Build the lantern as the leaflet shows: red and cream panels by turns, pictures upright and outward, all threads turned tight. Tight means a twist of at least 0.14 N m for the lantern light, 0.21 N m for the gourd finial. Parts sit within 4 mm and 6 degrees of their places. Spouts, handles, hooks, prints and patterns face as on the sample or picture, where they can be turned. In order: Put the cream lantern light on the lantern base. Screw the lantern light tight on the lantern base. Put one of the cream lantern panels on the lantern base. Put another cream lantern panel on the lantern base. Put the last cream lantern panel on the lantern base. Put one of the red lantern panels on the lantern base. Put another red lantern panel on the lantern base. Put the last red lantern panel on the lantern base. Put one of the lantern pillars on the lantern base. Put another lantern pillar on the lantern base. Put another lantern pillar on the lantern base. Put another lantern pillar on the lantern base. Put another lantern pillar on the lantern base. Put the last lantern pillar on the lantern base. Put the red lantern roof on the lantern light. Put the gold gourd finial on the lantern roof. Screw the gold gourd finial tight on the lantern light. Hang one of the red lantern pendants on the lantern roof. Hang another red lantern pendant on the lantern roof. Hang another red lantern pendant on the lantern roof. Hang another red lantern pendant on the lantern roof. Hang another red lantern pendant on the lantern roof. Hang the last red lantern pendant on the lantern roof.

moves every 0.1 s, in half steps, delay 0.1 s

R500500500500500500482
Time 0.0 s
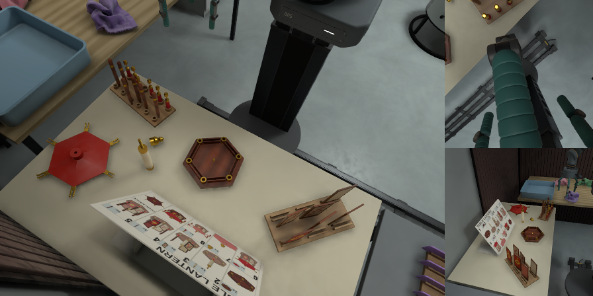C561 R489630432500600501414500551128e531523456

R501500493500494500500
R502500483500486500500
R502500464500472500500
R504502445500454500500
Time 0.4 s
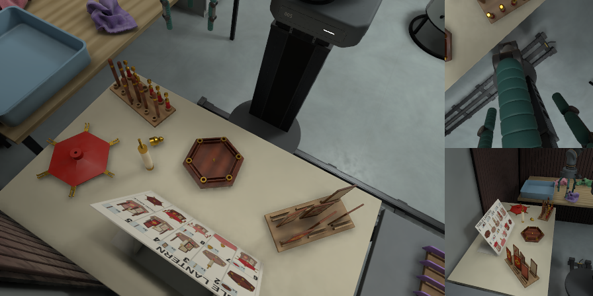C561 R489630429500600501409500541110e530523454

R509502424500440500500
R508502413500430500500
R508502408500424500500
R508502408499424499500
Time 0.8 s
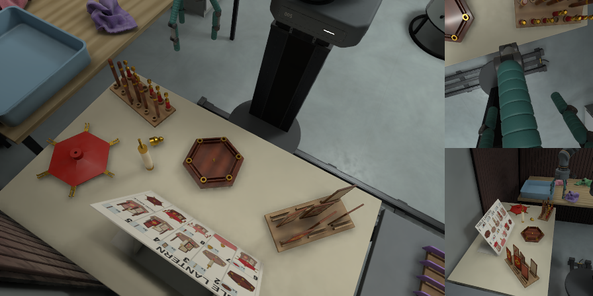C561 R490631411500600501400501491110e526525444

R511502407497424500500
R511502407497424500500
R508502408499426501500
R508502408499426501500
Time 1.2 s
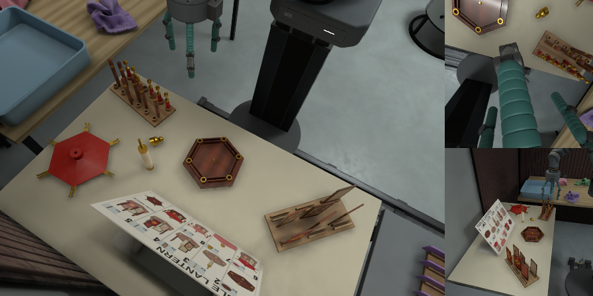C561 R492631391500600501421501438110e523528430

R508502413499430499500
R506502422499434499500
R504502442497450500500
R504500463497468500500
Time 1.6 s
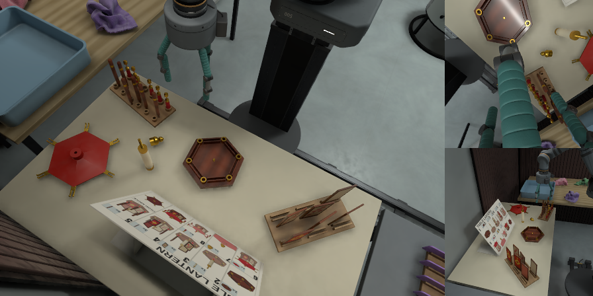C561 R494632374501600501458502409110e522533418

R502498480499484501500
R500500492499494501500
hold
hold
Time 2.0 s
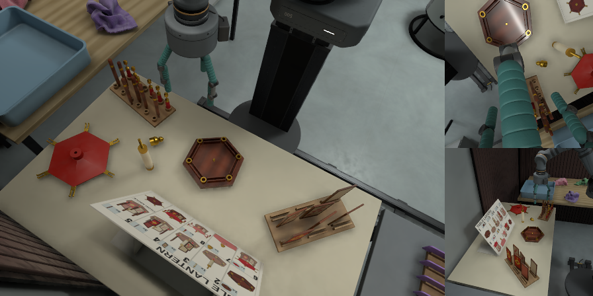C561 R494632371500600501466501406110e522533416

R499500501500500500460
R491504495500500500460
R478512488500500500460
R461524478500500500460
R444534466500500500460
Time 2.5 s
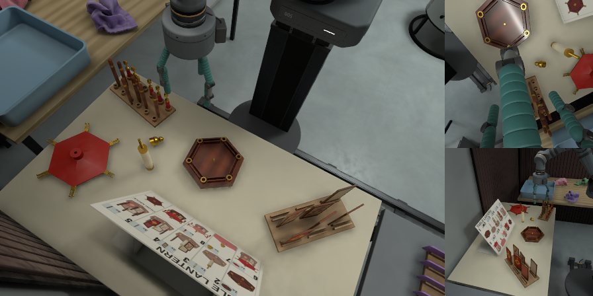C561 R491634370501600501466501406094e519536413

R428542457499500501460
R420548452499500501467
R418550451
R418550451
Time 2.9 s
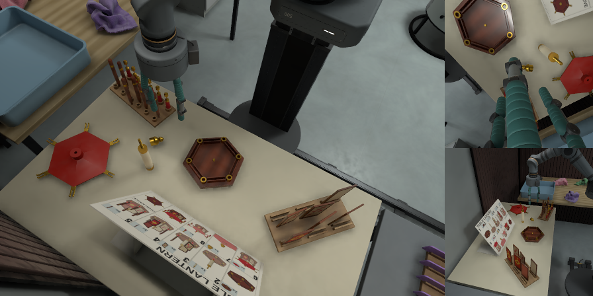C561 R475643361501600501466502406059e507550401

R425544454
R433538461
R450528472
R471516482
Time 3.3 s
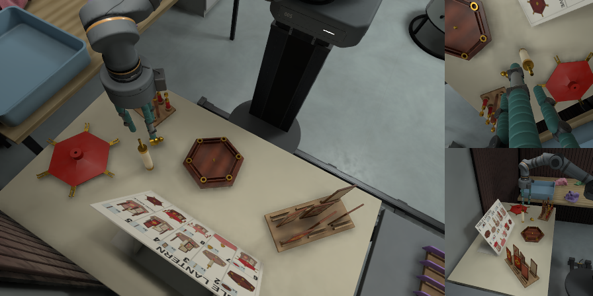C561 R460652352501600501466502406048e499568392

R487506491
hold
R499500499
hold
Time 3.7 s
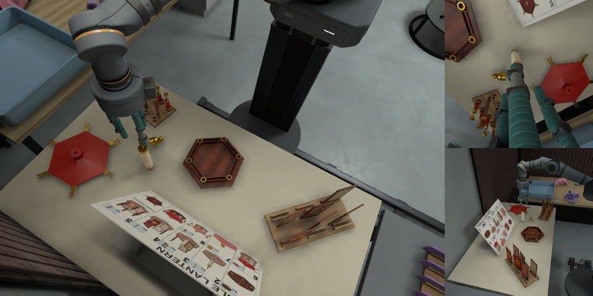C561 R458654350501600501466501406048e498571391

R499502499
R500512500
R500526500
R500552497500498500500
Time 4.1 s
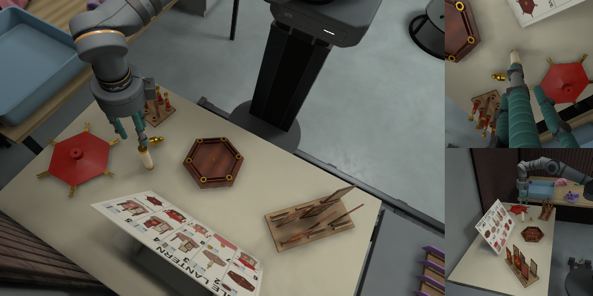C561 R458655350500600501466501406048e498572391

R498576496500494500500
R498594496
R499598499499498501500
R499582499
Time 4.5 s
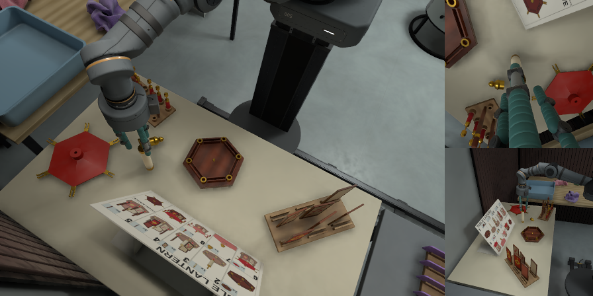C561 R458673350501600501468501405048e496582389

R500562500
R499540499
R499524499
R499510499
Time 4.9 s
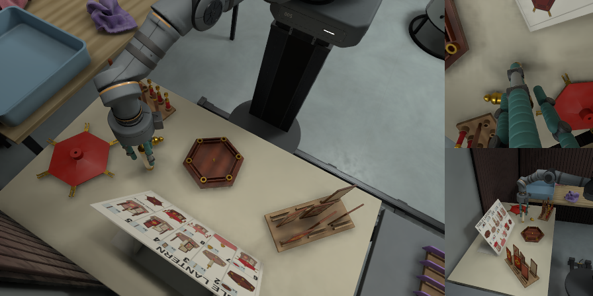C561 R458685350500600500468501405048e496589388

hold
hold
hold
R500500500500500500470
hold
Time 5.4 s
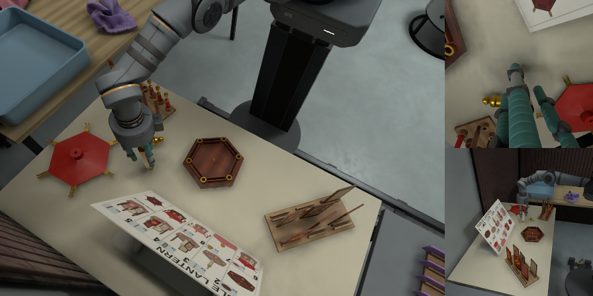C561 R458686350500600500468500405048e496589388

hold
hold
hold
hold
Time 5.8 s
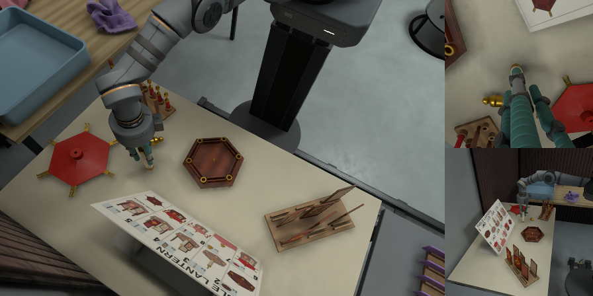C561 R458686350500600500468500405025e496589388

hold
hold
R500498500500500500494
R501488499
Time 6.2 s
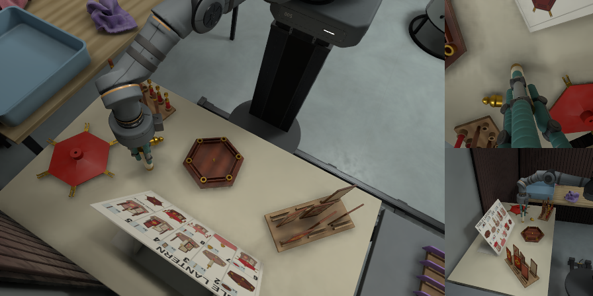C561 R458686350500600500468500405023e496589388

R507474501500498500500
R527458503500490500500
R551448506500482500500e522424517
R580450510501476499500e536416516
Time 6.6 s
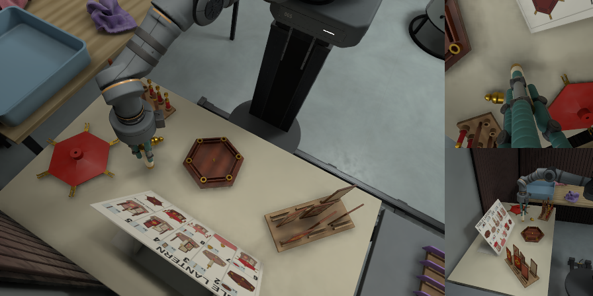C561 R461679350500600500473500404023e499578390

R596458513501470499500e546418515
R604466510501466499500
R607474510503466497500
R607482513503466497500
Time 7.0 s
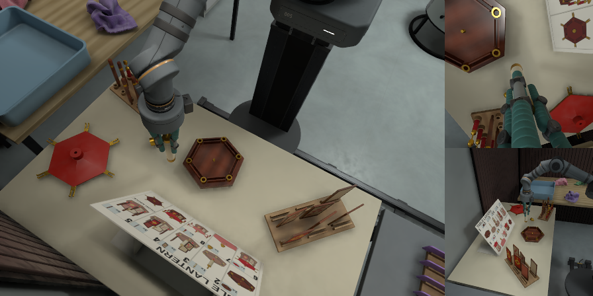C561 R482670352499600500496500400023e510561393

R604490513501466499500
R597502512501468499500
R583514510501474499500
R553522504501484499500
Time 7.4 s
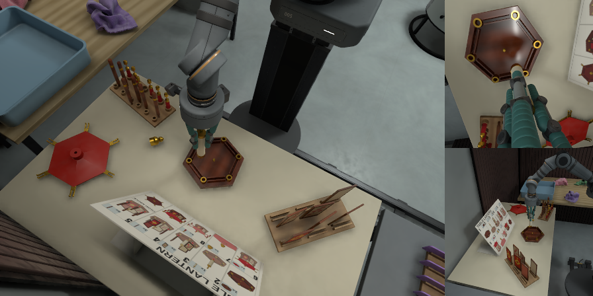C561 R503669354499600500520500402023e521555393

R524522503501492499500
R507514501
hold
hold
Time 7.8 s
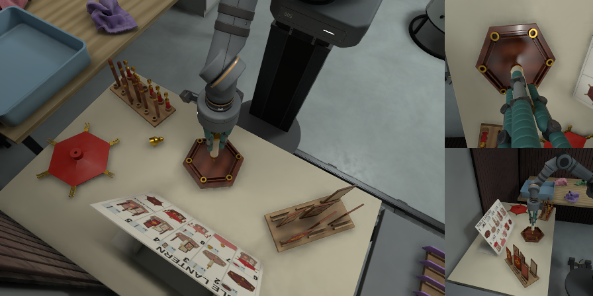C561 R508673355500600501526501403023e522556392

R500500500
hold
R500508500
R501516499499500499500
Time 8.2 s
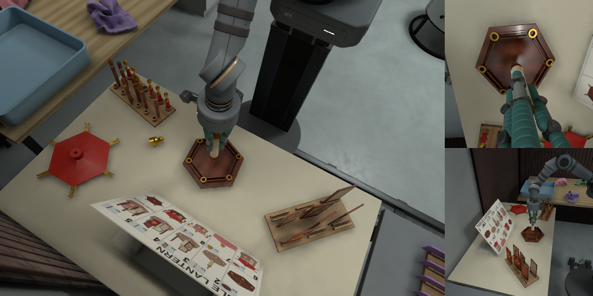C561 R508674355500600501526501403023e522556392

R501520499
R500518500
R500516500499500501500
R500514500
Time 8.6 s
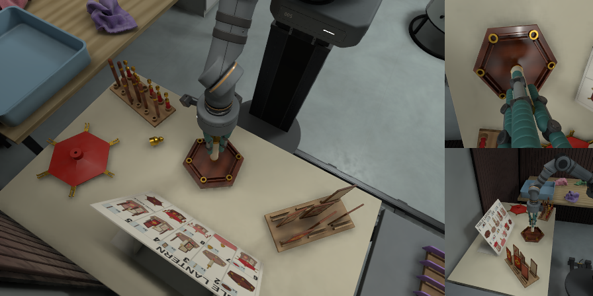C561 R509678355500600500526500403023e521559390

R500512500
R501510499
R501508499
hold
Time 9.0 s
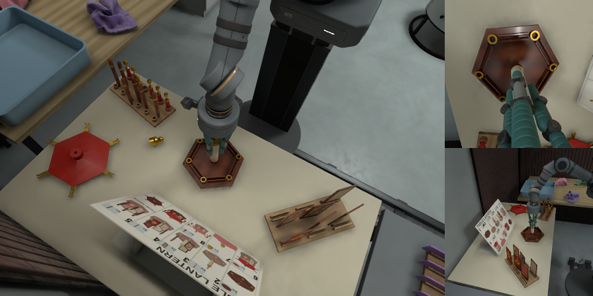C561 R509680355500600500526500403023e521560390

hold
R500502500499518499500
R500502500499542499500
R500502500499570499500
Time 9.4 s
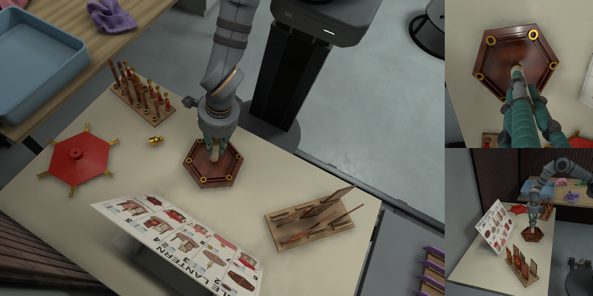C561 R509680355500600500511500401023e521560389

R500504500499592499500
R500504500499602499500
R500504500499604499500e499502501
R500504500499604499500
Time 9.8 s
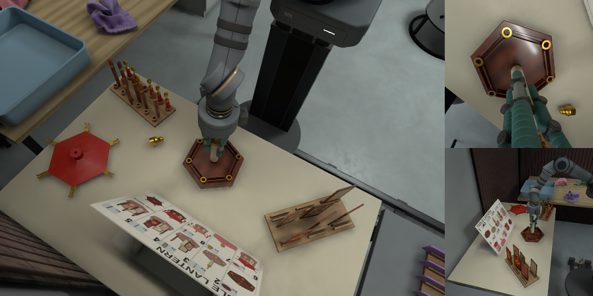C561 R509680355499600501443500418023e522560389

R500504500499604499500
R500504500499602499500
R500504500499604499500
R500504500499604499500e497502503
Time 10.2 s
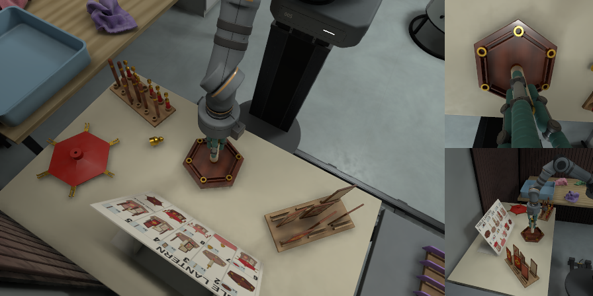C561 R509680355499600501402500482023e522560388

R500504500500602500500
R500504500500602500500
R500504500500604500500
R500504500500604500500
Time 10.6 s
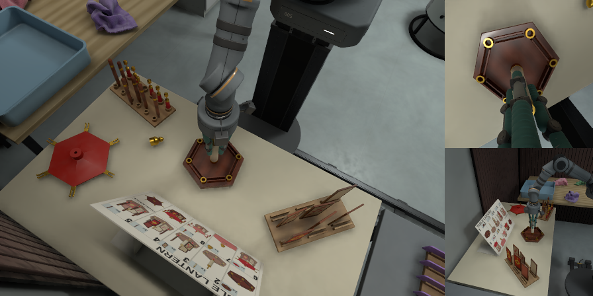C561 R509680355500600502417499556023e521560388

R500504500500604500500
R500504500500604500500e499502501
R500504500500604500500
R500504500500604500500
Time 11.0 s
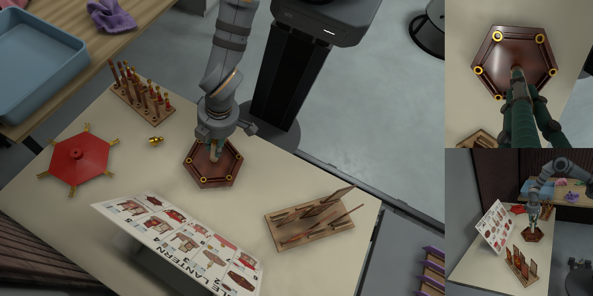C561 R509680355501600501479499598023e521560388

R500504500500604500500
R500504500500602500500
R500504500500604500500
R500504500500604500500
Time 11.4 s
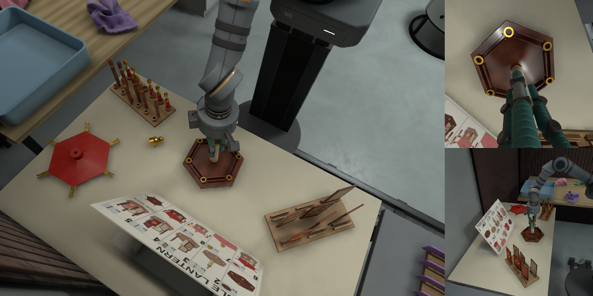C561 R509680355501600501554499584023e521559387

R500504500500604500500e499506501
R499504499500604500500
R500504500500600500500
R499504499500580500500
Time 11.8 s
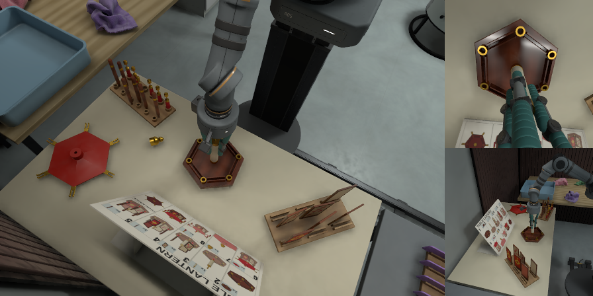C561 R509680355501600500597499523023e521559387

R500504500500554500500
R500504500500528500500
R500504500500510500500
hold
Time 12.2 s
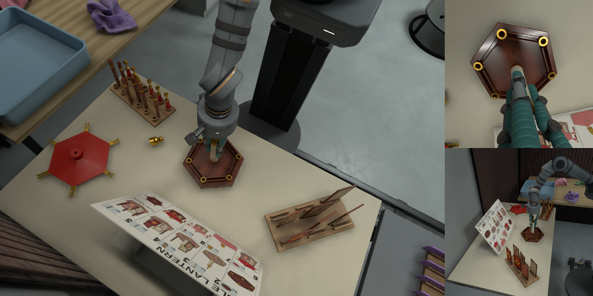C561 R509680355501600500600499497023e521558387

hold
R500504500500480500510
R500504500500456500509
R500504500500426500500
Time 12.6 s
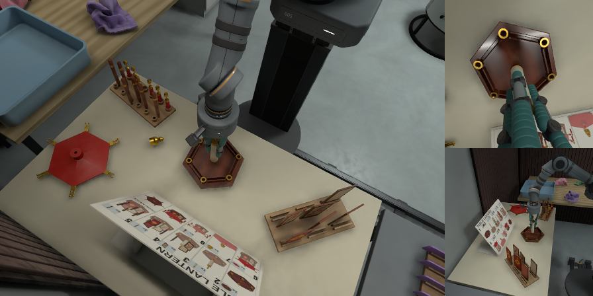C561 R509680355501600500599499512027e521559386

R500502500500404500500
R500498500500394500500
R500498500500394500500
R500500497500394500500
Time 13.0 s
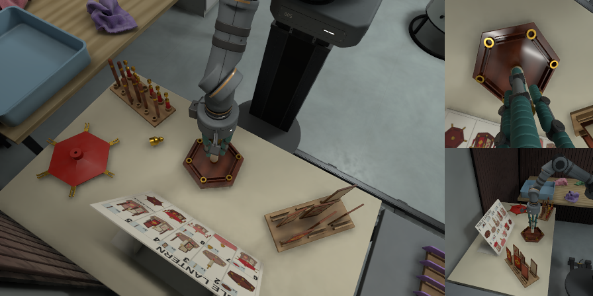C561 R509680355501600501564499577032e521559387

R501500499500394500500
R500500500500392500500
R499500501500392500500
R499500501499394499500
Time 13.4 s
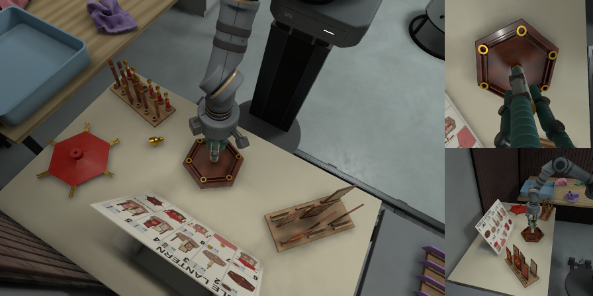C561 R509680354500600501489499599032e521559387

R500500500499394499500
R501500501500392500500e500506508
R501500501500392500500
R500500500500394500500
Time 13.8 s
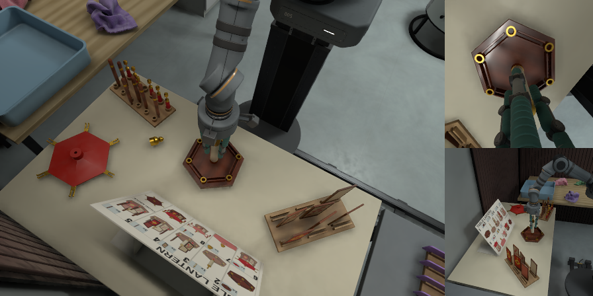C561 R509680355500600501421500561032e521560388

R500500500500394500500
R500500500500394500500
R500500500500394500500
R500500500500394500500
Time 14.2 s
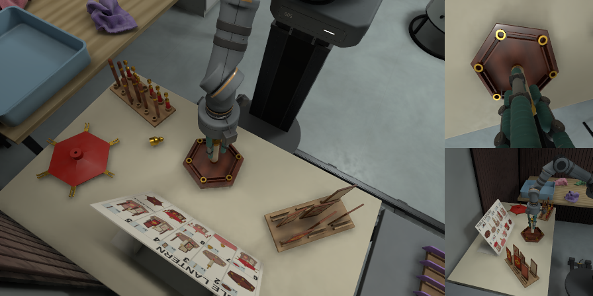C561 R509680355500600501401500487032e521560389

R500500500500392500500
R500500500500392500500
R500500500500394500500
R500500500500394500500
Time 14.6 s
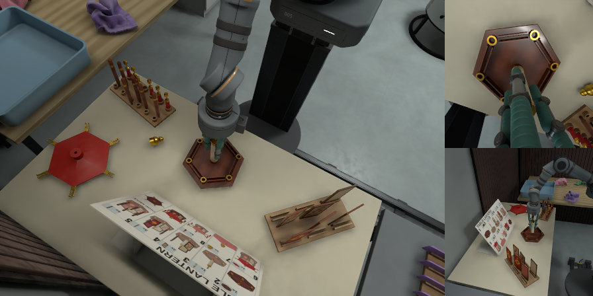C561 R509680355500600500441500419032e521560389

R500500500500394500500
R500500500500392500500
R500500500500392500500
R500500500500392500500e499508507
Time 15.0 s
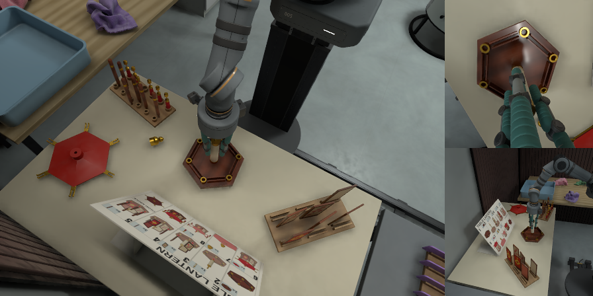C561 R509680355500600500517500402032e521560389

R500500500500398500500
R499498501500418500500
R499498499499444501500
R499500499500470500500
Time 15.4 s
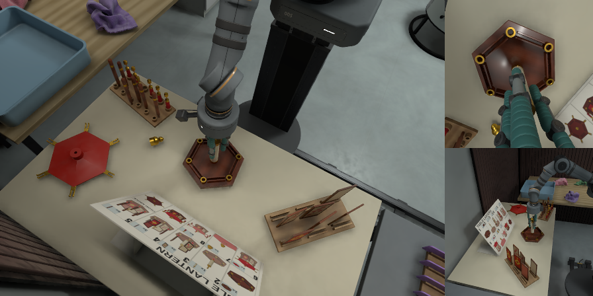C561 R509680355500600500571500429032e521561390

R500500500500490500500
R500500500
hold
R500500500500504500489
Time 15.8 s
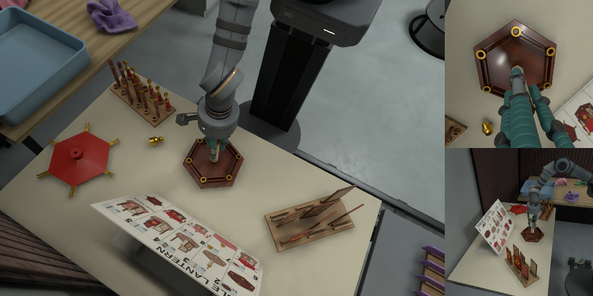C561 R509680355500600500574500433032e521561390

R500500500500520500500
R500500500500542500500
R500500500500572500500
R500500500500594500500
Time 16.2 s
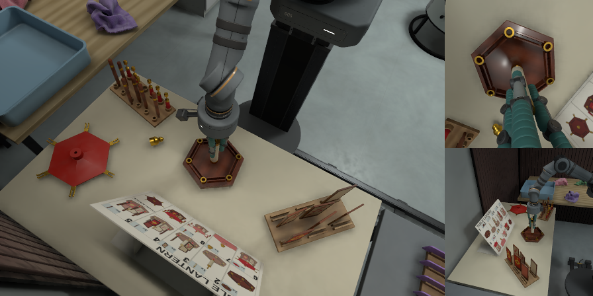C561 R509680355500600501550500413024e521561390

R500500500500604500500
R500500500500608500500
R500500500500608500500
R500500500500608500500
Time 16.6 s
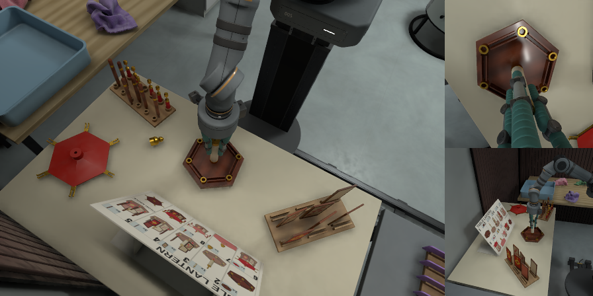C561 R509680355500600501473501404023e521560389

R500500500500608500500
R500500500500606500500
R500500500499606499500e499500504
R500500500499608499500
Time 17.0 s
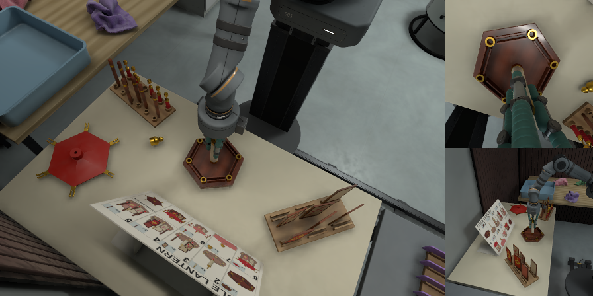C561 R509680355500600500412500452023e521560389

R500500500500608500500
R500500500501608499500
R500500500499606499500
R500500500500606500500e500502503
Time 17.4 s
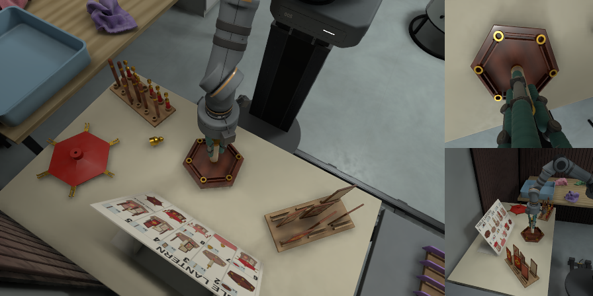C561 R509680355500600500405500530023e521560388

R500500500501608499500
R500500500499608499500
R501500499499608499500
R501500499499608499500
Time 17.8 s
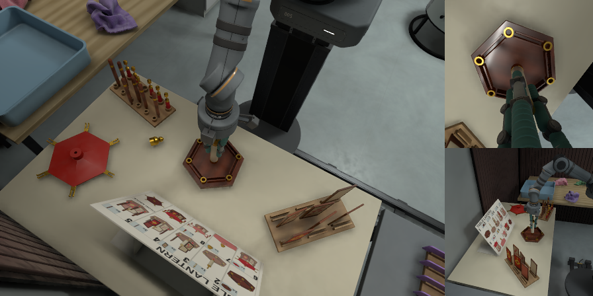C561 R509680355500600501456499590023e521560388

R501500499500606500500
R500500500499606499500
R500500500499608499500
R501500499500608500500
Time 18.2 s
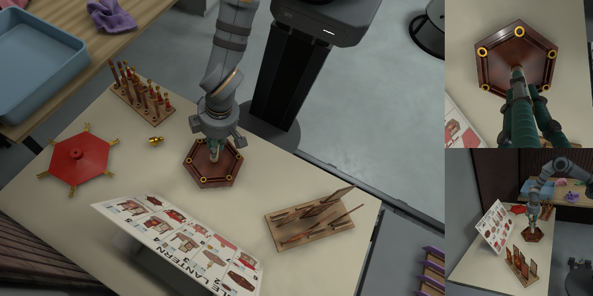C561 R509680355500600501534499594023e521559387

R500500500500608500500
R500500500499608499500e497500503
R500500500500608500500
R500500500500602500500
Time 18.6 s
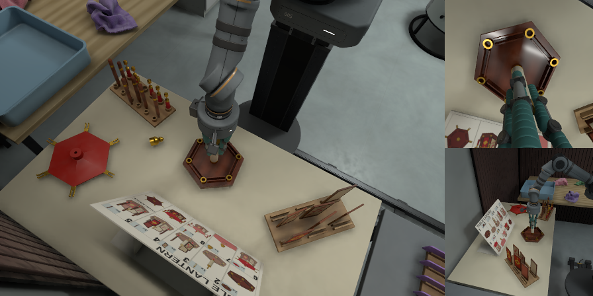C561 R509680355500600501591500541023e521559386

R500500500499582499500
R501500499500558500500
R501500499500530500500
hold
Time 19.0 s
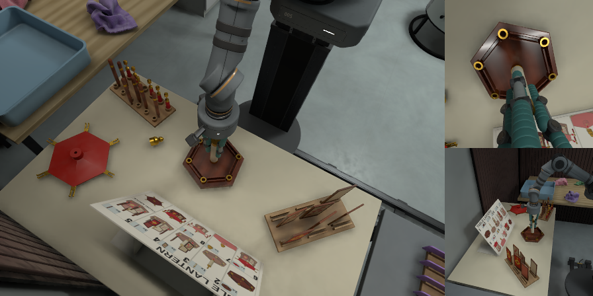C561 R509680355500600501600500496023e522558386

hold
hold
hold
R500500500500480500508
R500500500500456500500
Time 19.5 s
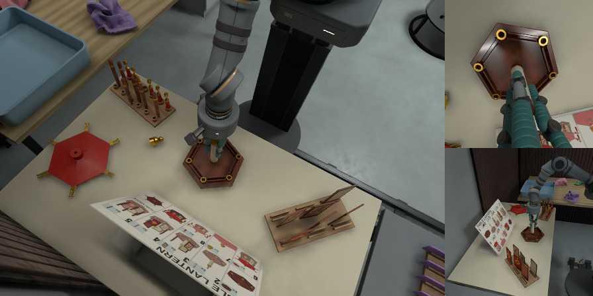C561 R509680355500600501600500502024e522558386

R500500500500428500500
R500500500500406500500
R500500500499394499500
R500500500499392499500e496504510
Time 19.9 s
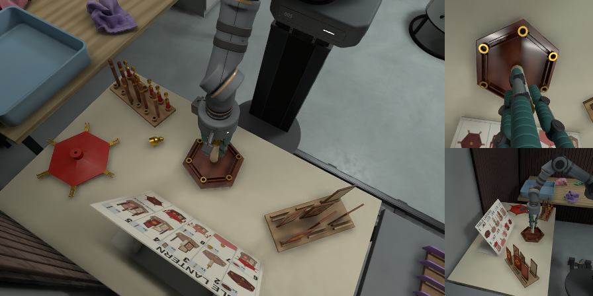C561 R509680354500600500579500562031e521559386

R500500500500392500500
R500500500500392500500
R500500500500394500500
R500500500500394500500
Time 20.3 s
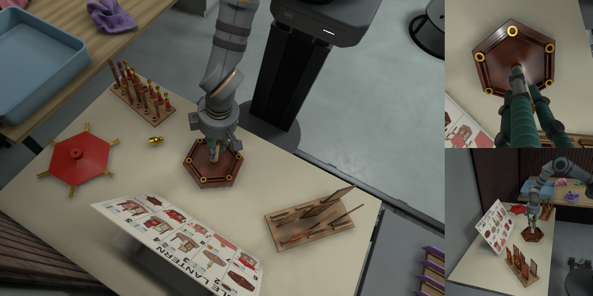C561 R509680355500600501510499600031e521559387

R500500500500392500500
R500500500500392500500
R500500500500392500500
R500500500500394500500
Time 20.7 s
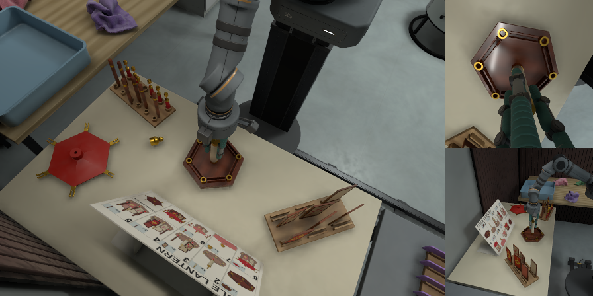C561 R509680354500600501435500576031e521560387

R500500500500392500500
R500500500500392500500e499508510
R500500500500394500500
R500500503500394500500
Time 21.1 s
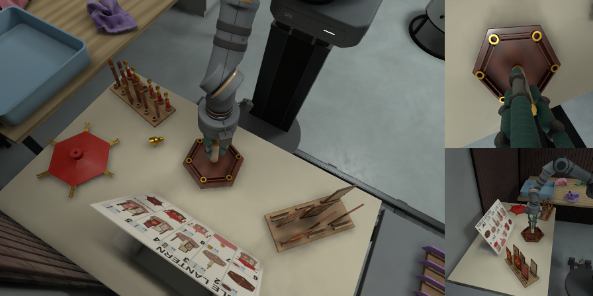C561 R509680355500600501400500506031e521561389

R501500501500392500500
R500502500500392500500
R500500500500394500500
R499500501500394500500
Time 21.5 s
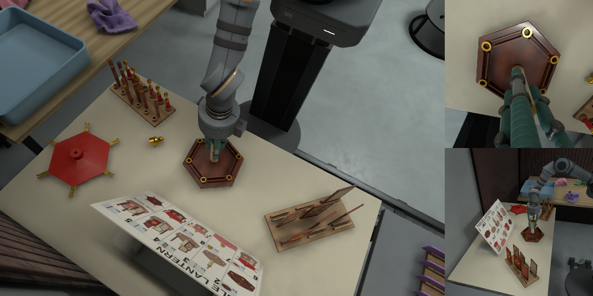C561 R509681355500600500426500432031e521561389

R500500500500392500500
R500500500500392500500
R499500499500392500500
R499500499500392500500
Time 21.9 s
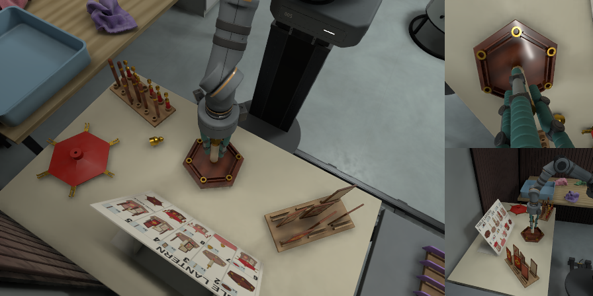C561 R509681355500600500498500400031e521561389

R500500500500392500500
R500500500499398501500
R500500500499418501500
R501500501500442500500
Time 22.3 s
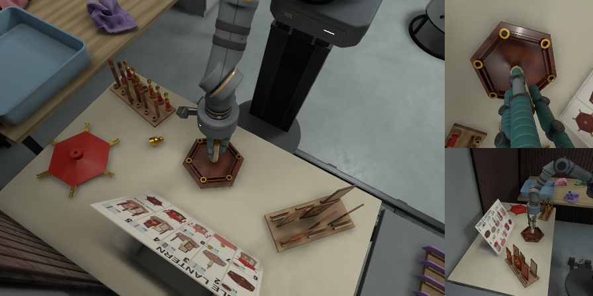C561 R509681355500600500565500424031e521561389

R500500500500470500500
hold
hold
hold
R500500500500520500489
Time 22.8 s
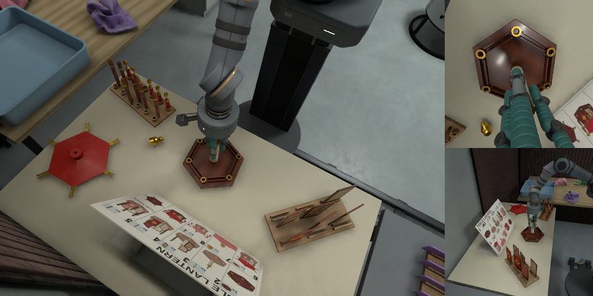C561 R509681355500600500575500434032e521561389

R500500500500544500500
R500500500500572500500e500504503
R500500500500596500500
R500500500500606500500
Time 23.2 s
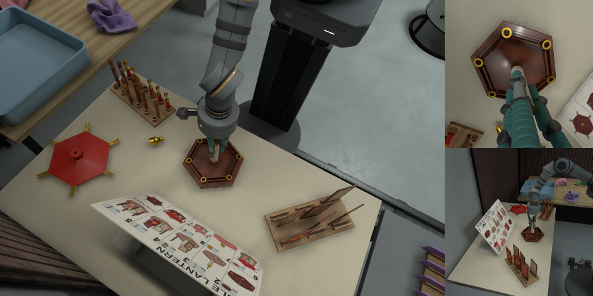C561 R509681355500600500542500409023e521561390

R500502500501606499500
R500502500501606499500
R500502500500608500500
R500502500501608499500
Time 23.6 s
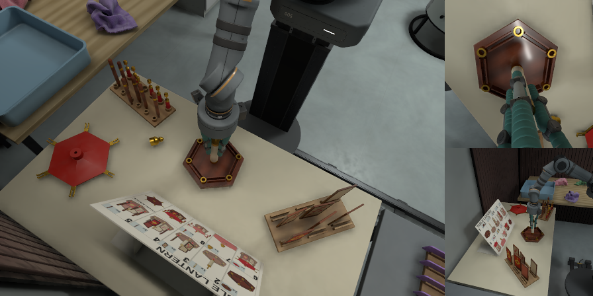C561 R509681355500600500465500406023e521560389

R500502500500608497500
R500502500500608500500e500504506
R500502500500608500500
R500502500499608499500
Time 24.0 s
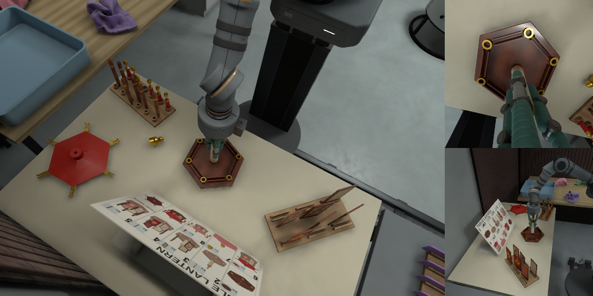C561 R509681355500600501408500461023e521561389

R500502500499608499500
R500504500499606499500
R500504500499608499500
R500504500499608499500
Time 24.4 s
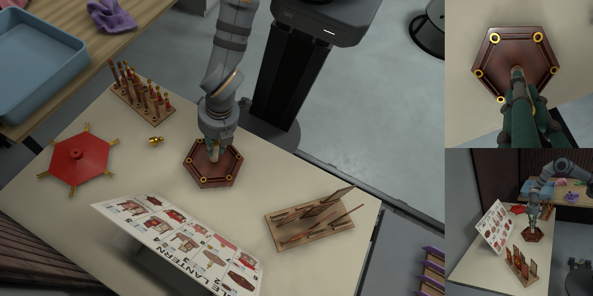C561 R509681355500600501408500539023e521560388

R500504500499606499500
R500504500499608499500
R500504500499608499500
R500504500500608500500
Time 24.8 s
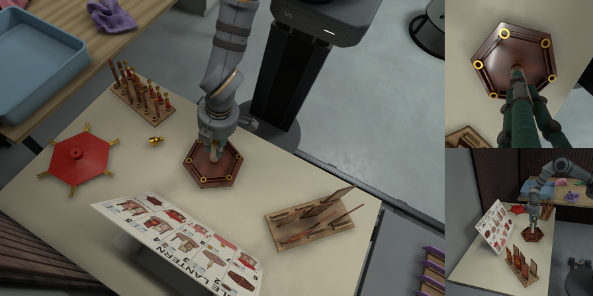C561 R509681355500600501465499594023e521560387

R500504500500608500500
R500504500499608499500
R500506500500606500500e500502503
R500506500500608500500
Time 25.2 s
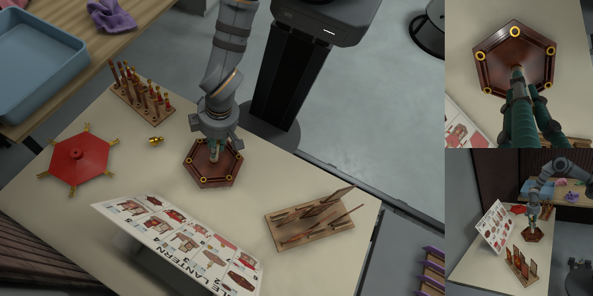C561 R509681355500600501543499590023e521560387

R500506500499608499500
R500506500500608500500
R500506500500602500500
R500506500500582500500
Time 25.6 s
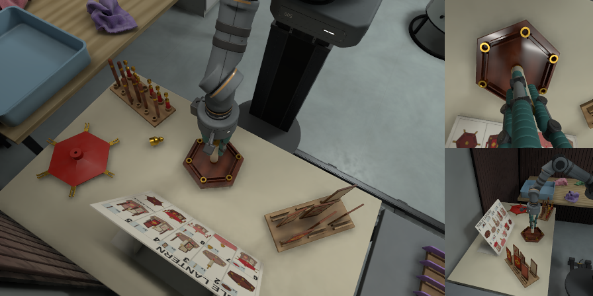C561 R509681355500600501595500532023e521559386

R500506500500558500500
R500506500500530500500
hold
hold
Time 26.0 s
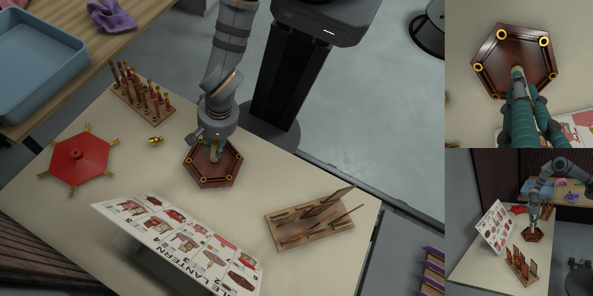C561 R509681355500600501600500496023e521559386

R500506500500478500509
R500506500500454500500
R500506500500426500500
R500500497500404500500
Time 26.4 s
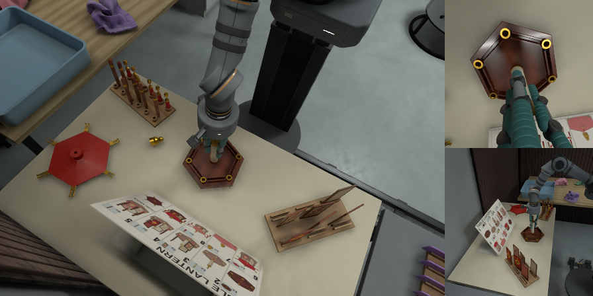C561 R509682355500600501598500518031e521559386

R500498500499394501500
R500498500499392499500e496504510
R500500500500392500500
R500500500500394500500
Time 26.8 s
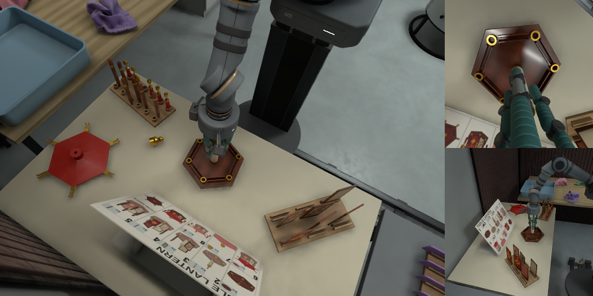C561 R509681355500600500556499583032e521560387

R501500501500394500500
R501500499500392500500
R500500500500392500500
R499500501500394500500
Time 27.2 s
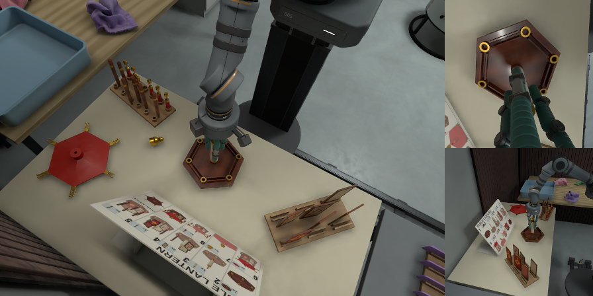C561 R509681355500600501480499598032e521560387

R500500500500392500500
R500500500500392500500
R500500500500392500500
R500500500500394500500e499506507
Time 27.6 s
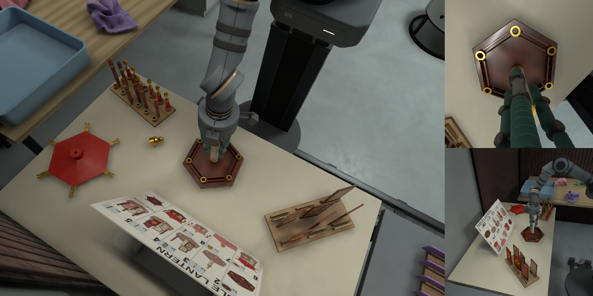C561 R509681355500600500415500553032e521560388

R500498500500394500500
R500498503500392500500
R500500500500392500500
R500500500500392500500
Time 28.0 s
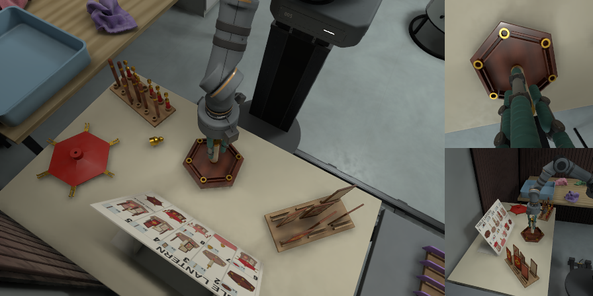C561 R509681355500600500403500476032e521561389

R500500500500392500500
R500500500500394500500
R500500500500394500500
R499500499500394500500
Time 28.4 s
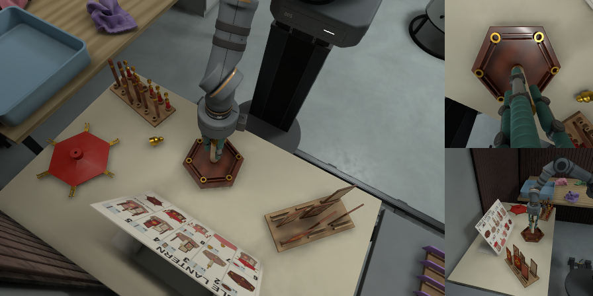C561 R509681355501600500450501414032e521561389

R499500499500392500500
R500500500499392501500
R501498501499392501500
R501498501500396500500
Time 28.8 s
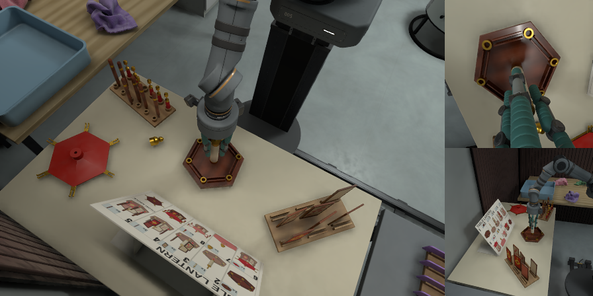C561 R509681355500600500528500404032e521561389

R500500500500418500500
R499502499500444500500
R500500500500470500500
hold
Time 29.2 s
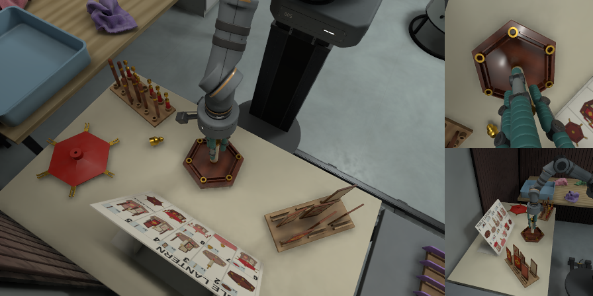C561 R509681355501600500573500432032e521561389

hold
hold
R499500501500520500489e499504507
R499502501500542500500
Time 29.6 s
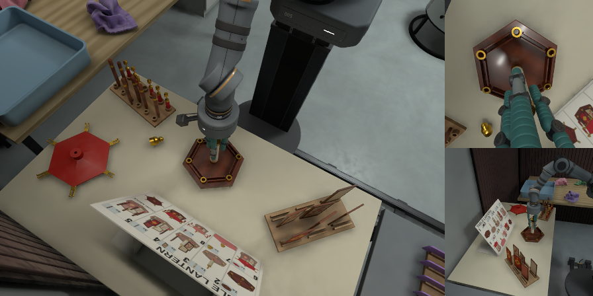C561 R509681355501600500574500432032e521561390

R500502500500568500500
R501500499500590500500
R501502501500600500500
R501502501501602499500
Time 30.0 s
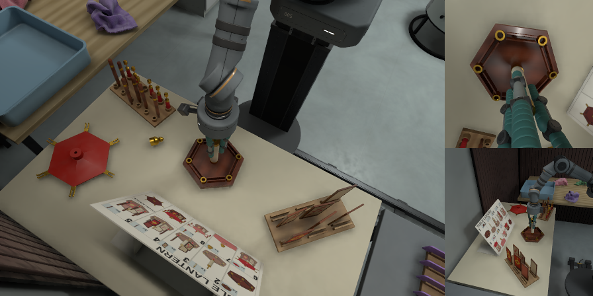C561 R509681355500600500527500404023e521561390

R501502501501602499500
R501502501500602500500
R501504501501602499500
R501504501501598499500e499506501
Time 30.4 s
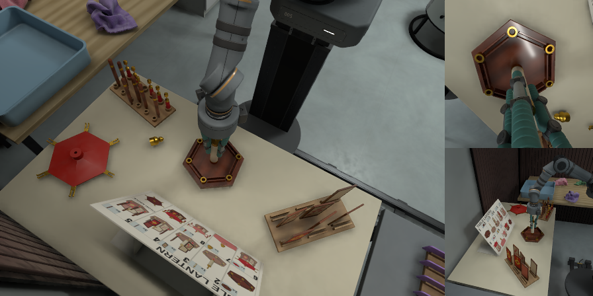C561 R509681355500600500453500412023e521561389

R501504501500580500500
R501504501500554500500
R501504501501528499500
hold
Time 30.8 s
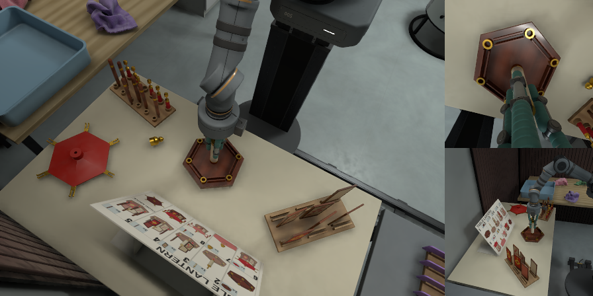C561 R509681355500600500415500447023e521561389

hold
R501504501500518500500
R501504501500542500500
R501504501500568500500
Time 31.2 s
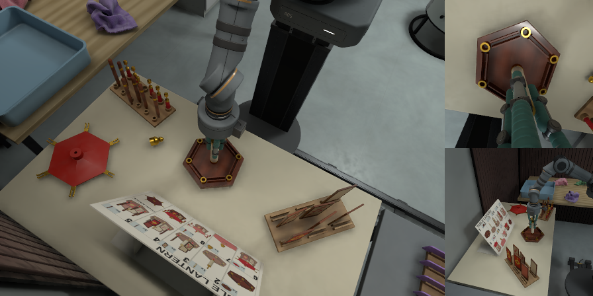C561 R509681355500600500410500457023e521561389

R501504501500588500500
R501506501501598499500
R501506501500602497500
R501506501500602500500
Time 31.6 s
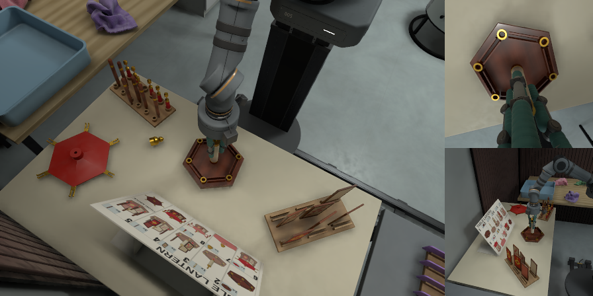C561 R509681355500600501402500521023e521561388

R501506501500602500500
R501506501500602500500
R501506501501598499500
R501506501499578499500e497508503
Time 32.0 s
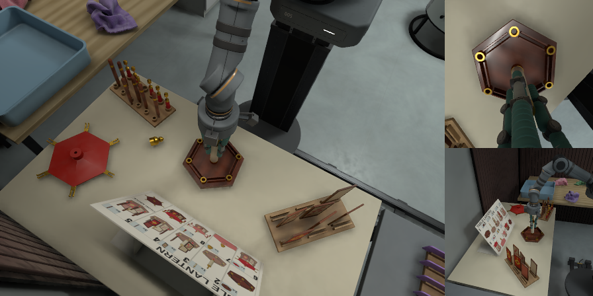C561 R509681355500600501443499582023e521560387

R501506501500554500500
R501506501500528500500
hold
hold
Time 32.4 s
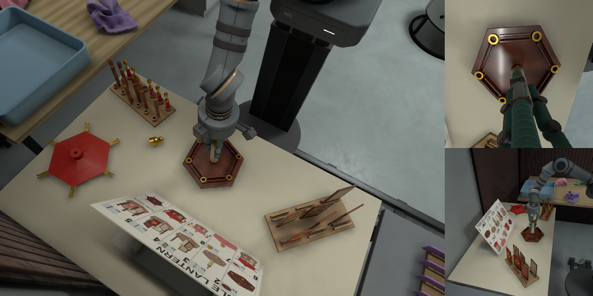C561 R509681355500600500475500597023e521560388

R501506501500518500500
R501506501501542499500
R501506501501568499500
R501506501500588500500
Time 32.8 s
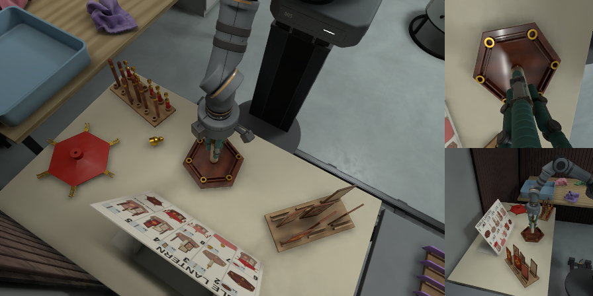C561 R509681355500600501496499600023e521560387

R501506501500600500500
R501506501500604500500
R501506501501602499500
R500506500501602499500
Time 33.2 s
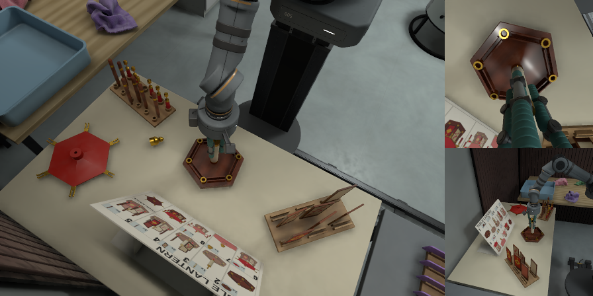C561 R509681355500600500563500577024e521560386

R501506501500604500500
R500506500500600500500e499506501
R500504500500580500500
R500504500500554500500
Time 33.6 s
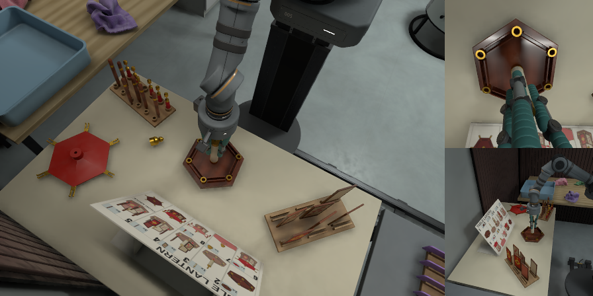C561 R509682355500600500599500516024e521560386

R500504500500528500500
hold
R500504500501504499500
hold
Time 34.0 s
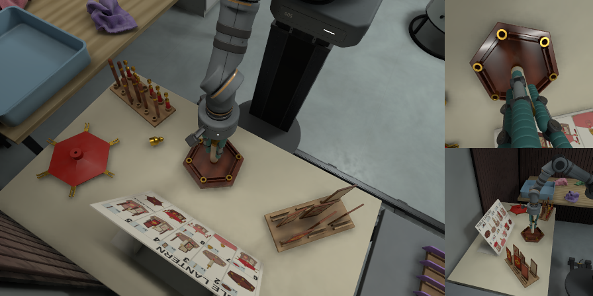C561 R509682355500600500600500498023e521560386

R500504500500500500500
hold
hold
R500504500500478500508
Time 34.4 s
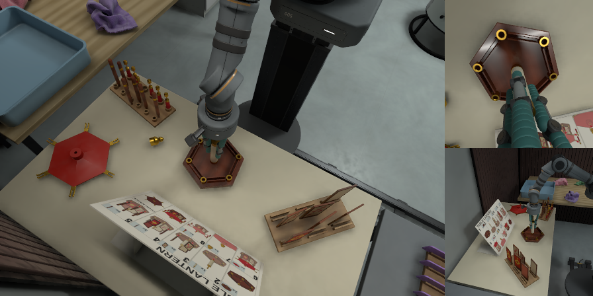C561 R509682355500600501600500497023e521560386

R500504500500454500500
R500502500500426500500
R500498500500402500500
R500498500500390500500
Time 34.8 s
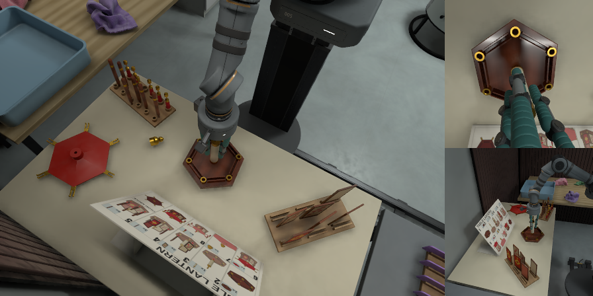C561 R509682355500600501588499547031e521560386

R500500500499390499500
R500500500499390499500
R500500500500390500500
R500498500500388500500
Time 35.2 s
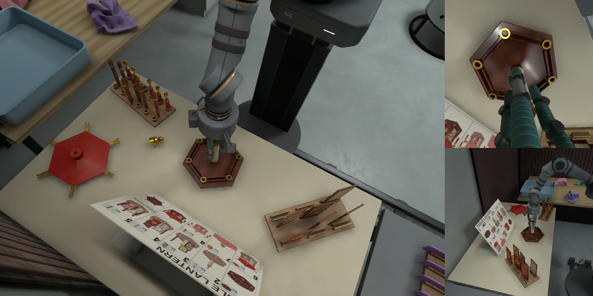C561 R509682355500600501525499597031e521560387

R500500500500390500500
R500500500499390501500
R500500500500390500500
R500498500500390500500
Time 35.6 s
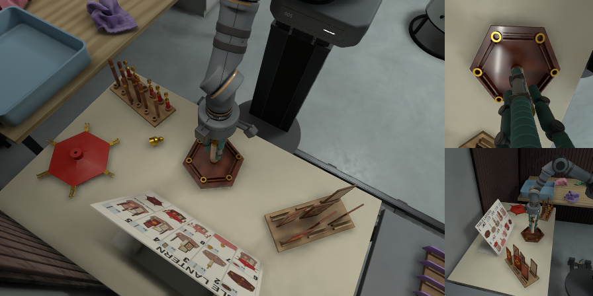C561 R509682355500600501445500584031e521560387

R500500500500390500500e499508507
R500500500500390500500
R499498501500390500500
R500498500500390500500
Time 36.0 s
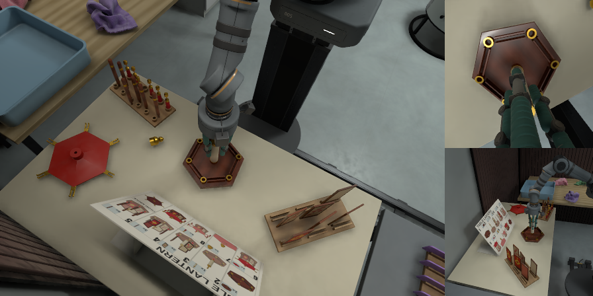C561 R509681355500600500401500517031e521561389

R500500500500390500500
R500500500500388500500
R500500500500394500500
R500500500500414500500
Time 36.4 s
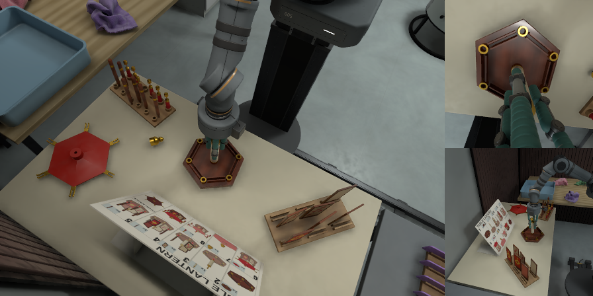C561 R509681355500600500420500440031e521561389

R500500500500440500500
R500500500500470500500
R500500500500490500500
hold
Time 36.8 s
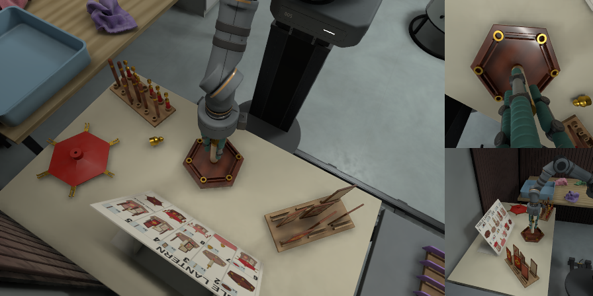C561 R509681355500600500441500420031e521561389

hold
R500500500500518500488
R500500500500540500500
R500500500500564500500
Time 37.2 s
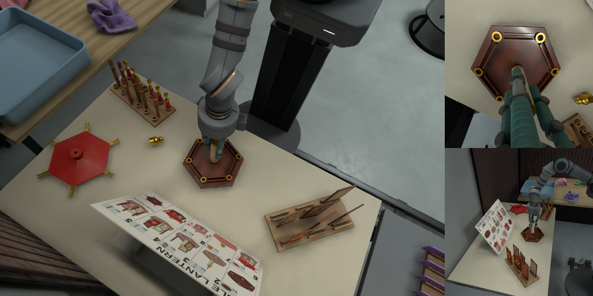C561 R509681355500600500430500429025e521561389

R500502500500582500500
R501504501501592499500e499508501
R501504501501596499500
R501504501501596499505
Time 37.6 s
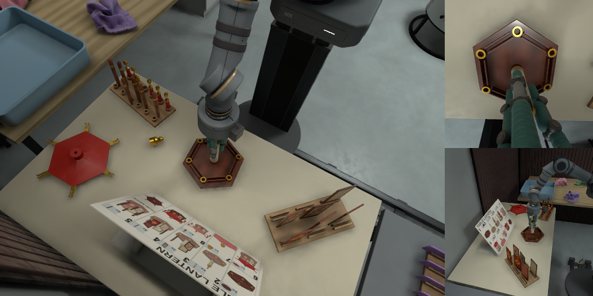C561 R509681355500600500401500485024e521561389

R501506501500594500500
R501506501500576500500
R501506501501554499500
R501506501501530499500
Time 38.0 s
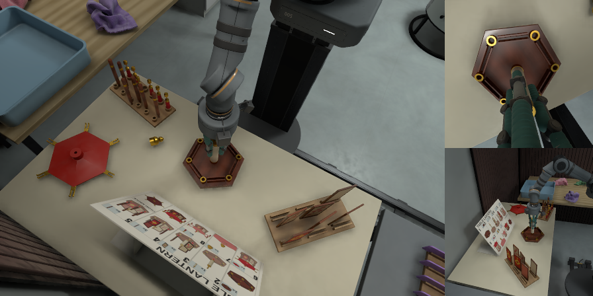C561 R509682355500600501407500538024e521561388

hold
hold
R501506501500504500504
R501506501500506500500
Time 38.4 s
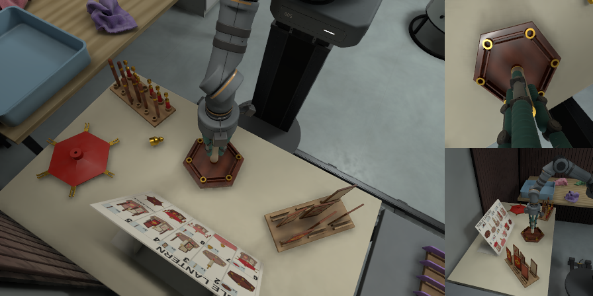C561 R509682355500600501409500542023e521561388

hold
R501506501500506500500
R501506501500510500500
R501506501500516500500
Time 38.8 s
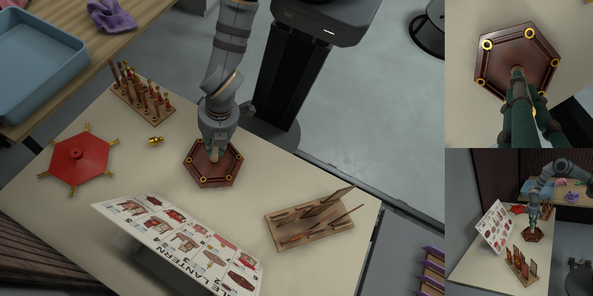C561 R509682355500600501411500545023e521561388

R501508501500526500500
R501508501500534500500
R501508501500530500500
R501508501500522500500
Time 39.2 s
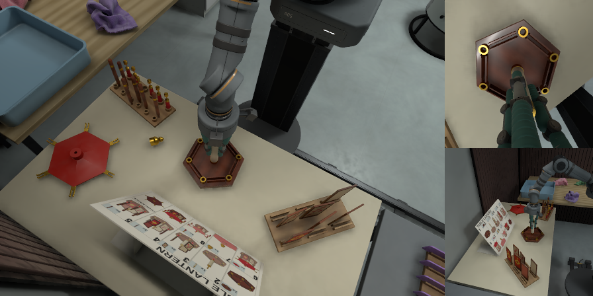C561 R509682355500600500420499560023e521561388

hold
R501508501499508499500
hold
hold
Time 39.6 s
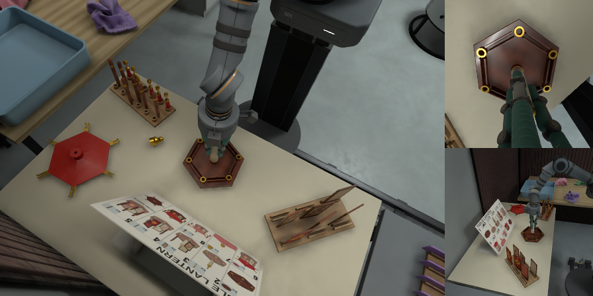C561 R509682355500600500423500564023e521561388

R501508501500504500513
hold
hold
R500502500499500499500
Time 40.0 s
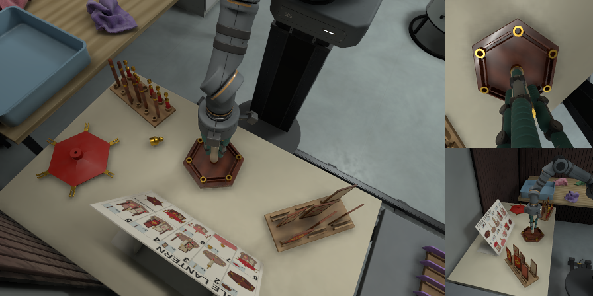C561 R509683355500600501424499565035e521561387

R500498500
R499498499500500500500
R499498499
R500488500
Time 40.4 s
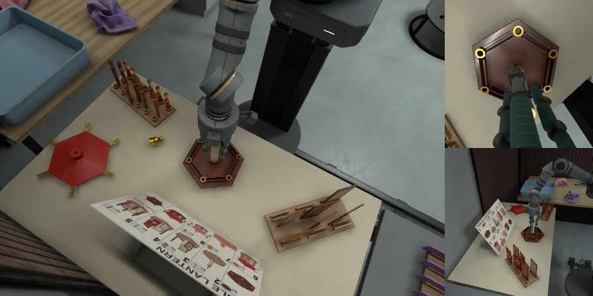C561 R509682355500600501424500565036e521561388

R500474500
R500450500
R500426500
R503406500
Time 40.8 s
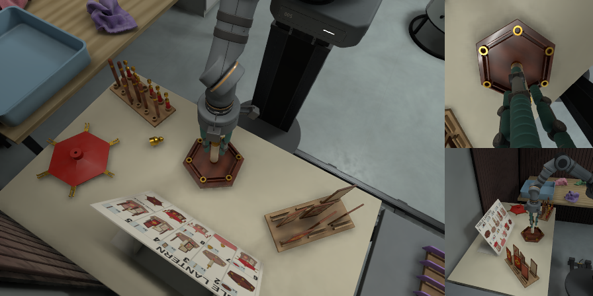C561 R509672355500600500424500565036e522554392

R507398498500496500500
R522400490499486499500
R541408481497474500500
R561424468496464502500
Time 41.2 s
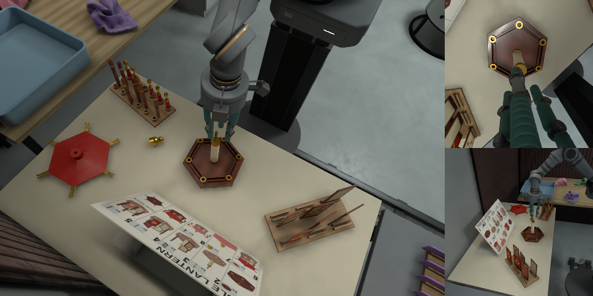C561 R513651353500600498418501557036e528542399

R579442460494454500500
R588460456493448502500
R592474454492446503500
R594484455493444505500
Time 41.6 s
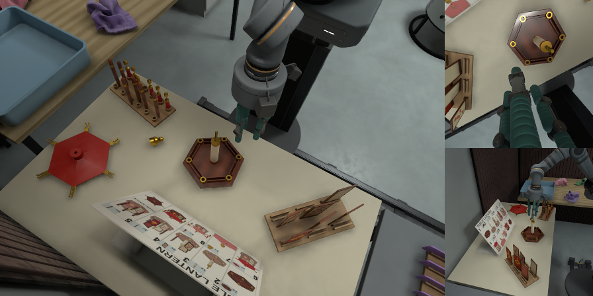C561 R531641344500600493403502523036e538537399

R594492455492444503500
R595498454490444505500e543510482
R595502454492444506500
R594506455490444508500
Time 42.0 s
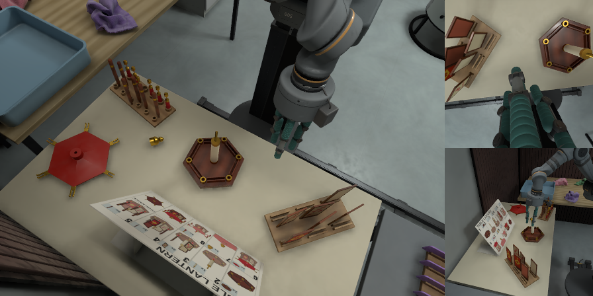C561 R551640334500599487402497481036e549539395

R594510452490446508500
R595514454490446508500
R591516455489446509500
R583516459489452509500
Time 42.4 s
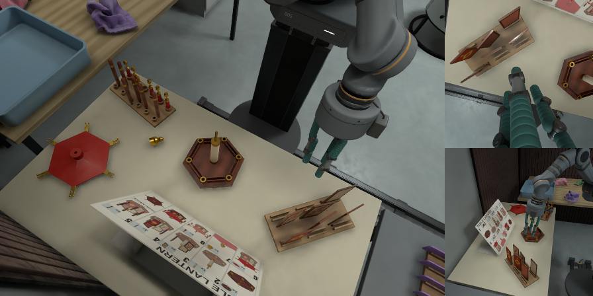C561 R572643324500598481418489443036e560542389

R572514465492458509500
R552512475495470506500
R530508484496482502500
R512502492497492500500
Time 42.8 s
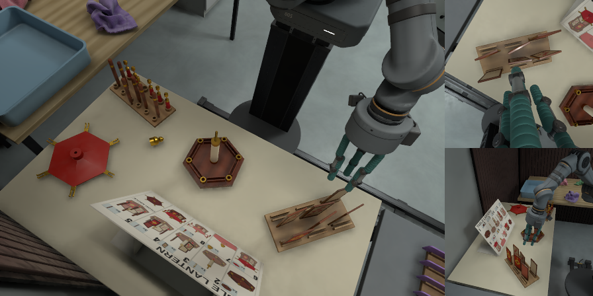C561 R583646318501597477435483426036e567545384

hold
hold
hold
R507510504504500498492
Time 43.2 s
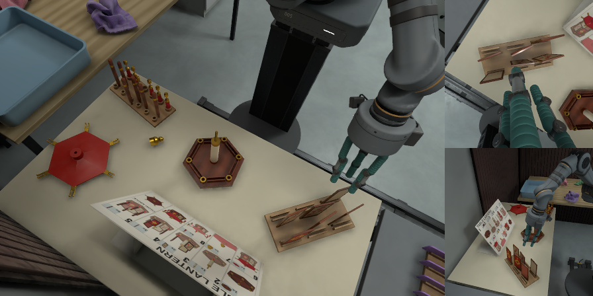C561 R584645317501597476435482426036e567545384

R516522506508502497500
R530540511517502493500
R542554516524504492500
R549562520526504491500
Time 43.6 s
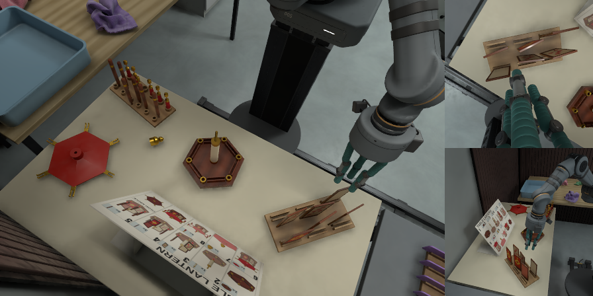C561 R590653320505599488433494426028e571551378

R548560519526504491500
R535544515519502493500
R522528509512502495500
R510512504
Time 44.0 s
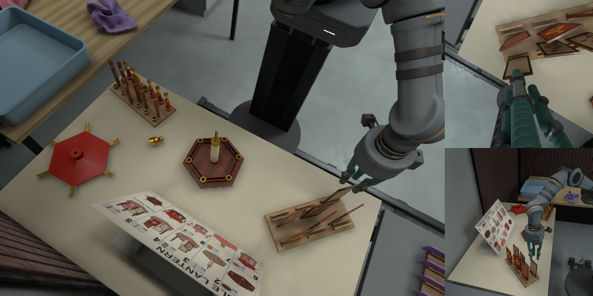C561 R598663323509600503432509427028e576559369

hold
hold
hold
hold
R500508500
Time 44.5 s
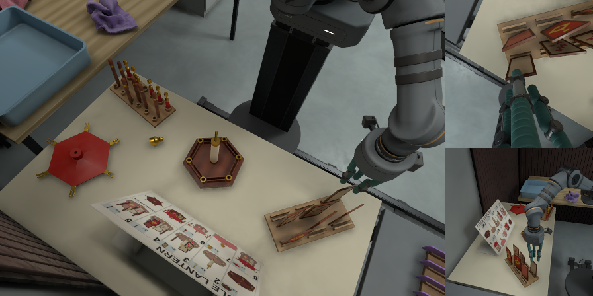C561 R598664323510599503432509428028e576560369

R500518500
R497532500
R499542499500498500500
R500540500
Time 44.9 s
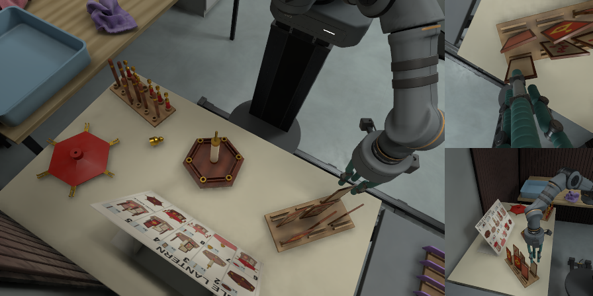C561 R598669323510599503432509427028e576563367

R501530499500500500500
R500522500
R500516500
hold
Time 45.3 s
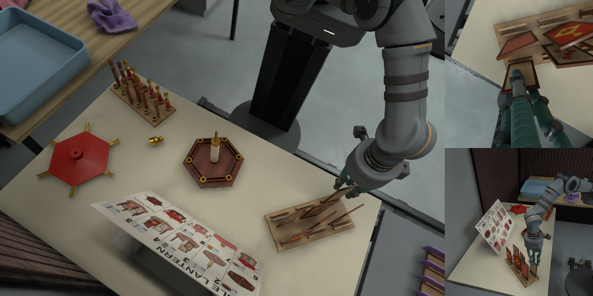C561 R598675323510599504432509427028e577567366

hold
R500500500
hold
R500500500500500500480
hold
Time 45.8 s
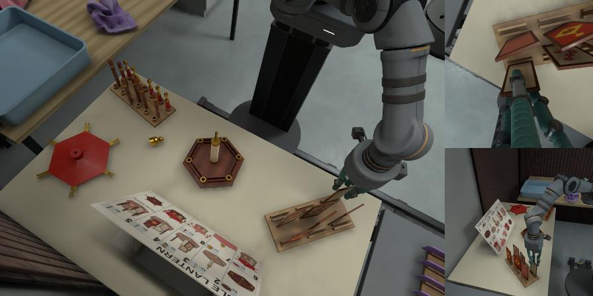C561 R598676323510599504432509427028e577567366

hold
hold
hold
hold
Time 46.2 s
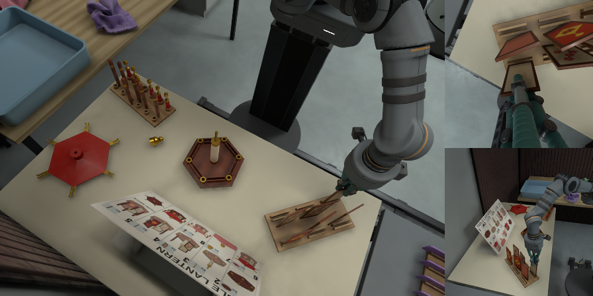C561 R598676323510599504432509427010e577567366

R500498500
R500488500
R500476500
R499458504
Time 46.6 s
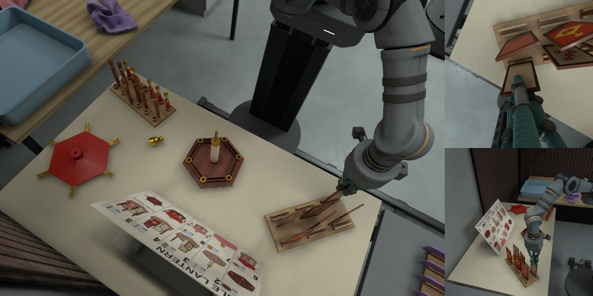C561 R598674323510599504432509427010e577565366

R496448510500498500500
R486450533500494500500
R478460561501490501500
R466470580501488501500e468454560
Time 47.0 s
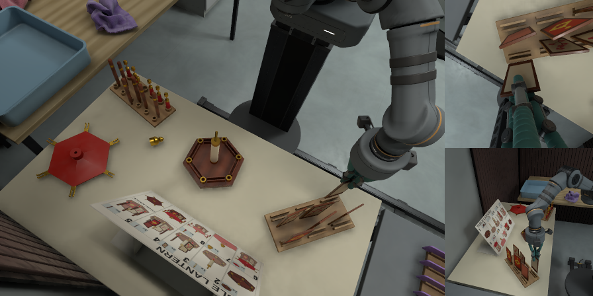C561 R596664328509599503434509425010e574555374

R458478591500484500500
R450486595500482500500
R446490594503482500500
R441494590503482500500
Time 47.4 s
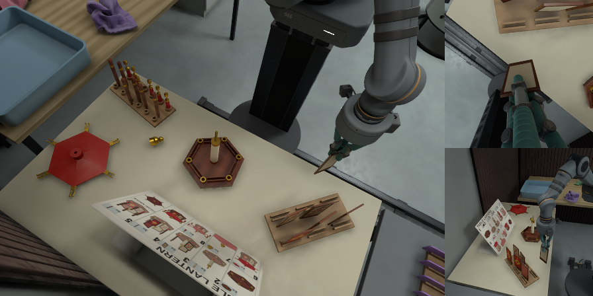C561 R587659348509600503443508418010e565546388

R437496586503480500500
R428498580501478501500
R422500572501478501500
R414502563501478501500
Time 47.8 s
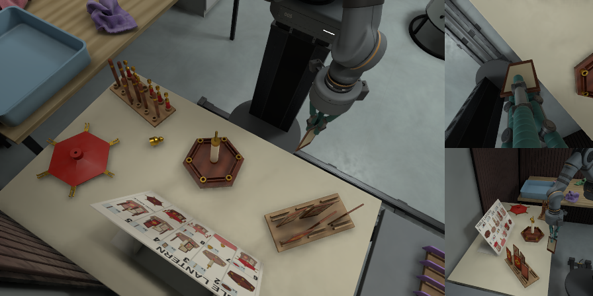C561 R572659366508600505457508410010e555539400

R408502552503478500500
R402504541504476501500
R395506530503476503500
R395508516501478501500
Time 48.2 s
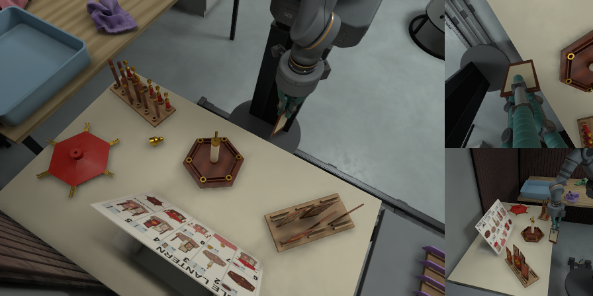C561 R552659376507599507473509404010e543538406

R394508504501478501500
R393508493501478501500
R393508482499480501500
R395508473499480501500
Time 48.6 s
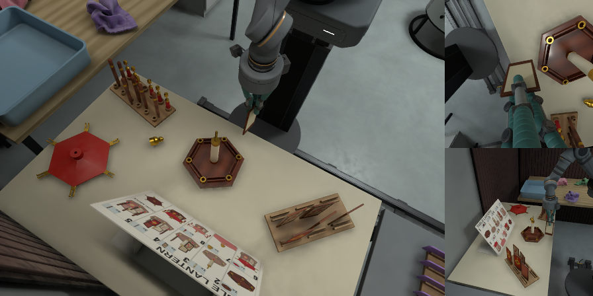C561 R529661377506599509489510401010e530541406

R398508467500480503500
R402508460500482503500
R404508454500482503500
R414506455500484503500
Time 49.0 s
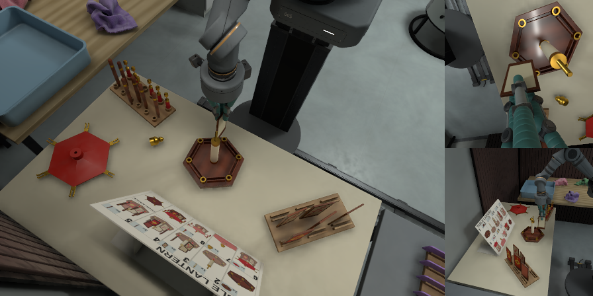C561 R507662370505599510503510401010e519549400

R427506459499488501500
R449504470499492501500
R469502480
R488500489499498501500
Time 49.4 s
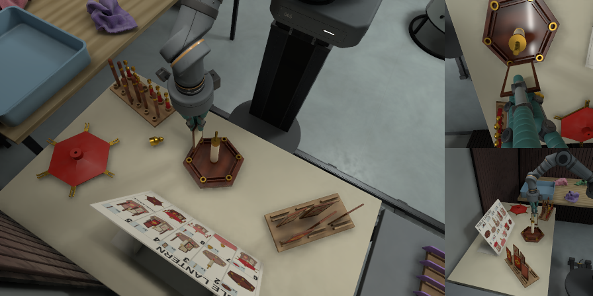C561 R493664363505599511511510401010e513555395

hold
R500500500
hold
R500502500
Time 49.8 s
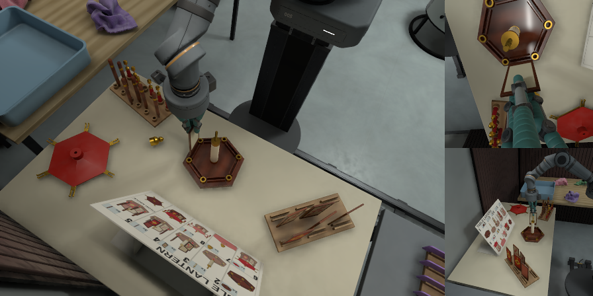C561 R492664362504599510512510401010e513555395

R500512500
R501522501500502500500
R501526501
R500524500
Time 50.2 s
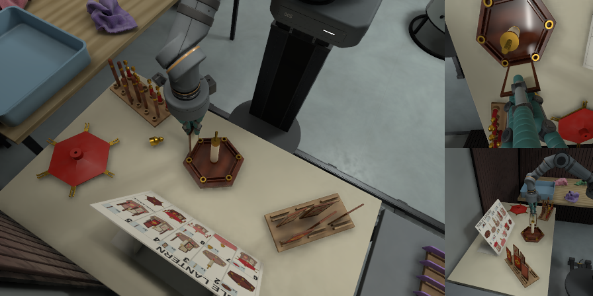C561 R493668362504599510511510401010e512557394

R500522500
R500522500
R499522501
R499518501
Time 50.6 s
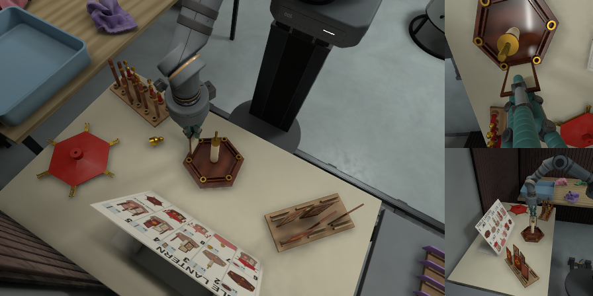C561 R493673362504599510511510401010e511560393

R499510499
R500504500
hold
hold
R500502500500502500518
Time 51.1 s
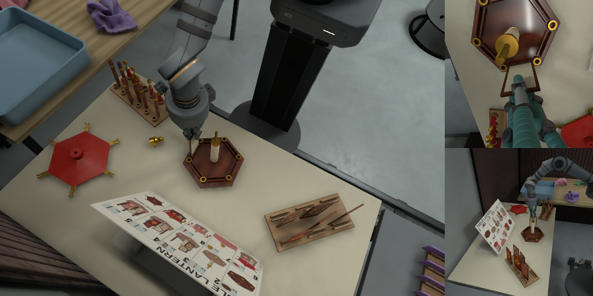C561 R492674362504599510511509401010e511561393

hold
hold
hold
hold
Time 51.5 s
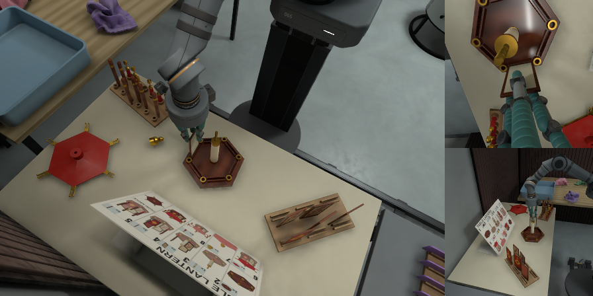C561 R492674362505599510510510401028e511561393

hold
R500492500
R500480500
R500460500
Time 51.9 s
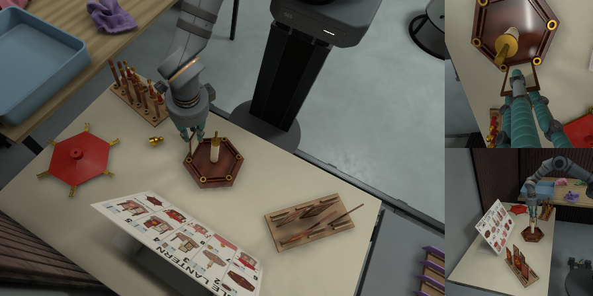C561 R492672362505599510510509401028e511560393

R500434500
R507414495500510503500e518458525
R518406486502526504500
R533416476500548506500
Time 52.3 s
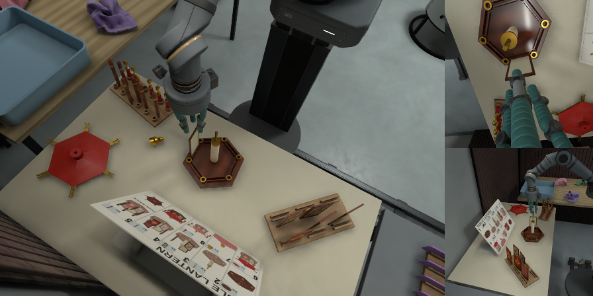C561 R494655361503600509501509400028e515551398

R548438462500570508500
R554462455500584508500
R557478452500588508500
R557490454499590507500
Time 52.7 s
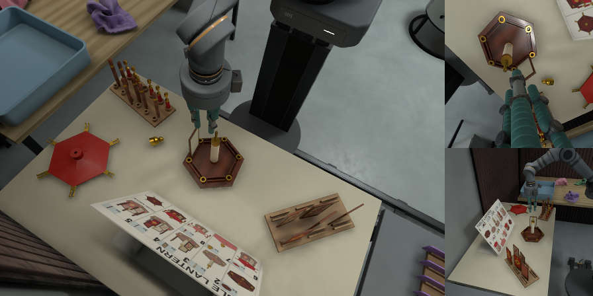C561 R505645352501600508446507416028e524546395

R557498454498590509500
R557502454496592507500
R558506453496592507500
R556510453496590507500
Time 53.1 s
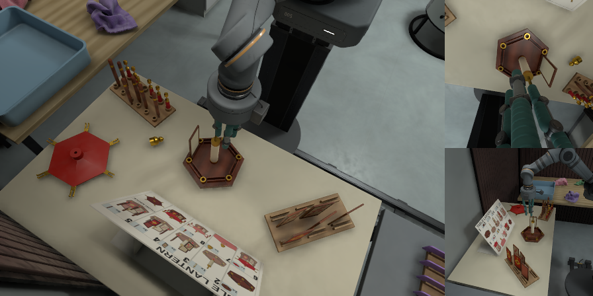C561 R517645342499600506405501470028e532546389

R556512453495590506500
R554514455495590506500e533516473
R556516456493590505500e532520470
R556518456492590506500e537518471
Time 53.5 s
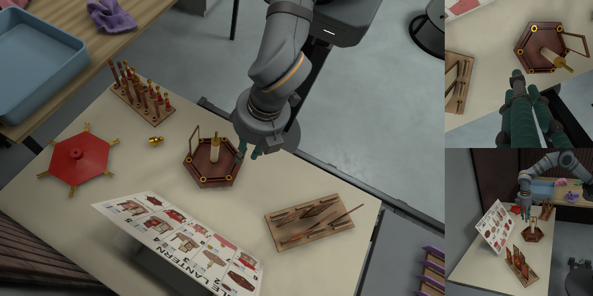C561 R529648332497600503407496536028e540550382

R557520454492590506500
R557522452492590503500
R556524453490590502500
R554524455490590502500
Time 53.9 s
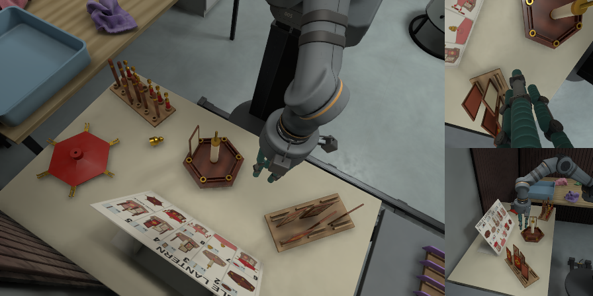C561 R541653322494600501450496586028e548554374

R554524455490588502500
R554526455489588503500
R557528454489590503500
R553526456489586501500
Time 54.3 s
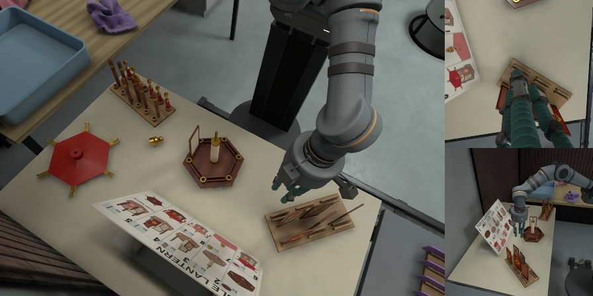C561 R553659312491600499514502599028e558561366

R547524459489578501500
R535520470492560500500
R526514480494540500500
R512508489494522500500
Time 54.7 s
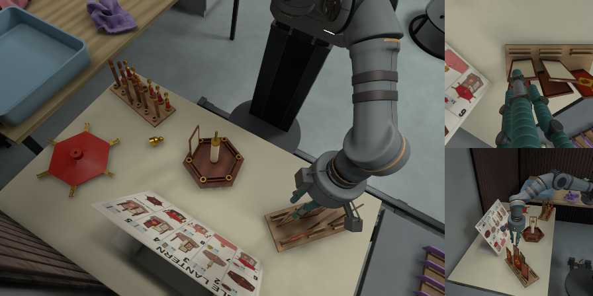C561 R561663305490599497556508582028e564567361

R505502497497508500500
hold
hold
hold
R501508499
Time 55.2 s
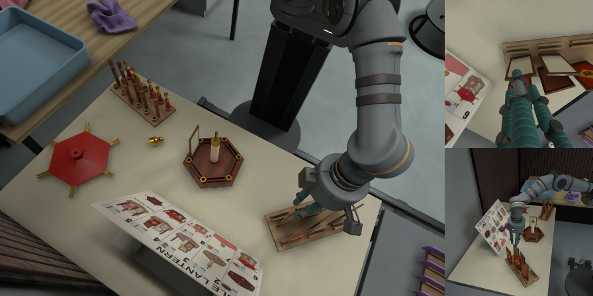C561 R562664305489599497559509580028e565567361

R499518499
R499532499499500499500
R499544499e494530495
R500540500e496532496
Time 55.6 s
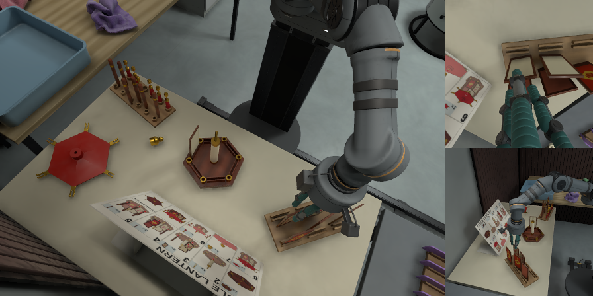C561 R562669304490599496559509580028e564572360

R499530499e498520496
R500522500e501512493
R500516500e499510499
R500508500
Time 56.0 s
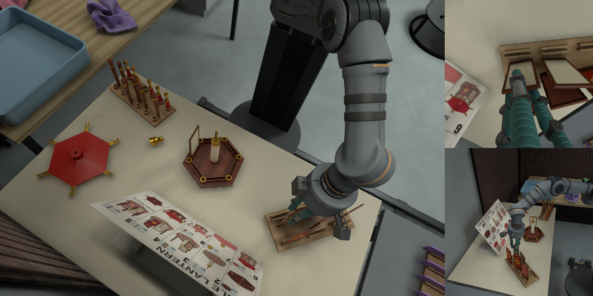C561 R562675304490599496559509580028e564575359

R500502500
hold
hold
R500500500500502500480
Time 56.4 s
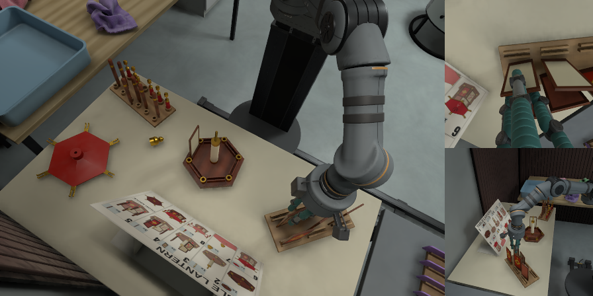C561 R562676304490599496559509580028e564576359

hold
hold
hold
hold
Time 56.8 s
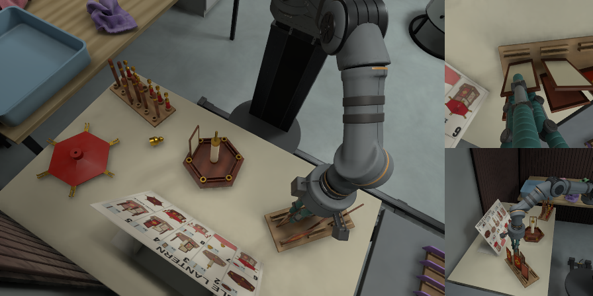C561 R562676304490599496560509580011e564576359

hold
R500494500
R500482500
R495470503
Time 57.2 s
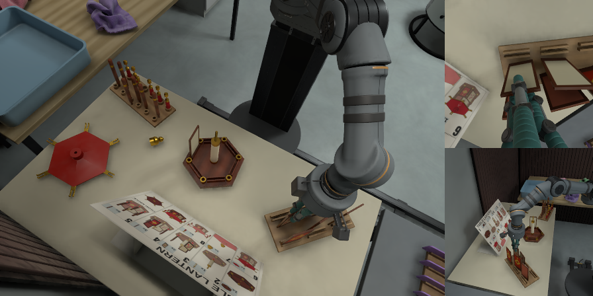C561 R562674304490599496560509580010e564574360

R485460511500502500500
R464458522501506499500
R440464537501510499500
R421476550500514500500
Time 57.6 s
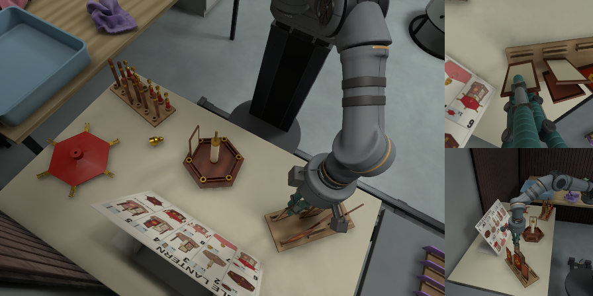C561 R554666309490599497563509577010e559567364

R410484556500516500500
R408492557503516500500
R408496557503516500500
R408500557503516500500
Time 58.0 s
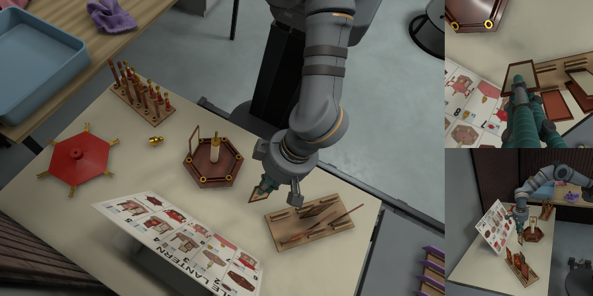C561 R535664321490599498572509569010e546560373

R408500557500516500500
R412502556501514501500
R422502551501514501500
R438504539501510501500
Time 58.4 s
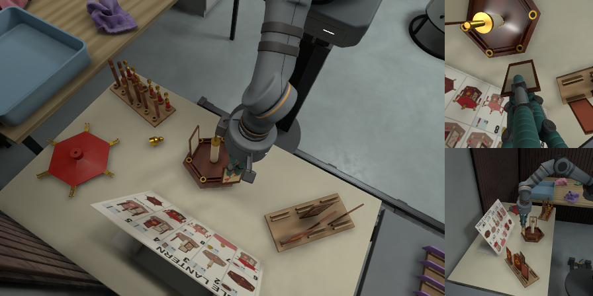C561 R516664333490599500579509561010e534556381

R459502525500506500500
R480502514500504500500
R492500503501502501500
hold
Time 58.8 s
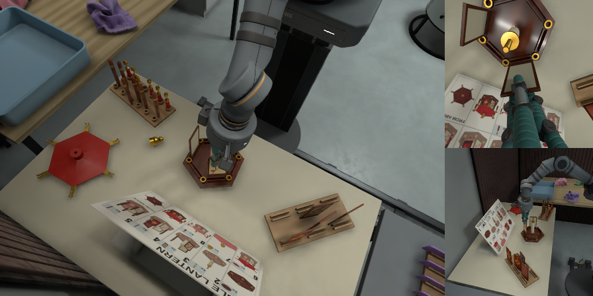C561 R510664337490599500581508558010e530556383

hold
hold
R501510501
R500522500
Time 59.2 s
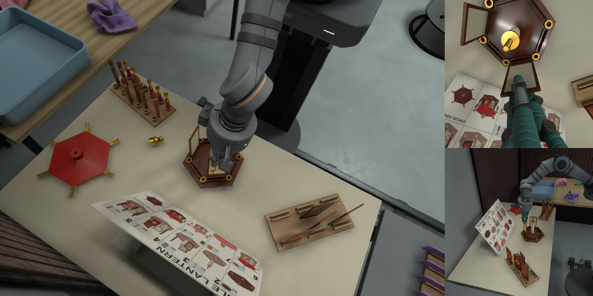C561 R510665337489599500581509558010e530556382

R500526500
R500522500499500499500
R500522500
R500522500
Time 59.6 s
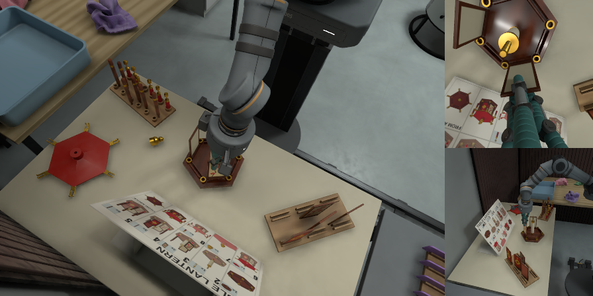C561 R510670337490599500581508558010e530559381

R500522500
R500518500
R500510500
hold
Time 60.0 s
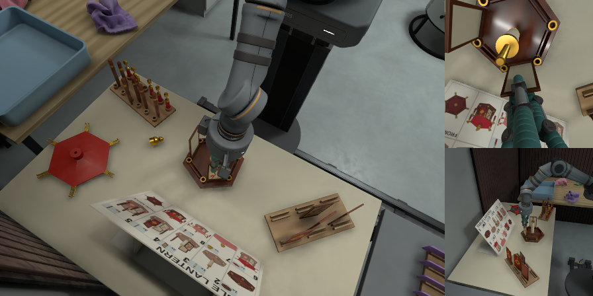C561 R510674337490599500581508558010e529561380

R500502500
hold
R500502500500500500511
hold
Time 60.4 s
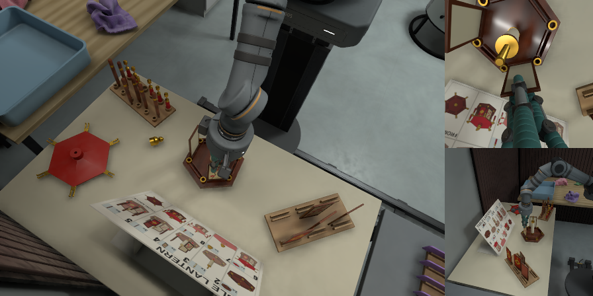C561 R510674337490599500581508558011e529561380

hold
hold
hold
hold
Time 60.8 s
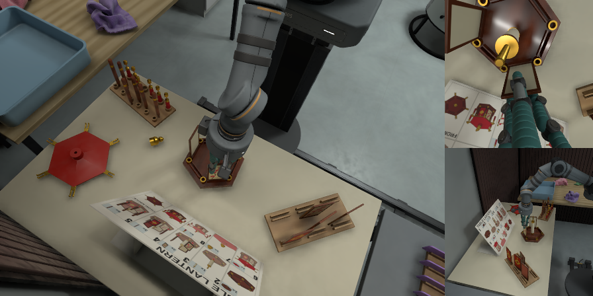C561 R510674337490599500581508558021e529562380

hold
R500488500
R501476499
R508456497500496500500
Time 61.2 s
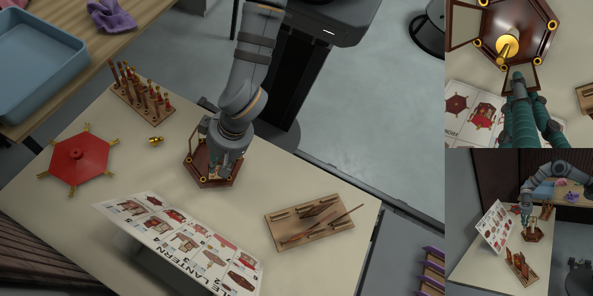C561 R510672337490599500581509558021e530560380

R521442492500490500500
R544438481499478499500
R568450472500468497500e536478508
R586466464498460496500
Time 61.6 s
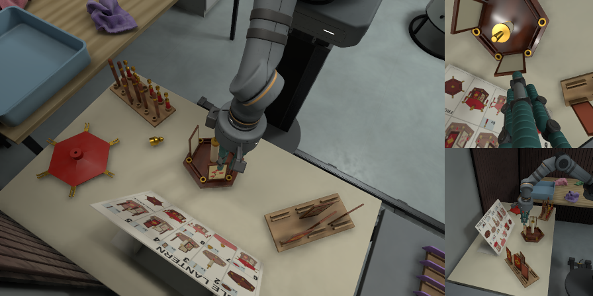C561 R519660333491600497571508570021e535553383

R591480461498458496500
R593490460498456496500
R594498458497456497500
R594504458496456499500
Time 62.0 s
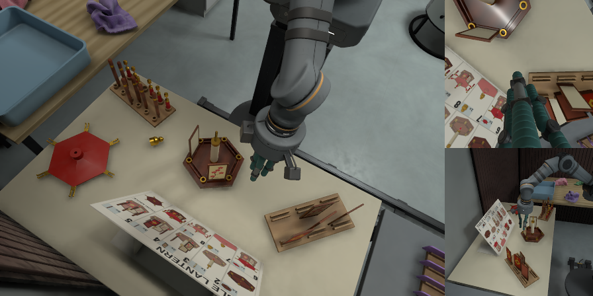C561 R539657324495600493545508589021e545553380

R593508460494456497500
R593510460494456497500
R593512460494456497500
R594516461494456500500
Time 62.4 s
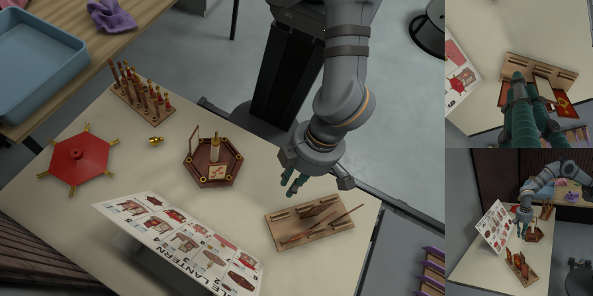C561 R559659315499599489514511598021e556556374

R591518461493458502500
R582516466493462499500
R568514469493468499500
R547512478494476500500
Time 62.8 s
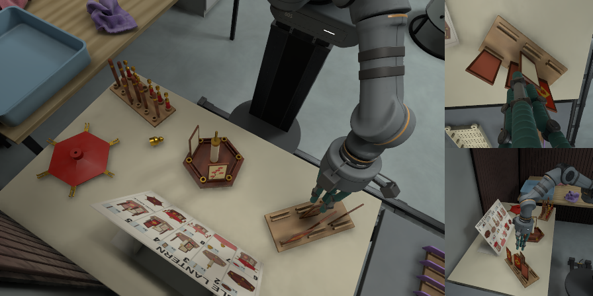C561 R577662308502599485485515598021e566561369

R529508486497486500500
R514502494499494499500
hold
hold
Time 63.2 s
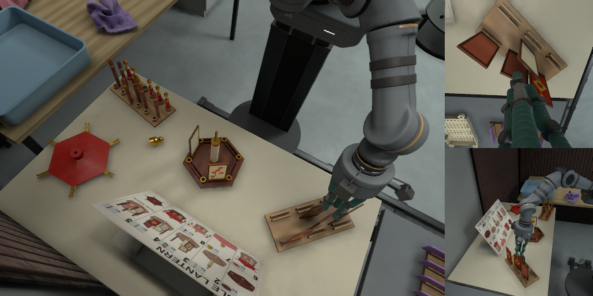C561 R581663306503599484478517596021e568562368

hold
hold
R500500500500500500540
R497500500500500500540
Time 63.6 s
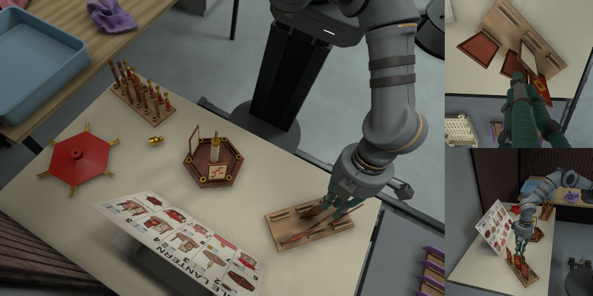C561 R581663306503599484478517596021e568562368

R497500500500500500540
R500500500500500500540
R500500500500500500540
R500500500500500500540
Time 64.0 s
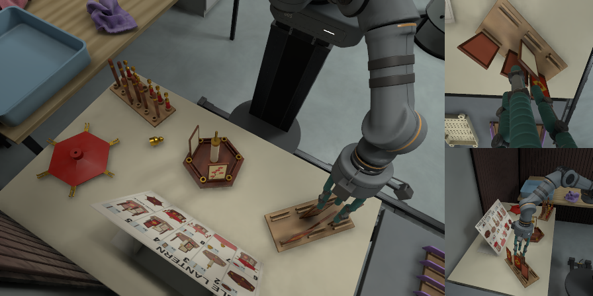C561 R581663306503599484478517596050e568562368

R500500500500500500532
hold
hold
hold
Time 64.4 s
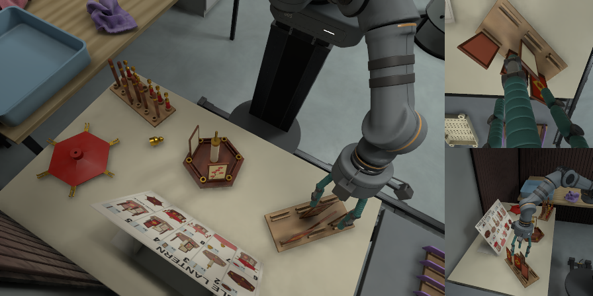C561 R581663306503599484478517596082e568562368

R500504500
R499514499500502500500
R499524499
R499532499
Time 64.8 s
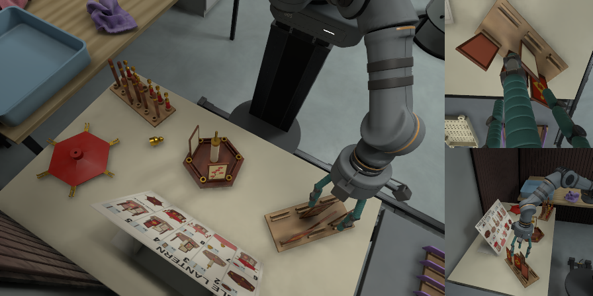C561 R581666306503599484479517596081e568564367

R500532497
R500526500
R500518500
hold
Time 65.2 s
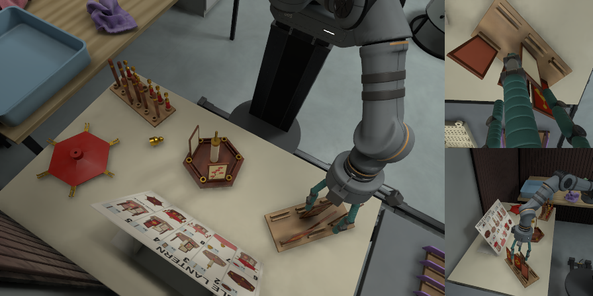C561 R581672306503599484479517596082e568567366

hold
hold
hold
R500500500500500500483
R500502500
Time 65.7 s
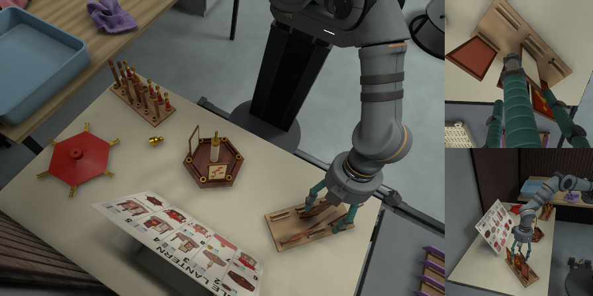C561 R581672305503599484479517596081e568567366

hold
hold
hold
hold
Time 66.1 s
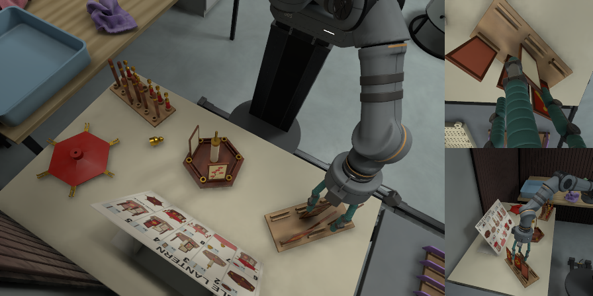C561 R581672305503599484479517596068e568567366

hold
R500488500500500500506
R499474501500498500500
R491462510501490501500e488480516
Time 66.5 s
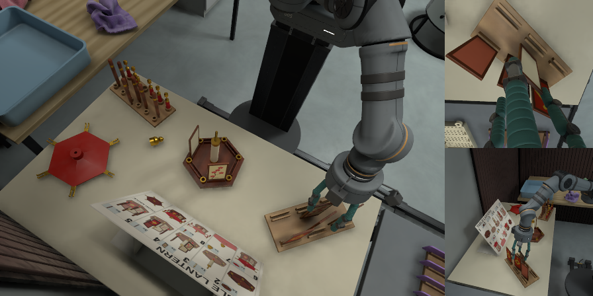C561 R581670305503599483478517596068e568566367

R479460524503478503500
R460466545504460504500
R445474564506444505500
R435482573507434504500
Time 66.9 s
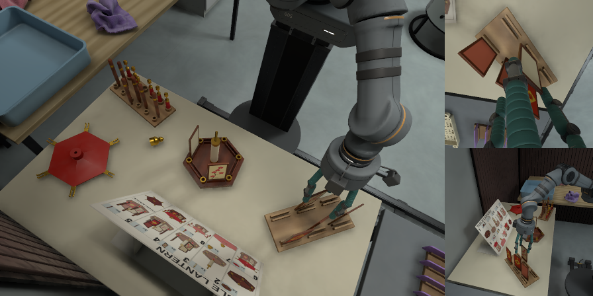C561 R573662314504599487452514587068e561558374

R431488577507428504500
R429494579507428501500
R432496579507428501500
R432498579507428501500
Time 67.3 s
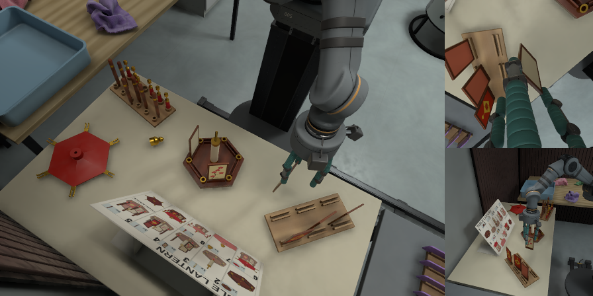C561 R558660331508599494414510550068e550552383

R432498579506428500500
R431500577505428497500
R429502579504428496500
R429502579504428496500
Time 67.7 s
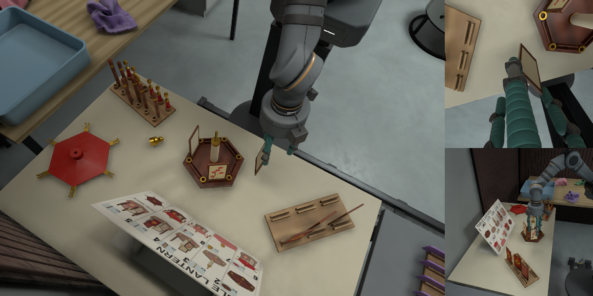C561 R543660348511599502401511499068e539548391

R432502576503428494500
R437502570503434494500
R444504563503442494500
R460502545501458496500
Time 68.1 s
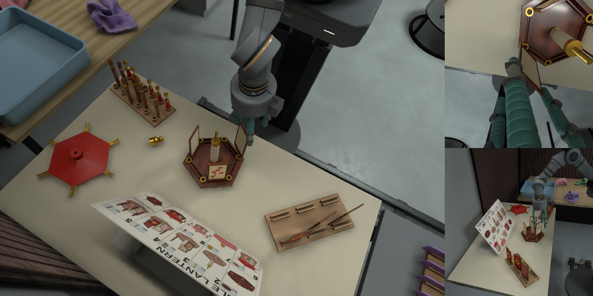C561 R530661364514599509414516452068e529547398

R476502527501474496500
R489500512501486499500
hold
hold
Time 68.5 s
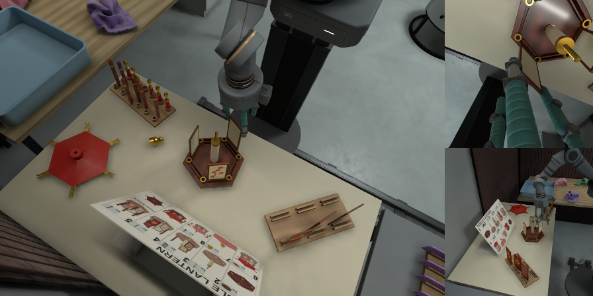C561 R527661368514598511421518442068e527547400

hold
R500512500
R499524501500502500500
R500528500
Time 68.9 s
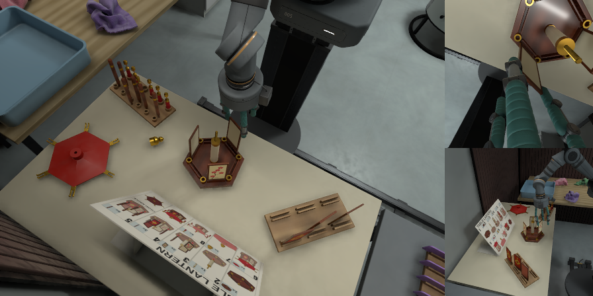C561 R527663368514598511420518442068e527548399

R501524501
R501520501
R500520500
R500522500e497518497
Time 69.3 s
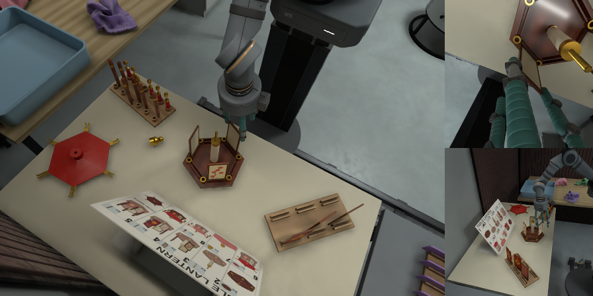C561 R527668368514598511420518443068e526551397

R500520500
R500510500
hold
hold
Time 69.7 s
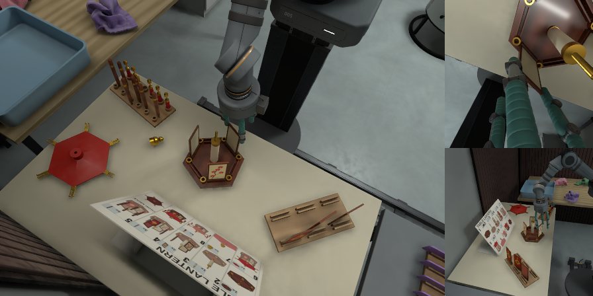C561 R527670368514598511420518443068e526553396

R499504499500500500510
R499504499499500501506
hold
hold
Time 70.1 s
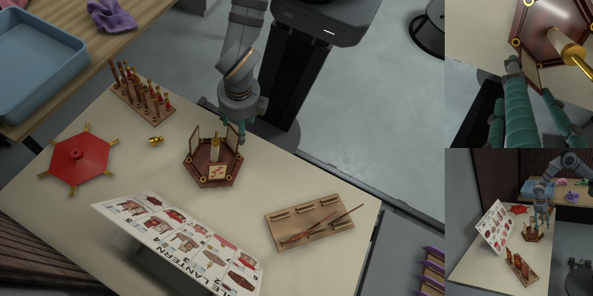C561 R526671368514598511420517443074e526553396

R501492501
R500480500
R501462499
R501442499
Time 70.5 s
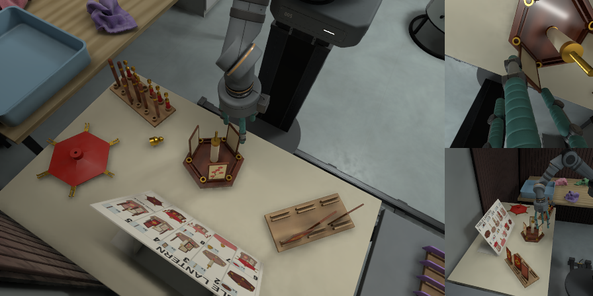C561 R527667367513599510420517443074e527550398

R516436491500498500500
R538446472499494499500
R560462451499490499500
R577478438500488500500
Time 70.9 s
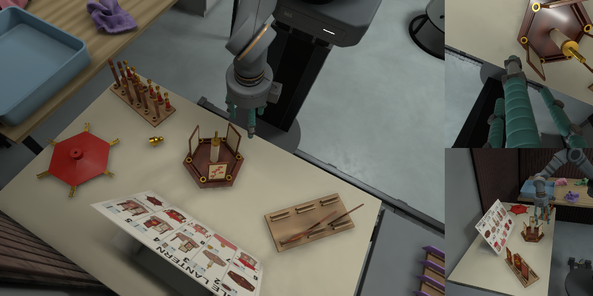C561 R534655362513599510422517439074e532544399

R587492430499488501500
R591500429497488500500
R588506429496488499500
R587510430494488500500
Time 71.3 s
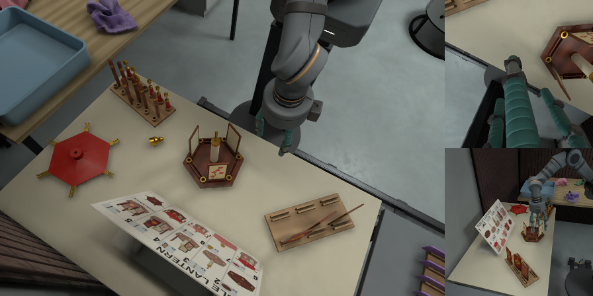C561 R553654346512599510428515432074e544548388

R587512430494488500500
R587514430494488500500
R587516430494488500500e557542452
R587516430494488500500
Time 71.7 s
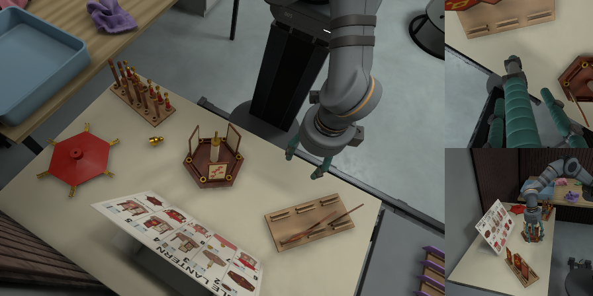C561 R572657331510599508435513425074e557555376

R587518430494488500500
R588520429494488500500
R584520433496488502500
R575518438496490502500
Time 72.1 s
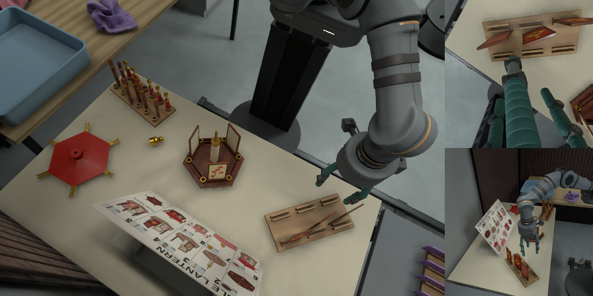C561 R590661316509599507442511419074e572566365

R558516450494492500500
R539512468496494499500
R519506482
hold
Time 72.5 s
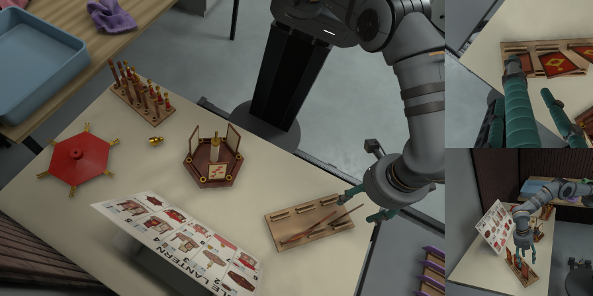C561 R600664309509599506445509417074e580572359

hold
R500500500
hold
R500500500500500500460
R500500500500500500460
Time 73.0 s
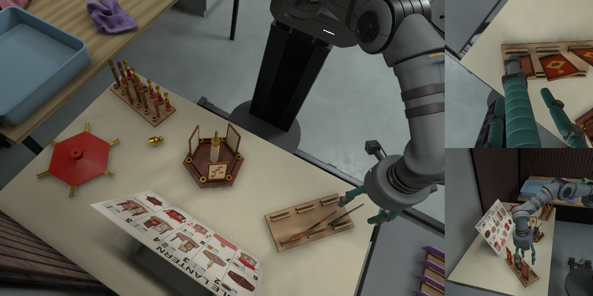C561 R600664308509599505445509417074e580572359

R500500500500500500460
R500500500500500500460
R500500500500500500467
hold
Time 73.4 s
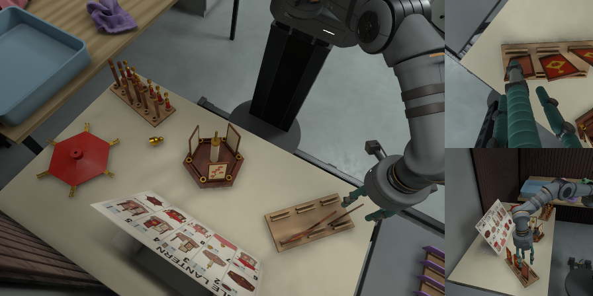C561 R600664308509599505445509417048e580572359

hold
hold
hold
hold
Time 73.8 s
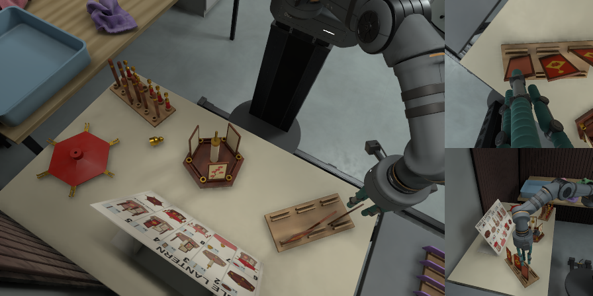C561 R600664308509599505445509417028e580572359

R500504500
R501512501
R501524501500498500500
R501538501
R503540500
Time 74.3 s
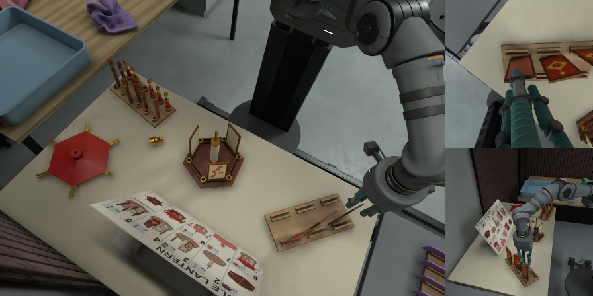C561 R600668308509599505446509416028e580575358

R503534500
R501524499
R499520499
R499512499
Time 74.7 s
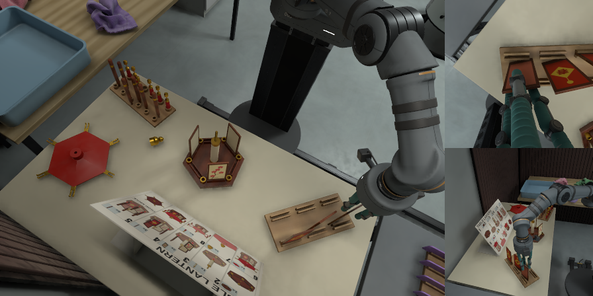C561 R600675308509599505446509416028e581579357

hold
hold
hold
R500500500500500500480
hold
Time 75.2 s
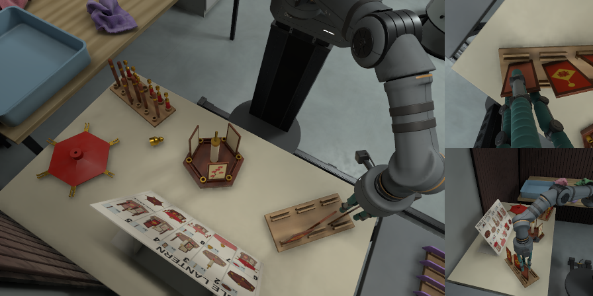C561 R600676308509599505446509416028e580579357

hold
hold
hold
hold
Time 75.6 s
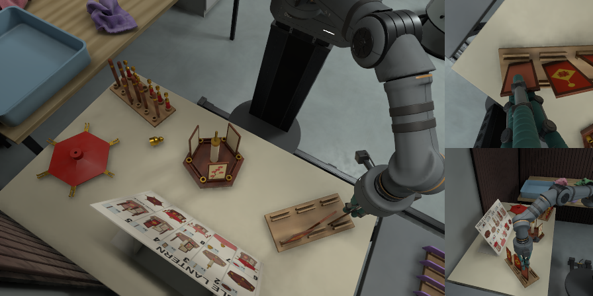C561 R600676308509599505446509416010e580579357

hold
R500500500500500500497
R500494500
R500482500
R499466507
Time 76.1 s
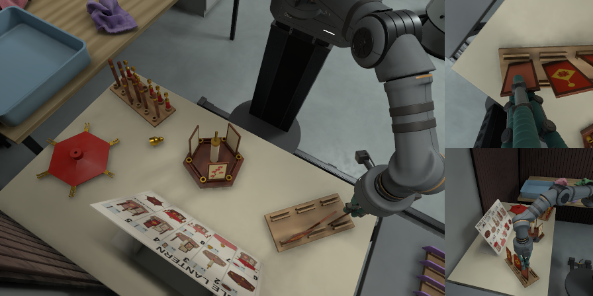C561 R600675308509599505446509416010e580578358

R492448517
R481438536500502500500
R468436560500506500500e460432553
R459442576501508501500
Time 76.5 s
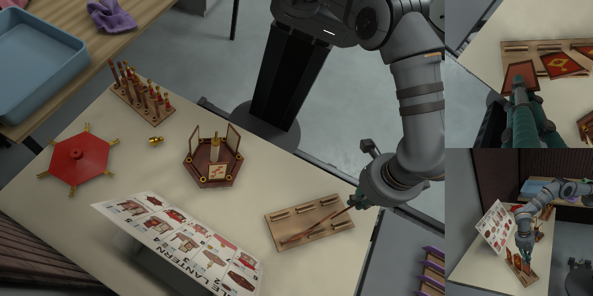C561 R598664314509600504445508417010e575566365

R453446582503508500500
R451452582503508500500
R443456581503508500500
R438460578503510500500
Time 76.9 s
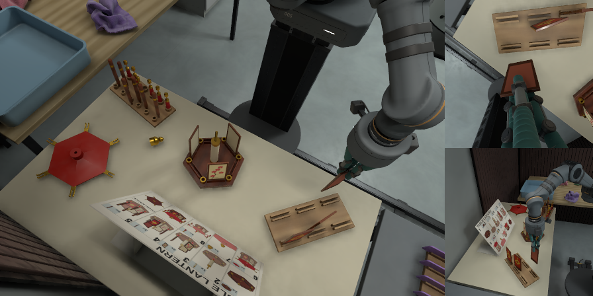C561 R587652331509600503440508420010e565551381

R433462577503510500500
R429464573503510500500
R424466569503510500500
R420468565503508500500
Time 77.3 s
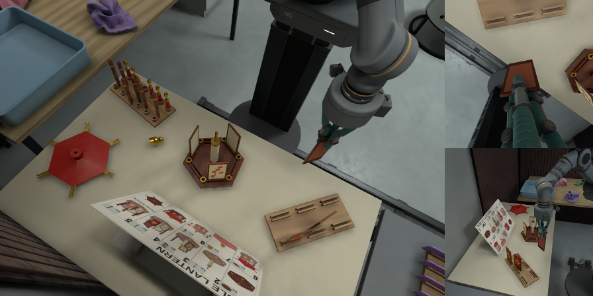C561 R573644347509600502434508425010e554540397

R415470561503508500500
R412474556503510500500
R406476550503510500500
R403480545503510500500
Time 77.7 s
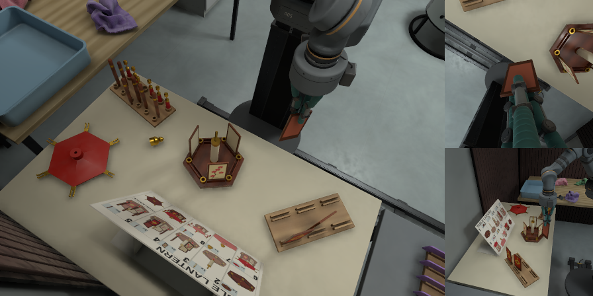C561 R555638360510599502429509430010e543533411

R400484539501510501500
R398488532501510501500
R397492528501510501500
R395502521501510501500
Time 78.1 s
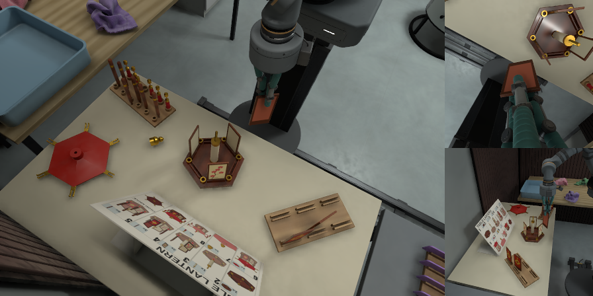C561 R533634368510599502424509435010e533532418

R395512518501510501500
R406526512501508501500
R422540506500506500500e456530492
R449560503499504501500
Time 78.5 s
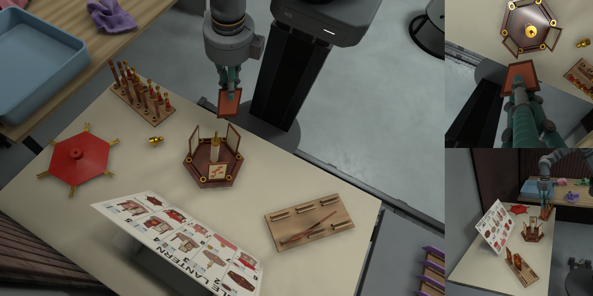C561 R512638372511599502420510440010e523536418

R476580500
R496590499
R503588497
R503570500
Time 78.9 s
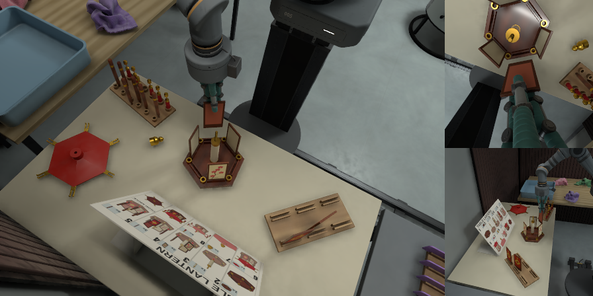C561 R507655372511599502420510441010e518545411

R500546500
R500524500
R501510499500500500500
hold
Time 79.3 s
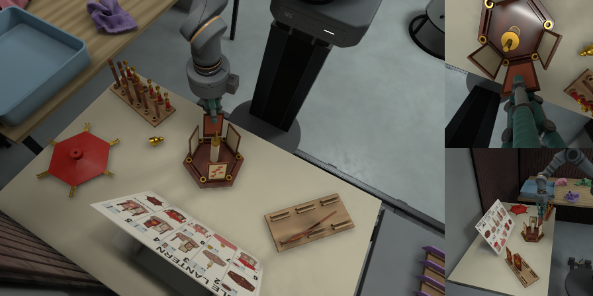C561 R507664372511599502420509441010e517548408

R500500500
hold
R501506501
R501516501
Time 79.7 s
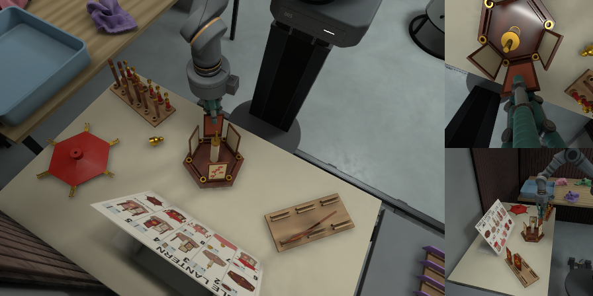C561 R507665372511599502420509441010e517549408

R500522503499502501500
R499522501
R499520501
R500520500
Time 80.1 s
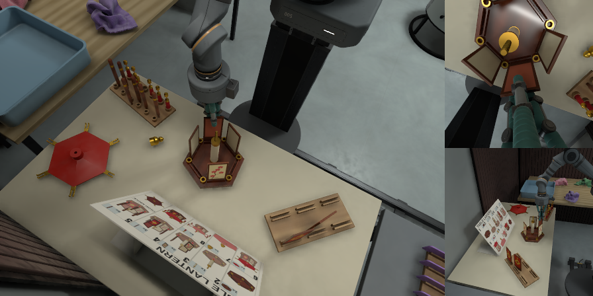C561 R507669373510599501419509442010e516551407

R500522500
R500520500
R500514500
R500506500
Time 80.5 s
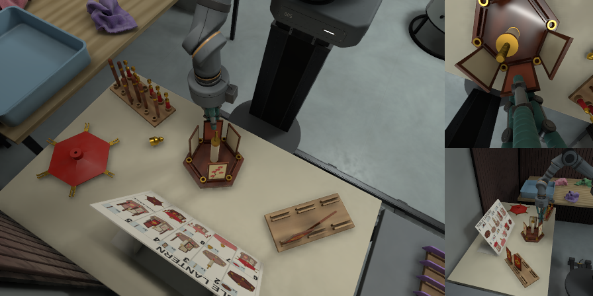C561 R507674373510599501419509442010e515554405

hold
hold
R500500500500500500518
hold
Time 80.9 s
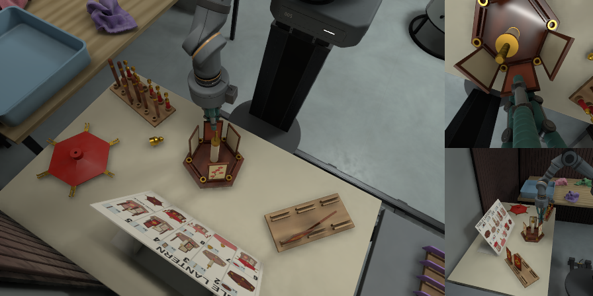C561 R507674373510599501419509442011e515554405

hold
hold
hold
hold
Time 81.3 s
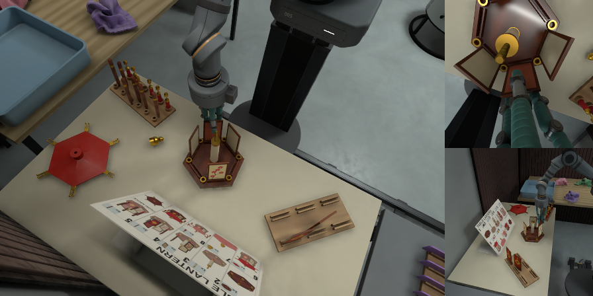C561 R507674373510599501419509442028e515554405

hold
R500494500
R500482500
R500460500
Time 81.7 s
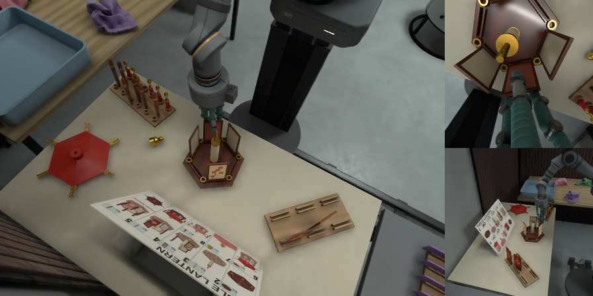C561 R507672373510599501419509442028e516553406

R500438500
R505420494501504501500
R515412484501512501500
R526418465502524504500
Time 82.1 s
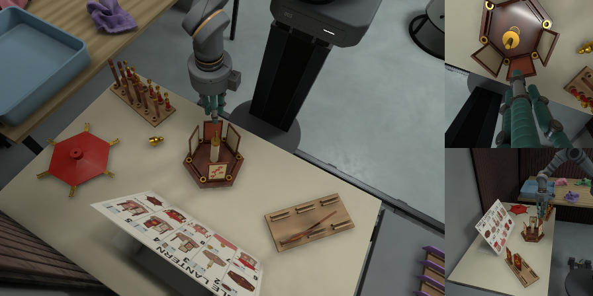C561 R508656371509600500417508445028e520543411

R539436444503536505500
R553456429503546505500
R558476420502554507500e543504458
R558490418500556508500e543516450
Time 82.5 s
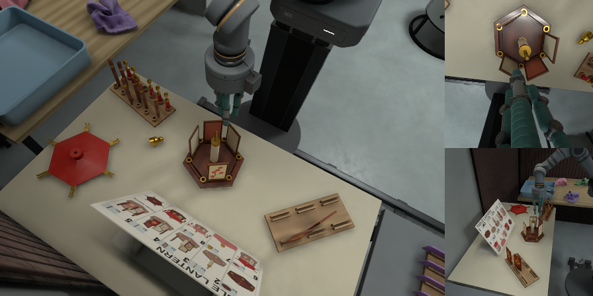C561 R518645357504600500403504475028e529540406

R558500418498556509500
R559508419498556509500
R559512419496556507500
R558516418495556506500
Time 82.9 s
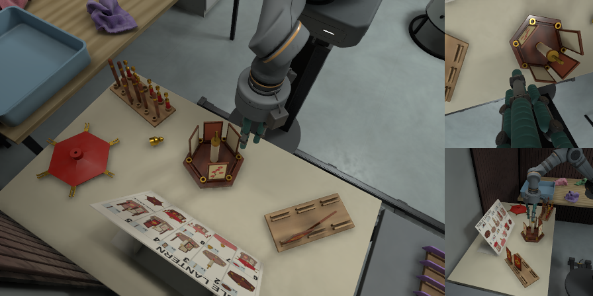C561 R531646339497600499401497517028e539545392

R557520419493556507500
R555522421493556507500
R558524420490554508500
R557528422490554508500
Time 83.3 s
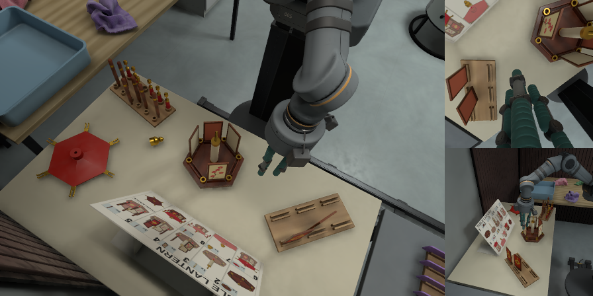C561 R543651322491600497417494556028e549553378

R555530421490554508500
R555530421489554506500
R555532421488552505500
R550532427488548505500
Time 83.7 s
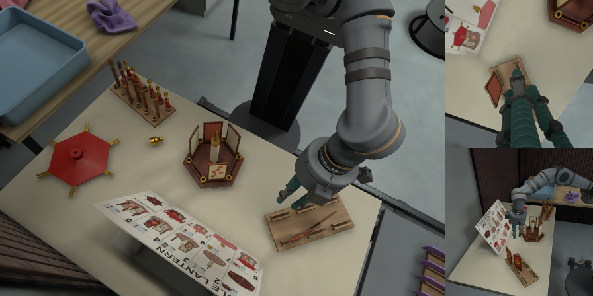C561 R555658305484599496446495584028e562566364

R545530435488542505500
R534522450490532505500
R521514468493522505500
R509508481496512502500
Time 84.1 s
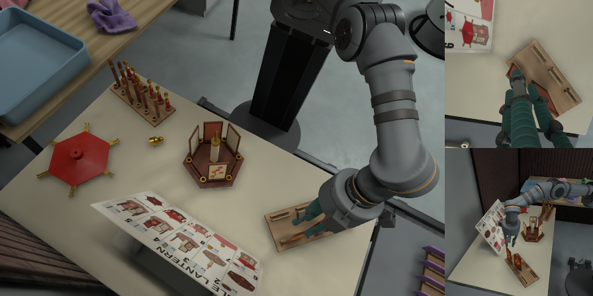C561 R563663294480598495469499595028e572577355

hold
hold
hold
hold
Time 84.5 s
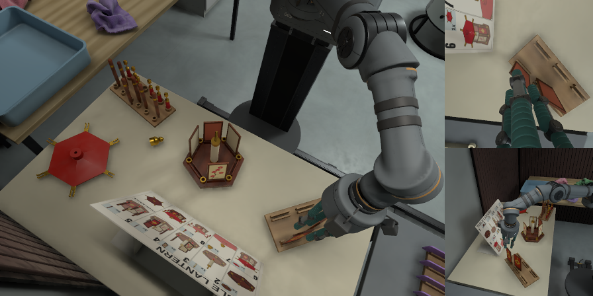C561 R563663293480598494471499596028e573578355

R501508499
R501518499
R501532499e497526500
R501544499
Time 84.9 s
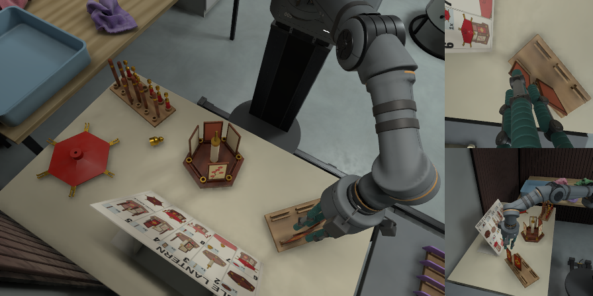C561 R563667293480598494471499596028e573581354

R499542499499500499500
R499534499
R500524500
R503516500
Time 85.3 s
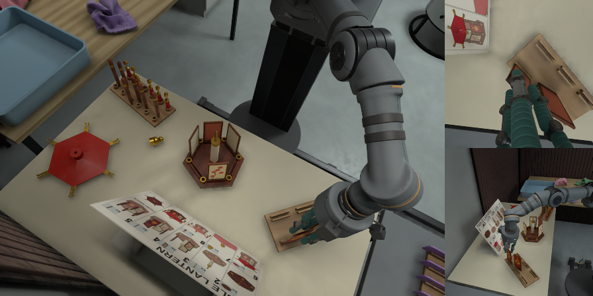C561 R563675293480598494471500596028e572586354

hold
R500502500
hold
hold
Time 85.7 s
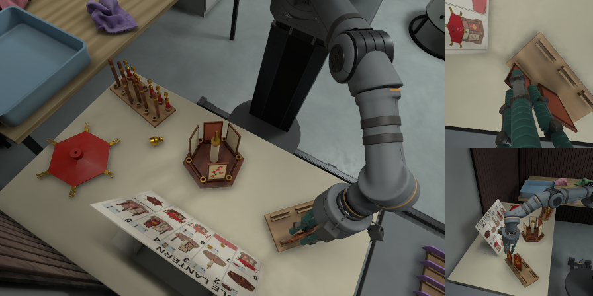C561 R563676293480598494471500596028e572587354

R500500500500500500480
hold
hold
hold
hold
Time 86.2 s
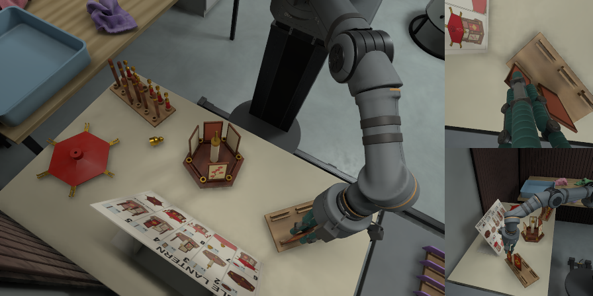C561 R563676293480598494471500596013e572587354

hold
R500498500
R500486500
R500472500
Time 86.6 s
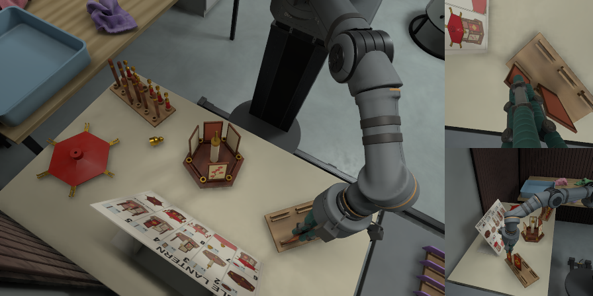C561 R563675293480598494471500596010e572586354

R499452501
R493434505500504500500
R474428520500514500500
R455432535500524497500
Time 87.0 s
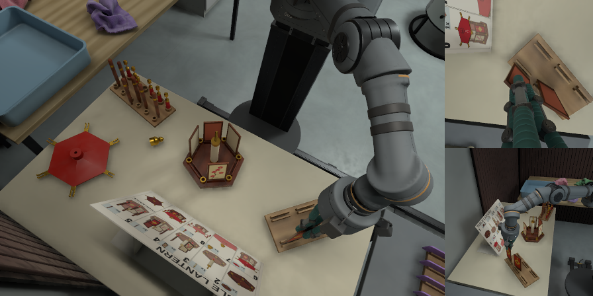C561 R562664294480598494473501596010e570577356

R436434547501532496500
R426436555501536496500
R424440558503540497500
R424444561503542497500
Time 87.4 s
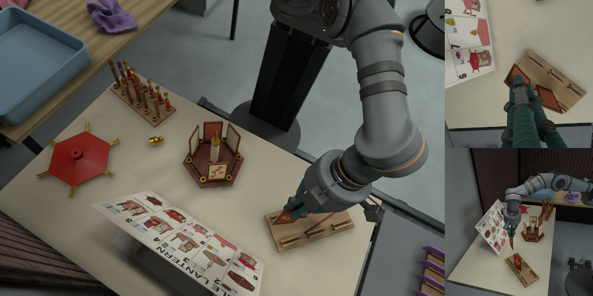C561 R548649304481598498497502600010e559563364

R420450562503542497500
R417454563503542500500
R416458564503544500500
R417462565503546500500
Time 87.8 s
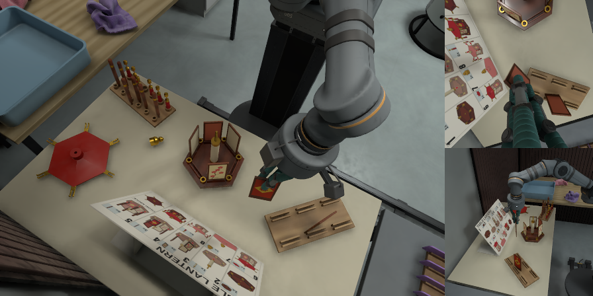C561 R531638317483598504528501596010e547554373

R413468567503546500500e444480536
R413476567504544501500e445488534
R411488566503546503500e448492531
R413504564503546503500
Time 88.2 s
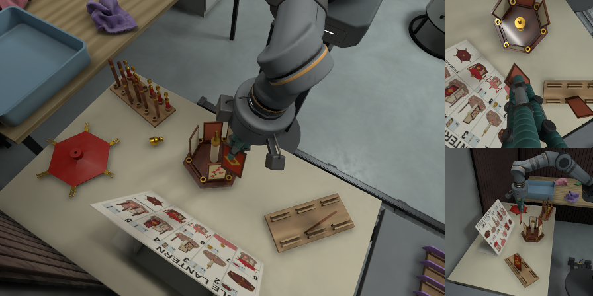C561 R513632332485598511559500581010e535550381

R421528558504542504500
R433552550504534504500
R456580533503522503500
R477596517501512501500
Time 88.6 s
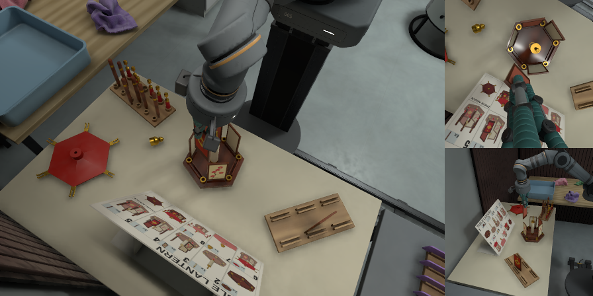C561 R497640344487598517579500561010e526554384

R493600505
R499590499
R501566499
R501540499
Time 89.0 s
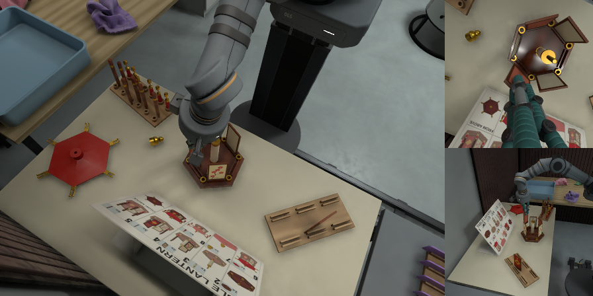C561 R495660345488597519581499558010e523562381

R501516499
hold
hold
R500500500
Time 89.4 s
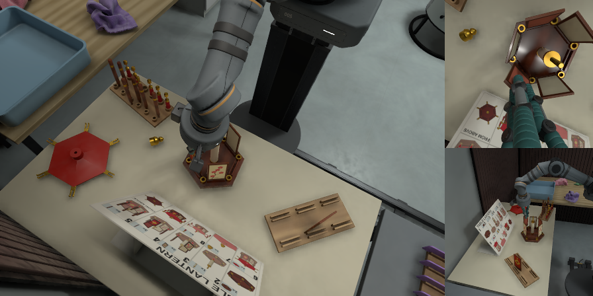C561 R495664345487598518581500558010e523563380

R500502500
R500512500
R500522500
R500524500
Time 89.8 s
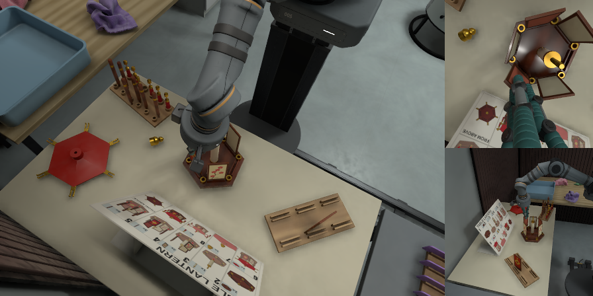C561 R495666345487598518581500558010e523565380

R500522500
R500522500
R501522499
R500522500e496520502
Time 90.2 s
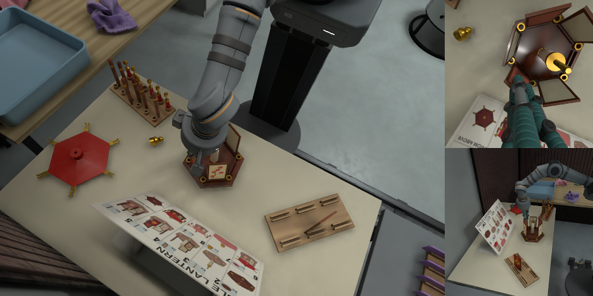C561 R495671345487598518581500558010e522568379

R500518500e497514506
R499512501
R501504499
hold
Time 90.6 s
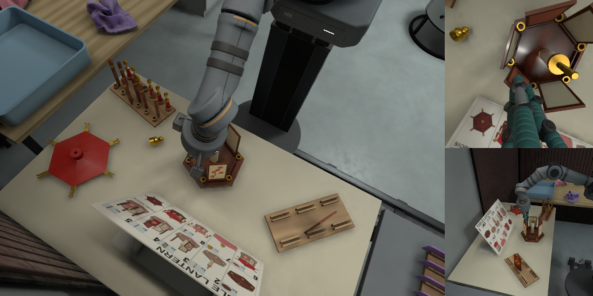C561 R495674345487598518581500558010e522570379

hold
R500502500499498499518
hold
R500502500500500500500
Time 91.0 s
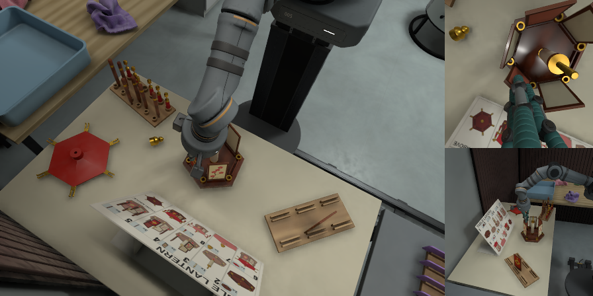C561 R495674345488598517581500559013e522570379

hold
hold
R500498500
R500496500
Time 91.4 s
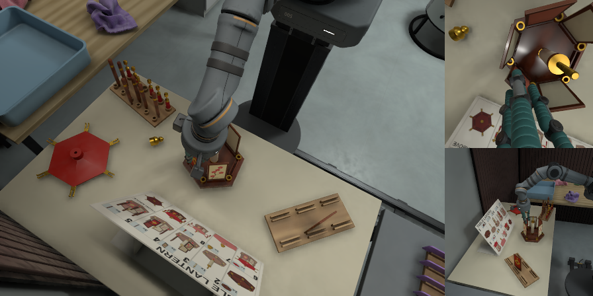C561 R495674345488598518581500559028e522570379

R500486500
R501472499
R510448495500498500500
R521428492499498499500
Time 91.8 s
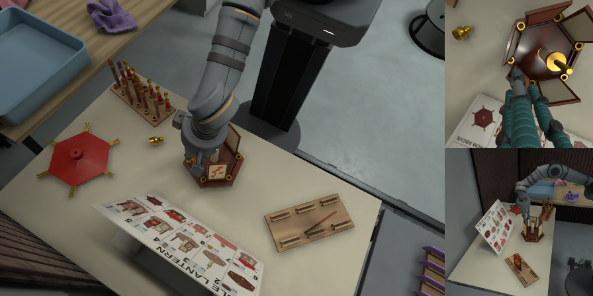C561 R496667345487598517581500559028e523566380

R544422478499494499500
R568430467497490497500
R588450456497486497500
R597470452496486496500
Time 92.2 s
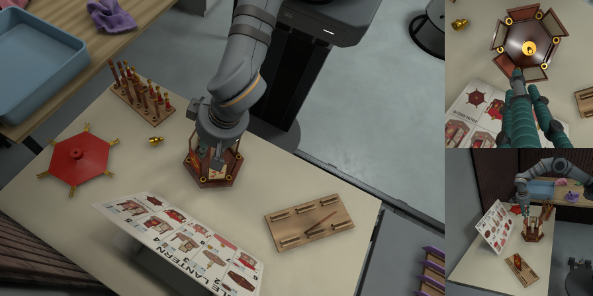C561 R509653338488598514576501565028e531557380

R601486451494486497500
R601496451494484497500
R601504451494484497500
R599510449494484497500
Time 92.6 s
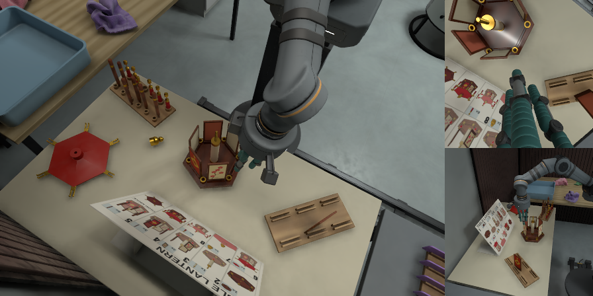C561 R531651327488599508569502573028e544556376

R602514449494484497500
R601518451494486497500e555528474
R599520449494486497500
R597524452494484497500
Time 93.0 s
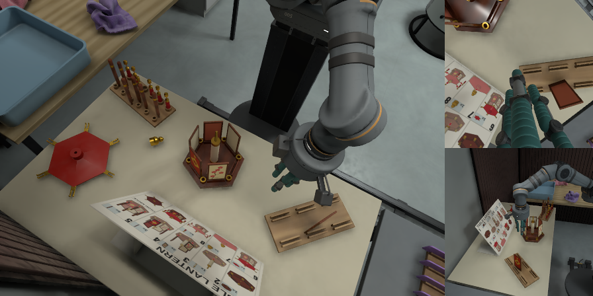C561 R552655316489599503560504580028e557562369

R598526451491484498500
R596528449491486498500
R588526456493486499500
R576524461494488500500
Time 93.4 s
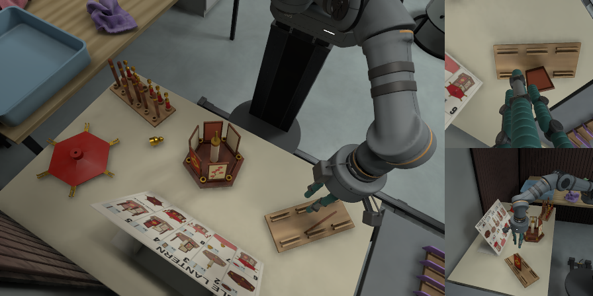C561 R573661306490599497551507586028e570569363

R555518472496492499500
R532512483496494499500
R512504492
R504500498
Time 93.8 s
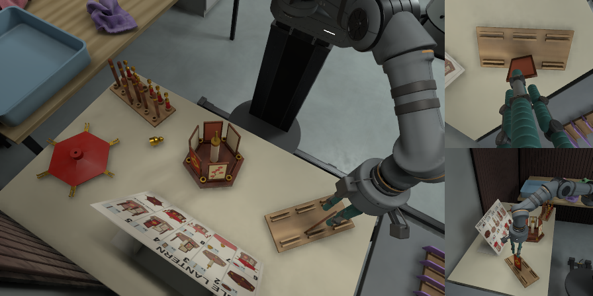C561 R581664302490599495547509588028e576573360

hold
hold
R500508500
R500518500
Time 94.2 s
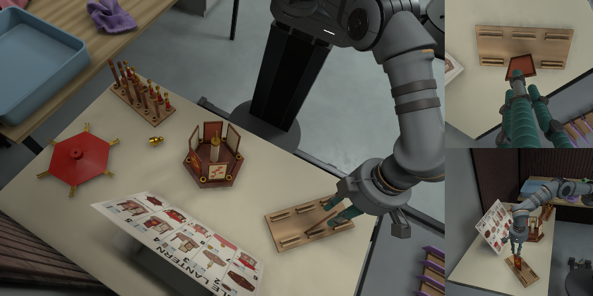C561 R581664302490599494546509588028e576573360

R500532500501500499500
R500542497
R500542497
R500532500
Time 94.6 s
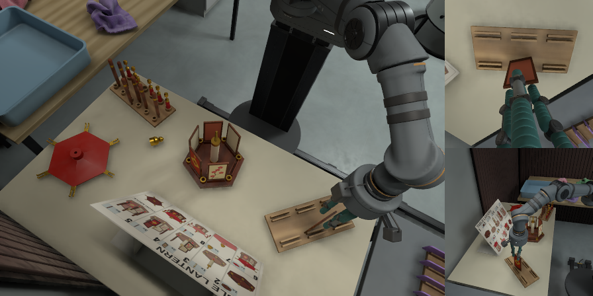C561 R581672301491599495547508588028e576578359

R500522500
R500516500
hold
hold
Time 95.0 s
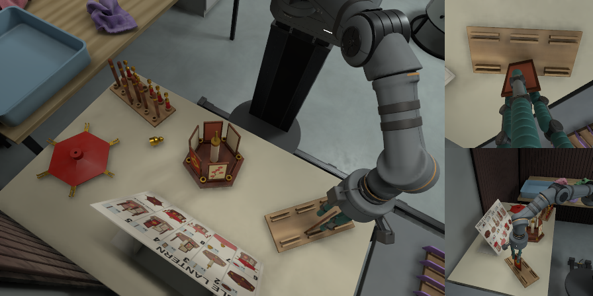C561 R581676301491599495546509588028e576580358

hold
R500500500500500500480
hold
hold
hold
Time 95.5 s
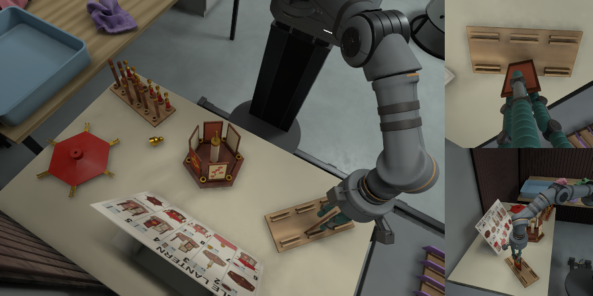C561 R581676301491599495547509588016e576580358

hold
hold
R500498500
R500490500
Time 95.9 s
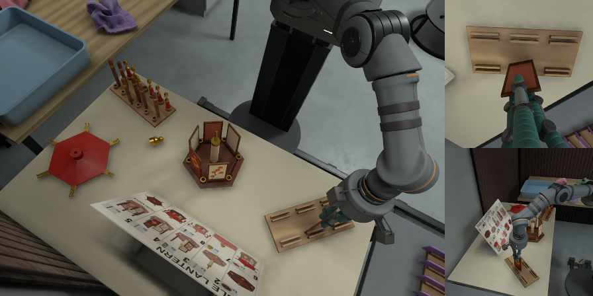C561 R581676301491599495547509588010e576580358

R500478500
R499462501
R495452506
R478454518500494500500
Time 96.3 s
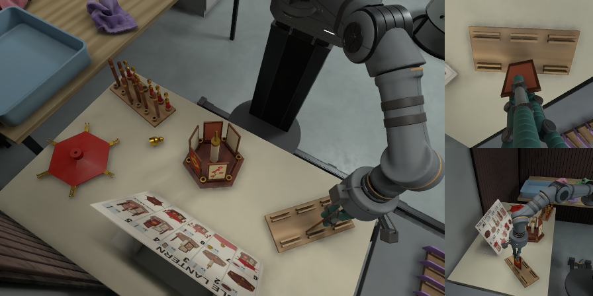C561 R581670301491599495546509588010e575575360

R458466532500488500500
R439476547501482499500
R427484558503478500500e439460550
R421490564503478500500
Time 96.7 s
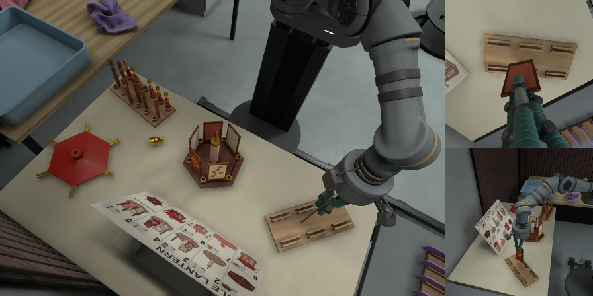C561 R571663309492599494537509592010e565565369

R421496564501476499500
R421498564501476499500
R421500564501478501500
R421502564501478501500
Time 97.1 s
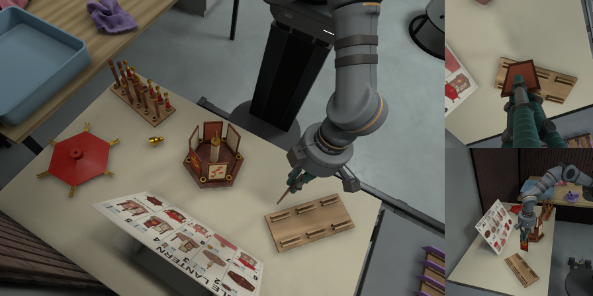C561 R554662323493600493520508598010e552557380

R421504564503476500500
R421506564501476499500
R421506561500478500500
R429504555501480501500
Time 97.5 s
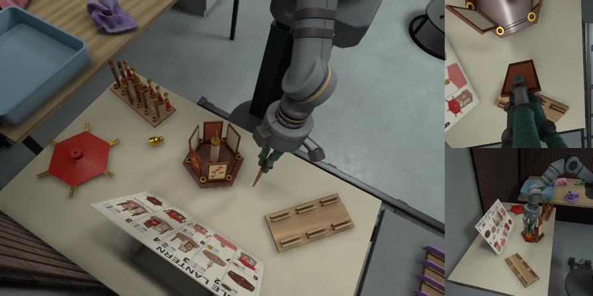C561 R537663337495600492502508600010e540552391

R442506547501482501500
R459504533500488500500
R476504521500494500500
R489502509
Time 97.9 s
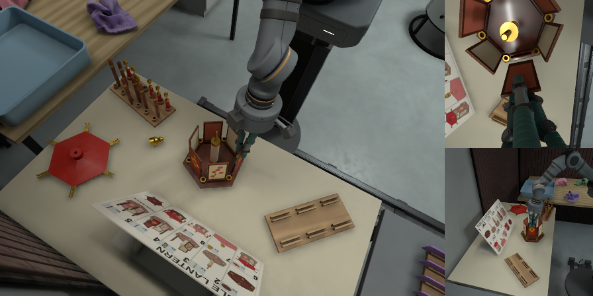C561 R526664347496599491491509599010e534551397

hold
R500500500503500500500
hold
hold
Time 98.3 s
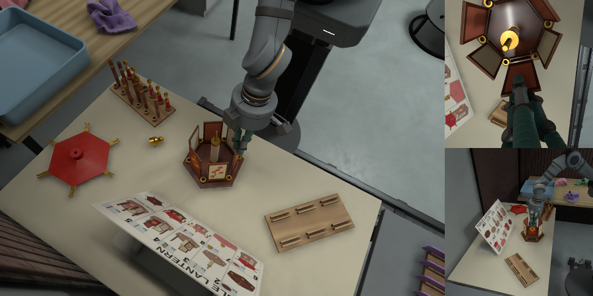C561 R525664347496600492490508599010e534551396

R499512499499500501500
R499522499
R499526499
R499522499
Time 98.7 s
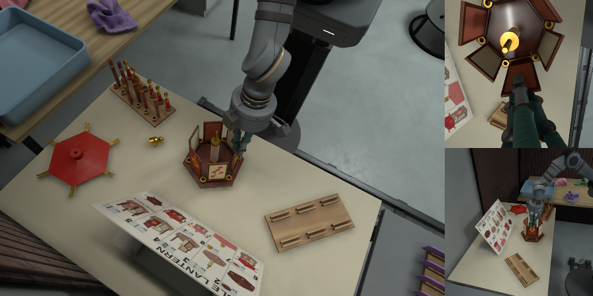C561 R525667347495600492490508599010e534553395

R500522500e499516499
R500522500e499516499
R500520500e499518499
R499518499e499512499
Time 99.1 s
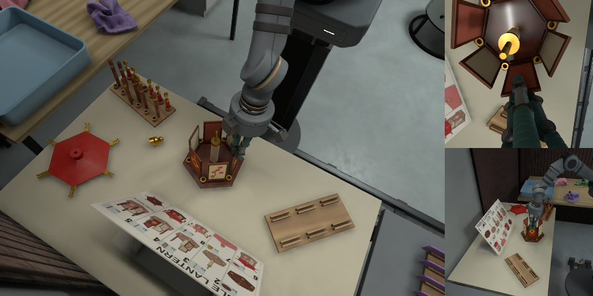C561 R525672347495600491490508599010e534557394

R500512500e500508497
Re500502500
hold
hold
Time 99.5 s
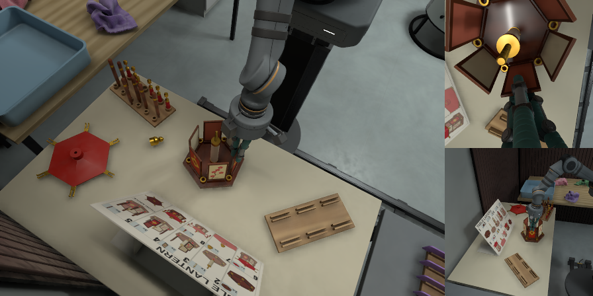C561 R525674347495600492490508599010e533558394

R499500499500498500514
hold
hold
hold
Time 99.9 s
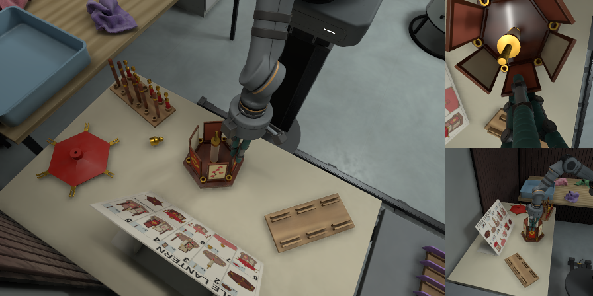C561 R525674347495600492489508599018e533558394

hold
R500492500
R500480500
R501458501
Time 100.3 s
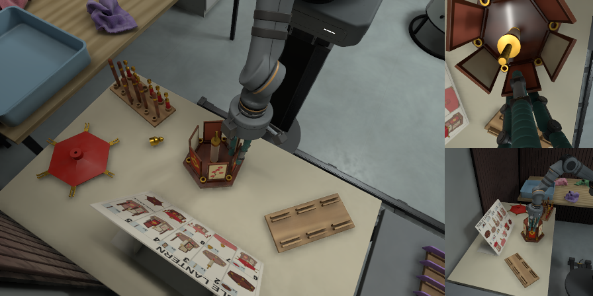C561 R525673347495600491489508599024e533556394

R501434501
R495416506
R482406514
R465414527501496499500
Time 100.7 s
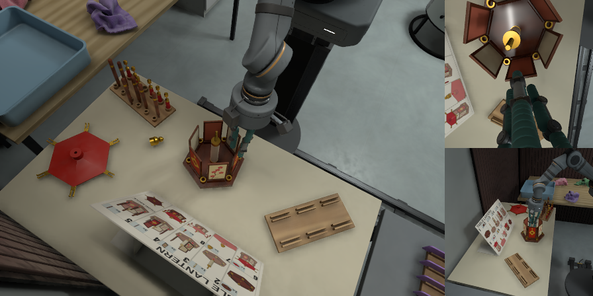C561 R524658348495599491489508599024e533546402

R443434543504494498500
R424460555504492498500
R415480561506492500500
R413498564506492500500
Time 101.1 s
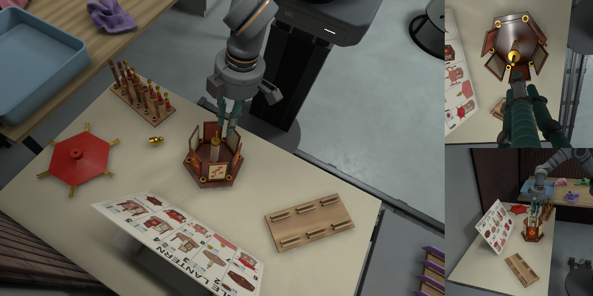C561 R511645357496600492484507599024e526540412

R413512564506490500500
R413520564504490498500
R414524563504492498500
R414528563503492500500e451524528
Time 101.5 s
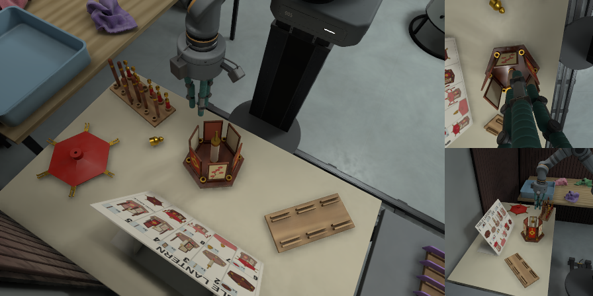C561 R492648372498600496478504597024e516541418

R415532561504490501500
R418536561506490500500
R418538558503492500500
R422538554503492500500
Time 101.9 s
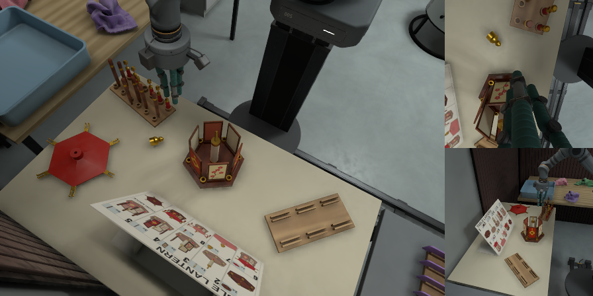C561 R474655385500600499471501596024e504548423

R430536550503492500500
R447528538
R466520526501498501500
R484510512501498501500
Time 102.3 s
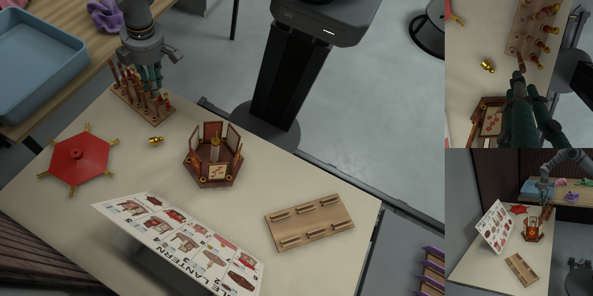C561 R461662395501600500467501594024e496553426

hold
hold
R500498500
hold
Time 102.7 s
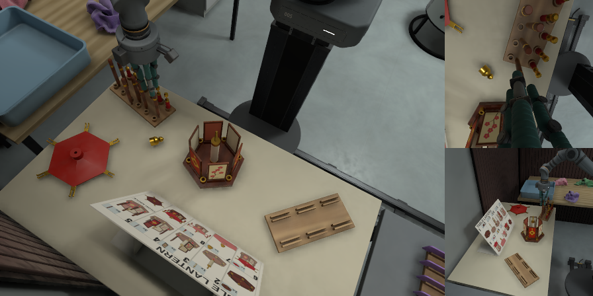C561 R460663396500600500466500594024e496553426

R500502500
R501510501
R503522503
R504536504501500501500
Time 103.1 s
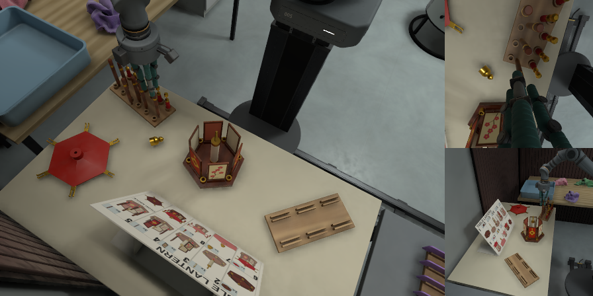C561 R460664396500600500466500594024e495554426

R504546504
R503542503
R501534501
R500524500
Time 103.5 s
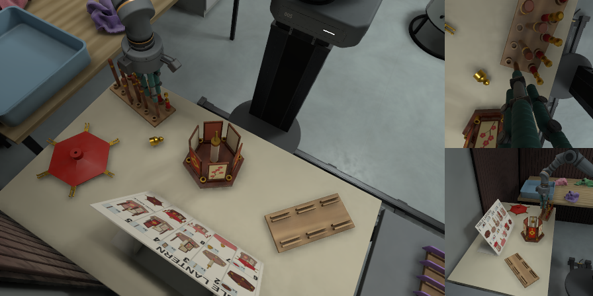C561 R461673397500600501466499594024e493559424

R500518500
hold
hold
hold
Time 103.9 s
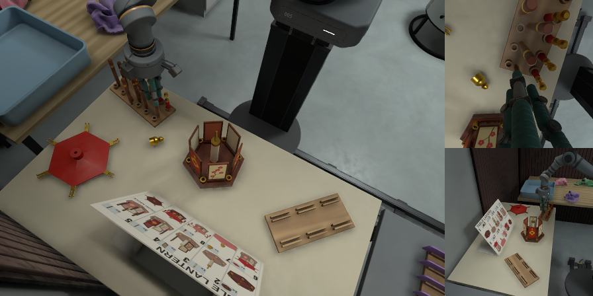C561 R461676397500600501466499594024e493561423

hold
R500500500500500500476
hold
hold
hold
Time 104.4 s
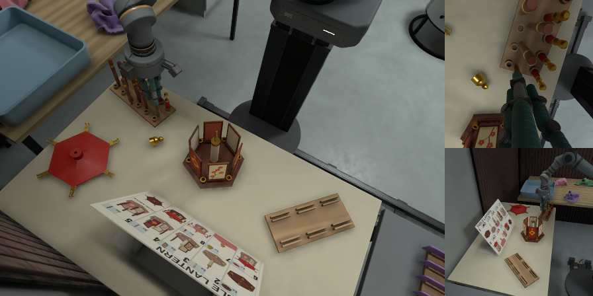C561 R461676397500600501466499594015e493561423

hold
hold
hold
hold
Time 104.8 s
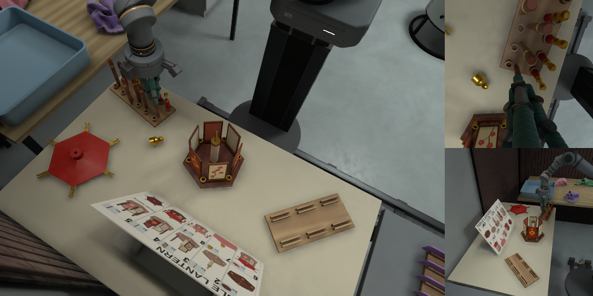C561 R461676397500600501466499594011e493561423

R500498500
R500486500
R504472498
R512452492500498500500
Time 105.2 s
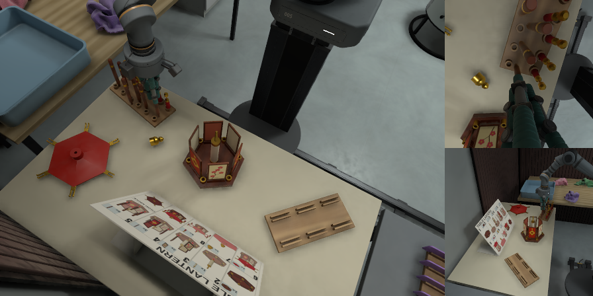C561 R461674397500600501466499594011e494558424

R527436482500494500500
R546430466500490500500e542458498
R564432455501488499500e551460492
R574436451501486499500
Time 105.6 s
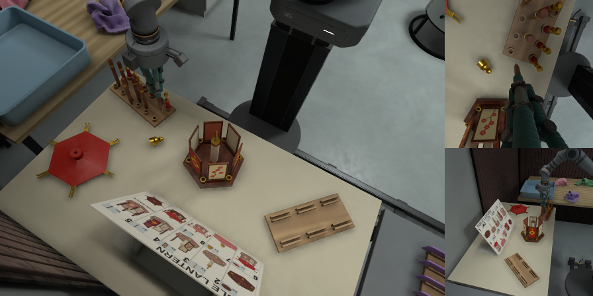C561 R468661391499600500461499592011e503549424

R578442446501484499500
R579446445501482499500
R579448445500482497500
R575454449500484497500
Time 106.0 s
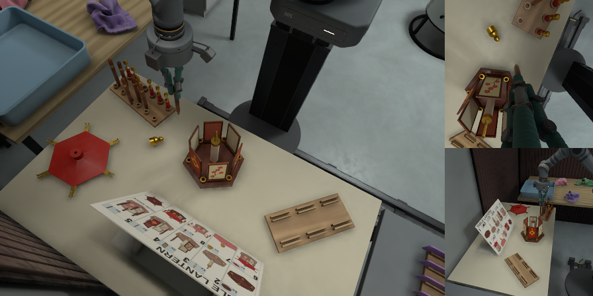C561 R485648380499600501450499586011e514541420

R564462455500488497500
R545474468500490500500
R526486480500494500500
hold
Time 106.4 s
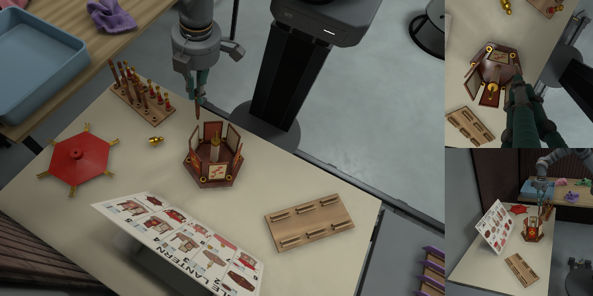C561 R497640371499600501442499582011e520539417

R501498499
hold
R500500500
R500504500
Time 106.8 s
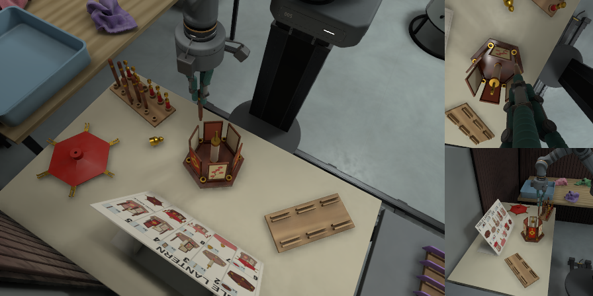C561 R497640371500600501442499581011e520538417

R500514500
R500530500
R500556500
R500578500
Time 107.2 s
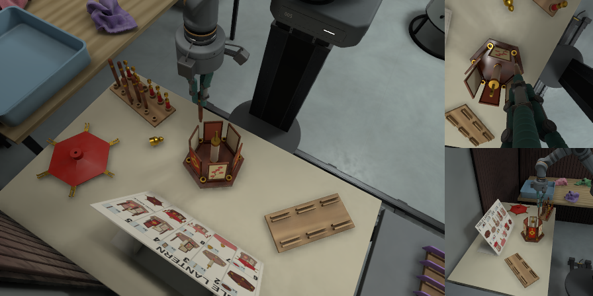C561 R497645371500600501442499581011e519541415

R500588500e485544475
R500582500e486544480
R500560500
R500540500
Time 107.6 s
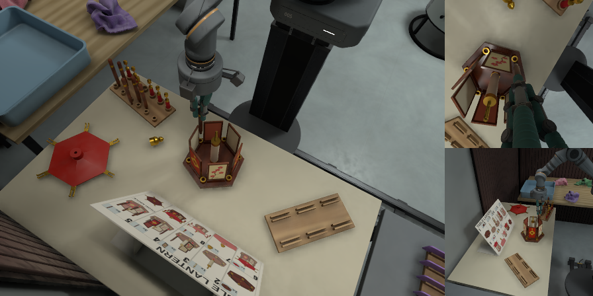C561 R498663371500600501442499581011e516550409

R500526500
R499520501
R500516500
R501518501
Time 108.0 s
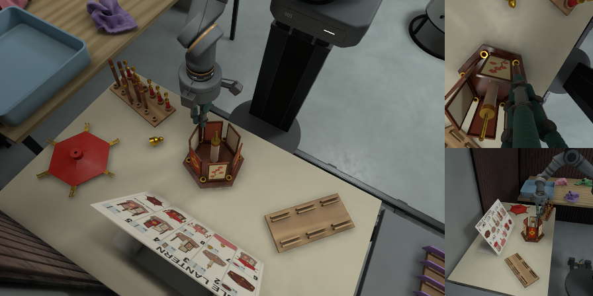C561 R497668371500600501442499581011e515553408

R500522500
R500522500
R500522500
R500520500
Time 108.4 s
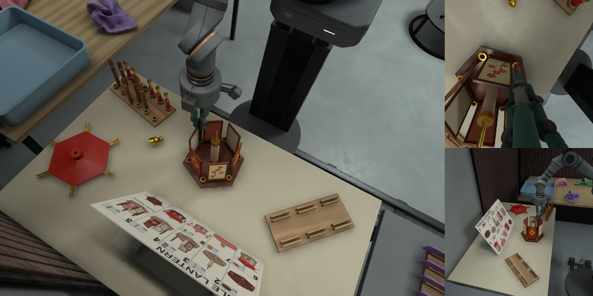C561 R497673371500600501442499581011e515555406

R500518500
R500518500
R500524500
R500528500
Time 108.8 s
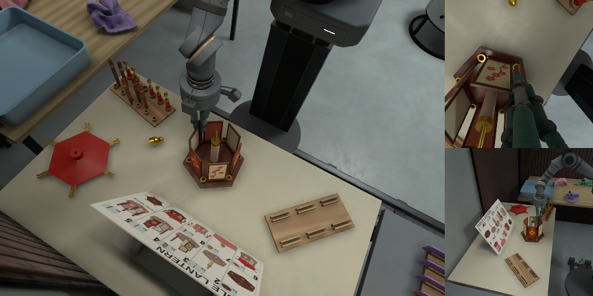C561 R498674371499600500442499581011e514556405

hold
R500526500
R500520500
R501512501
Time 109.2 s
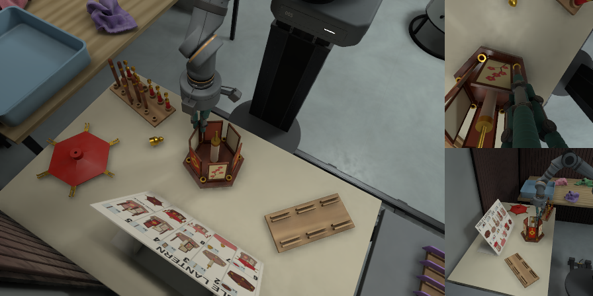C561 R498674371499600500442500581011e514556405

hold
hold
R500512503501500499500
R499512501501500499513
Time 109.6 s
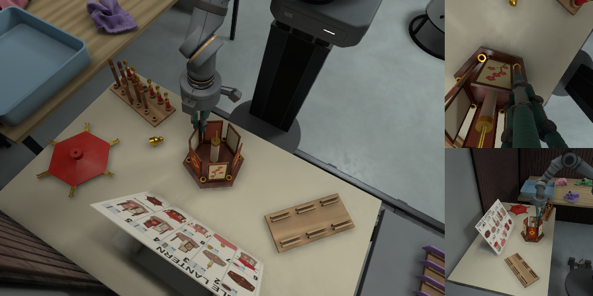C561 R498674371499600500442500581011e514556406

hold
R500510500
hold
hold
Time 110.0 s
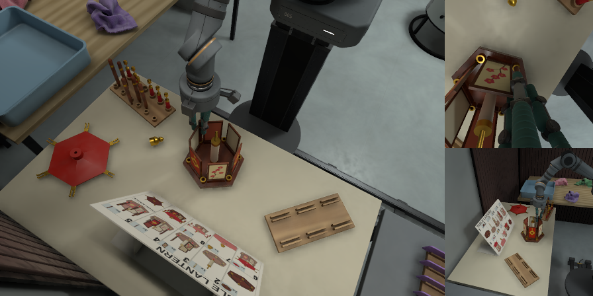C561 R497676371500600501442499581024e514557405

hold
R500496500
R500486500
R501472501
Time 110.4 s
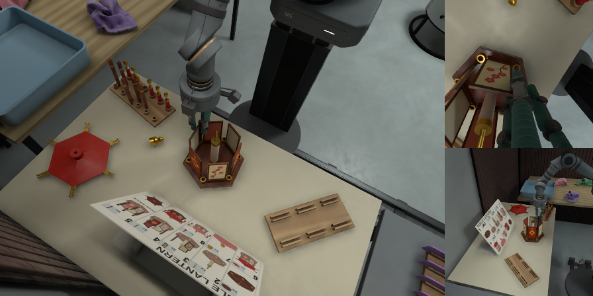C561 R498675371500600501442499581024e514556406

R500452500
R493438505
R480438514
R462450528501498499500
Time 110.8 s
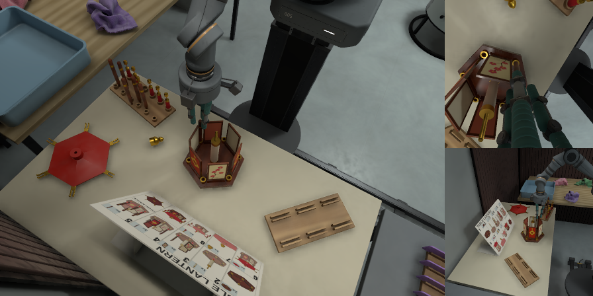C561 R497664372500600500442500581024e515549411

R440466543501496499500
R425482551
R417492557500496500500
R417502557
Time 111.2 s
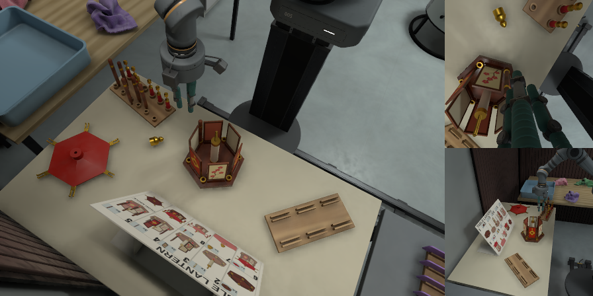C561 R483657381501600501440500580024e508547419

R417508557501496501500e457522539
R417512557501496501500e455524535
R418516558500496500500
R422518554
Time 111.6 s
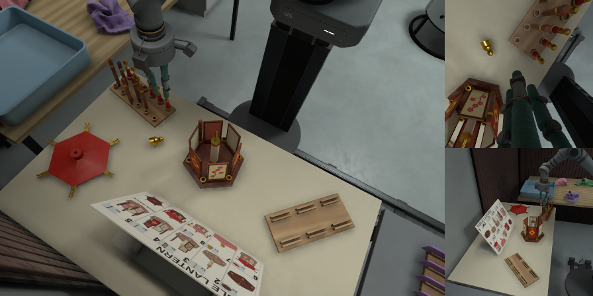C561 R465659394501600501438500578024e498551427

R430518548500498503500
R444514538500496503500
R463510526
R480506514
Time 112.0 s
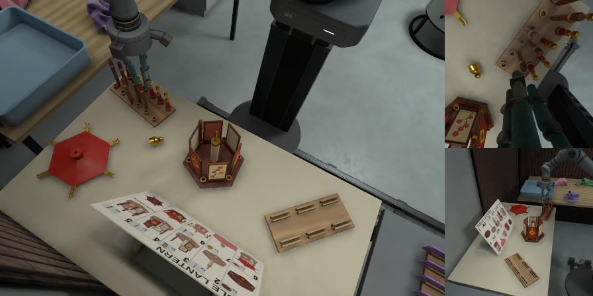C561 R452663403501600501436500577024e491556431

R490502505
hold
hold
R500498500500508500500
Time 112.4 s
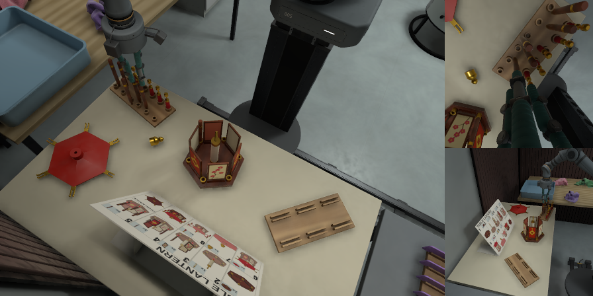C561 R450663405500600501436500577024e490556431

R500498500500518500500
R500508500500526500500
R500522500500526500500
R499540499500518500500
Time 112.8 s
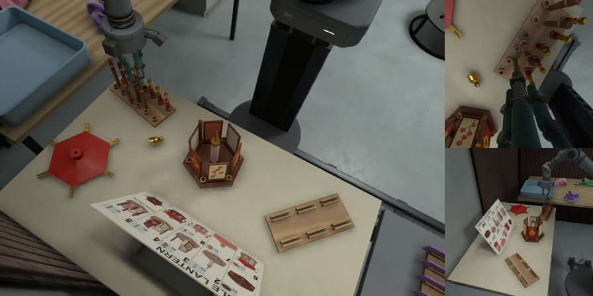C561 R450664405500600501447500585024e489557431

R499552499
R500548500
R500532500
R500520500
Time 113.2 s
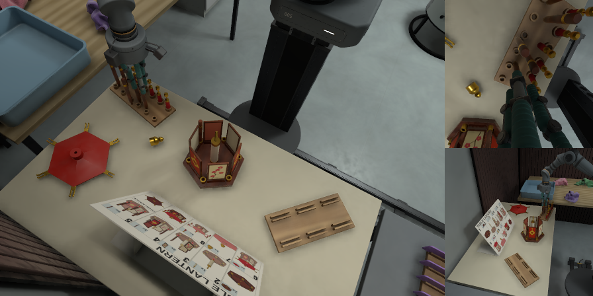C561 R450674405501600501452500588024e487563429

R500512500
R500506500
hold
hold
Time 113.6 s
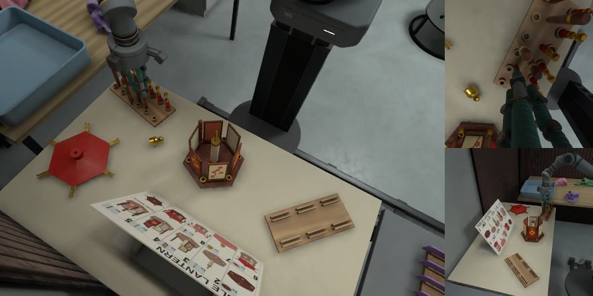C561 R450676405500600501452500588024e486564429

hold
R500500500500500500476
hold
hold
hold
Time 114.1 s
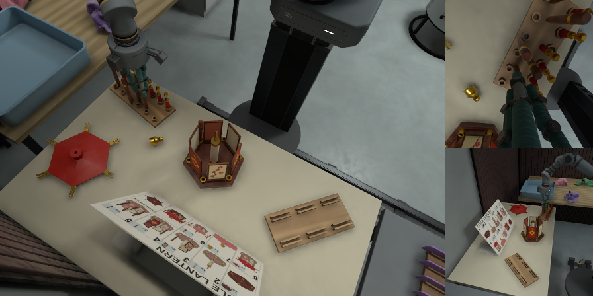C561 R450676405500600501452500588016e486564429

hold
hold
hold
hold
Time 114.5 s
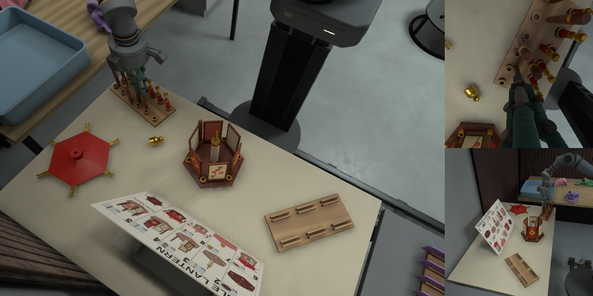C561 R450676405500600501452500588011e486564429

R500494500
R500482500
R504464496501502501500
R511444488500506500500
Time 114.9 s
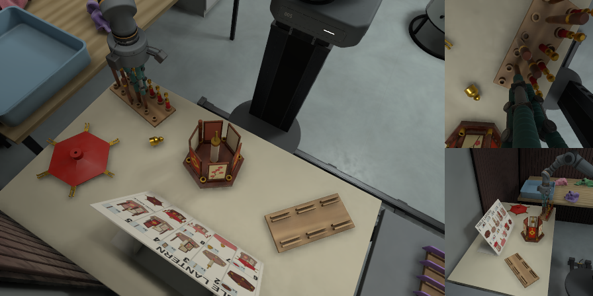C561 R450674405500600501452500588011e488561429

R523432472500514500500
R537432453501524499500e537462482
R550438435501532499500e541470472
R556448426500536500500
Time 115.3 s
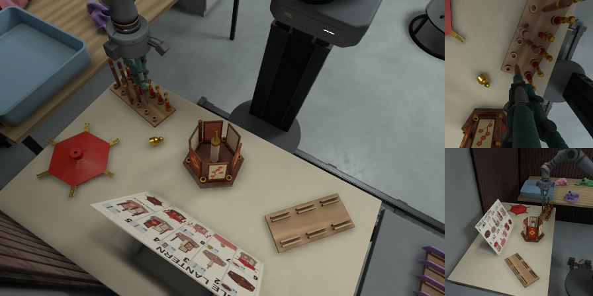C561 R456659397500600501464499593011e495552426

R560456425500538500500
R561462423500540500500
R560466422500540500500
R560468422500540500500
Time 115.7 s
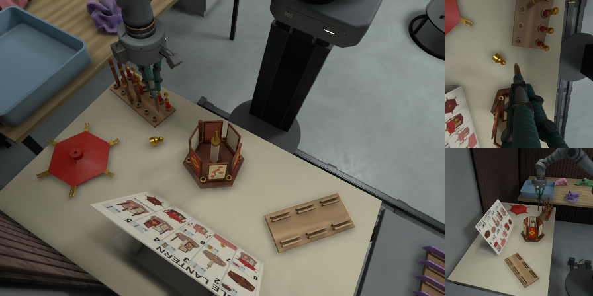C561 R468650380499600501493499600011e504548417

R561470423499540499500
R562472422499542499500
R560476425500540500500
R553480432500534500500
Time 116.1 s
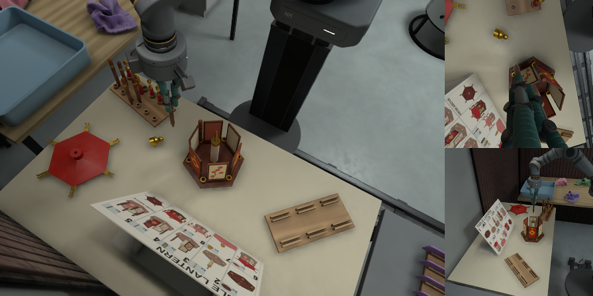C561 R481643363500600501524499597011e512547407

R542486447500528500500
R525490466500518500500
R513494482499510499500
R505498494499504499500
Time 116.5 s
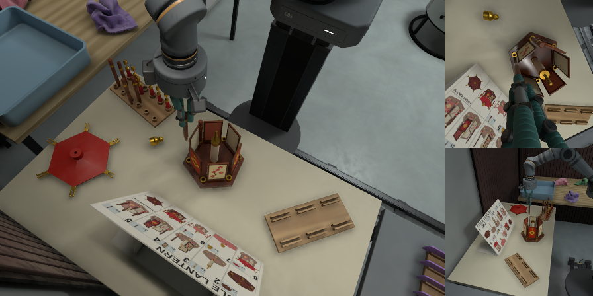C561 R489640353499600502540499592011e516547401

hold
hold
R499514499
R497530500e493518499
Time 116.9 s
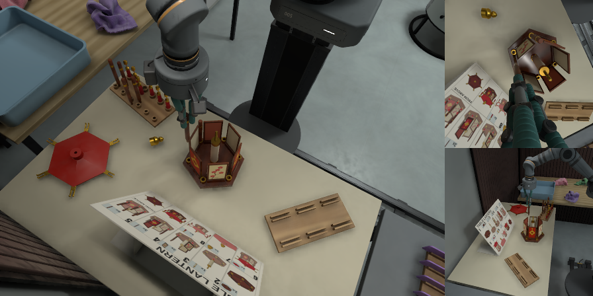C561 R489641352500600501541499591011e516548400

R497554500
R497574500
R497586500
R499584499
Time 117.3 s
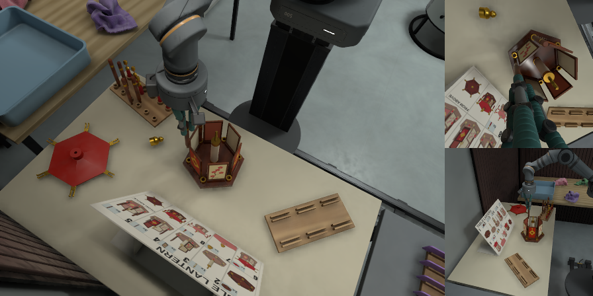C561 R489654353500600501541499591011e513555398

R500564500
R499542501
R500526503
R500520500
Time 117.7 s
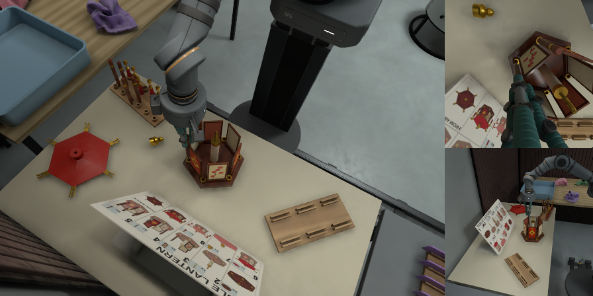C561 R489666353500600501541499591011e512560395

R500518500
R500516500
R500518500
R500522500
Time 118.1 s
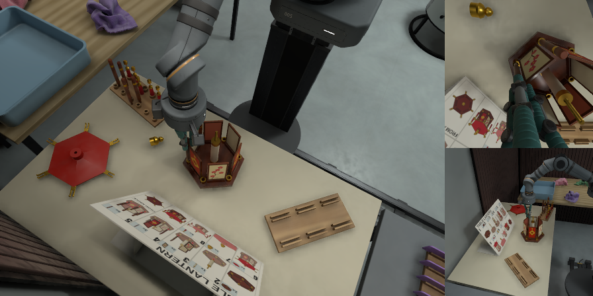C561 R489670353500600501541499591011e511562394

R499524499
R499520499
R499518499
R499518501
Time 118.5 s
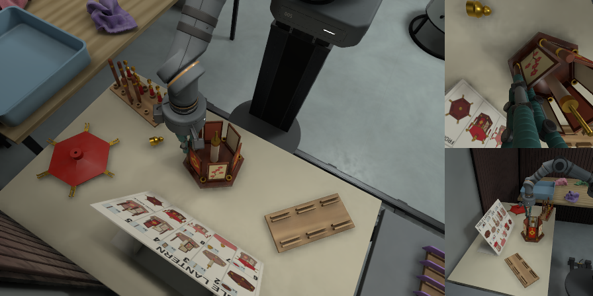C561 R489674353500600501541499591011e511565393

R499522501
R497526500
hold
hold
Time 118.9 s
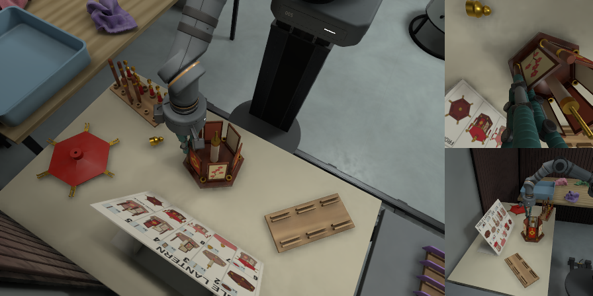C561 R489674353500600501541500591011e511565393

R500518500
R500512500
R500510500
hold
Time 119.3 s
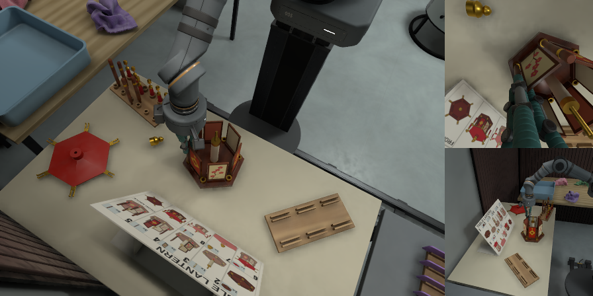C561 R489674353500600501541499591011e511565393

R499510501
hold
hold
R500510500500500500513
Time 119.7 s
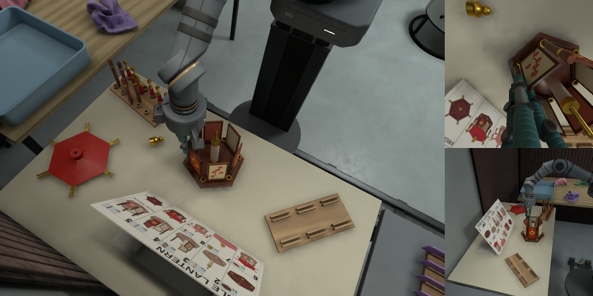C561 R489674353500600501541500591011e511565393

hold
hold
hold
hold
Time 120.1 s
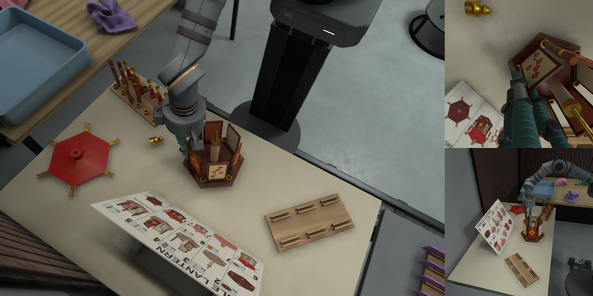C561 R489676353500600501541499591024e511565393

R500488500
R499476499
R497456503
R495436509
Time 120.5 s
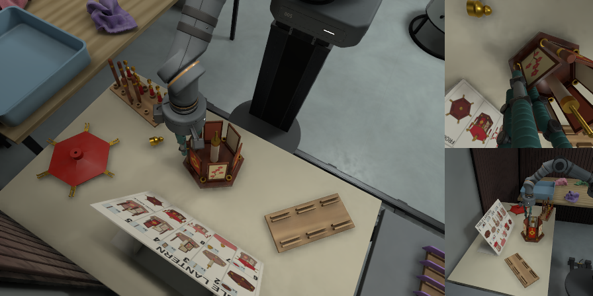C561 R489672353500600500541500591024e511562395

R483428525500498500500
R466432544501494499500
R450450562501492499500e478472558
R440466573500490500500
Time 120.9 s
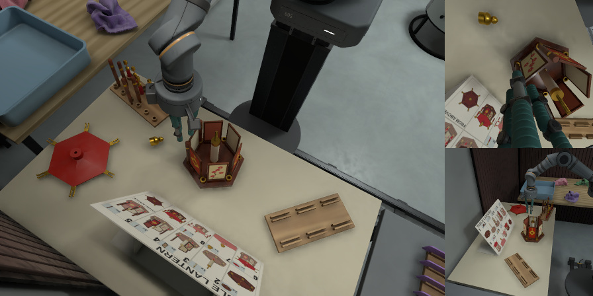C561 R484657359500600500539500592024e509553404

R436480580500490500500
R435490581501490499500
R432500582503490500500
R432506582503490500500
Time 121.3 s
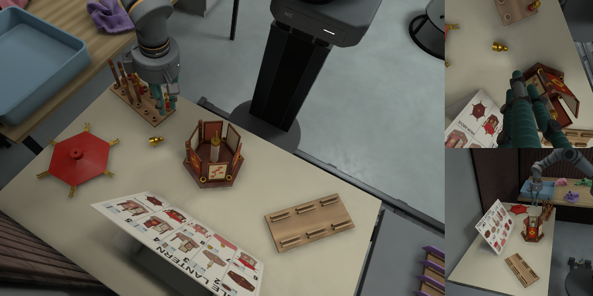C561 R470653377500600500531500595024e502550417

R435510581500490500500
R435514581500490500500
R435518581500490500500
R435522579501490501500
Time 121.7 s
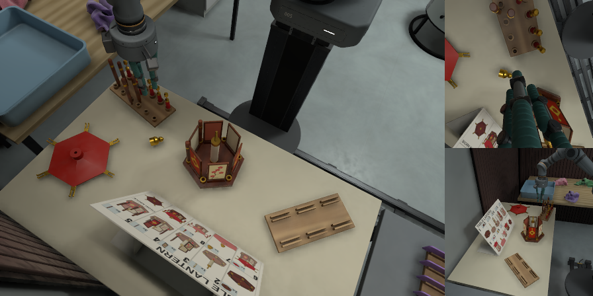C561 R456656395501600500524499597024e494552427

R442524571501492501500
R452524562500494500500
R466522544499496501500
R480518525
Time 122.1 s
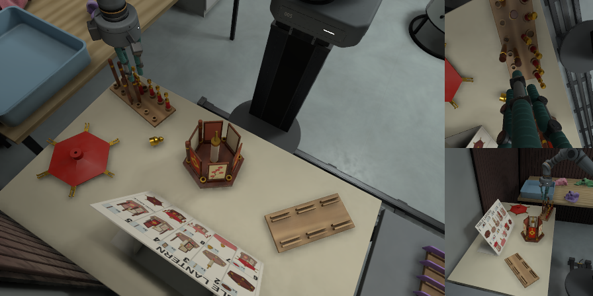C561 R444661409501600500518500598024e487556434

R492510509501498501500
hold
hold
hold
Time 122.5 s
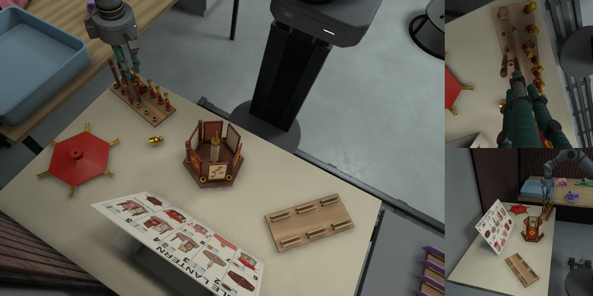C561 R443663411500600501517499599024e486557435

R500508500500502500500
R500520500500506500500
R500536500500508500500e492526500
R501548501500508500500
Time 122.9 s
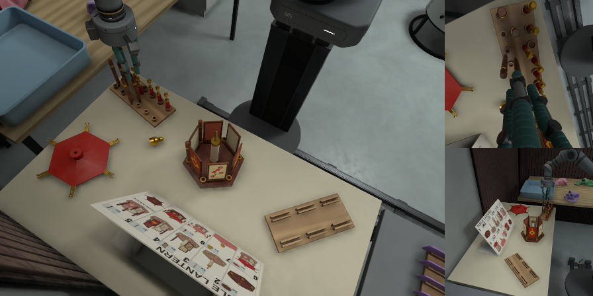C561 R443666411500600501520499598024e485560434

R501544501500506500500
R500534500
R501524499
R500518500
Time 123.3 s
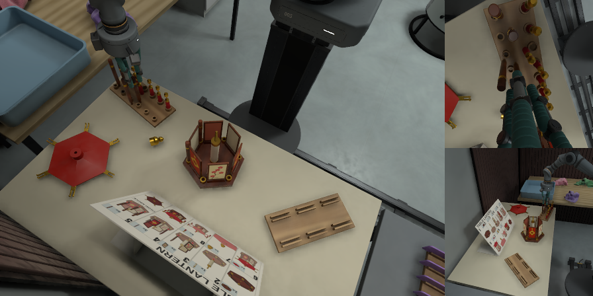C561 R443674411501600501523499597024e483565434

hold
hold
hold
R500500500
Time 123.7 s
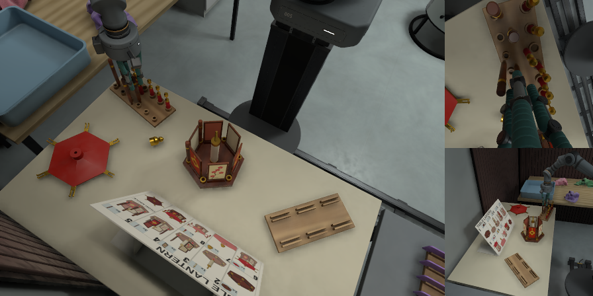C561 R443676411500600501523499597024e483566433

R500500500500500500476
hold
hold
hold
hold
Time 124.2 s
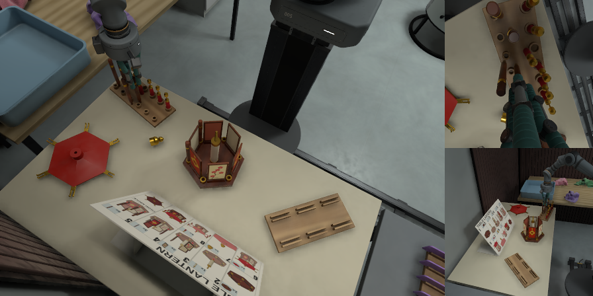C561 R443676411501600501523499597012e483566433

hold
hold
hold
R500498500
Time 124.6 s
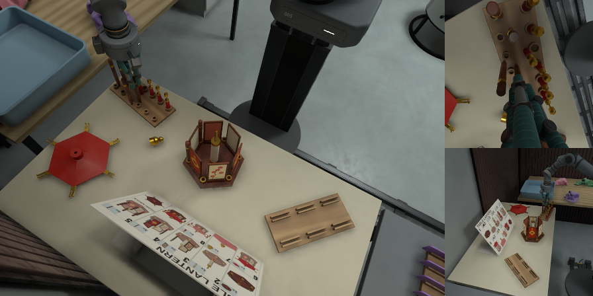C561 R443676411500600501523499597011e483566433

R500488500
R501472499
R512452495
R528436487500502500500
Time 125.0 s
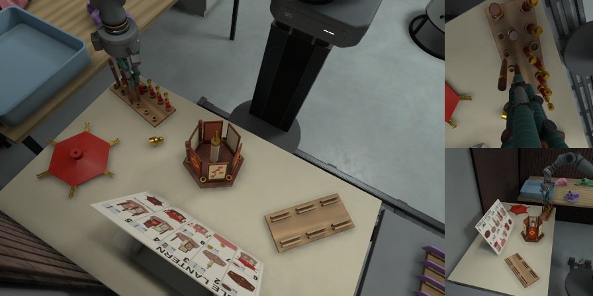C561 R444670411500600501523499597011e485561434

R551430473500504500500
R574434462501506499500
R588444456501506499500
R591454453501506499500
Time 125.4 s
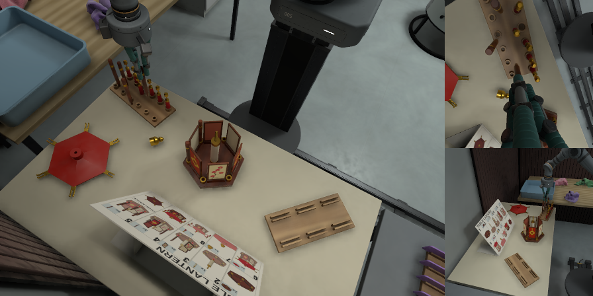C561 R458656404499600500527500596011e497548432

R594460452500508497500
R595464451500508497500
R596466449501506499500e559472486
R596468449501506499500
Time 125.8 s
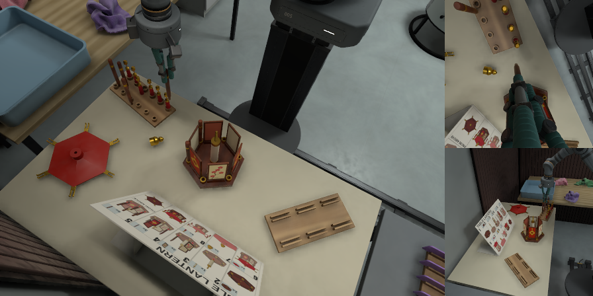C561 R478648393499600501532500595011e510540429

R595472451500508497500
R596474449500508497500
R596478449501506499500
R598480451500506500500
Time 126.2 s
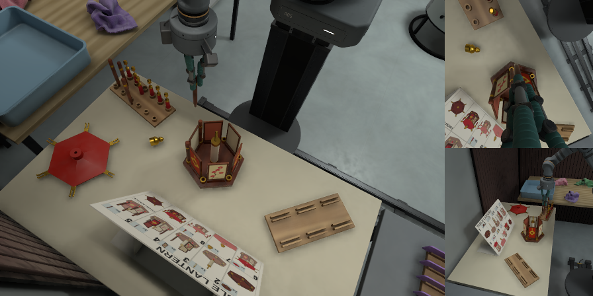C561 R499642382499600501537499593011e522535425

R591486455499506499500
R579490460499506499500
R555498472
R533504481501502499500
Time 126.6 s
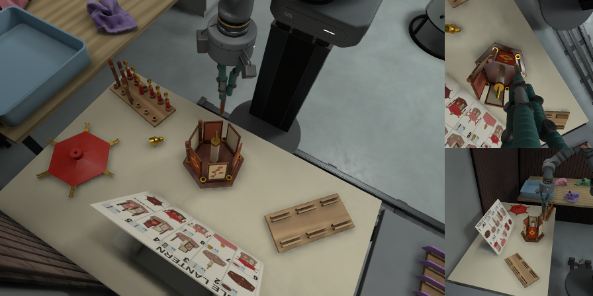C561 R515640374499600501541500591011e530533420

R515504492
hold
R499500501499500499500
hold
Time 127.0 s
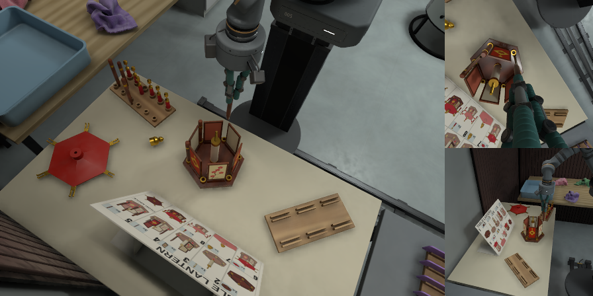C561 R517640373500600501541499591011e530534419

hold
R499514499
R499530499
R499554499
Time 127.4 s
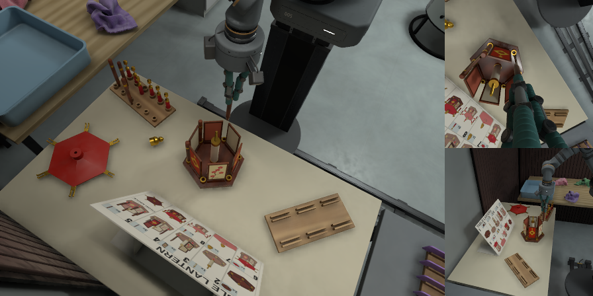C561 R517644373500600501541499591011e530535418

R499572499
R499584499e488542468
R500584500
R499564501
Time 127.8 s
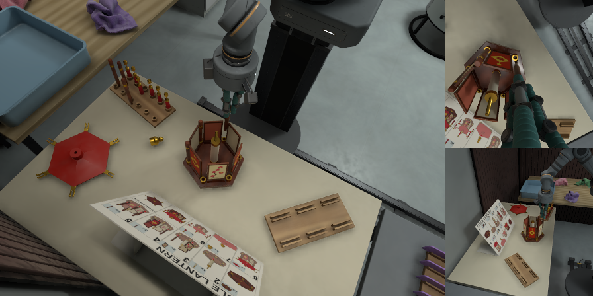C561 R517661372500600502541499591011e527543410

R500542500
R500526500
R501520501
R500516500
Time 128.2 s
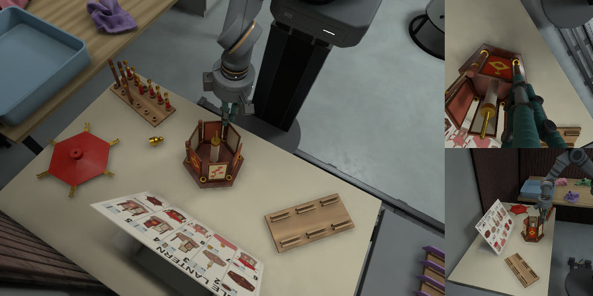C561 R517668373500600501541499591011e526547407

R500516500
R500520500
R500522500
R500522500
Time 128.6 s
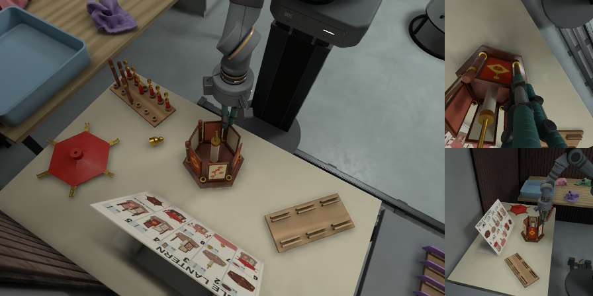C561 R517672373500600501541499591011e526550405

R499520499
R499518499
R500518500
R500522500
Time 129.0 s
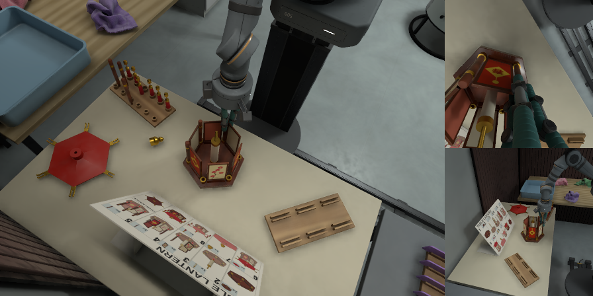C561 R517674373500600501541499591011e525552403

R499526499
R499528499
R499526499
R499520499
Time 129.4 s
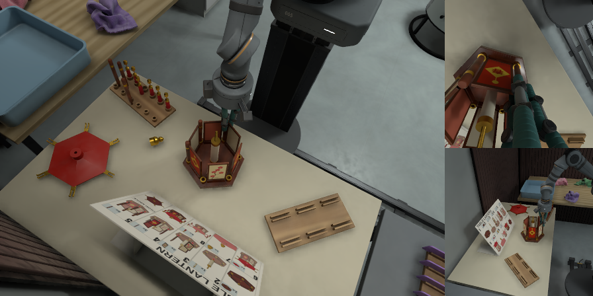C561 R517674373500600501541500591011e525552403

R499512499500500500500
R500510500
hold
hold
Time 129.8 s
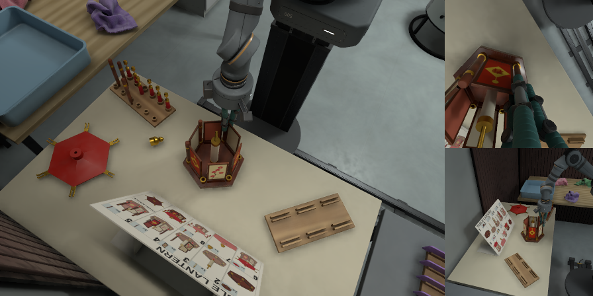C561 R517674373500600501541500591011e526551403

R499510499500500500513
hold
hold
R500502500
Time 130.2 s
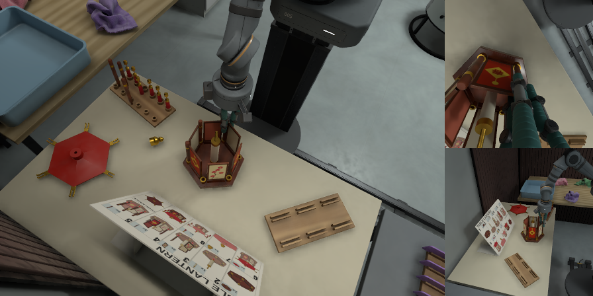C561 R517676372500600501541499591024e526552403

hold
R500490503
R500478500
R500460500
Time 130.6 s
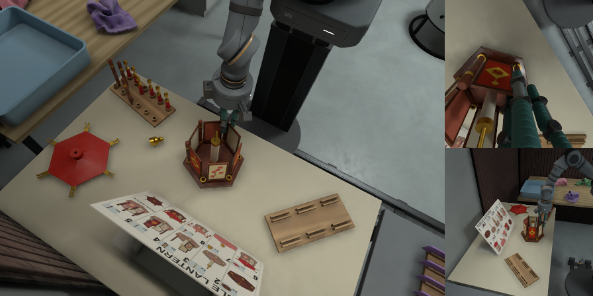C561 R517673373500600501541500591024e526550404

R499440501
R482434508500494500500
R460444518500486500500
R434460529501478499500
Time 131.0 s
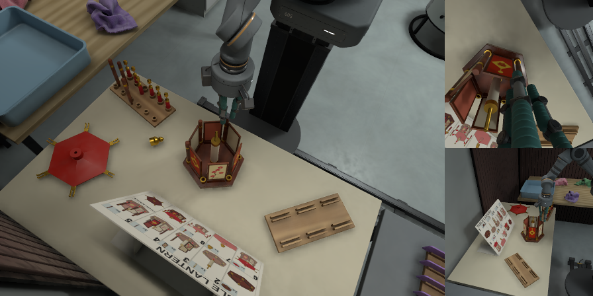C561 R513661374499600500537500593024e525543412

R413474537501472499500
R403486542500468500500
R400494545501468501500
R400498545501468501500
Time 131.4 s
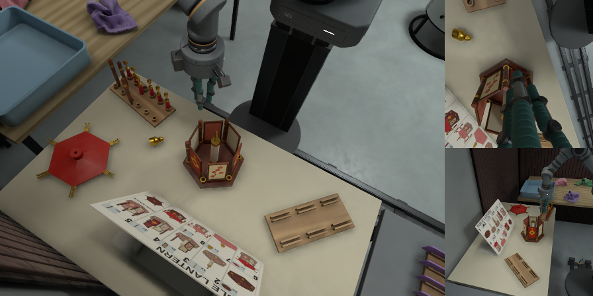C561 R493657383500600500515500599024e515542419

R399502544501466501500
R399506544501466501500
R400510545500466500500e445528528
R402510544499466501500e446532530
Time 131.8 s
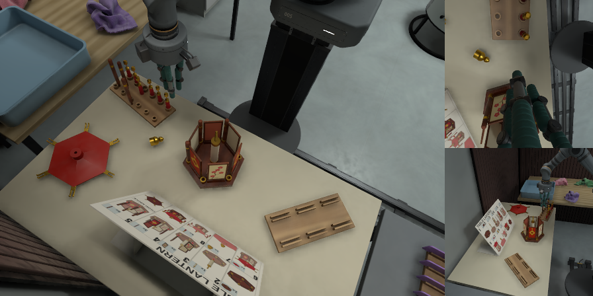C561 R472658393501600501490499600024e503546425

R400510545500466503500e448534525
R400512545500466503500
R400516542500468500500
R409514539500470500500
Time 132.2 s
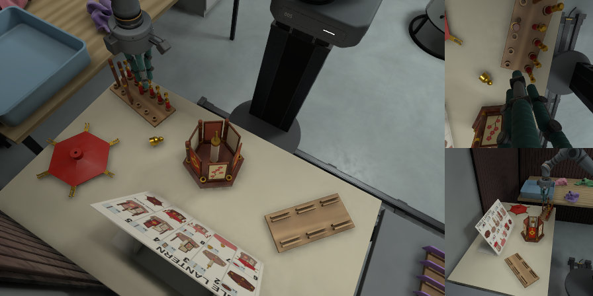C561 R450660403501600501466500594024e491555430

R417514536500472503500
R439510526500478503500
R460506518500486503500
R479504508500492503500
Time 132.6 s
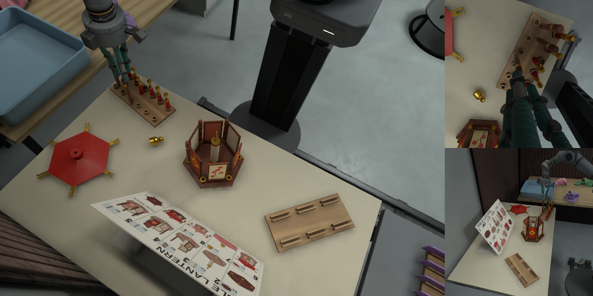C561 R437662409501600501451500587024e483562433

hold
hold
hold
R500508500
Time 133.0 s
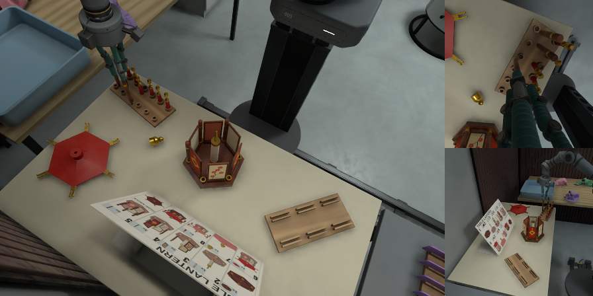C561 R436663409500600501450499587024e483562433

R500520500500502500500
R503536500500504500500
R501546499500504500500
R500544500
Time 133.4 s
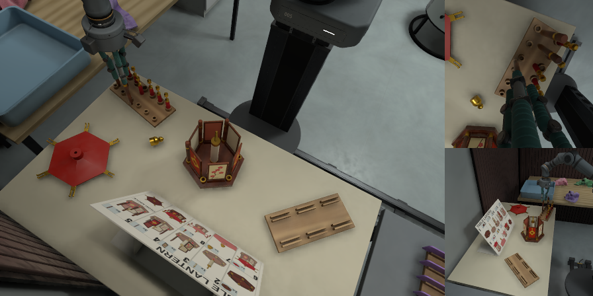C561 R436670409500600501452499588024e481566432

R500536500
R500526500
R500516500
R500508500
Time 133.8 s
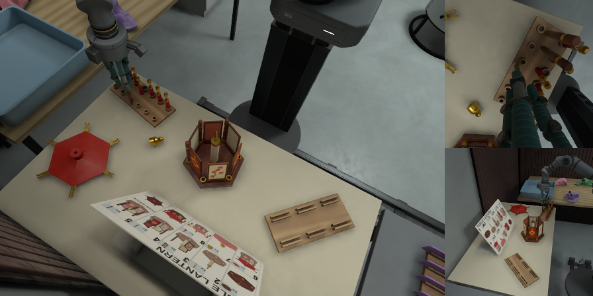C561 R436676409500600501452499588024e480570431

hold
hold
hold
R500500500500500500476
hold
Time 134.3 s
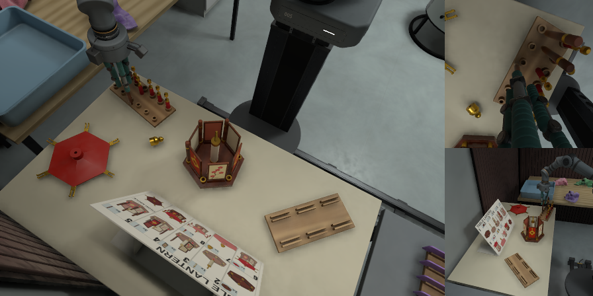C561 R436676409500600501452499588024e480570431

hold
hold
hold
hold
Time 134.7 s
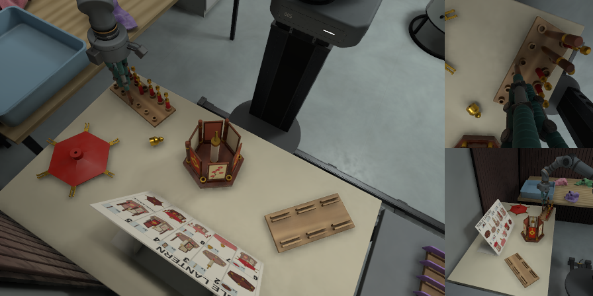C561 R436676409500600501452499588012e480570431

hold
hold
R500494500
R500482500
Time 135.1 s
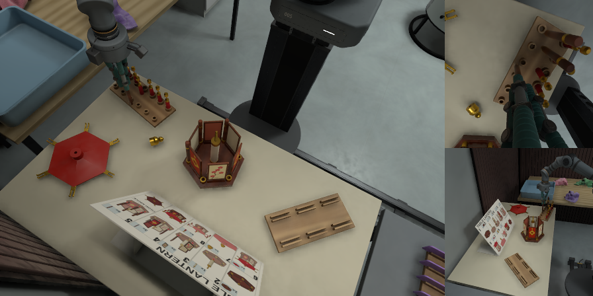C561 R436676409500600501452499588011e480570431

R504468496
R512456489
R525448472
R543444452500498500500
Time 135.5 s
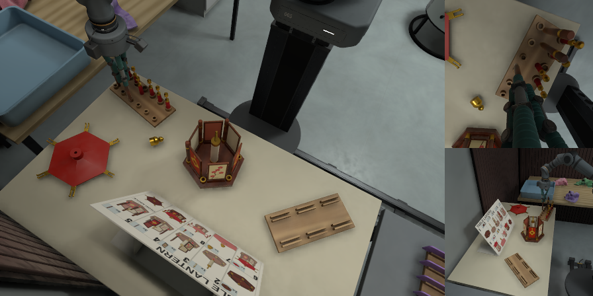C561 R438667406500600500452500588011e483563431

R556444437501496499500e541462472
R561448432501496499500
R564452431
R566456430499496499500
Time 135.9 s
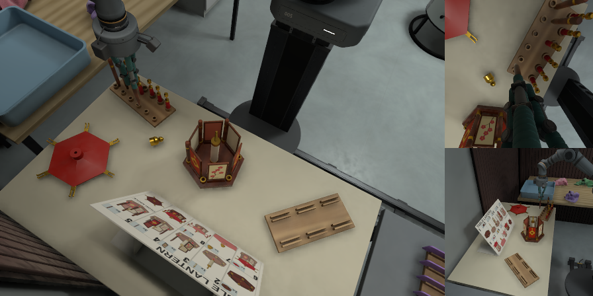C561 R451655392499600501450499587011e493555424

R567456426
R565458427501496499500
R567462426501496499500
R565464427
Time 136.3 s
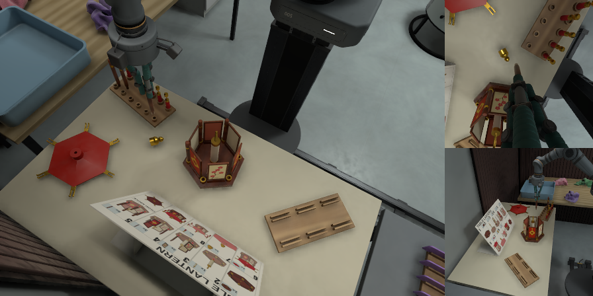C561 R465646376500600501447499585011e502549416

R567466426500496500500
R568468424
R568470424500496500500
R568474424499496499500e534506456
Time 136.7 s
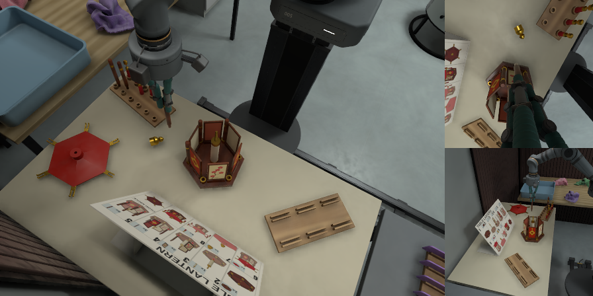C561 R480639360499600501445499584011e511547406

R571478424499496499500
R571484424500496500500
R565494427500496500500
R559510435
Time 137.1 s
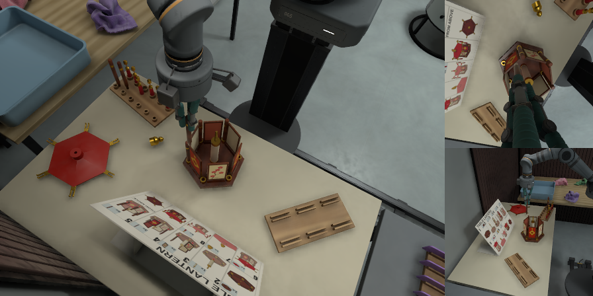C561 R495635343500600501443499582011e520549395

R541520454500498500500
R519524476
R504518493
R500508500
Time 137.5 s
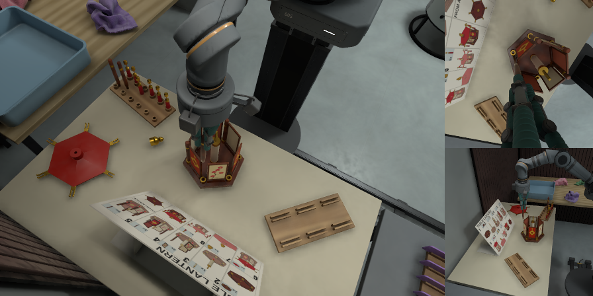C561 R500640337499600501442499581011e523553389

R500502500499500499500
hold
hold
R500512500
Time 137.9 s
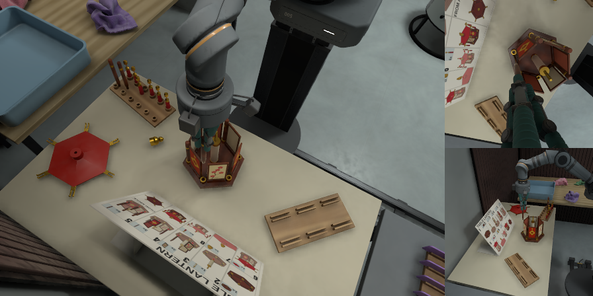C561 R501640337500600501442499581011e522553389

R500528500
R501554499
R501576499
R501586499
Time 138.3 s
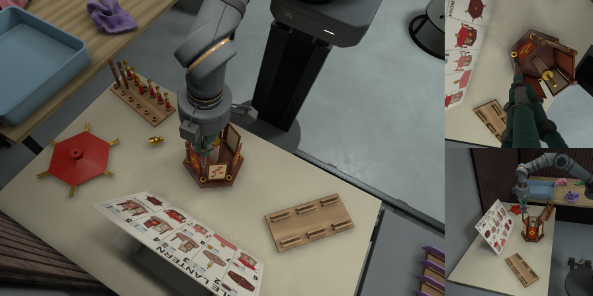C561 R501651337500600501442499582011e521557387

R499584499e490546491
R500564500
R499542501
R500526500
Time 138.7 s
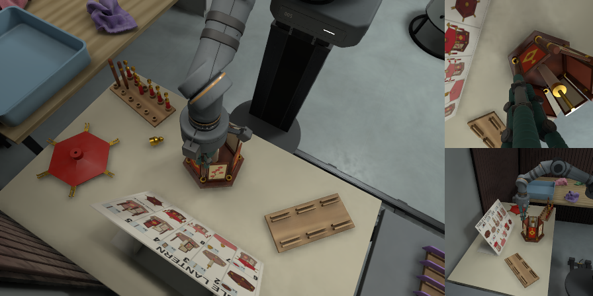C561 R501665337500600501442499582011e520565385

R501520499
R500518500
R499518501
R499520501
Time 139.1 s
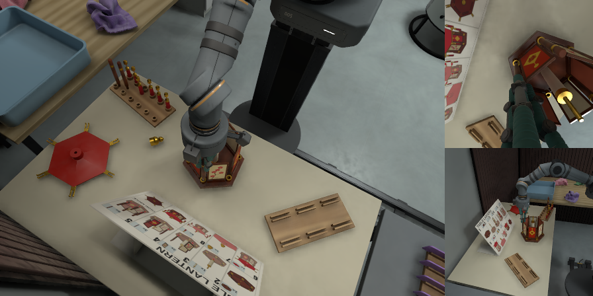C561 R501670337500600501442499581011e519567384

R500522500
R500522500
R500522500
R500520500
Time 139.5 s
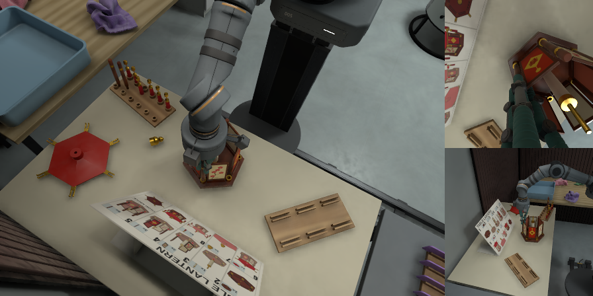C561 R501674337500600501442499581011e519570383

R500518500
R500522500
R500526500
hold
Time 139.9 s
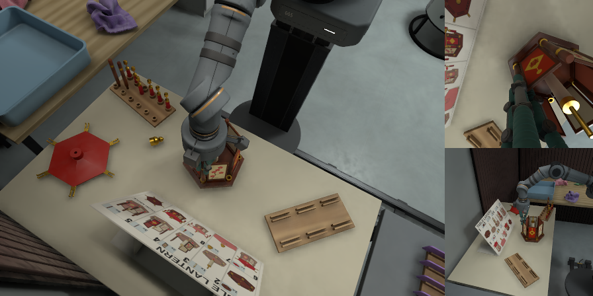C561 R501674337500600500442500582011e519571383

hold
R500518500
R500512500
R500510500
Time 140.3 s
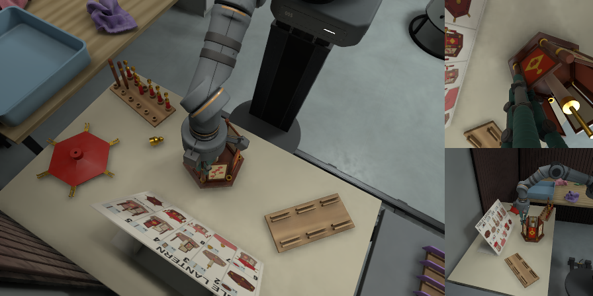C561 R501674337500600501442499582011e519570383

hold
hold
R500510500500500500513
hold
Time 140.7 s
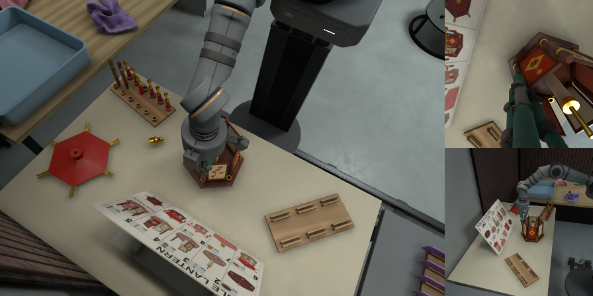C561 R501675337500600500442499582014e519570383

hold
hold
R501498501
hold
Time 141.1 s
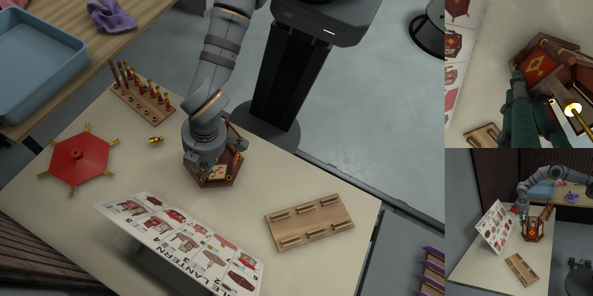C561 R501676337500600501442500582024e519571383

R500494500
R500482500
R499462501
R499438501
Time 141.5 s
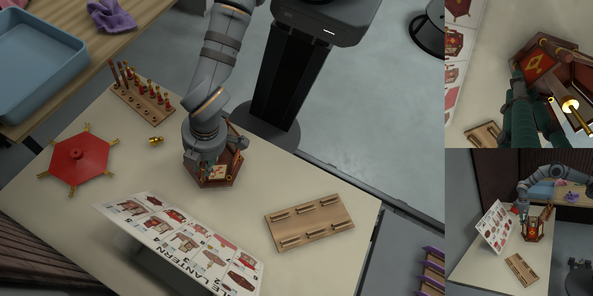C561 R501671337500600500442500582024e519568384

R489428515500496500500
R474432535500492500500
R455446556501490499500
R442460571501486499500
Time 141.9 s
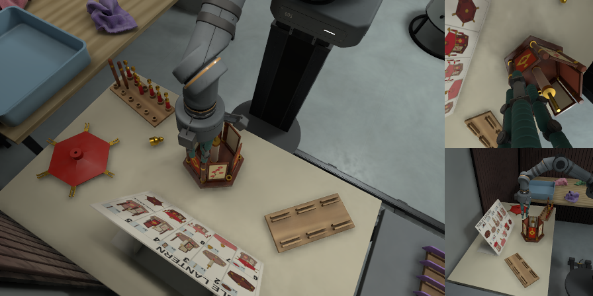C561 R495657344500600500438500579024e517558392

R433476580501484499500
R432488584501484501500e464484561
R431494586501484501500
R432498587501484499500
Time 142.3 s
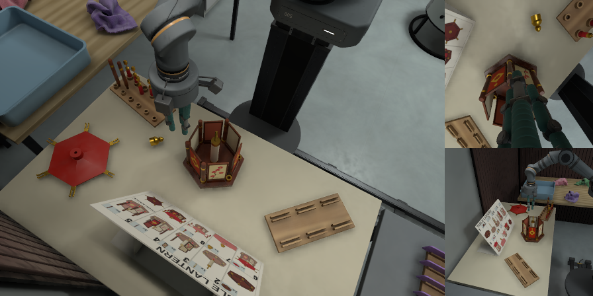C561 R481653362500600500429500570024e509553406

R431502586501484499500
R429506585501484501500
R431508586501484501500
R431510586500484500500
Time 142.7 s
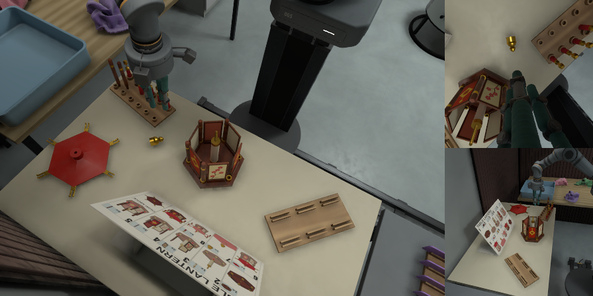C561 R466654380500600500421500561024e501551418

R431512586500484500500
R431512586500484500500
R432514584501484501500
R432516584501484501500
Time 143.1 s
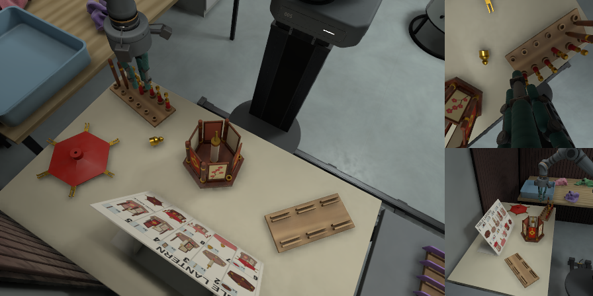C561 R451657399500600500414500551024e492553429

R431516583501484501500
R431516586500484500500e460530553
R435518581500484500500
R442516574501486501500
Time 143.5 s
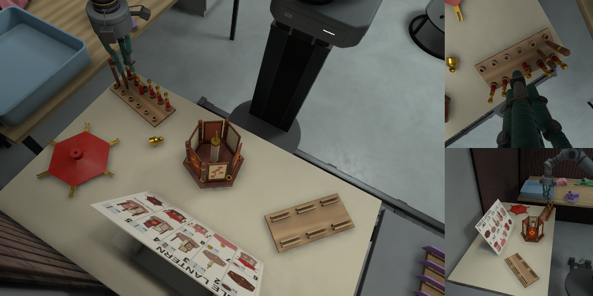C561 R437661417501600500408501540024e484560440

R453514555501488501500
R471510536
R483504519499496501500
hold
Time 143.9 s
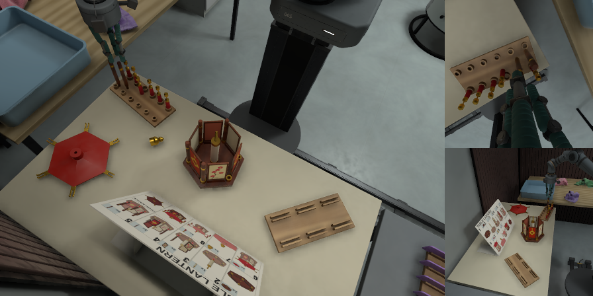C561 R430663426501600500406501534024e479564444

R499500501501500501500
hold
hold
R500508500
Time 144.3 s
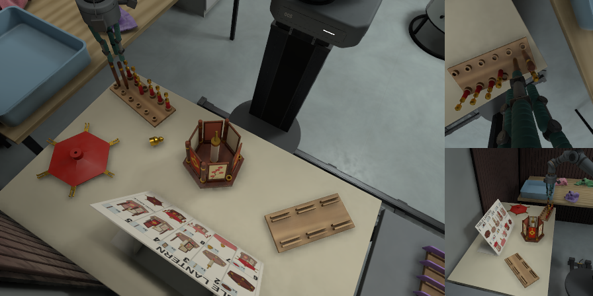C561 R430663426500600501406500534024e479564444

R500520500
R501536499
R503548500500498500500
R503546500
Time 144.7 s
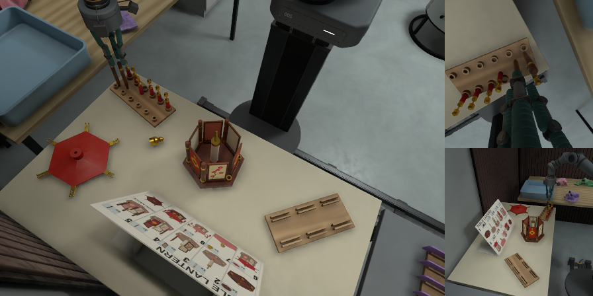C561 R430670426500600501406500534024e478567443

R501536501
R500524500
R500516500
R499508499
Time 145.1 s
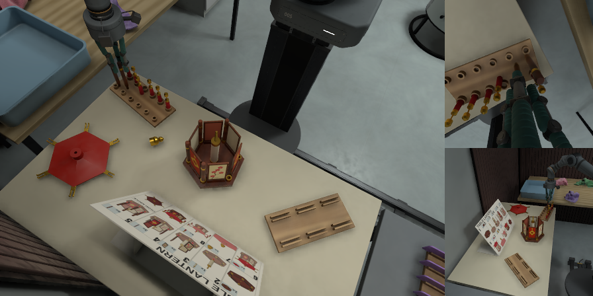C561 R430676426500600501406500533024e477571443

hold
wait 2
R500500500500500500476
hold
hold
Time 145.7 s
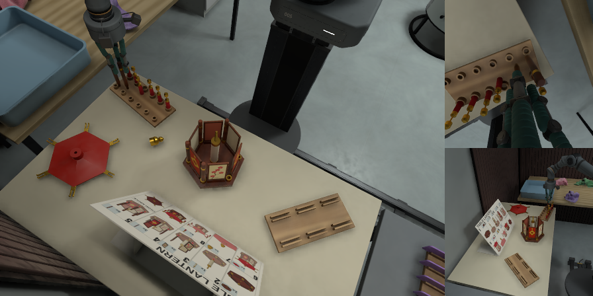C561 R430676426500600501406500533022e477571443

hold
hold
hold
hold
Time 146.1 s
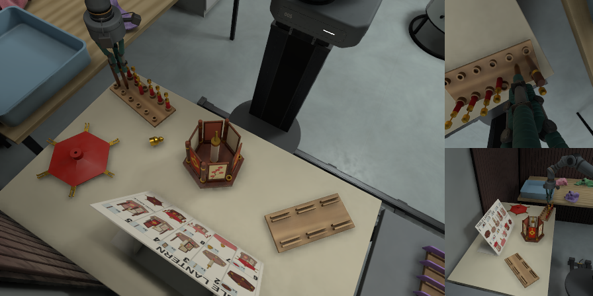C561 R430676426500600501406500533012e477571443

hold
R500494500
R500482500
R501460501
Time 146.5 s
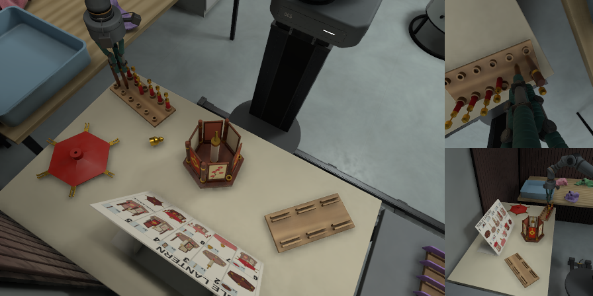C561 R430675426500600501406500533011e477570443

R503434500
R512416492500502500500
R527408482500504500500
R546414469501508499500e544442493
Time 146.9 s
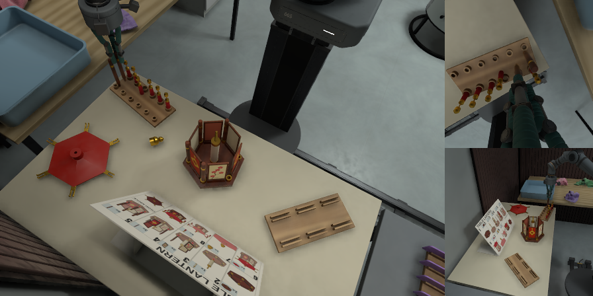C561 R431661425499600500406499534011e483558444

R563424457501512499500
R575440449500514497500
R582454442500514497500
R585464439500514497500
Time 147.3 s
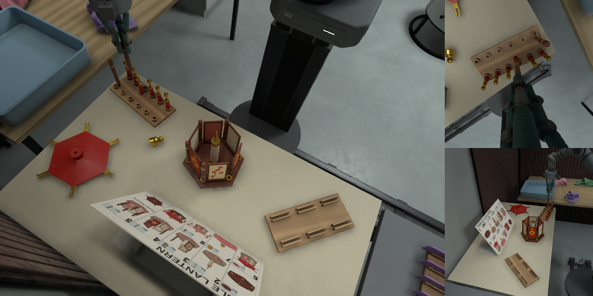C561 R445645416499600500409499542011e495546441

R587470439501514499500
R589476440501516499500
R590480438500516497500
R589484437500516497500
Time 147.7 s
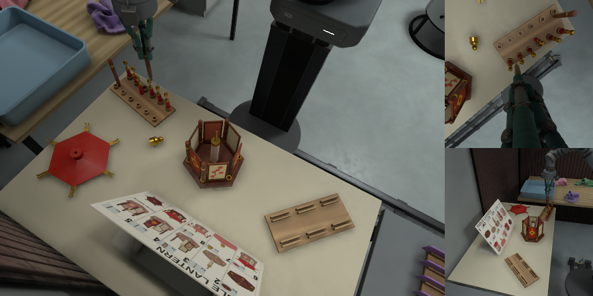C561 R464639403499600501415499553011e507538435

R589488437500516497500
R591492437499516499500e543490476
R591494437500514500500
R590494438499514499500
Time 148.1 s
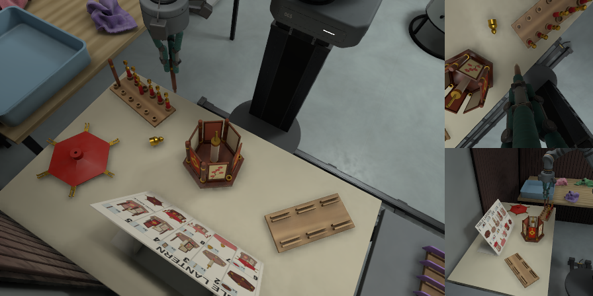C561 R483636389499600501422499562011e517535429

R590498436500516497500
R590502436500516497500
R590504438500516500500
R590504438500516500500
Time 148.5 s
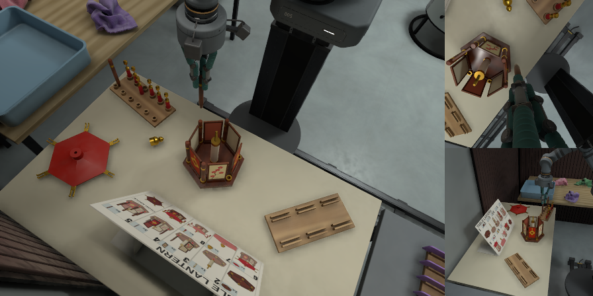C561 R503636375500600501429499571011e525535421

R590506438499516499500
R585510442499514499500
R575512446499512499500
R559512459499510499500
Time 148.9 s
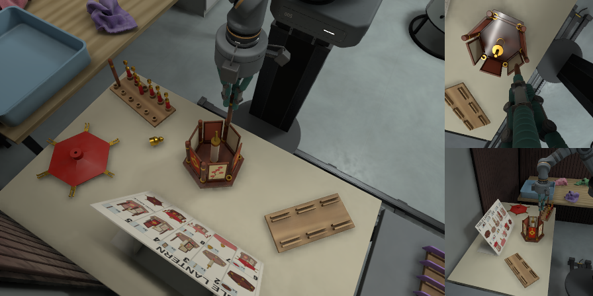C561 R521638362499600501438499578011e533536411

R538512472500508500500
R519510488
R507506495
hold
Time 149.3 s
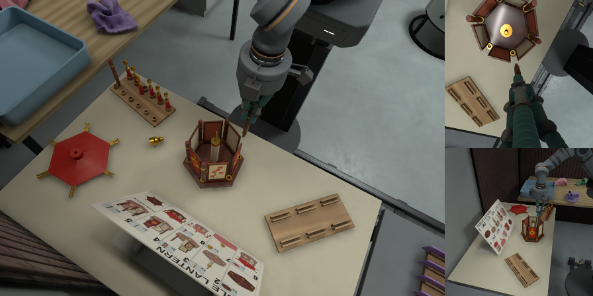C561 R529640357499600501442499581011e536537407

hold
R497512500499500499500
R497528500e493518496
R499552499
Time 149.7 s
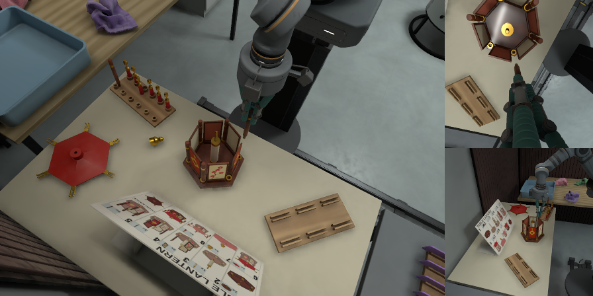C561 R529642357500600501442499581011e535539406

R499574499
R500584497
R500582497
R499564501
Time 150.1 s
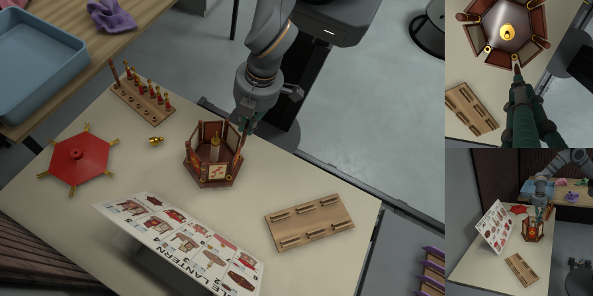C561 R528658356500600501442499581011e534547399

R500544503
R500526500
R500518500
R500516500
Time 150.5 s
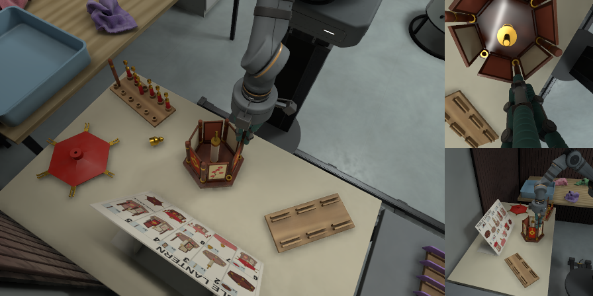C561 R528667357500600501442500581011e534551397

R500518500
R500520500
R499522499499500501500
R500522500
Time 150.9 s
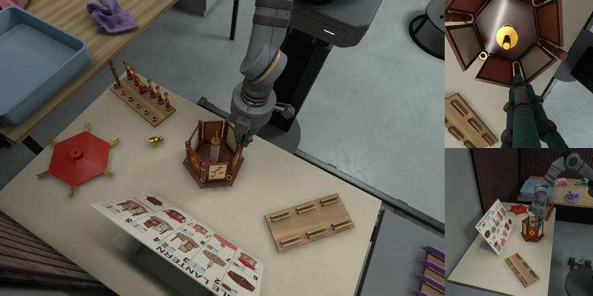C561 R528671357500600500442500581011e534554395

R500520500
R500518500
R499518499
R499518499
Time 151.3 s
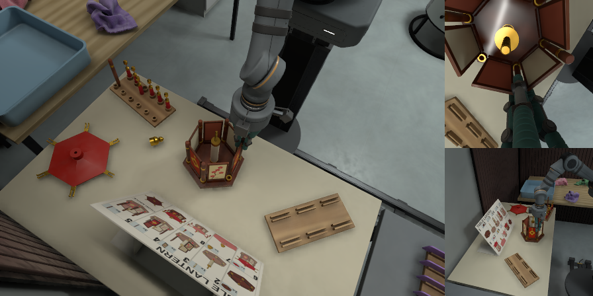C561 R528674357500600500442500581011e533555394

R499524499
hold
hold
R499516499
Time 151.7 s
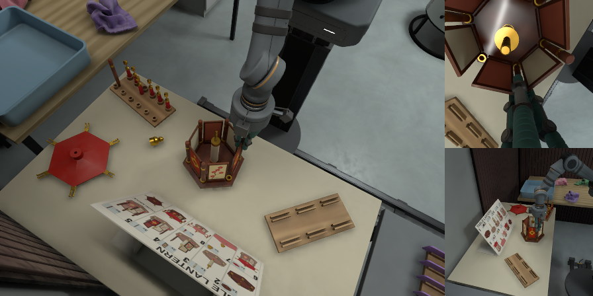C561 R528674357500600500442500581011e533556393

R500510500
R500508500
hold
hold
R499508499500500500513
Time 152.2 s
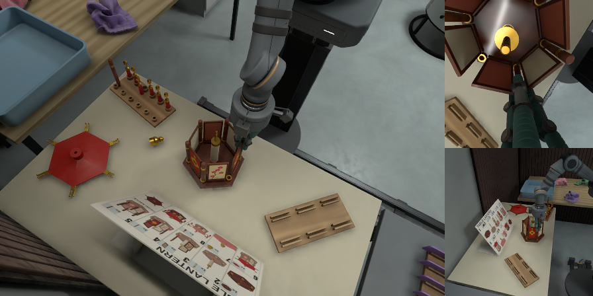C561 R528674357499600500442500581011e534555394

hold
hold
hold
hold
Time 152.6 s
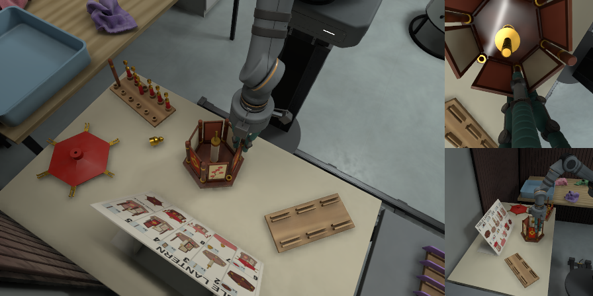C561 R528676356500600500442500581024e533556394

hold
R500492500
R500482500
R500462503
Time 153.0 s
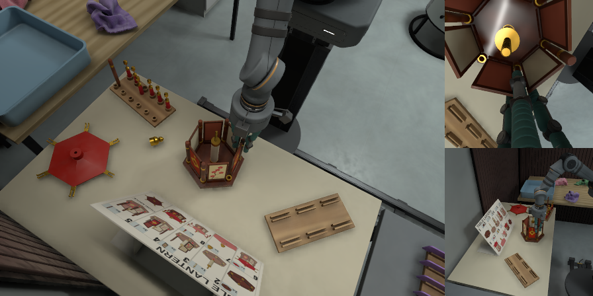C561 R528674356499600500442500581024e534554394

R497438503
R484428512
R462434528501502499500
R437448543
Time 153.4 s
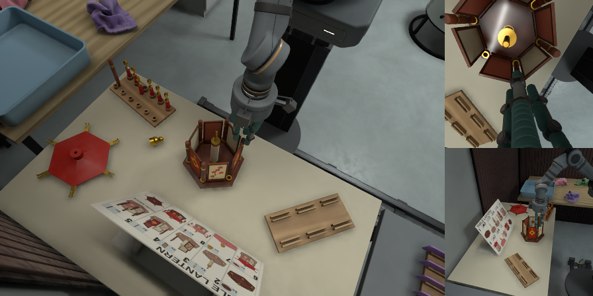C561 R526661358499600500442500581024e532545402

R419464554
R411478560500502500500
R407486562
R407492562501504501500e453502546
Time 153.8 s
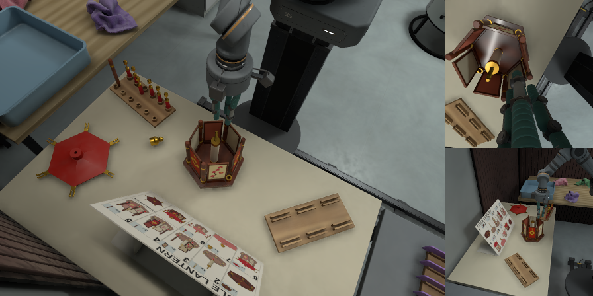C561 R509654370500600499443501582024e522541414

R408498560
R407502562
R407504562500502500500
R407506562500504500500
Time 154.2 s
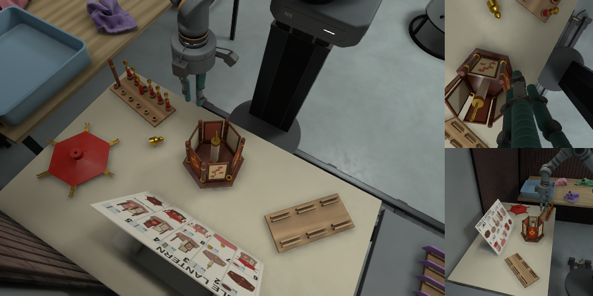C561 R489653384500600500444500583024e512542423

R407508562
R407508562501502501500
R407510562501504501500
R407512562
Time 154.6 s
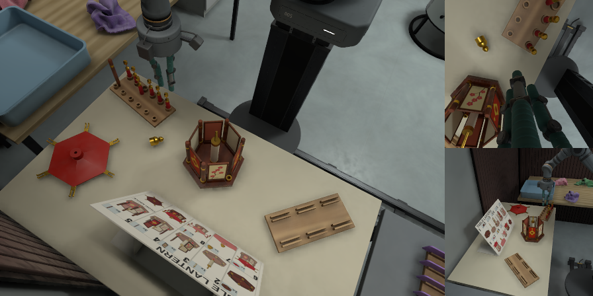C561 R469655397501600500446501584024e501546430

R407514562
R407514562500502503500
R407514562500504503500
R410516562e449548535
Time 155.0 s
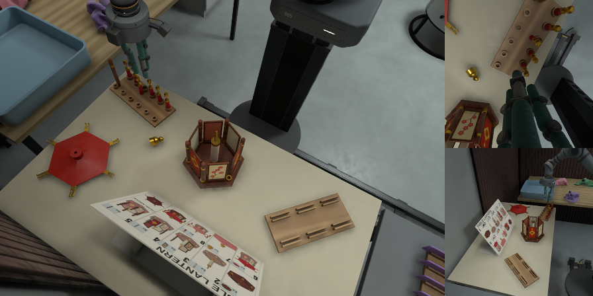C561 R449658411501600500448501585024e489553437

R408516560
R413516559500502503500
R421516552500504503500
R438514539
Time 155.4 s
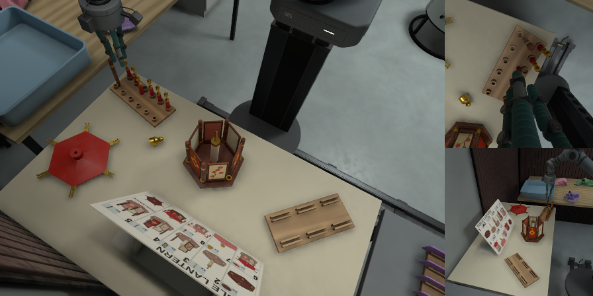C561 R430661424501600500449501586024e478565443

R458508526
R477504514
hold
R497500500500500500500
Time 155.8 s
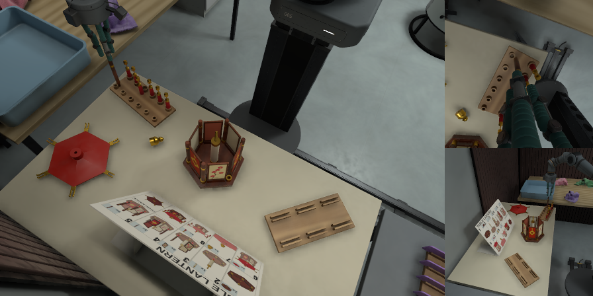C561 R422663429500600500450500587024e475570445

hold
hold
hold
R501508499
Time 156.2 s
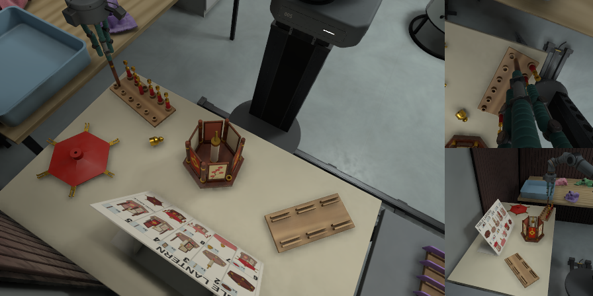C561 R422663429501600500450501587024e475570445

R503520500501502501500
R501536501501504501500
R501546501500504500500
R500544500500504500500
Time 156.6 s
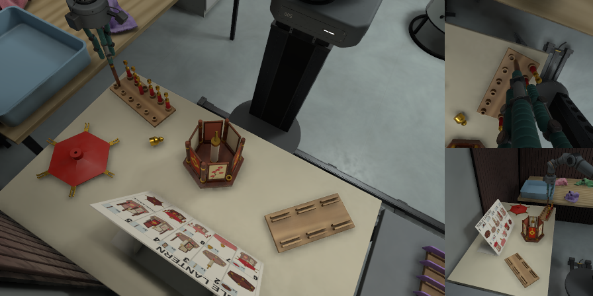C561 R422669429500600501452500587024e474573444

R500534500
R500522500
R500516500
hold
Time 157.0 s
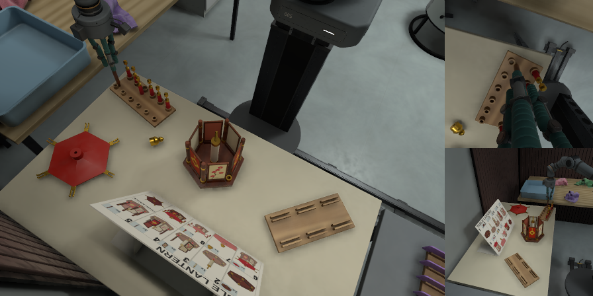C561 R422675429500600501453500588024e473576444

hold
R500500500
hold
R500500500500500500476
hold
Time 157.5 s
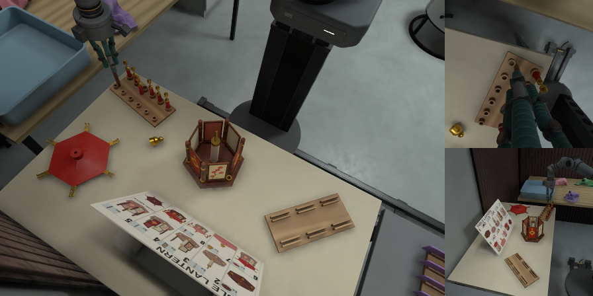C561 R422676429500600501453500588024e473576444

hold
hold
hold
hold
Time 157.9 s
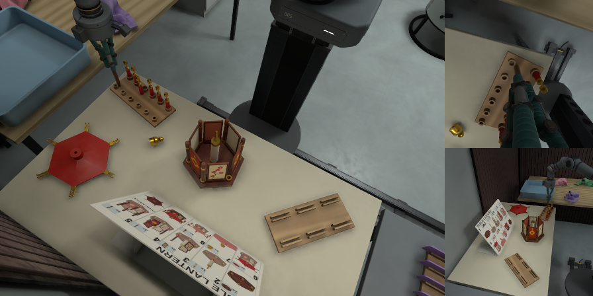C561 R422676429500600501453500588012e473576444

hold
hold
R500498500
R500488500
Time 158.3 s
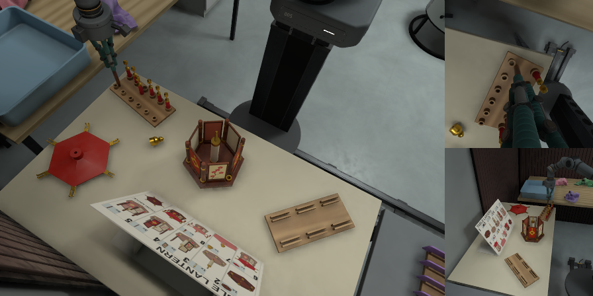C561 R422676429500600501453500588011e473576444

R501474499
R511452491500502500500
R524436479500506500500
R543430461500512500500
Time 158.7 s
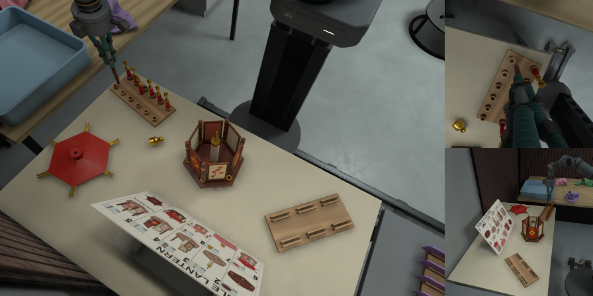C561 R423669428500600500454500589011e476568443

R559432446501516499500
R570438437501518499500e548442473
R573444434500518497500
R574448435500518497500
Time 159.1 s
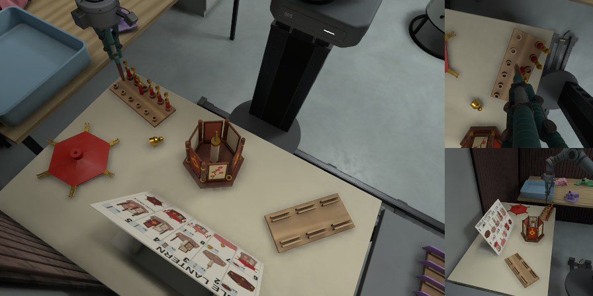C561 R436654416499600501465499594011e487554438

R576450434500520497500
R577454429500520497500
R576456431500520497500
R577458432501520499500
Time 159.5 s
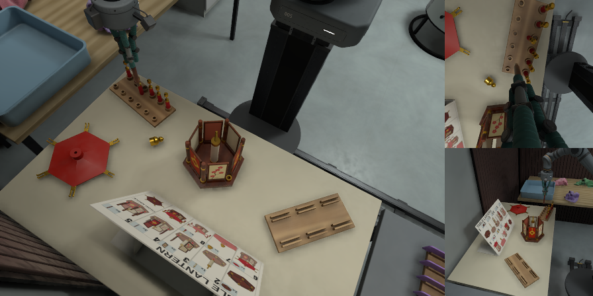C561 R452644401500600500479499598011e498545431

R578460431500520500500
R580464429500520500500
R580466429500520497500
R578468428500520497500
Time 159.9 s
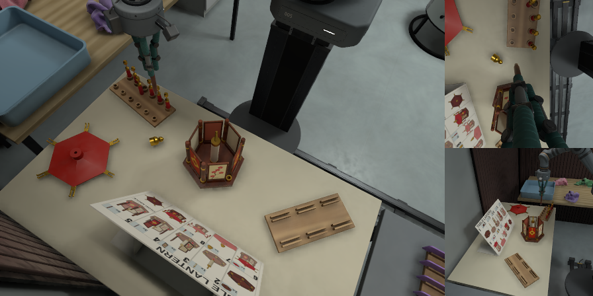C561 R469635386499600501494499600011e509539424

R580470426500522500500
R580474426500522500500e541496464
R582478426500520500500
R581480428499520499500
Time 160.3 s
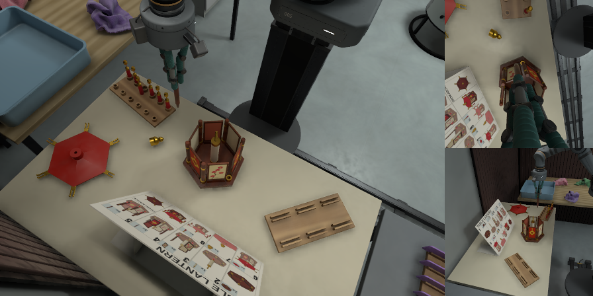C561 R486629370499600501510499599011e518538416

R582484426499522499500
R582492426499522499500
R582500426500522500500
R580514426500522500500
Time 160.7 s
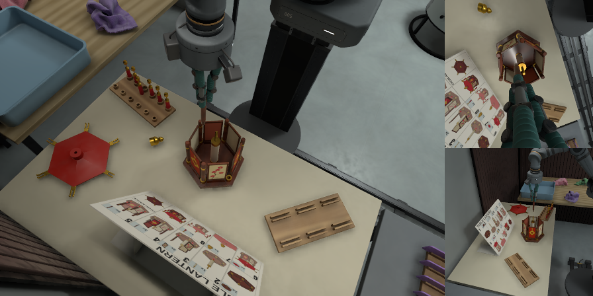C561 R504626354499600501526499596011e527538405

R576530431500520500500
R561548444499516499500
R540558461499510499500
R520552481499506499500
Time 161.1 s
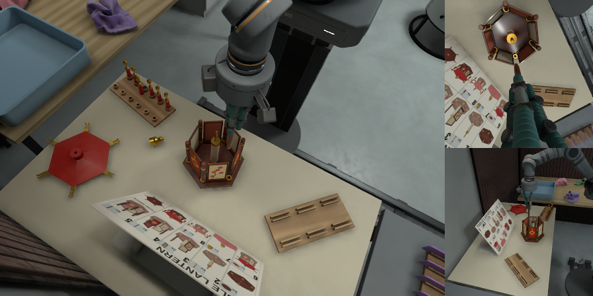C561 R519634340499600502539498592011e533544393

R507536493e498518493
R500518500e495512503
hold
hold
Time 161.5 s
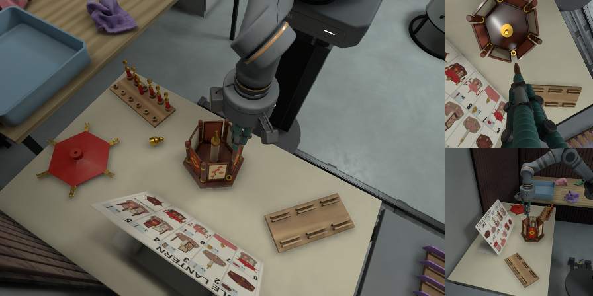C561 R520641339500600501541499591011e532546392

hold
R501512499
R499528499
R497554497
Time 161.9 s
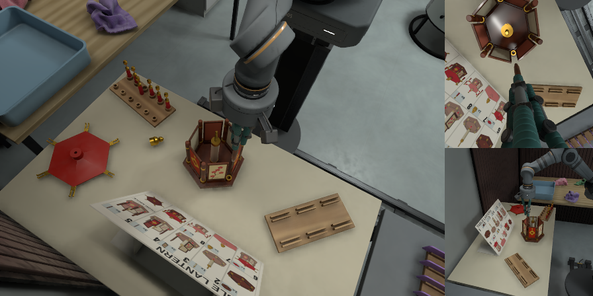C561 R521642339500600501541499591011e532548391

R497574497
R499586499
R500584500497500500500
R500564500
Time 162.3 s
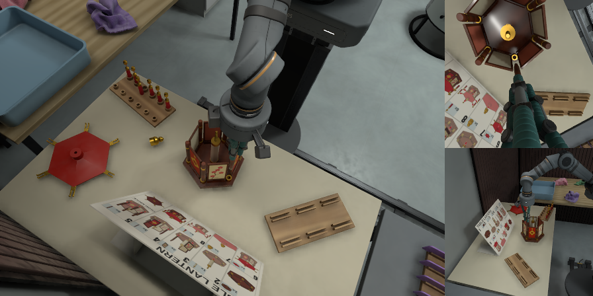C561 R520658338500600502541498591011e531556386

R500542500
R500526500
R500520500
R500516500
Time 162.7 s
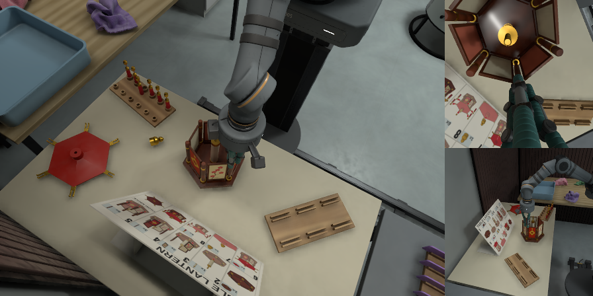C561 R520667338500600501541499591011e530559385

R500516500
R500520500
R500524500
R500522500
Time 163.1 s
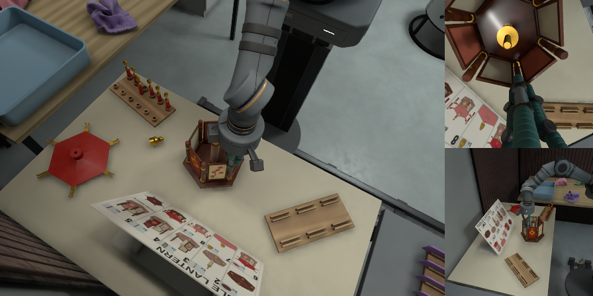C561 R520672338500600501541499591011e530562383

R500520500
R500518500
R500518500
R500520500
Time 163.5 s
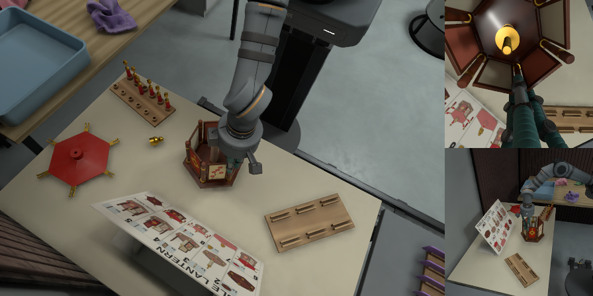C561 R520674339500600501541500591011e530563383

R500526500
hold
hold
R500518500
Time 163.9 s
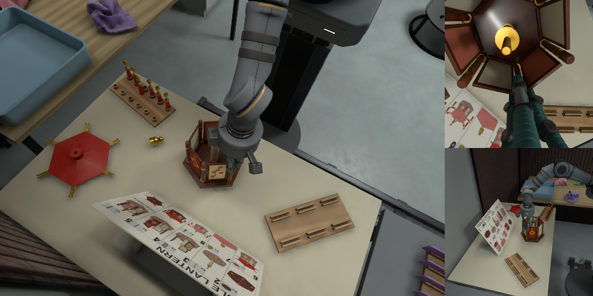C561 R520674339500600500541500591011e530564382

R500512500
R500510500
hold
hold
R500510500500500500510
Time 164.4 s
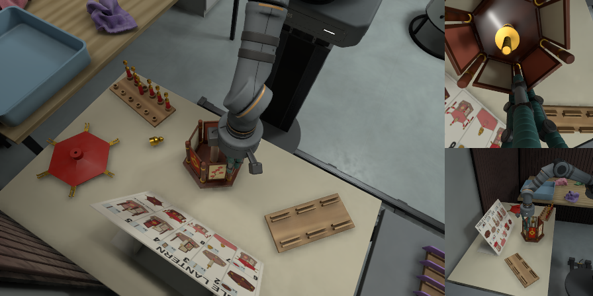C561 R520674339500600500541500591011e530563383

hold
hold
hold
hold
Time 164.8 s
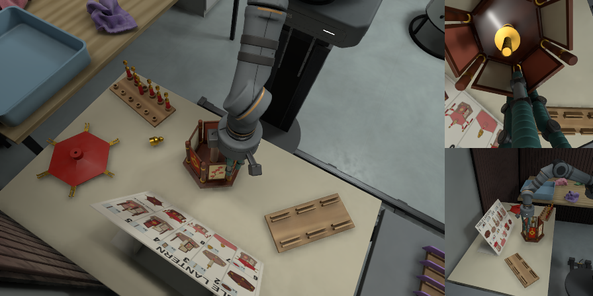C561 R520676338500600501541500591021e530564382

hold
R500492500
R500480500
R500462500
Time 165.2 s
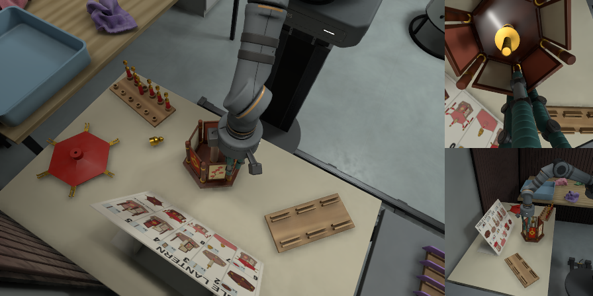C561 R520674338500600500541500591021e530562383

R500442500
R500438500
R500452500
R500474500
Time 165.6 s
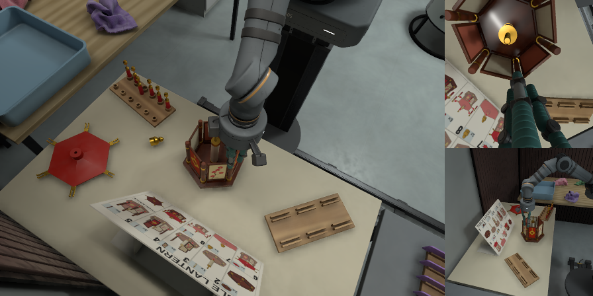C561 R520662338500600500541500591021e531555386

R500490500
hold
hold
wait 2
R500500500e499510504
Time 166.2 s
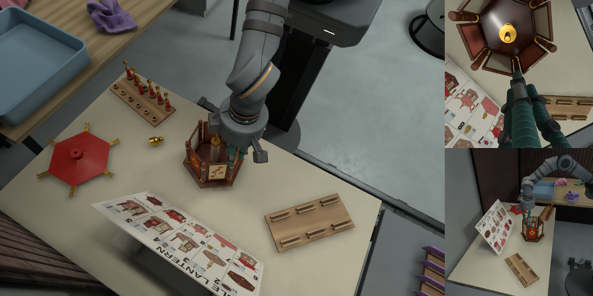C561 R520660338500600500541500591021e531555387

Re500512506
Re502512507
Re502512507
R500498500e502516507
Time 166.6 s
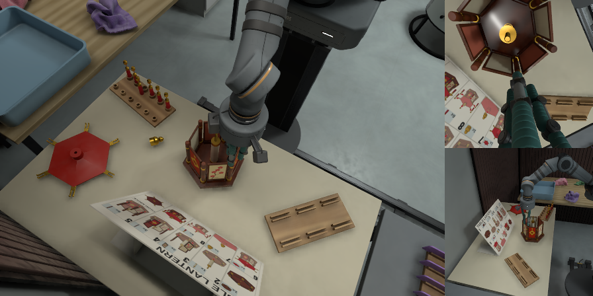C561 R520661339500600500541500591021e531557388

Re502518507
Re503522508
Re503522508
Re503526508
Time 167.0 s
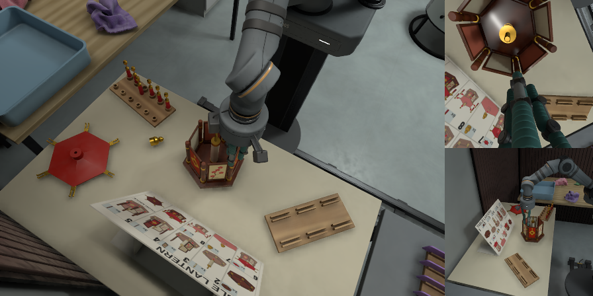C561 R520660339500600500541500591021e532562391

Re503526508
Re505526507
Re503524505
Re502524504
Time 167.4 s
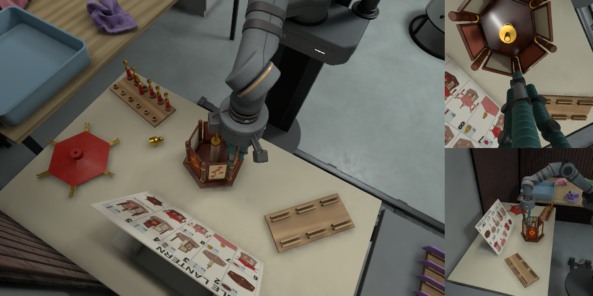C561 R520660339500600500541500591021e533567393

Re503520503
R500502500e503518503
Re501514501
hold
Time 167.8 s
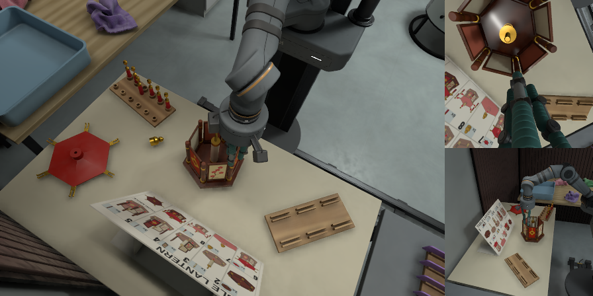C561 R520660338500600500541500591021e533571394

hold
hold
hold
R496492502500498500534
R487480502499496501500
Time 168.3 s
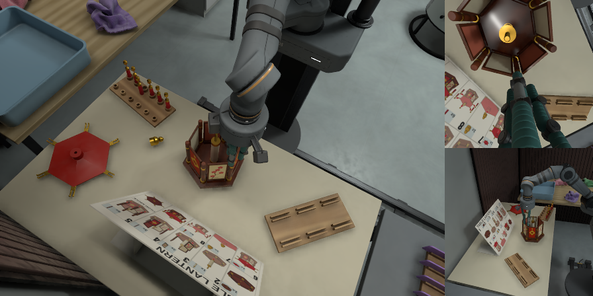C561 R520660338500600500540500592023e533571394

R461474505497488506500
R434476508496478510500
R411486512495468514500
R399498514494464516500
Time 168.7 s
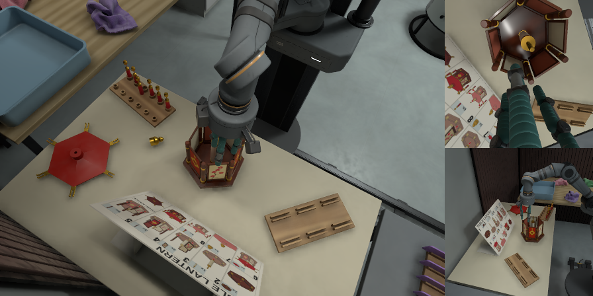C561 R507655340493600497525505597055e529569397

R396506514495464517500
R396510514497464519500
R396514514497464519500
R394518513497464519500e462518525
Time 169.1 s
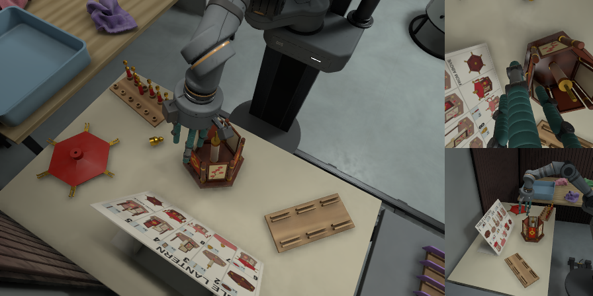C561 R485657343482598491497509600055e521570402

R394518513498464520500
R396520514500464521500
R397522513501466523500
R397524513501466523500
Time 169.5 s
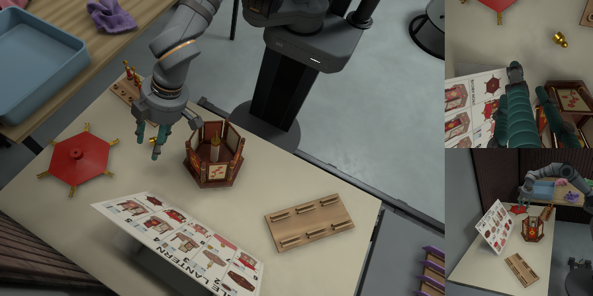C561 R462662346471595485469506595055e513575406

R397526513501466523500
R396526514503466524500
R397528515503468524500
R400530512506468524500
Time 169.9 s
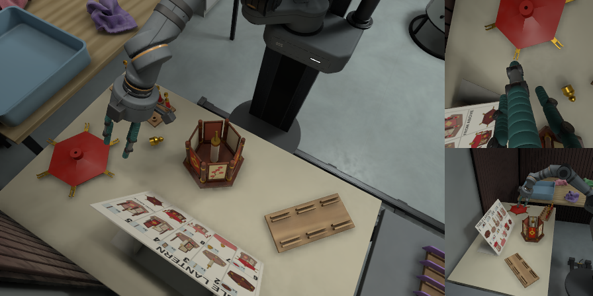C561 R440668350461589478446497584055e504581408

R400532512506470524500
R399534511507470525500
R400536512507470525500
R403540512507472525500
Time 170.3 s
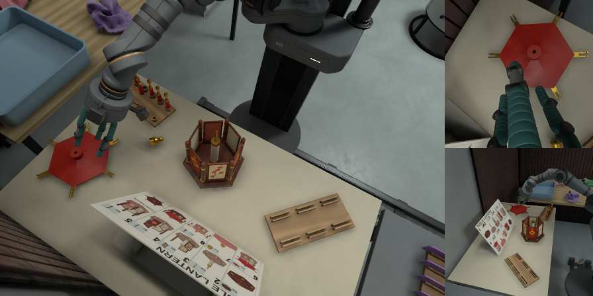C561 R418675353452583473430481569055e494591410

R414542512506476524500
R430540509507480519500
R452532505504488514500
R476524500502494507500
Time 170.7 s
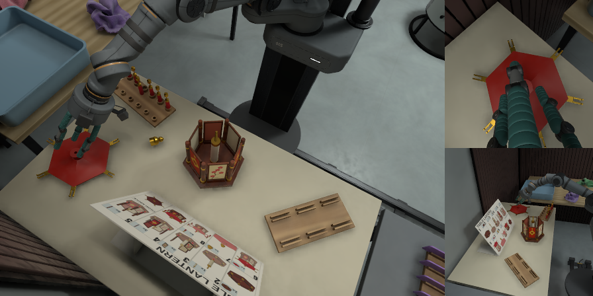C561 R403683355445578470424468556055e486602411

R494512497
R499504499499500501500
hold
hold
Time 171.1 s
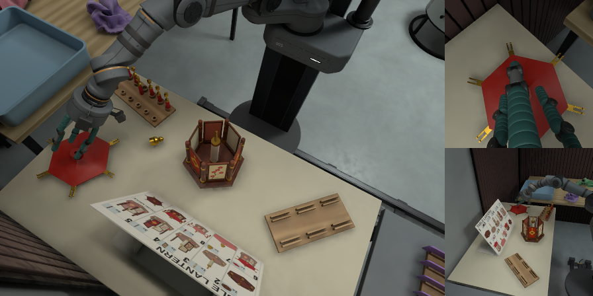C561 R402685355444577469424467556055e486604411

R501510499
R501522499e497520500
R500532497
R499534499
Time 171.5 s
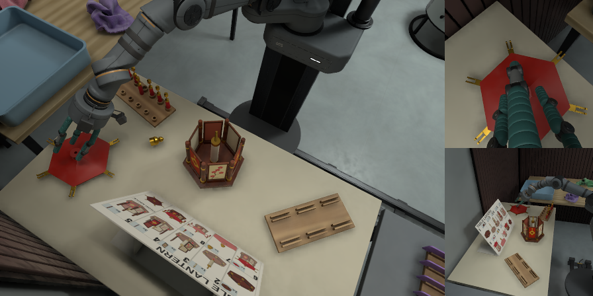C561 R402689355444577469424467556055e485608411

R500528500
R501520501
R501510501
R500504500
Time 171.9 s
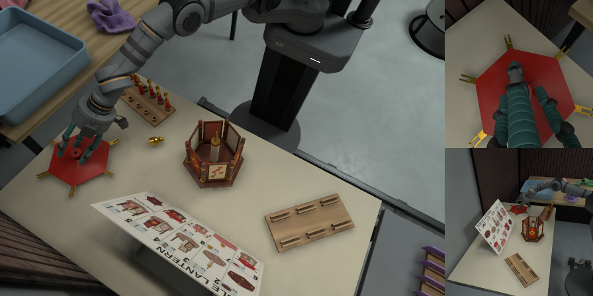C561 R402694355444577469424467556055e485611410

hold
R500500500
R500500500500500500474
hold
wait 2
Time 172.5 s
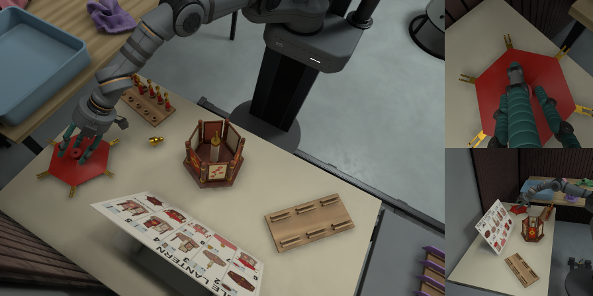C561 R402694355444577469424467556046e485611410

hold
hold
hold
hold
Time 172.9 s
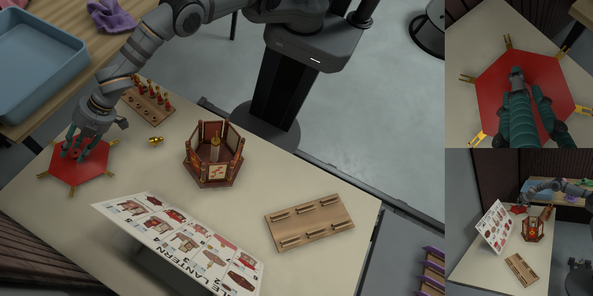C561 R402694355444577469424467556039e485611410

hold
R499500501500500500500
hold
R500500500
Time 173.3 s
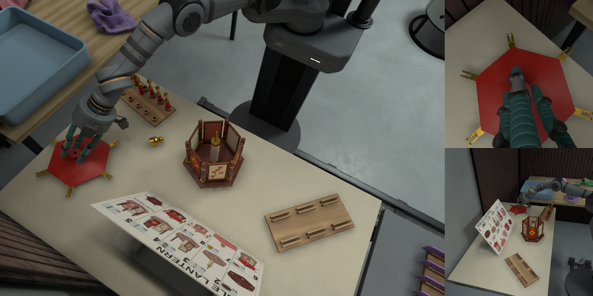C561 R402694355444577468424468556037e485611411

hold
R501498499
R501488499
R504474498
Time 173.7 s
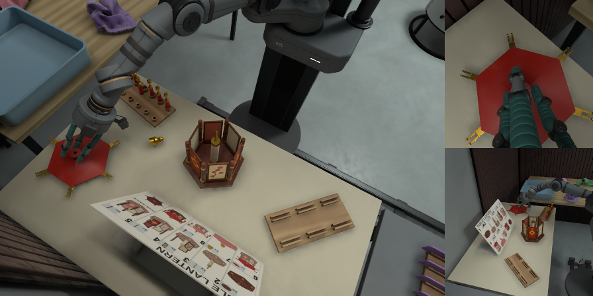C561 R402694355444577468424468556037e485610411

R518454500500502500500
R538438502501506499500
R561428501501508499500
R575428500501510499500
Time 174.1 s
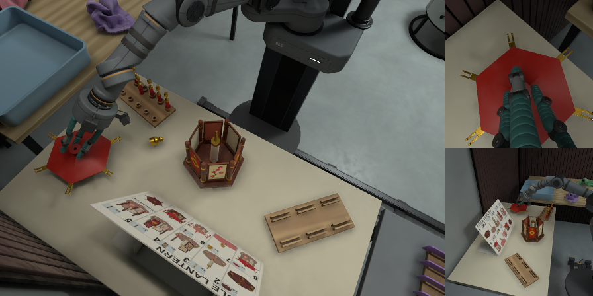C561 R408683355444577470425468558037e490598412

R584432500500510497500
R588436501500510497500e559444518
R591440501501512499500
R591444501501512499500
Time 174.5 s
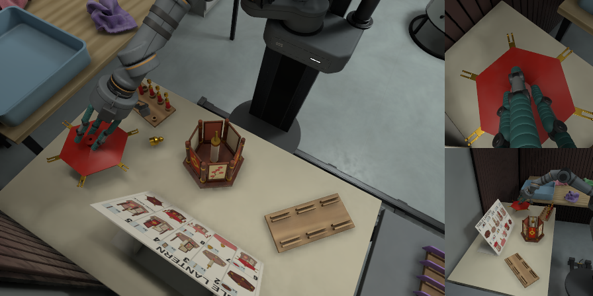C561 R426668355442577474429468563037e503585416

R592446499501512499500
R594448501501512499500
R595450502501512499500
R596452500501512499500
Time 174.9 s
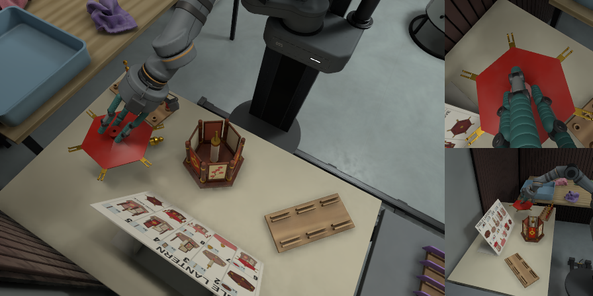C561 R445657355440577480435468569037e516575418

R598454499501512499500
R598454499500514500500
R599456500500514500500
R602460500501512499500
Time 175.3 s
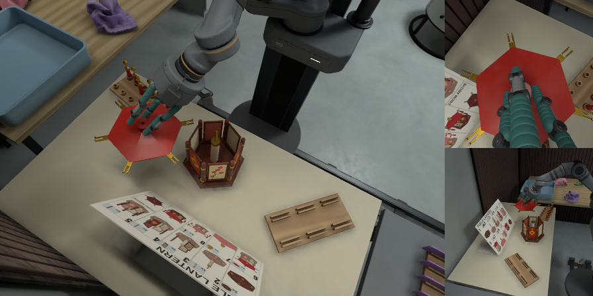C561 R466646355438577485442468575037e528568419

R602462500501512499500
R602466500500514500500
R605470500501514501500
R605478500501514501500
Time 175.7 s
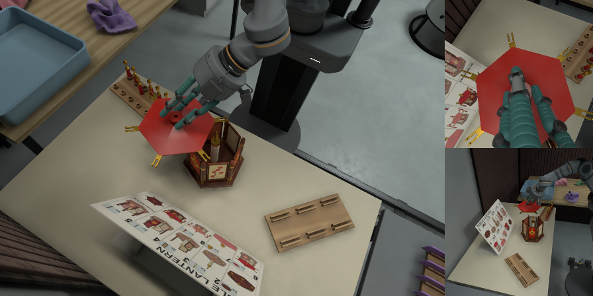C561 R487638355437577490449468580037e539563418

R595492499501512501500
R578506500501510501500
R550518499500506500500
R523520499
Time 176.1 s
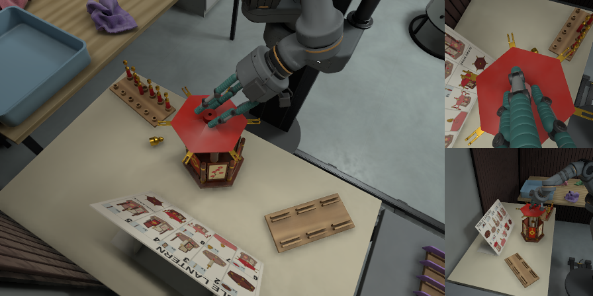C561 R506637355435576496456467584037e546564413

R507514501
hold
hold
hold
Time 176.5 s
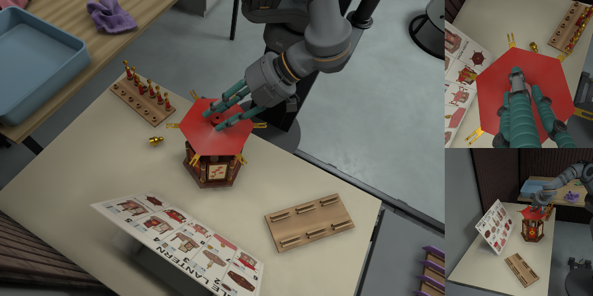C561 R507640355436576496456468584037e547564413

R499510499500498500500
R501522499500494500500
R501528499500492500500
R503526500500492500500
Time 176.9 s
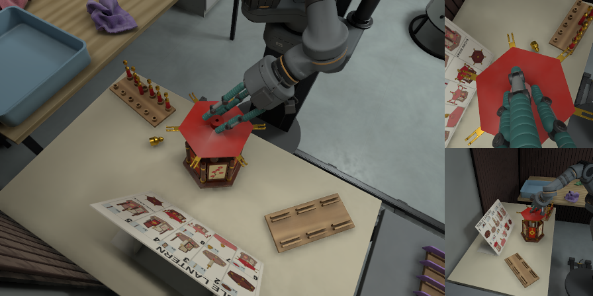C561 R507643354436576493453468582037e547565413

R501522501e501514501
R501520501
R500524500
R500530500500500500500
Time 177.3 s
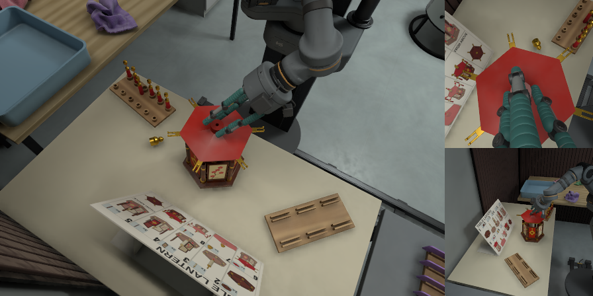C561 R507649354436576492452468581037e547568413

R501532499
R500532500
R500526500
R500522500
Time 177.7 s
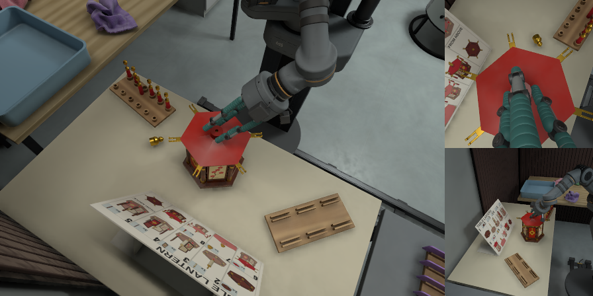C561 R508656354436576493452467581037e548571411

R501518501
R501514501
hold
hold
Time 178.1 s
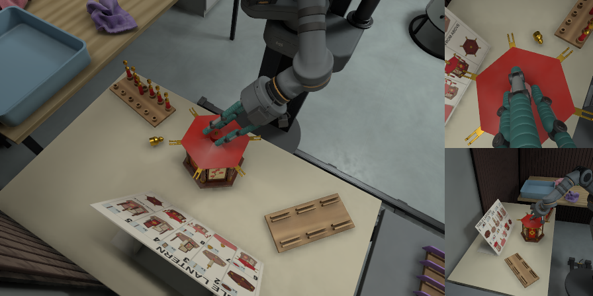C561 R508658354436576492452468581037e548572410

R500502500
hold
R500504500500500500514
hold
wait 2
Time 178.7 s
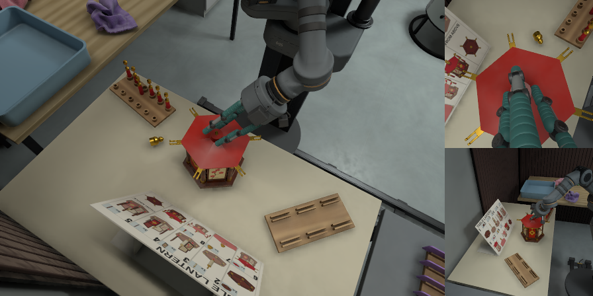C561 R508658354435576492452468581045e548572410

R500500500
R500490500
R497476500501498499500
R488458505505494497500
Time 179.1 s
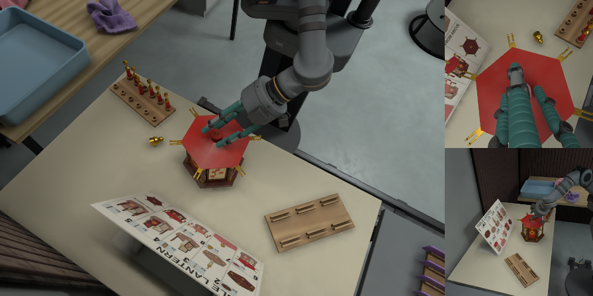C561 R508657354436576492452468581051e548570411

R475444510511486491500
R453452520519470482500
R432468528527456476500
R421488534527448473500
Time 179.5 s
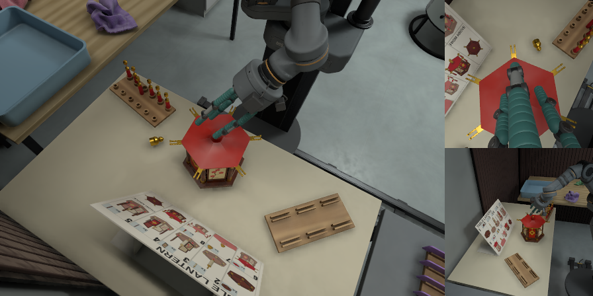C561 R501647357445583491436465568051e539563420

R420504533525442472500
R420520533521440473500
R421532531518440474500
R427546531514442475500
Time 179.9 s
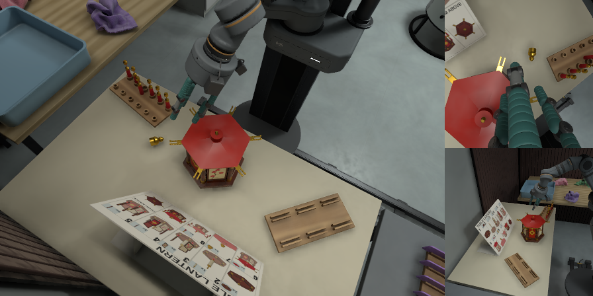C561 R483649365468594489408473529051e524562426

R431558529510444477500
R438572527506450481500
R445582523503456484500e430558497
R457592518501466487500e437562492
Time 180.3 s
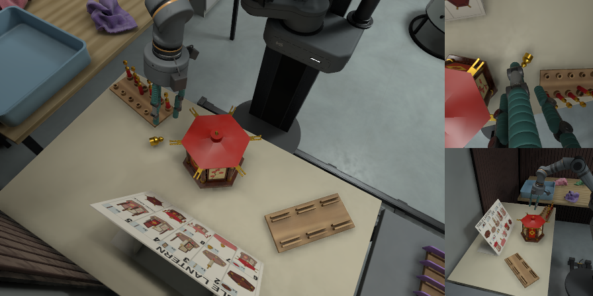C561 R469663371490599487401489490051e508572424

R471598514500476492500
R486594506498486496500
R494582500499494499500
R499558501
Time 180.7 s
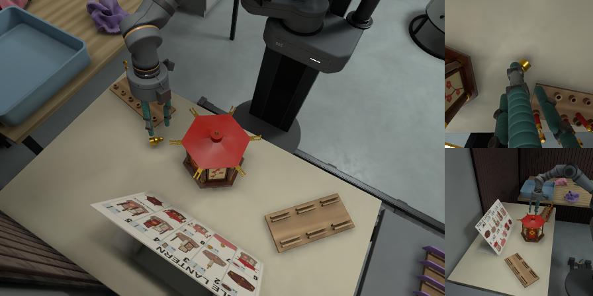C561 R464683374499599486403496475051e499583421

R500536500
R503516500
hold
hold
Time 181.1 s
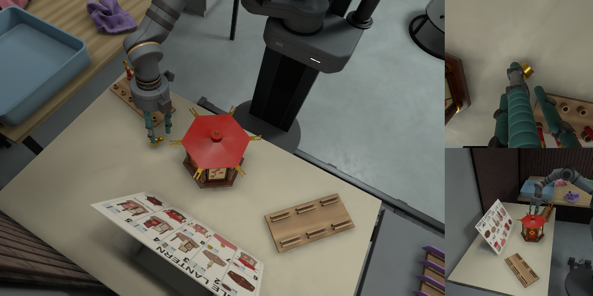C561 R464690374499599486403495475051e499585420

hold
R499512499499498501500
R499524499
R500536500501498501500
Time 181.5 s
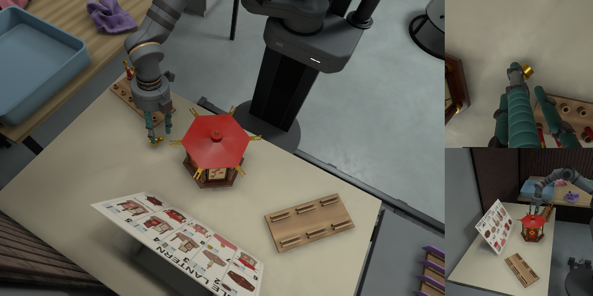C561 R463692374498599486404494474051e498587420

R500538497
R500532497
R500522500
R500512503
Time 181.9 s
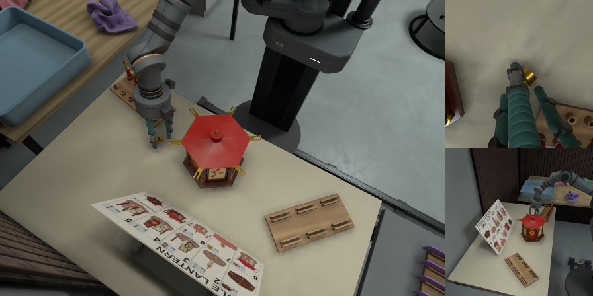C561 R463699373498599486404494473051e497591418

hold
hold
hold
R499500499500500500480
R499502499
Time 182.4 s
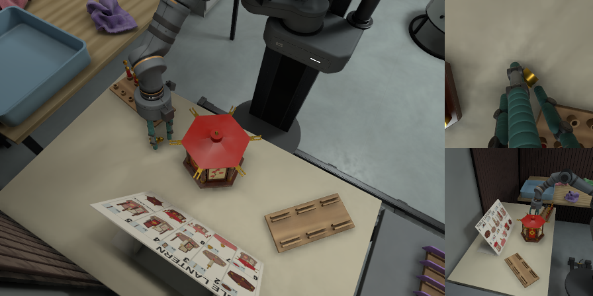C561 R464700374498599486404494473051e497591418

hold
hold
hold
hold
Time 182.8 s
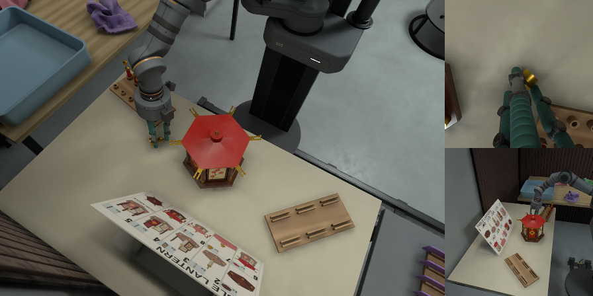C561 R463700373498599486404494473035e497591418

hold
R501486501499500499506
R503468500
R503442500497502500500
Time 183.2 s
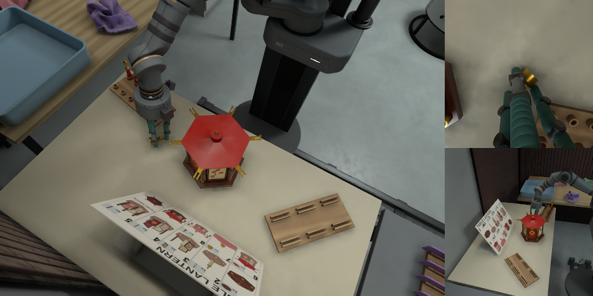C561 R464697373498599486404494474035e497589419

R507424498494506497500
R515406495490514493500
R524398492484520488500e525450550
R533398490476528481500
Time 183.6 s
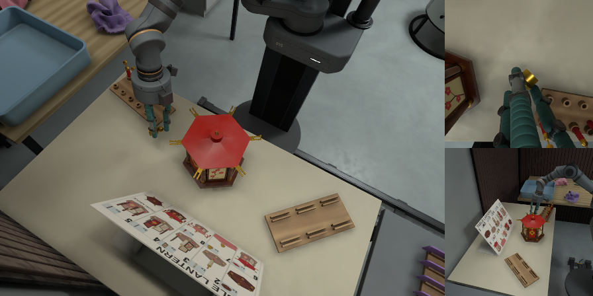C561 R466678372500598478401496483035e502578427

R540404485469536478500
R547416480464542471500
R553426480463544464500
R556436480462544458500
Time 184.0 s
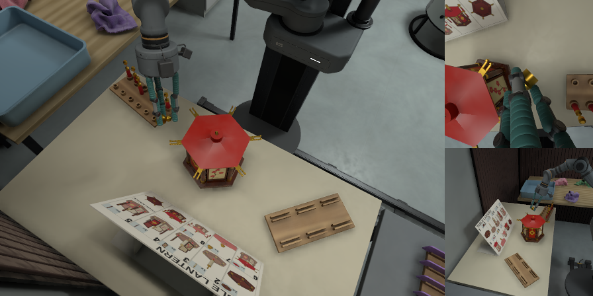C561 R476659369508588453402515512035e508569441

R557446479462544452500
R555454477463542448500
R557462479463540445500
R560470478464536441500
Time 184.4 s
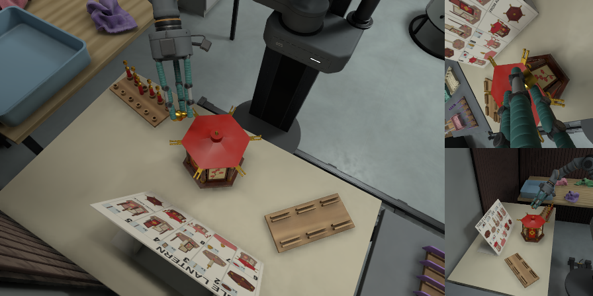C561 R489649364517567428422554532035e513567451

R558476480464532438500e495512509
R557480479464528435500e482516490
R553488477467524435500e479530478
R550494480470516438500e471538463
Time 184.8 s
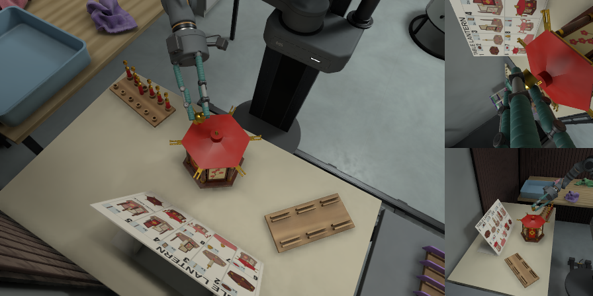C561 R501644359523536410464589526035e511571450

R546498485474510445500
R530506487482506460500
R518510495490502475500
R510506501495500488500
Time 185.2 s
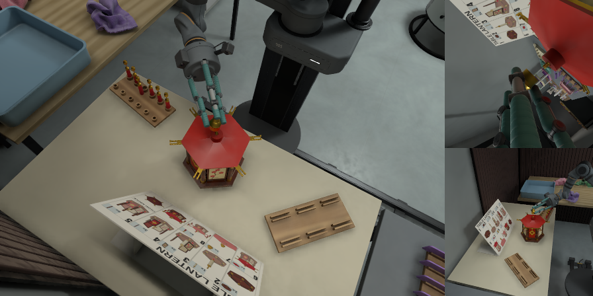C561 R508645357525515404494599514035e506579443

hold
hold
hold
R501508499501500501500
R501516496504500501500
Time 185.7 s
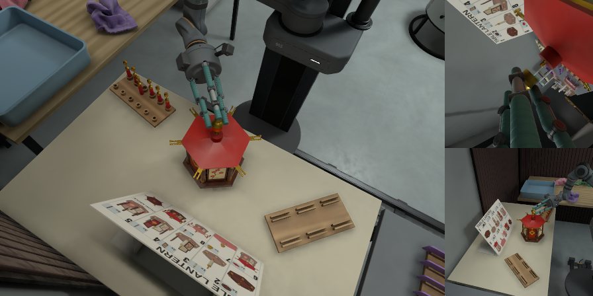C561 R509645357526514404496599514035e506580443

R501520496506500503500
R500520497506500503500
R500518500
R500514500
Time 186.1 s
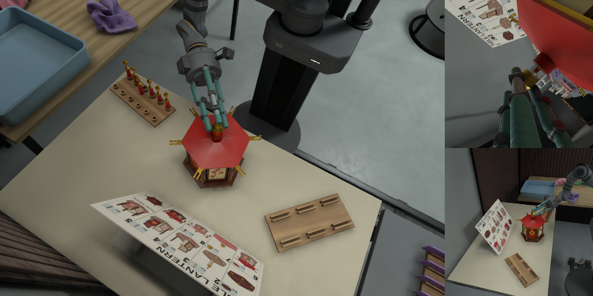C561 R509649356526518405495598517035e505582441

R500514500
R500512497
R501506499
hold
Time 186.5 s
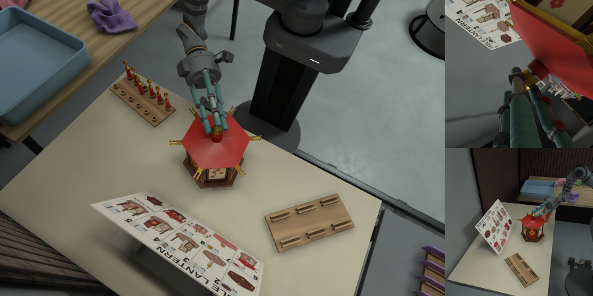C561 R509651356526517405495598517035e504583440

hold
R501504499501500501513
hold
hold
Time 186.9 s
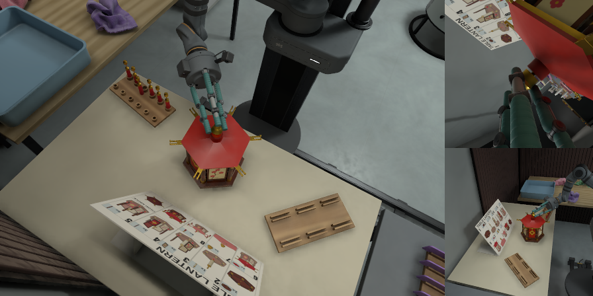C561 R509651356525518405495598517035e504583440

hold
hold
R501502499
hold
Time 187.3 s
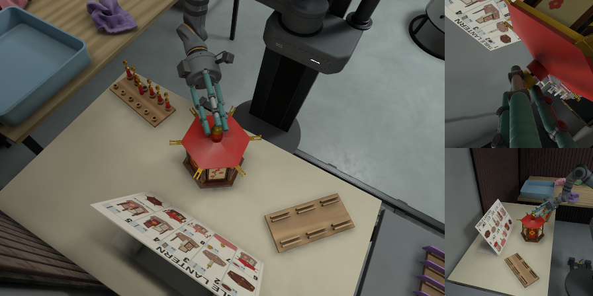C561 R509652356525518405495598517047e505583440

hold
hold
R500492500
R500478500
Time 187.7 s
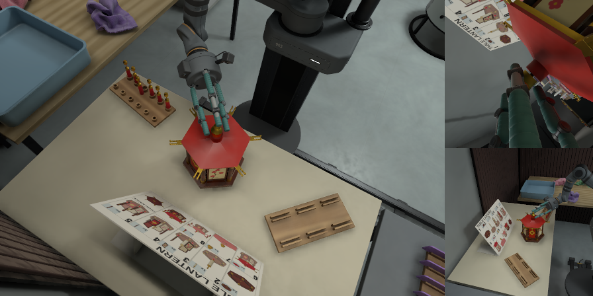C561 R509651356525518405494598517048e505583440

R501458499503498508500
R501438499506496524500
R503436497510488546500
R503448497515480567500
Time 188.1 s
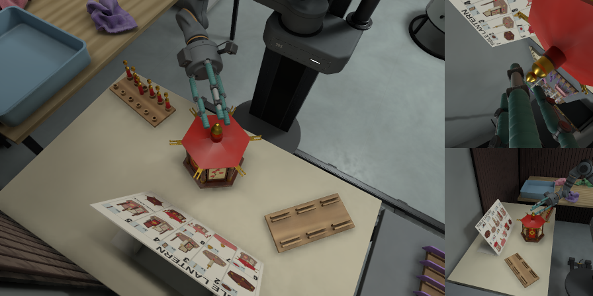C561 R509640356525527407476595521048e512570446

R501466496520474577500
R501480496520468580500
R500490497521462578500
R500498497521458575500
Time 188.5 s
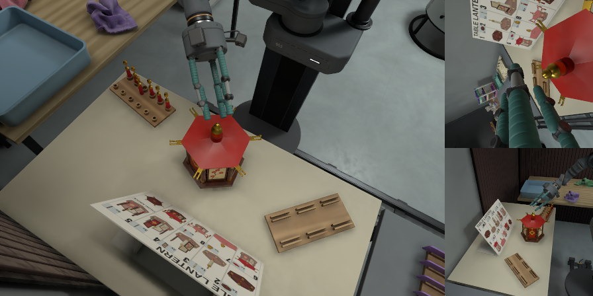C561 R510635355523555419423561520048e522559451

R498502496522452571500
R500506497523448567500
R500510497525444562500
R500512500527438559500
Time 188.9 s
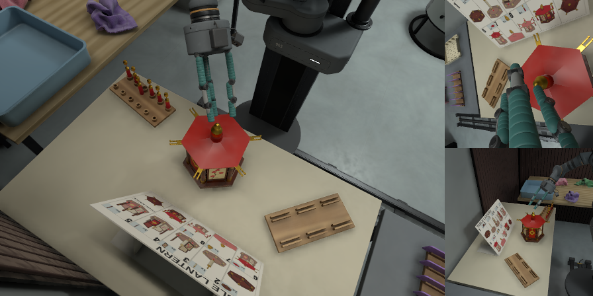C561 R509636354517577438401514490048e526556446

R500518500528434555500
R500522500531432549500
R501524501532430545500
R503526503535426539500
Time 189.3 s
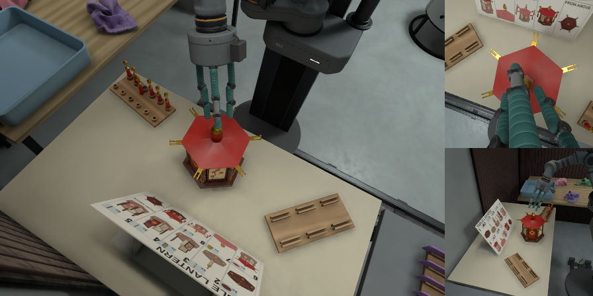C561 R509639354509593463420485443048e527557433

R503530503536424532500
R500536503537424528500
R502544504535430521500
R504550504532440512500
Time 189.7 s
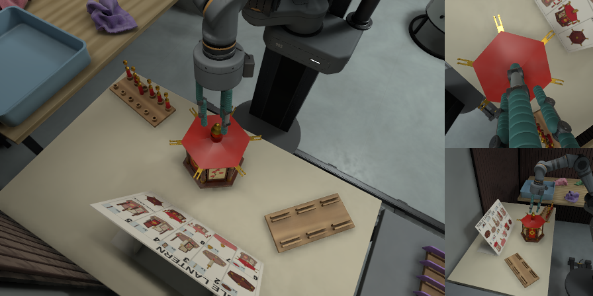C561 R508646354501600491466492406048e528562415

R503546503522462506500
R501538501509486502500
R500522503
hold
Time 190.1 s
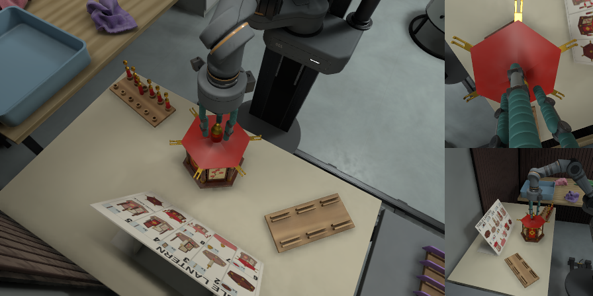C561 R509653354499600501482501402048e528566408

hold
hold
R500502500500518500479
R499500501500542500500
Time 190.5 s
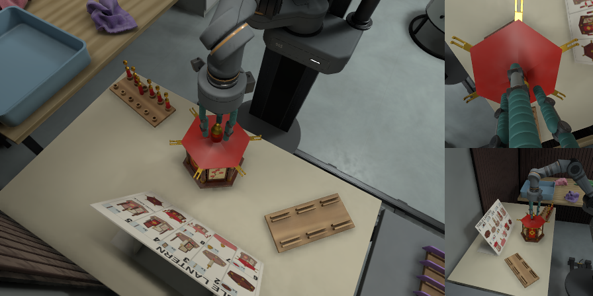C561 R509653354499600501477501403048e528566408

R500500500500570500500
R500500500500592500500
R500500500500600500500
R500500500500602500500
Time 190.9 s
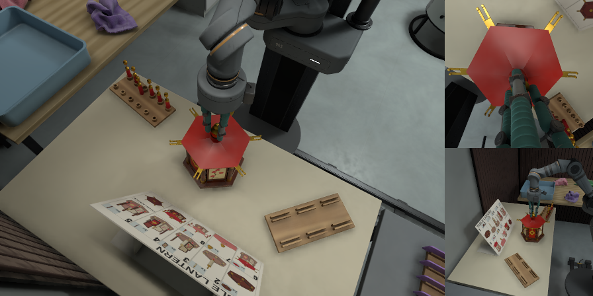C561 R509653354499600501425501434029e528566408

R500500500500604500500e495502503
R500500500500604500500
R500500500499602499500
R500500500499602499500
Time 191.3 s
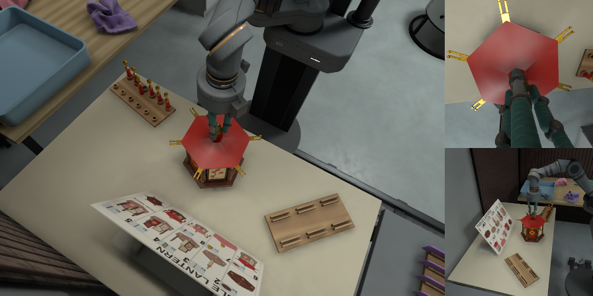C561 R509654355500600501400500505029e527566408

R500500500500604500500
R500500500500604500500
R500500500500602500500
R500500500500602500500
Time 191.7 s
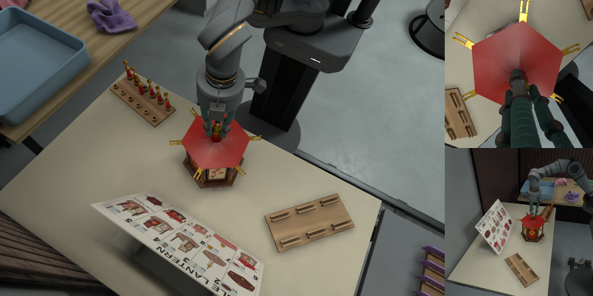C561 R509654355501600501432500573029e527565408

R500500500500604500500e499502504
R500500500500604500500
R500500500499604499500
R500500500500602500500
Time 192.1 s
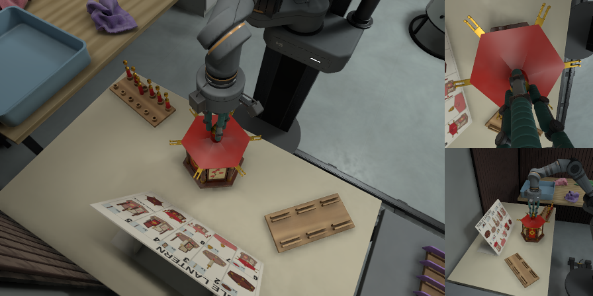C561 R509654355501600500503500600029e527565408

R500500500500602500500
R500500500500602500500
R500500500500602500500
R500500500500602500500e500502503
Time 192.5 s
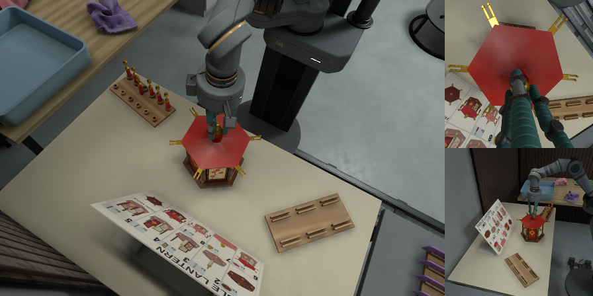C561 R509654355500600500571500570029e528564408

R500500500500604500500
R500500500500604500500
R501500499500602500500
R501500499500598500500
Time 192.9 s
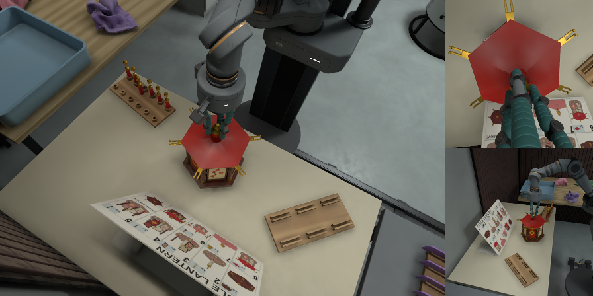C561 R509654355500600500600500500029e528564408

R500500500500580500500
R500500500500556500500
R500500500500528500500
hold
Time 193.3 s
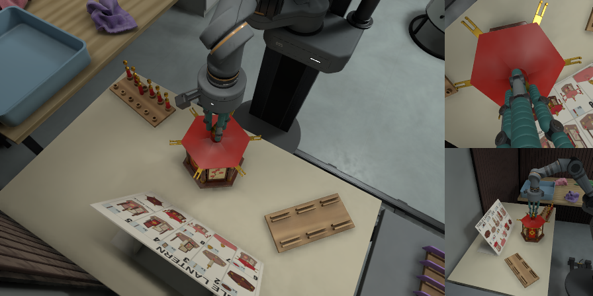C561 R509654355499600500591501458029e528564408

hold
R500500500500480500509
R500500500500454500500
R500500500500426500500
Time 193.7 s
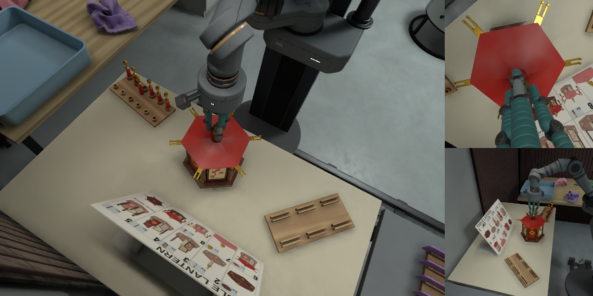C561 R509654355499600500596501472033e528564408

R500500500500402500500e496506504
R500500500500392500500
R500500500500390500500
R500500500500390500500
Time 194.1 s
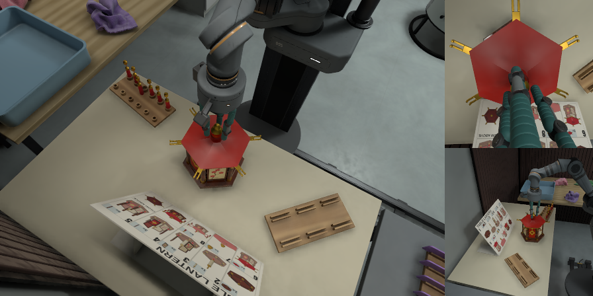C561 R509654355500600500588500547038e528565408

R500500500500390500500
R500500503500390500500
R500500500500390500500
R500500500500390500500
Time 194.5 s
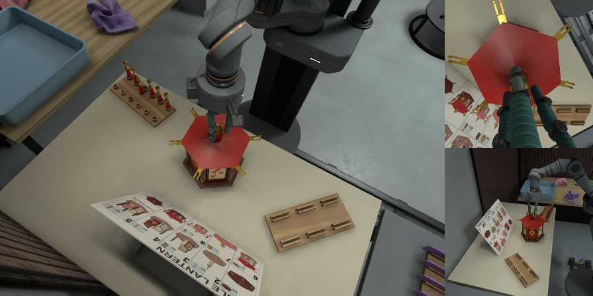C561 R509654355500600500525500597038e527565408

R500500500500388500500
R500500500500390500500
R500500500500390500500e496508499
R500500500500388500500
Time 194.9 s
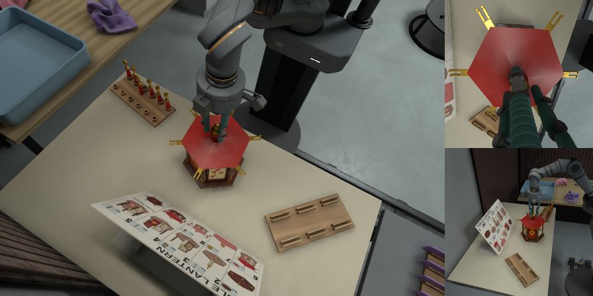C561 R509654355501600501445500584038e527565408

R499500501500390500500
R500500500500390500500
R500500500500390500500
R500500500499390501500
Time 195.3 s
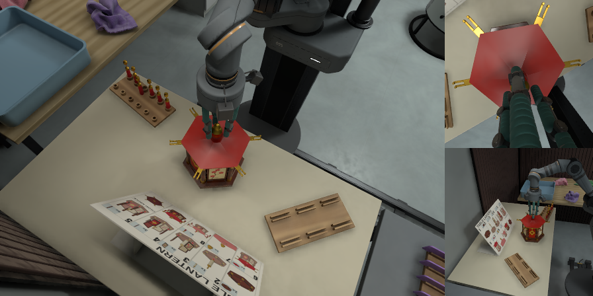C561 R509654355500600501401500516038e527565408

R500500500499390501500
R500500500500390500500
R499500499501388501500
R499502499501388501500
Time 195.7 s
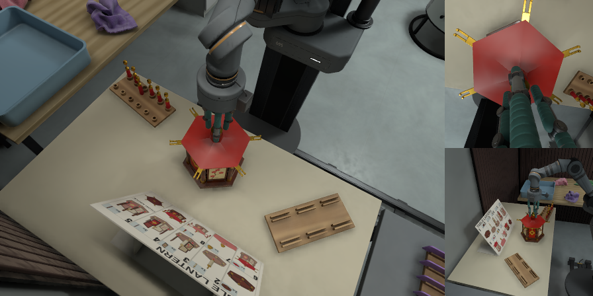C561 R509654355500600501422500438038e527565408

R500500500500390500500
R501500501500390500500e497506503
R500500500500390500500
R500500500500390500500
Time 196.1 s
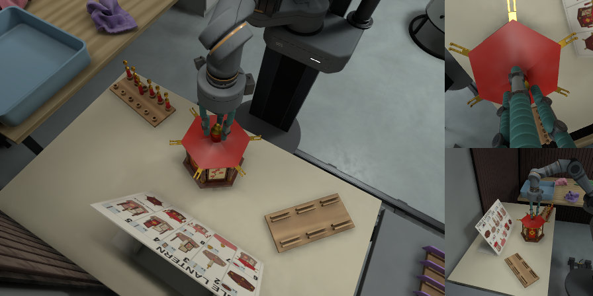C561 R509654355500600501492501400038e527566408

R501500499500394500500
R501500499500416500500
R500500500500440500500
R499500501500468500500
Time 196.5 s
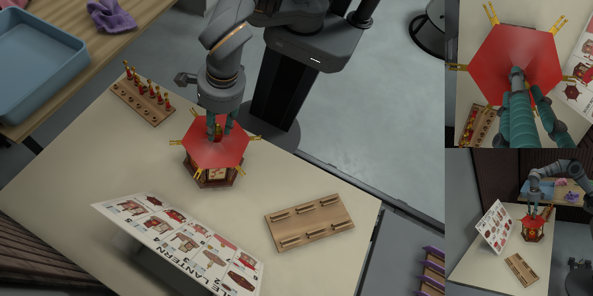C561 R509654355500600501553500415038e527566408

hold
R500500500
hold
R500500500500504500489
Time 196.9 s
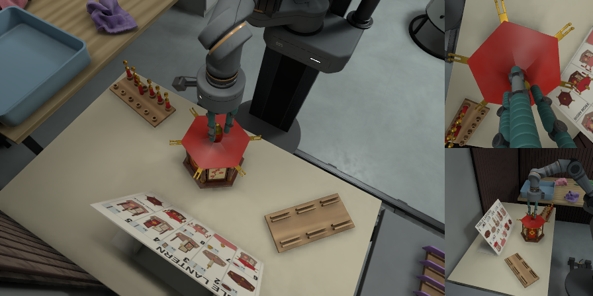C561 R509654355500600501557500418038e527566408

R500500500500522500500
R500500500500544500500
R500500500500572500500
R500500500500596500500
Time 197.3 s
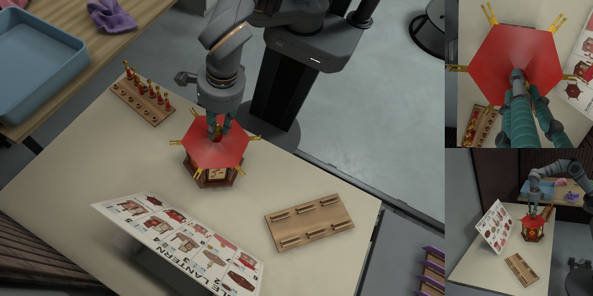C561 R509654355500600501528501404029e527565408

R500500500500608500500e499504501
R500500500500612500500
R500500500500612500500
R500500500500610500500
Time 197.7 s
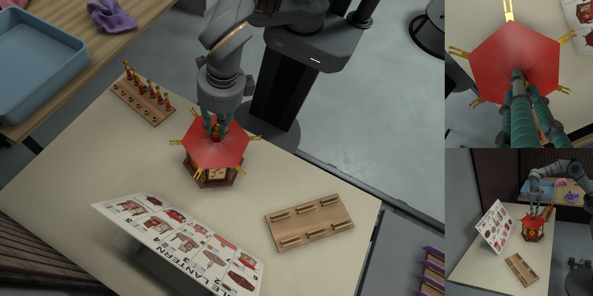C561 R509654355500600501449500414029e527566408

R500500500500610500500
R500500500499612499500
R500500500500612500500
R500500500500610500500e499504501
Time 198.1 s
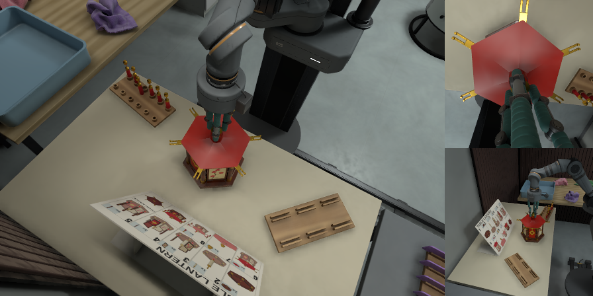C561 R509654355500600501402500480029e527565408

R500500500500610500500
R500500500499610499500
R500500500500612500500
R500500500500610500500
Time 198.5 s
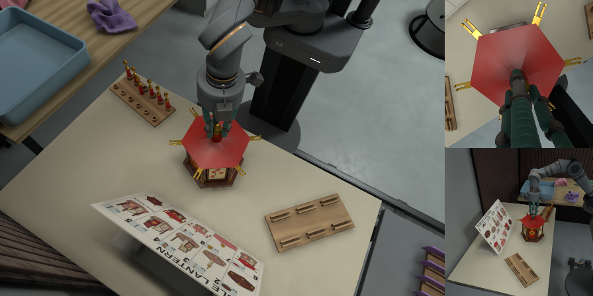C561 R509654355500600501419500559029e527565408

R500500500500610500500
R500500500500610500500
R500500500500612500500
R500500500500612500500e497504503
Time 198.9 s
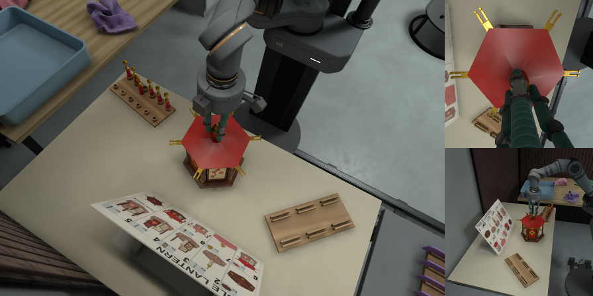C561 R509654355500600501488499599029e528565408

R500500500500610500500
R500500500499610499500
R500500500500612500500
R500500500500610500500
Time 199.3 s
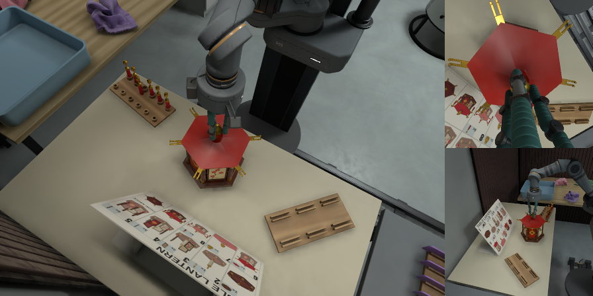C561 R509654355500600501565500576029e527565408

R500500500500610500500
R500500500500610500500
R500500500500610500500
R500500500500606500500e497506503
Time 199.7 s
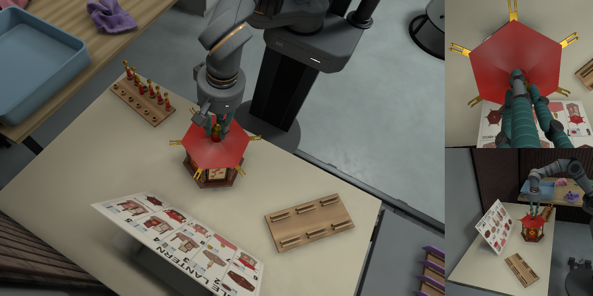C561 R509654355500600500600500504029e528564408

R500500500500586500500
R500500500500560500500
R500500500500532500500
hold
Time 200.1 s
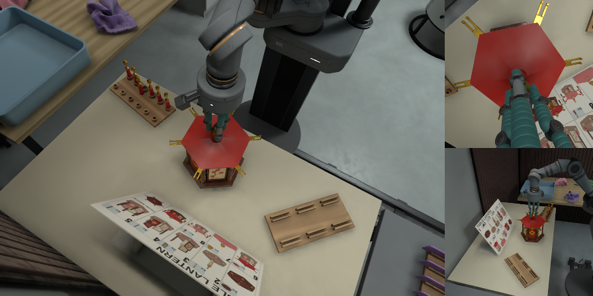C561 R509654355500600501591501458029e527565408

hold
R500500500500478500509
R500500500500454500500
R500500500500426500500
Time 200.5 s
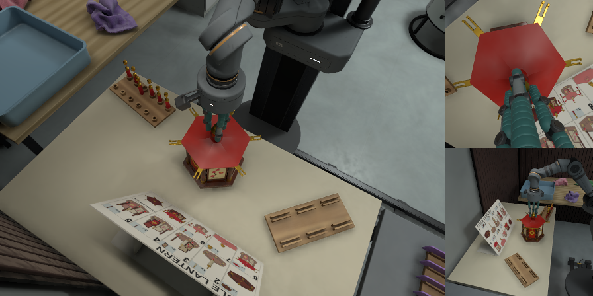C561 R509654355500600501596500472037e527565408

R500500500500402500500
R500500500500392500500
R500500500500390500500
R500500500500390500500
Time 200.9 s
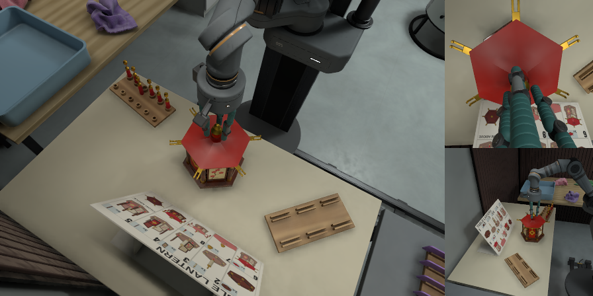C561 R509654355500600501588500547038e527565408

R500500500500388500500
R500500500500390500500
R500500500500390500500
R500500500500390500500
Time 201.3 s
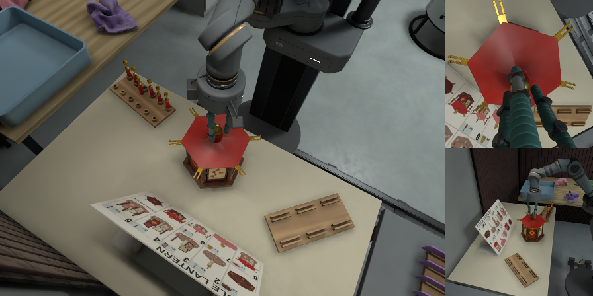C561 R509654355500600501525499597038e527565408

R501500501500388500500
R501500501500390500500
R500500500500390500500e497506506
R500500500500390500500
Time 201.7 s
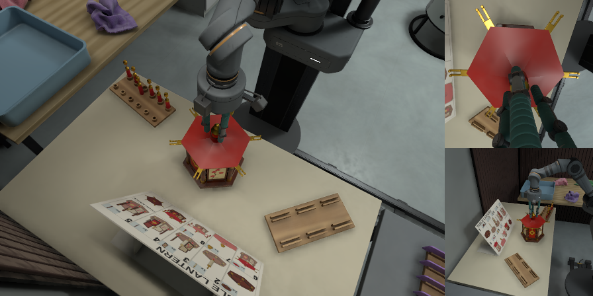C561 R509654355500600501445499584038e527565408

R499500501500390500500
R500500500500388500500
R500500500500390500500
R500500500500390500500
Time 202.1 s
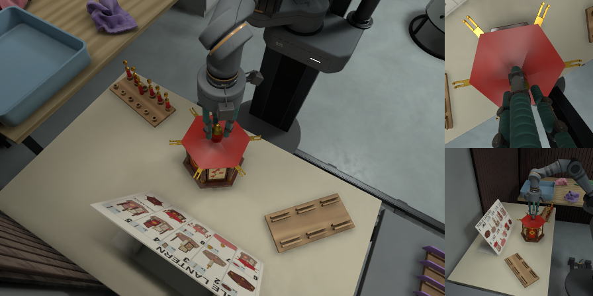C561 R509654355500600500401500516038e527565408

R500500500500390500500
R500500500500388500500
R500500500500390500500
R500500500501390501500
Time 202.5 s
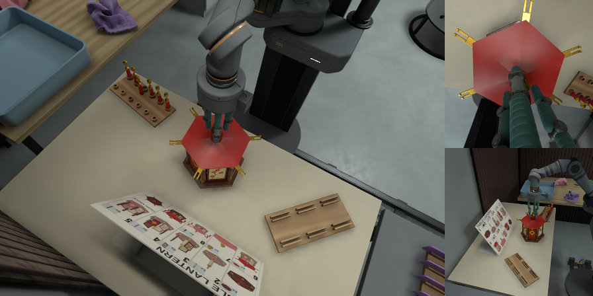C561 R509654355500600500421500438038e527565408

R500500500501390501500
R500500500500388500500e497506503
R499500499500388500500
R499500501500390500500
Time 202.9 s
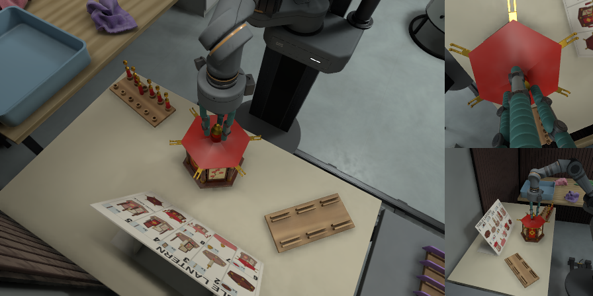C561 R509654355500600501493501400038e527566408

R501500499500394500500
R501500499500416500500
R500500500500440500500
R499500501500468500500
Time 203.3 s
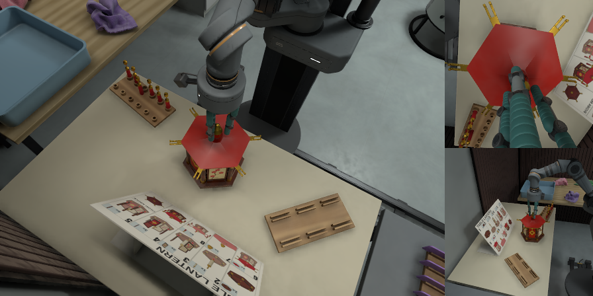C561 R509654355500600501553501415038e527566408

R500500500
hold
hold
R500500500500522500485
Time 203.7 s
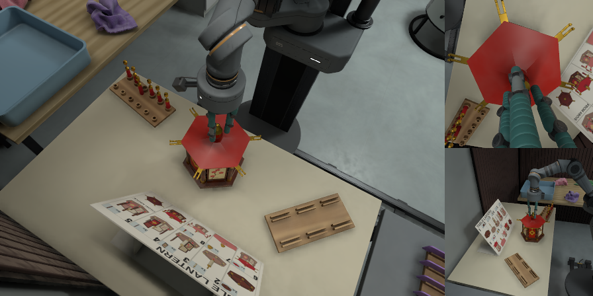C561 R509654355500600501557501418038e527566408

R500500500500546500500
R500500500500574500500
R500500500500598500500
R499500501500608500500e497504503
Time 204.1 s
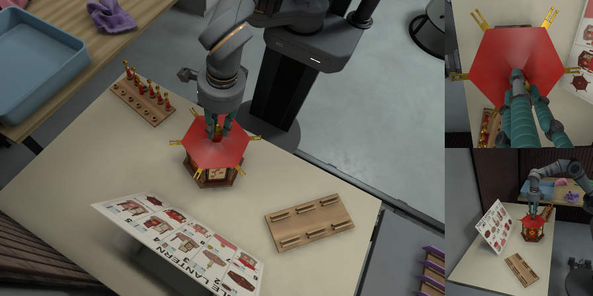C561 R509654355500600501509501400029e527565408

R499500501500610500500
R499500501500612500500
R501500501500612500500
R501500501500610500500
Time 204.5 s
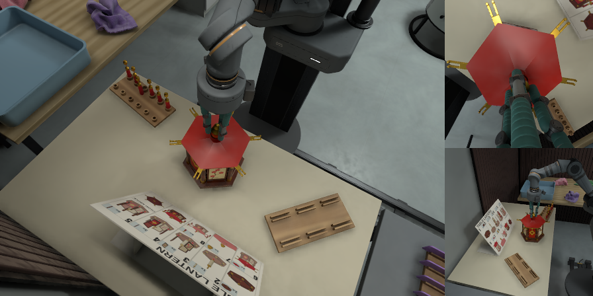C561 R509654355500600501432500426029e527566408

R501500501500610500500
R501500501500612500500
R501500501500612500500
R501500501500610500500e499504501
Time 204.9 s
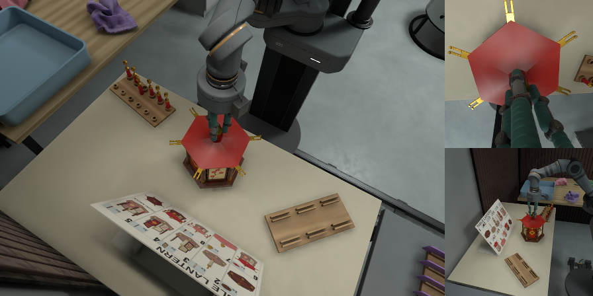C561 R509654355500600501400500500029e527565408

R501500501500610500500
R501500501500612500500
R501502501500610500500
R501502501500610500500
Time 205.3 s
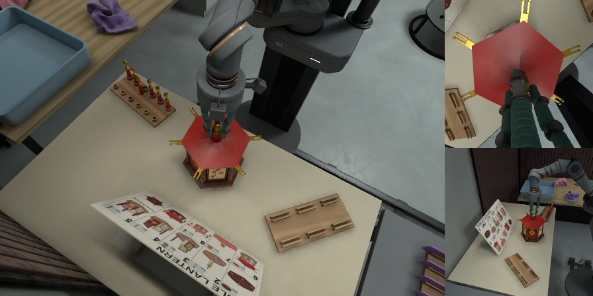C561 R509654355500600501432499574029e527565408

R500502500500610500500
R500502500500612500500
R500502500500610500500e497506503
R500502500500610500500
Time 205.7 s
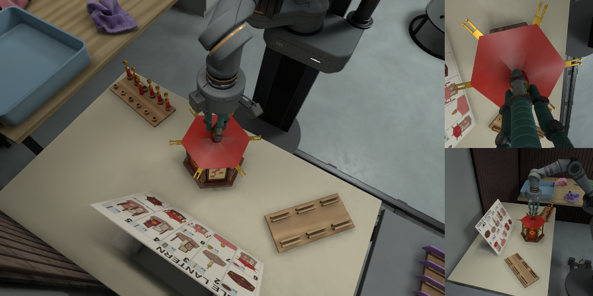C561 R509654355500600501508499600029e527565408

R500502500499612499500
R501502499500612500500
R501502499500610500500
R500502500500610500500
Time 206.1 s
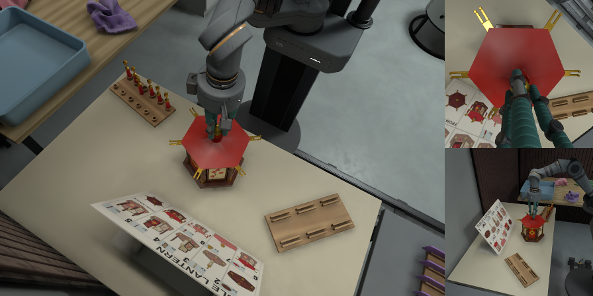C561 R509654355500600501579500561029e527565408

R500502500500610500500
R500502500500610500500
R500502500500606500500
R500502500500586500500
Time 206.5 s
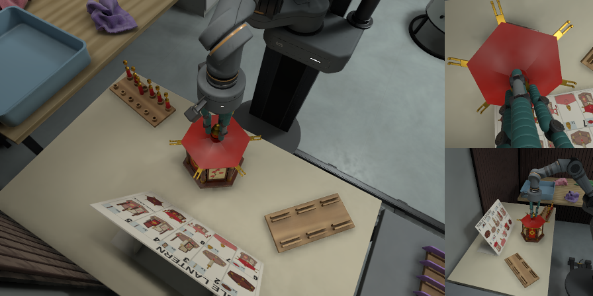C561 R509654355500600500599500484029e528564408

R500502500500560500500
R500502500500532500500
hold
hold
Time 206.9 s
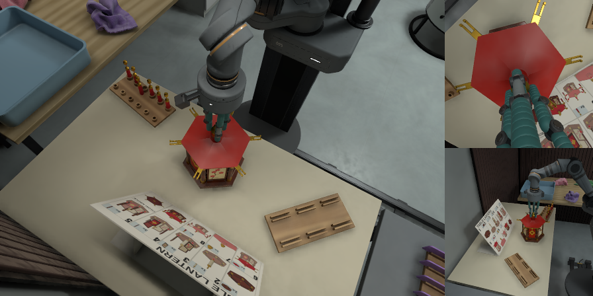C561 R509654355500600500590501457029e528564408

R500500500500478500510
R500500500500454500500e495508503
R500502500500424500500
R500500500500402500500
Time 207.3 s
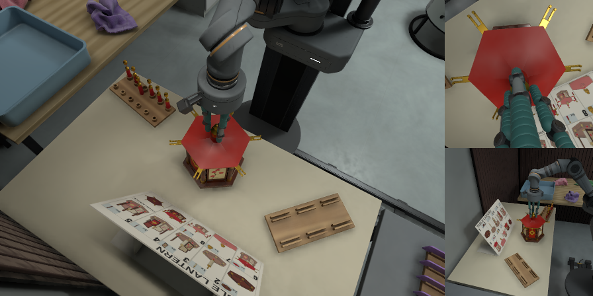C561 R509654355500600501599500488039e527565408

R501500499500392500500
R500500497500390500500
R500500500500390500500
R500500500500390500500
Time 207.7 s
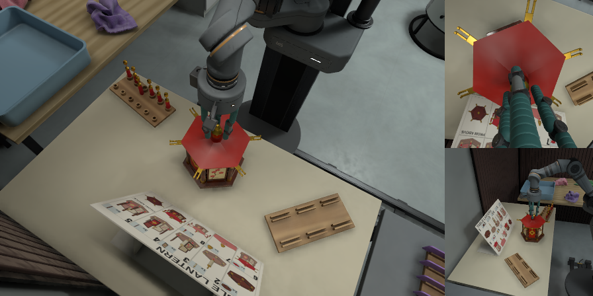C561 R509654355500600501577500564039e527565408

R500500500500388500500
R500500500500388500500
R500500500500390500500
R500500500500390500500
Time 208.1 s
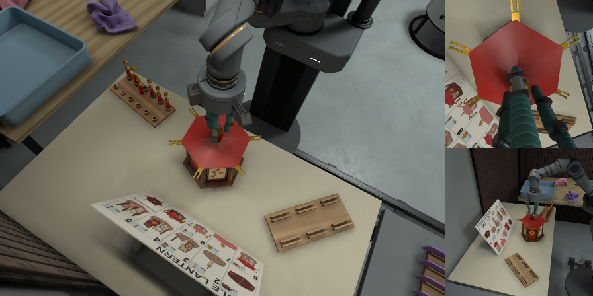C561 R509654355500600501504499600039e527565408

R499500501500390500500e497506503
R499500501500390500500
R500500500500390500500
R500500500500390500500
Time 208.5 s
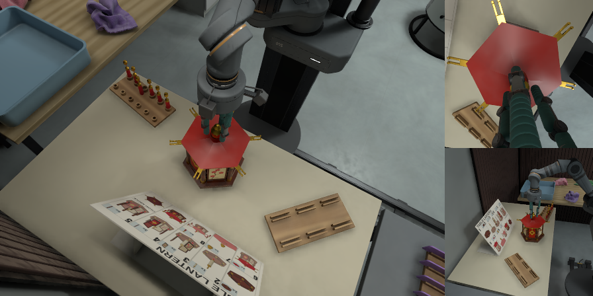C561 R509654355500600500429500571039e527566408

R500500500500390500500
R500500500500390500500
R500500500500388500500
R500500500501388501500
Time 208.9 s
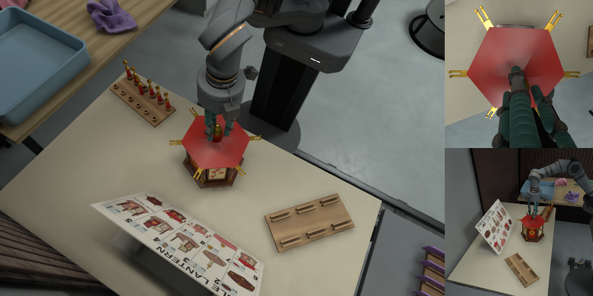C561 R509654355500600500400500496039e527565408

R500500500501390501500
R500500500500390500500
R500500500500390500500
R500500500500390500500e496508502
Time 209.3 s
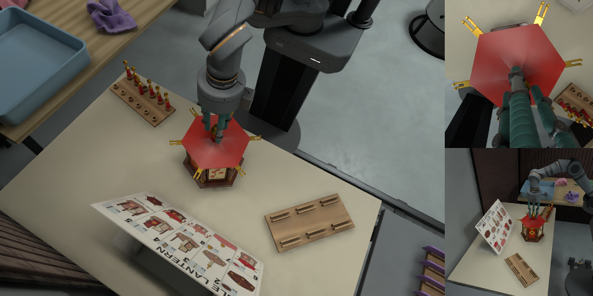C561 R509654355500600500436500424039e527565408

R500500500500390500500
R499500501500388500500
R500500500500388500500
R501500499500394500500
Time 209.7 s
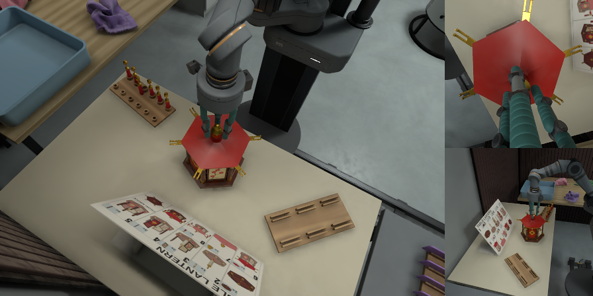C561 R509654355500600501513501401039e527566408

R500500500500416500500
R500500500500442500500
R500500500499468501500
hold
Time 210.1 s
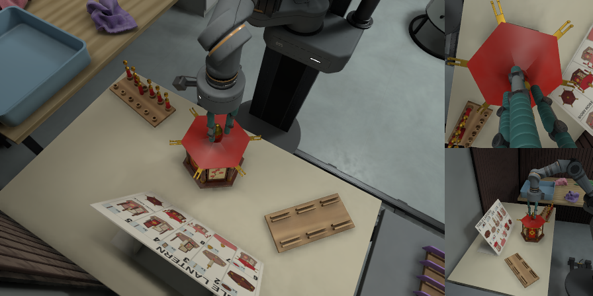C561 R509655355500600500557500418039e527566408

hold
R500500500
R500500500501504499485
R500500500501520499500
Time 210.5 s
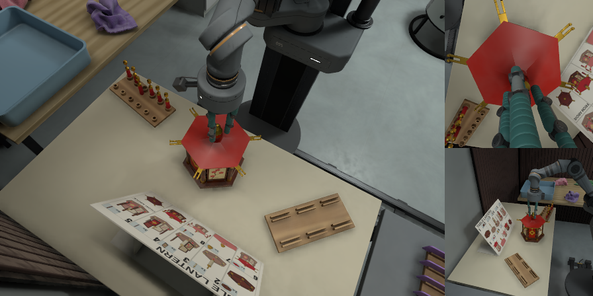C561 R509654355500600500556500417038e527566408

R500500500500540500500
R500500500500566500500
R500502500500588500500
R500502500500598500500
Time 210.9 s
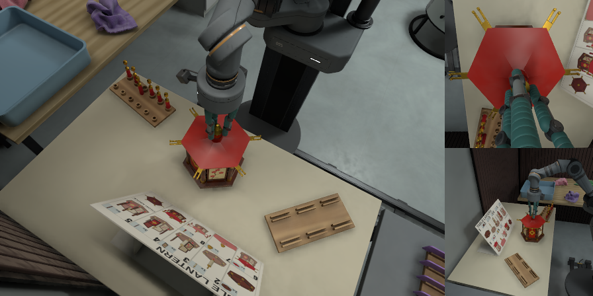C561 R509654355500600500513500401029e527566408

R500502500500600500500e497506500
R500502500500600500500
R500502503500600500500
R501504501500600500500
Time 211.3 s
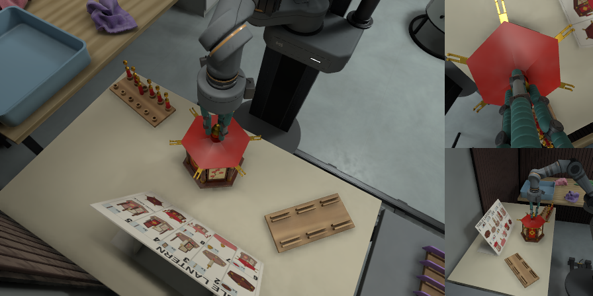C561 R509654355500600500443500418029e527566408

R501504501500600500500
R501504501500600500500
R501504501500596500500
R501504501500578500500
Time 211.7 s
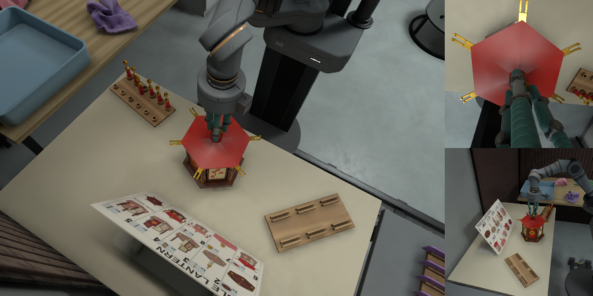C561 R509655355500600501402500478029e527565408

R501504501500554500500
R501504501500528500500
hold
hold
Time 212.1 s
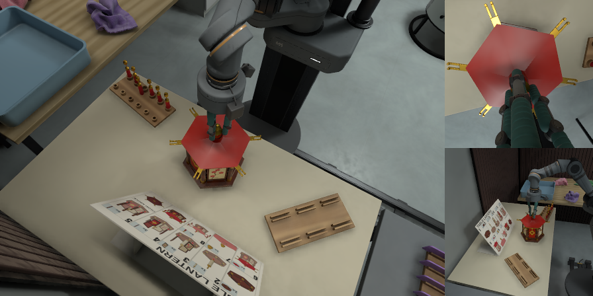C561 R509655355500600500400500503029e527565408

R501504501500518500500
R501504501500540500500
R501504501500564500500e497508503
R501506501501584499500
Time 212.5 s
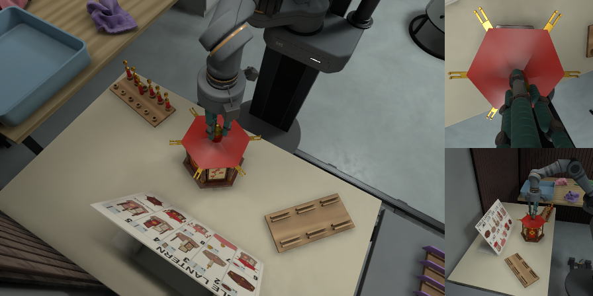C561 R509655354499600501405499531029e527566408

R501506501499594499500
R503506500500596500500
R503506500500596500500
R503506500500596500500
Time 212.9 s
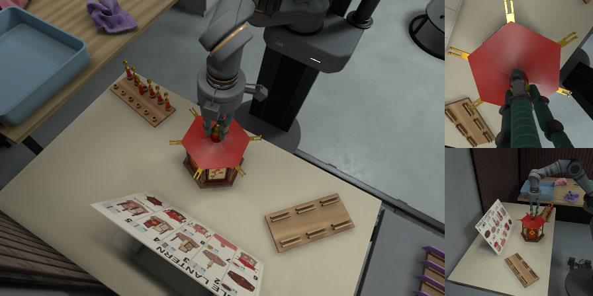C561 R509655355500600501448499586029e527566408

R503506500500596500500
R503506500499594499500
R503506500499576499500
R503506500500552500500
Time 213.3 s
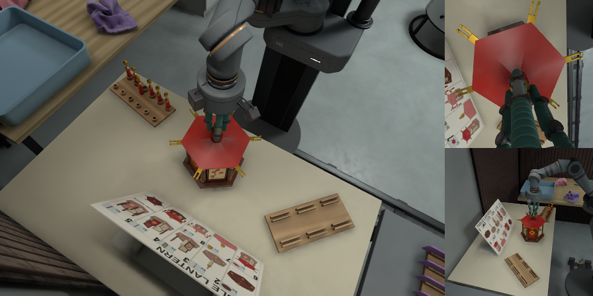C561 R509655355500600500511500599029e527565408

R501504499501528499500
hold
hold
R503504500500518500500
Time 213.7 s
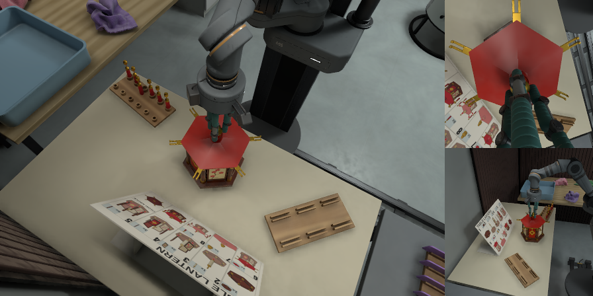C561 R509655355500600500523500597028e527565408

R503506500500538500500
R501506499501564499500
R501506499501586499500
R500506500501594499500e497506500
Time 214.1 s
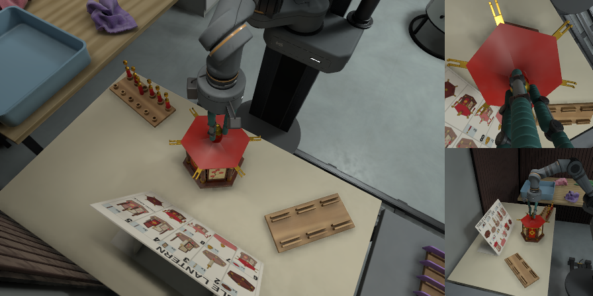C561 R509655355500600500563500578028e528565408

R500506500501596499500
R500506500501598499500
R500506500500598500500
R500506500500598500500
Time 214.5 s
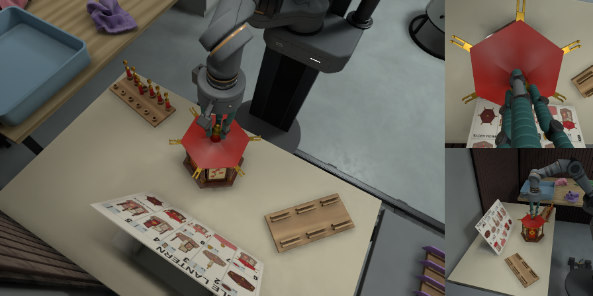C561 R509655355499600500598501517028e528565408

R500506500501594499500
R500506500501576499500
R500506500500554497500
R500506500499530499500
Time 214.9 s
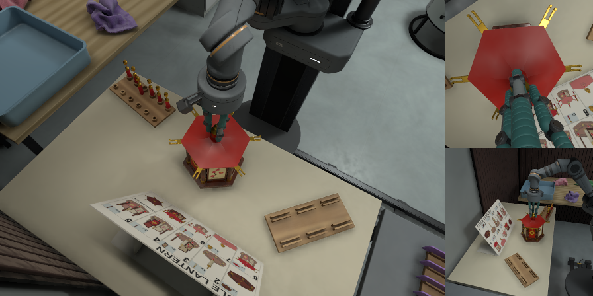C561 R509655355500600500593500464029e528565407

R500506500500512500500
hold
hold
R500506500501504499510
hold
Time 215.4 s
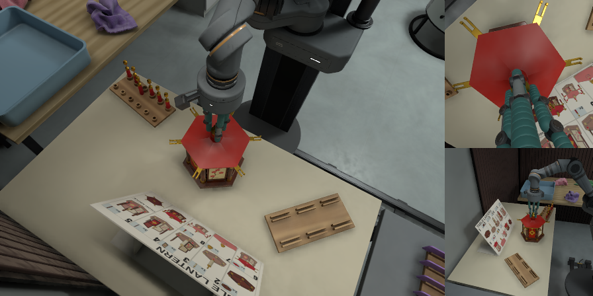C561 R509655355500600500591500459028e528565408

hold
hold
R501498501
hold
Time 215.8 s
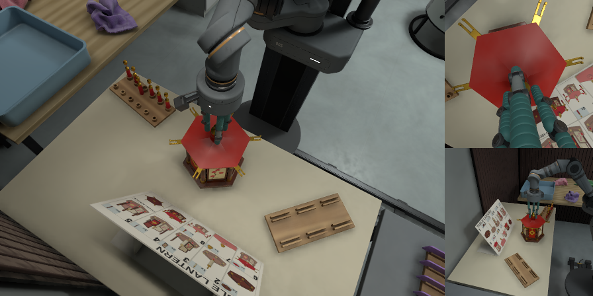C561 R509656355500600501591500458039e528565407

R500500500500488500500
R500500500500470500500e496506502
R500500500500444500500
R500498500499416501500
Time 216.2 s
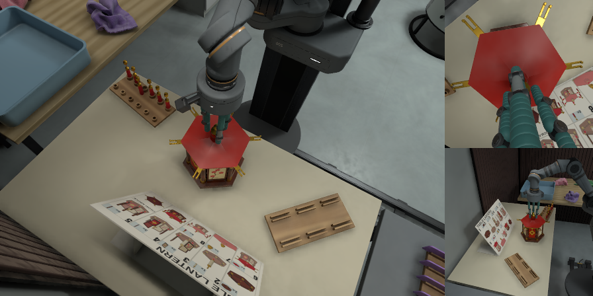C561 R509655355500600501596500472039e527565408

R500500500499400501500
R501500499500396500500
R500498500500394500500
R499498499500394500500
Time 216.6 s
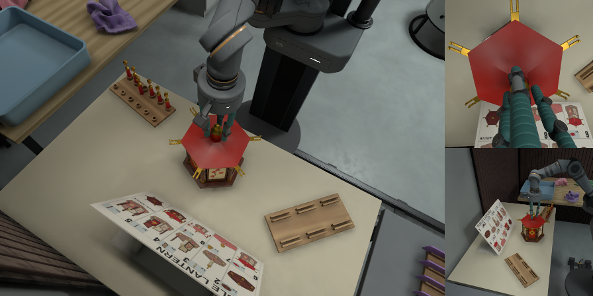C561 R509655355500600500590500545039e527565408

R500500500500394500500
R500500500500394500500
R500498500500394500500
R500498500500396500500
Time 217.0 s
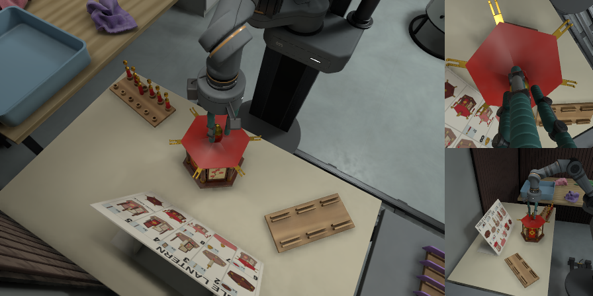C561 R509655355500600501531499595039e527565408

R500500500500408500500e497506503
R500500500500430500500
R499500501500458500500
R500500500500482500500
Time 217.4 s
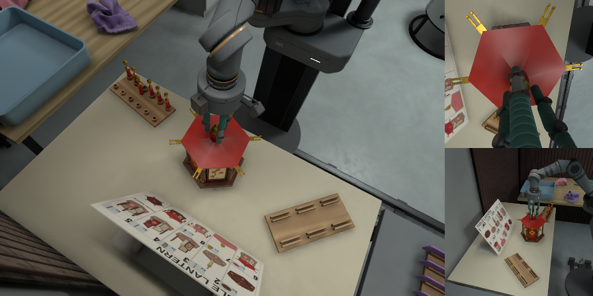C561 R509655355500600501471500596039e527566408

hold
hold
hold
R500500500500504500480
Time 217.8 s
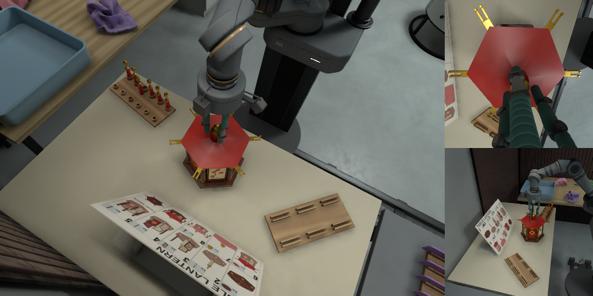C561 R509655355500600501467500594039e527566408

hold
R500500500500502500500
R500500500500504500500
R501500501500522500500
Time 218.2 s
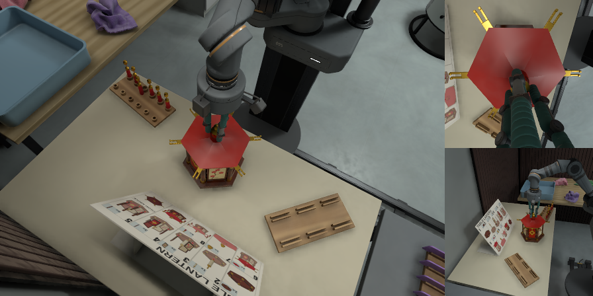C561 R509655355500600501469499595029e527566408

R501500501500544500500
R500502500500572500500
R500504500500596500500
R501504499500608500500
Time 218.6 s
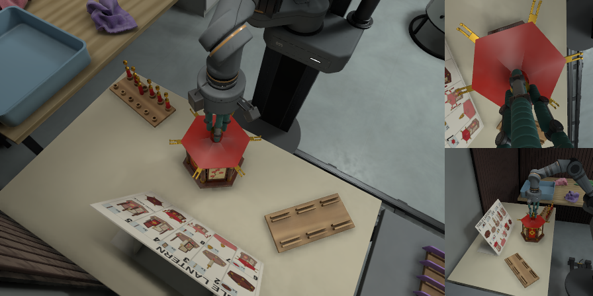C561 R509655355500600500518500598028e527565408

R501506499500606500500
R500506500500586500500
R500506500500562500500e497506503
R500506500500534500500
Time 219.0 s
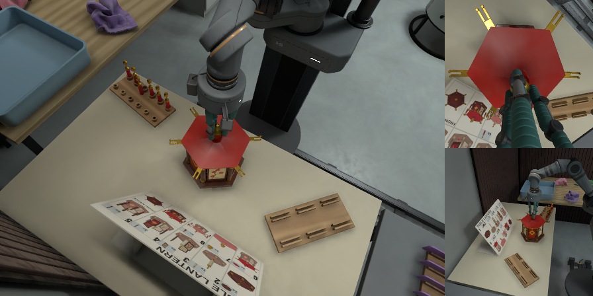C561 R509655355499600501571500571028e527565408

R500506500500516497500
hold
hold
R501506499500524500500
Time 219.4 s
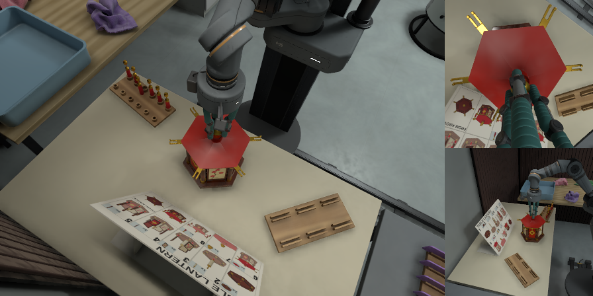C561 R509655355500600500574500567028e527566408

R501506499500548500500
R501506499500578500500
R500506500501602499500
R500506500501612499500
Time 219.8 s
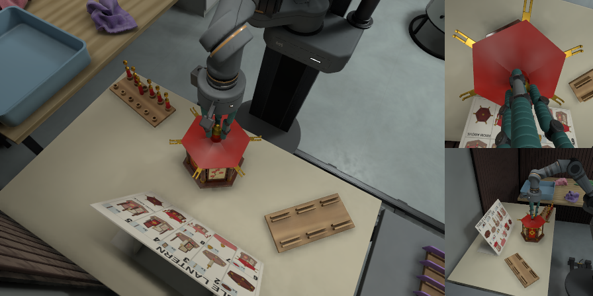C561 R509655355500600501597500522029e527565408

R500504500500610500500
R500504500500590500500
R500504500500564500500
R500504500500536500500
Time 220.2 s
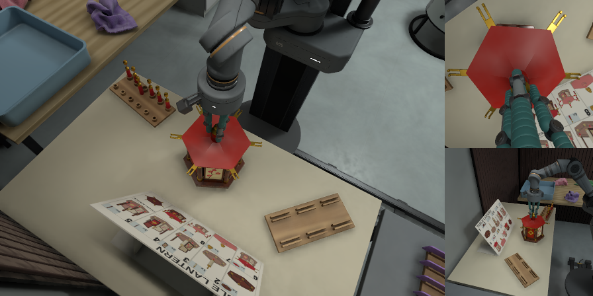C561 R509655355500600500592500461028e528565407

hold
hold
R499502499500504500512
hold
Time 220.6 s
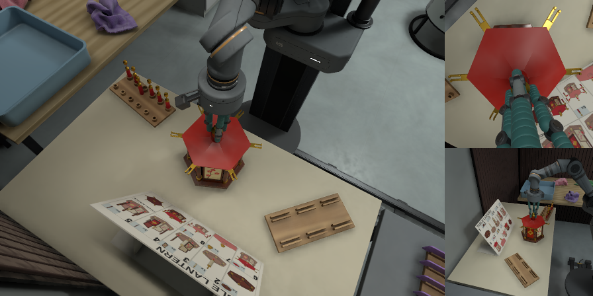C561 R509655355500600500590501456029e528565408

hold
hold
R500498500
R500488500
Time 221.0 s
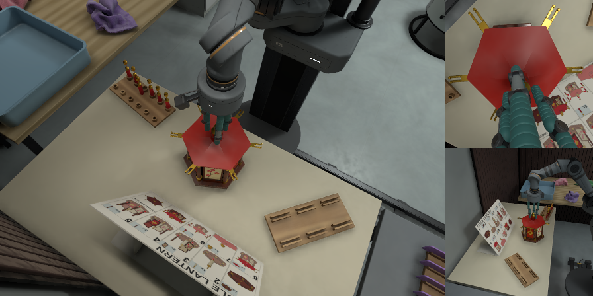C561 R509656355500600500589501455040e528565407

R500476500
R499452504
R492434512501496499500
R480434525501488499500
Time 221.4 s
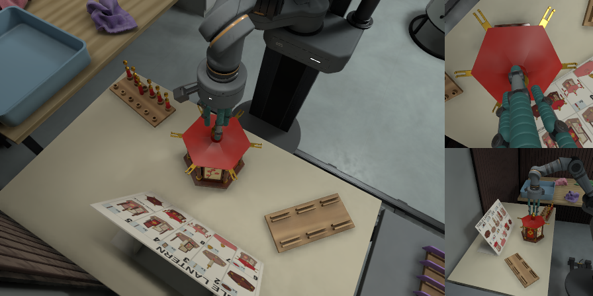C561 R508646356500600500590500456040e528562410

R467450540500480500500
R452476556500474500500
R442502571500468500500e472496553
R438526576500466500500
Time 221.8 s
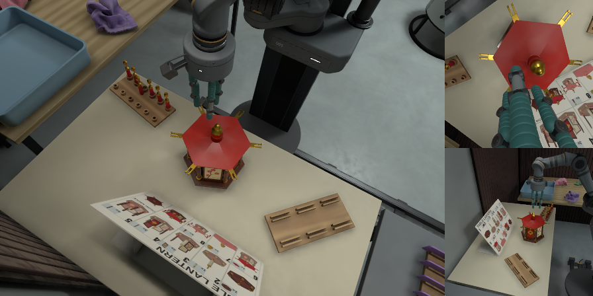C561 R499640367500600500597500474040e525560419

R440540575501466499500
R443548570501466501500
R441554568501468501500
R444558568500468500500
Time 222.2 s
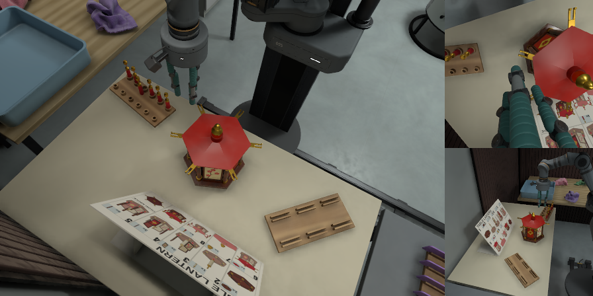C561 R486650383500600501600500499040e519560429

R444560568500470500500
R447562565500470500500
R450562562499470501500
R452558556499474501500
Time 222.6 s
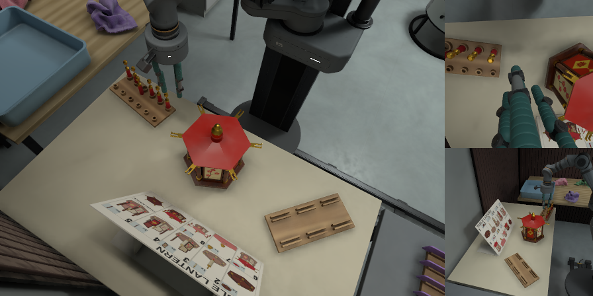C561 R475664397501600500598499522040e511563435

R462552549501478501500
R472538534501486501500
R483522519500492500500
R492508509499496501500
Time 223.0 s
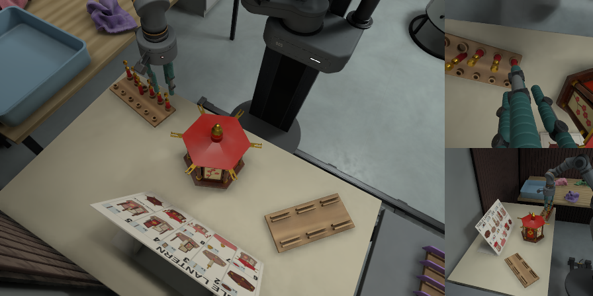C561 R468672405501600501594499534040e505567437

hold
hold
R501500499
R500500500500498500486
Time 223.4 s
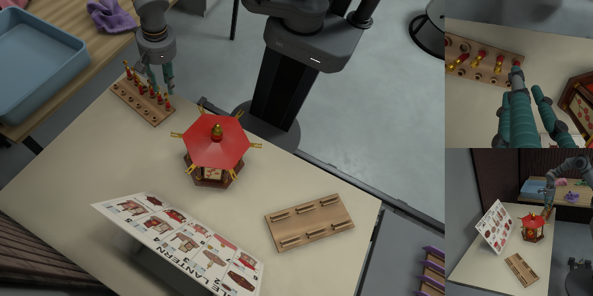C561 R468672405500600500594500534040e506566437

R500498500501490499500
R501498501501480499500
R503508500501470501500
R501520501501466501500
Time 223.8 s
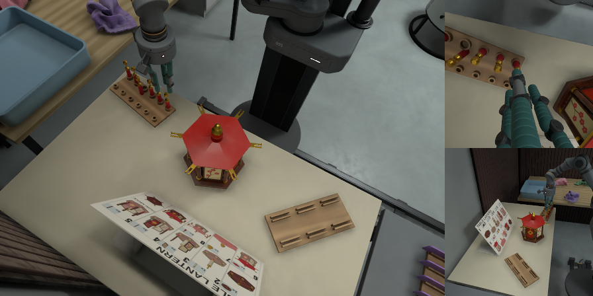C561 R468673405500600501588499547026e506567437

R501532501501478499500
R500540500e486524495
R500532500500498500500
R500518500
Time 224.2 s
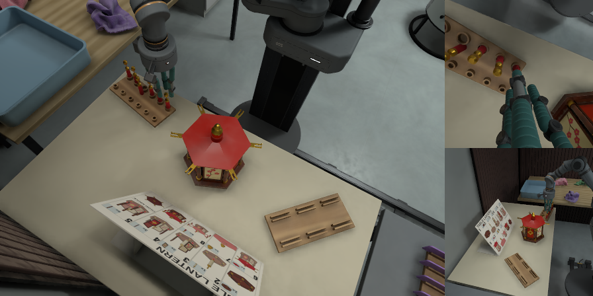C561 R468680405501600502583498556026e503571435

R500508500
hold
hold
hold
R500500500500502500484
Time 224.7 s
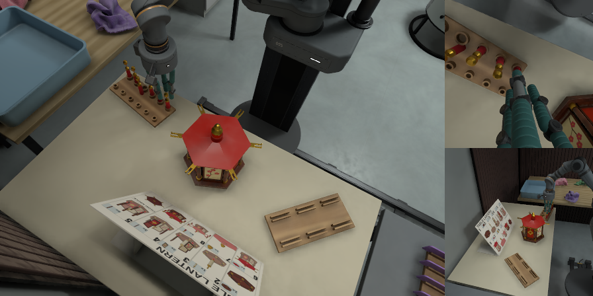C561 R468681406501600502583499556026e503571435

hold
R500500500500500500500
hold
hold
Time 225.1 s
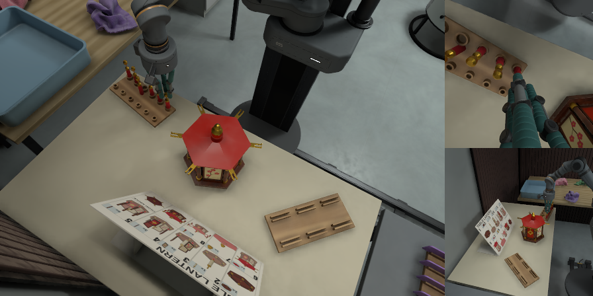C561 R468681406501600502583499556013e503571435

hold
R500498500
R500488500
R501476499
R501454490500498500500
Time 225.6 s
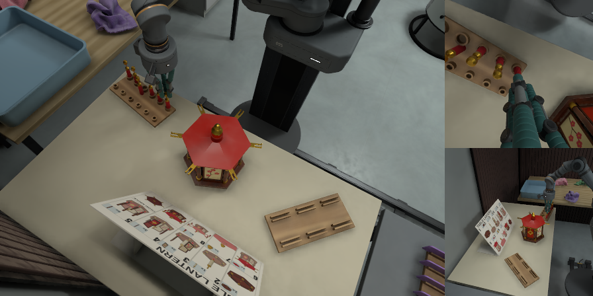C561 R468679406501600502583499556013e504570436

R502438480500496500500
R505438453500490500500
R506446425500484500500
R508462405500480500500
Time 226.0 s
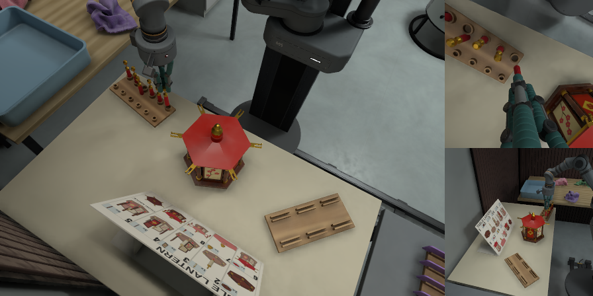C561 R469667398500600501580499560013e507567432

R507476396500480500500
R508486395500478500500
R509492395500478500500
R506498403499480501500
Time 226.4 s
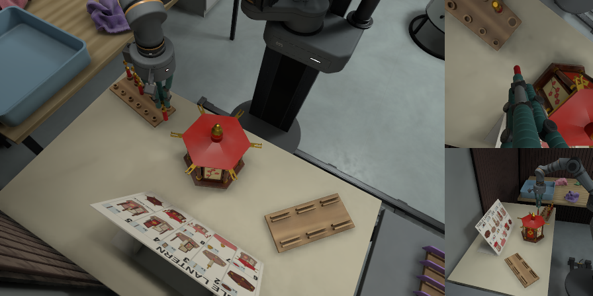C561 R470662376501600501570499572013e507572416

R505502416499484501500
R504502442499488501500
R502502464499492501500
R501500484
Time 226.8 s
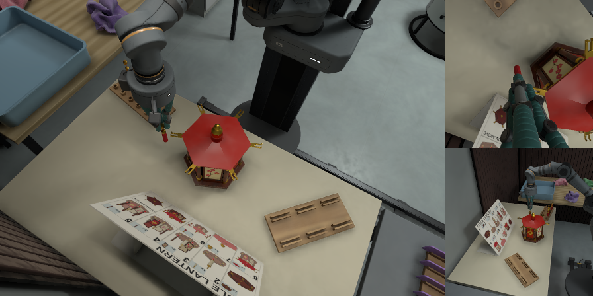C561 R471662360500600501561499579013e507578405

hold
R500500500
hold
R503500500
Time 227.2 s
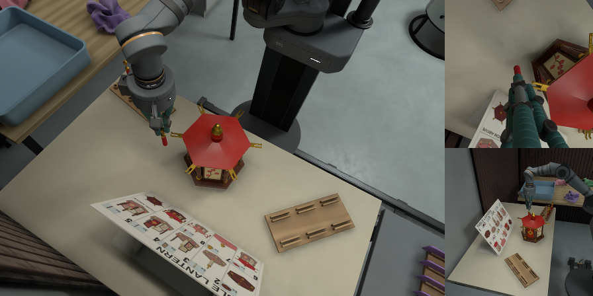C561 R472662359500600501561499580013e507578405

R508502500
R515502498
R524502494503500500500
R529502494
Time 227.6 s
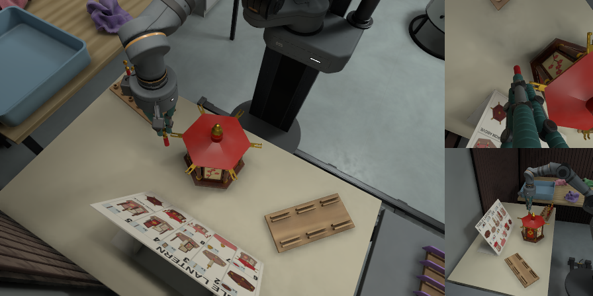C561 R474662359500600501561500579013e509577404

R531502496
R527500497
R518506500
R508514500
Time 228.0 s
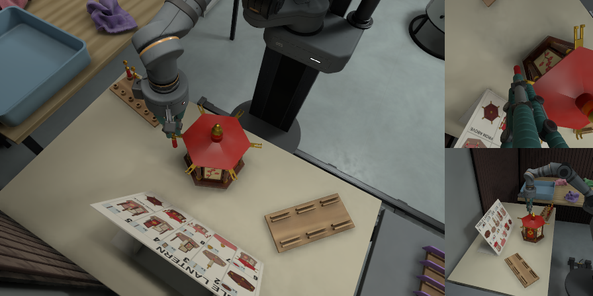C561 R480663358500600502561499580013e512575404

hold
R500504500
hold
hold
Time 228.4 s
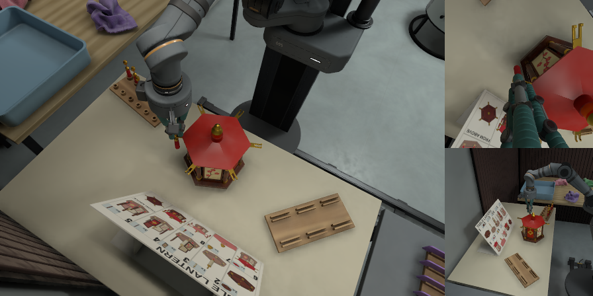C561 R481664358500600502561499580013e512575404

R500502500500500500510
hold
hold
hold
hold
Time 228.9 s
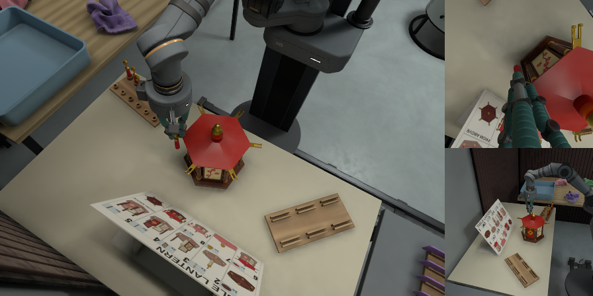C561 R481664358499600502561499580022e512575404

hold
R500496500
R499484501500498500500
R496466510500492500500
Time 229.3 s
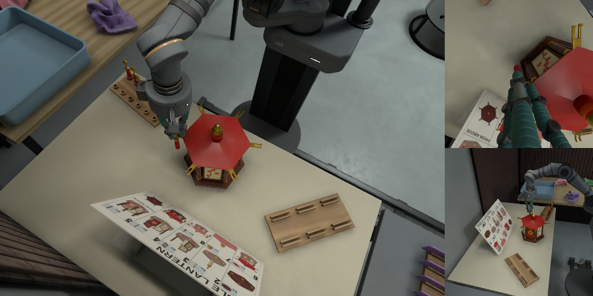C561 R481663358500600502560499580023e512575405

R492452527500480500500
R481456551500464500500e494480546
R470474575501448499500
R465498590500438497500
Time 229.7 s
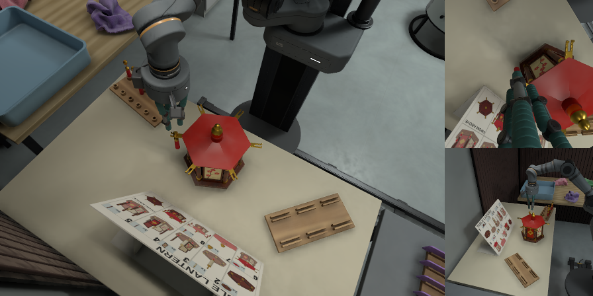C561 R478655366499600502543499590023e511570414

R465516593500434497500
R465526593501434499500
R467532591500434500500
R465538590500436500500
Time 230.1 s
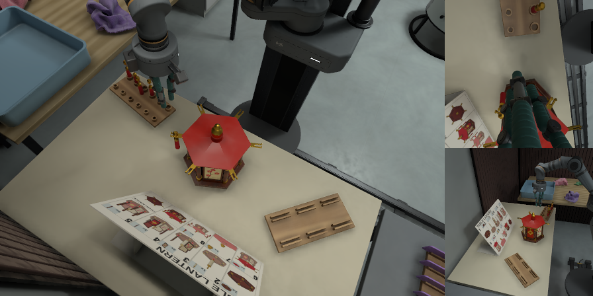C561 R470658386500600501496499600023e508567428

R465542590501438499500
R468544584501440499500
R473544575499444499500
R479534559500456500500
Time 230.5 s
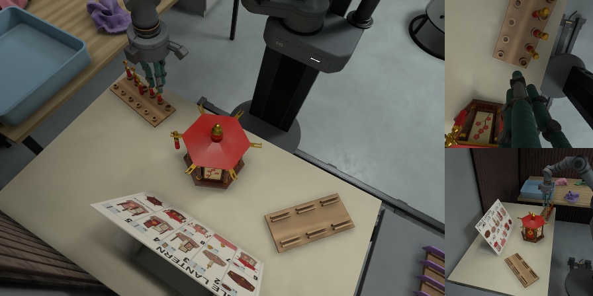C561 R463668405500600501451499587023e503568439

R487522539500472500500
R493512520500486500500
hold
hold
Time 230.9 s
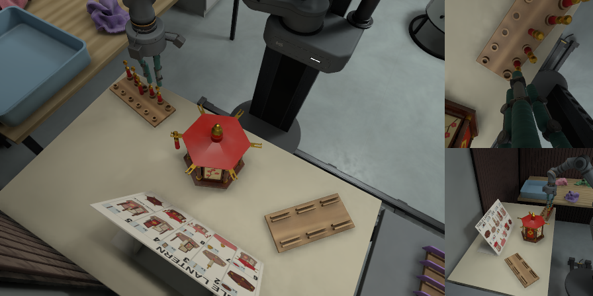C561 R461672412501600500436500577023e502569442

hold
hold
hold
R500510500501500501503
R500522500
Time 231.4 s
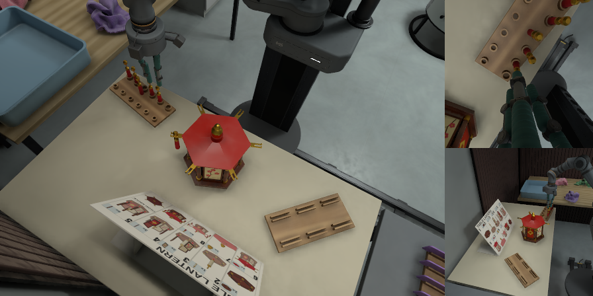C561 R461672412500600500436500577023e502569442

R500532500500502500500
R500536500
R500530500
R500520500
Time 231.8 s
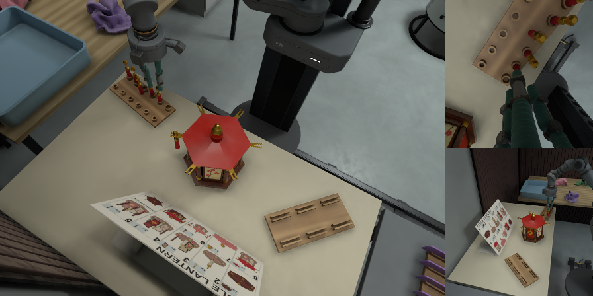C561 R461679412500600501437500578026e499572440

R500510500
hold
hold
R500500500500500500484
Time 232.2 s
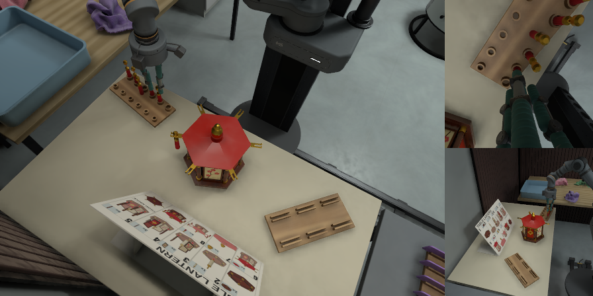C561 R461681412500600501437500578026e499572440

hold
hold
hold
hold
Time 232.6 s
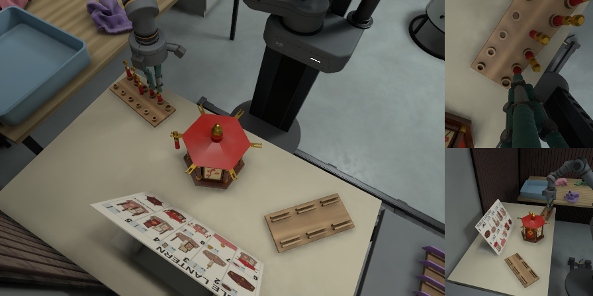C561 R461681412500600501437500578013e499572440

hold
R500498500
R500490500
R501478499
R505464497500502500500
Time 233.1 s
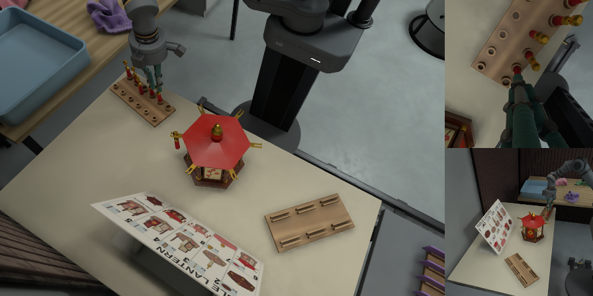C561 R461679412500600501437500578013e500571440

R514454491500504500500
R534452477500508500500
R556456462500512500500e542474492
R571464454503516500500e546478485
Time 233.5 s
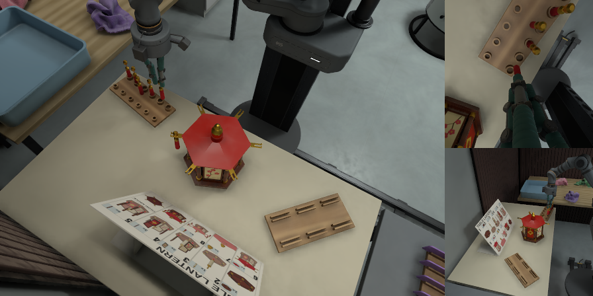C561 R468669407500600500442500581013e507566440

R578470449501518499500e546482485
R579478448501518499500
R579482448499518499500
R571486454499516499500
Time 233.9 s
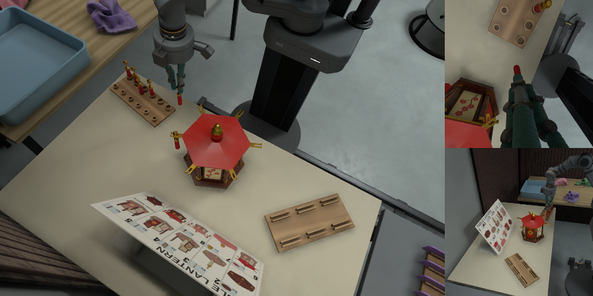C561 R485663396499600501453499588013e517562436

R559490461499514499500
R541496472500510497500
R523498483501506499500
R510500492
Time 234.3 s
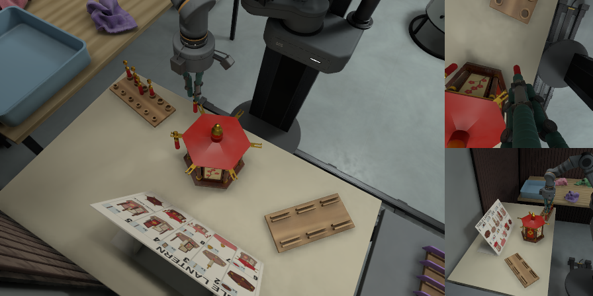C561 R494662390500600501460499592013e521560433

hold
R500500500
R500500500
R501500499
R504500493
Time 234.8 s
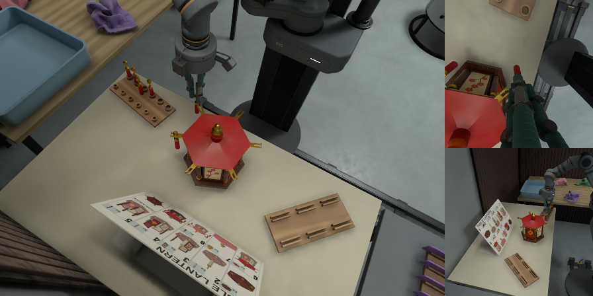C561 R494662389500600501460499592013e521560433

R506500484
R509500475
R510500471499500501500
R511500472
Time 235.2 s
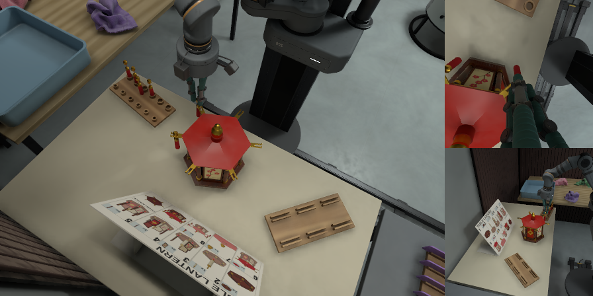C561 R496662385499600501460499592013e522561430

R511502475
R508508483
R502512491
R501510499
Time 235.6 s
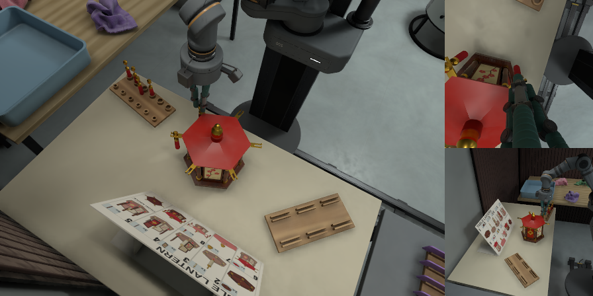C561 R498664381499600501461499592013e522562427

hold
hold
hold
R500500500500500500510
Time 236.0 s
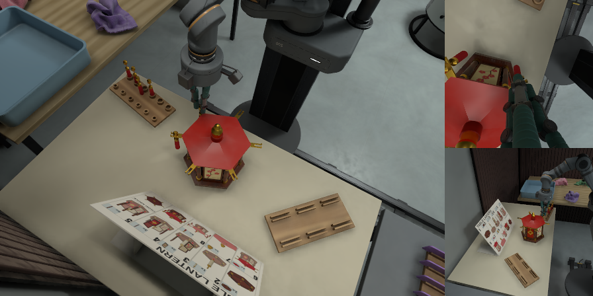C561 R498664381499600501460499592013e522562427

hold
hold
hold
R500498500
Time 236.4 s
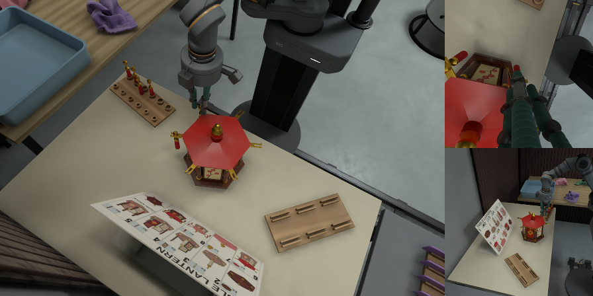C561 R498664381499600501461499592023e522562427

R497488500
R495474503500502500500
R485460514500510500500
R472454526500522500500
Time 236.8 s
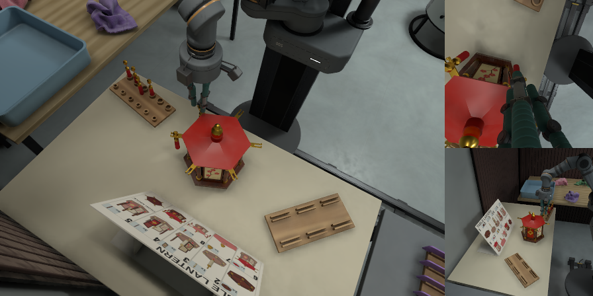C561 R496659382499600501463499593023e523560429

R448466542500536500500
R431484556500548497500
R423508565500554497500
R421522567500556500500
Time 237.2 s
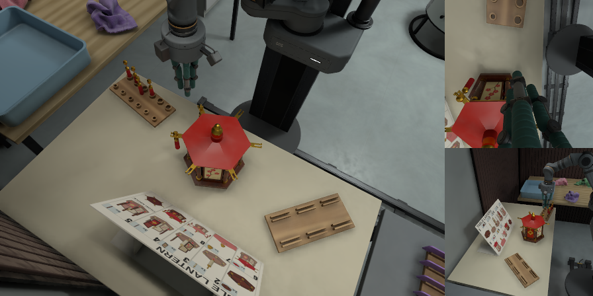C561 R483655393500600500496500600023e517560436

R423532565501554501500
R423536562501552501500e455524527
R424542561499552501500e452526527
R425544562499552501500e453526522
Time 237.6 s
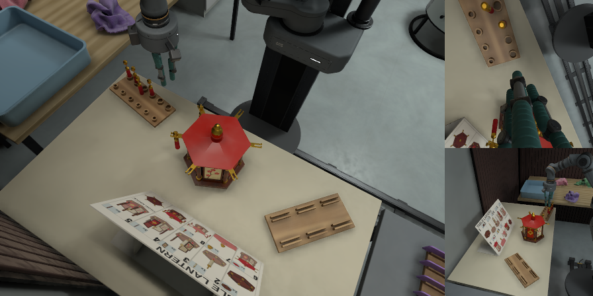C561 R467663407501600500535499594023e507564441

R434544556500548500500
R443540546501540501500
R459528533500528503500
R476516521500516503500
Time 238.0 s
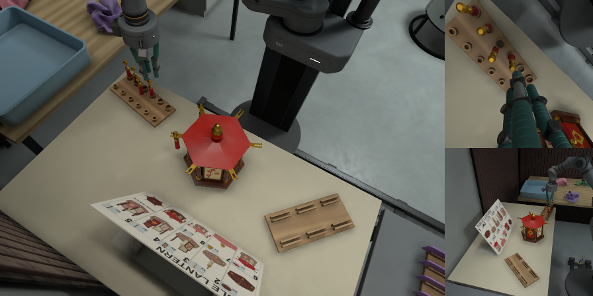C561 R454671418501600500562499579023e499570444

R489506509500508503500
hold
hold
R500500500500498500500
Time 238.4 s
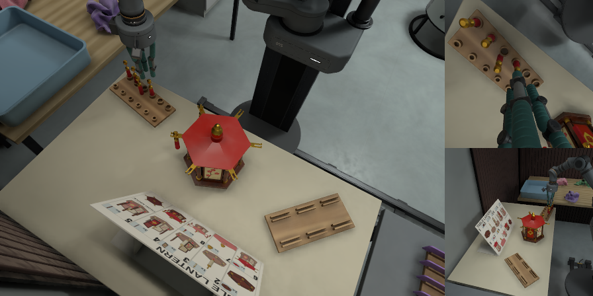C561 R453672419500600500565500576023e498570445

hold
hold
R500510500500504500503
R501522501500508500500
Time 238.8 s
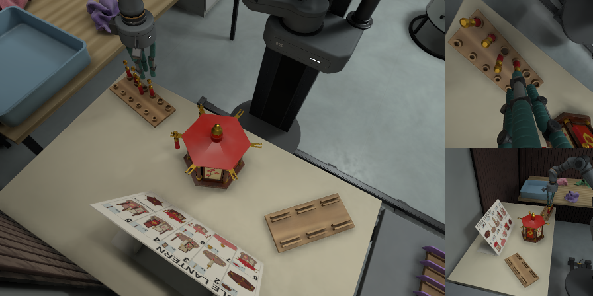C561 R453673419500600500565500576023e498571444

R500532500500508500500
R500534500
R501530499500502500500
R500520500
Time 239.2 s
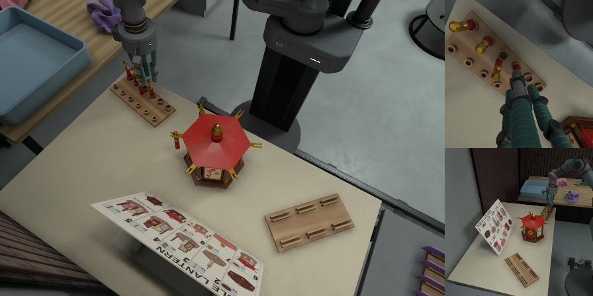C561 R453680419500600500568499573026e495573443

R500510500
hold
hold
R500500500500500500484
hold
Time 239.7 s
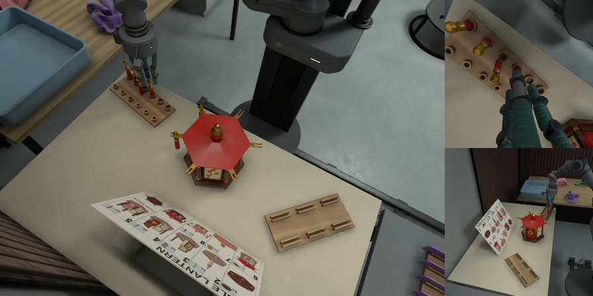C561 R453681419500600500568500573025e495574443

hold
hold
hold
hold
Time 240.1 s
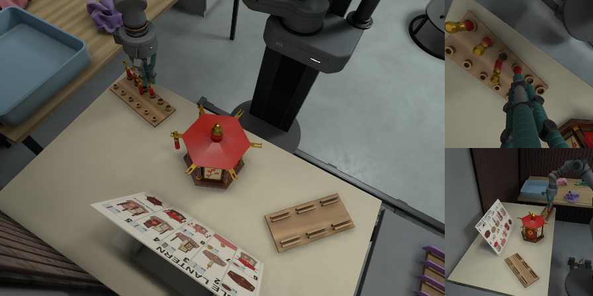C561 R453681419500600500568499573013e495574443

R500498500
R500486500
R503474500
R514462494
R529454489
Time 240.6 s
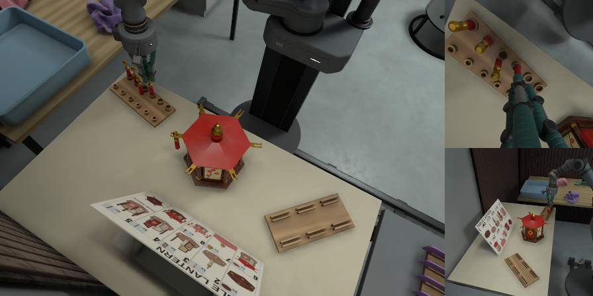C561 R454676418500600500568500573013e497571444

R557452476501498499500
R580456465501496499500
R594462458500494500500
R600468458
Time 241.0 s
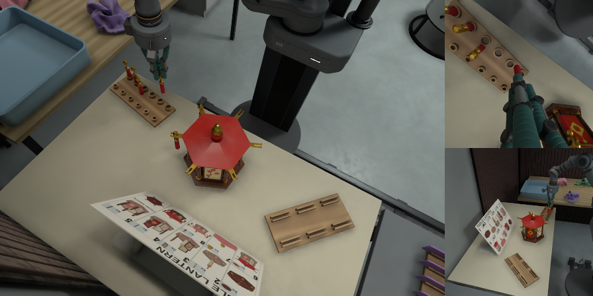C561 R470666412500600500566500575013e509562443

R601474459501496499500e557478500
R603476458e554480497
R601478459500496497500
R602482455500494497500
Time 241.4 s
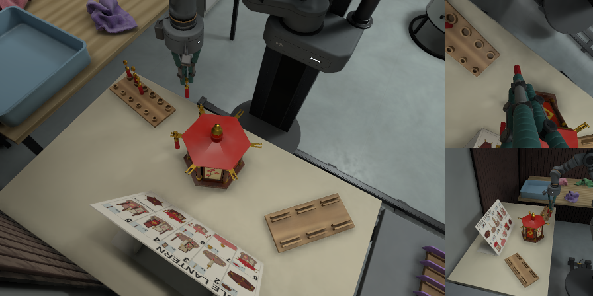C561 R491661403499600501564500577013e522557443

R604486453
R604488456500496497500
R603492458500496497500
R603496458500496497500
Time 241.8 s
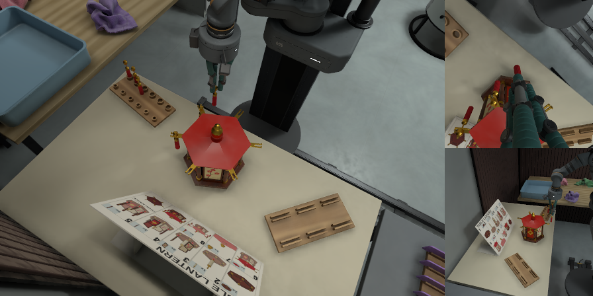C561 R513658393499600501561500579013e531554440

R596504459501496499500
R580512465501496499500
R555518477
R529520489
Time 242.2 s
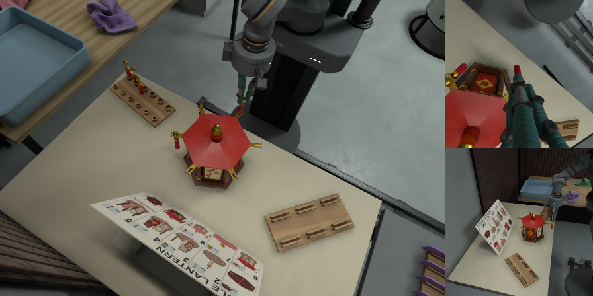C561 R531660386499600502559499580013e537554434

R508512497
hold
R500500500
hold
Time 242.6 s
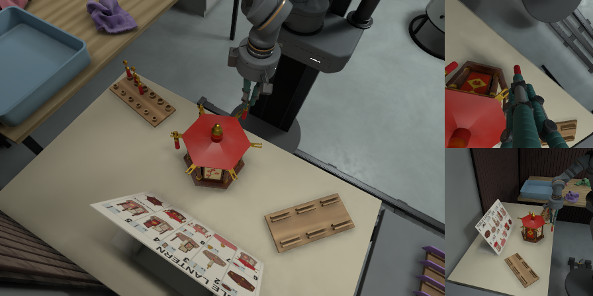C561 R532662385500600501559499580013e537555432

R499500499
R493500493
R488502486
R486502480497498500500
R483502477
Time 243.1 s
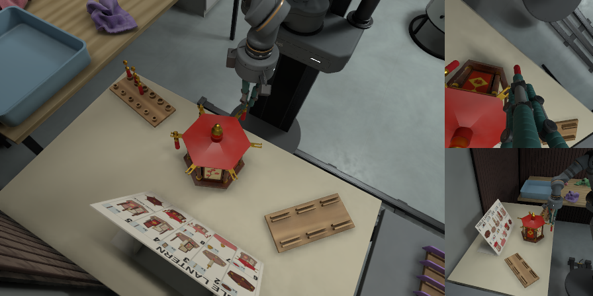C561 R530662383500600501559499580013e536555430

R482502475
R483502477
R489508482
R495512493
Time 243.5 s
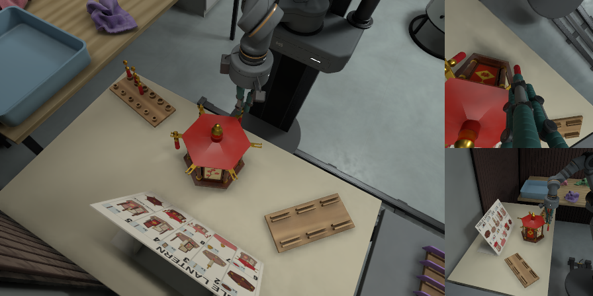C561 R526663378500600500559499581013e535557426

R499510499
hold
hold
R500502500500500500510
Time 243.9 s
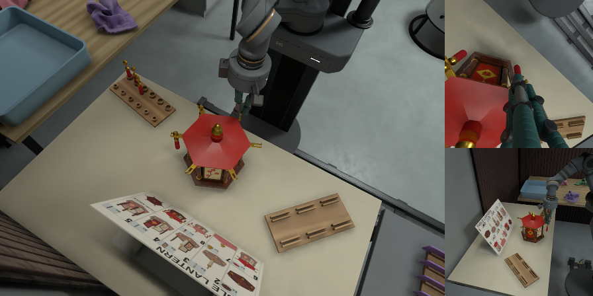C561 R526664378500600500559500581013e535557426

hold
hold
hold
hold
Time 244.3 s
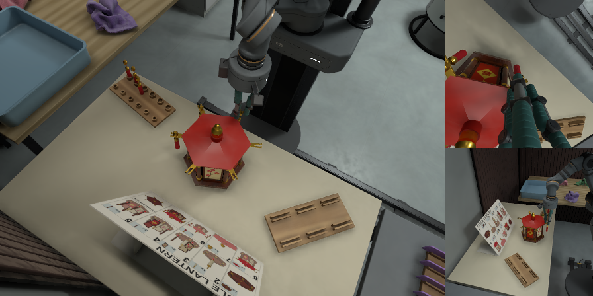C561 R526664378500600500559500581022e535557425

hold
R499496501
R496484502
R486468506500494500500
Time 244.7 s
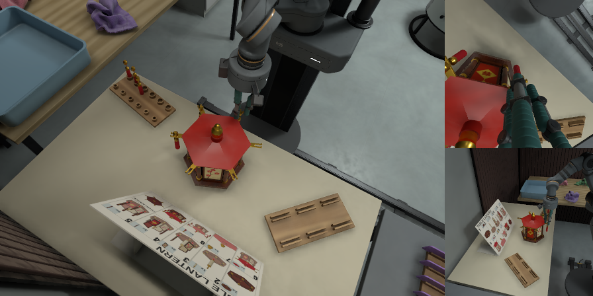C561 R526663378500600500559500581023e535557426

R468454517500484500500
R446454530500472500500
R424468539500462500500
R410484546501454501500
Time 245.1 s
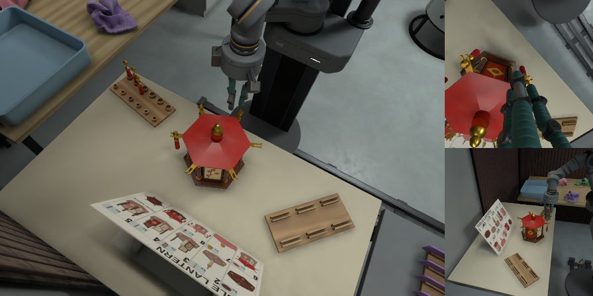C561 R518654382500600500546500589023e532555434

R406494548501452501500
R408504546500452500500
R408510546500452500500e459516522
R406516548501452501500
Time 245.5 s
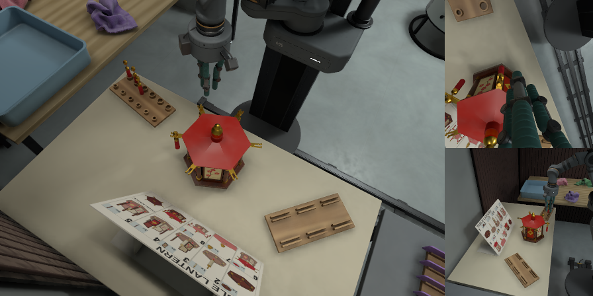C561 R498654393501600500512500599023e524557439

R408518549500452503500
R408520546499450501500
R409524547499452501500
R410526546500454503500
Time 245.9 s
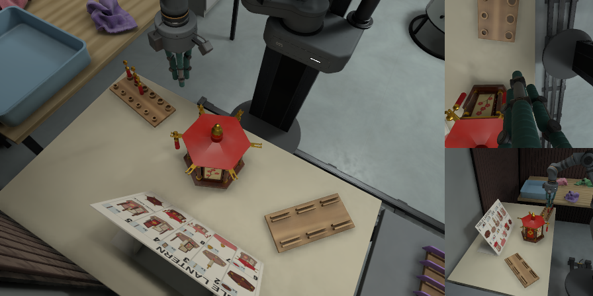C561 R478658403501600500476500597023e513561442

R410528546500452503500
R412530544501452501500
R410534546501454501500
R416534543499456501500
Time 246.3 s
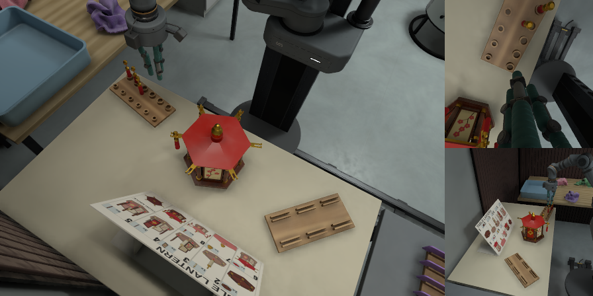C561 R459664413501600501444500583023e501568443

R426534538499462501500
R445528528500470503500
R467522516500480503500
R483514507500490503500
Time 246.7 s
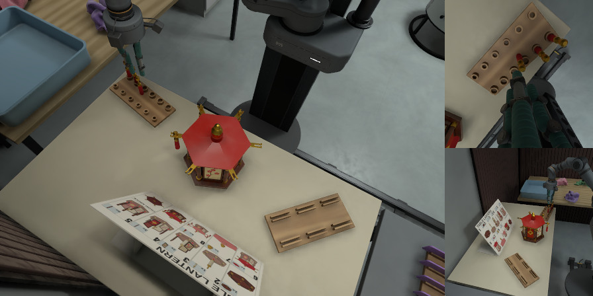C561 R444671421502600500425501566023e492575445

hold
hold
hold
R500500500
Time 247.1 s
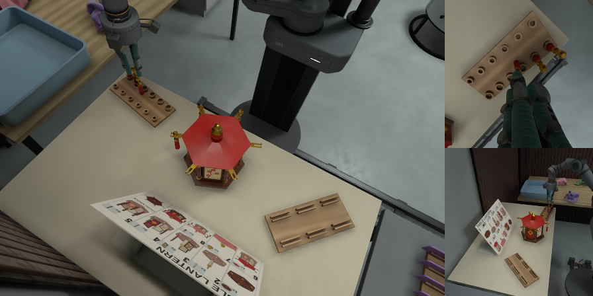C561 R443672421501600500423501564023e491575445

hold
R500506500500496500503
R500516500500492500500
R501526501501490501500
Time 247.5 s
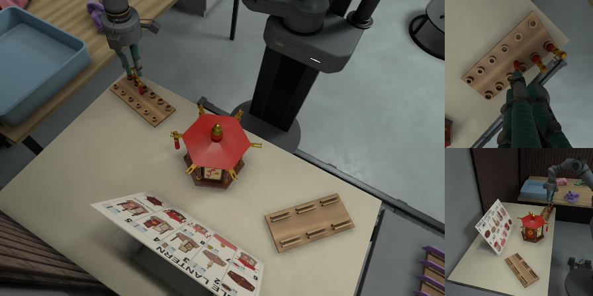C561 R443674421501600500421500562026e491576445

R501532501
R500532500500496500500
R499526501
R499516501
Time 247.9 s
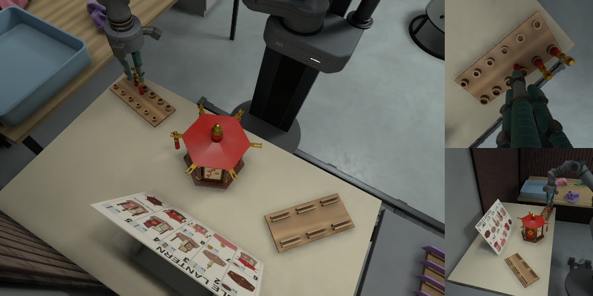C561 R443680422500600501419500559026e489579444

hold
hold
hold
R500500500500500500484
hold
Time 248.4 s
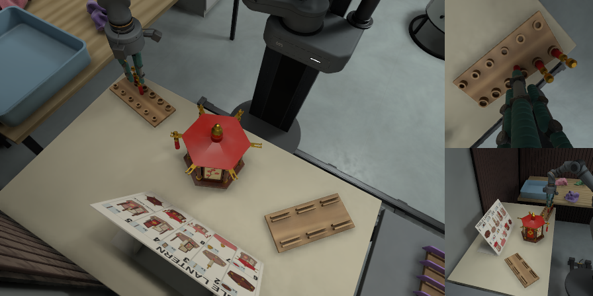C561 R443681422500600501419500559026e489579444

hold
hold
hold
hold
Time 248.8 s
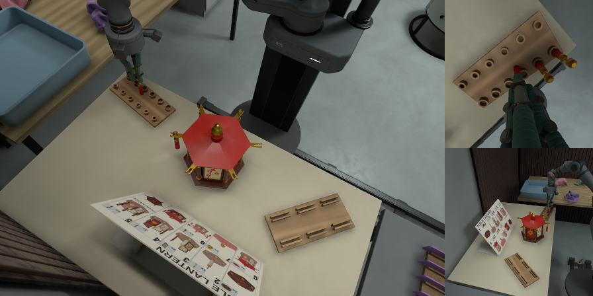C561 R443681422500600501419500559013e489579444

R500492500
R500480500
R504460496e513488506
R512438487500498500500
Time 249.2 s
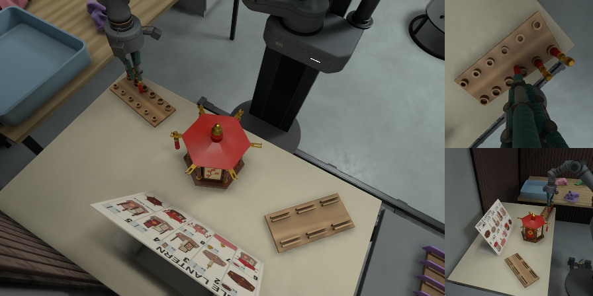C561 R443677421500600501419500559013e491577445

R527424470500496500500
R543424450500492500500
R554432433501490499500
R560442425501490499500
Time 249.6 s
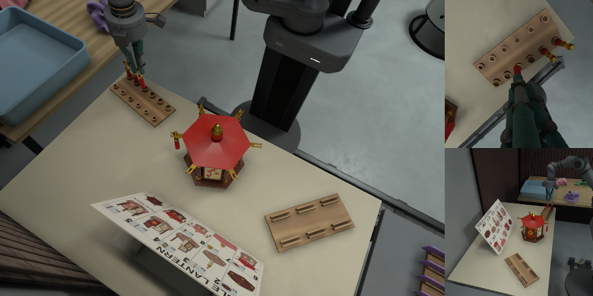C561 R451661412500600500416500555013e499569441

R562450422501488499500
R565454421501488499500
R565458421500488500500
R565462419500488500500
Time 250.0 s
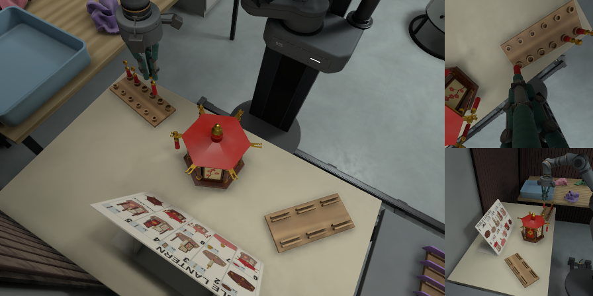C561 R465650395499600501412499547013e508565433

R565466419499488499500
R566468417499488499500
R568470418500488500500
R568472416500488500500
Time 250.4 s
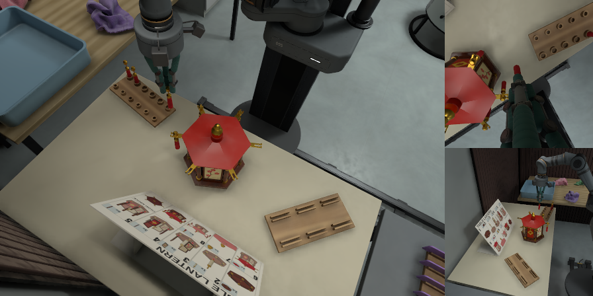C561 R479643377499600501408499539013e515563423

R569476414501488499500e525512442
R568480416501488499500e524516441
R569482414499486499500
R569484414499486499500
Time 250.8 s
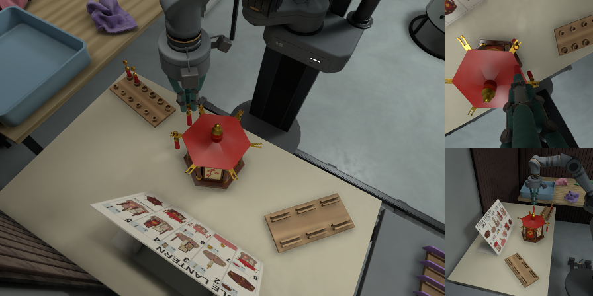C561 R494638358500600501405500530013e521566410

R569488414500488500500
R570492413499488501500
R569498414499488501500
R569504414500486500500
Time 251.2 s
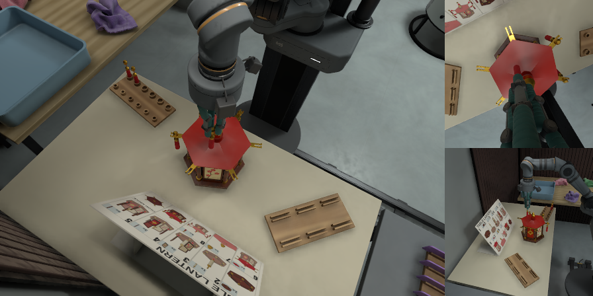C561 R509636339500600501402499521013e529570393

R566514414500486500500
R564528420499488501500
R552546436497492500500
R532562459497494500500e510540474
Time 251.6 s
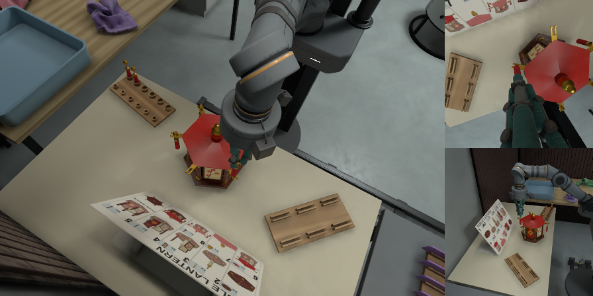C561 R523642323499600502401499513013e537578378

R512574478
R500582492
R499574499
R499552501
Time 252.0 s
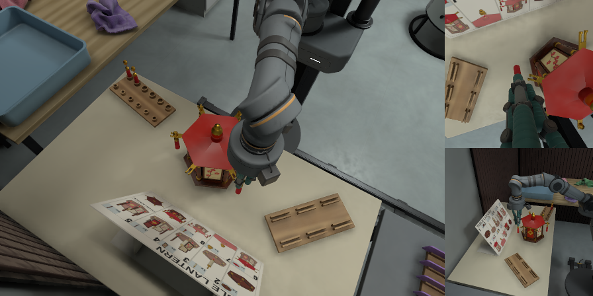C561 R524659320499600501401499511013e536586376

R499528501
hold
hold
hold
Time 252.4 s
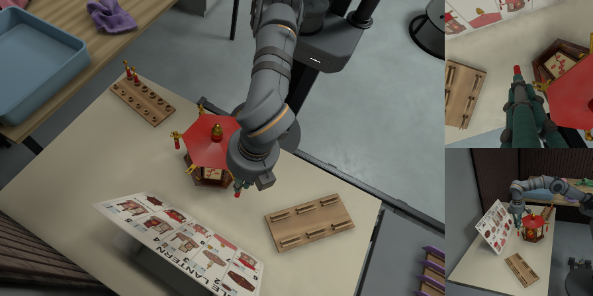C561 R524662320499600500401499511013e536587377

hold
R495500509
R491502516
R487502523
R487500526
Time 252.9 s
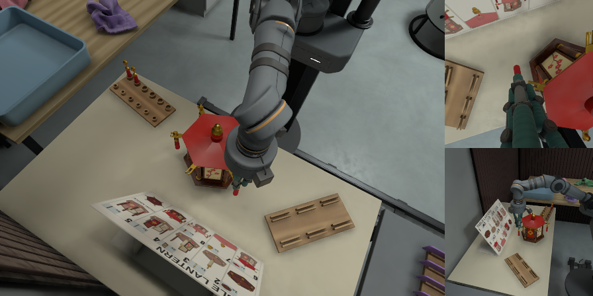C561 R523663323499600500401499511013e534585380

R489500528
R490502526
R491508519
R495512509
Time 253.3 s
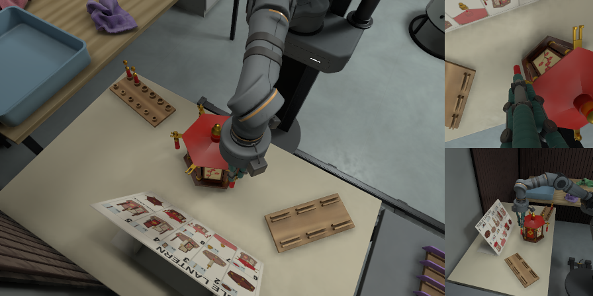C561 R520663328499600500401499511013e532583385

R499510501
hold
hold
R500502500500500500510
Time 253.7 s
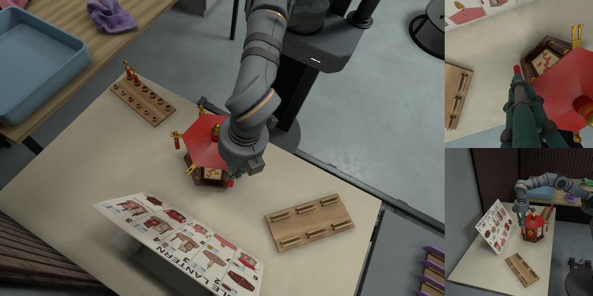C561 R520664328500600500401500511013e532583385

hold
hold
hold
R501494501
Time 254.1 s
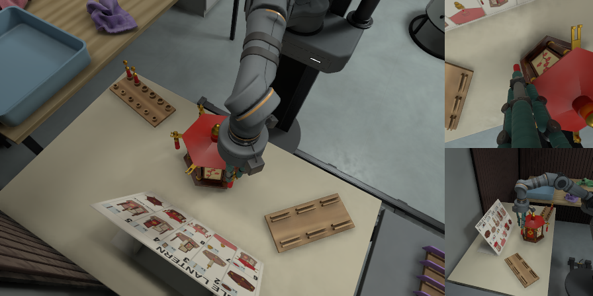C561 R520664328500600500401500511022e532583385

R500480500
R496460504
R489440512
R479430527500502500500
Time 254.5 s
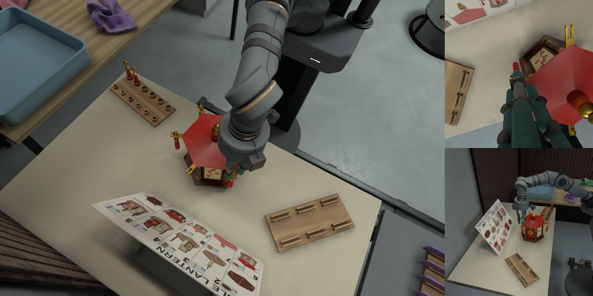C561 R519656329500600500401500511023e532579387

R466426544500506500500
R450434562503508500500
R439450574503508500500e471472560
R436468580501508499500
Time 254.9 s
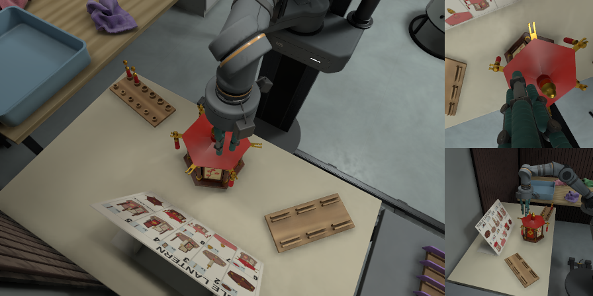C561 R509642342499600500401499516023e528571398

R434482583500510500500
R432492584500510500500
R432500584503510500500
R432506584503510500500
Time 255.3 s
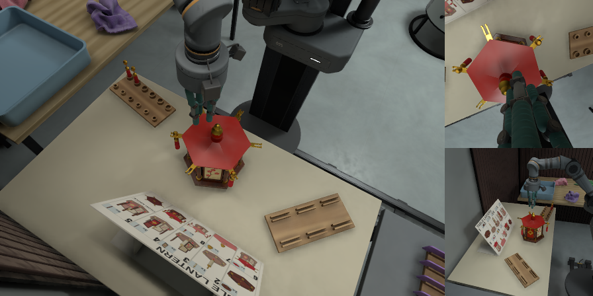C561 R495640360500600500403500523023e521566413

R432510582501510499500
R432514584500510500500
R432518584500510500500
R434522583501508501500
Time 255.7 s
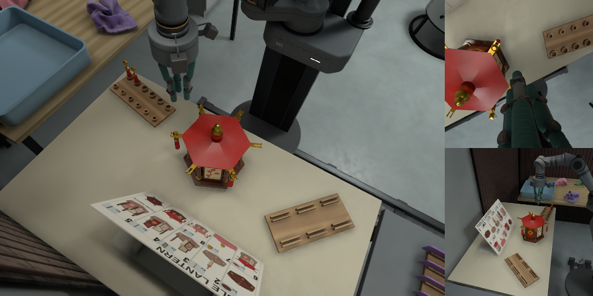C561 R480643378500600500405500531023e515564426

R433526580501508501500e470508548
R433528580500510500500
R432530582500510500500
R432532582500510500500
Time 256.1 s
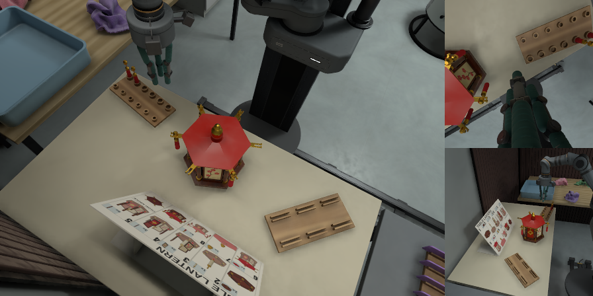C561 R466649396500600500407500537023e508566436

R436536577500510500500
R436536580501508501500
R436538580501508501500
R436542577500510500500
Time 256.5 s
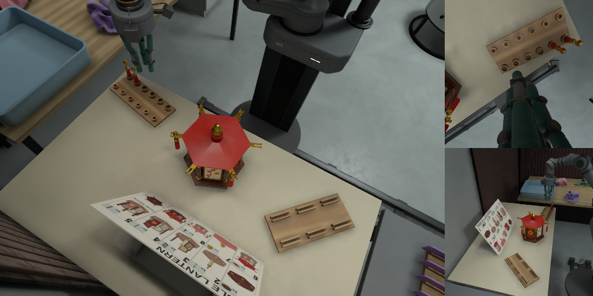C561 R452657414501600501410500543023e500569444

R438546576500510500500
R443548570501508501500
R451548561500506503500e466534532
R463542544500504503500
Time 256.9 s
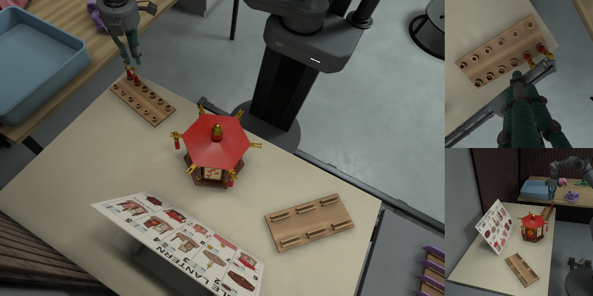C561 R440667429501600501413501549023e491576451

R477532528
R491518510500502500500
R499508501
hold
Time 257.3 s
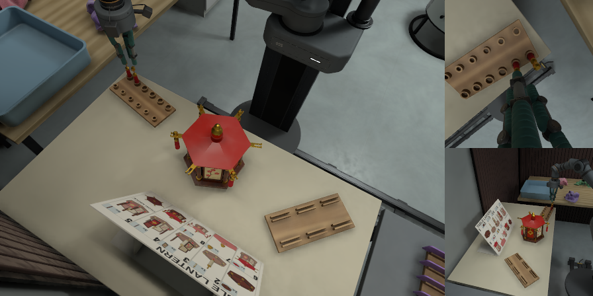C561 R437672432501600500413501550023e488579453

R500498500500500503500
hold
hold
hold
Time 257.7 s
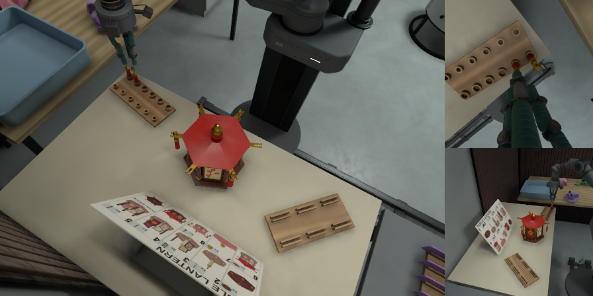C561 R437672432500600500413500550023e489579453

R501512501501502499503
R504524501
R503534500
R503536500
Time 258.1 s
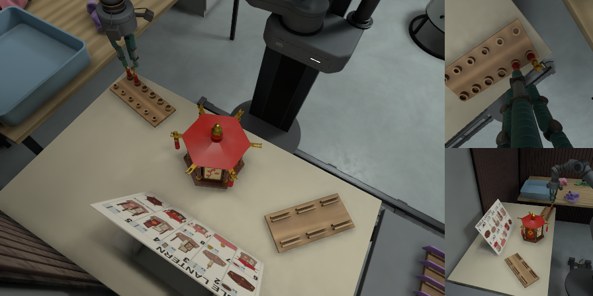C561 R438676432501600501414500551026e488580452

R501532501
R500520500
R500510500
hold
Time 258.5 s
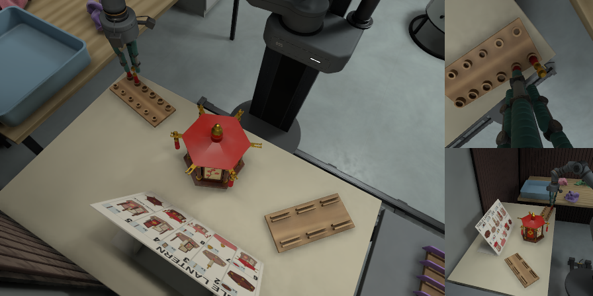C561 R438681433501600501414500551026e487582452

hold
hold
R500500500500502500484
hold
hold
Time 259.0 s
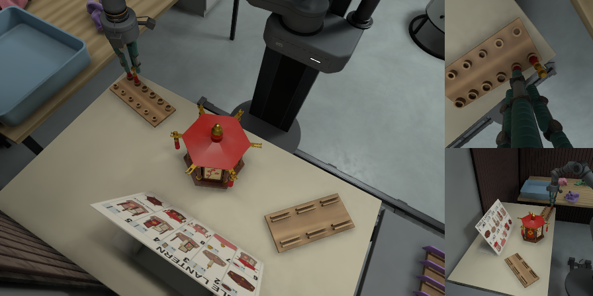C561 R438681433501600501414500552024e487582452

hold
hold
hold
R500494500
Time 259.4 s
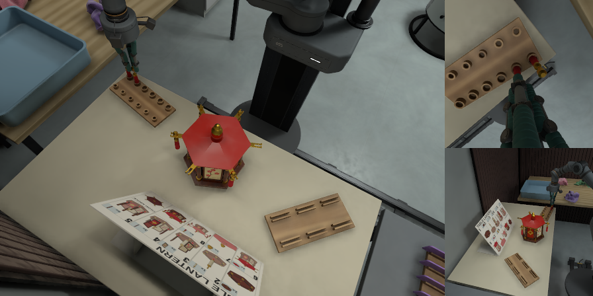C561 R438681433501600501414500552013e487582452

R500482500
R507464501500498500500
R521446503500494500500
R546438506500490500500
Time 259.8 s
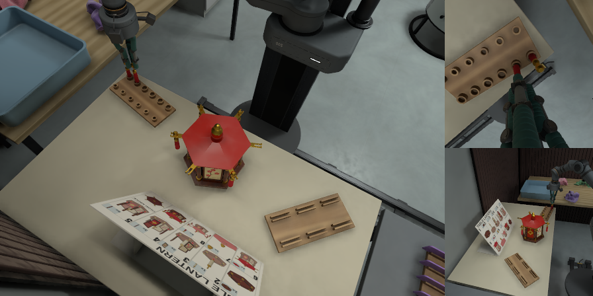C561 R440674433500600501413500550013e490578453

R576442509499484499500
R595452508500478497500
R605462506500476497500
R609470501501474499500
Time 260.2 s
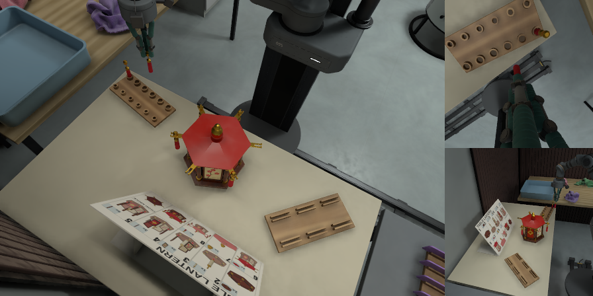C561 R458663434499600500407499536013e506564459

R610476497501472496500
R610480491501472496500
R608482484500470497500
R609484477500468497500
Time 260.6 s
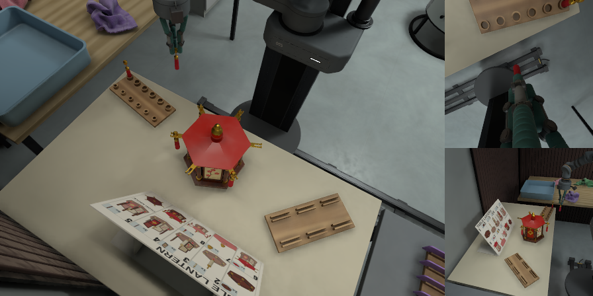C561 R482658432499600500401499516013e523556464

R610486470501468496500
R607490462503468497500
R601492453500466497500
R598492445500466497500
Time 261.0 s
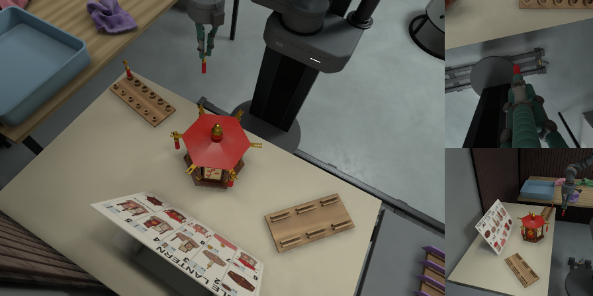C561 R504656425499600500400499491013e535552466

R594494437500466497500
R588496426500466497500
R581498419500466497500
R573500415500466497500e507512444
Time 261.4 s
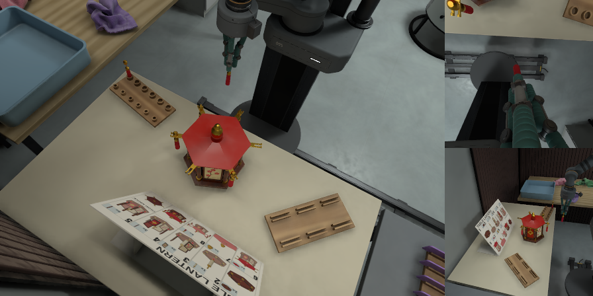C561 R523654410499600501406500467013e537551458

R567502410499466499500
R560502406499468499500
R553504397499468499500
R545506396499470499500
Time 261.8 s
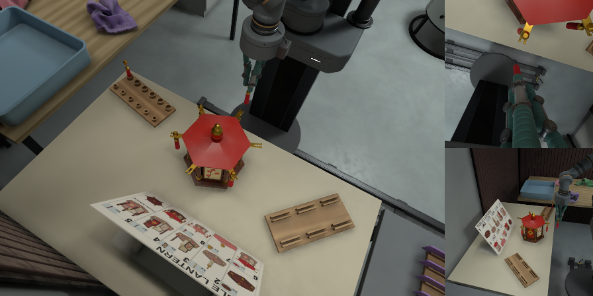C561 R536655389500600501417500445013e539555441

R540508396497472500500
R534508396497472500500
R530512392497472500500
R523516397497476500500
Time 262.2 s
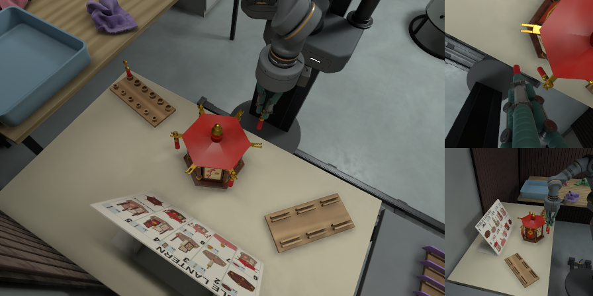C561 R543657367500600501430501428013e542561420

R516518407497478500500
R512520427497484500500
R505520453497490500500
R500514479
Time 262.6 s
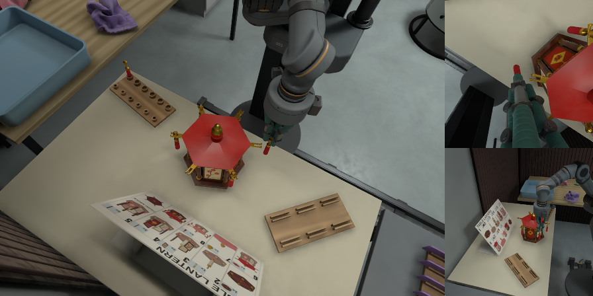C561 R546661351500600501440501420013e544567405

R498506493
hold
hold
hold
R492502503501500501500
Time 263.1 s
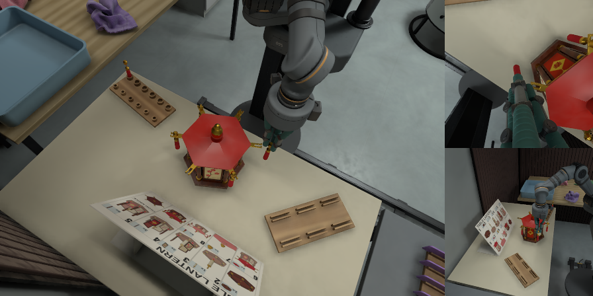C561 R546662350500600500440500420013e544567405

R482502505503500503500
R476502506
R472502504
R469502504
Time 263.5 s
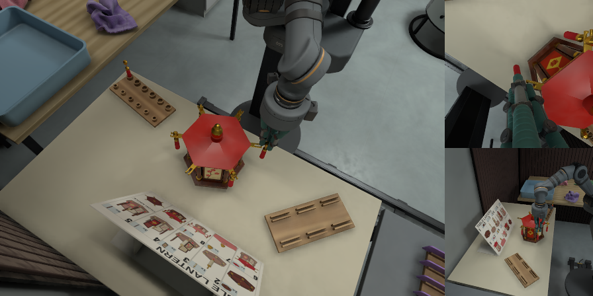C561 R543662351499600501440500420013e542568405

R472502504
R482508502
R492512500
R499510499
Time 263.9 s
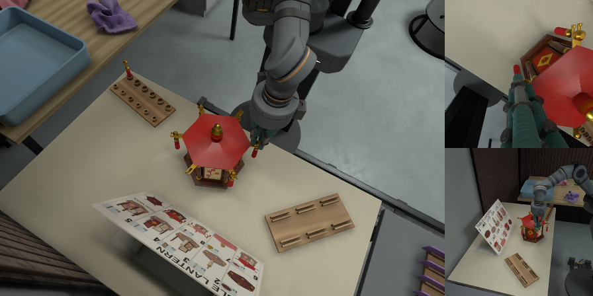C561 R537664351499600501440501420013e540568405

hold
hold
R500502500500500500510
hold
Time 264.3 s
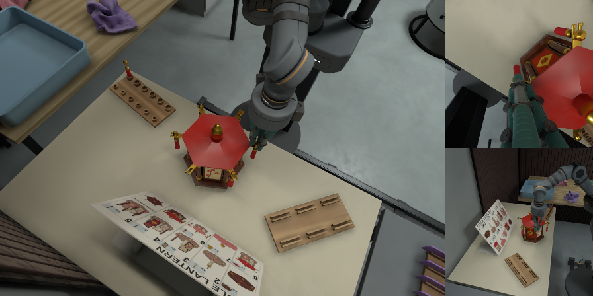C561 R537664351499600501440500420013e540568405

hold
hold
R501502499
hold
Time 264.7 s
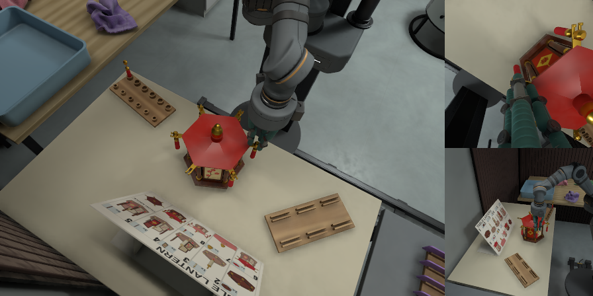C561 R537664351499600501440500420022e540568405

R501496499
R501484501
R495470506
R481458515
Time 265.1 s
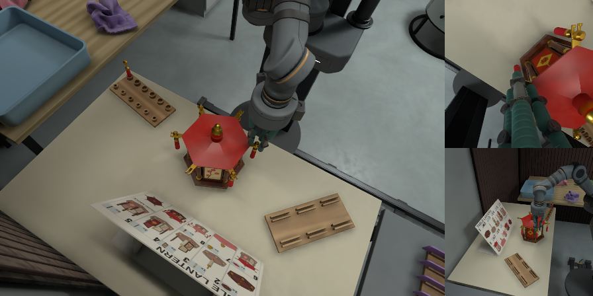C561 R537662352499600501440500420023e540567406

R462460530500502500500
R440468549500504500500e473484548
R424478561500504500500e466486556
R417486565500504500500e465488557
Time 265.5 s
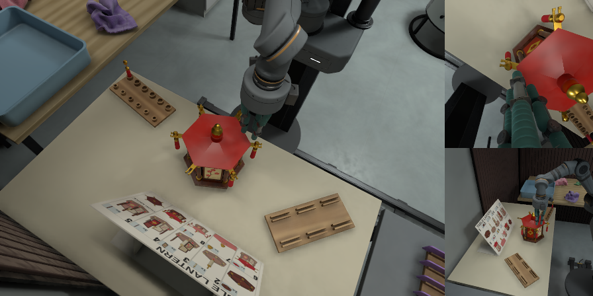C561 R528654359499600501439500421023e534563416

R417494565501506501500
R417498565501506501500
R417502565500506500500
R417504568501506499500
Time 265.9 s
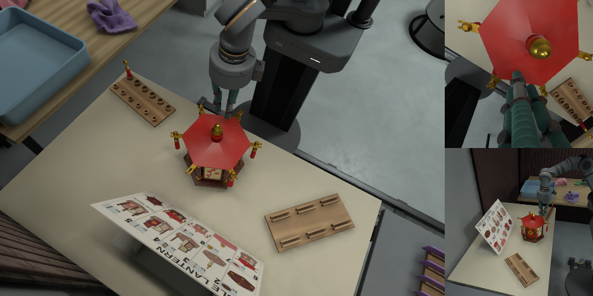C561 R510653374499600501436500423023e527560428

R417506568
R417506565501504501500
R417508565500506503500
R417510565500506500500
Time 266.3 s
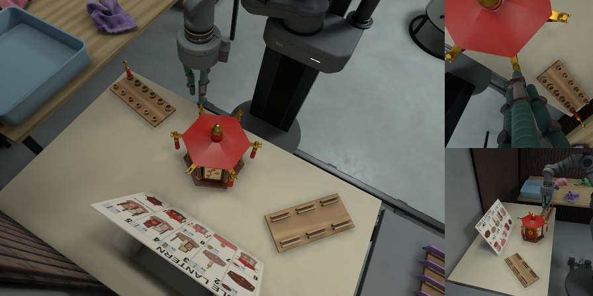C561 R492654389499600501433500426023e520560436

R417512565500506500500
R417512565500506500500
R417512565
R417514565501504501500e458522529
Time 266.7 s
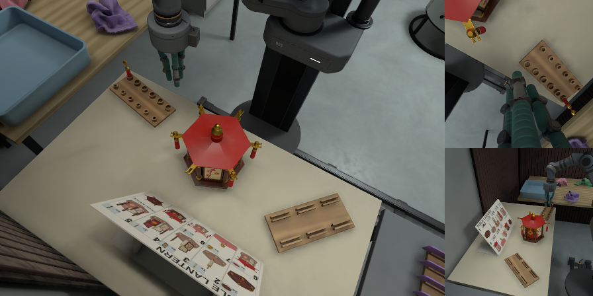C561 R474656403501600501430501429023e512563442

R417516565500506503500
R419518567500506503500
R417518565499506501500
R418520564500506500500
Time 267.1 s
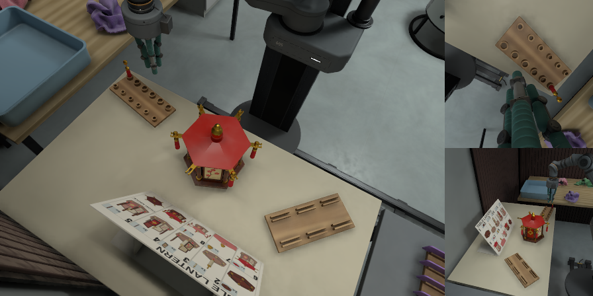C561 R456660417500600501427501431023e501568448

R417524565501506501500
R420526565
R425528559500504503500
R435530552499504501500
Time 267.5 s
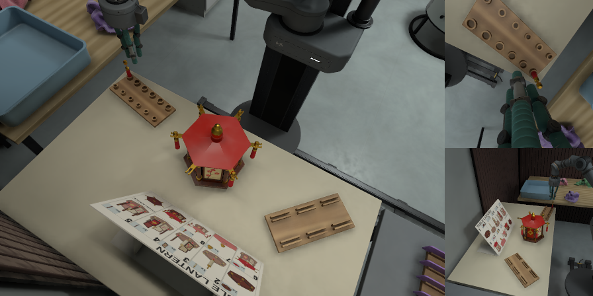C561 R439665432501600501425501434023e490576453

R450530538
R470526521501502501500
R488516508
R496506502
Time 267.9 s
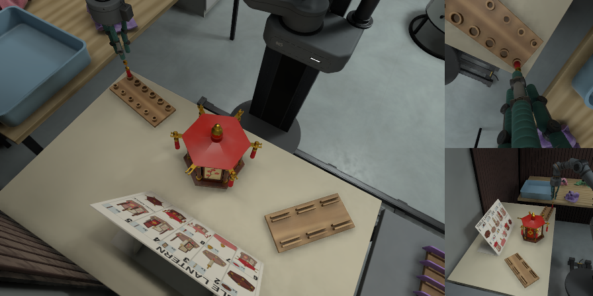C561 R430671439501600500424501435023e484582454

hold
hold
R501510499499500501503
R503522500499498501500
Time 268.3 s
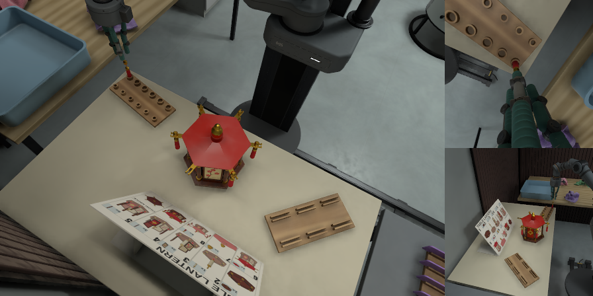C561 R430672439500600501424501435023e484582455

R501532501
R500536500
R500532500
R500522500e499514504
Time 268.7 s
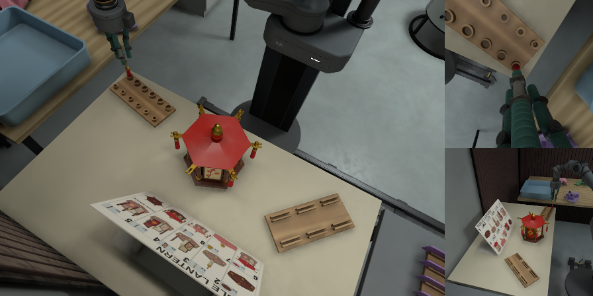C561 R430679439500600500424500435026e483584455

R500510500
hold
hold
R500500500500500500484
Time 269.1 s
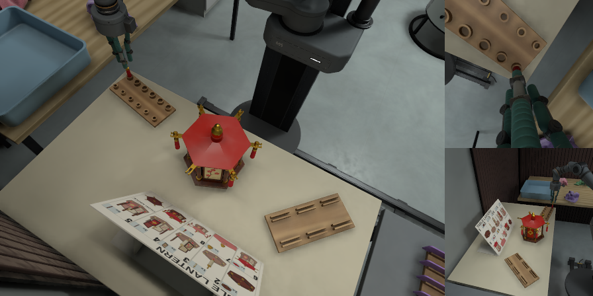C561 R430681439500600500424500435026e483586455

R500500500
hold
hold
hold
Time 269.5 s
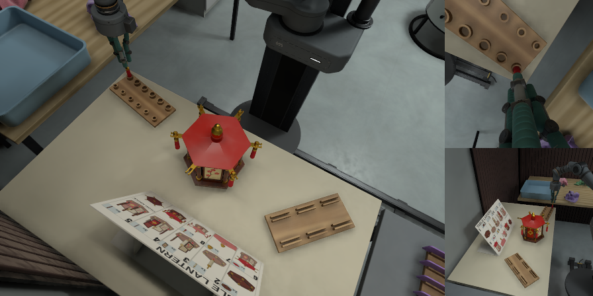C561 R430681439500600500424500435014e483586455

hold
R500498500
R500488500
R501476499
R507464490500498500500
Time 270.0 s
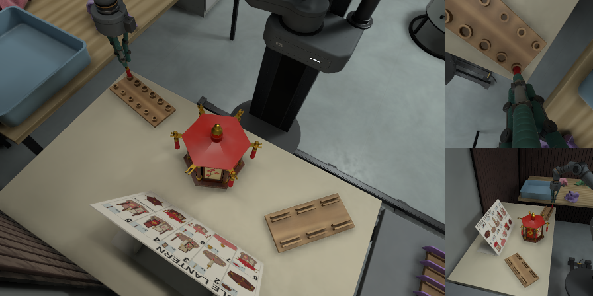C561 R430679439500600500424500435013e483584455

R512456478
R524454455500498500500
R535456432500496500500
R544460416499494501500
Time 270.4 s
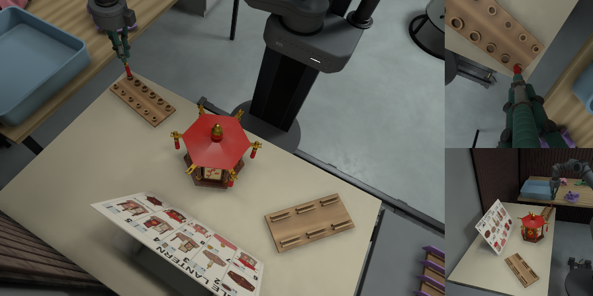C561 R434670432499600500425499434013e488578451

R545462411
R546464410497496500500
R546468410499494499500
R547470408499494499500
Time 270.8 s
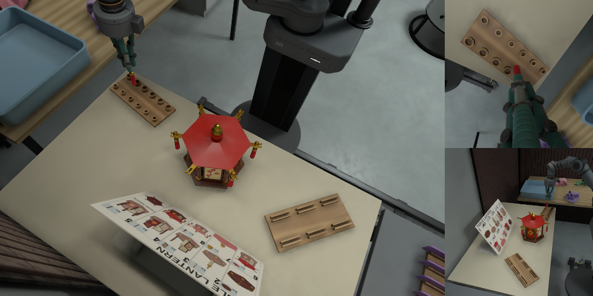C561 R443662413498600499428498431013e495574441

R547470408497494500500
R547474408499494501500e526498453
R546474410499494501500
R546476407497496500500
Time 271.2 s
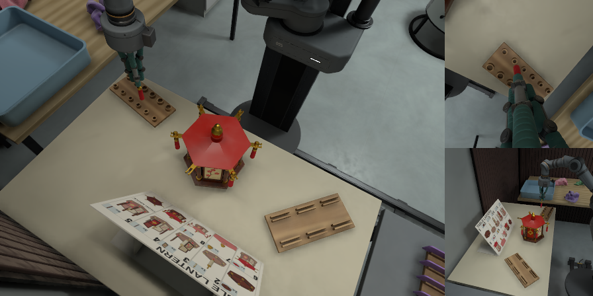C561 R453656393498600498431497428013e501572430

R546478407497496500500
R547482408499494501500
R547482408499494501500
R547484405497494500500
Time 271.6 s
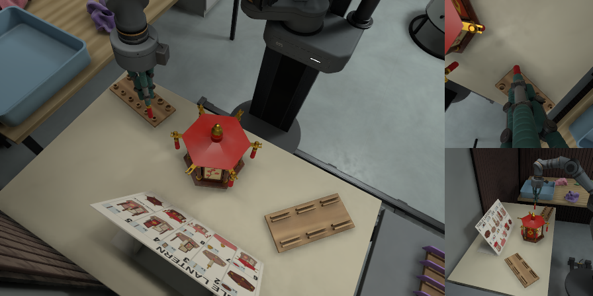C561 R463651373497600497434496425013e506573417

R547488405497494500500
R547492405499494501500
R547492405497496503500
R549498404497496503500
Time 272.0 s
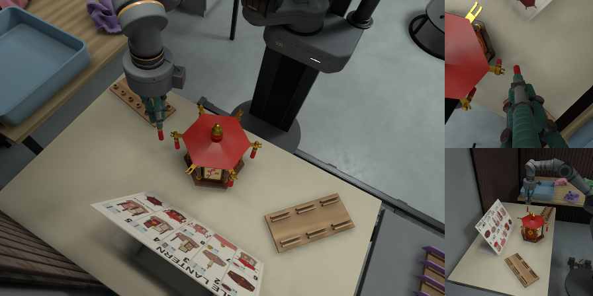C561 R474649352497600496437494423013e511577402

R547504405497494503500e526538426
R545516408499494501500
R542530414499494501500
R532544435
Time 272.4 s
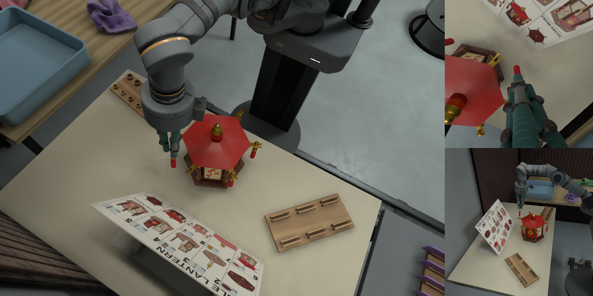C561 R484651332496600495440493420013e516586385

R519552461
R506544484
R498530496497500500500
R497516500
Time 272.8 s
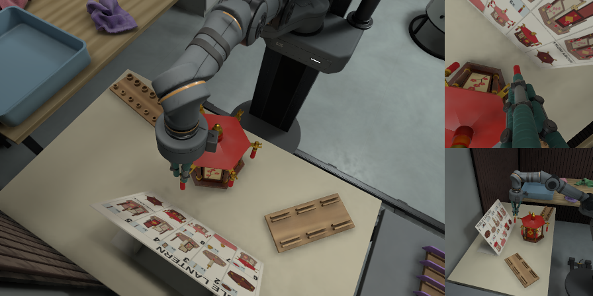C561 R488660325495600494441492420013e518591381

hold
hold
hold
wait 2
R505500507
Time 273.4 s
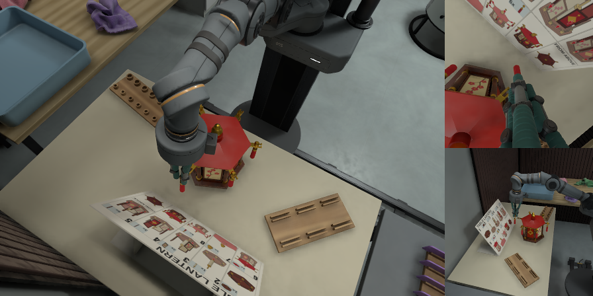C561 R487662325495600494441492420013e517591382

R508500515499500499500
R511500521
R514502523
R517502523
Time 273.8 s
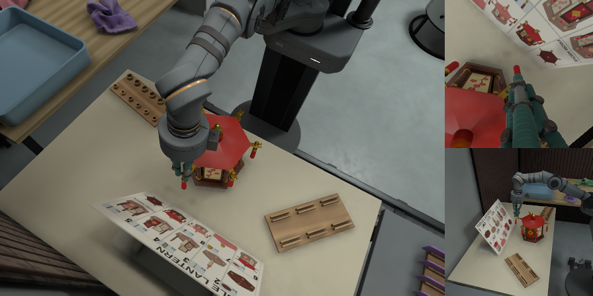C561 R489662328495600493441491420013e518587387

R518502522
R511506515
R505512507e499506510
R501510501e499508507
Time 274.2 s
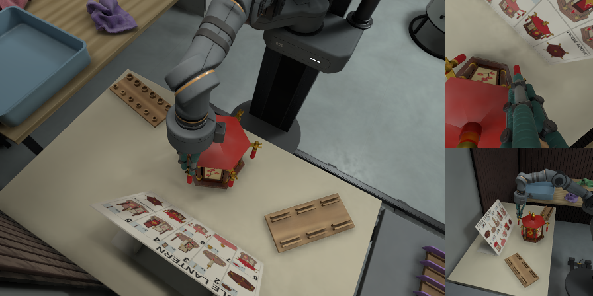C561 R492663332495600493441491420013e518586391

R500504500
hold
hold
R500500500499500501510
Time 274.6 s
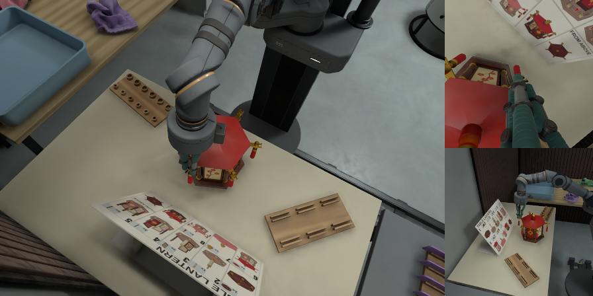C561 R492664332496600493441492420013e518586391

hold
hold
hold
R500496500
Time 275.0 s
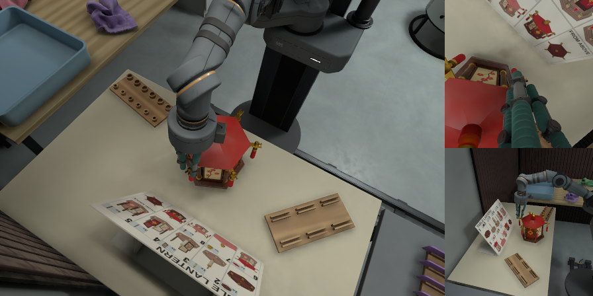C561 R492664332495600492441491420023e518586392

R500486503
R501470511501500499500
R501454523
R502440537504500498500
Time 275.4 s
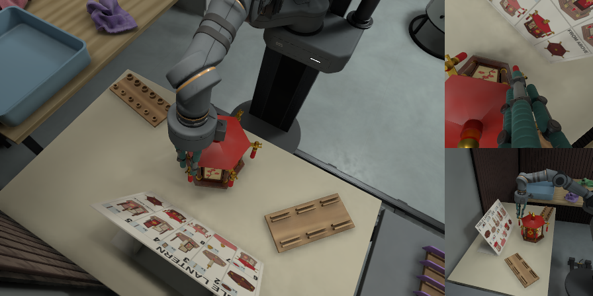C561 R492659333496600493441491420023e519582394

R503430551
R503426562505500497500
R504428571505500497500
R504432571505500497500
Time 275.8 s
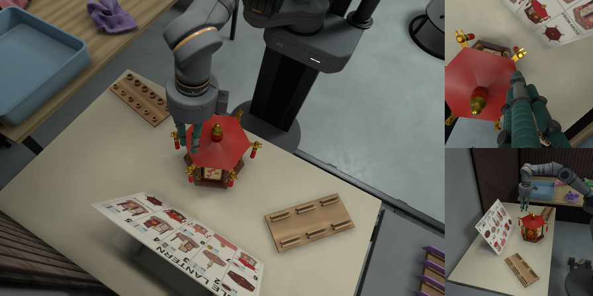C561 R493644345497600495441494419023e520572403

R505434572507500495500
R504438568507500495500
R505448561505500497500
R503462548505500497500
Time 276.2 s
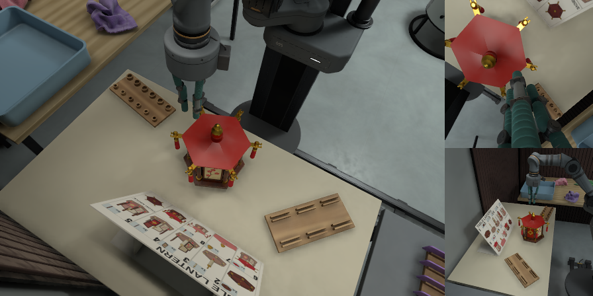C561 R494630359499600498441498419023e522564414

R503476532
R502488515
R500496506503500500500
hold
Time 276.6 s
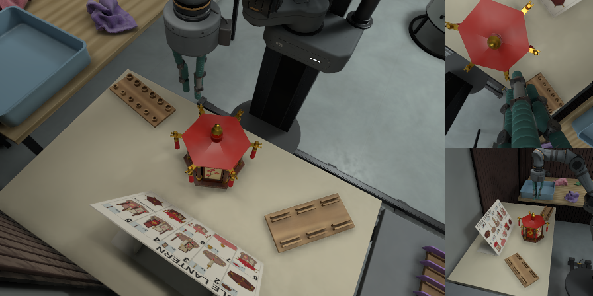C561 R494625365500600500441500419023e522562416

hold
hold
hold
hold
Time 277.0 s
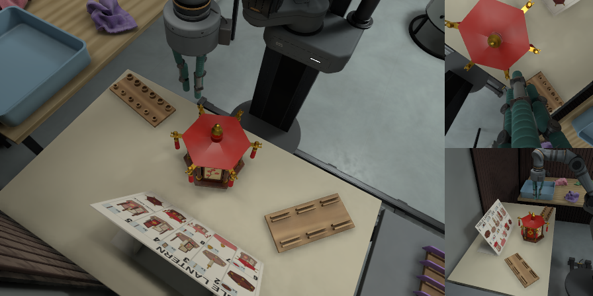C561 R494625365500600500441500419023e522562416

hold
hold
hold
hold
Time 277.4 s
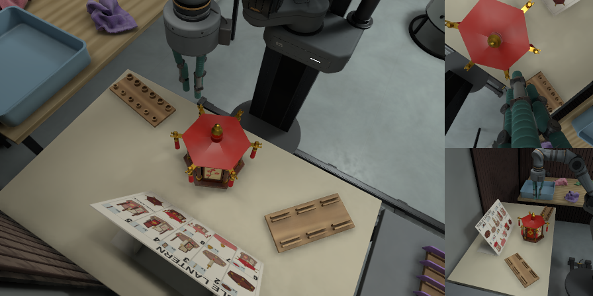C561 R494625365500600500441500419023e522562416

hold
hold
hold
hold
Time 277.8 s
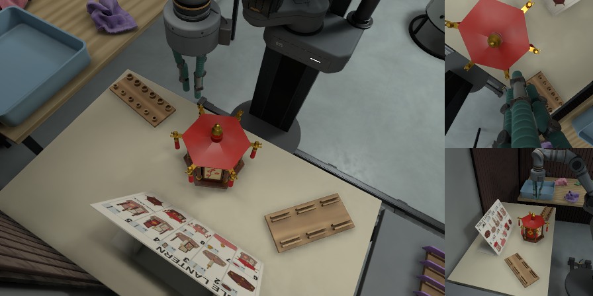C561 R494625365500600500441500419023e522562416

done
